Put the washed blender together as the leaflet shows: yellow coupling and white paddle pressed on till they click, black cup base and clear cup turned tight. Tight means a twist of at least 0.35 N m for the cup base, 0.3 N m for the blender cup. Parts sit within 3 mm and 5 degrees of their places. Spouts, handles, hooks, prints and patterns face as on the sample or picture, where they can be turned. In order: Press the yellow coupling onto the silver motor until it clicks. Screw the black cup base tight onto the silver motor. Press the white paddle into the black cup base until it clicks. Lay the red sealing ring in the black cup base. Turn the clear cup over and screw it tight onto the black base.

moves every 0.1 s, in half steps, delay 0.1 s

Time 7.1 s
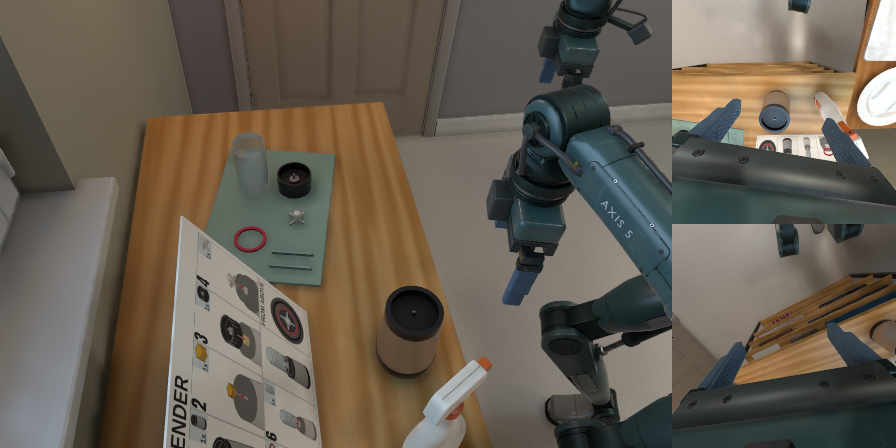C549 R593635435501600500489500401110e634591497 L558635352500600500489500401110e590592285

hold
L504496503
L506490508500498500500
L511488513500496500500
L510492515500496500500
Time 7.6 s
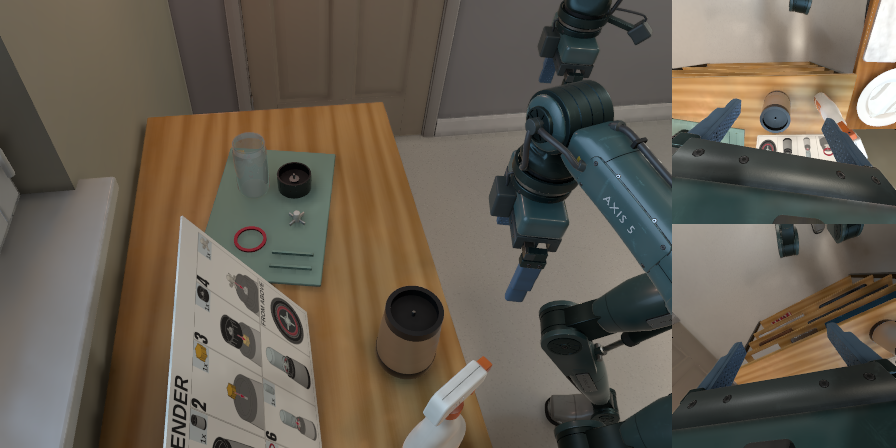C549 R593635435501600500489500401110e634591497 L560633353500600500491500400110e589591286

L508498512
hold
hold
hold
B501499502
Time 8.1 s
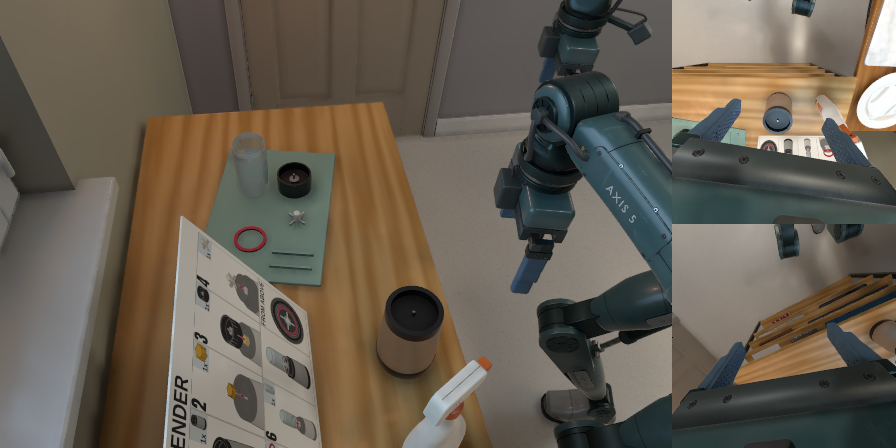C549 R593635435501600500489500401110e634591497 L561633355500600500491500400110e589591287

B504495508
B508489515
B512484523
B516479531
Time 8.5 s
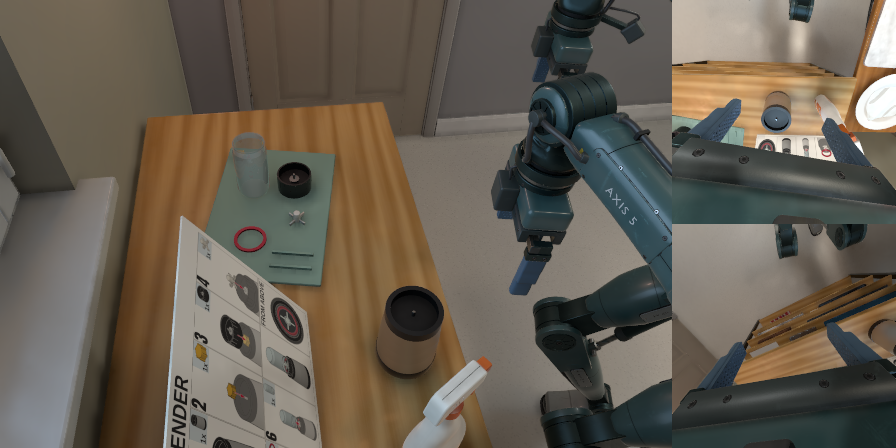C549 R588635435501600500493500400110e626591499 L559633354500600500495500400110e590591287

B519475537
B522471542
B524468547
B526466550
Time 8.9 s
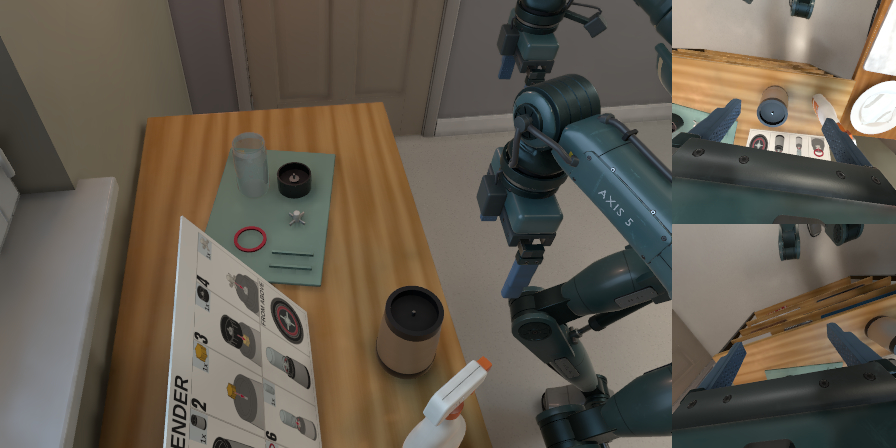C549 R575635437501600500504500400110e610591504 L555633353500600500506500400110e592591289

B528465553
B529464554
B528464553
B528465553
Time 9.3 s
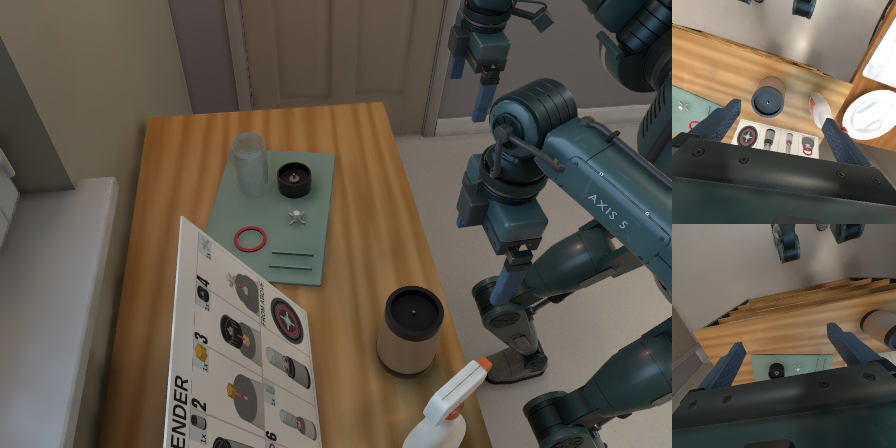C549 R556635436501600501519500402110e581591508 L549633350500600500521500402110e596591293

B526467549
B525469547
B522472542
B518476536
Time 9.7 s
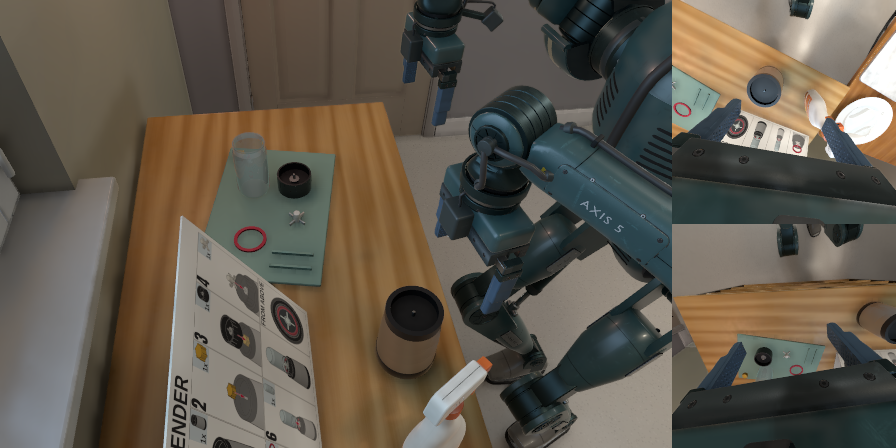C549 R536635433501600501535500406110e546591507 L543633347500600500536500407110e599591298

B515479531
B511485523
B508490515
B504495507
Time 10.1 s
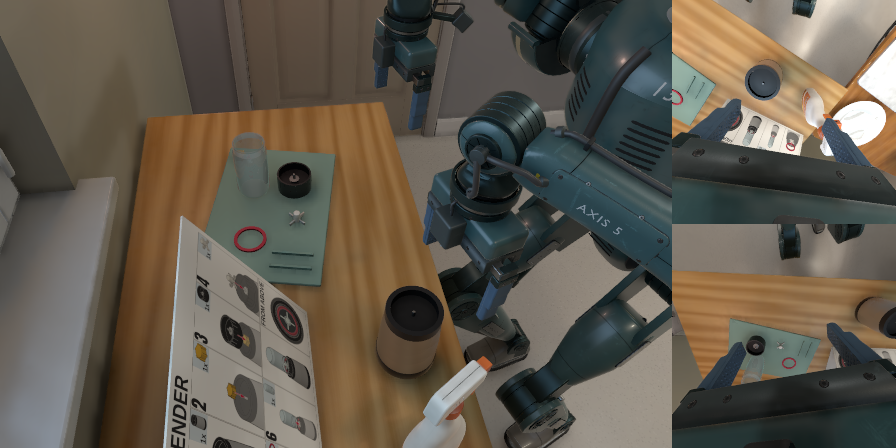C549 R528635430501600501541500409110e534591505 L541633345500600500543500410110e600591300

hold
hold
hold
hold
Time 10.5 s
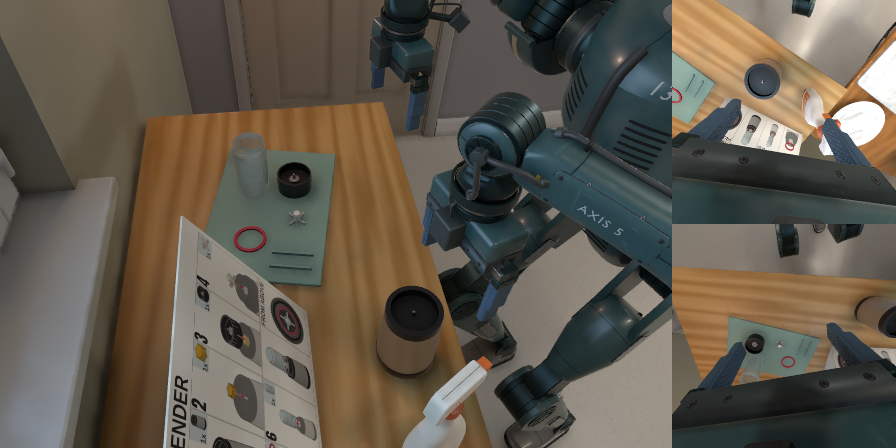C549 R528635430500600501542500409110e531591504 L541633344500600500543500410110e600591301

R498500501500510500500 L503514514496502506500
R498500501500520500460 L507530528493502513500
R496500502500528500460 L513554543488502517500
R494502501500534500460 L519570551486504521500
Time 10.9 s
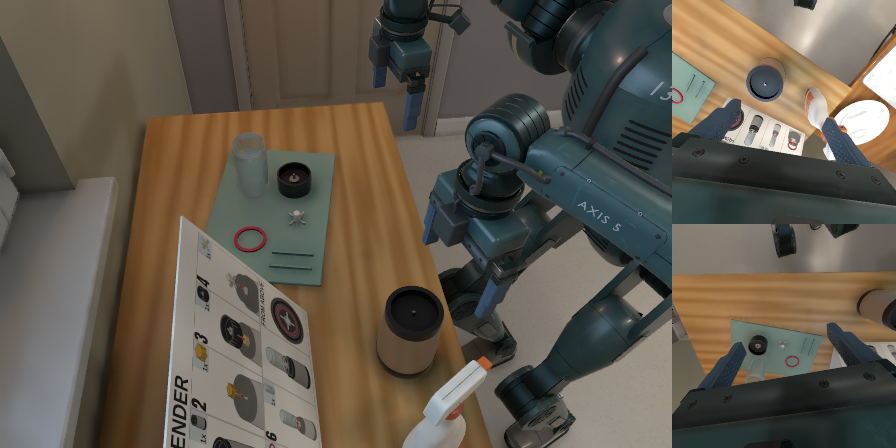C549 R527635430500600501530500405101e531591504 L542639349493600495543499410110e600592300

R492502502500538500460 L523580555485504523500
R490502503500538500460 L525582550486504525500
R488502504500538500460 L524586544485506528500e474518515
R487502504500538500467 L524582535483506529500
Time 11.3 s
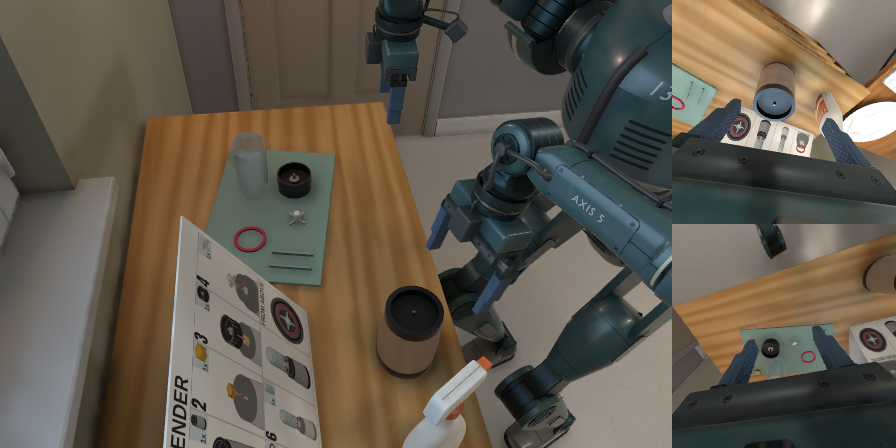C549 R525636431500600501503501400065e531591505 L547657360474595484540496409110e595596303

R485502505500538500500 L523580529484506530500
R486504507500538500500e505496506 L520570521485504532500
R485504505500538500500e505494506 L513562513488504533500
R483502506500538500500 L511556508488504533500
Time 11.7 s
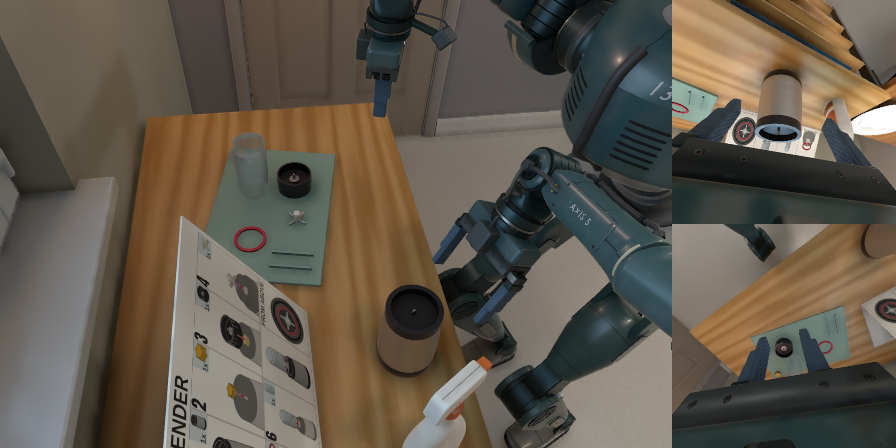C549 R522636432501600501474501403041e532591506 L551673365452584475539494408110e588604308

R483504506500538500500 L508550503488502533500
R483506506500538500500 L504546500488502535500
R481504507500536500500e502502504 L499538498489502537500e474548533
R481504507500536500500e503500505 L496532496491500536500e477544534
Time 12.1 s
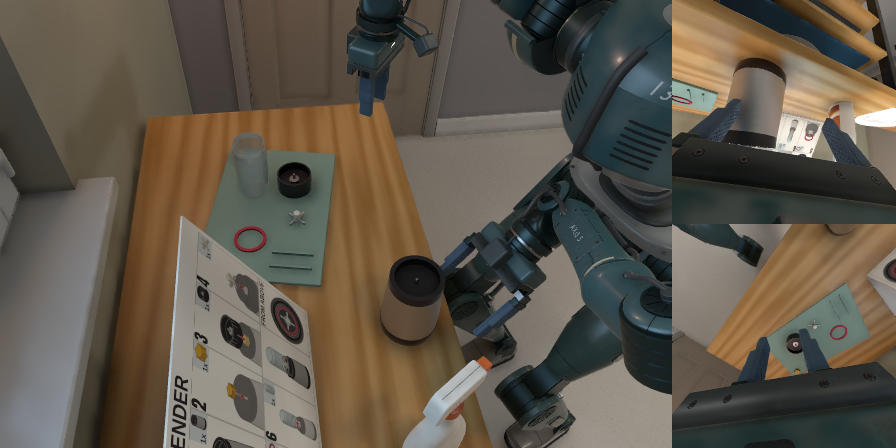C549 R519637433501600500451501413041e532591506 L552682365435569469539496408110e583612312

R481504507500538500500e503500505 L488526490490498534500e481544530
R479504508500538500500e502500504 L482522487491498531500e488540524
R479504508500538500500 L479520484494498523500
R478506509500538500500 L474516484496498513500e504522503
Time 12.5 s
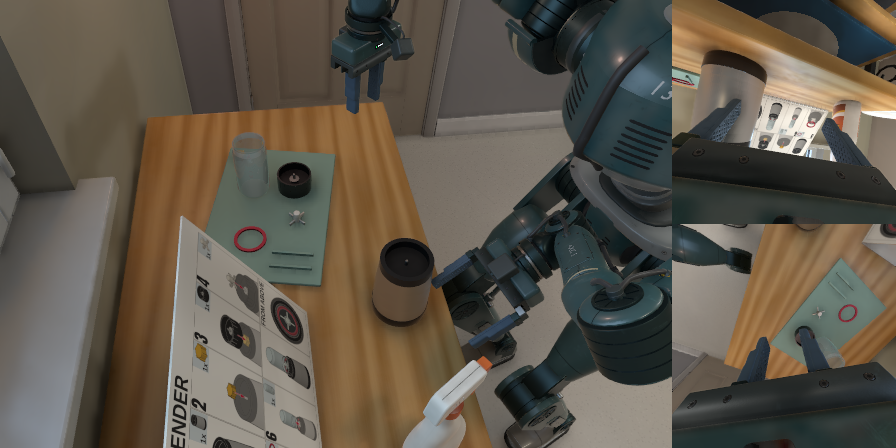C549 R514638435501600500426501432041e533591507 L550687363419548466539501408110e579623319

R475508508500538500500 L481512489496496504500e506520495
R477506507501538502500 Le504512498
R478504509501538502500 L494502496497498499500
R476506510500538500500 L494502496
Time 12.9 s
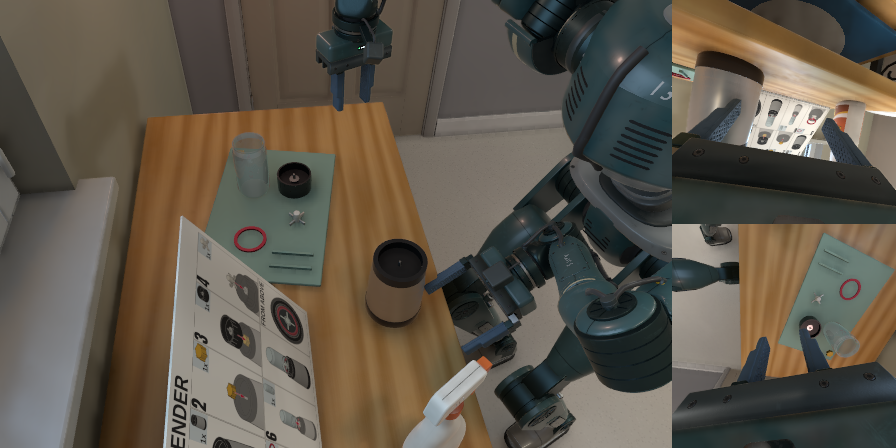C549 R510639436500600500410500456041e533592508 L548688362418545465540501408110e580625318

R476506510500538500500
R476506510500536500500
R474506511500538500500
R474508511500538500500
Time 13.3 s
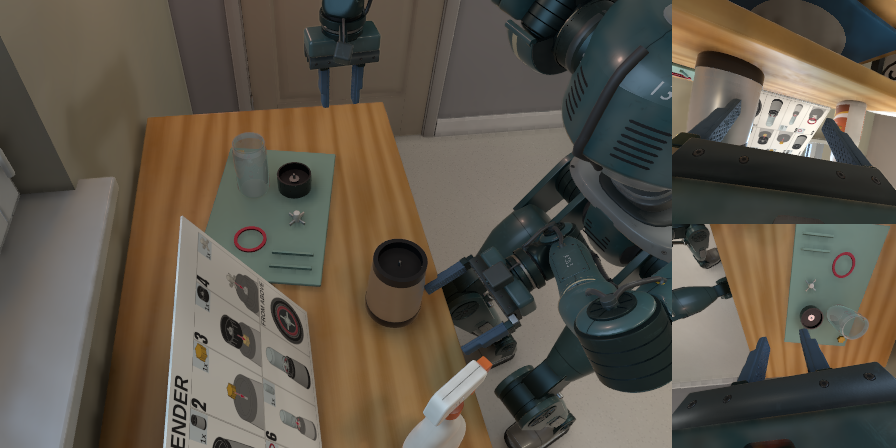C549 R504640439500600500402500483041e533593508 L548688362418545465540501408110e580625318

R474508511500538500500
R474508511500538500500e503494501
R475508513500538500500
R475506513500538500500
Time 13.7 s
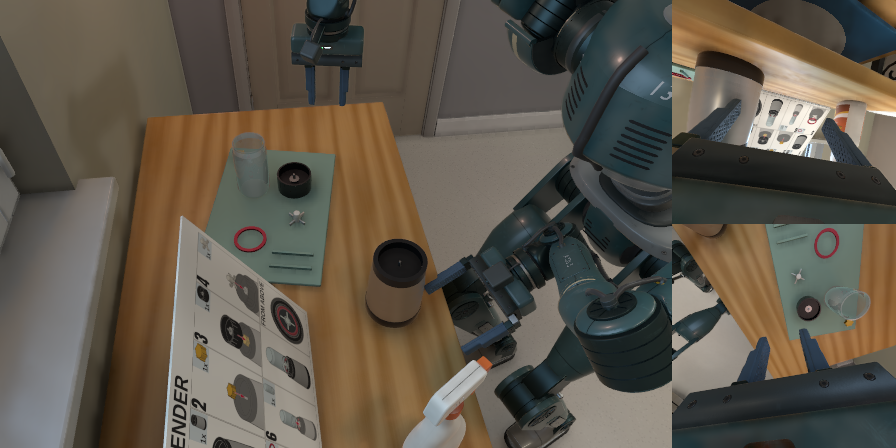C549 R499642441501600500401500511041e533592508 L548688362418545465539501408110e580625318

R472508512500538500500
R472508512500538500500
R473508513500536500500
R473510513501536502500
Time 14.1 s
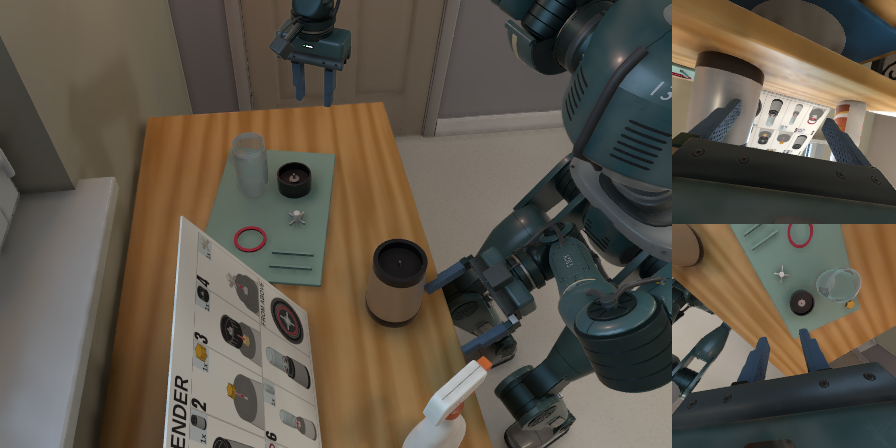C549 R494643443501600500406501535041e533593508 L548688362418545465539501408110e580625318

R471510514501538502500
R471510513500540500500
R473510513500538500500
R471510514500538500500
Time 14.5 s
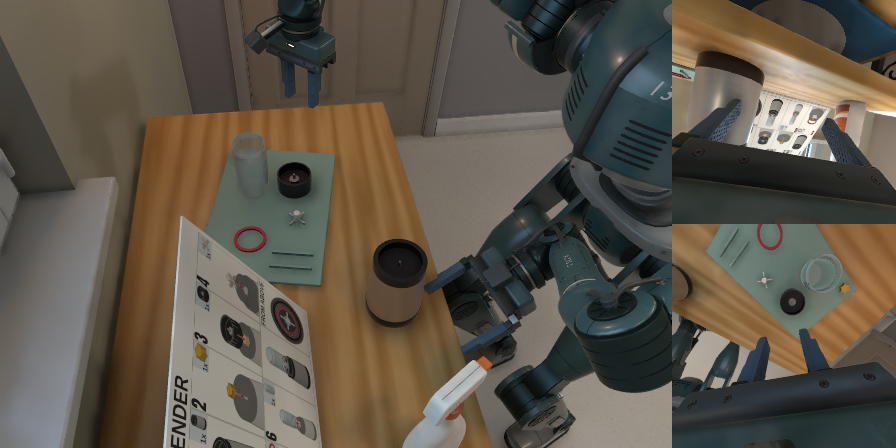C549 R488645446500600500422500563041e532594507 L548688362418545465539501408110e580625318

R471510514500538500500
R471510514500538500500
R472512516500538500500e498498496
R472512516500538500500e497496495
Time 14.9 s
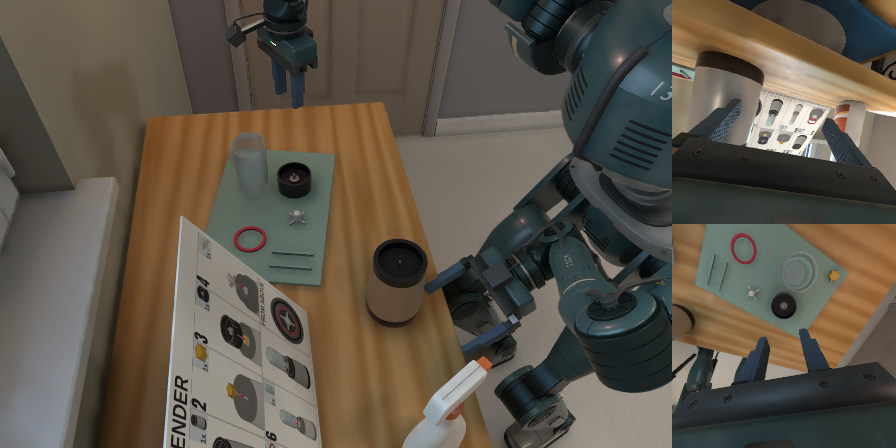C549 R482647450501600500443500582041e531594506 L548688362418545465539501408110e580625318

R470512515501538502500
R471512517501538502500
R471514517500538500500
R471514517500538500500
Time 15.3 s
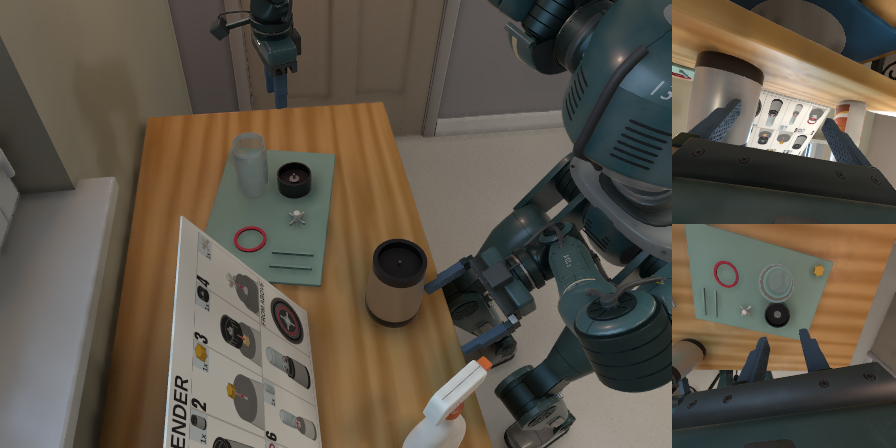C549 R476650453500600500468500595041e530595505 L548688362418545465540501408110e580625318

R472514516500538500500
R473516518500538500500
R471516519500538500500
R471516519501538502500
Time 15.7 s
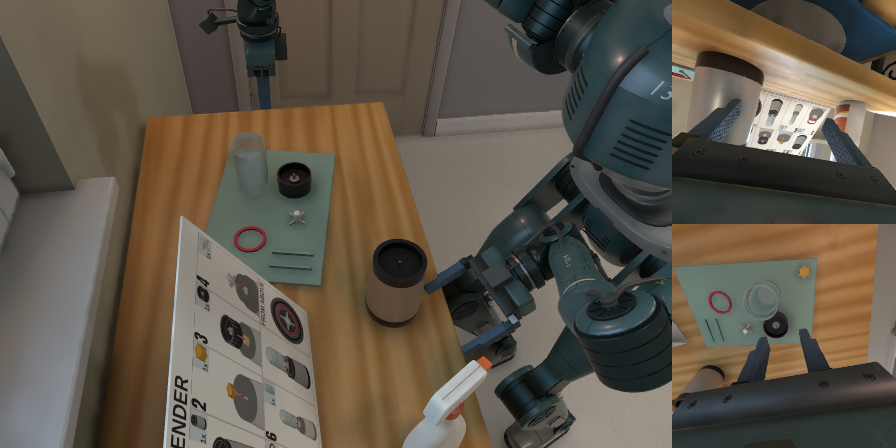C549 R470653457501600500496500600041e529596503 L548688362418545465540501408110e580625318

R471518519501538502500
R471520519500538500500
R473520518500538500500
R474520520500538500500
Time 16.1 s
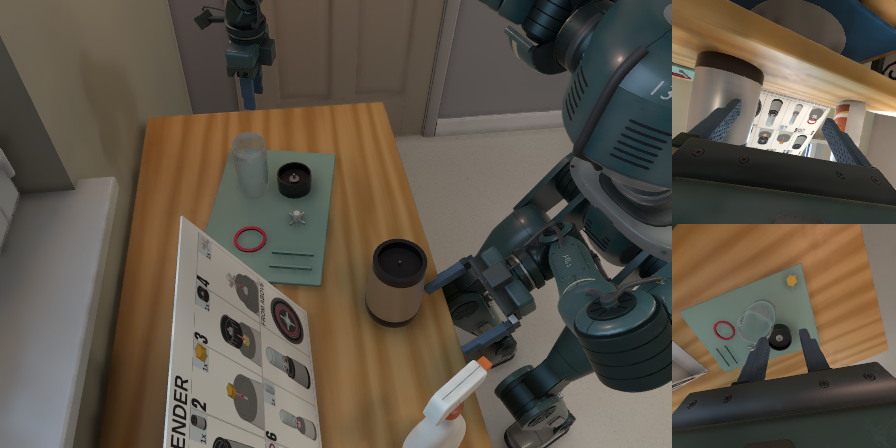C549 R464657460500600500524500597041e527598501 L548688362418545465540501408110e580625318

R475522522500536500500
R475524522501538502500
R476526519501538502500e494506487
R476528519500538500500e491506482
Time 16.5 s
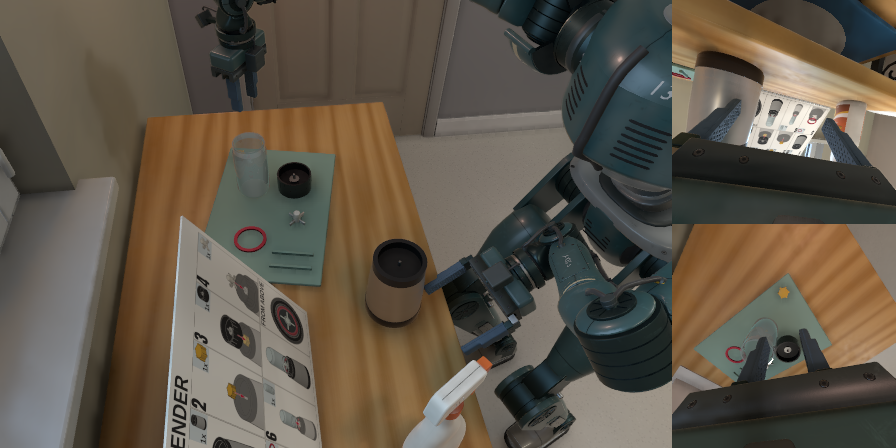C549 R459662465500600500550500587041e526600498 L548688362418545465540501408110e580625318

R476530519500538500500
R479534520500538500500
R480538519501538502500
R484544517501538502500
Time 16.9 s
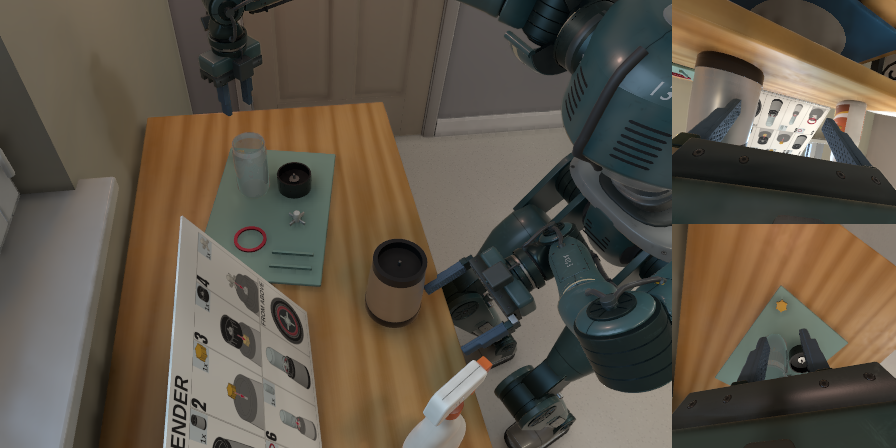C549 R454669469500600500572500569041e524603495 L548688362418545465540501408110e580625318

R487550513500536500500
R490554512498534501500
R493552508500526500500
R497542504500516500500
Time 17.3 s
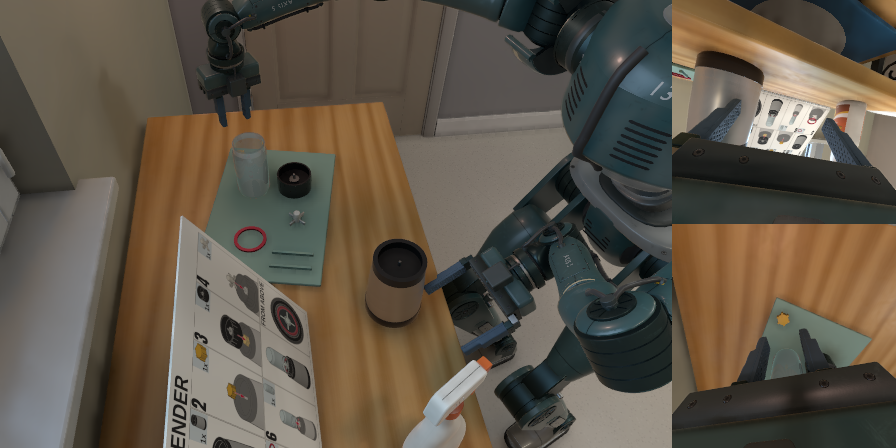C549 R452679471500600500586500551041e523607493 L548688362418545465540501408110e580625318

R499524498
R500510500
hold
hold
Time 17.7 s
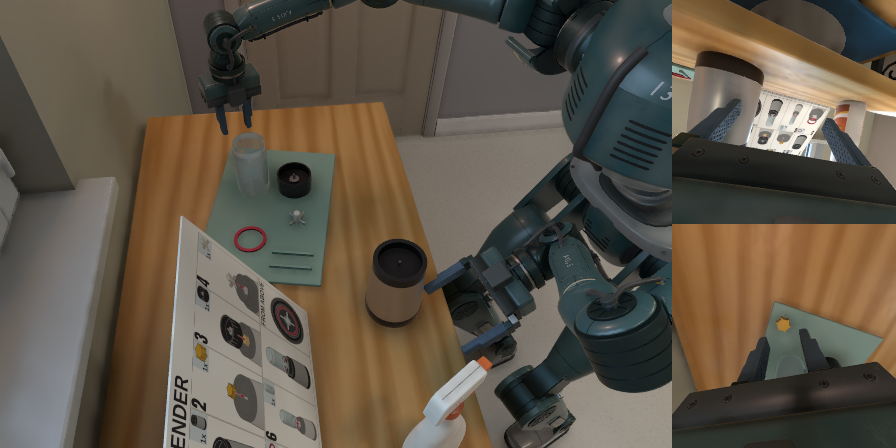C549 R452683471500600500588500547041e522610492 L548688362418545465540501408110e580625318

R499516498 L509498504499502494500
R500532496 L519496515500510491500
R499550494500502500500 L512500537501520493500
R499558494 L495506556500528496500e498510505
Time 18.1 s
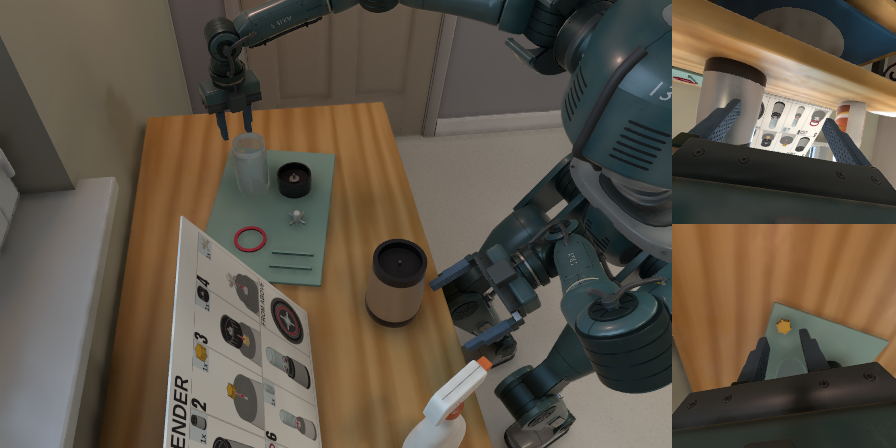C549 R452688471500600500588500547041e522612491 L550688364418548469535500406110e580625318

R500556496 L480504572499528503500e499534512
R500546496 L474498573497522508500e495542525
R500536500501500502500 L467502550497514508500e497532517
R500526500 L458512519498508505500e507522501
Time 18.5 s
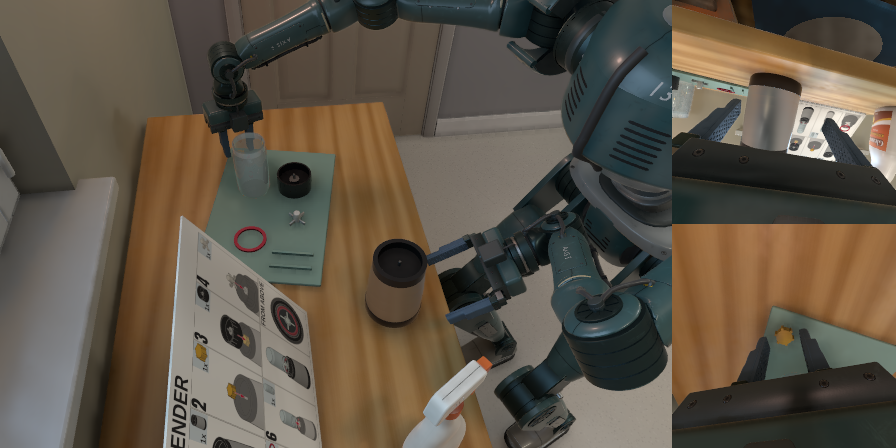C549 R452699470500600500589500546041e521619487 L545689379412546484517499401110e579631322

L450522498
L447526493
R500500500 L445526492
L446526491e497498504
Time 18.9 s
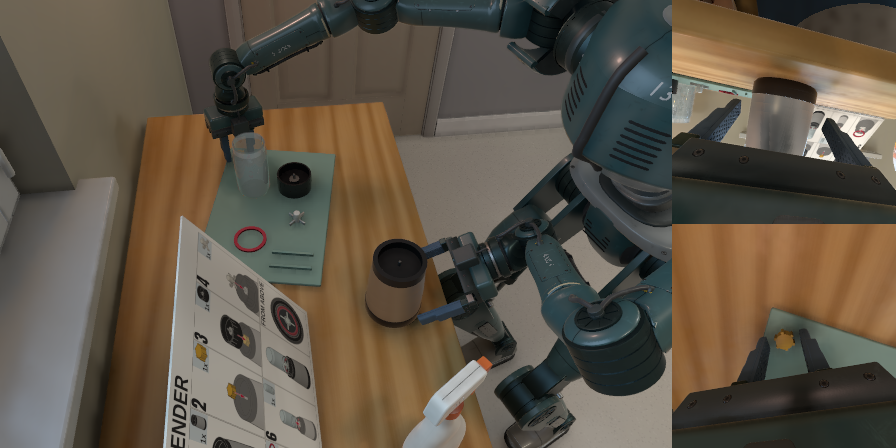C549 R452701470500600500589500546041e521620487 L534694379412544485516499401110e580633321

L452524493
L460518496e503510501
L479510497e507514496
Le504506498
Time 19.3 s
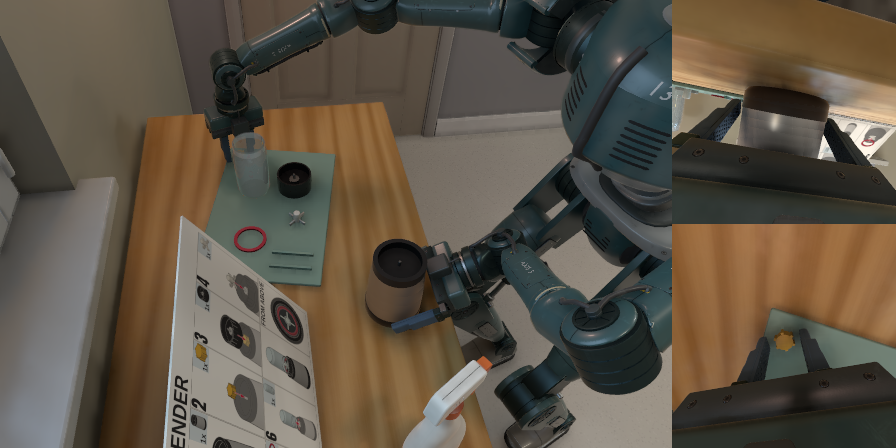C549 R452701470500600500589500546041e521620487 L526697377412544485516499401110e580635321

hold
R500500500500500500460 L500500500500500500460
R500500500 L500500500500500500460
L500500500500500500460
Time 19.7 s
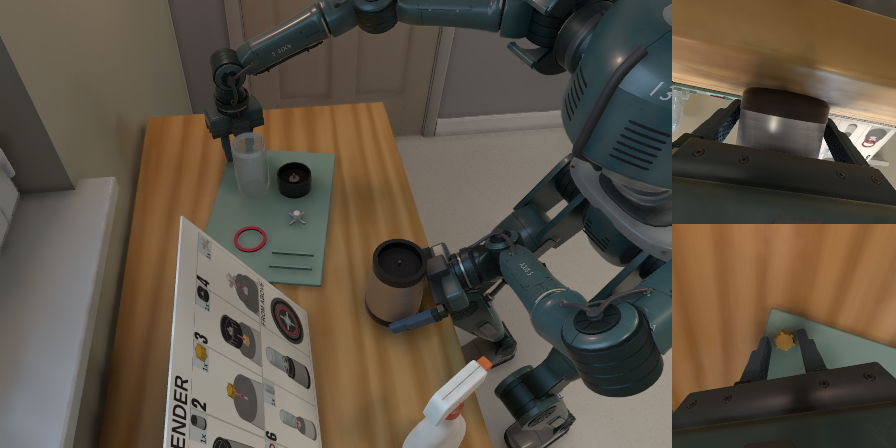C549 R452701470500600500589500546028e521620487 L526697378411544486515499401097e580635322

L498502496500500500460
L499502498500500500490
L499502498500500500490
L499502498500500500490
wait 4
R500474500
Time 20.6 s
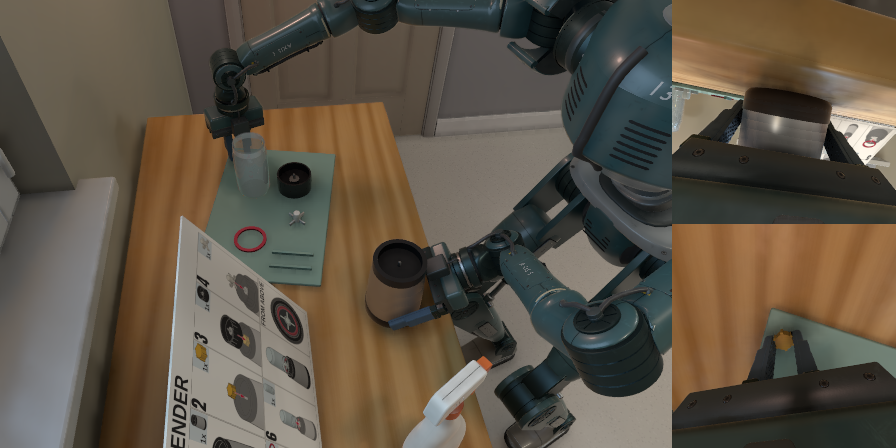C549 R452701470500600500589500546024e521620487 L526697378411544486515499401096e580635322

R501444502500498500500
R501414506500496500500
R505398506499496498500
R517390498499494498500
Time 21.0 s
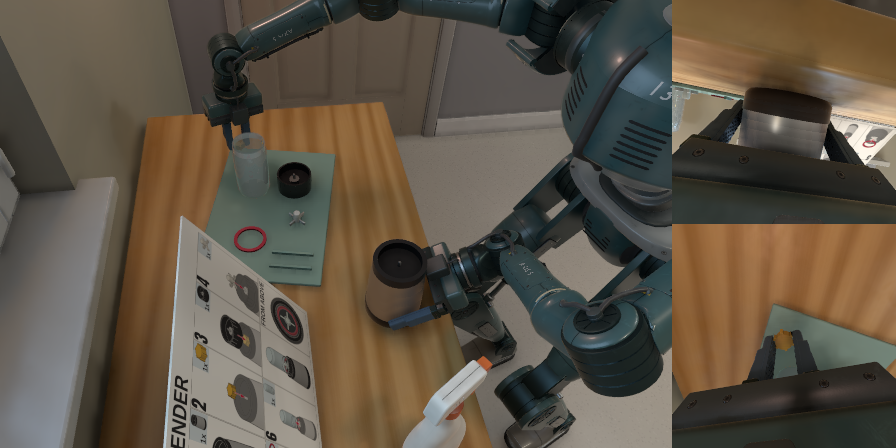C549 R452688471499600500588500548024e522611492 L526697378411544486515499401096e580635322

R529396487499492498500
R546410468500490500500e522446540
R559426448500488500500e523450533
R569444432499488498500
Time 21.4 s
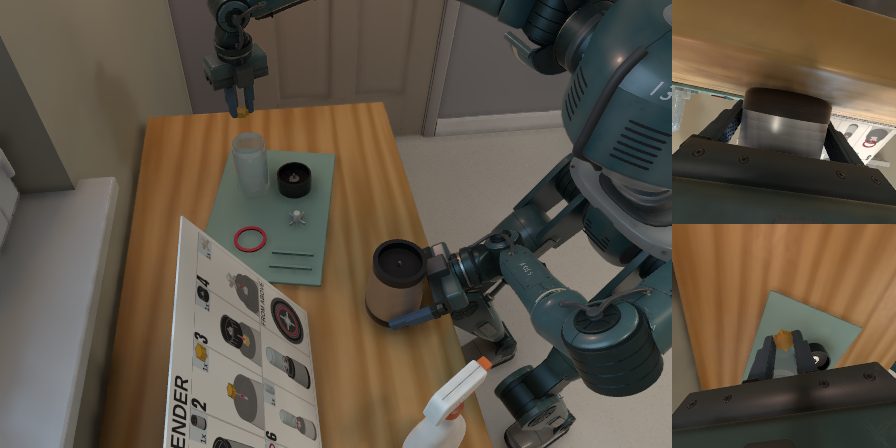C549 R458669468499600500585501552024e526602499 L526697378411544486515499401096e580635322

R571460422499490498500
R571474415499490498500
R571480410499490498500
R569486410499490498500
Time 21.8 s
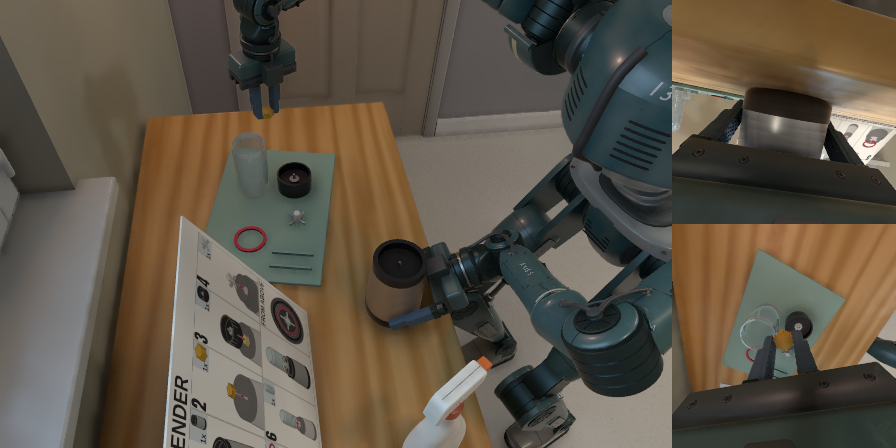C549 R475659450499600500580501560024e529595502 L526697378411544486515499401096e580635321

R570490407499490498500
R569494410499490498500e489478465
R570496407499490498500
R567500406500490500500
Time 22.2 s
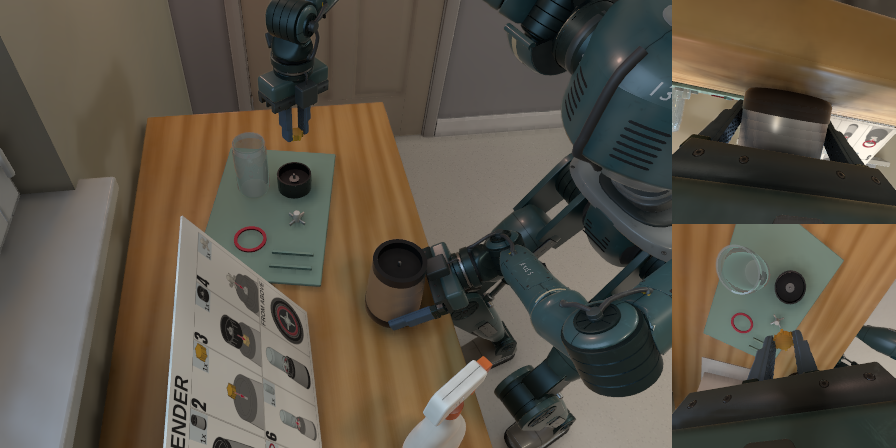C549 R490656431500600500575500566024e527591495 L526697378411544486515499401096e580635322

R568502408500490500500
R568504408499490498500
R567506406499488498500
R563508408499488498500e489486425
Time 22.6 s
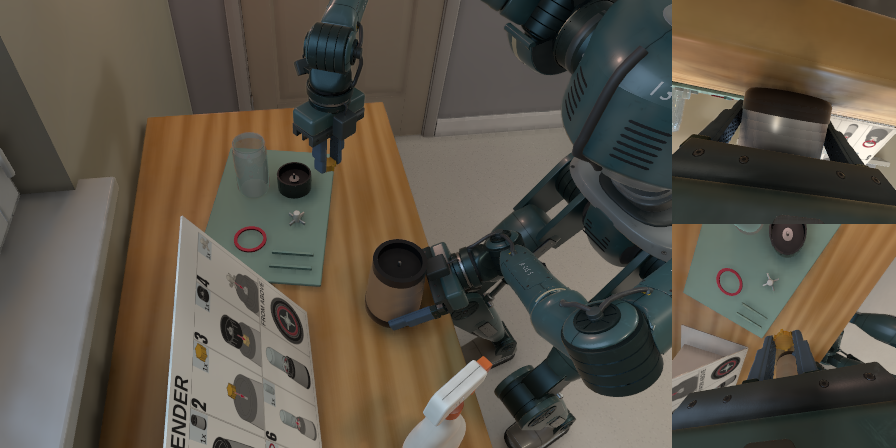C549 R505657412500600501570500571024e523588481 L526697378411544486515499401096e580635322

R563510408498488501500
R564514405498488501500
R563518408499486498500
R558520415499486498500
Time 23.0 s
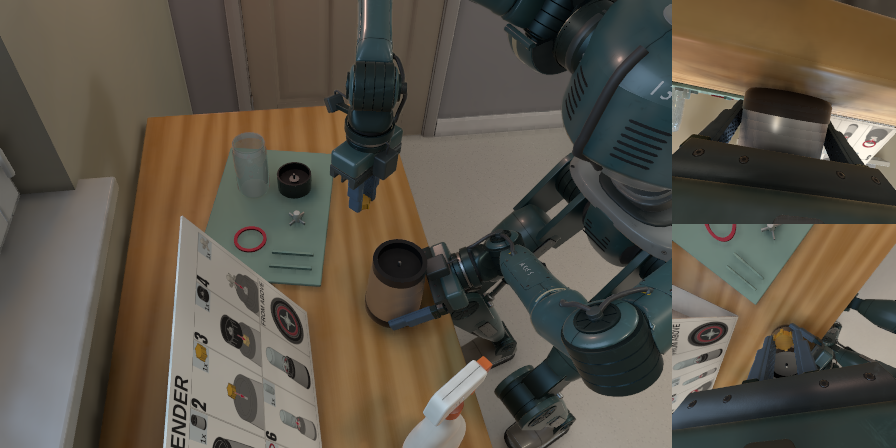C549 R519660392500600500563500577024e522587463 L526697378411544486515499401096e580635322

R553524422500484500500
R536528446498486501500
R518528473498492501500
R504518491500496500500
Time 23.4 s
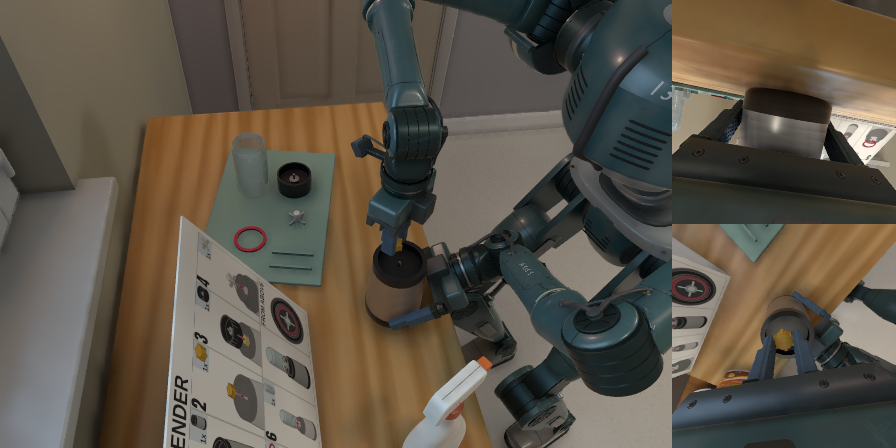C549 R529665379500600500555500583024e523590451 L526697378411544486515499401096e580635322

hold
R498502501
hold
hold
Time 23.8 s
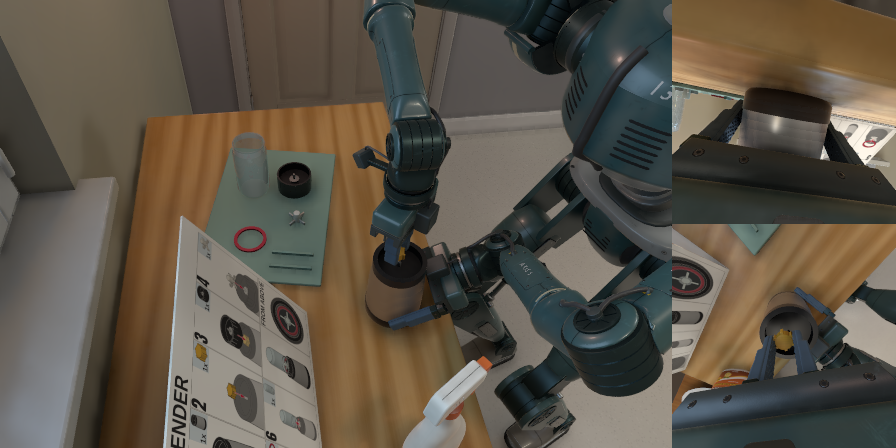C549 R529666378500600500554500584024e523591450 L526697378411544486515499401096e580635322

R500500500
R503502501
R507508501
R509512500
R509514500
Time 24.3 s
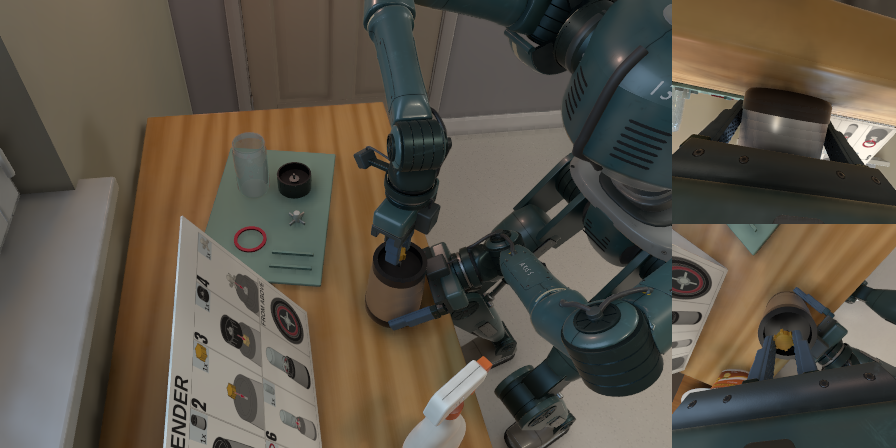C549 R530668378500600500554500584024e523591450 L526697378411544486515499401096e580635322

R504514500
R503514501
R502512499
R502510499
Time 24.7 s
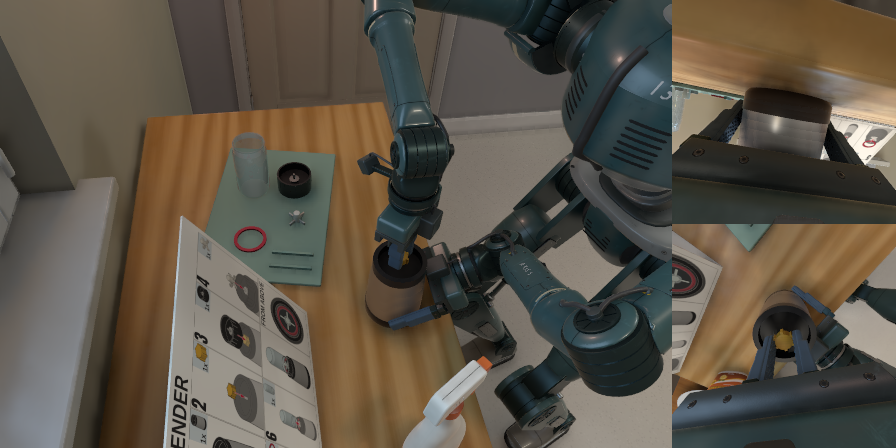C549 R531670378500600501554499584024e522592449 L526697378411544486515499401096e580635322

R500510500
R500512500
R500512500
hold
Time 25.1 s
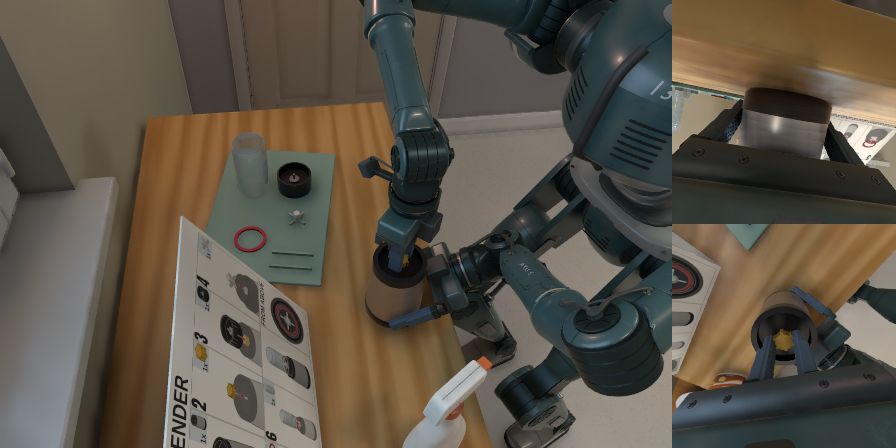C549 R531672378500600500554500584024e522593449 L526697378411544486515499401096e580635322

hold
R500506500
R500502500
R497502499
R496502500
R496502497
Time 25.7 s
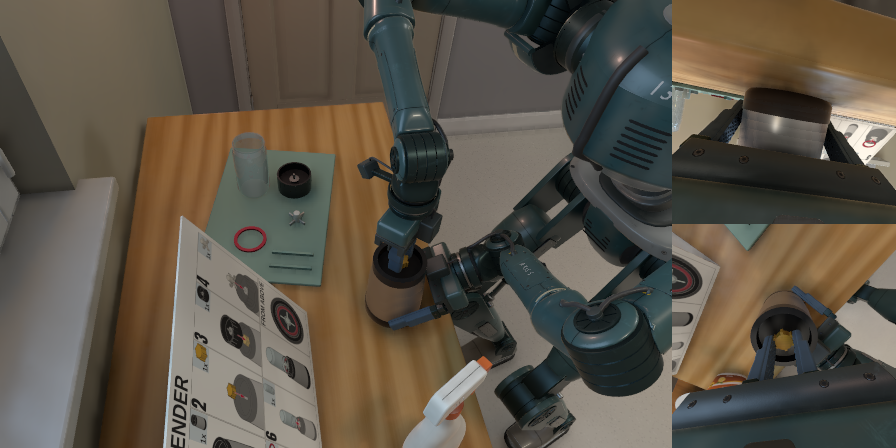C549 R531672378500600501554499584024e522593449 L526697378411544486515499401096e580635322

R499502494
R503502496
R506502499
R504502503497500499500
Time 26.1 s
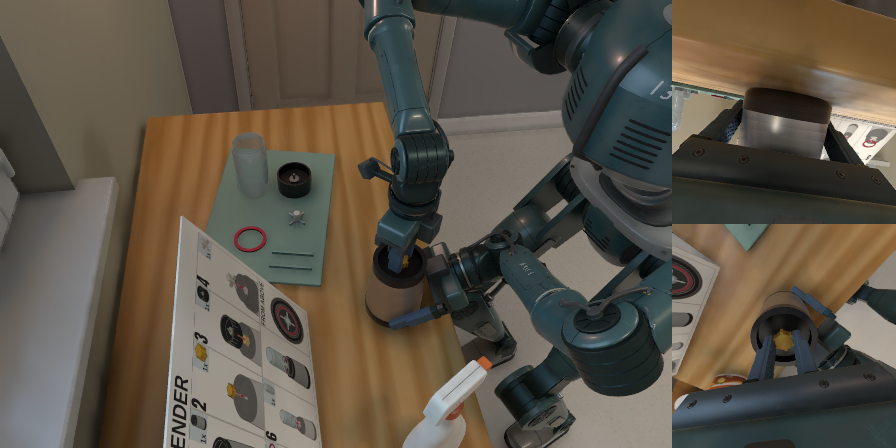C549 R531672378499600501554500584024e522593449 L526697378411544486515499401096e580635322

R501502506
R497502504
R496504500
R497504499
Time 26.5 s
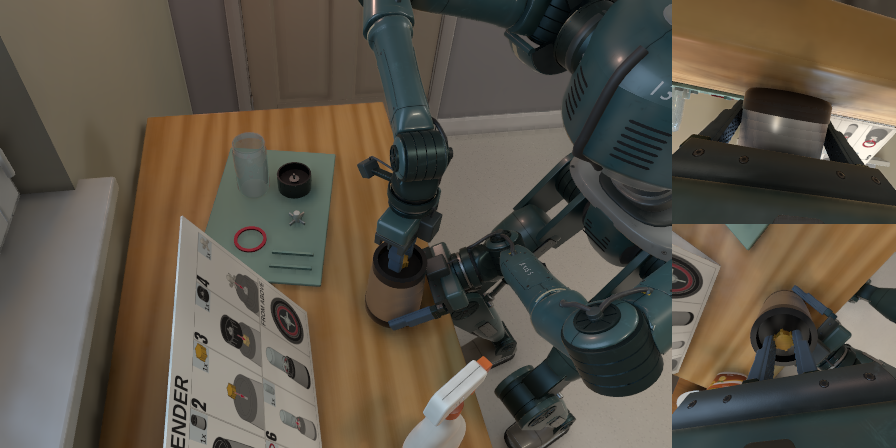C549 R531672378500600500554500584024e522593450 L526697378411544486515499401096e580635322

R500506500
hold
hold
R500498500
R500490500
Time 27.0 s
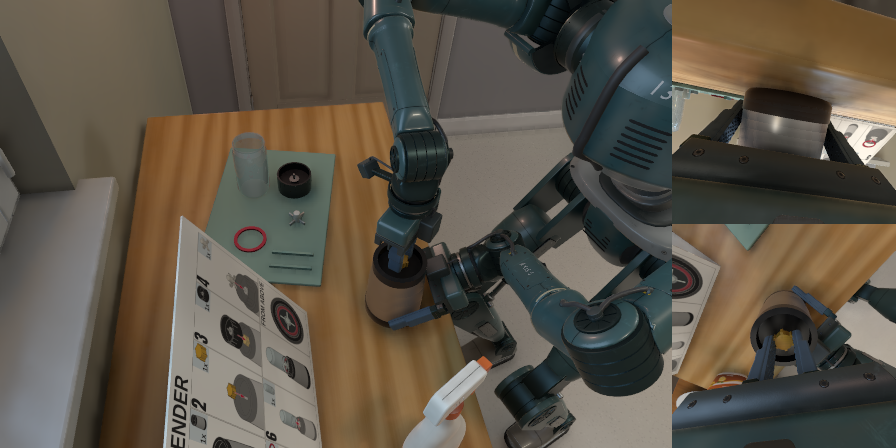C549 R531672378500600500554500584024e522593450 L526697378411544486515499401096e580635322

R500480500
R500474500
R500484500
hold
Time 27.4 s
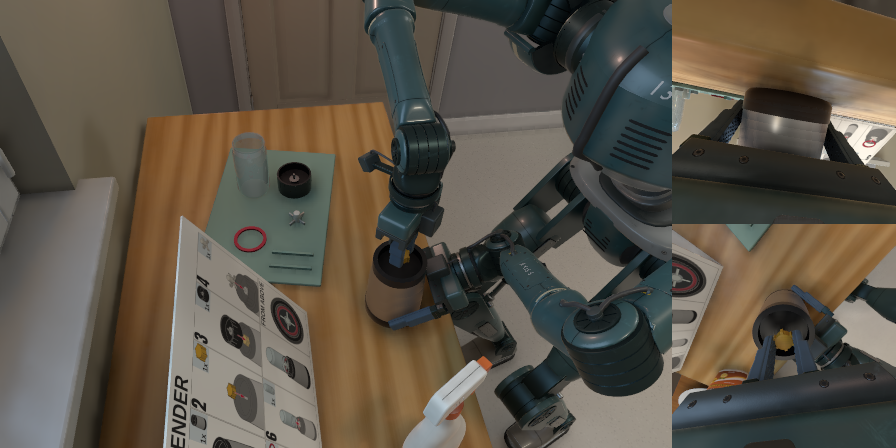C549 R531668379500600500554500584024e523591450 L526697378411544486515499401096e580635322

hold
hold
R501510497
R501520497
R499520498
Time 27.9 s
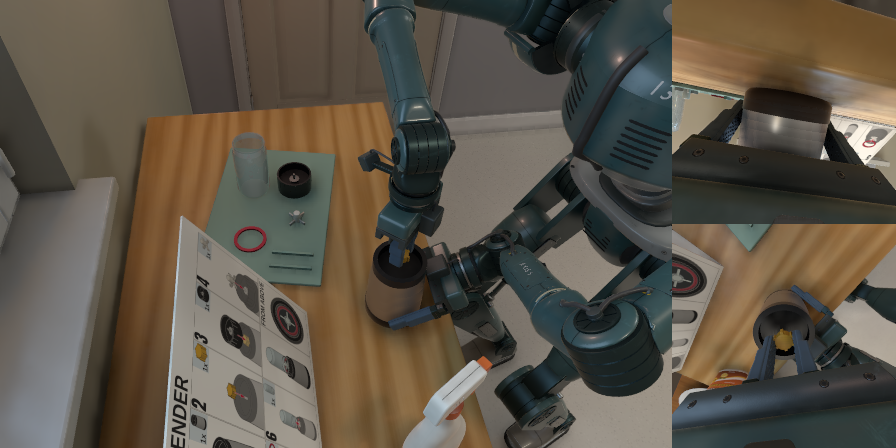C549 R531670378500600500554500584024e522592450 L526697378411544486515499401096e580635322

R500514500
R500510500
R502512499
R502512499
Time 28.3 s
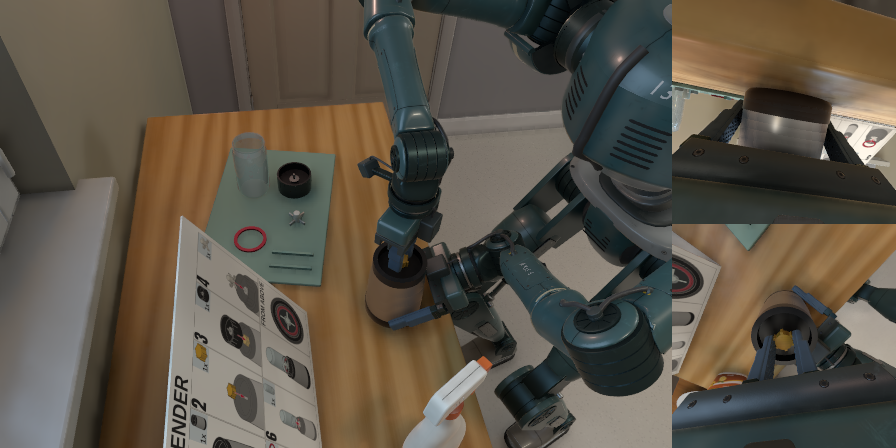C549 R531671378500600500554500584024e522593449 L526697378411544486515499401096e580635322

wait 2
R502508499
R501504497
R498504496
R497504495
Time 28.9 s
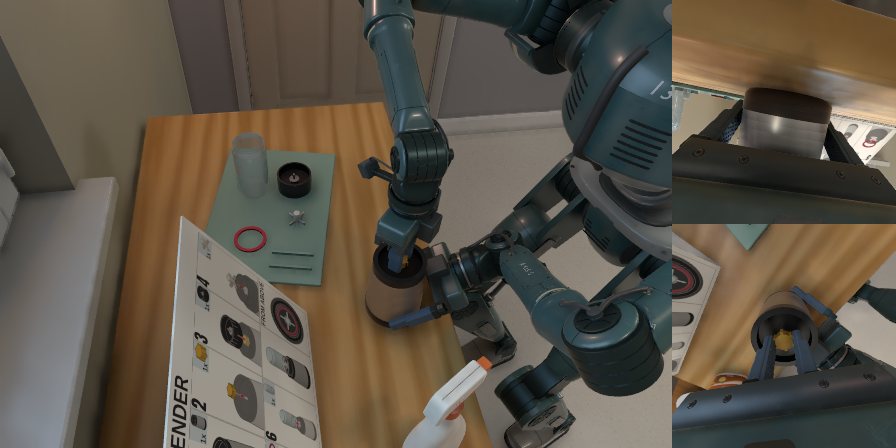C549 R531672378500600500554500584024e522593449 L526697378411544486515499401096e580635322

R501504493
R504504494e504494494
R505504497 L499502498
R505504502
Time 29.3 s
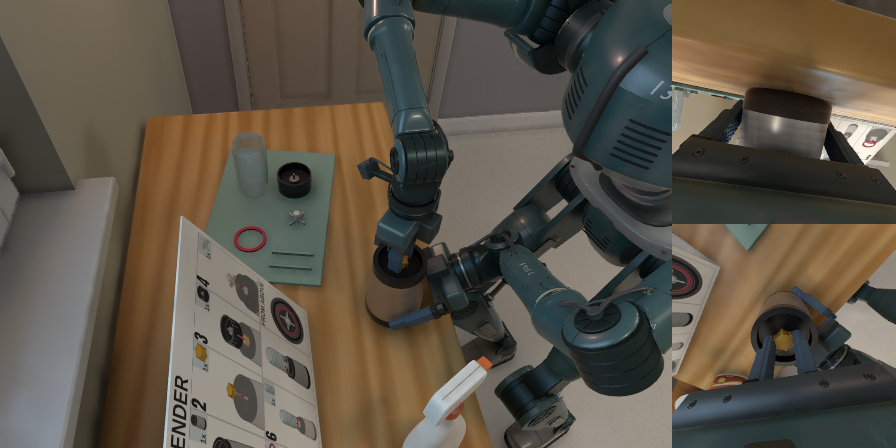C549 R531672378500600501554499584024e523593449 L526697378411544486515499401096e580635321

R502504504
R497504504
R497504499
R496504496
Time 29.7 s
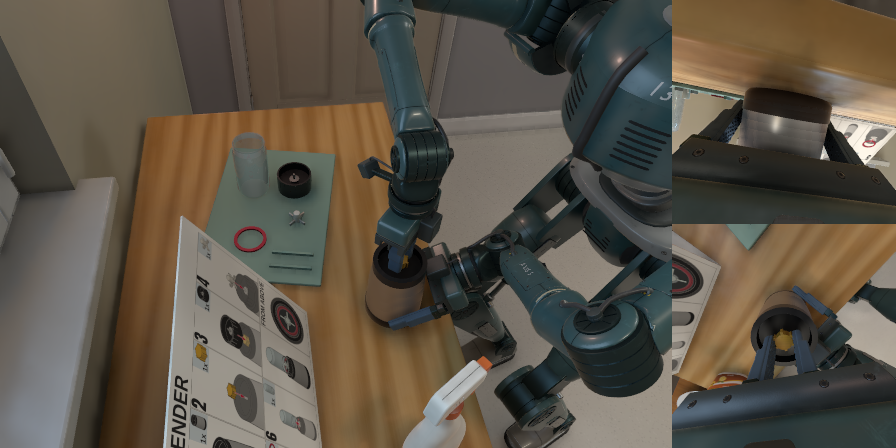C549 R531672378500600500554500584024e522592449 L526697378411544486515499401096e580635321

R498506496
R501508497
R502508499
hold
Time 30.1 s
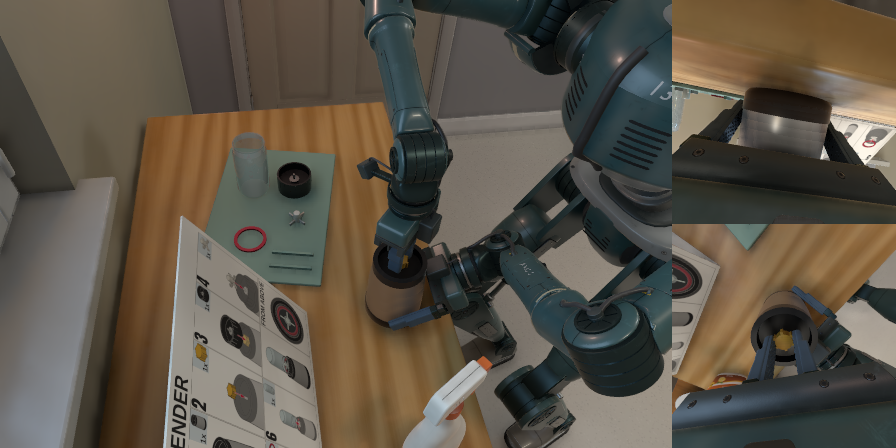C549 R531672378500600500554500584024e523592449 L526697378411544486515499401096e580635321

hold
R502500499
R502490499
R502482499
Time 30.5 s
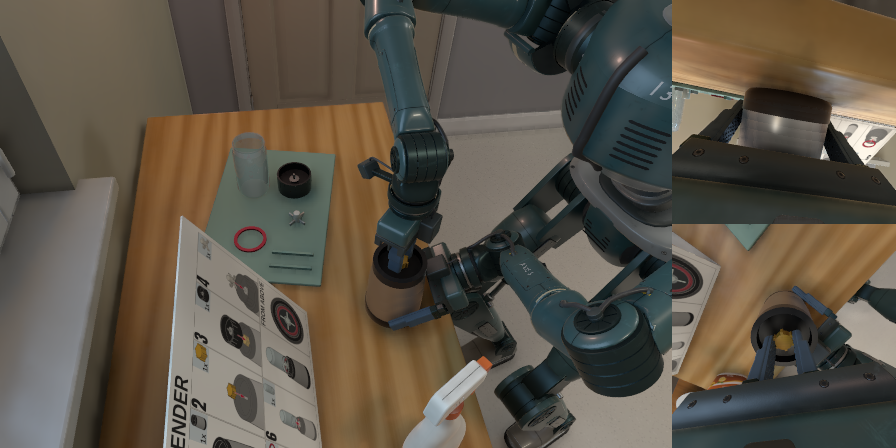C549 R531672378500600500554500584024e523592449 L526697378411544486515499401096e580635321

R502476499
R500484500
hold
hold
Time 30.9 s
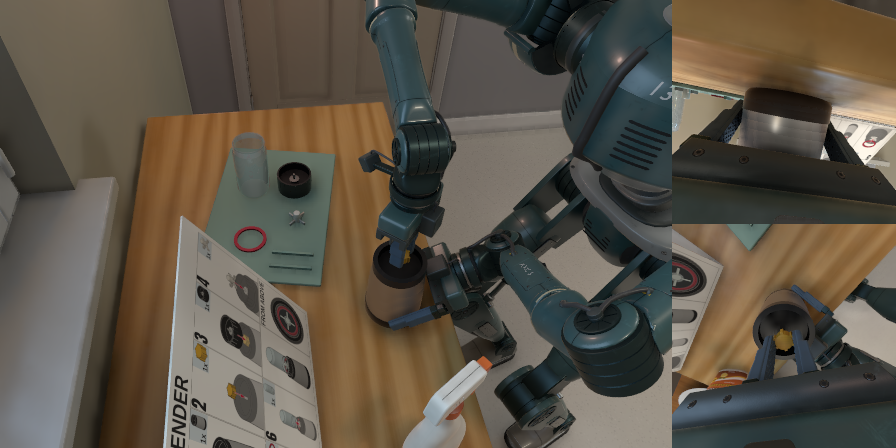C549 R531669378500600500554500584024e523591450 L526697378411544486515499401096e580635321

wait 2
R500508500
R500516500
R499518498
R499512498
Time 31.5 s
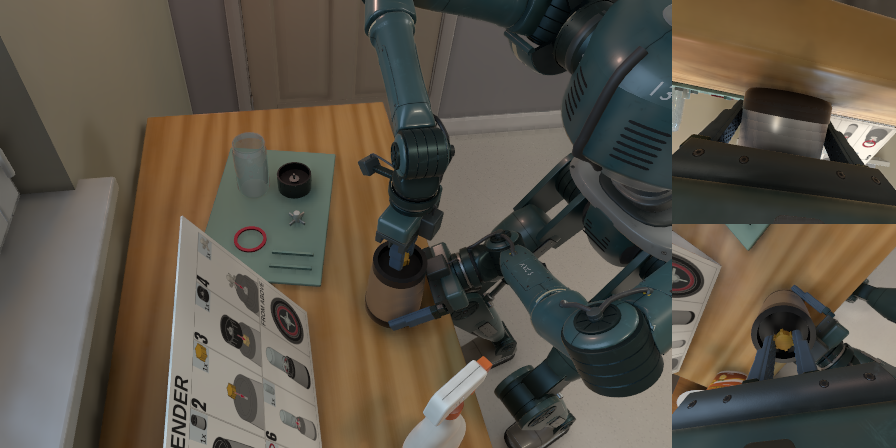C549 R531671378500600500554500584024e523592449 L526697378411544486515499401096e580635321

R500510500
R500512500
R500512500
hold
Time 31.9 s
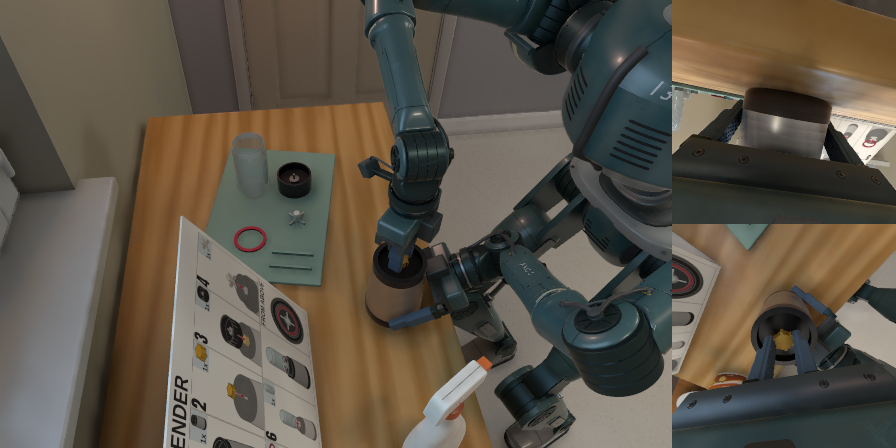C549 R531672378500600500554500584024e523592449 L526697378411544486515499401096e580635321

hold
R502506499
R501502497
R500502496
R501502493
R504502496
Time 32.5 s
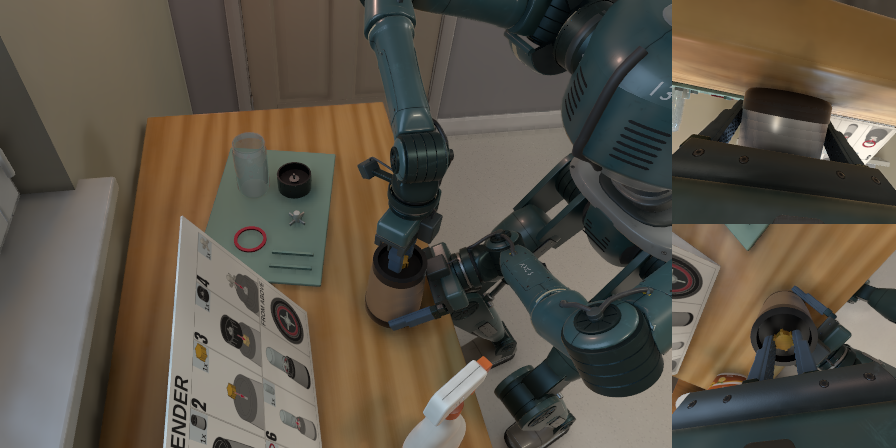C549 R531672378500600501554499584024e523593449 L526697378411544486515499401096e580635321

R506502499
R504502503
R502502504
R497502504
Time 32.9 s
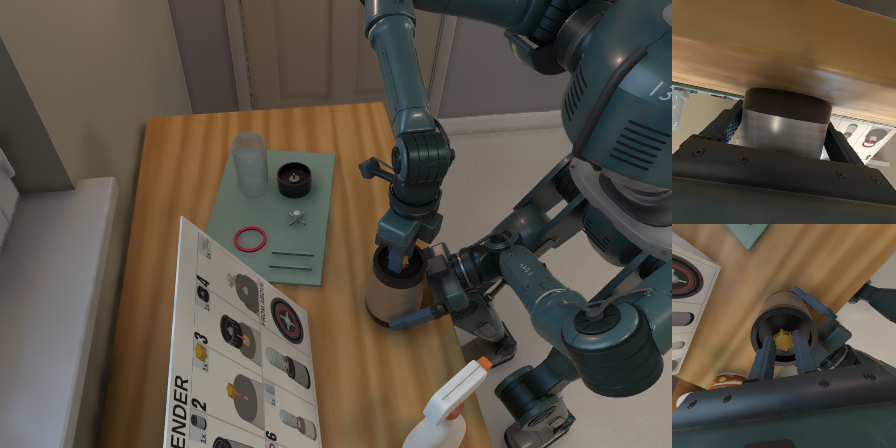C549 R531672378499600500554501584024e522592449 L526697377411544486516499401096e580635321

R496504500
R498504496
R499504494
R500506496
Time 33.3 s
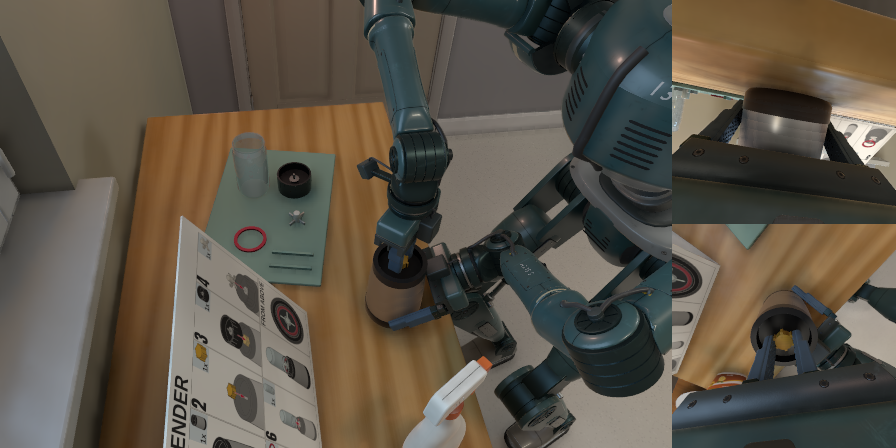C549 R531672378500600500554499584024e523593449 L526697377411544486516499401096e580635321

R502508499
hold
R500508500
hold
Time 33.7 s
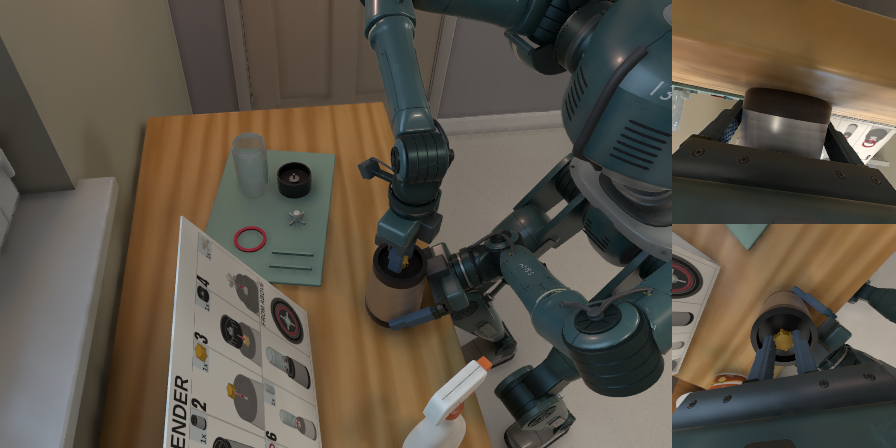C549 R531672378500600500554500584024e523593449 L526697377411544486516499401096e580635321

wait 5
R503508501
R502508499
R501508497
hold
R499508498
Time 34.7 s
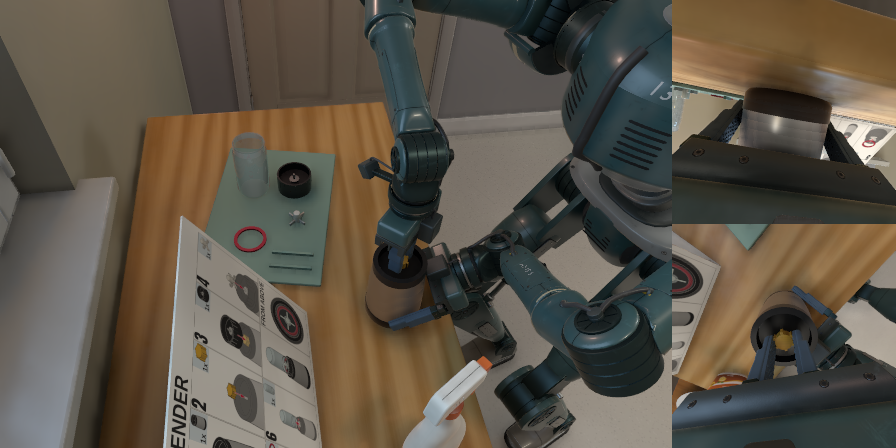C549 R531672378500600500554500584024e523593449 L526697377411544486516499401096e580635321

hold
R497506499
hold
R498508501
R497508504
R499506503
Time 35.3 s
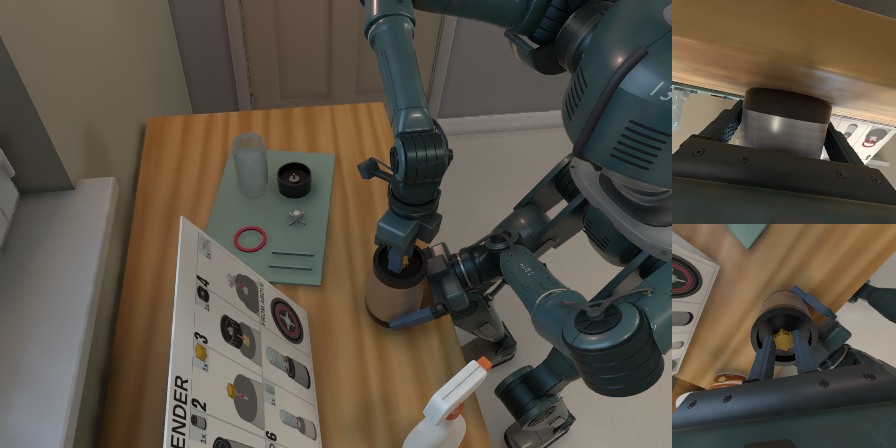C549 R531672378500600500554500584024e522593449 L526697377411544486516499401096e580635321

hold
R502508504
hold
R504508503
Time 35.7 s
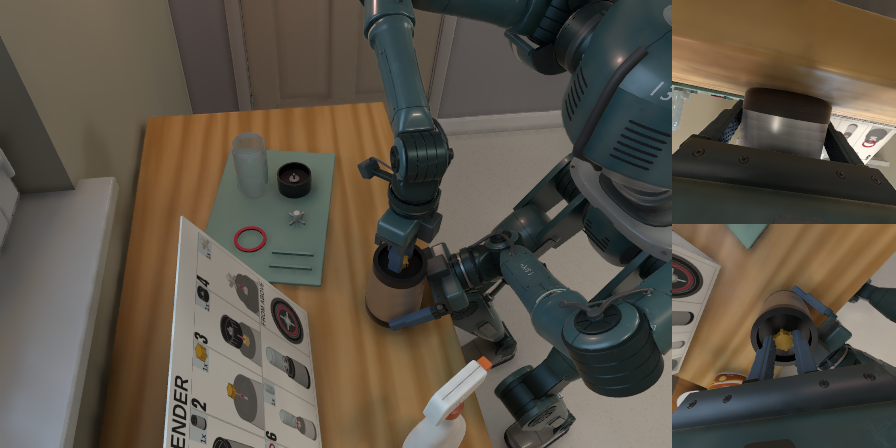C549 R531672378500600499554501584024e522593450 L526697377411544486516499401096e580635321

R505508502
hold
R506508499
R505508497
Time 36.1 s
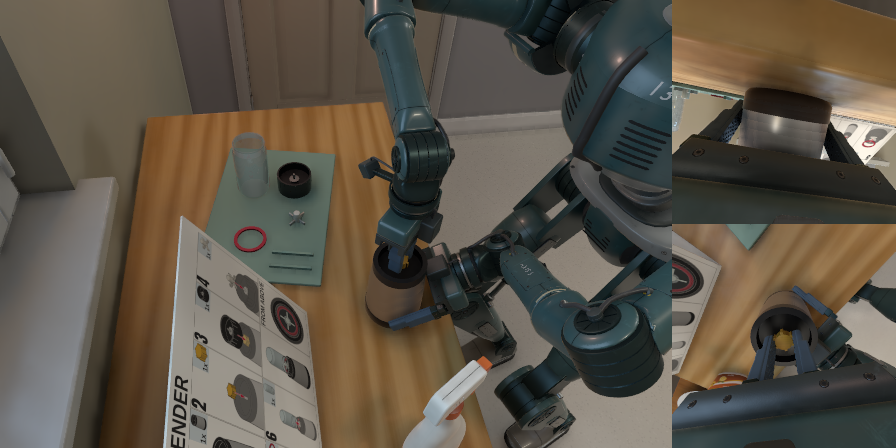C549 R531672378499600500554501584024e522592449 L526697377411544486516499401096e580635321

hold
R504508496
R504508494
hold
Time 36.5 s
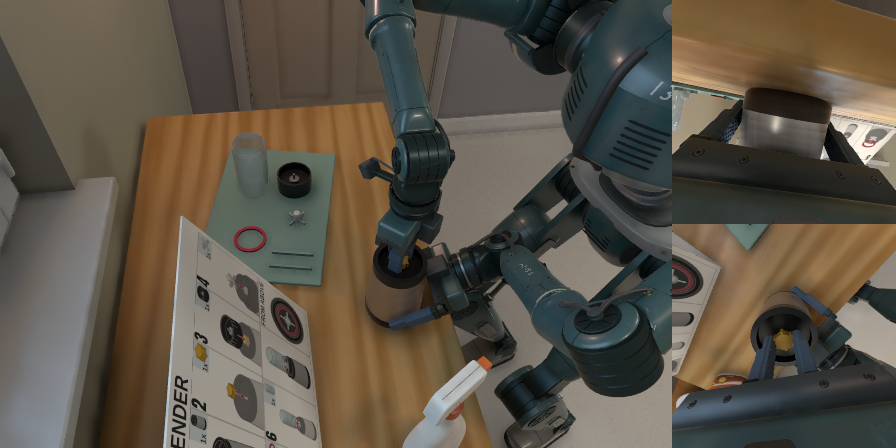C549 R531672378499600501554500584024e523592449 L526697377411544486516499401096e580635321

R501508493
R499506494
R498506492
R496506493 L500502500500500500500
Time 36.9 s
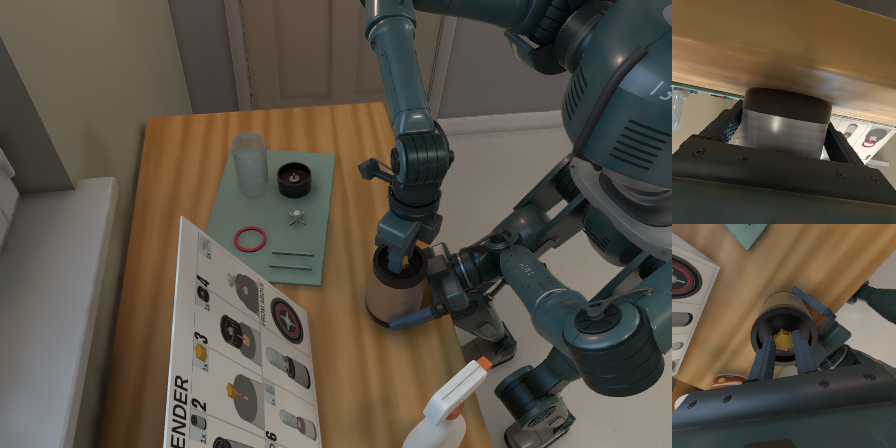C549 R531672378500600501554499584024e523593448 L526697377411544486516499401096e580635321

R496506496
R494506496
R493506499
hold
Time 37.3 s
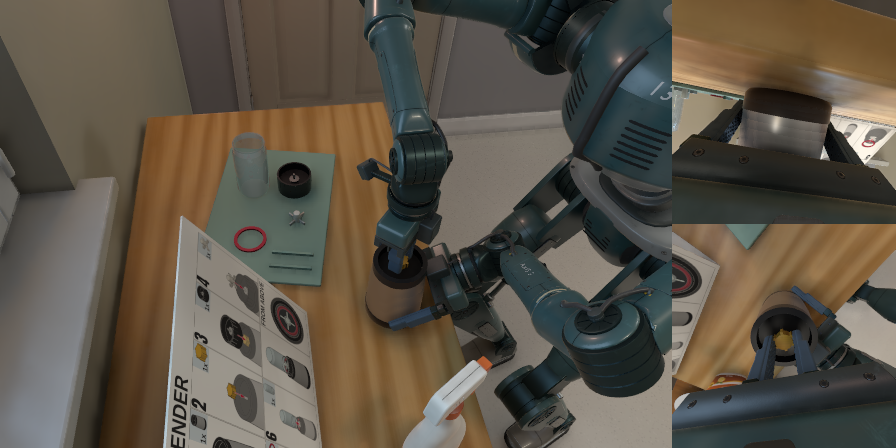C549 R531672378501600501554499584024e522593449 L526697377411544486516499401096e580635321

R492506502
R493506504
R494506505
R495508507
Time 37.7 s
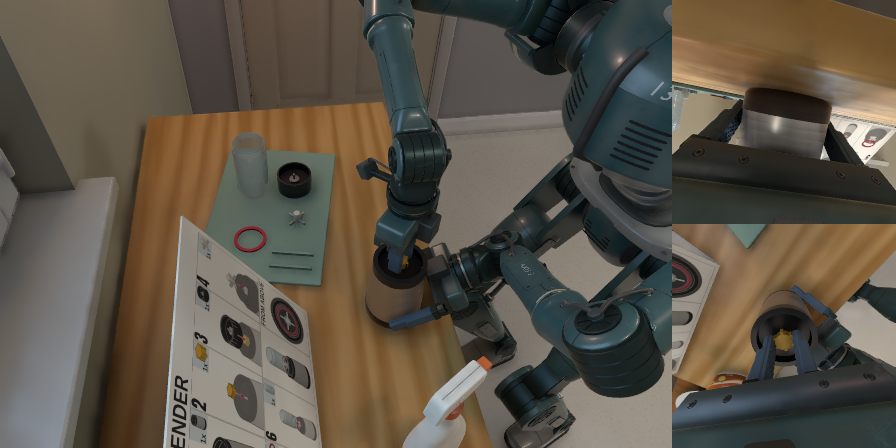C549 R531672378501600499554500584024e522593450 L526697377411544486516499401096e580635321

R496508509
hold
R498508510
R499508512
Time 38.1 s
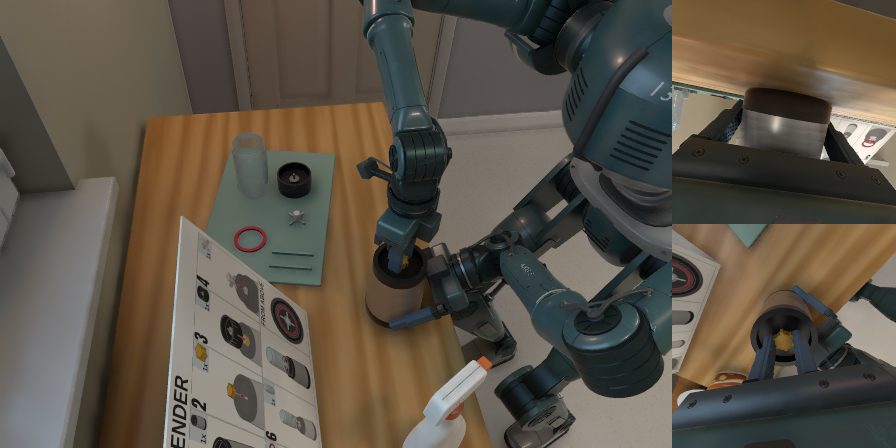C549 R531672378500600498554501584024e522593450 L526697377411544486516499401096e580635321

R502508513
R504508512
R504510509 L499502498
R504510504
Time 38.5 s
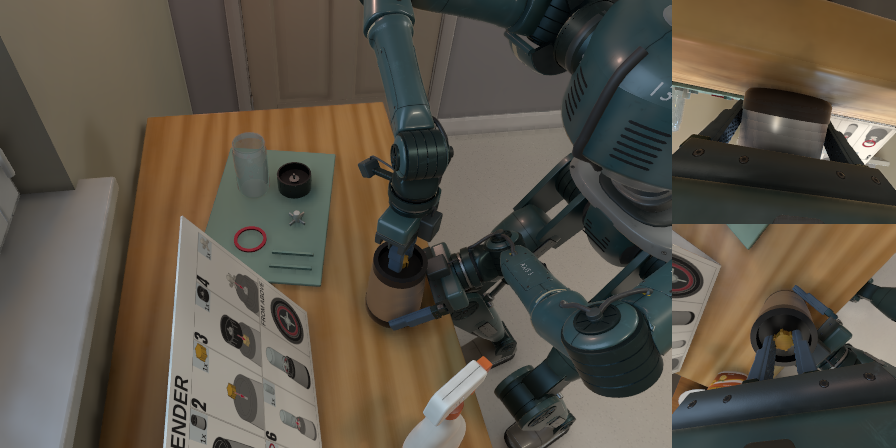C549 R531672378499600498554502584024e522593450 L526697378411544486515499401096e580635321

R504510503
R503508501
R502510499
R500508500
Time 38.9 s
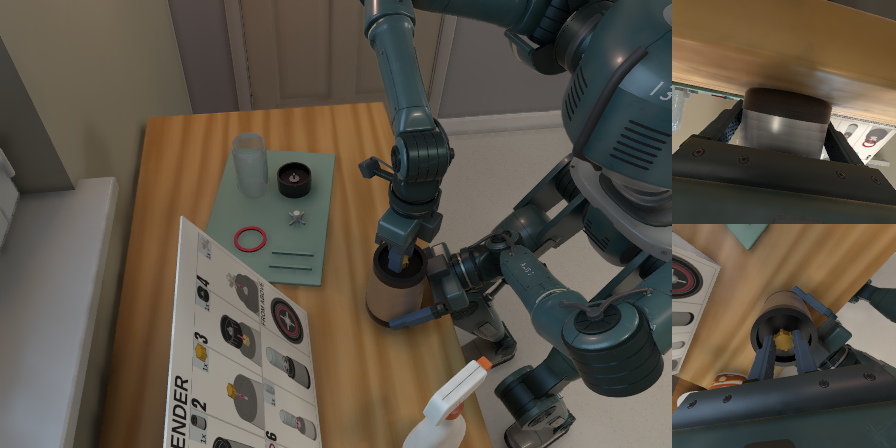C549 R531672378500600500554500584024e522593449 L526697378411544486515499401096e580635321

hold
R502508499
R503508496
hold
R500508496
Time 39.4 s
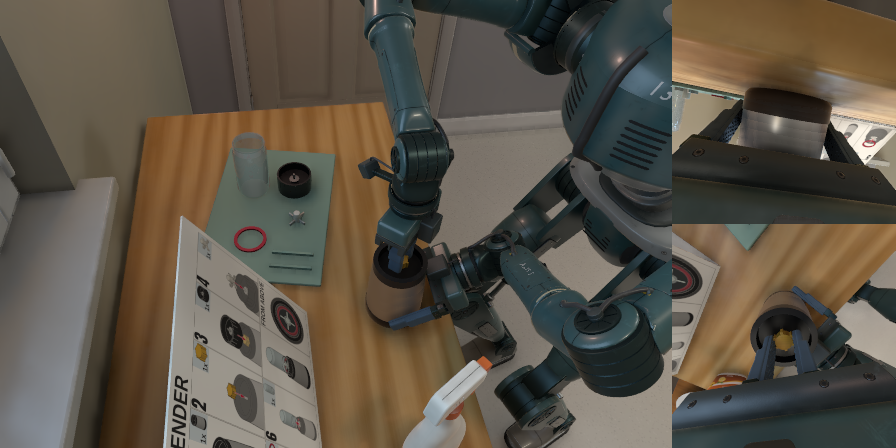C549 R531672378500600500554500584024e522593449 L526697378411544486515499401096e580635321

R501508493
R502506490
R499506489
R496506488
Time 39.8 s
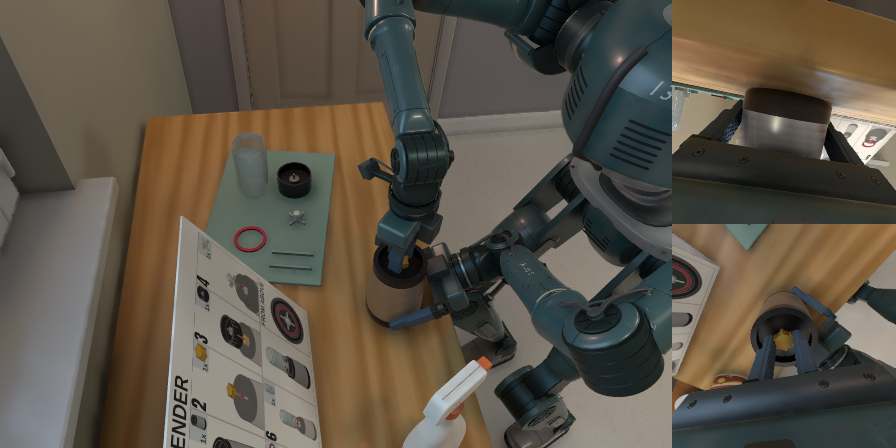C549 R531672378500600501554499584024e523593448 L526697377411544485516499401096e580635321

hold
R496506491
R496506497498500501500
R499500498500500500500 L499502498500500500500
hold
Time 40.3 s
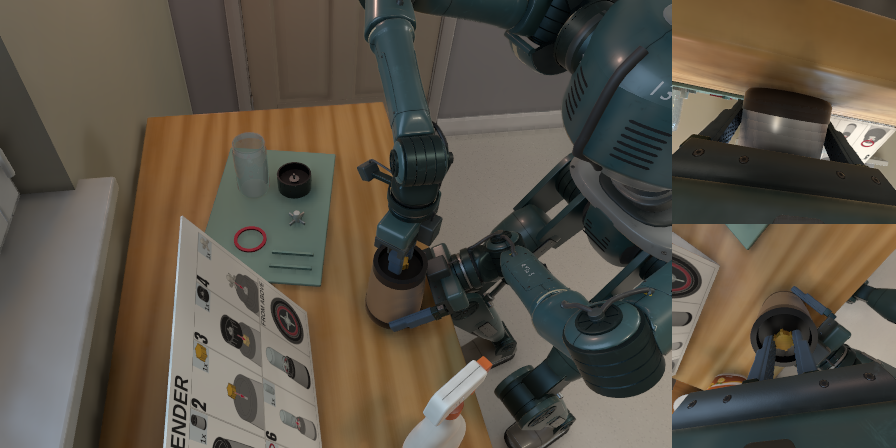C549 R531672378500600502554498584024e523593448 L526697377411544485516499401096e580635321

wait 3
R499508498
R499514498
R499522498
R499530498
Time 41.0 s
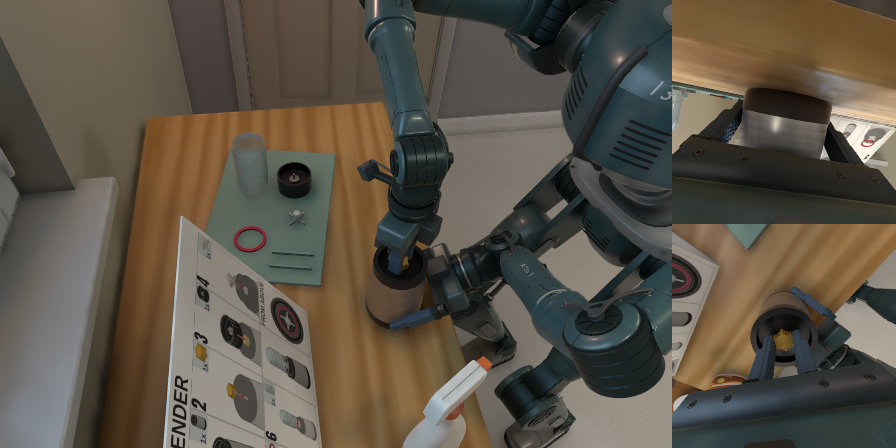C549 R531672378500600502554498584024e523593448 L526697377411544485516499401096e580635321

R499534498
R499540498
hold
hold
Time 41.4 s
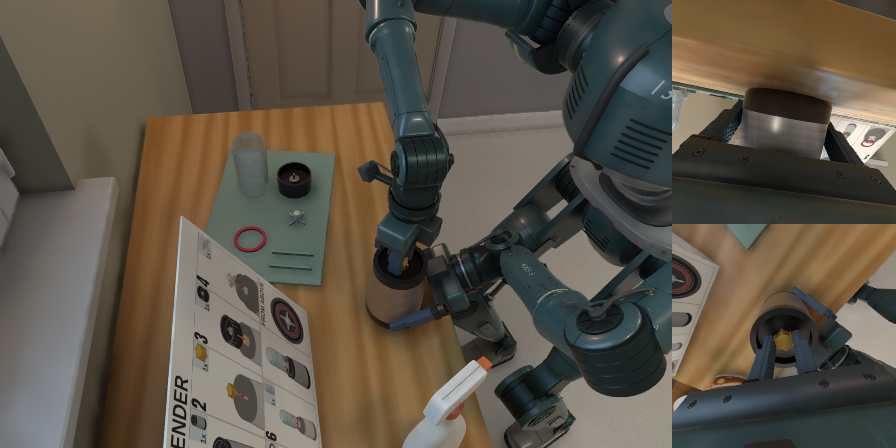C549 R531673378500600502554499584024e523594447 L526697377411544485516499401096e580635321

hold
hold
R499540498
R499544498
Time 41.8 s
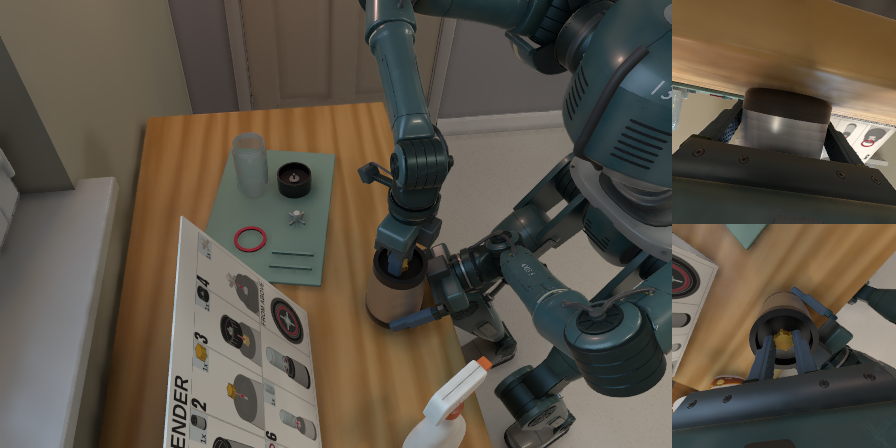C549 R531674378500600502554499584024e522594447 L526697377411544485516499401096e580635321

hold
hold
R499532498
R499522498
R499512498
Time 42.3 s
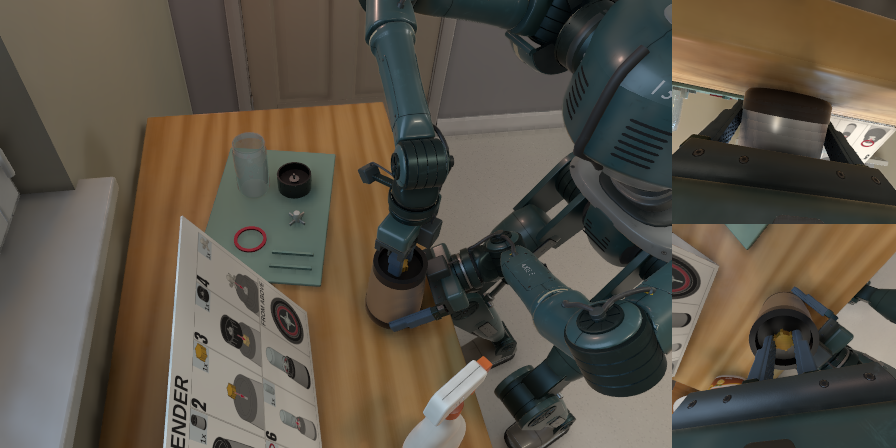C549 R531674378500600501554499584024e523594448 L526697377411544485516499401096e580635321

R499502498
R499500498
hold
hold
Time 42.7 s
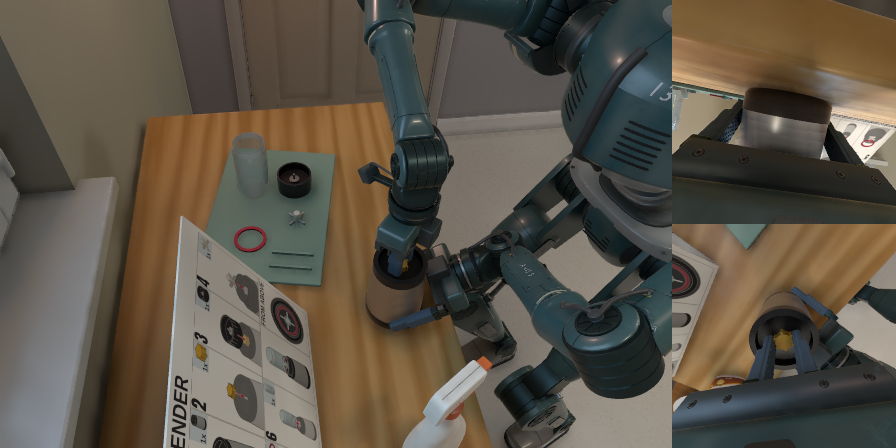C549 R531674378500600501554499584024e522594448 L526697377411544485516499401096e580635321

R499500498501500497510
R499500498501500497507
hold
hold
R500488500
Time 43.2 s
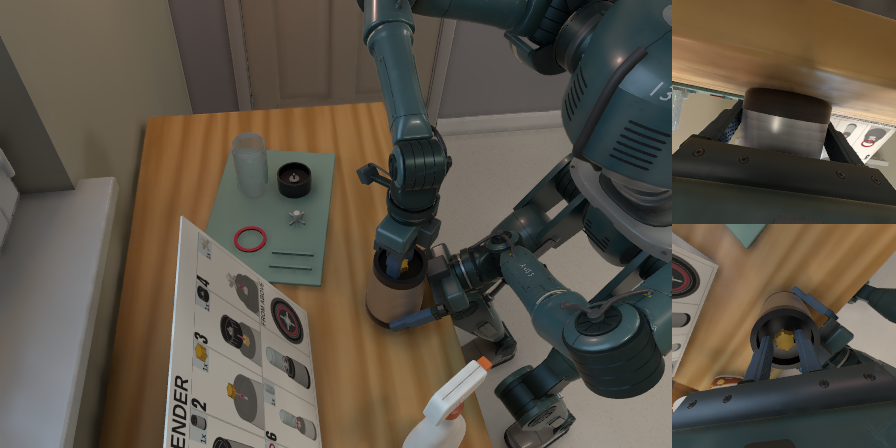C549 R531673378501600502554498584031e522594448 L526697377411544485516499401096e580635321

R500464500
R490450512500498500540
R476454528500496500540
R457466548500496500540
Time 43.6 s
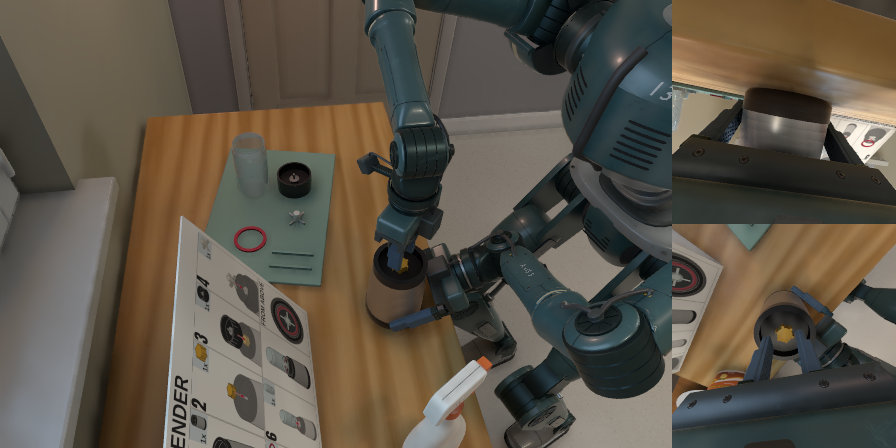C549 R530666379501600502553498585031e523590452 L526697377411544485516499401096e580635321

R443484569500496500540
R434498582500496500540
R432508588500496500540
R435514589500496500540
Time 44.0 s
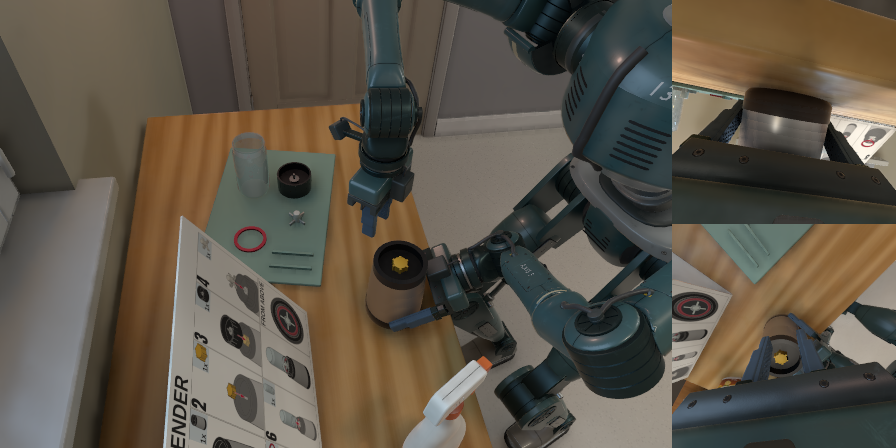C549 R517663394501600501551499586043e521591469 L526697377411544485516499401096e580635321

R437516592500496500540e506510582
R440516590501496502500
R440516590501496502500
R441520592500496500500
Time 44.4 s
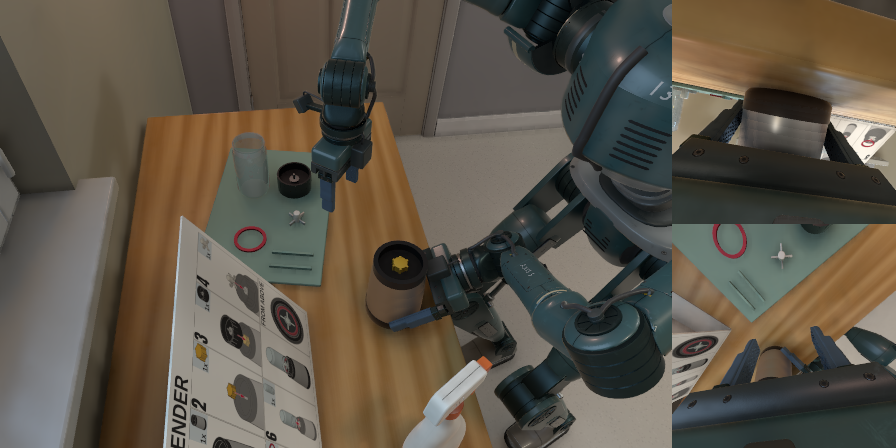C549 R504666413500600501548499588079e523594485 L526697377411544486516499401096e580635321

R442520594500496500500
R447520591500496500500
R447522594501496502500
R450526592501496502500
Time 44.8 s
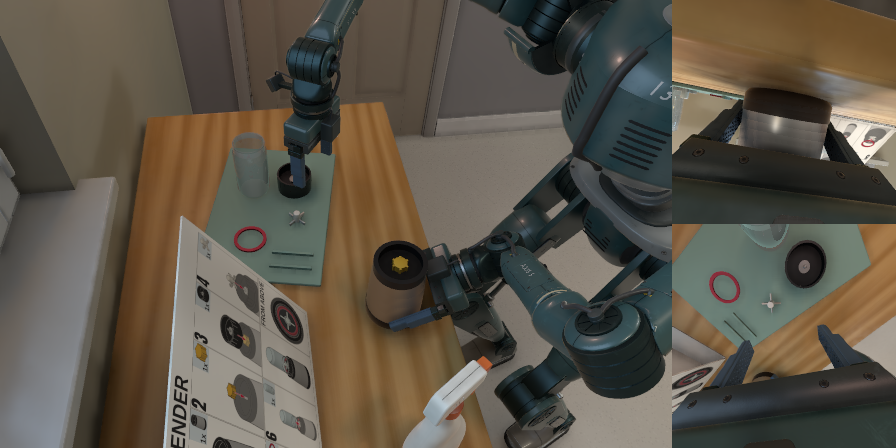C549 R492670432500600500545500589087e526599499 L526697377411544486516499401096e580635321

R457530584500496500500e517516538
R469534563500496500500e513510527
R483536533
R495530512501498502500
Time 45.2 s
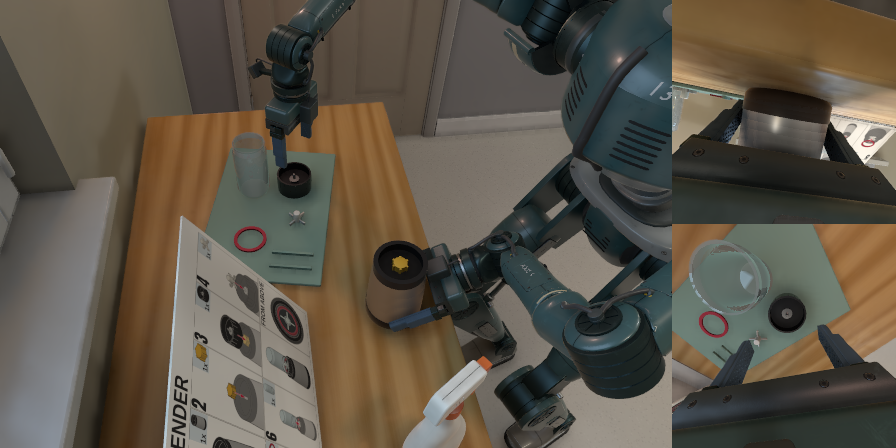C549 R484676448500600499543500590087e529602505 L526697377411544486516499401096e580635321

hold
R500502500
hold
hold
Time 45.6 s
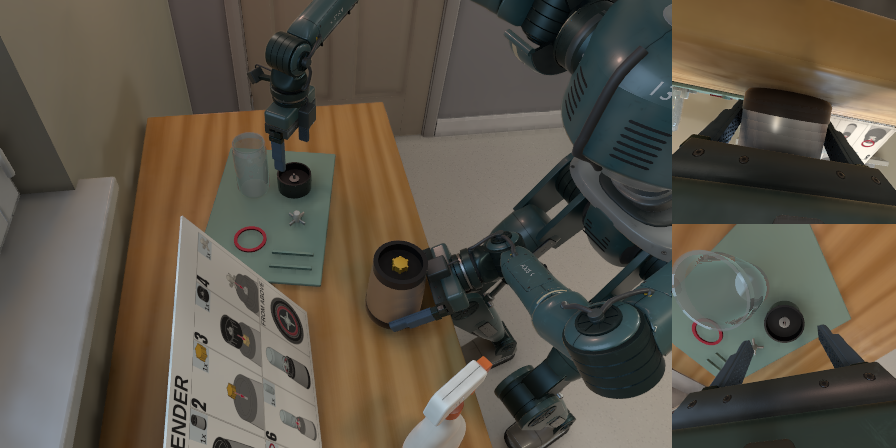C549 R483679449500600500542500591087e529602505 L526697377411544486516499401096e580635321

R500516500
R500534500
R502550499
R501554497
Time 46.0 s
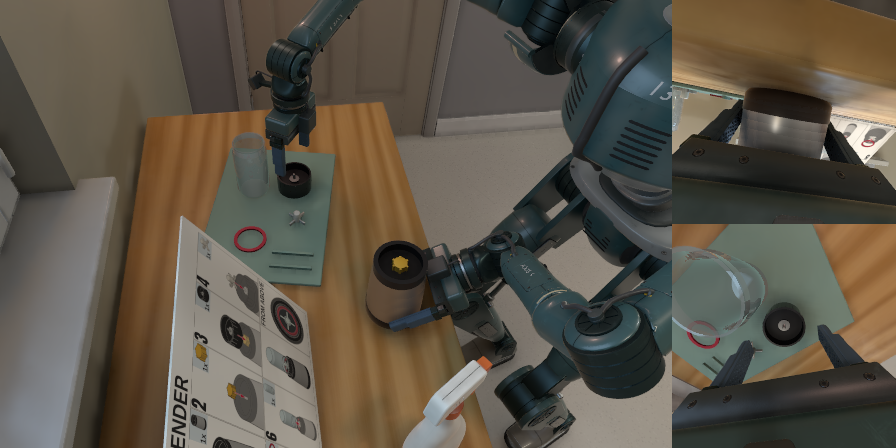C549 R483685449500600500542500591087e528605504 L526697377411544486516499401096e580635321

R501552497
R500546500502500499500
R500536500
R500526500
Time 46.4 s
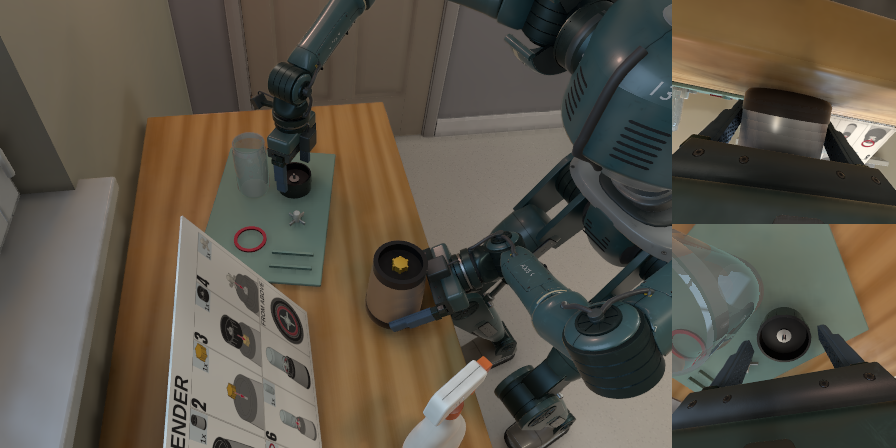C549 R484695449500600501542499591087e526609502 L526697377411544486516499401096e580635321

R500514500
hold
hold
R500498500500500500479
hold
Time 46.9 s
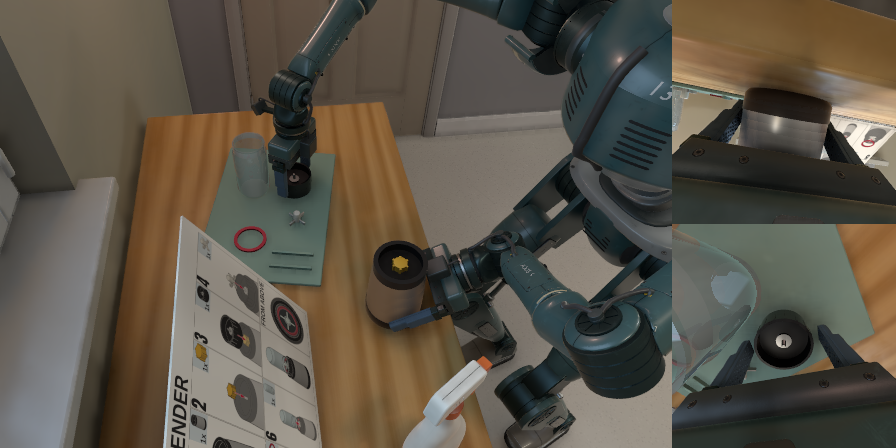C549 R484697449500600501542499591087e526609501 L526697377411544486516499401096e580635321

hold
hold
hold
hold
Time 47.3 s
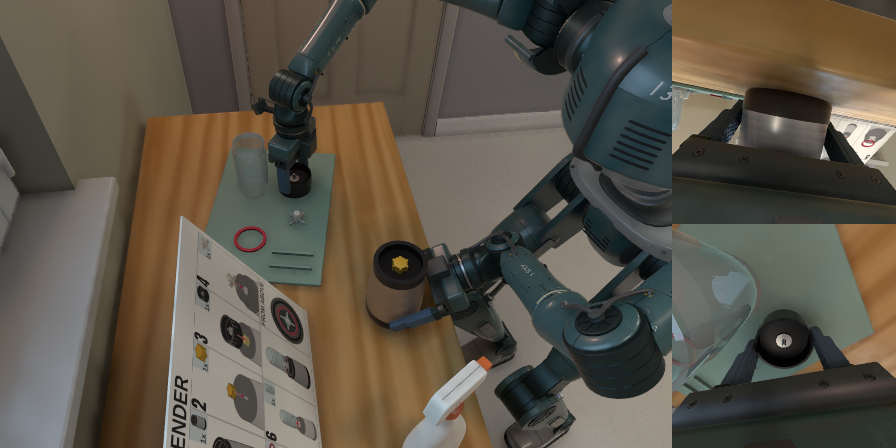C549 R484697449500600501542499591069e526609501 L526697377411544486516499401096e580635321

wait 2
R501480497500494500500
R502458495499488498500
R509442487499478498500
R518440478500468500500
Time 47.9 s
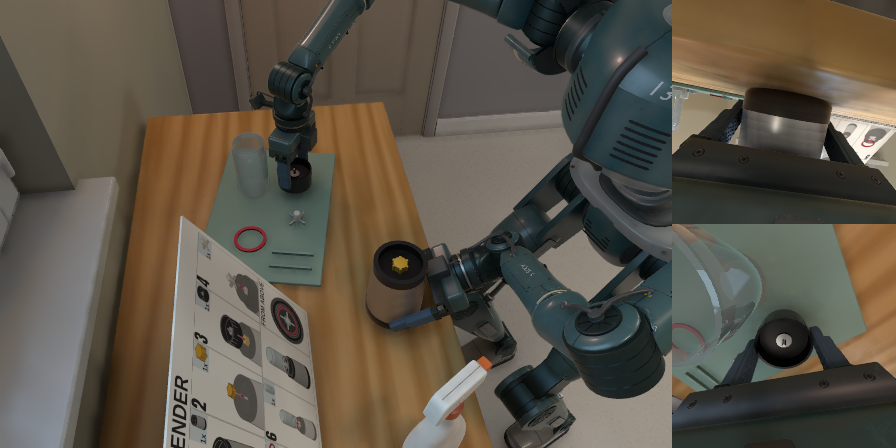C549 R485690447501600500534500594069e527607503 L526697377411544486516499401096e580635321

R526442467500462500500e502474499
R529450461500462500500e498476492
R534454456500460500500e499474489
R535456453500460500500
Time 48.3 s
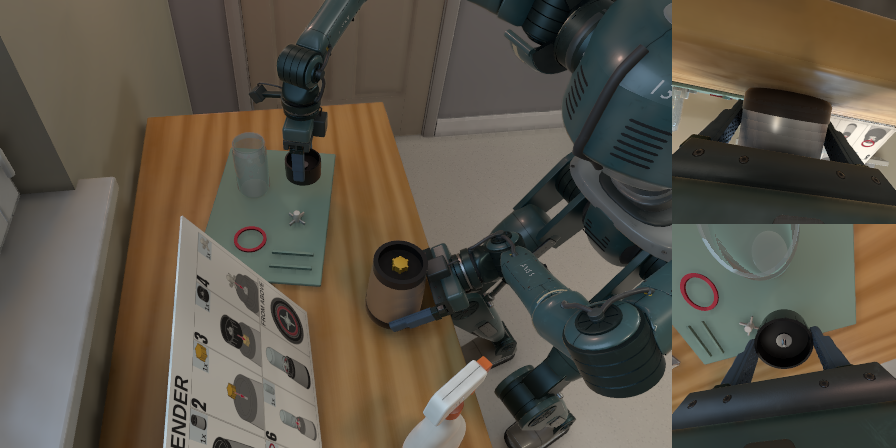C549 R491678440500600500506500600069e527601502 L526697377411544486516499401096e580635321

R536458451499462498500
R537462448499462498500
R538466447500462500500
R537468445500462500500
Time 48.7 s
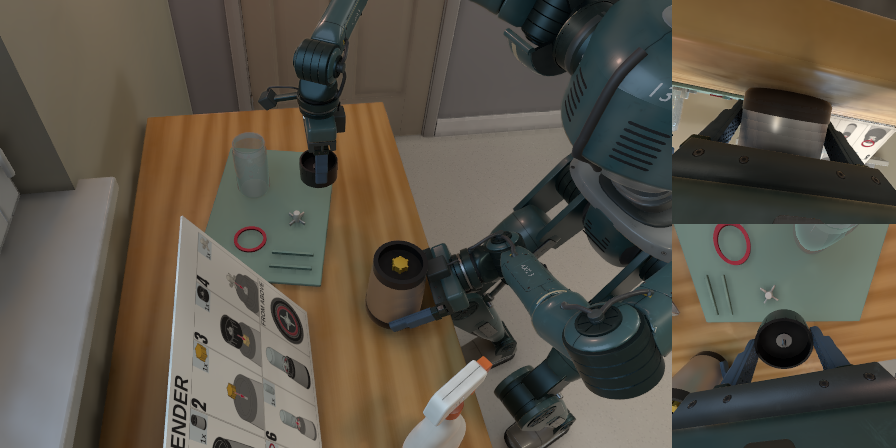C549 R499670429500600500478500598069e526598497 L526697377411544486516499401096e580635321

R538468443500460500500
R538472443500462500500
R539474440499462498500
R539476440499462498500
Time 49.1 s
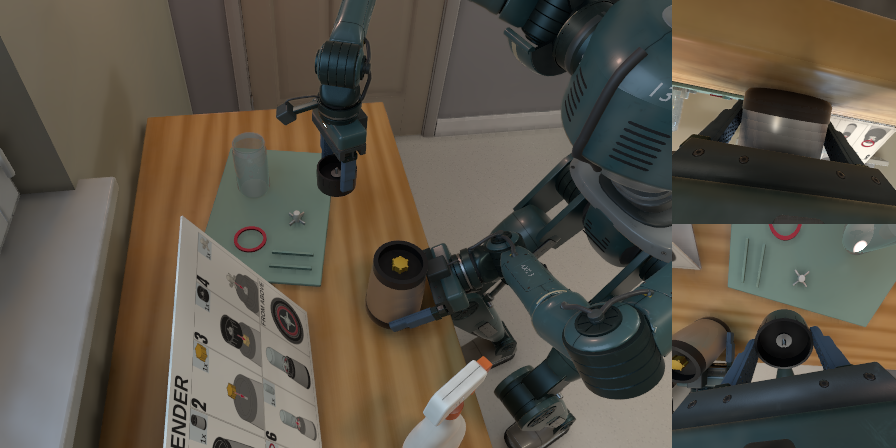C549 R507664417500600500451500587069e524595489 L526697377411544486516499401096e580635321

R537478441500462500500e490482449
R537480441500462500500e492480448
R537482439500462500500
R537484439500462500500
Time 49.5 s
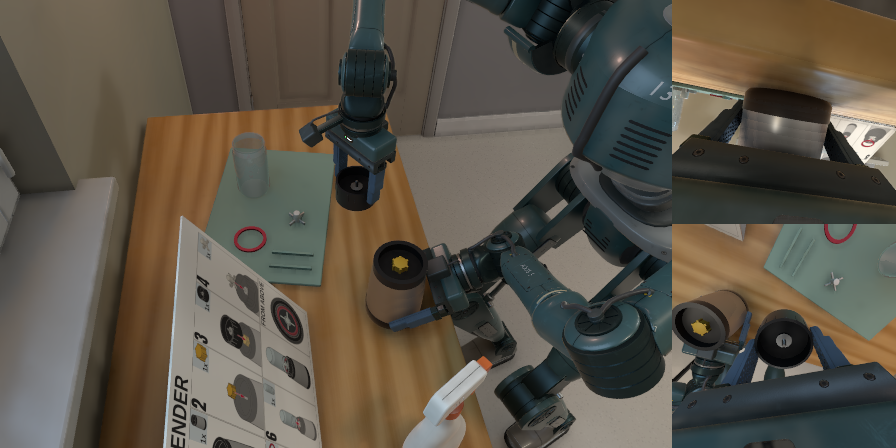C549 R516660405500600501428500570069e522591478 L526697377411544486516499401096e580635321

R537486439500462500500
R535488440499462498500
R535494440499460498500
R531498442500462500500
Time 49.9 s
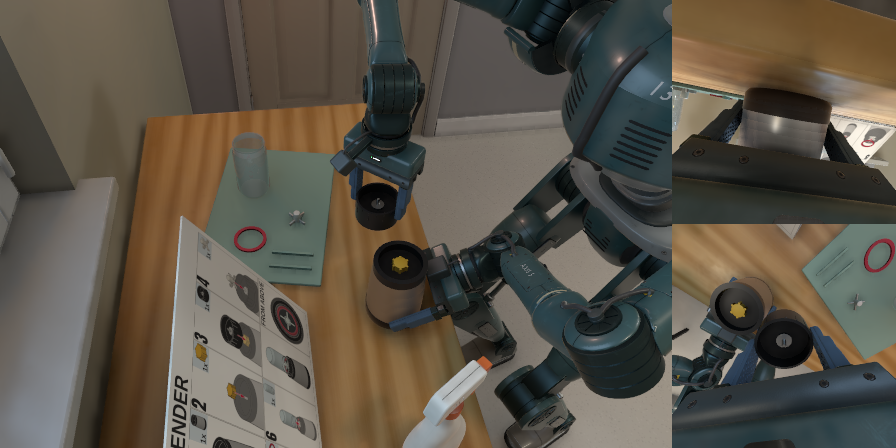C549 R523657392501600501412500547069e521591466 L526697377411544485516499401096e580635321

R530502444500462500500
R528506448498462501500
R523514457498462501500
R520522463500464500500
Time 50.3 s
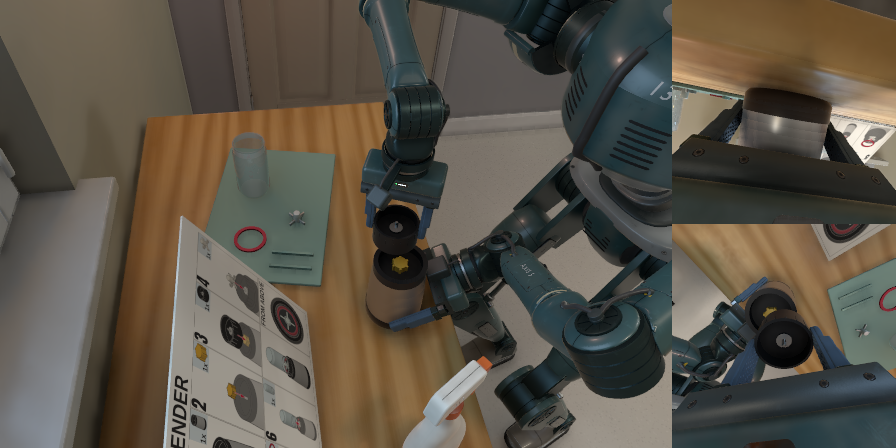C549 R529659381500600500402500520069e521592455 L526697377411544485516499401096e580635321

R511530477500474500500
R504532491500484500500
R501522497
R500508500
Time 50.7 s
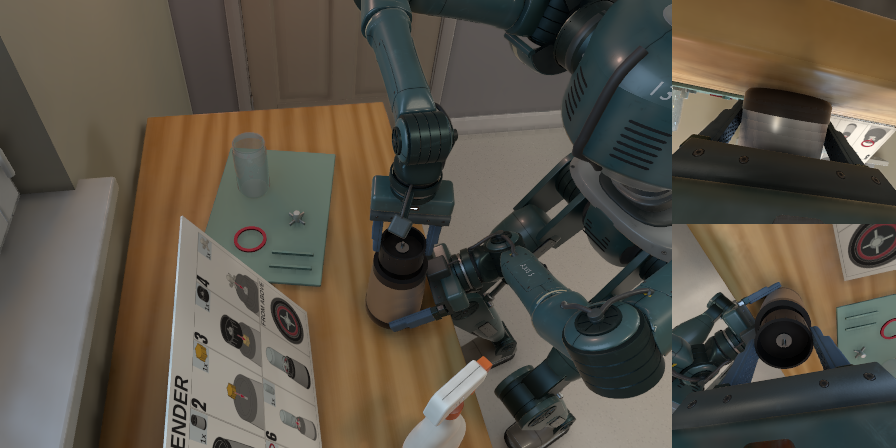C549 R531665378500600501400500506069e521596451 L526697377411544485516499401096e580635321

hold
hold
R500502500
R500506500500502500500
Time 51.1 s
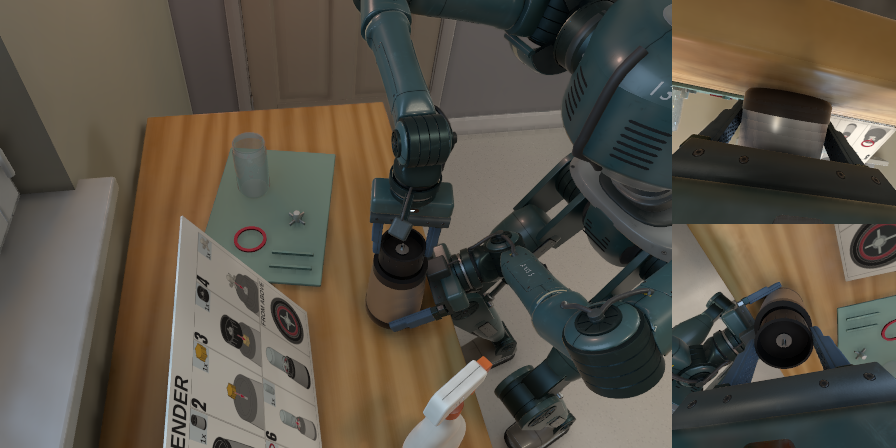C549 R531665378500600501400500506069e521596452 L526697377411544485516499401096e580635321

R497510499500514500500
R497510499500526500500e502496499
R499506503500532500500e502494499
R503508505500534500500
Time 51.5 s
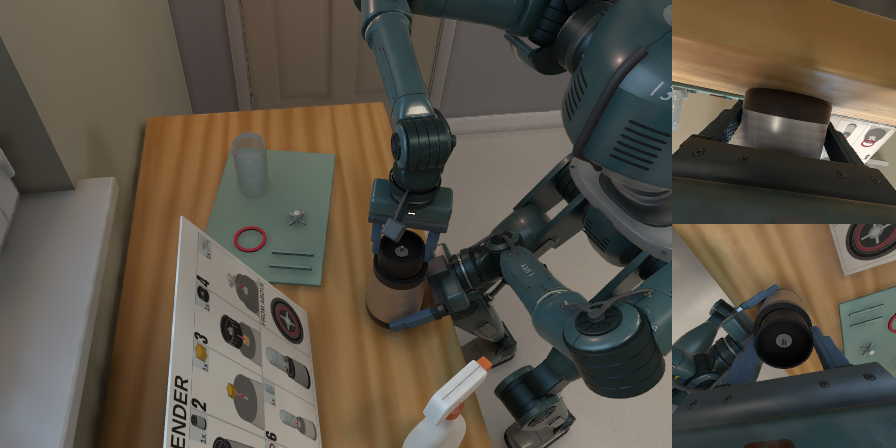C549 R531666378500600500402500522069e521595451 L526697377411544485516499401096e580635321

R505508502499534498500
R508508498501534497500
R504508496501534497500
R501510497501534497500
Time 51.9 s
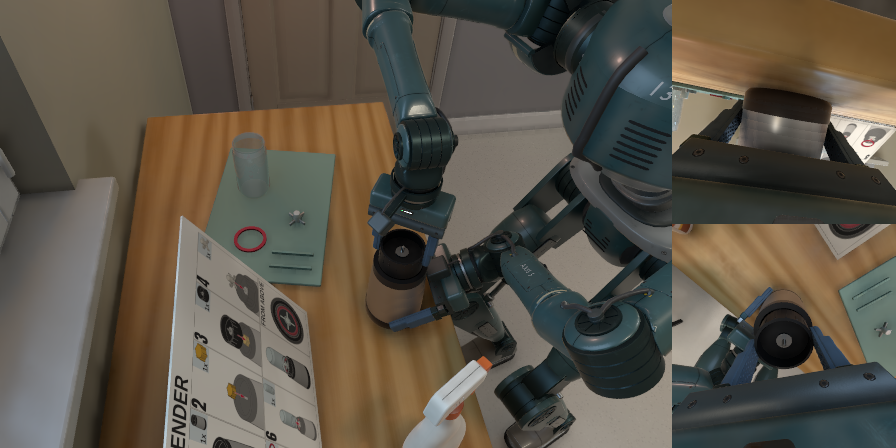C549 R531666378500600500410499545069e522595451 L526697377411544485516499401096e580635321

R500518500499534498500
R502524504499532498500
R503524505499520498500
R504516509501508497500
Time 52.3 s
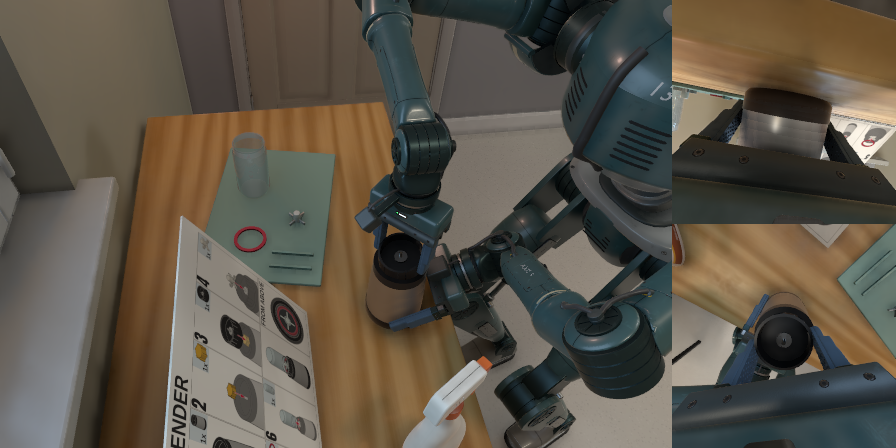C549 R531668377499600499421500562068e522595451 L526697377411544486516499401096e580635321

hold
hold
R504514509503494496500
R504512509503486496500
R504508509504476498500
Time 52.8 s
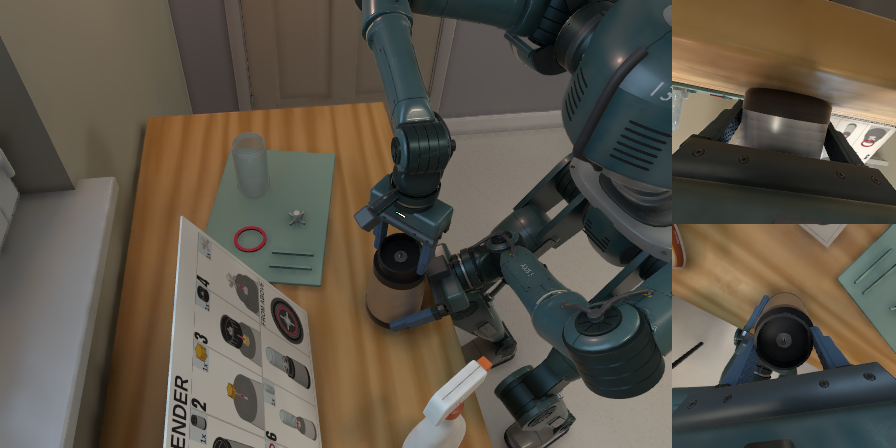C549 R531668377500600499420500560068e521595451 L526697377411544485516499401096e580635321

R504504509504470498500
R504500509504466498500
R504496509504464498500e501496502
R504492507504462498500
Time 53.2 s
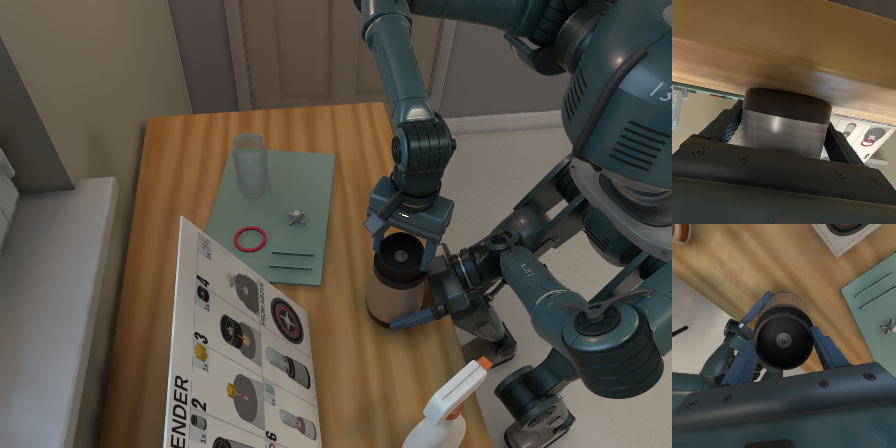C549 R531667377500600499408500539068e521595451 L526697377411544485516499401096e580635321

R503490505504462498500
R501490506504466498500
R501490506504468498500
R501492502502474499500
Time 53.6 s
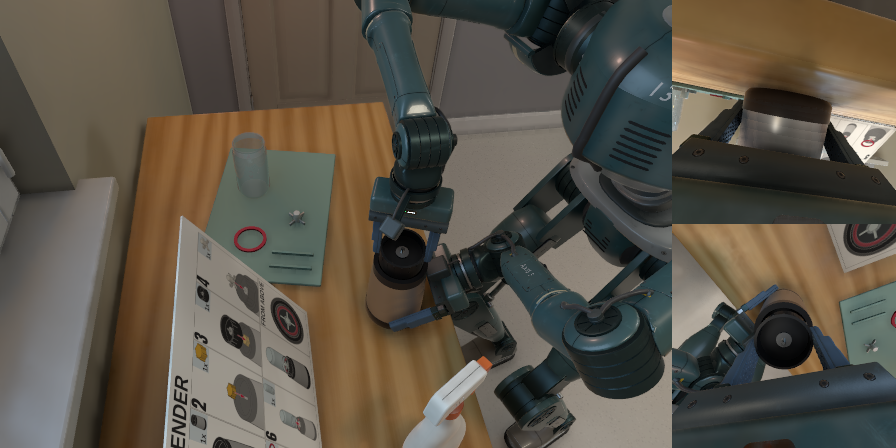C549 R531665378500600500401500514068e521595452 L526697377411544485516499401096e580635321

R500494500500484500500
R500498500500492500500
hold
hold
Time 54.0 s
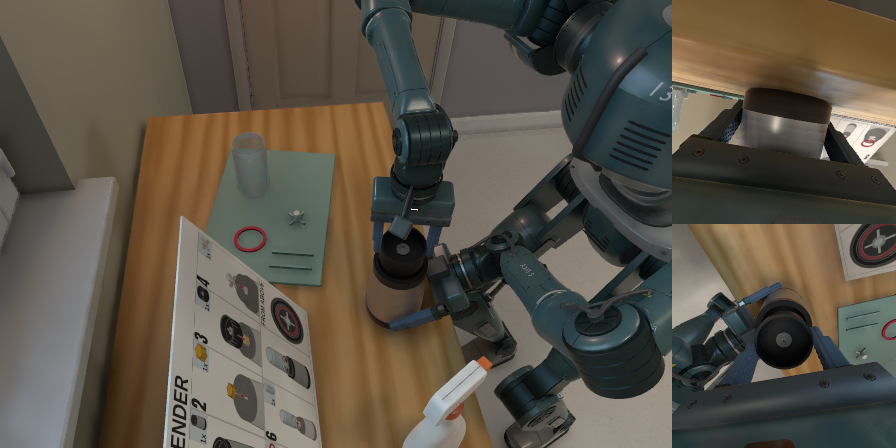C549 R531664378500600500400500507068e521595452 L526697377411544485516499401096e580635321

R499502498492500502493
R499504498485500501500
R499506498487500500500
R500506496492500502500
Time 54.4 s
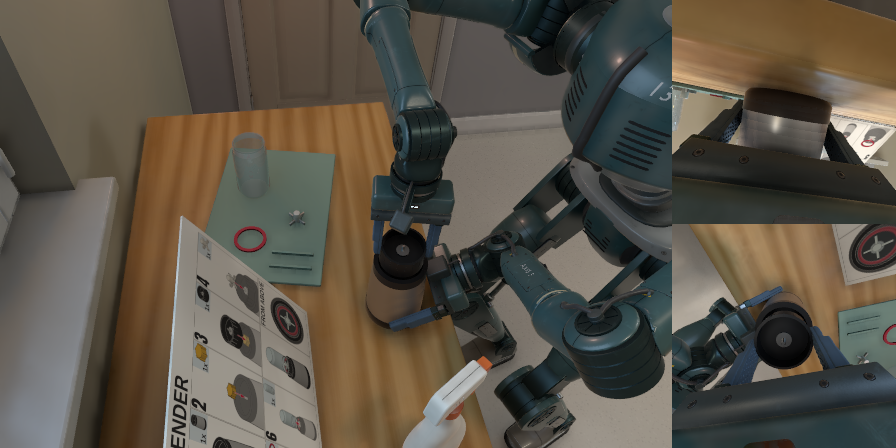C549 R531665378500600493400501506068e520596455 L526697377411544485516499401096e580635321

R500504496494500501500
R498504496496500500500
R499504498494500501500
R499504498492500502500
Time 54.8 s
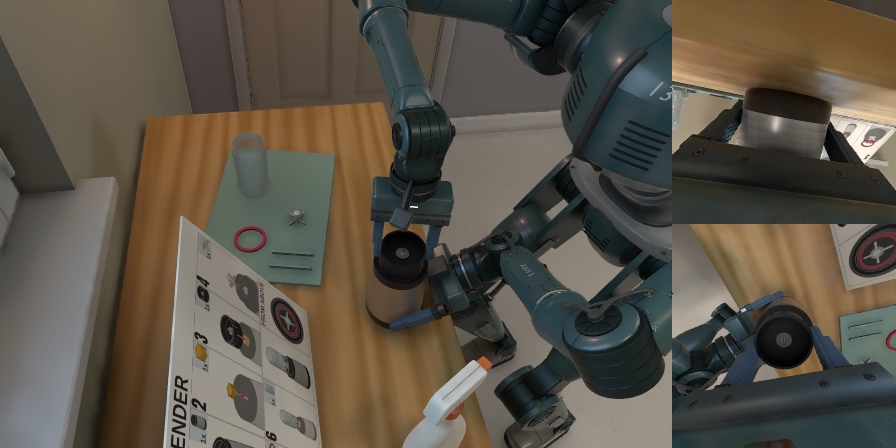C549 R531666377500599489400500506068e520597456 L526697377411544485516499401096e580635321

R500504500489500501500
R501504502491500500500
R501506502
R498508501
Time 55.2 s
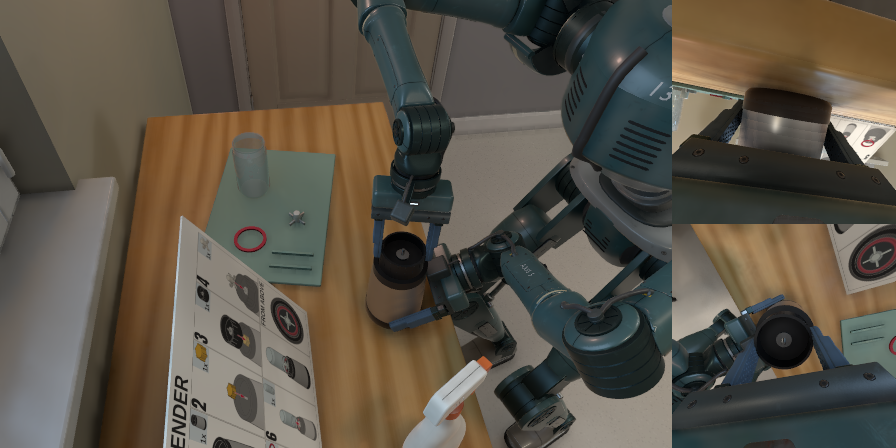C549 R531667378499599483400500506068e520598460 L526697377411544485516499401096e580635321

R498506501500500500500
hold
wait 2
R501502502
R502506504500502500515
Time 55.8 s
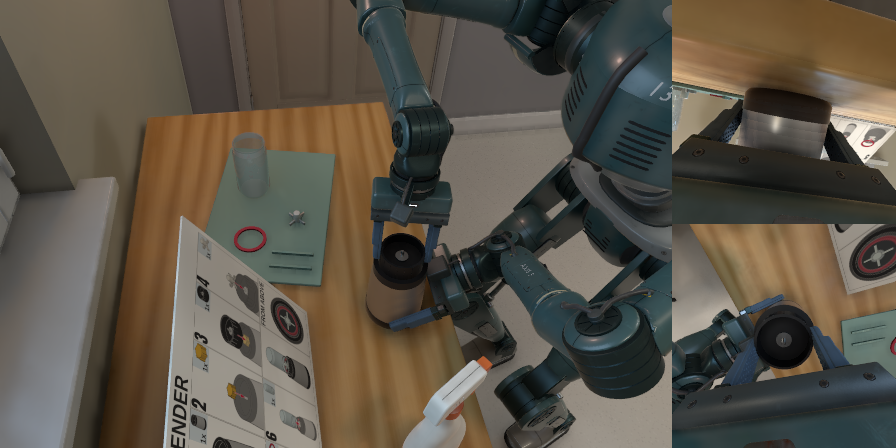C549 R531668378499598483400500506068e519598460 L526697377411544485516499401096e580635321

R501506502
R501504502500500500500
hold
hold
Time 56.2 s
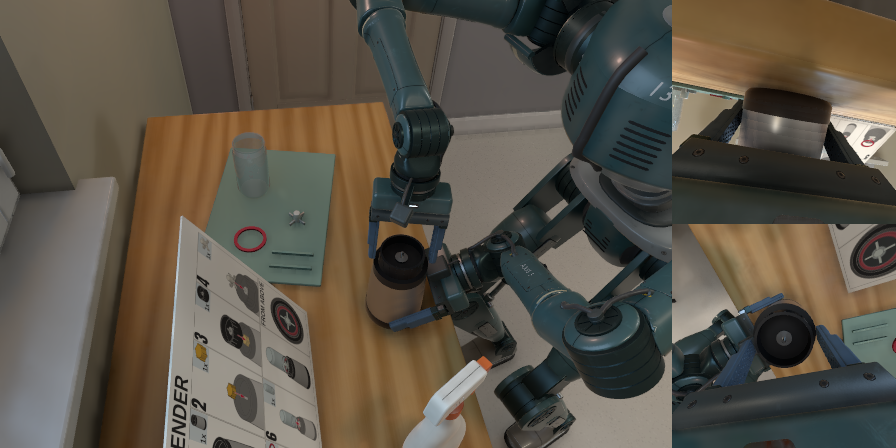C549 R531669378499598483400500507083e519599461 L526697377411544485516499401096e580635321

R499500498509500500500
R499500498520500499500
R499502498523500497500
R500504500521500498500
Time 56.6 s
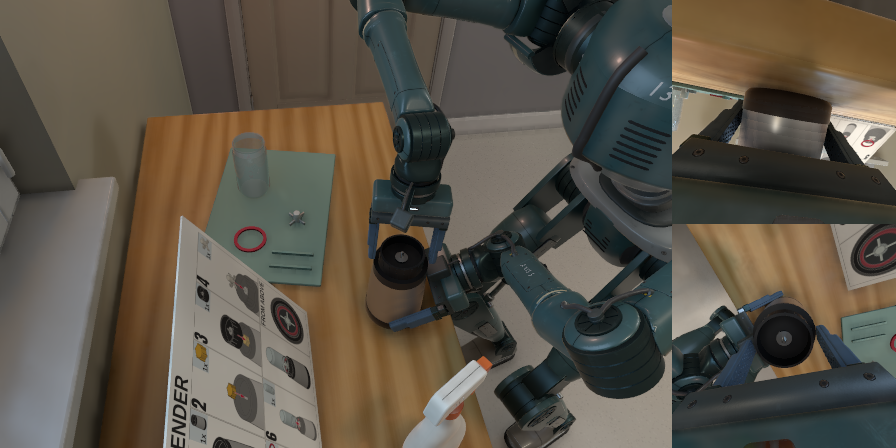C549 R531669378499600491400499507083e520598455 L526697377411544485516499401096e580635321

R500504500515500499500
R500502500506500499500
hold
R500500500500500500484
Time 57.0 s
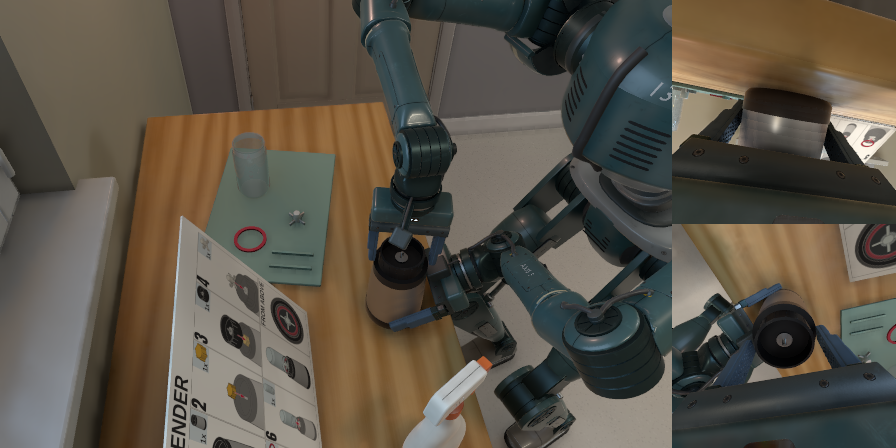C549 R531669378500600500400500507083e521598451 L526697377411544485516499401096e580635321

hold
hold
hold
hold
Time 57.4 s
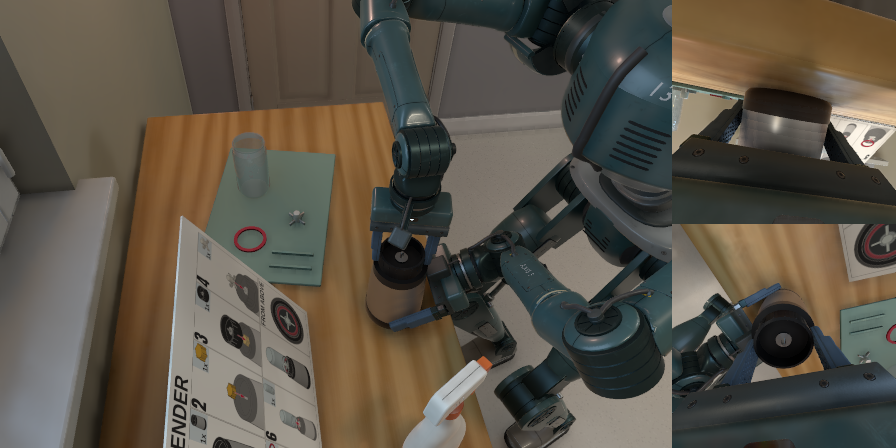C549 R531669378499600500400499507069e521598451 L526697377411544485516499401096e580635321

hold
R502502499499522498497
R502504499499560498500
R502506499499586498500
R500506500499596498500
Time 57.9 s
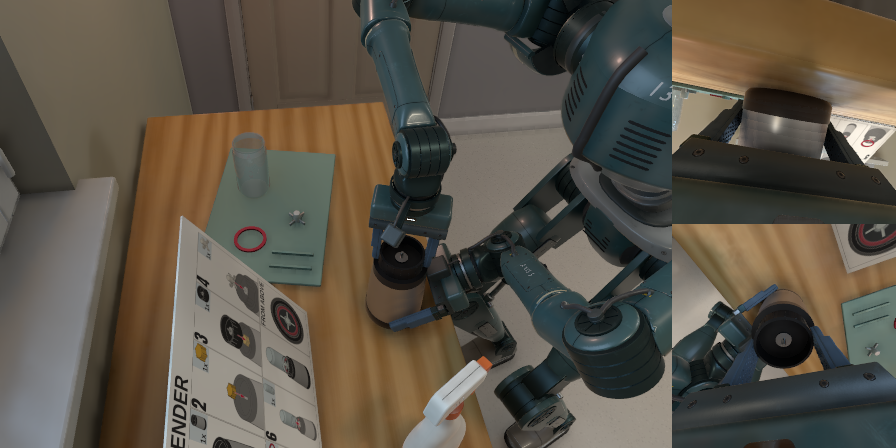C549 R531669378499600500406499535069e521597451 L526697377411544485516499401096e580635321

R500506500497598499500
R500506500497600499500
R498504501499598498500
R498504501498578496500
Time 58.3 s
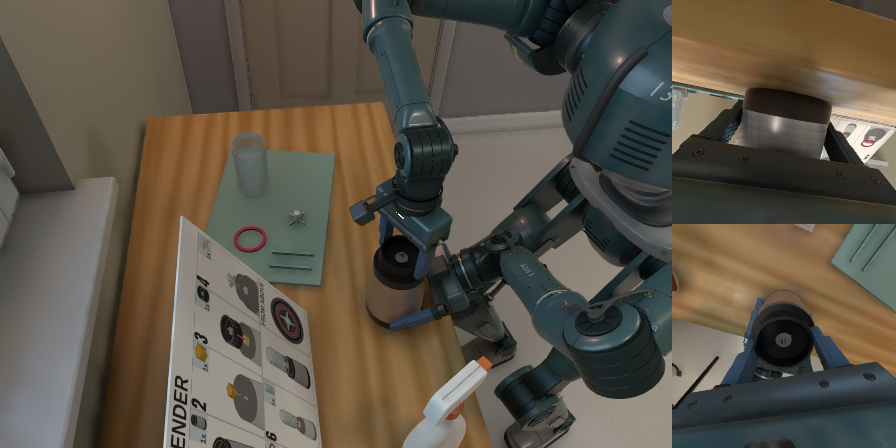C549 R532670378499600501451499587069e522595450 L526697377411544485516499401096e580635321

R498506501497556499500
R499506503497544499500
R499506503497540499500
R499506503496540497500
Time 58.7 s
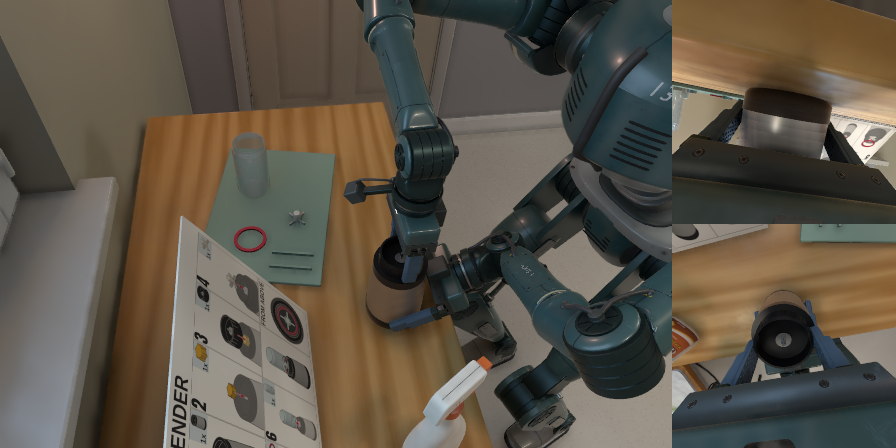C549 R532670378499600501491499600069e522594449 L526697377411544486516499401096e580635321

R499506503496540497500
R497506504497542499500
R497506504497540499500
R497506504500532500500
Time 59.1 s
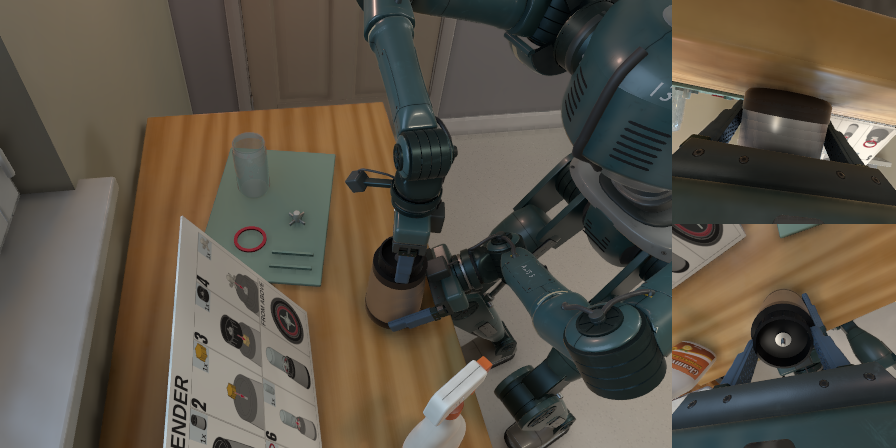C549 R532670378500600500513500599069e522594450 L526697377411544487514499401096e580634321

L501502497
R497504504499512498500
hold
R500500500500500500500
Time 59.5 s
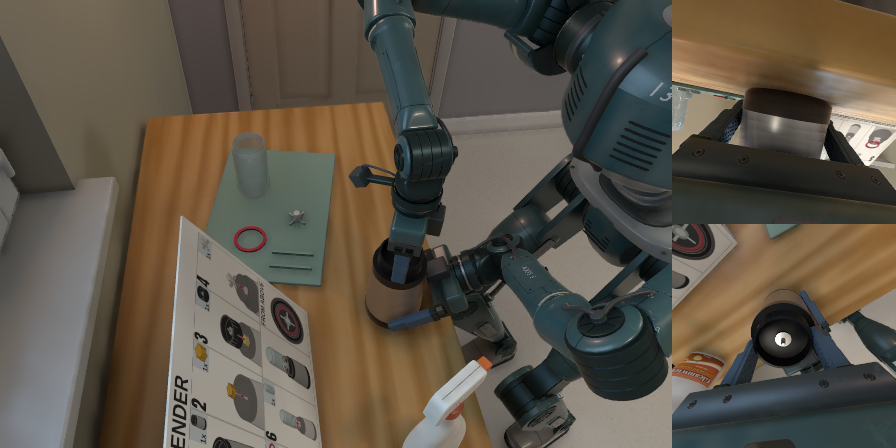C549 R532670378500600500524500597069e522594450 L525697377411544488513499401096e581634320

hold
hold
hold
R498500501500502500514
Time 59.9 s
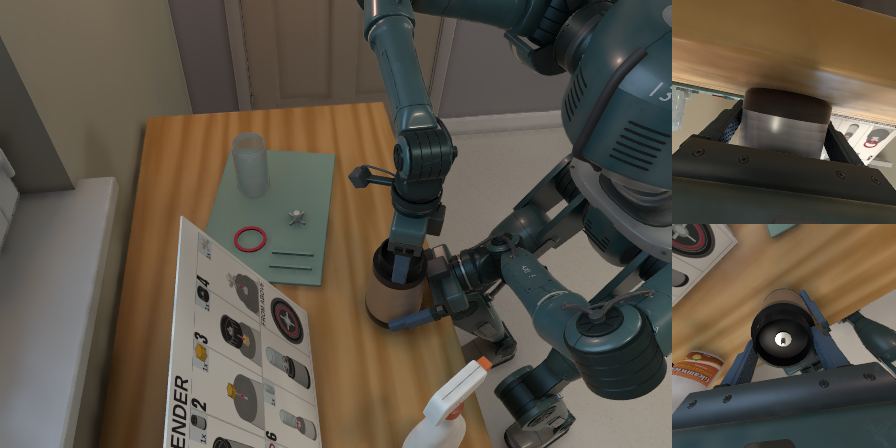C549 R532670378500600500523500597069e522594449 L526697377411544487514499401096e580634321

hold
hold
hold
hold
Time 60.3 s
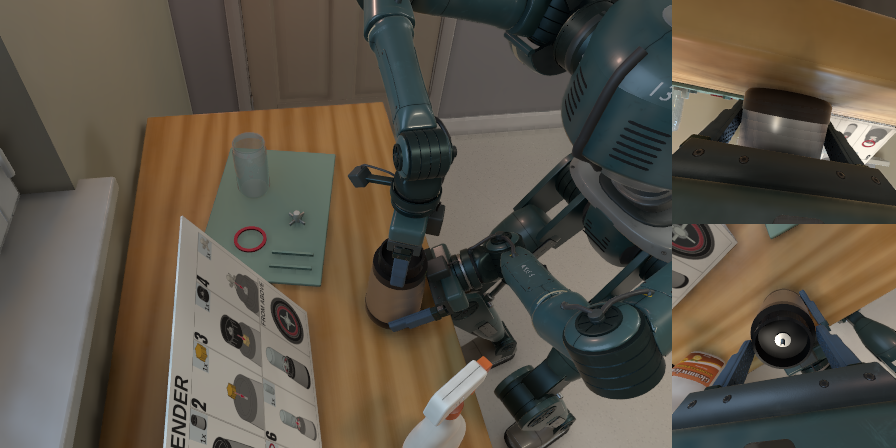C549 R532670378500600500524500597083e522594450 L526697377411544486515499401096e580635321

R501484502500506500500
R499462503500508500460
R489450510500502500460
R475450517500494500460
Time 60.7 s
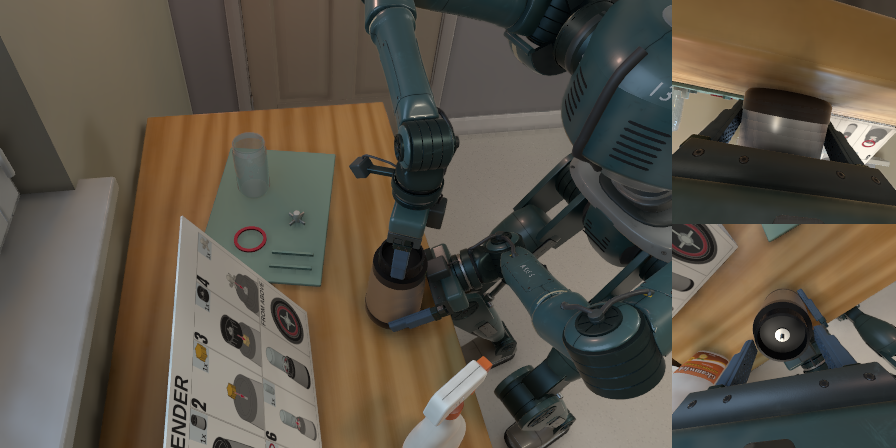C549 R531664379500600500527500596069e523591451 L526697377411544486515499401096e580635321

R454462534500488500461
R434482551502486499500
R421500565502484499500
R421516569500484500500
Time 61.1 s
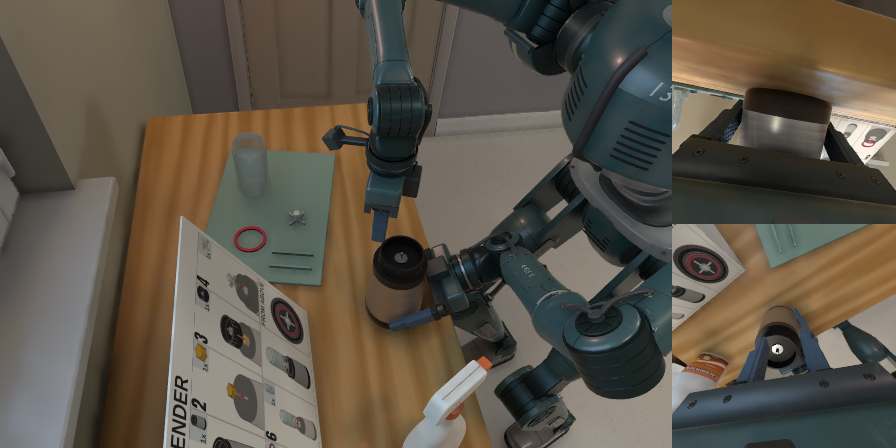C549 R518659388500600500517500599033e521591463 L526697377411544486515499401096e580635321

R424524572500486500500
R427530573500488500500
R432536574500488500500
R433540576502488499500
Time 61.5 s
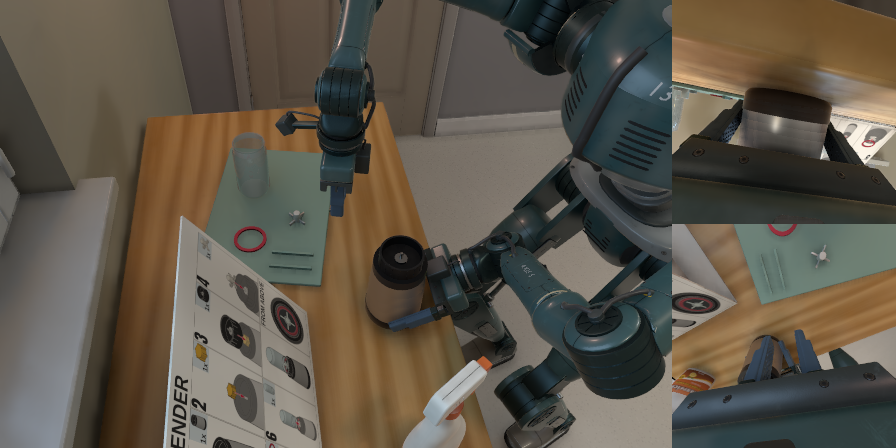C549 R502665404501600500507500600030e520596476 L526697377411544486515499401096e580635321

R438544576503488501500e504522547
R442546576501488502500e505522547
R449552573500488500500e505528542
R455558567500488500500e505526533
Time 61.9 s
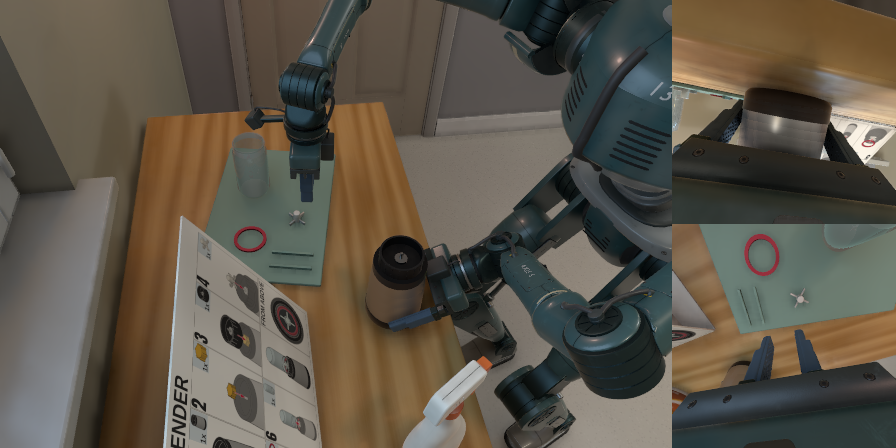C549 R490675420501600500498500600030e521602486 L526697377411544486515499401096e580635321

R470556547501490502500e502522517
R485546523501494502500e500522509
R496532509
R499514503500498500500
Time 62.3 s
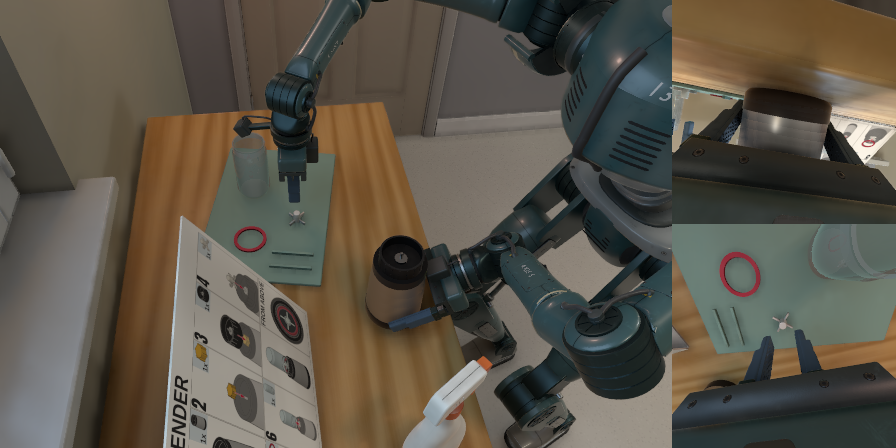C549 R486685426500600500493500600030e521606488 L526697377411544486515499401096e580635321

hold
hold
R503518496500498500500
R504538494500496500500
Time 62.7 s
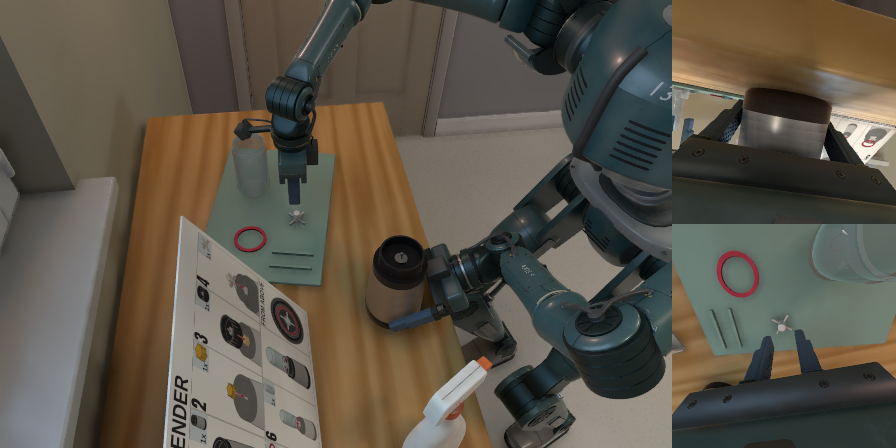C549 R486685426500600500492500600030e521607488 L526697377411544486515499401096e580635321

R504552494500494500500
R504552496
R504546498
R500532500
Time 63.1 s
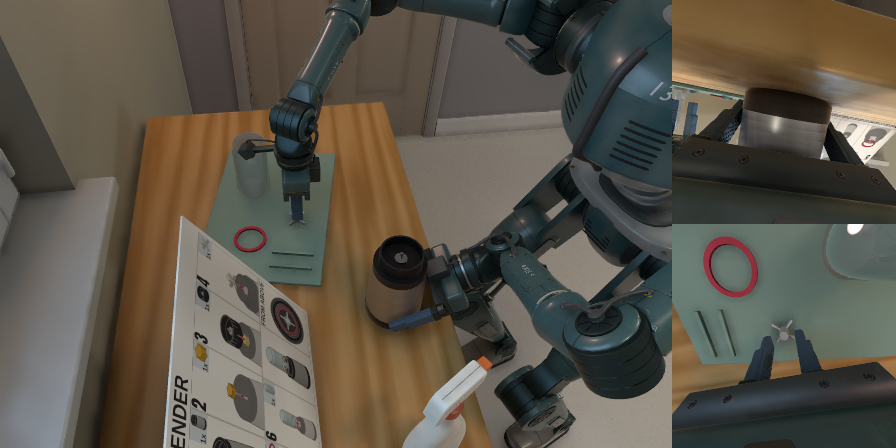C549 R487697425500600500489500599030e520612486 L526697377411544486515499401096e580635321

R500518500
hold
hold
R500500500500498500470
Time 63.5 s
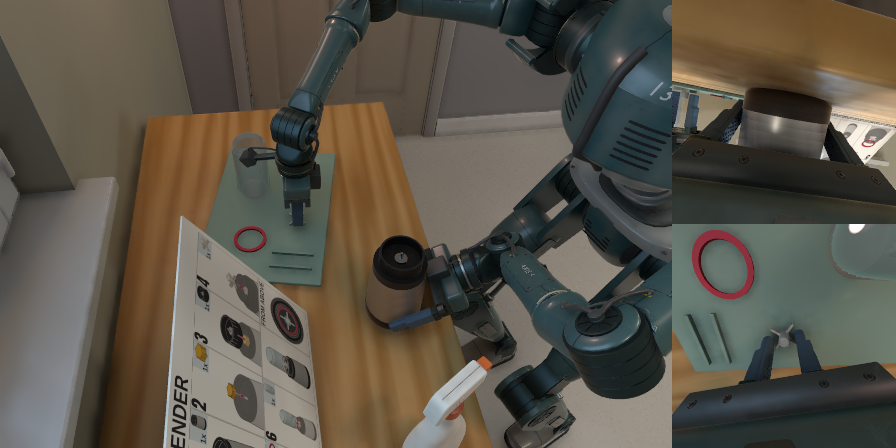C549 R487699425500600500489500599030e520613485 L526697377411544486515499401096e580635321

hold
hold
hold
hold
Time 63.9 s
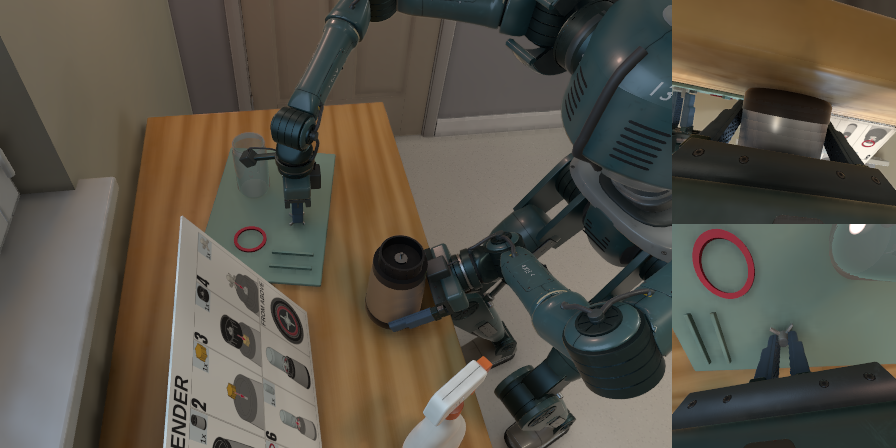C549 R487699425500600500489500599012e520613485 L526697377411544486515499401096e580635321

hold
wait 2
R499474498
R503446492
R514422479
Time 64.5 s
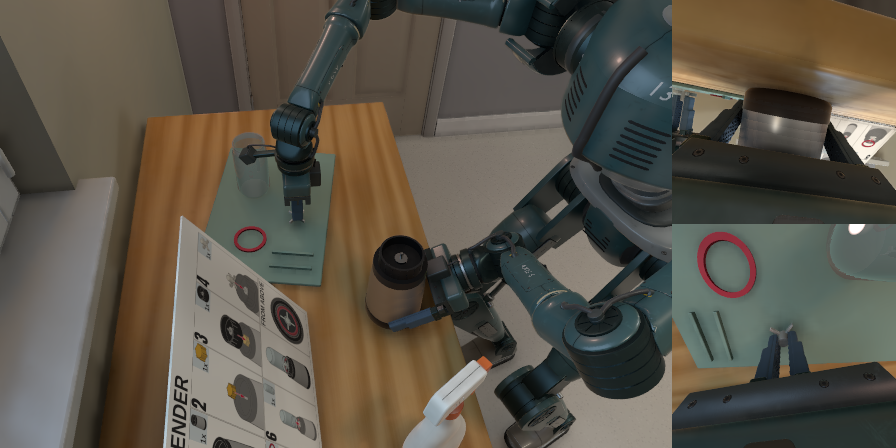C549 R487694424500600500488500599012e520611486 L526697377411544486515499401096e580635321

R526414467500502500500e502452495
R536412451
R543418443
R549424437
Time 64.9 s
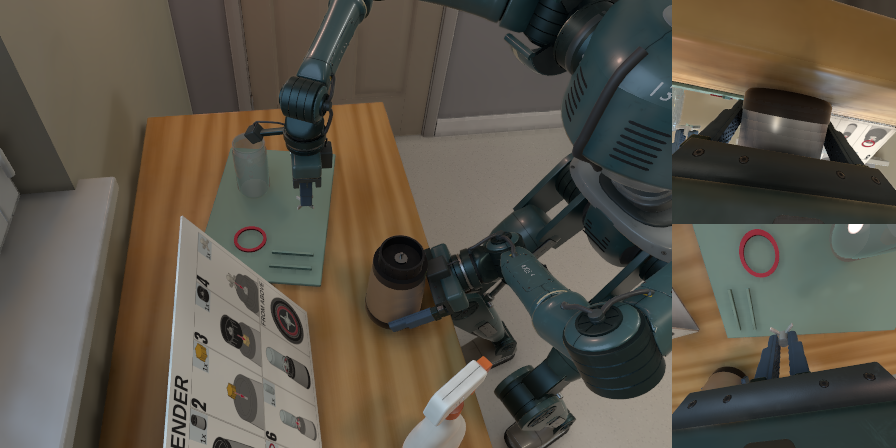C549 R494676415500600500489500599012e521601483 L526697377411544486515499401096e580635321

R554430437
R558436433
R560444432
R564450427
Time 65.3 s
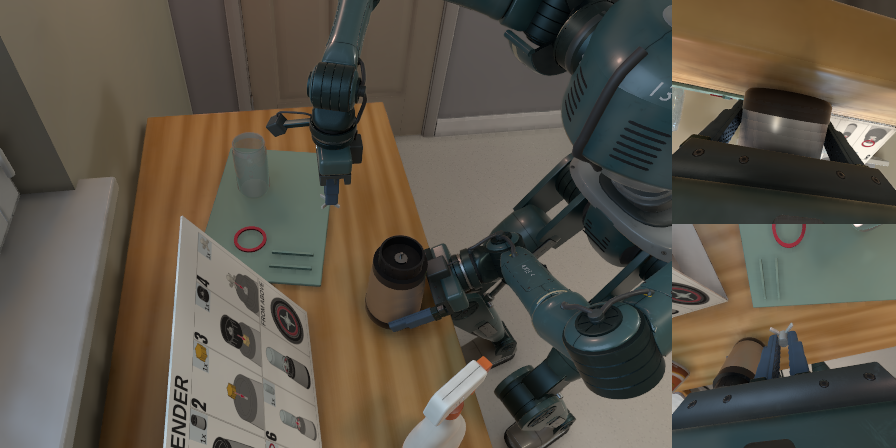C549 R506662402500600501489499599012e520594475 L526697377411544486516499401096e580635321

R569456427498502501500
R572464426e507470438
R573476427e510474435
R570496434e510486435
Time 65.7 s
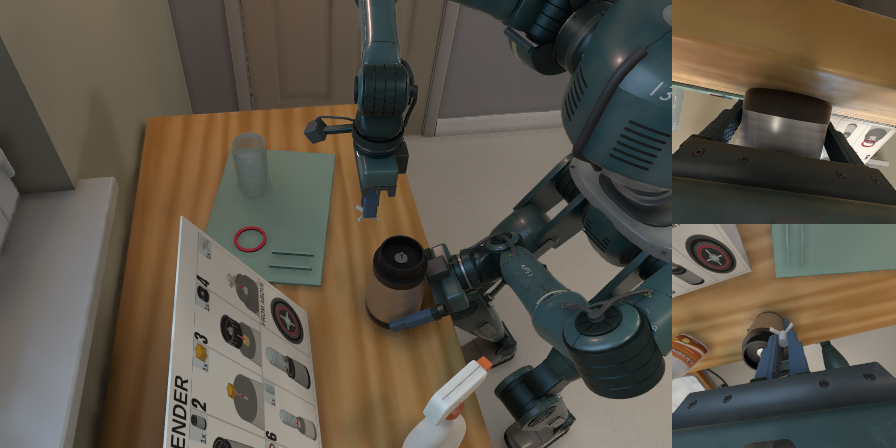C549 R522654386499600500490500600012e522588461 L526697377411544486516499401096e580635321

R562514444499500498500
R542530463
R520536481
R504526496
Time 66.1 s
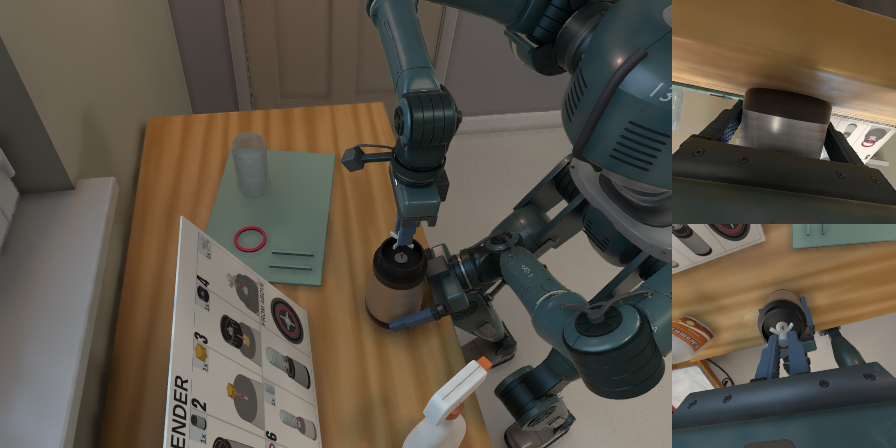C549 R531659378500600500490500600012e523590452 L526697377411544486516499401096e580635321

hold
hold
hold
R500508500
R502516499
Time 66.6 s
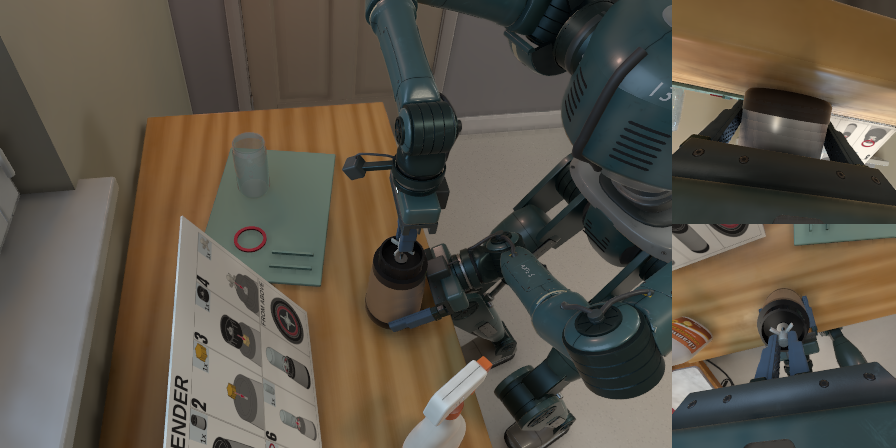C549 R531660378500600500490500600012e523590452 L526697377411544486516499401096e580635321

R502516499
R499512498
R499512498
R499512498
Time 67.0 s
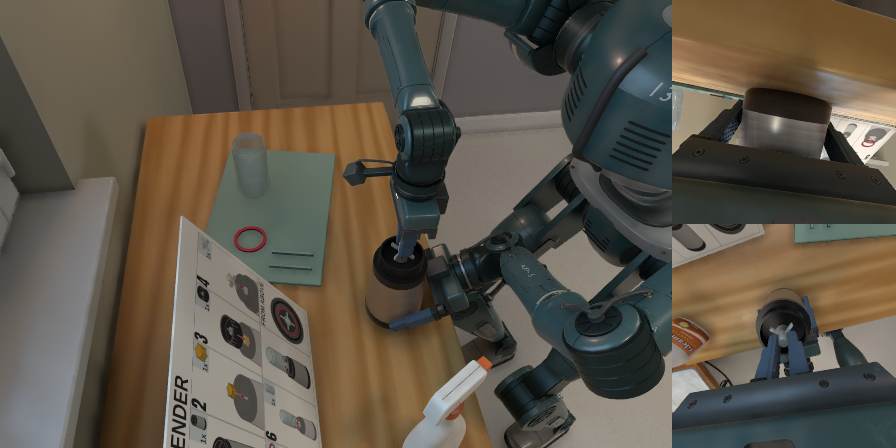C549 R531663378500600500490500600012e522592451 L526697377411544486516499401096e580635321

R500508500
hold
hold
R498508501
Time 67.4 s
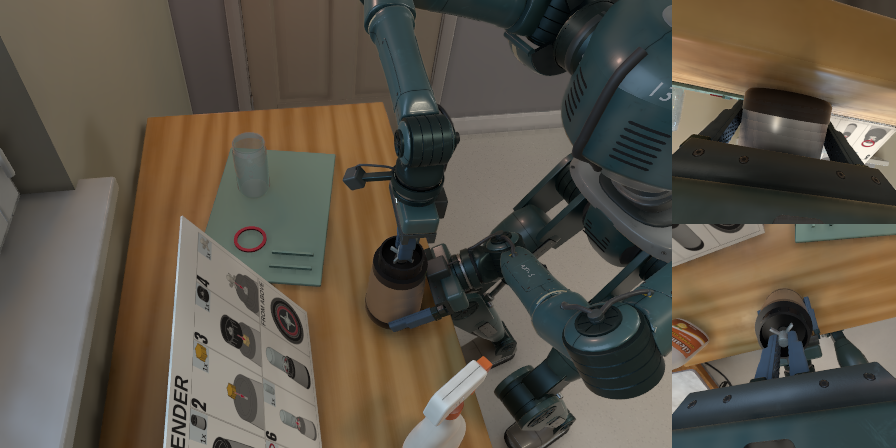C549 R531665378500600500490500600012e522593451 L526697377411544486516499401096e580635321

R500518500
R500522500
R500526500
R500528500
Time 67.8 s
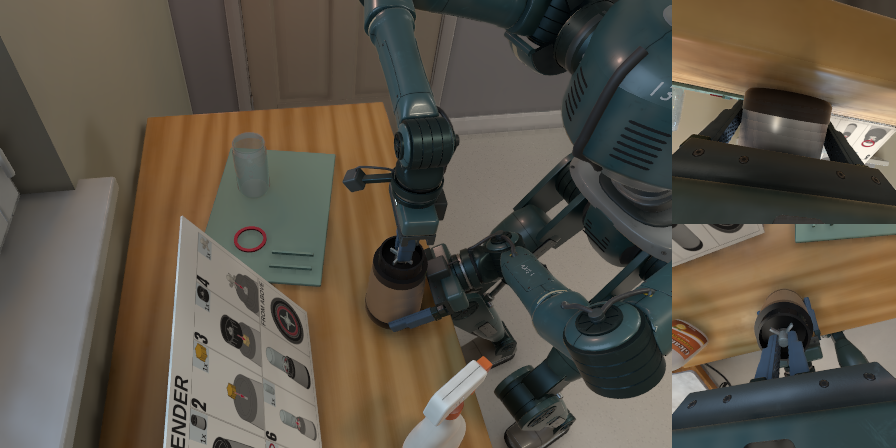C549 R531666378499600500490500600012e522593451 L526697377411544486516499401096e580635321

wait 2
R501532502
R501536502
R499542503
R500544500
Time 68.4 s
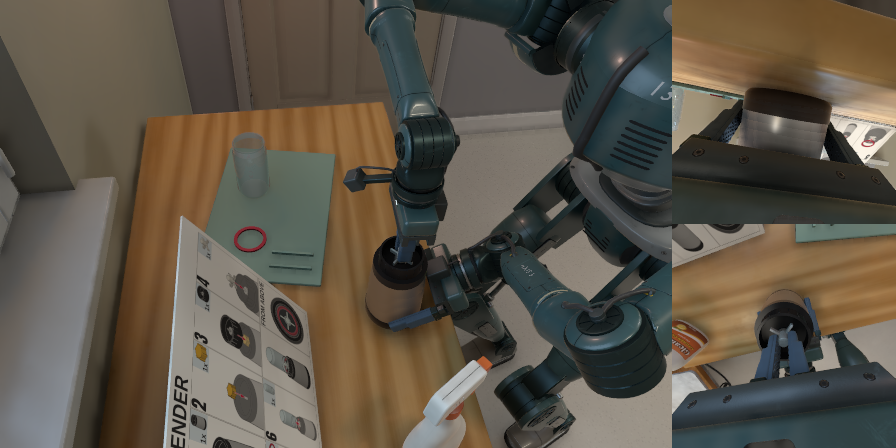C549 R531666378499600499490501600012e522593451 L526697377411544486516499401096e580635321

hold
hold
R499534503
R501522502
R501512502
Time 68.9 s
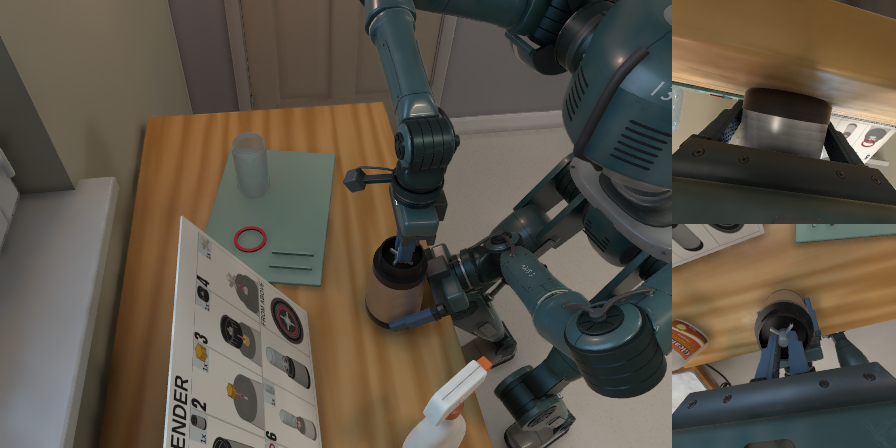C549 R531666378499600499490501600012e522593451 L526697377411544486516499401096e580635321

R500502500
R500500500
hold
hold
R500500500500500500510
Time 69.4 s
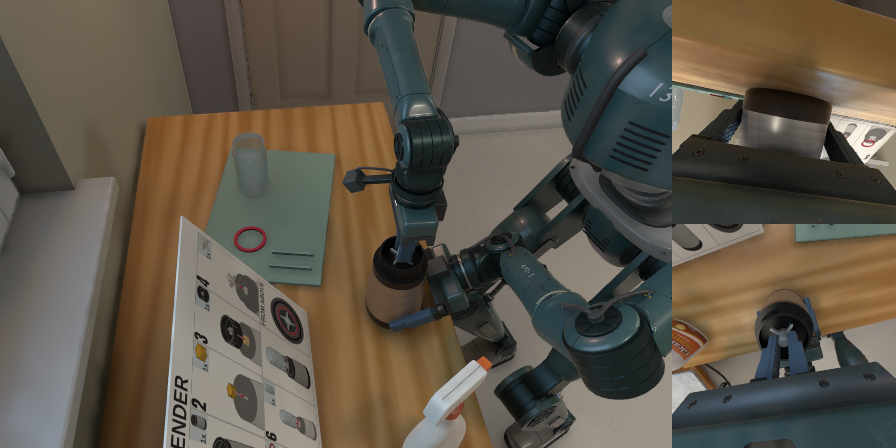C549 R531666378500600500490500600012e522593451 L526697377411544486516499401096e580635321

R501500502500500500509
hold
hold
R499488498
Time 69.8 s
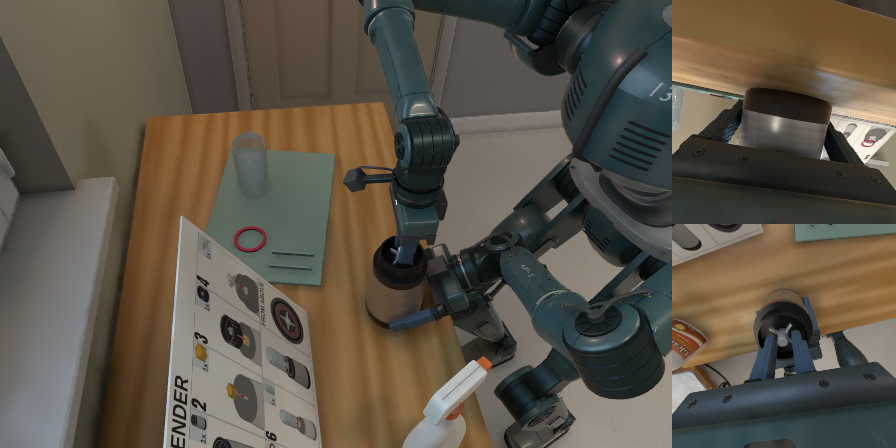C549 R532666378499600500490500600021e522593451 L526697377411544486516499401096e580635321

R499468498
R488456504500500500497
R474460511
R453476522
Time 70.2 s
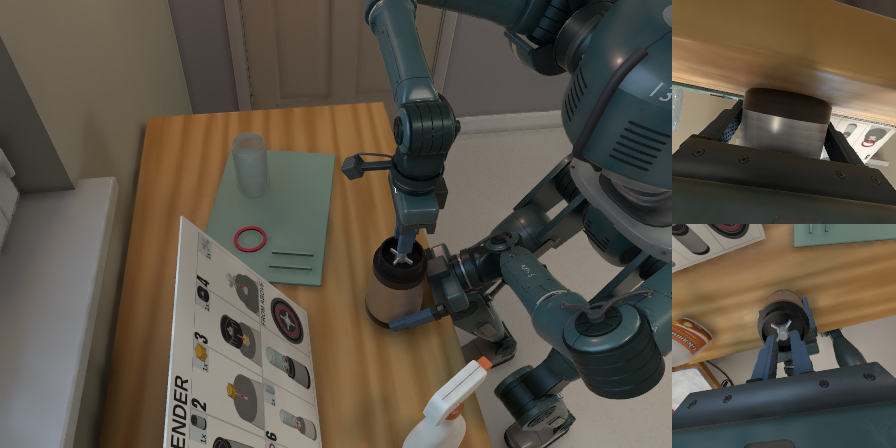C549 R529658379499600500490500600018e522590453 L526697377411544486516499401096e580635321

R429494533
R412508544
R409520546500502500500
R409526546
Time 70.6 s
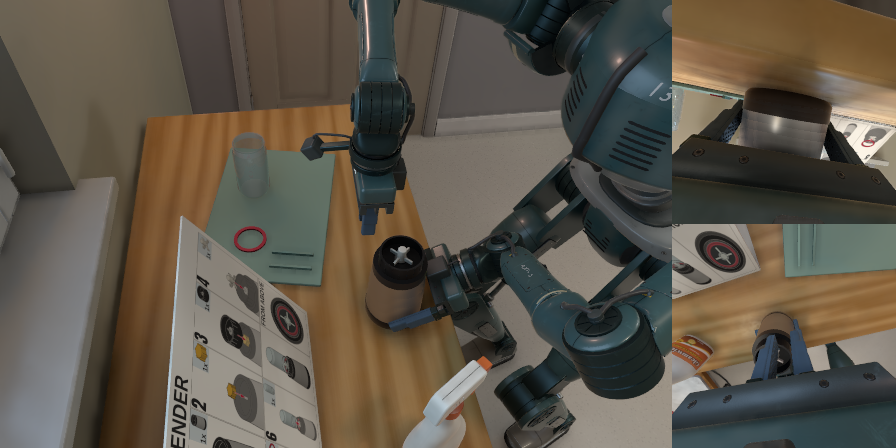C549 R515658386500600500490500600018e521592459 L526697377411544486516499401096e580635321

R411530545e494518523
R413532546
R414532548
R414534548
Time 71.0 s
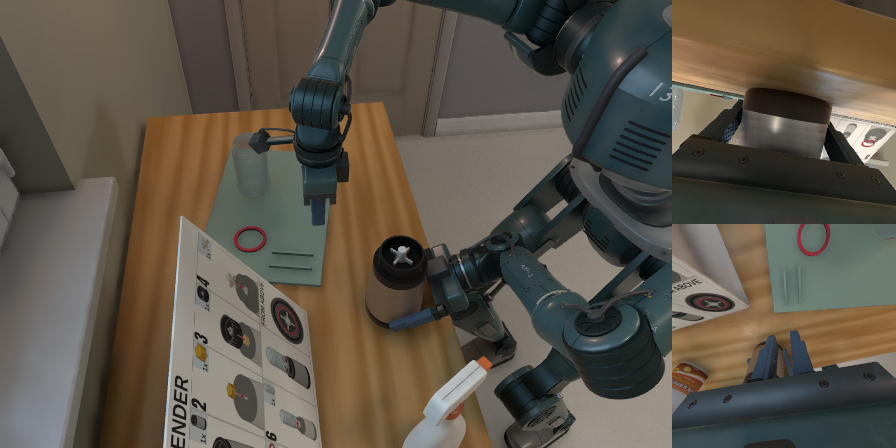C549 R493665396500600499491501600018e519598466 L526697377411544486516499401096e580635321

R416538547
R418542546502502499500
R419544548
R426548544
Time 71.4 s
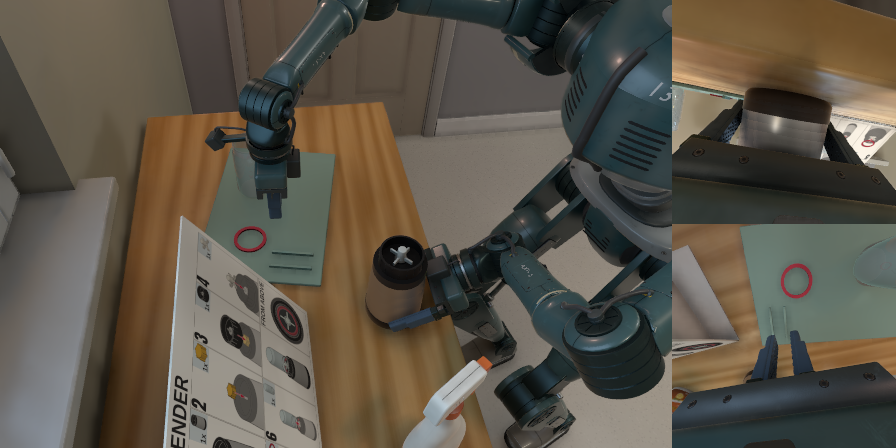C549 R475674406501600500492500600018e518605466 L526697377411544486516499401096e580635321

R433552540
R450554530
R472550516501500502500
R491534504
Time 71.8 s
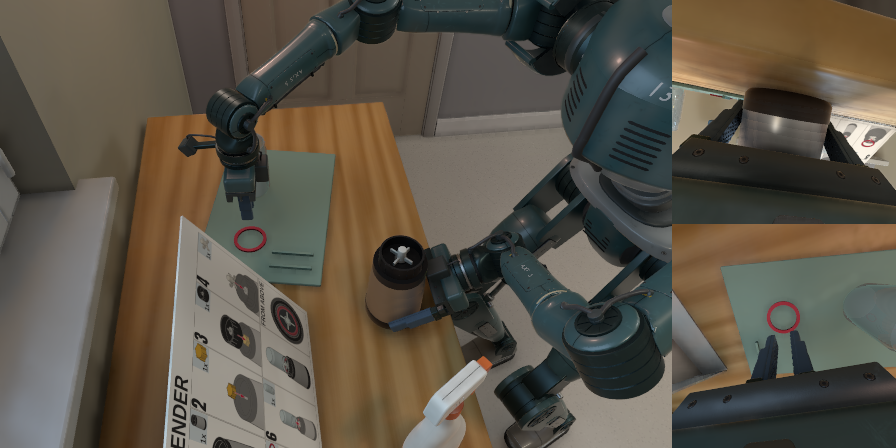C549 R465685413501600500492500600018e518613463 L526697377411544486516499401096e580635321

R497516499
hold
hold
hold
R502516499
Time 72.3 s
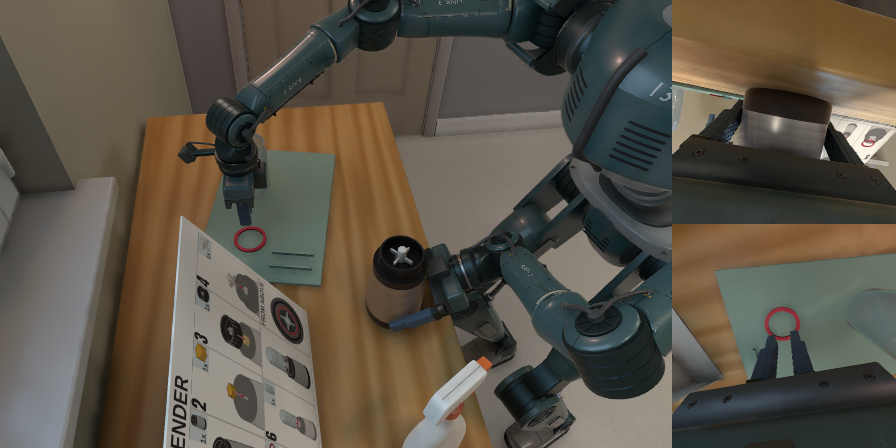C549 R464687412500600500492500600018e518614462 L526697377411544486516499401096e580635321

R501534497
R503552496
R504556494
R503548496501500502500
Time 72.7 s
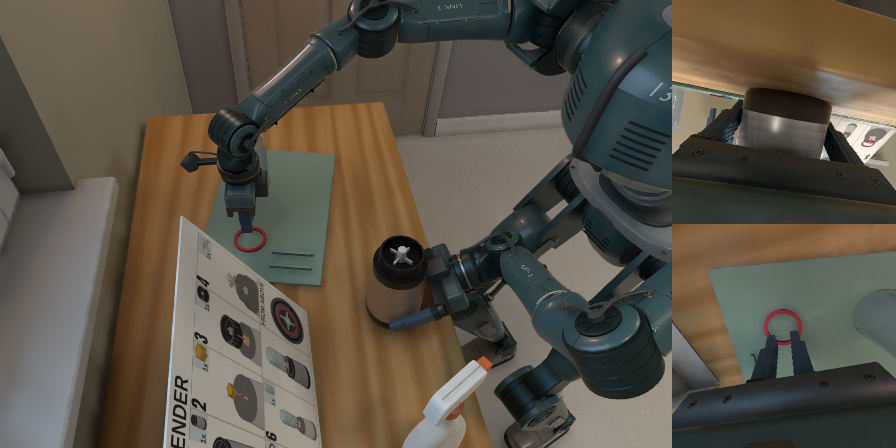C549 R465695412501600500492500600018e518620460 L526697377411544486516499401096e580635321

R501534497
R500520500
R500516500500500500510
R500508500
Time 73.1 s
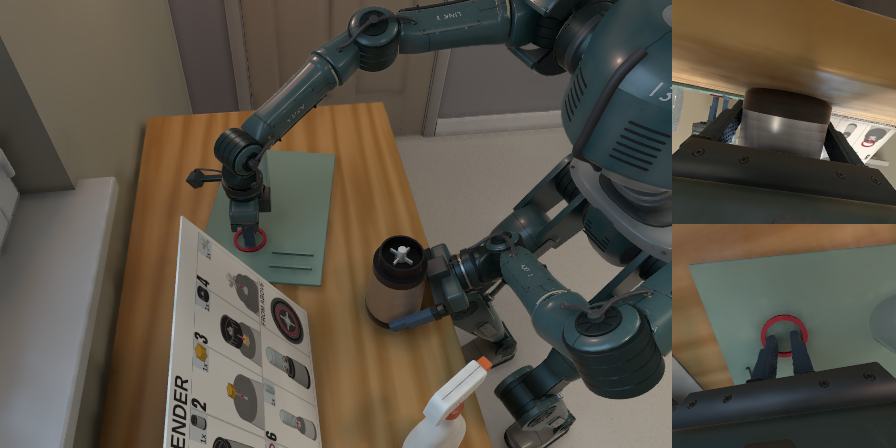C549 R465702411500600500492500600018e519623458 L526697377411544486516499401096e580635321

hold
hold
hold
hold
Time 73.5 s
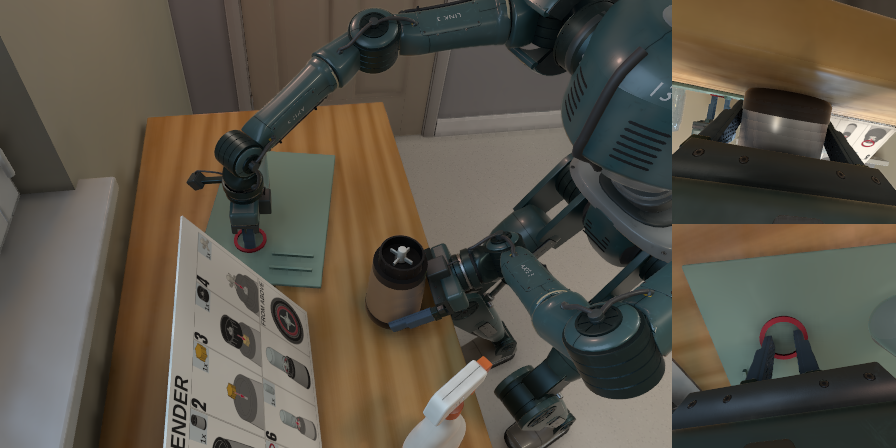C549 R465702411500600500492500600027e519623458 L526697377411544486516499401096e580635321

R502480499
R506454495
R520428486498498501500
R537418475
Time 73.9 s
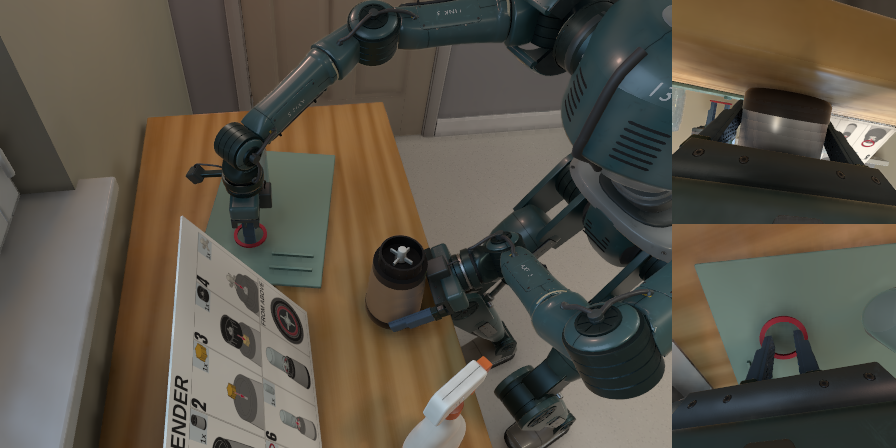C549 R467693410499600500492500600027e518617462 L526697377411544486516499401096e580635321

R553418467
R561424461e503440514
R569432459e504444507
R574438456499498498500e504456503
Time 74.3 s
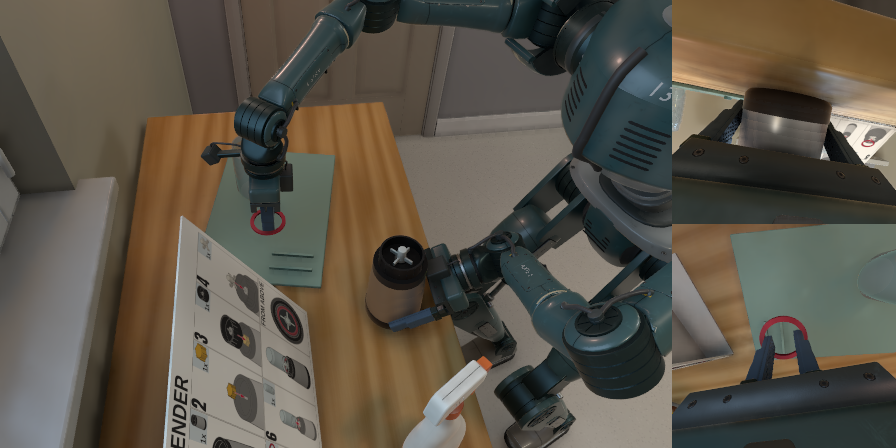C549 R479677403499600500491500600027e518605466 L526697377411544486516499401096e580635321

R579444456
R580446455
R582448454
R582452454501498497500
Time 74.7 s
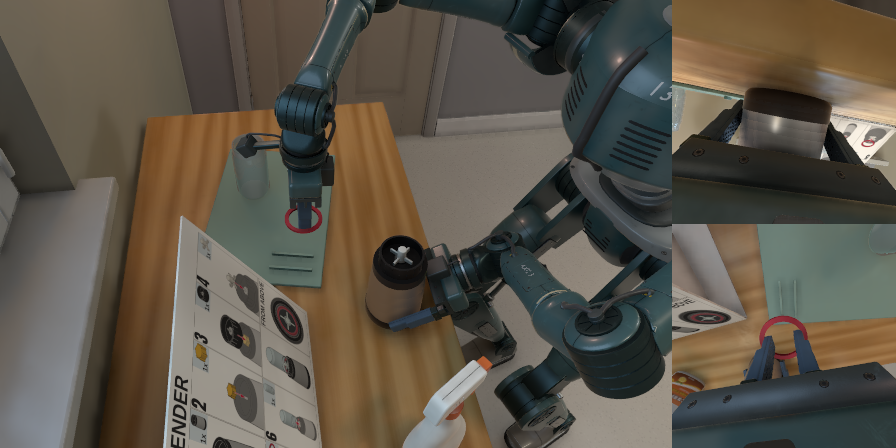C549 R494667395499600500490500600027e519599466 L526697377411544486516499401096e580635321

R585458455
R588464456499498498500
R589468455
R591476454500498500500
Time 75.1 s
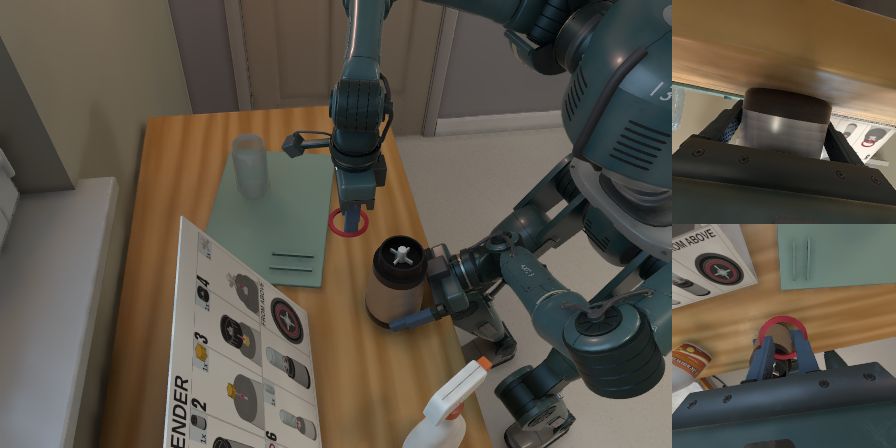C549 R516657385500600500489500599027e521591459 L526697377411544486516499401096e580635321

R583490460
R571506469499498498500e510488466
R544520480
R520530490
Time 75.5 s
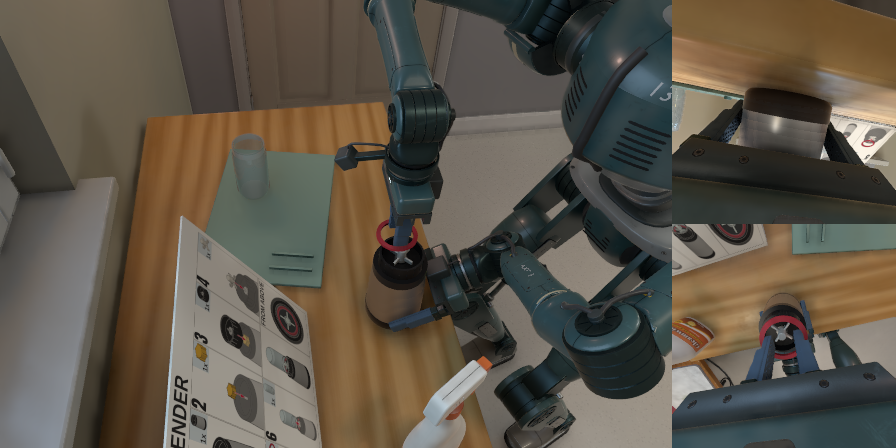C549 R530657378500600500488500599027e523589452 L526697377411544486516499401096e580635321

R505522497
R502508499
hold
hold
R501512502
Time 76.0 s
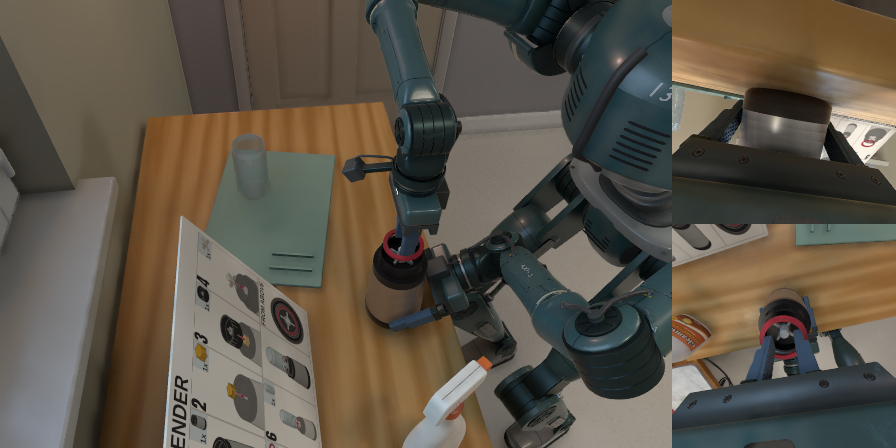C549 R531660378500600500488500599027e523590451 L526697377411544486516499401096e580635321

R501522502
R501522502
R500518500
R500516500
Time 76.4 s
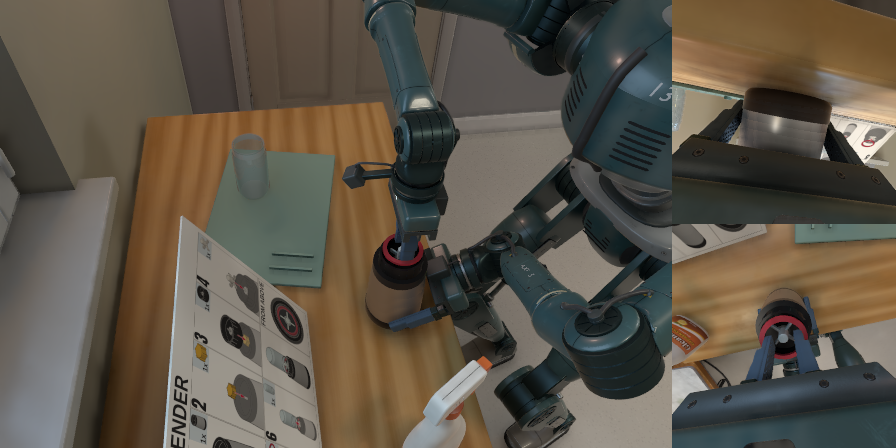C549 R532664378500600500488500599027e522592451 L526697377411544486516499401096e580635321

R498516501
R500510500
R500504500
hold
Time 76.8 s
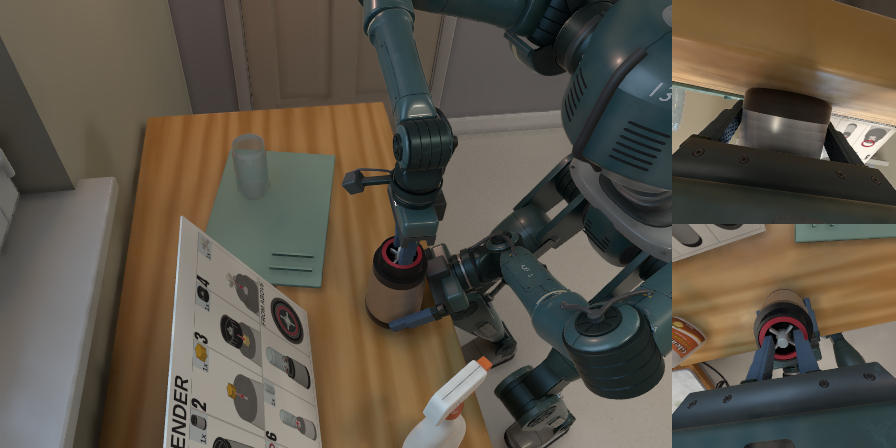C549 R531666378500600500488500599027e522593451 L526697377411544486516499401096e580635321

R500500500500500500495
hold
hold
hold
hold
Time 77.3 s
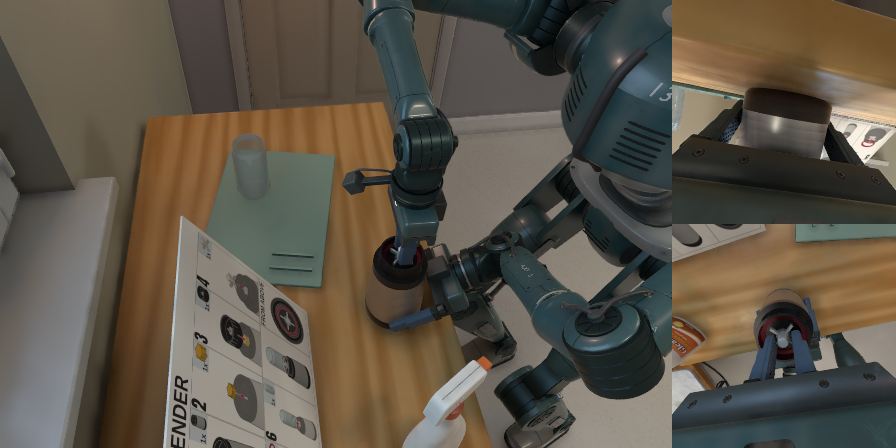C549 R532666378500600500488500599022e522593451 L526697377411544486516499401096e580635321

hold
L500502500500500500514
hold
hold
hold
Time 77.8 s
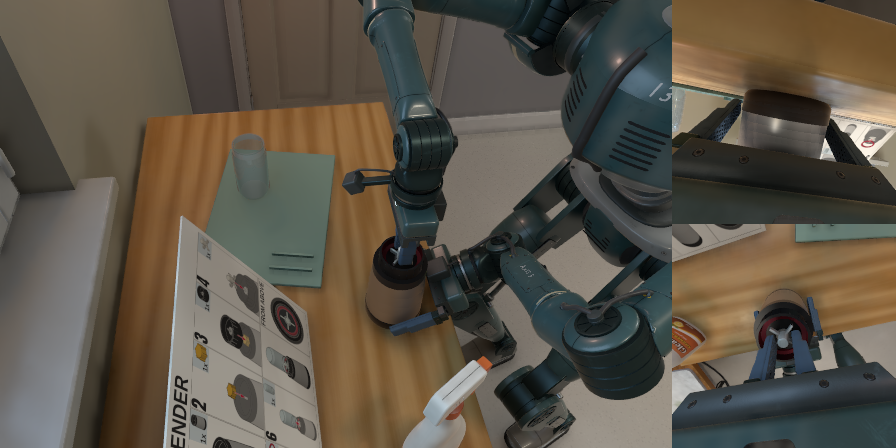C549 R531666378500600500488500599022e522593451 L526698377411544486516499401110e580635321

R500488500 L510492502
R500468500 L531482504
R491456509500500500540 L558470509e504496494
R475460522500498500540 L580462511e504500496
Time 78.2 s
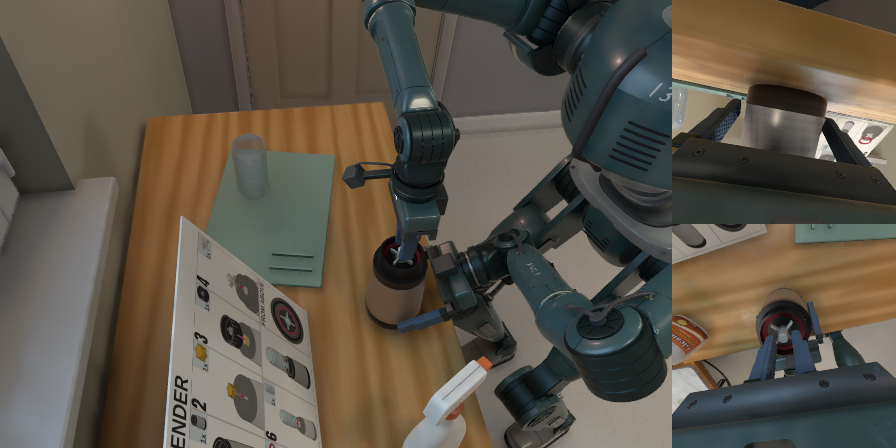C549 R531661379500600500488500599026e522591452 L532694378411544486516499401110e581635320

R454472541500498500540 L581458511507504501479e516502479
R434484560501500502540 L567458504518514504500e546512448
R422492573501500502540 L545458495523520511500e567508424
R420498576502498499536 L522458487526522512500e581494417
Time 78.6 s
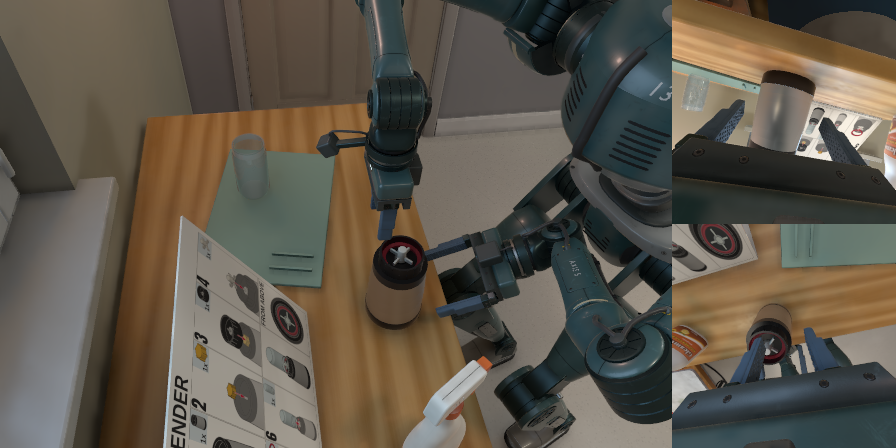C549 R518657390499600500487500599062e521590465 L546685379409542498507510401092e589636310

R421502575 L506458481525524514500e586480421
R421504578 L495454478526524516500e596476423
R419504579501498502500 L489450479524524517500e599480435
R421502578 L485442479521522519500
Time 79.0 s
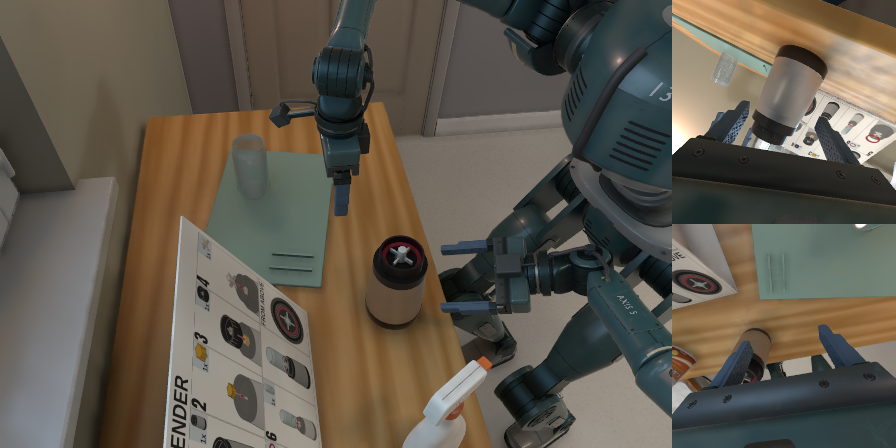C549 R501657406500600500485500599089e521593478 L546675374407529520488528405089e609631295

R421502580 L482436482518522522500
R424502581 L480428488515524526500
R426500580502498499500 L482422496509524527500e544470480
R424500581 L483414502505524527500e533470486
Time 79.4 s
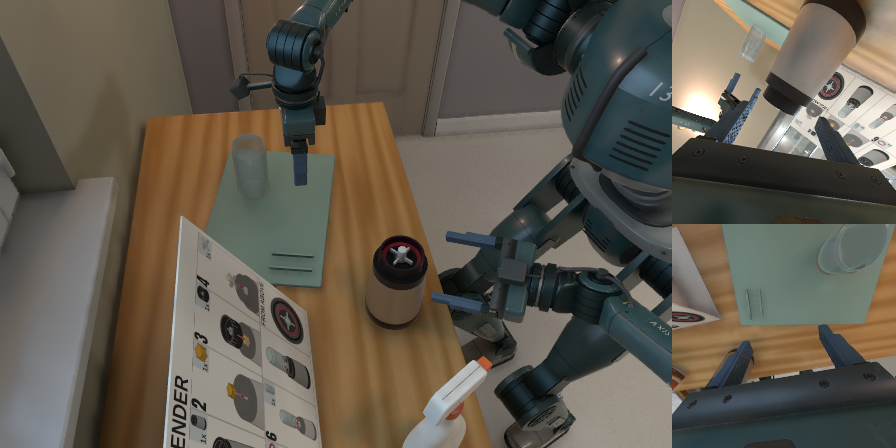C549 R484657423500600500484500599089e523596487 L542660372408509538467533412089e622625288

R424500581 L484410513500522527500e518474491
R426500584501498502500 L488404520496522529500e507474496
R432502579 L491400531492522529500e495468498
R439508571 L494398541489522528500e485464501
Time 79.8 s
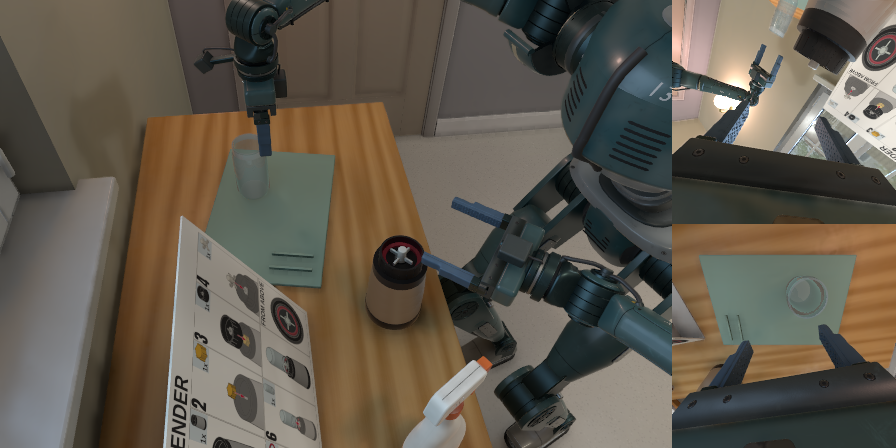C549 R470657438500600500483500599089e523598491 L540642375414494551449524417089e624621287

R454518552 L495404552487522527500e471462505
R476526528501498502500 L493412557486520525500e458460514
R492526511 L489430555488516521500e453466517
L484458544492512515500
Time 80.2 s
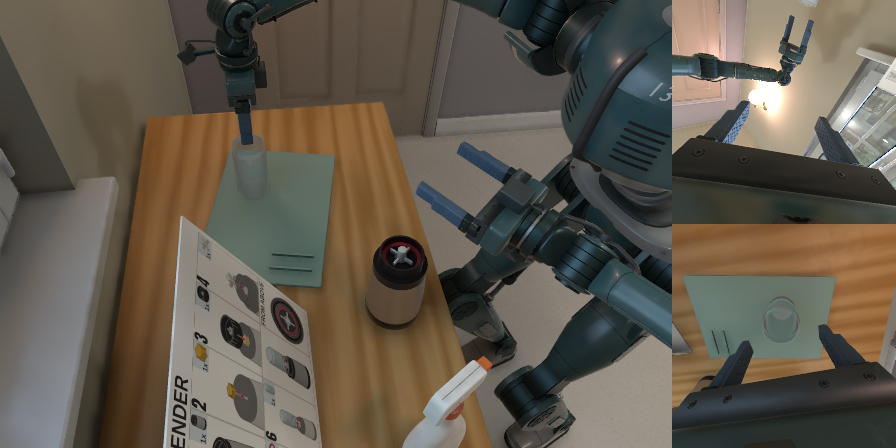C549 R462661447500600500482500598089e523601491 L539622386425485565434505425089e619612288

L486482530495508507500
R499498498 L493492513
L499498503
hold
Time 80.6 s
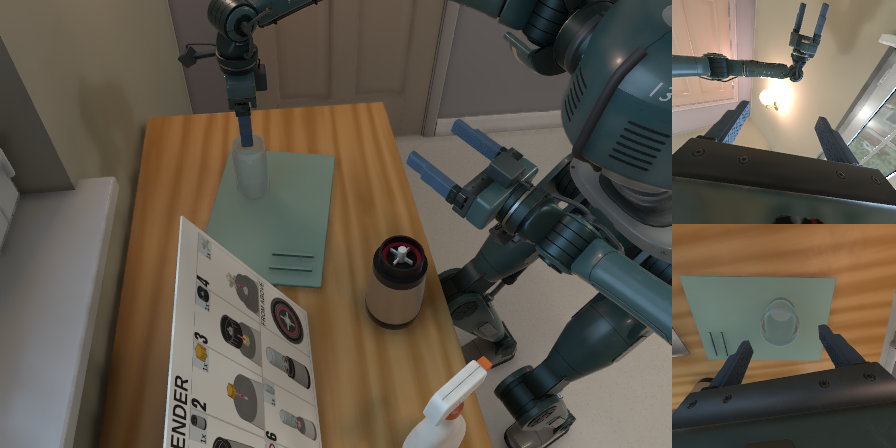C549 R462662447499600500482500598089e523601492 L537618391429483569430500428089e612609291

hold
hold
R502518495499500498500
R504536489
R502548490
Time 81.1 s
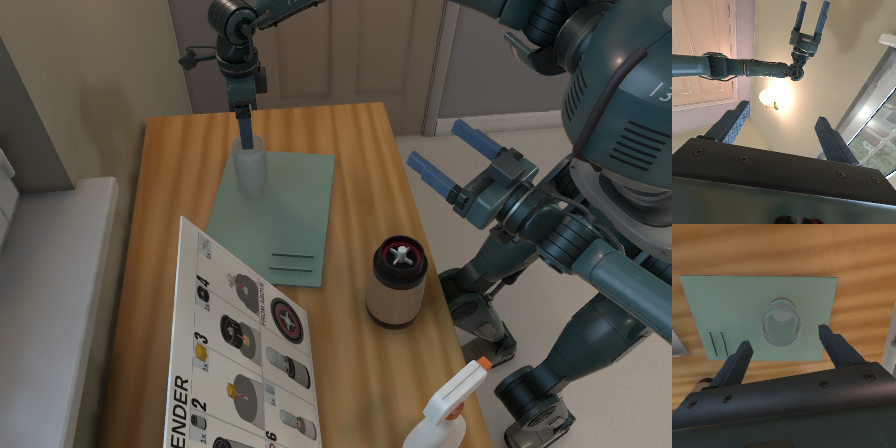C549 R463665446500600500482500598089e523602491 L537618391429483569431500428089e612609291

R502548495
R501550497
R500548500
R500540500
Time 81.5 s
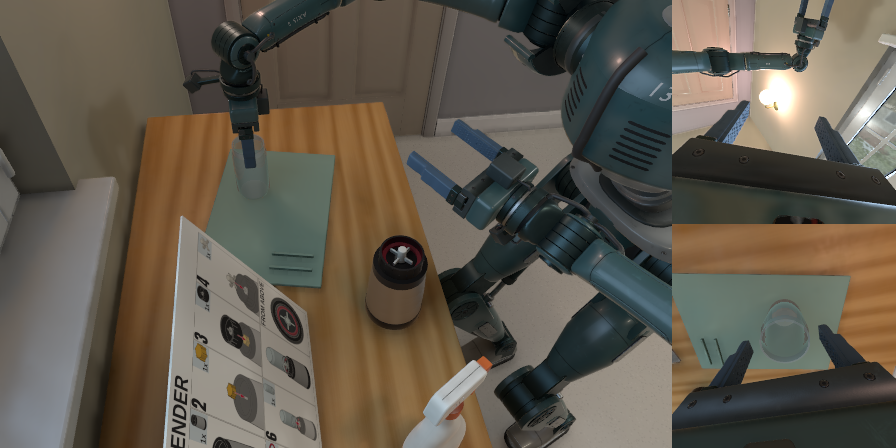C549 R463676445500600500482500598089e522607490 L537619391429483569431500428089e612609291

R500528500
R500516500
hold
hold
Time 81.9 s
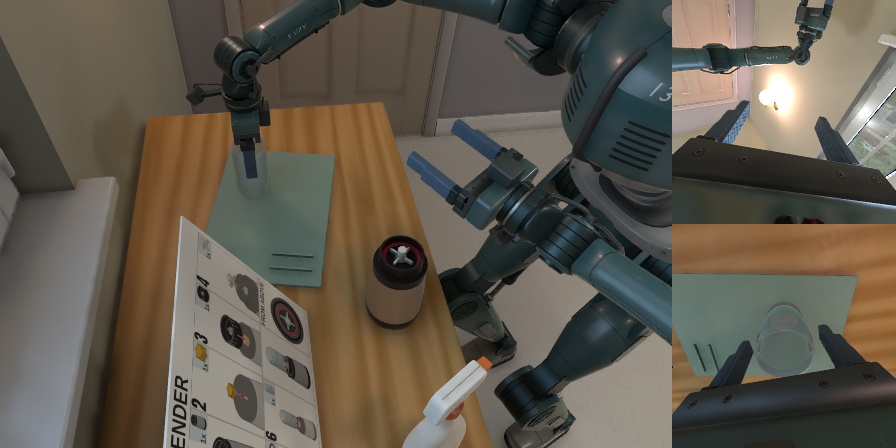C549 R463680445500600500482500598089e521609490 L536619391429483569431500428089e612609291

R500500500500500500474
hold
hold
hold
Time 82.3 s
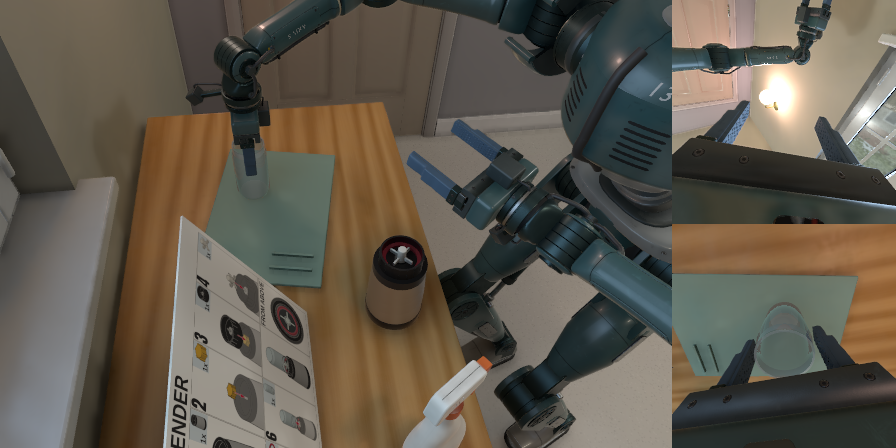C549 R463680445500600500482500598070e521609490 L536619391429483569431500428089e612609291

hold
hold
R500500500502500499496
hold
R500500500500500500500
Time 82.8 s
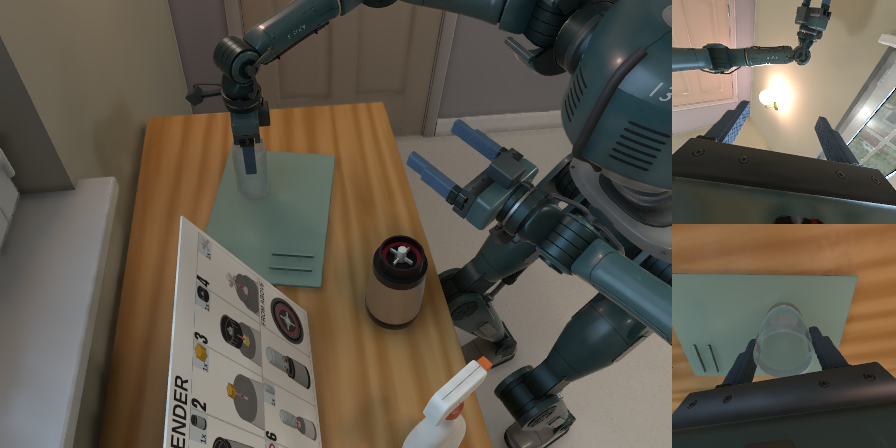C549 R463680445500600500482500598066e521609489 L537619391429483569431500428089e612609291

hold
hold
hold
hold
R504478498496500496500
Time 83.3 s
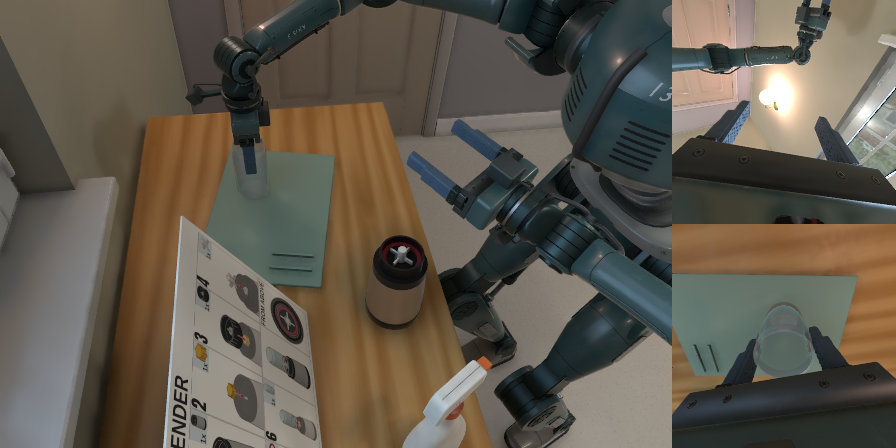C549 R463680445500600500482500598066e521609489 L537619391429483569431500428089e612609291

R511454495491500491500
R524438486481500485500
R538434477476500479500
R548434471472502476500e508484521
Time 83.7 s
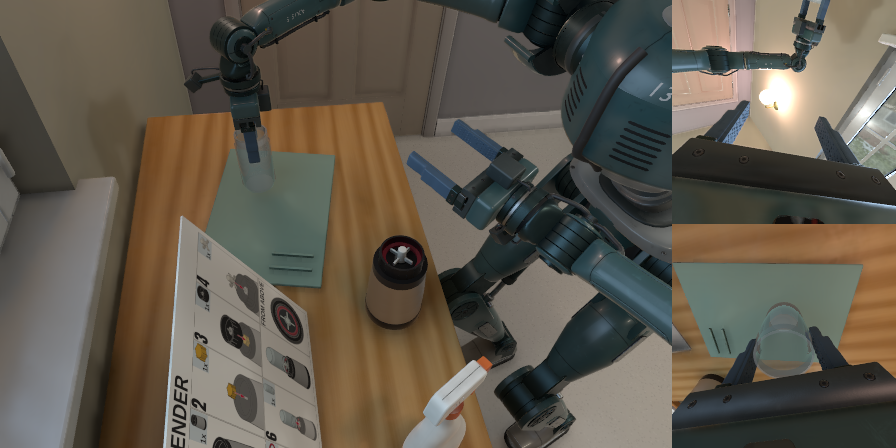C549 R468669442511599488483514598066e523606492 L537619391429483569431500428089e612609291

R554436466470500475500e509486522
R557438467470500475500
R557438467470500472500
R557436467470500472500
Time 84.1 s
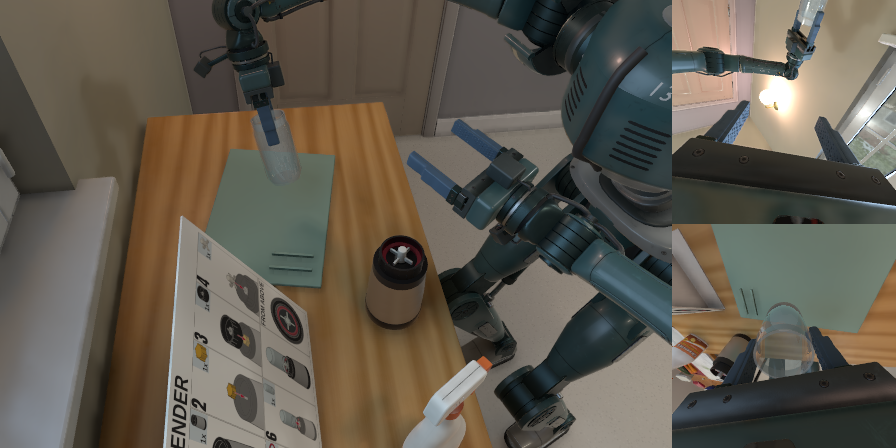C549 R479655435529590468488537592066e525604497 L537619391429483569431500428089e612609291

R557436467470498472500
R555434468470498475500
R555434468471498474500
R555432470470498472500
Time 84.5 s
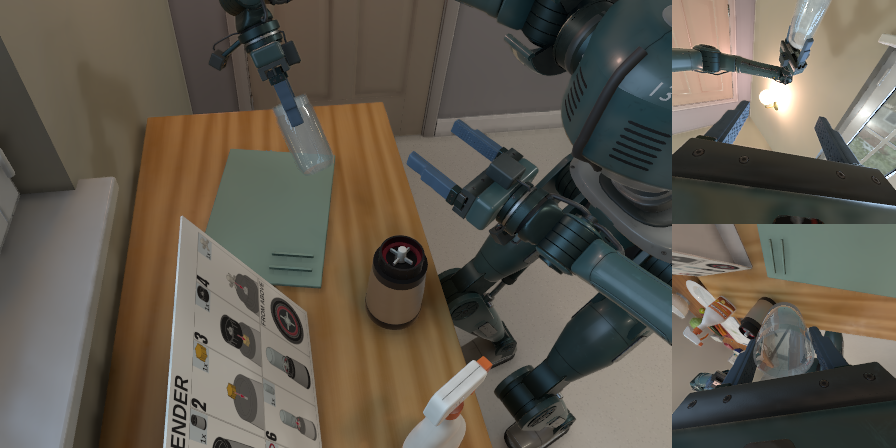C549 R491641429545574450496557582066e527605502 L536619391429483569431500428089e612609291

R553432471470498472500
R549432473471498474500
R546434472473498473500
R546434472472498471500e504502509
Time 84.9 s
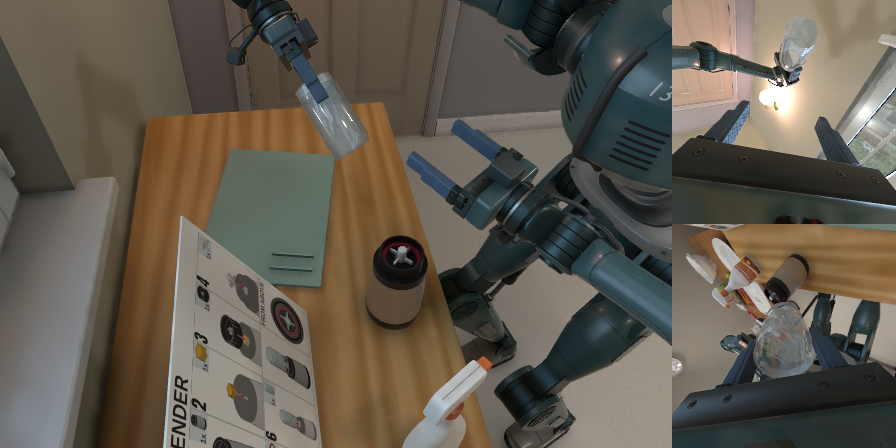C549 R502627423559552438508572569066e528607505 L537619391429483569431500428089e612609291

R544434471472496471500
R542440472473496473500
R539452471476498474500
R532470475481500480500
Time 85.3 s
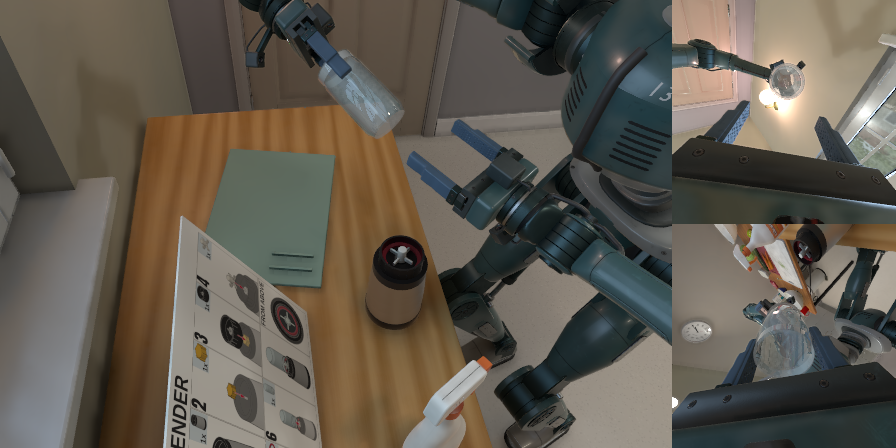C549 R512614417568527432522581554066e529608506 L536619391429483569431500428089e612609291

R525486478487500487500
R515496486
hold
hold
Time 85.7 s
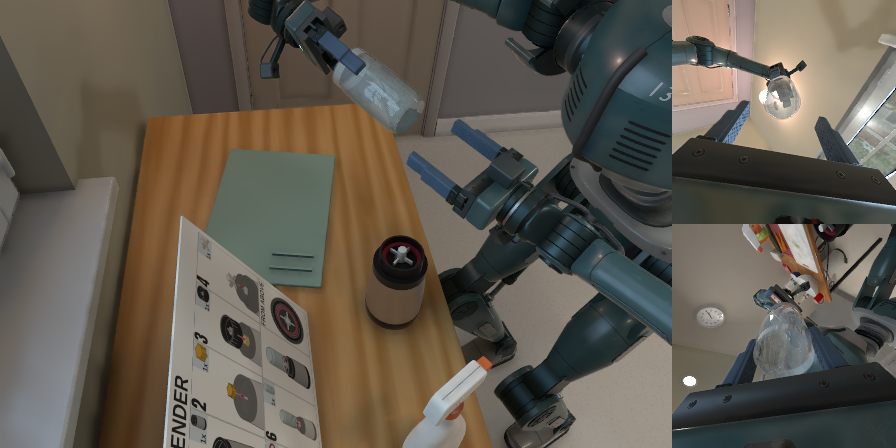C549 R515612414570519431527582550066e529610506 L536619391429483569431500428089e612609291

hold
R500500500499500498500 L488494513501500502500
R500500500 L475486526502502504500
L465482538e447484529
L464482540501502502500e446480531
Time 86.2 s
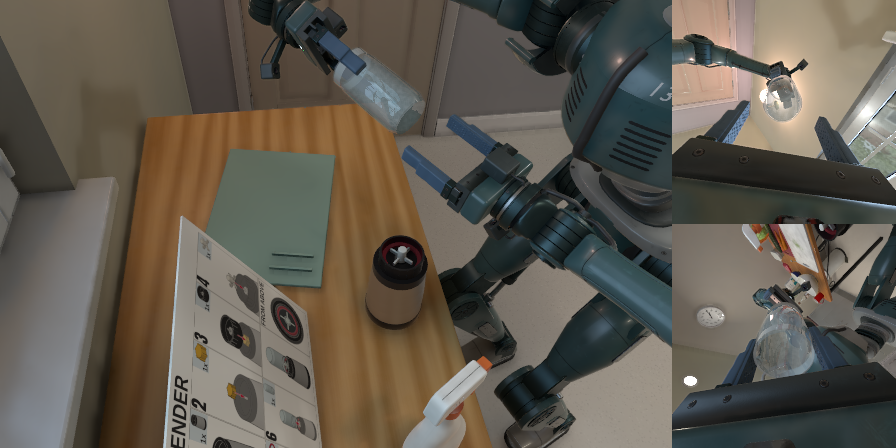C549 R515612414570518431528582549066e529610506 L533617395430482569430499429089e605608294

L464486540e449484532
L463490537e454488532
L463490537e456488533
L464490536e462490530
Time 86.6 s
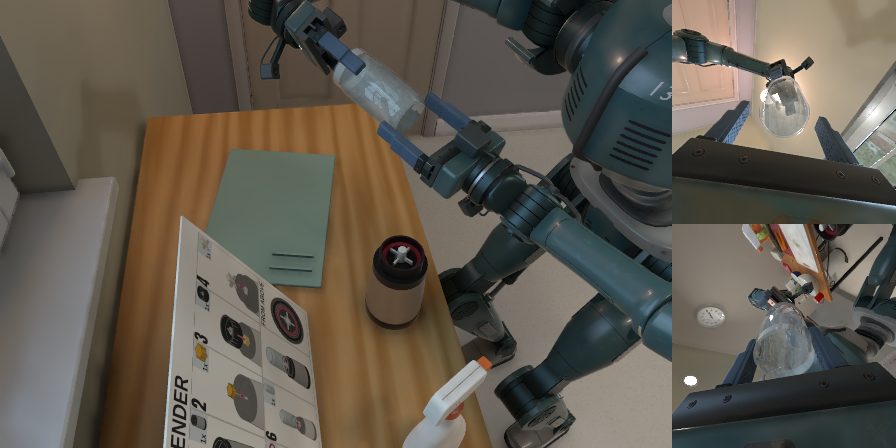C549 R515613414570518431528582549066e529610506 L525614403430481569429499429089e595605301

L469492531e466490530
L474494524
L485496514
hold
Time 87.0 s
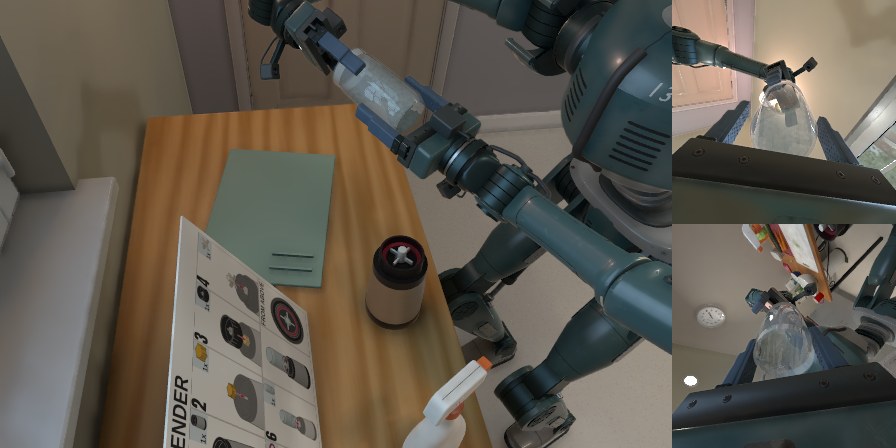C549 R515613414570518431528582549066e529610506 L519612409430481569429499429089e589604306

R500500500
L502500499500500500474
hold
hold
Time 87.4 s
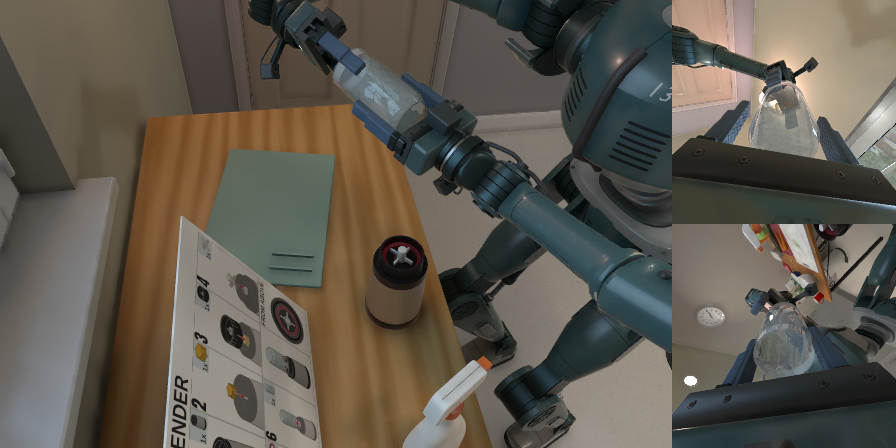C549 R515613414570518431528582549066e529610506 L519612409430481569430499429083e589604306

hold
hold
hold
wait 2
R500500500500500500517
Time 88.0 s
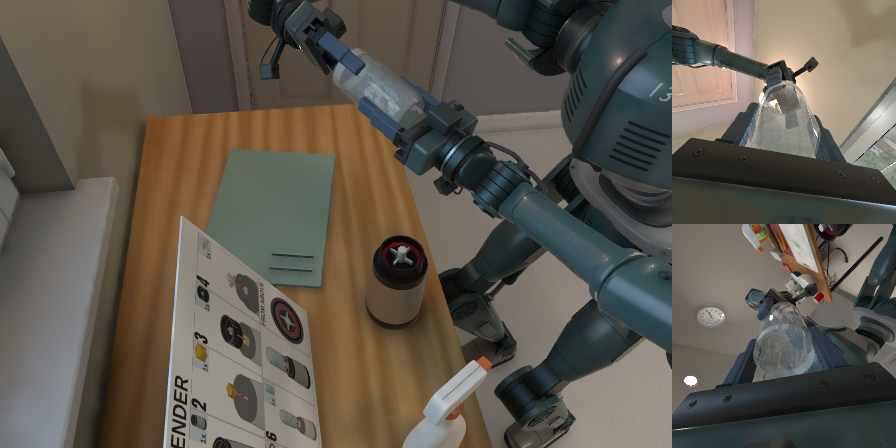C549 R515613414570518431528582549066e529610506 L519612409430481569429499429067e589604306

hold
hold
hold
R491498509
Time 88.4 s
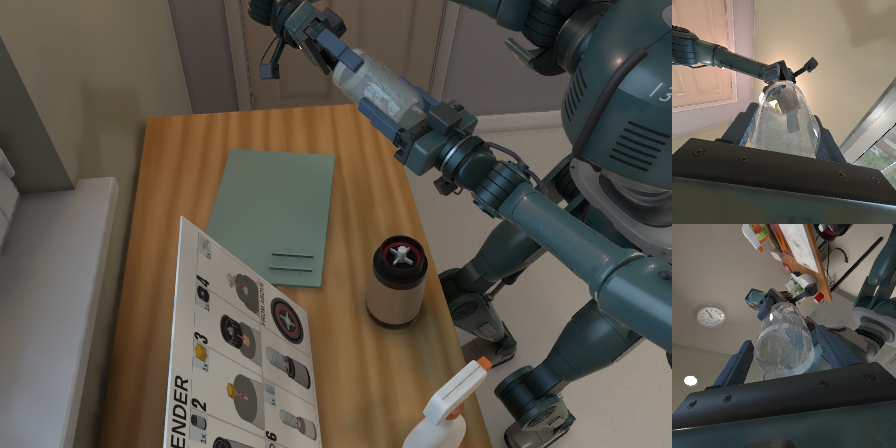C549 R515613414570518431528582549083e529610506 L519612409430481569430499429067e589604306

R475494526
R462490539
R453488548504500498500
R458502537510500493527 L504502496498502496500
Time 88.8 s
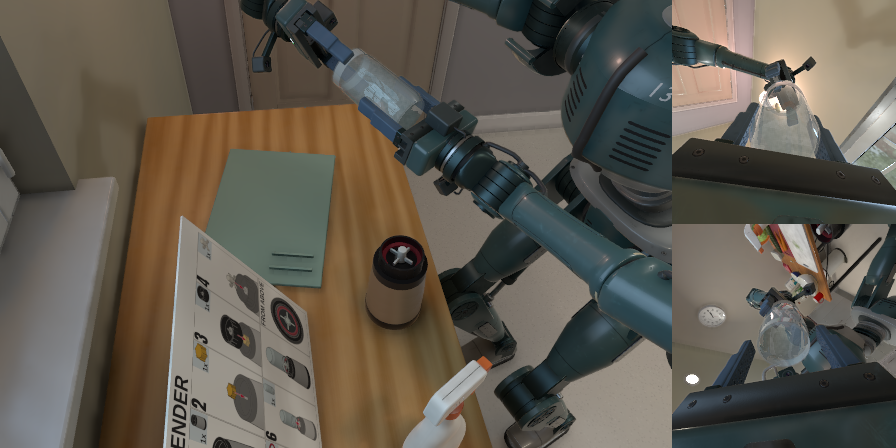C549 R509611420570518431528582549083e528609506 L519612409430481569430499429067e589604306

R475526513518502487500 L511508486494504492500
R493550486524504481500 L513516478486506485500
R502568468528506479500 L512524471480508479500
R509580460528508479500 L508528471476510474500
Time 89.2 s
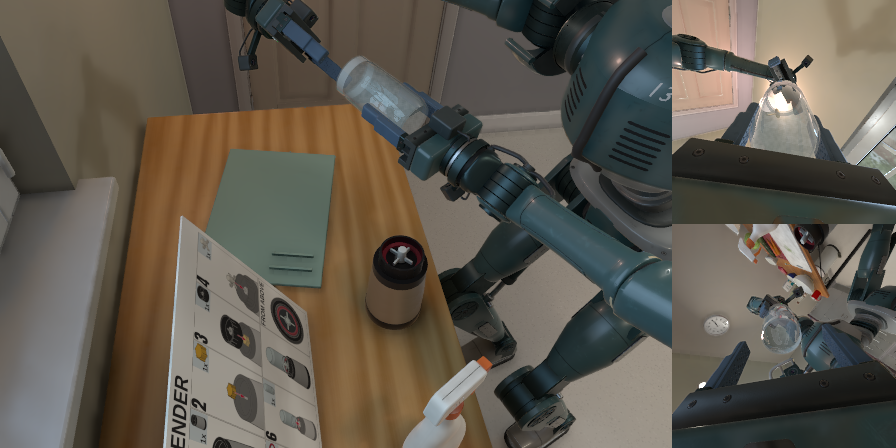C549 R504618421570520432537571560107e527611502 L521615406432492573427500432067e595599303

R512588453529508478500e488512481 L505532470473512473500
R515590450529508478500e487512475 L505530470474512475500
R517590449529508478500e484516468 L505532470472510476500
R517594449529508478500 L504530471470510477500
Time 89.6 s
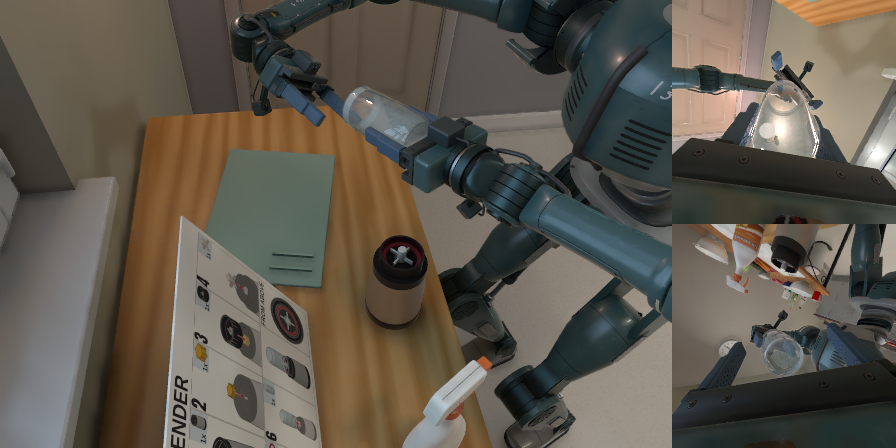C549 R507636411570524433551550571110e524614497 L522621400439518577422502438067e600591301

R518588451529508481500 L505526475469510478500
R520590450529508481500 L506526472469508478500
R522588451530510480500 L506526472468506480500e504456521
R523580453529510481500 L505526475468506480500e501460524
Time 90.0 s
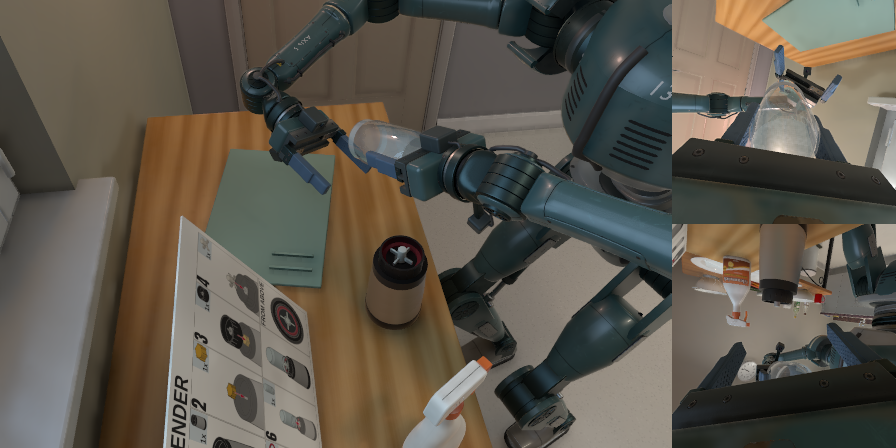C549 R511656400570528435560525576110e521620489 L523627395450545574418502443067e602581304

R527572451529510483500 L505522475468506480500e497456530
R529560456524508486500 L508520476468504480500
R529536465515506490500 L508518476466504481500
R522520478509504496500 L508518476466502481500
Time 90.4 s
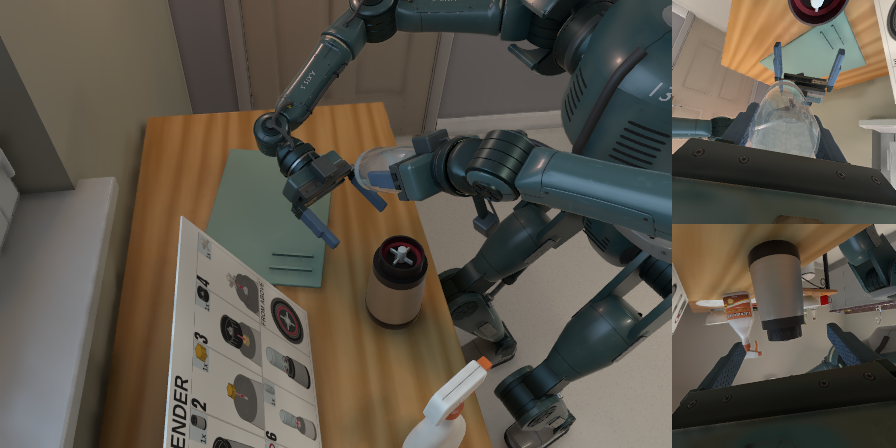C549 R517670391570532436567503574110e520624482 L525632390460567562416500446067e601572311

R511506490 L508518476466500481500
L509516478468500480500
L509514478468500480500
R500500500 L511514477468500480500
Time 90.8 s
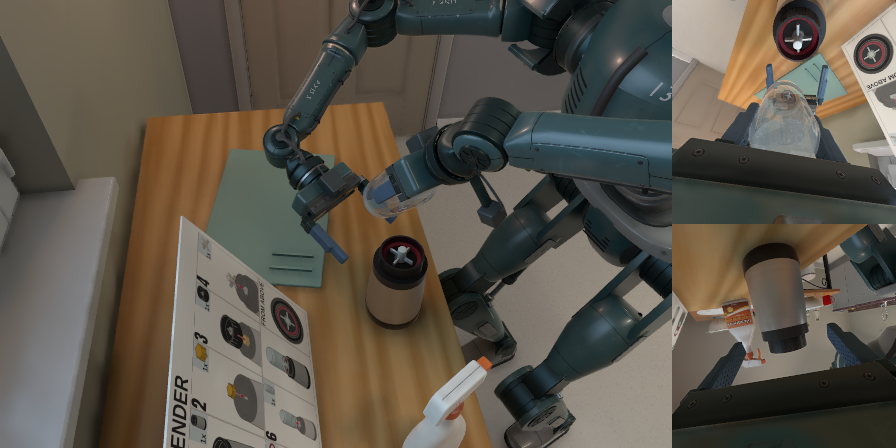C549 R519671389570533436568500574110e520624482 L527636385472586544415499447067e599564321

L512512479466498481500
L511512481465498479500
L512510483467498479500
L512512483470496479500
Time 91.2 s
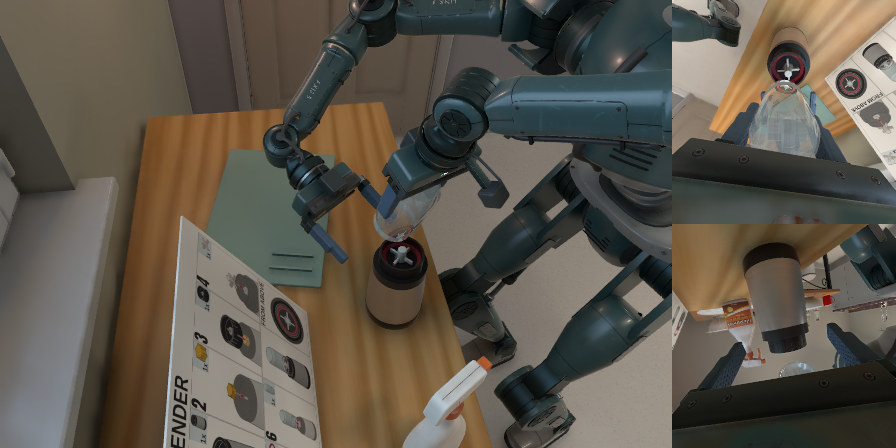C549 R520671389569533436568500574110e520624482 L529639381486597521415499447067e595559333

L510512484470496479500
L508520489476498483500
L504532496486498489500
L503530496494500496500
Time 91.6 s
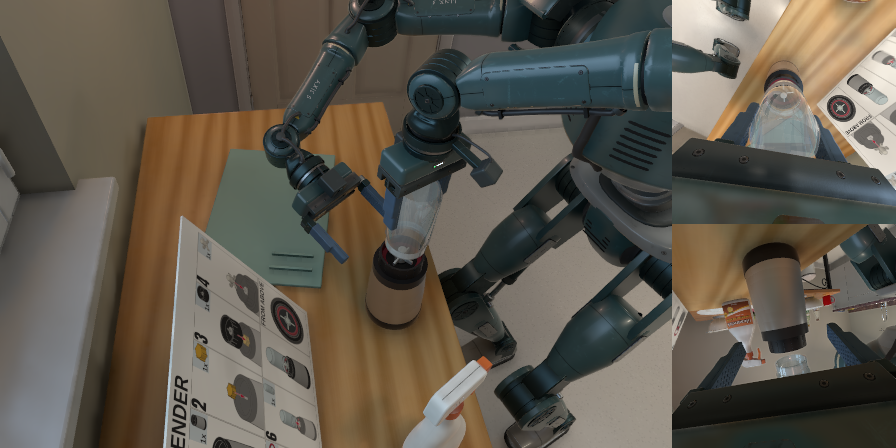C549 R520671389569533436568500574110e520624482 L531642378498600503417500445067e591559340

hold
L500504500
L501500502
hold
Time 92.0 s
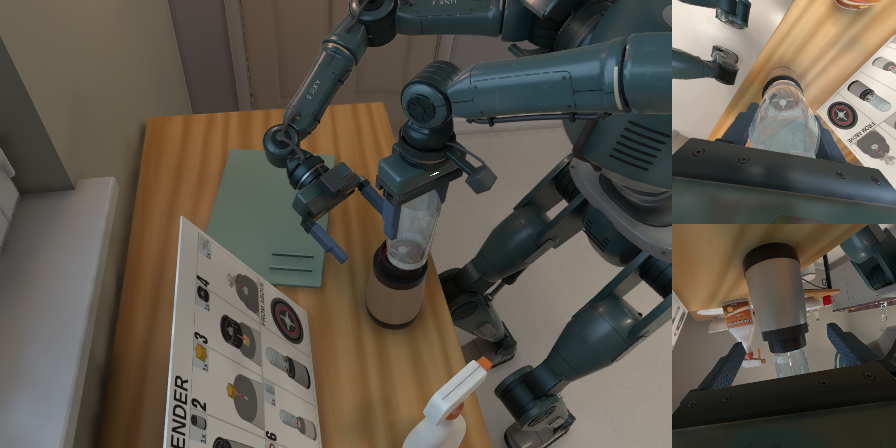C549 R520671389569533436568500574110e520624482 L531647378500600500417500445067e589560342

R505502493
R517508480
R529514468e496502479
R536516464
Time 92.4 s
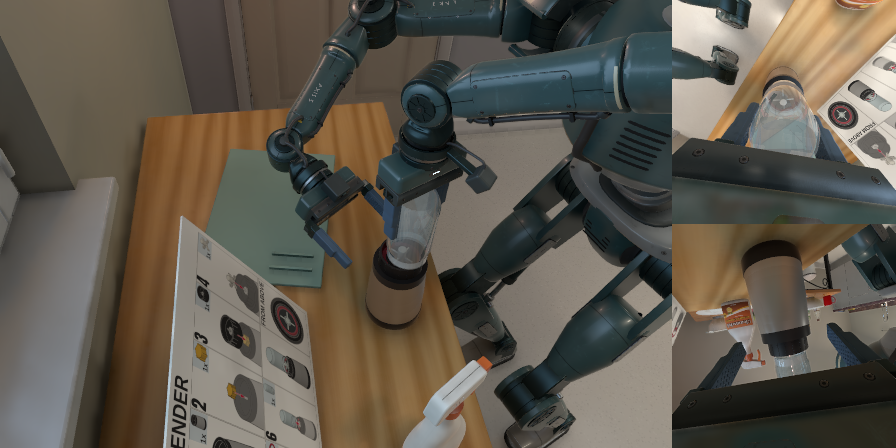C549 R523673385569533436568500574110e520624480 L531646378500600500417500445067e589560342

R537516463
R537520463
R536516464
R530514471
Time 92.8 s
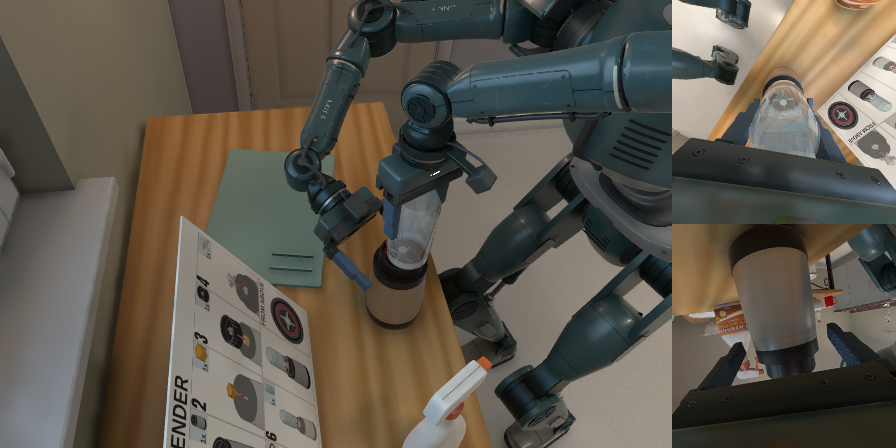C549 R530676378570533436568500574110e520626476 L531646378500600500417500445067e589560342

R521510480
R509504491
hold
R500500500
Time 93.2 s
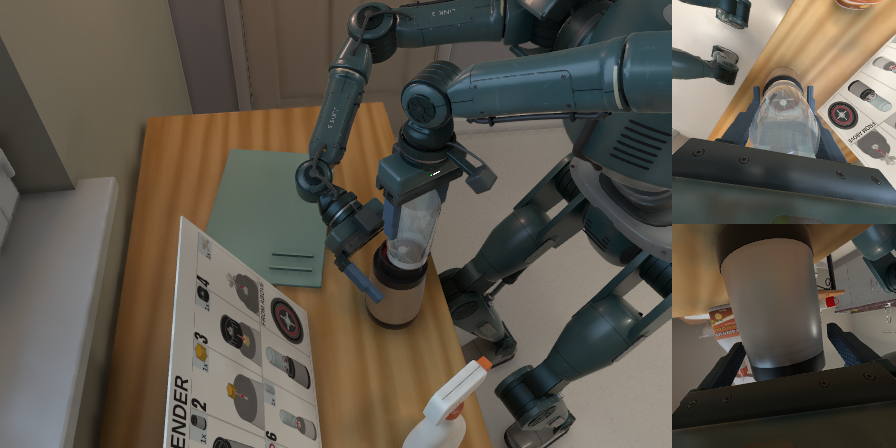C549 R534678375569533436568500574110e520628474 L531646378500600500417500445067e589560342

R500500500500500500460
R500500500500500500460
R500500500500500500460
R500500500500500500460
R500500500500500500460
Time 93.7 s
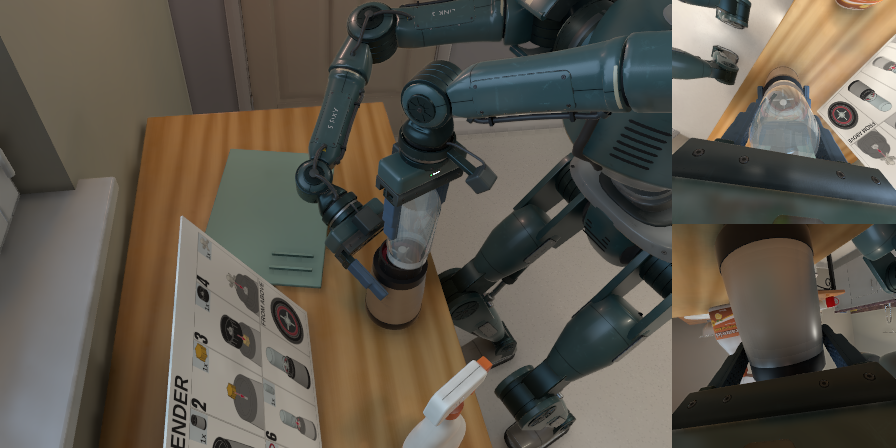C549 R534678375570533436568500574087e520628474 L531646378500600500417500445067e589560342

R498500501500500500490
R498500501500500500490
R498500501500500500490
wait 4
L497502504499500503500
L491504509495500507500
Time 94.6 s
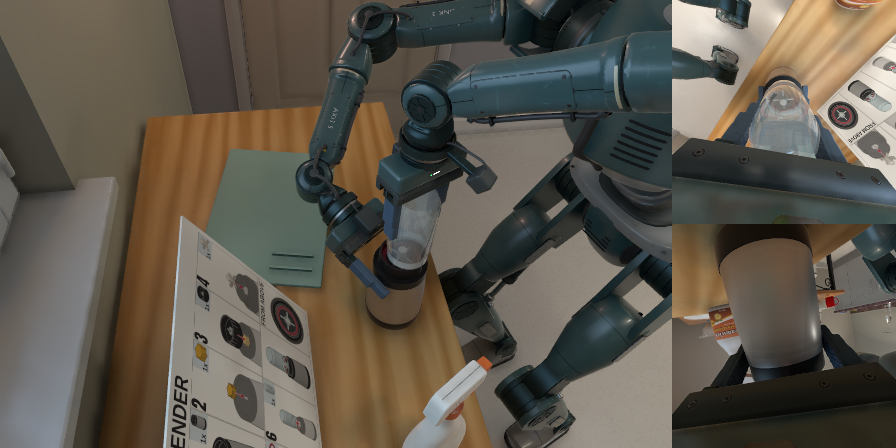C549 R534678375570533436568500574086e520628474 L531647378499600500417499445067e589560342

L490506512494500510500
L494508510493500508500
L498508505496500506500
L499508503
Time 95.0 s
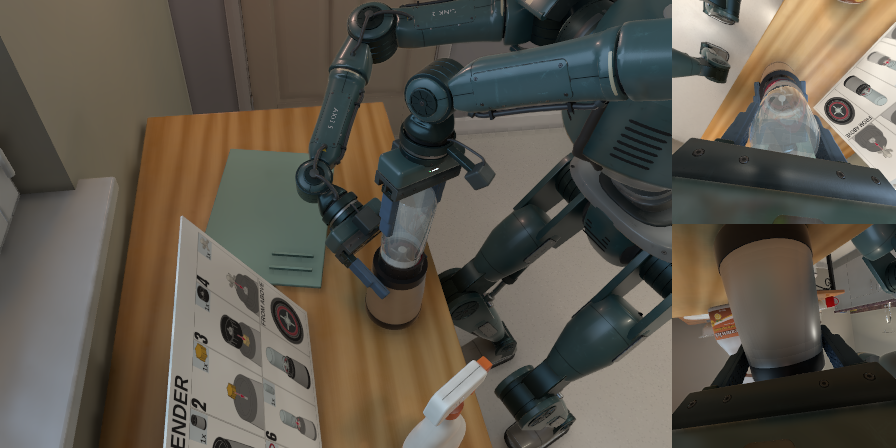C549 R534678375570533436568500574086e520628474 L530648380493600495417492445067e589558346

L501508502
L504508504
L507508505
L510508506
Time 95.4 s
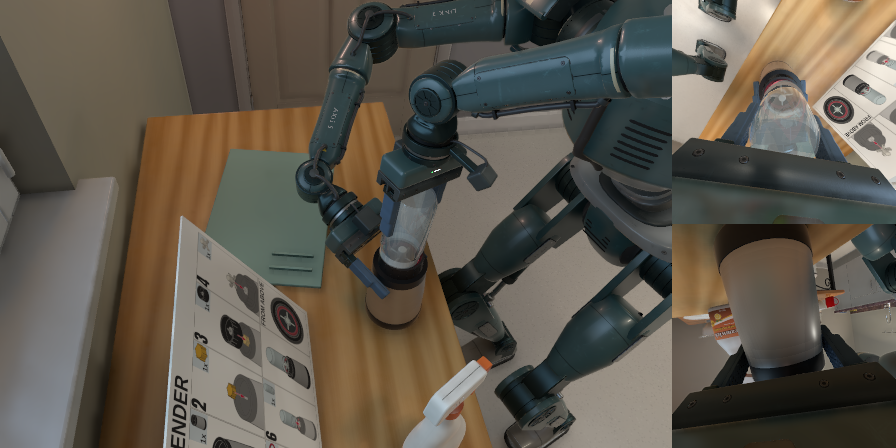C549 R534678375570533436568500574086e520628474 L530649380491599495417490444067e590558347

L507508505503502492500
L504508503505500488500
L497504499506500490500
L496504497506500490500
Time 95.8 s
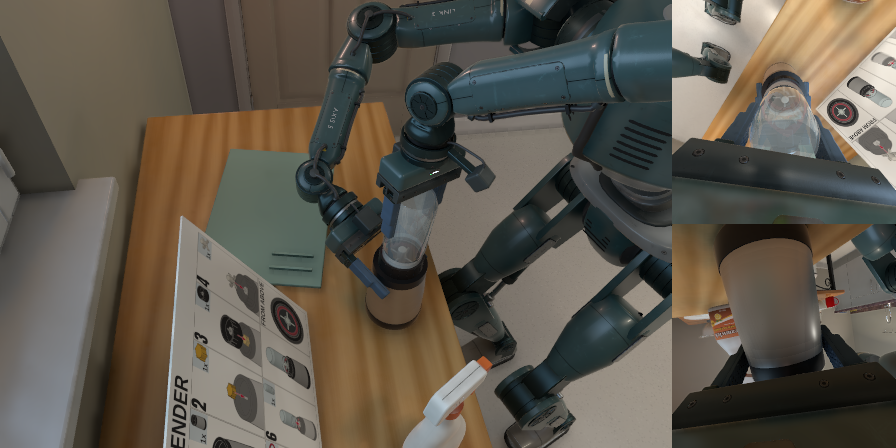C549 R534678375570533436568500574086e520628474 L530650380496600497417495445067e588560346

L495506498505500493500
L495510498503500496500
R497500499 L496510500
hold
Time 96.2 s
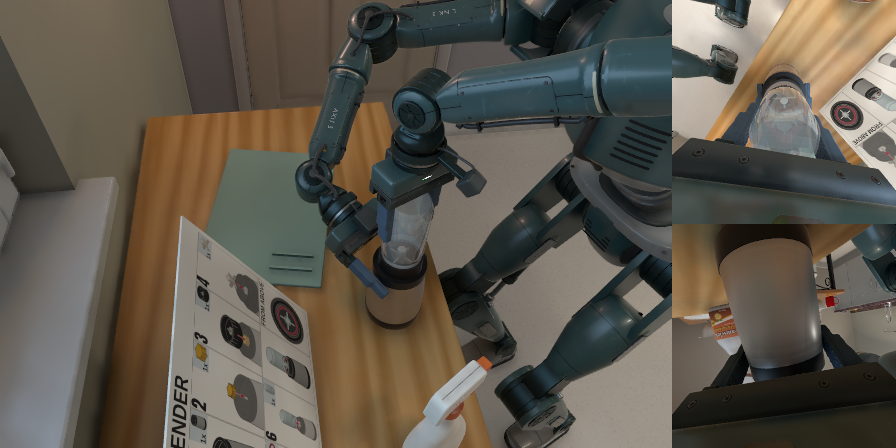C549 R534678375570533436568500574086e520628474 L530650380500600500417500445066e586562344

hold
L498508501501506502500
L498508501500538500500
L498506501500574500500
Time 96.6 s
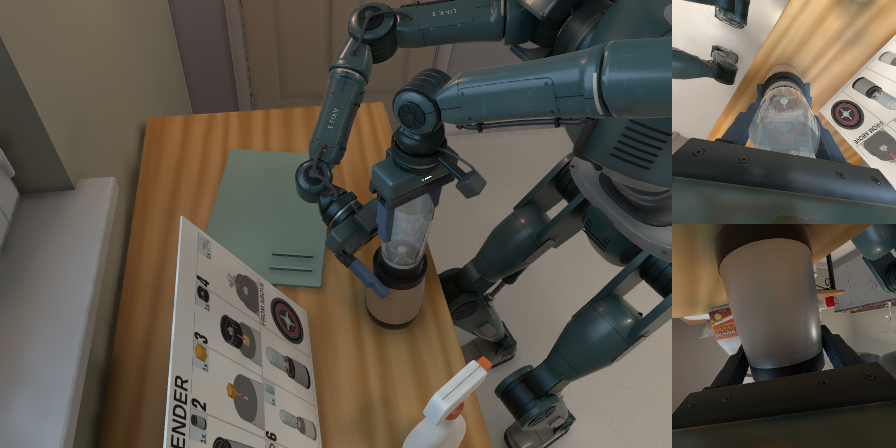C549 R534678375570533436568500574086e520628474 L530650380500600500414500448066e586562344

L498506501502592499500
L498506501502596499500
L498504501501596497500
L498504501501596497500
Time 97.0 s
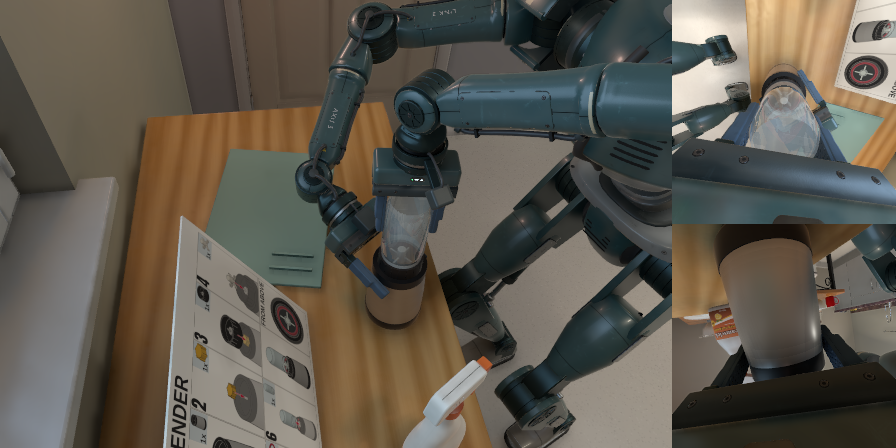C549 R534678375570532436568500574086e520628474 L530650380499600500402499520066e585567337

L498506501501594497500
L498506501501594497500
L498506501501596497500
L498506501500596496500
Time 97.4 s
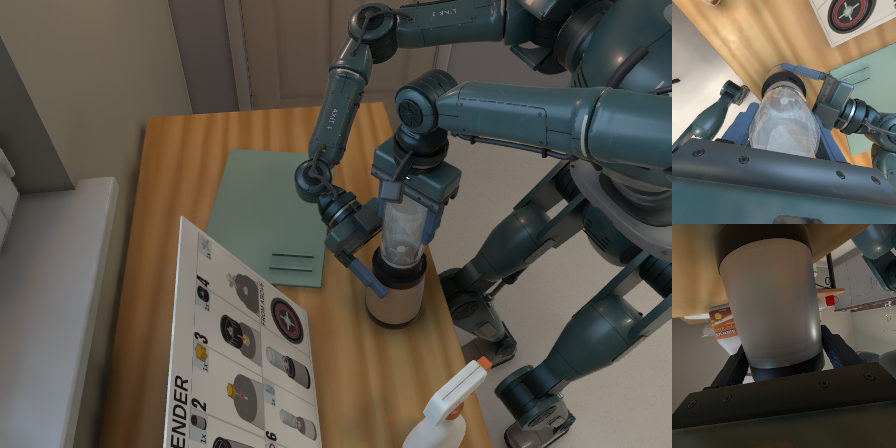C549 R533678375570532436568500574086e520628474 L530650380499600500436499577066e583573332

L499504503500596496500
L499504503500596496500
L500506500500594496500
L500506500500594496500
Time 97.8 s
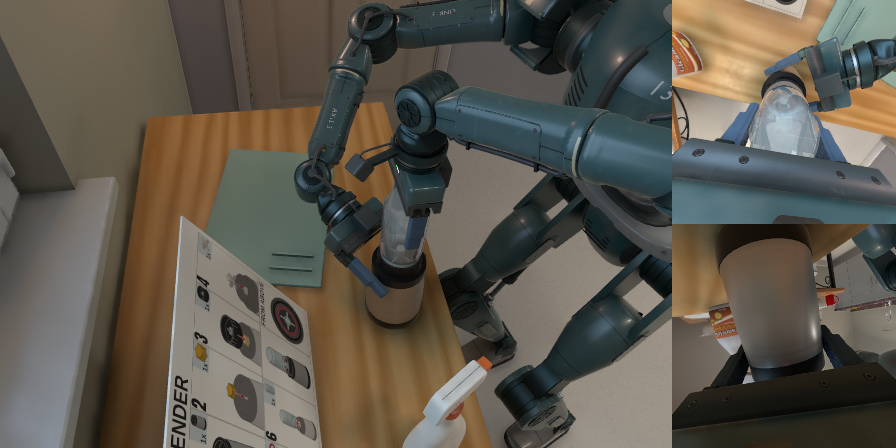C549 R533677375570531436568500574086e520628474 L530650380499600501500499600066e582578328

L501504502498596496500
L499506503498598496500
L499506503498594496500
L501506502498594496500
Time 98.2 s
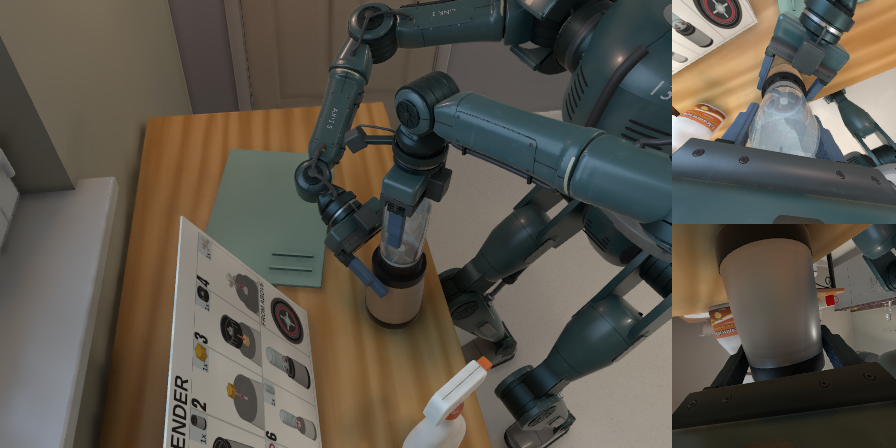C549 R533677375570531436568500574086e520628474 L530650380499600501564499577066e581583325

L501506502498596496500
L501506502498596496500
L499504503498596496500
L499506503496596497500
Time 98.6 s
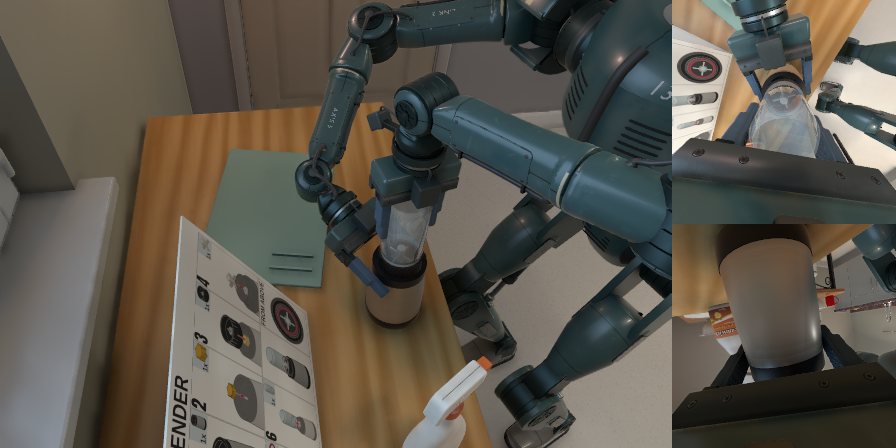C549 R534677375570532436568501574086e520628474 L530650379500600501598500519066e580588324

L501506502496596497500
L501506502499596498500
L501504502499598498500
L502504504496596497500
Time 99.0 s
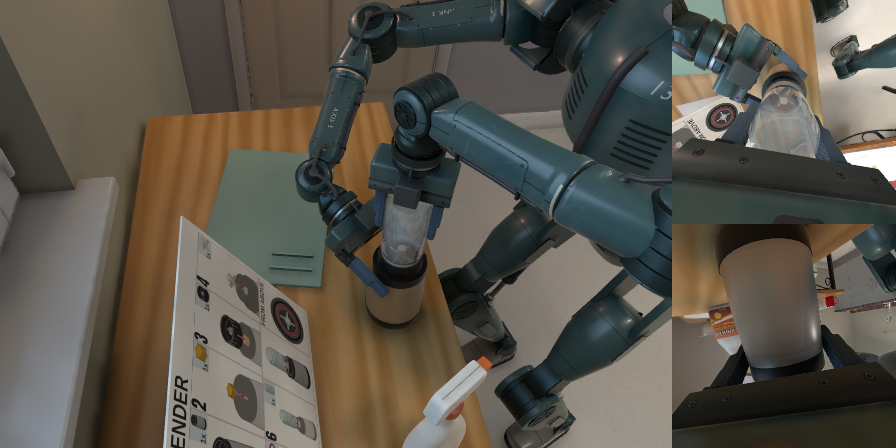C549 R534678375570532436568501574086e520628474 L529650379500600501588501452066e579592322

L500504504496594497500
L501506502497598499500
L501506502499596498500
L501506502497594499500
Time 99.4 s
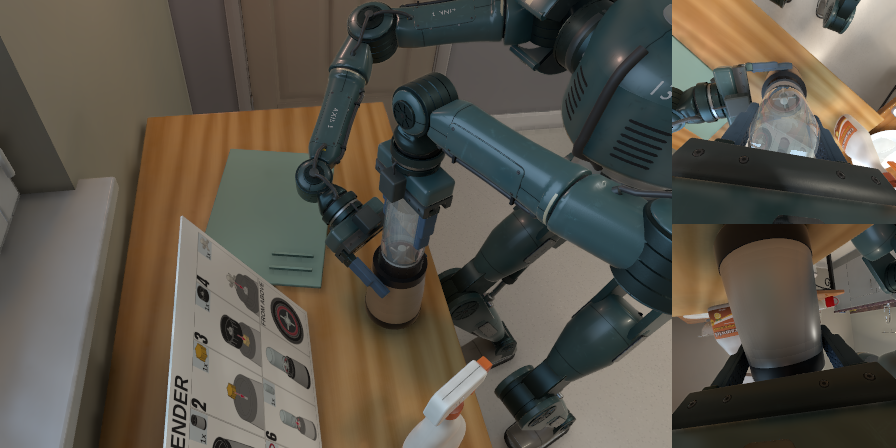C549 R534678375570533436567501574086e520628474 L529650379500600501537501407066e578595322

L500506504497596499500
L502506504497594499500
L501506502497566499500
hold
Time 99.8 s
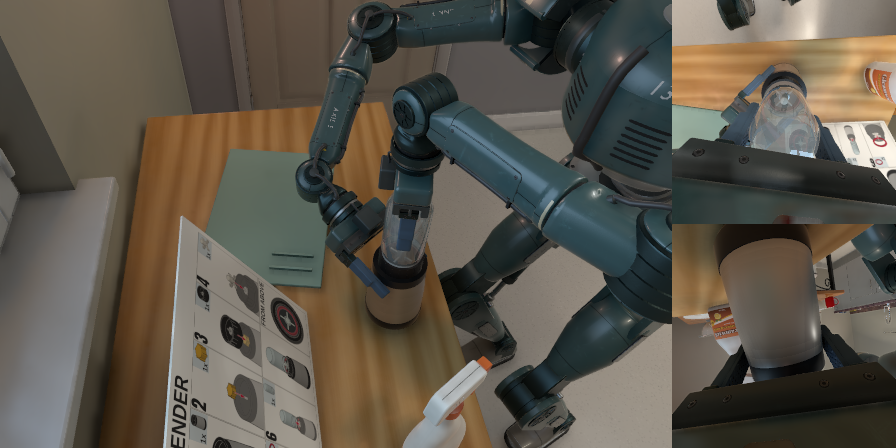C549 R534678375570533436567501574086e520628474 L529651379500600501478501403066e578598322

hold
L501504502497502499500
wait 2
L500500500500500500500
hold
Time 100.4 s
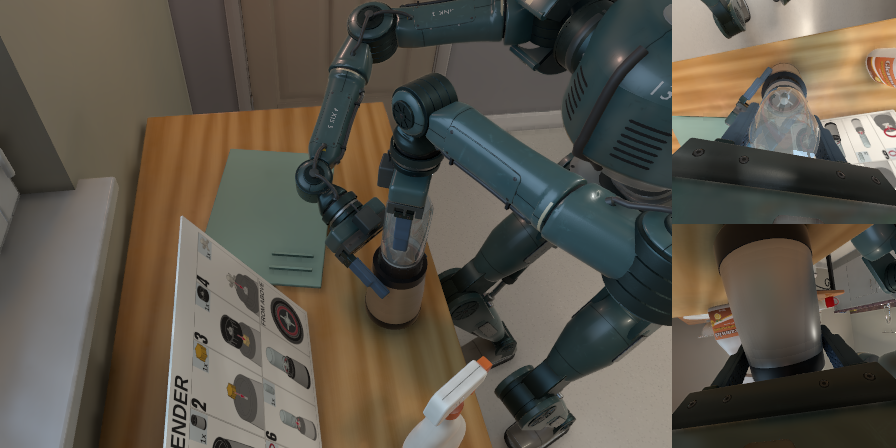C549 R534678375570533436567500574086e520628474 L529651379500600501475501403066e578598322

hold
hold
L500500500500500500500
hold
hold
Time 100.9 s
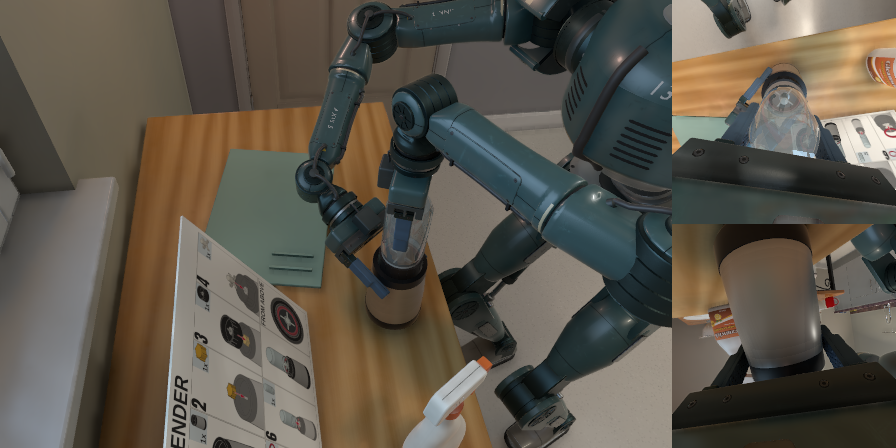C549 R534678375570533436567500574086e520627474 L529651379500600502475502403066e578598321

hold
hold
L500500500500500500517
hold
L500500500
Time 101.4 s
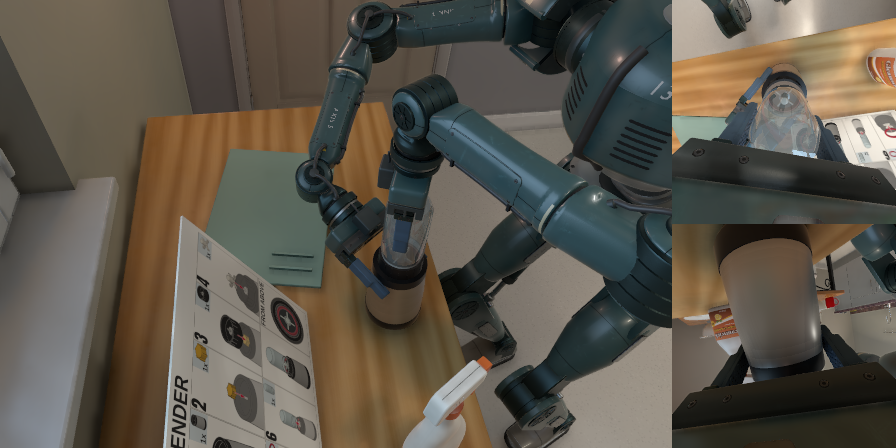C549 R534678375570533436568500574086e520627474 L529651379500600502475502403079e578598321

hold
L500502500496480500500
L501504502496438500500
L500504504496404502500
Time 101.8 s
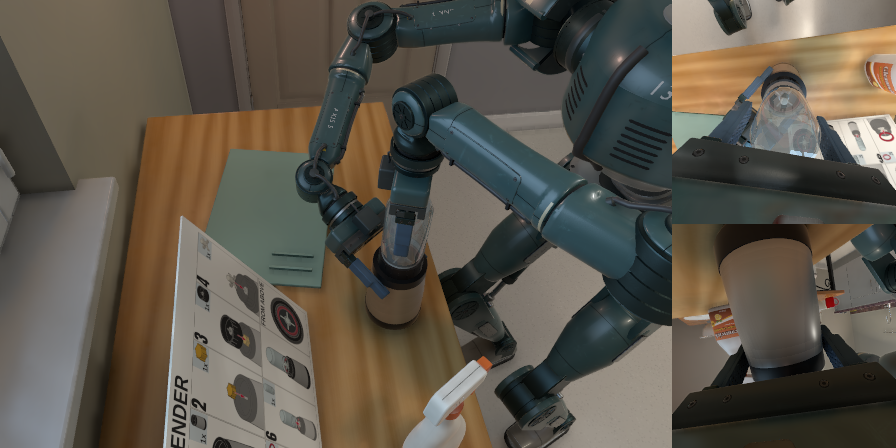C549 R534678375570533436568500574086e520627474 L529651379500600500495500400083e578597322

L499502503499392503500
L500500500499388503500
L499498498499388503500e504482503
L500500500499388503500
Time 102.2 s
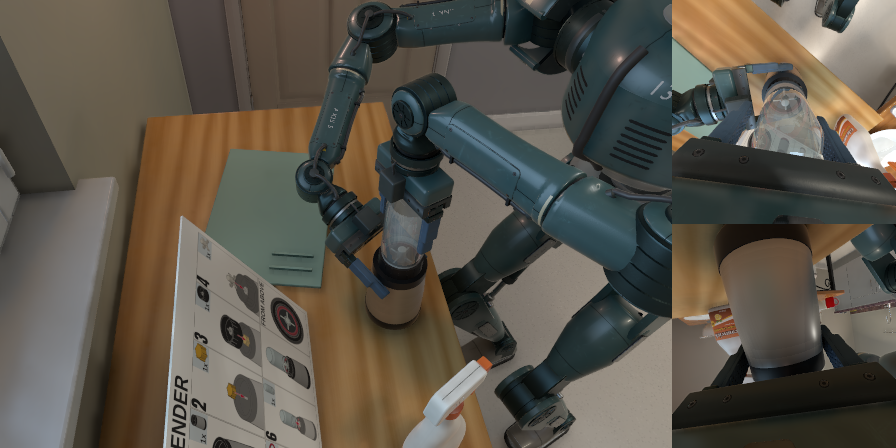C549 R534678375570533436568500574086e520627474 L529651380500600500568500427083e578595323

L500500500499388503500
L500500500499388503500
L500500500501390502500e504482503
L500500500501390502500
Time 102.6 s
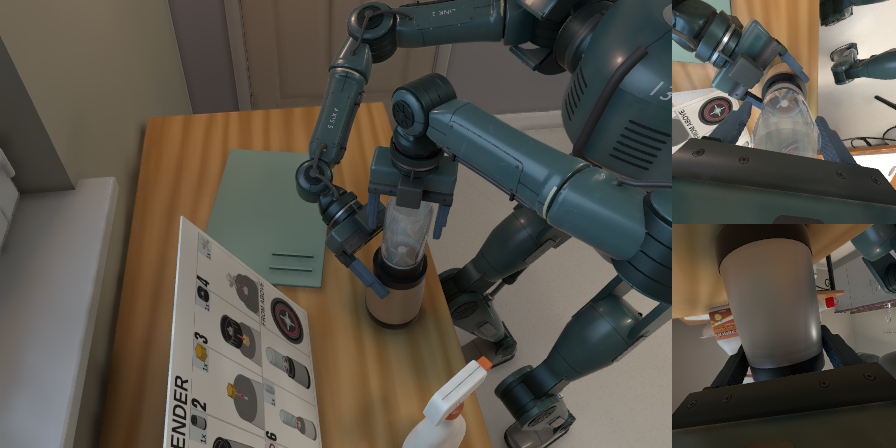C549 R534678375570533436568500574086e520627474 L529651380500600500600500499083e579591324

L500500500499388503500
L500500500499388503500
L500500500499388503500
L500500500499388503500e504476509
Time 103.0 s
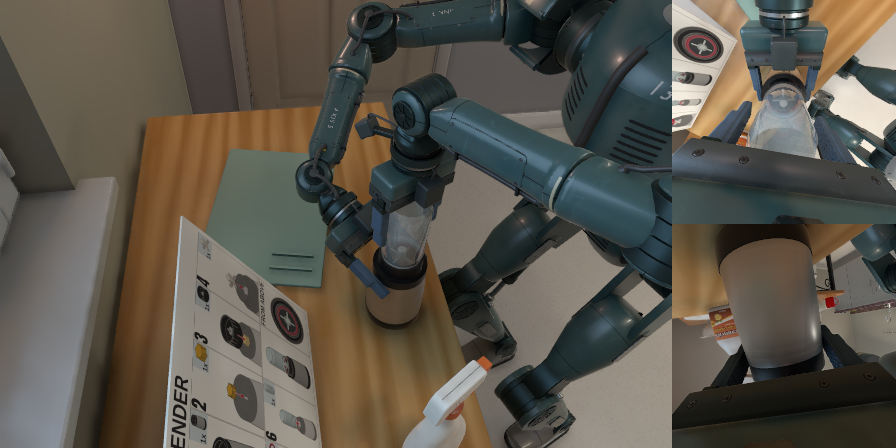C549 R534678375570533436568500574086e520627474 L529651380500600500569500573083e579588324

L500500500498390501500
L500498500501388502500
L500500500501390502500
L499500498499408503500
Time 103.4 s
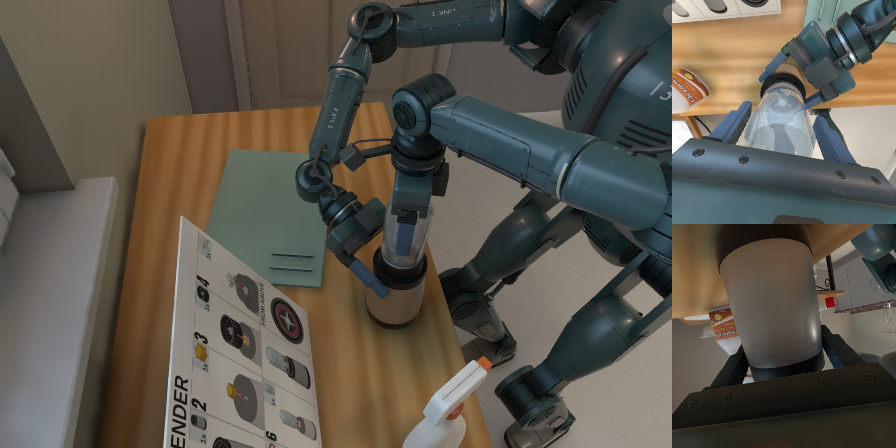C549 R534678375570533436567500574086e520627474 L530651380500600501495499600083e580583326

L500500500498452501500
L500500500
hold
L500500500500500500479
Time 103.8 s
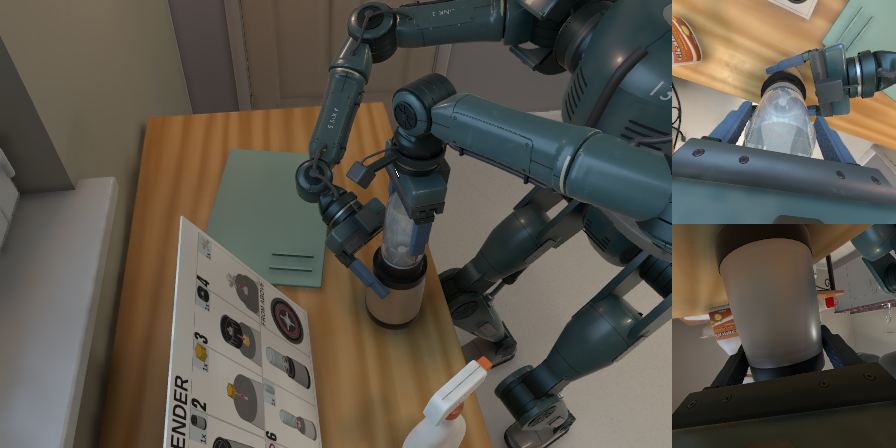C549 R534678375570533436567500574086e520627474 L530651380500600500474500596083e580582327

L500500500
hold
hold
hold
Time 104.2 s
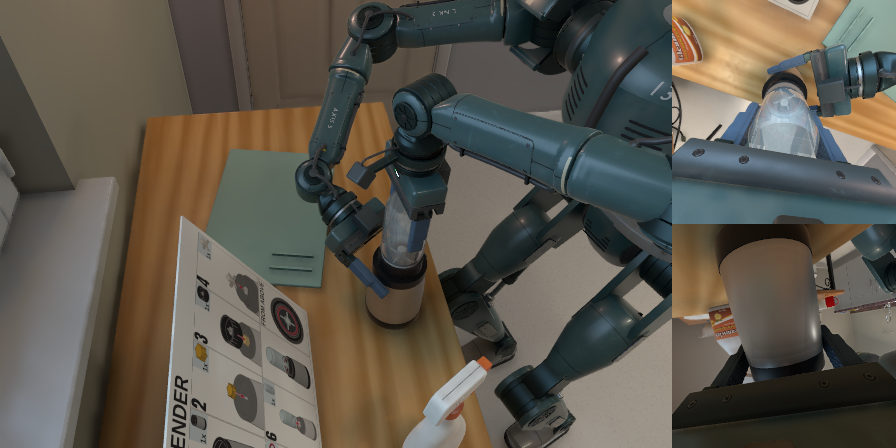C549 R534678375570533436568500574086e520628474 L530651379500600500473500596066e581582326

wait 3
L499502503500518500500
L499504503502556499500
L499506503501586497500
L500506504501598497500
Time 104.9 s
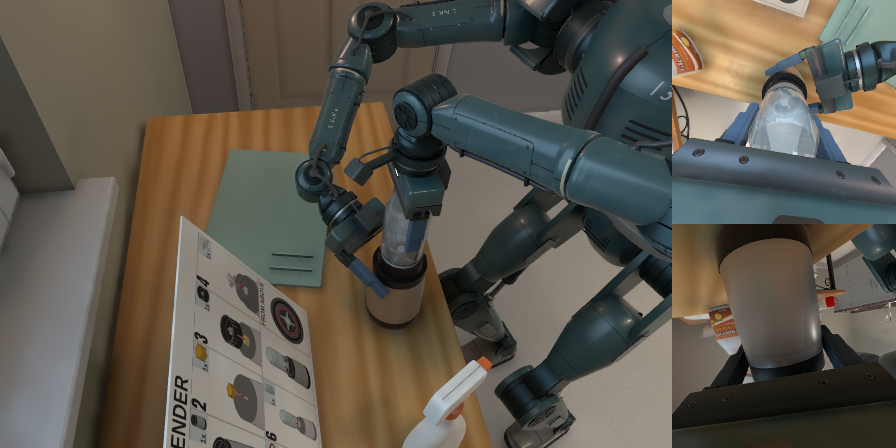C549 R534678375570533436568500574086e520628474 L530651379500600500490500599066e580583326

L500506504501596497500
L502506504501598497500
L501506502500598496500
L501504502500598496500
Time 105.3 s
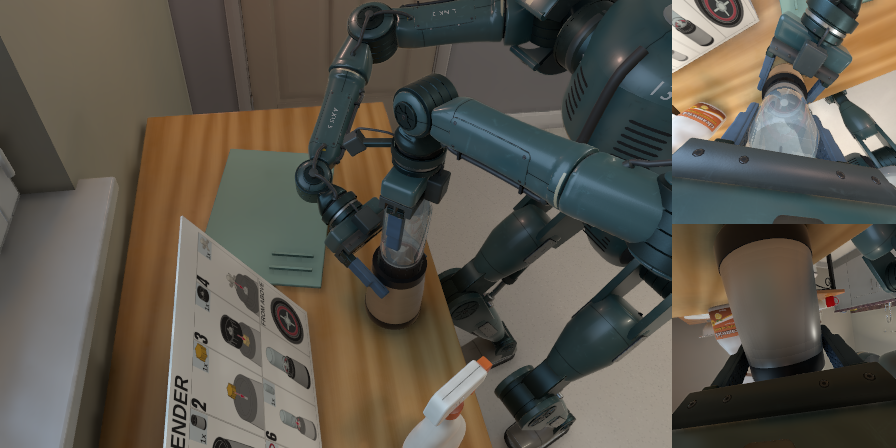C549 R534678375570533436568500574086e520628474 L529651379499600500564500577066e579589324

L501504502500598496500
L501506502500600496500
L501506502500600496500
L501506502498600496500
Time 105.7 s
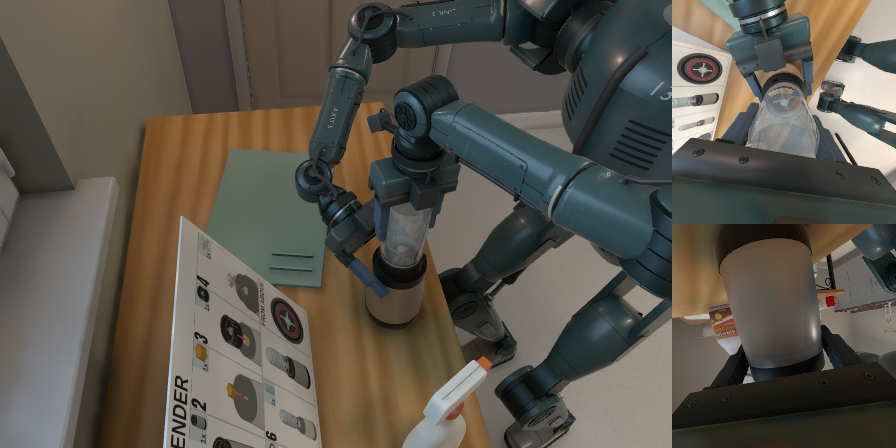C549 R534678375570532436568500574086e520628474 L529651379499600501599501517066e579593323

L501506502498598496500
L501506502498590496500
L501506502498574496500
L501506502498556496500
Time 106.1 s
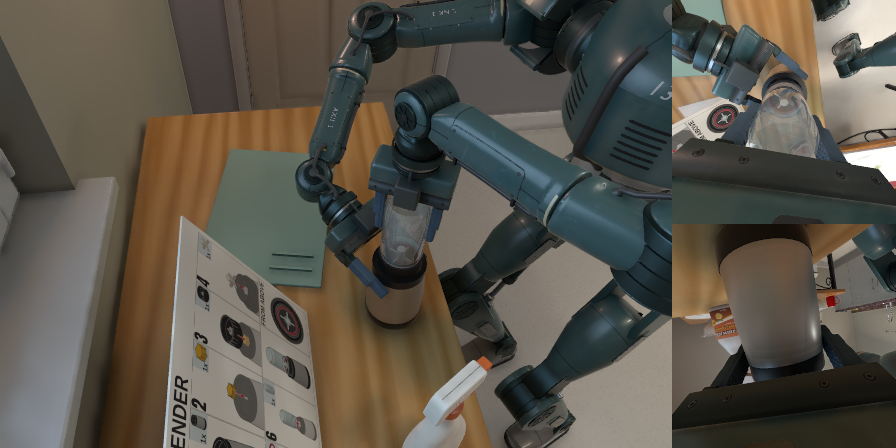C549 R533678375569532435569500573086e520628474 L529651379499600501589501454066e578595322

L499504503498548496500
L502506504498552496500
L501506502501554497500
L501506502500556496500
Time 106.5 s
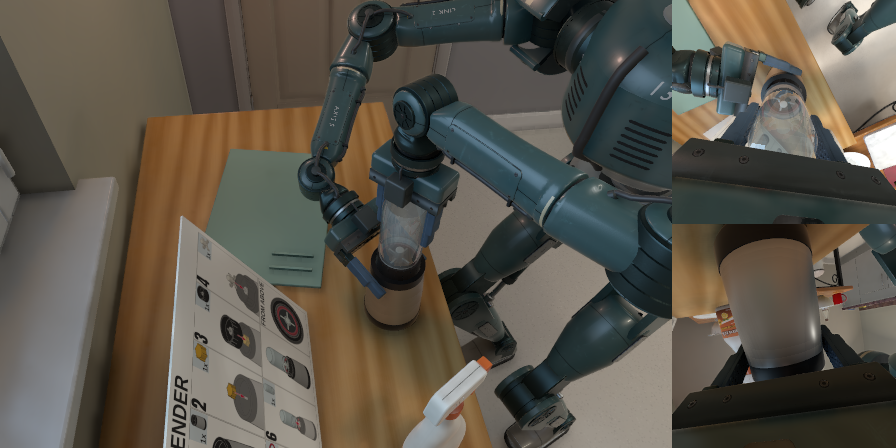C549 R533678374566532432572500570087e520628476 L529651379499600499573501432067e578596322

L502506504500554496500
L502506504500554496500
L500506500500550496500
L498506501500548496500
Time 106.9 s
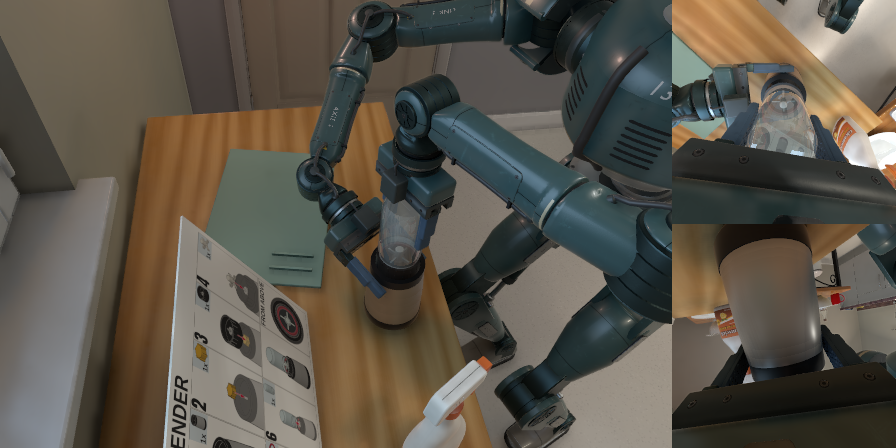C549 R533677374567532433571499570086e520628475 L530651380499600500552501414067e578597322

L498508501499536498500
L496508500
hold
hold
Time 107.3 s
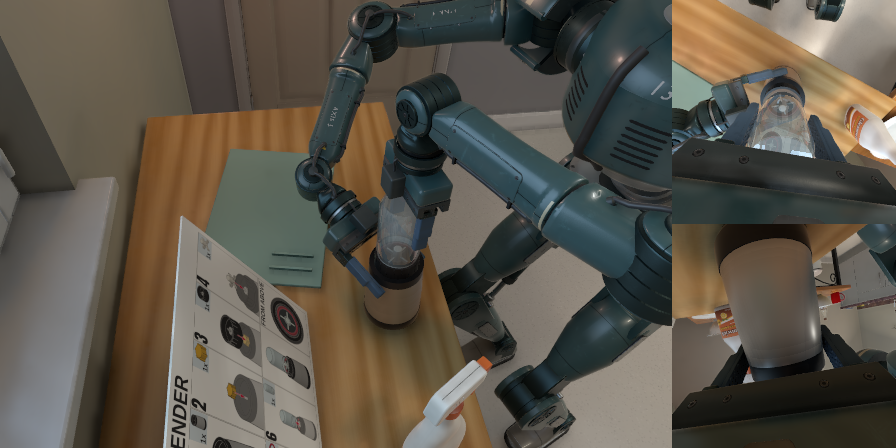C549 R532677374567531433571498571086e520628475 L530651380500600500535500406066e578598322

L498500501500500500500
hold
L497500499
hold
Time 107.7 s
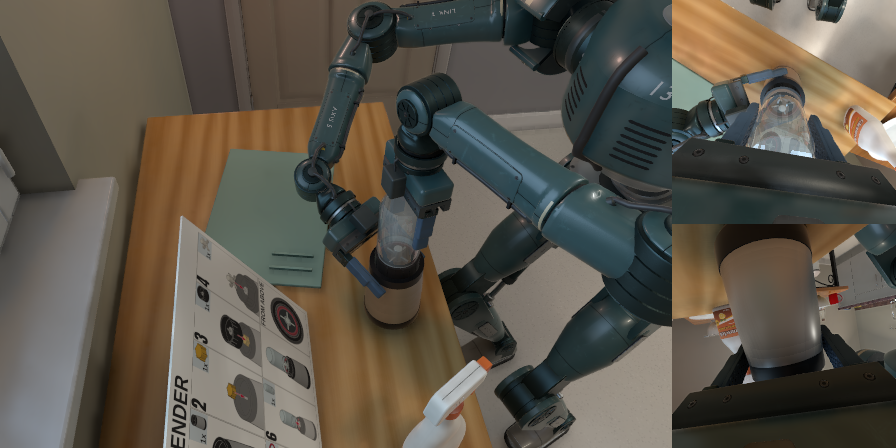C549 R533677375568532434570498572086e520628474 L531651380500600500537500407066e578598322

L500500500500500500500
hold
hold
hold
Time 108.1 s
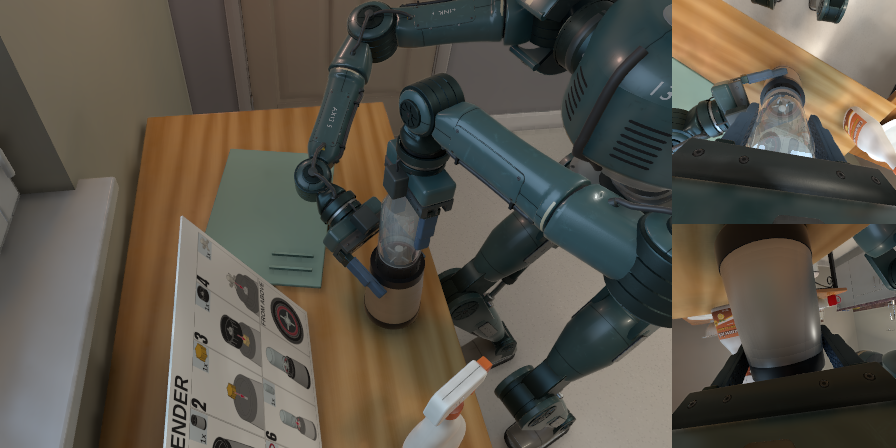C549 R533677375569532435569499572086e520628474 L531651380499600500538501407066e578598321

R506502499497496504523 L497500499499502498517
hold
hold
R498500501500498500500
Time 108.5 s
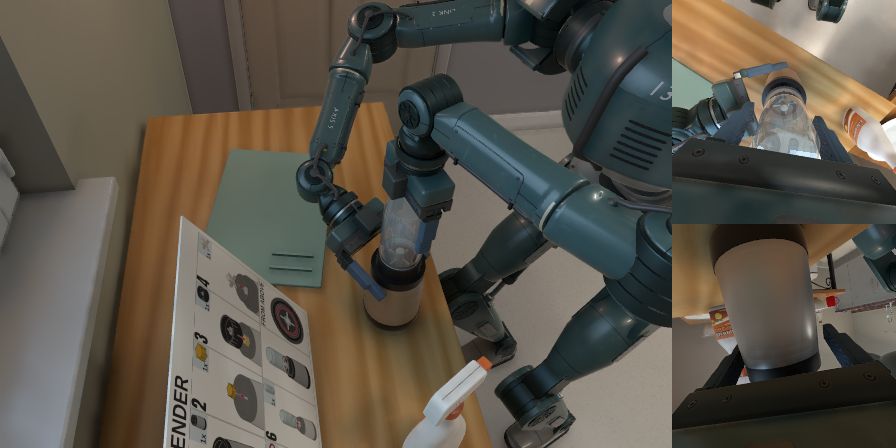C549 R534678375569533436568500573109e520628474 L531651380500600500537500407083e578598322

hold
R500500500 L500500500
hold
hold
R487494513 L495484498500496500500
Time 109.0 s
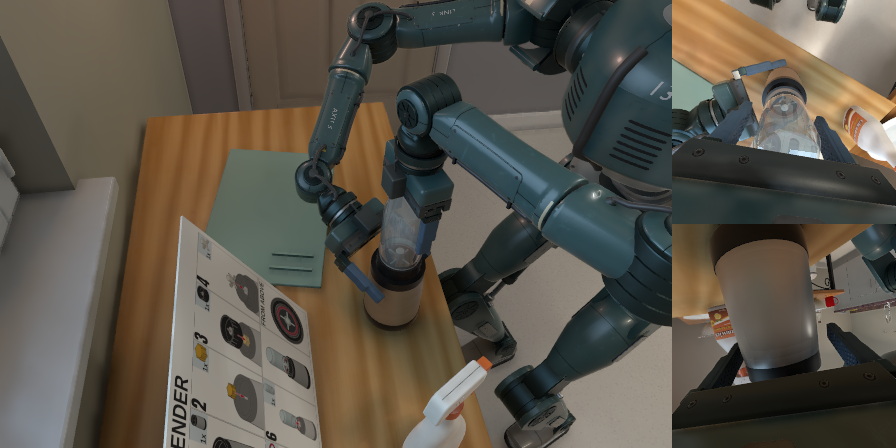C549 R534678375570532436567500574109e520628474 L531651380500600500537500407083e578598322

R470486529 L492466497500490500500
R456480538 L493450499500486500500
R454478541 L497440499500484500500
R461482538 L500434500500482500500
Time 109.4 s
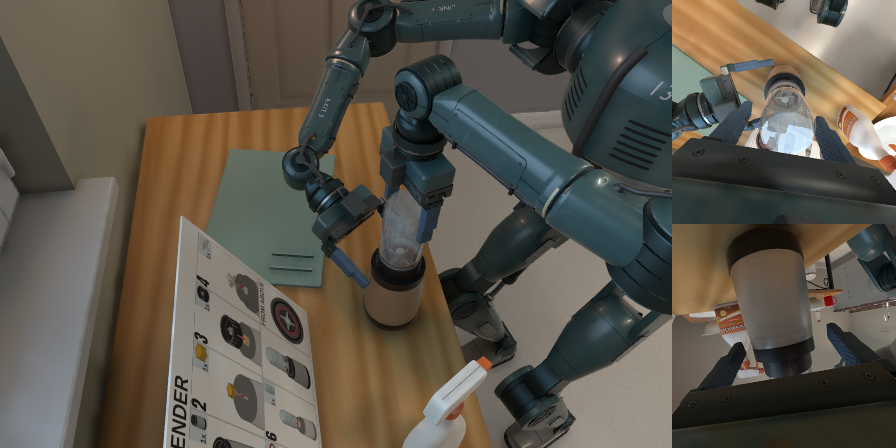C549 R526674382570532436567500574109e520625478 L529642380500600500545500411083e578593323

R470486529 L500434500500482500500
R483492515 L500446500500486500500
R494496505 L500460500500490500500
L500478500500494500500
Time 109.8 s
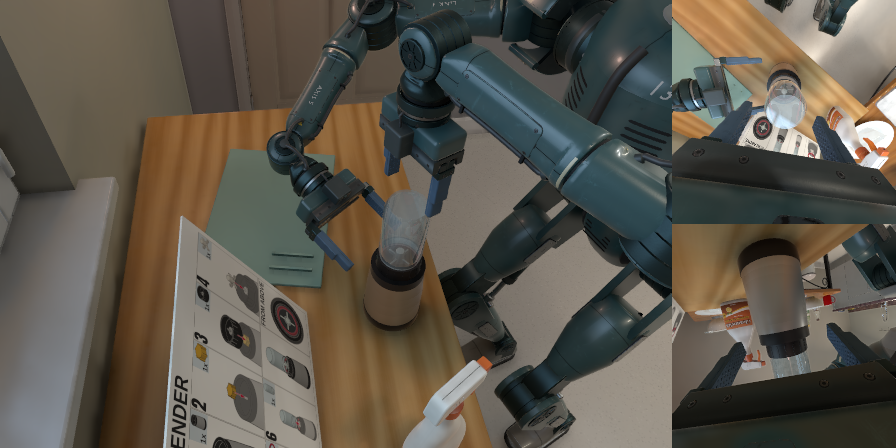C549 R521672386570532436567500574109e520624480 L530630380500600500554500416083e579588325

L500492500
hold
hold
hold
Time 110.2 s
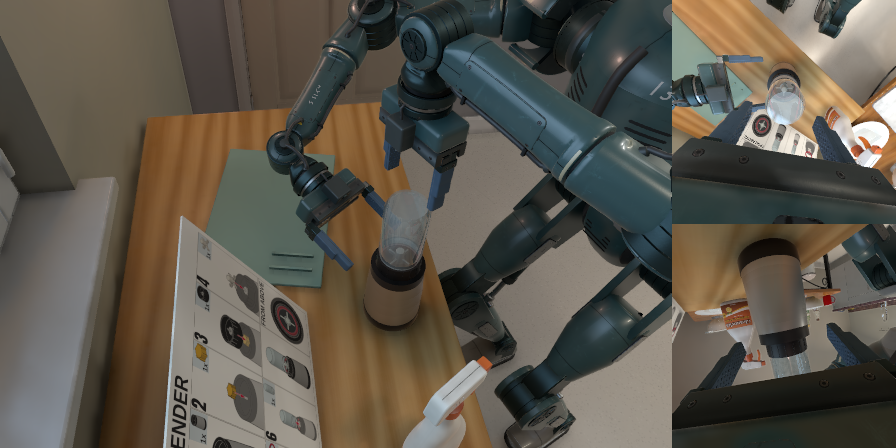C549 R521672386570532436567500574109e520624480 L530629380500600500555500417083e579587325

hold
hold
hold
hold
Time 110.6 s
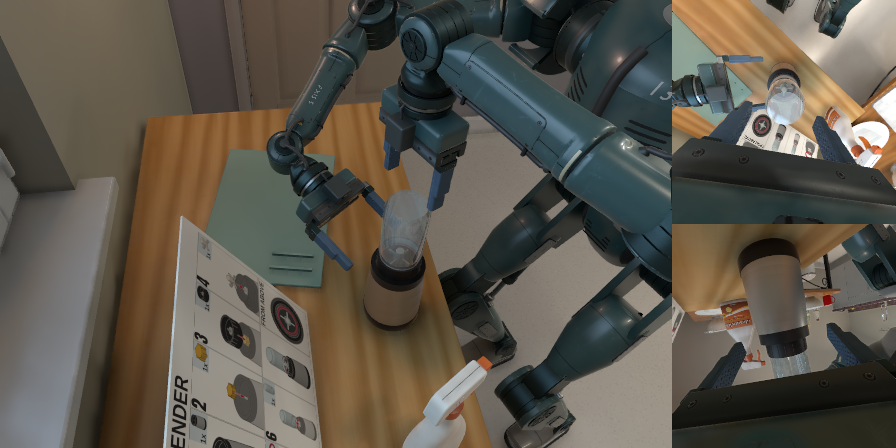C549 R521672386570532436567500574109e520624480 L530629380500600500555500417083e579587325

hold
hold
hold
hold
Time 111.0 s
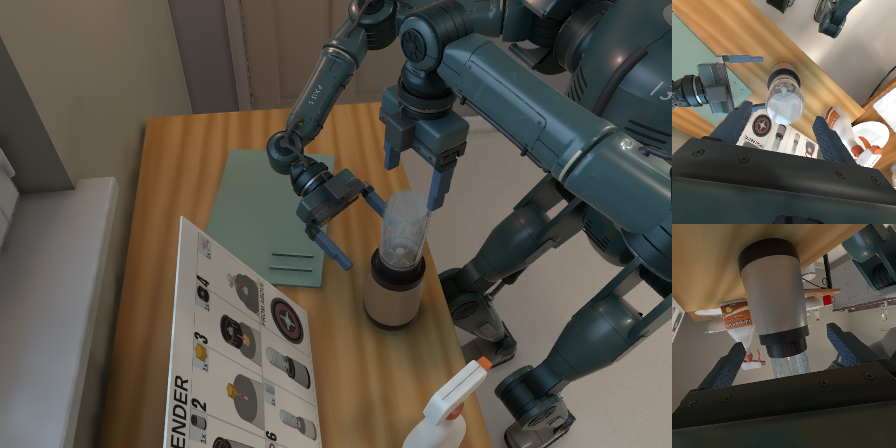C549 R521672386570532436567500574109e520624480 L530629380500600500555500417083e579587325

done
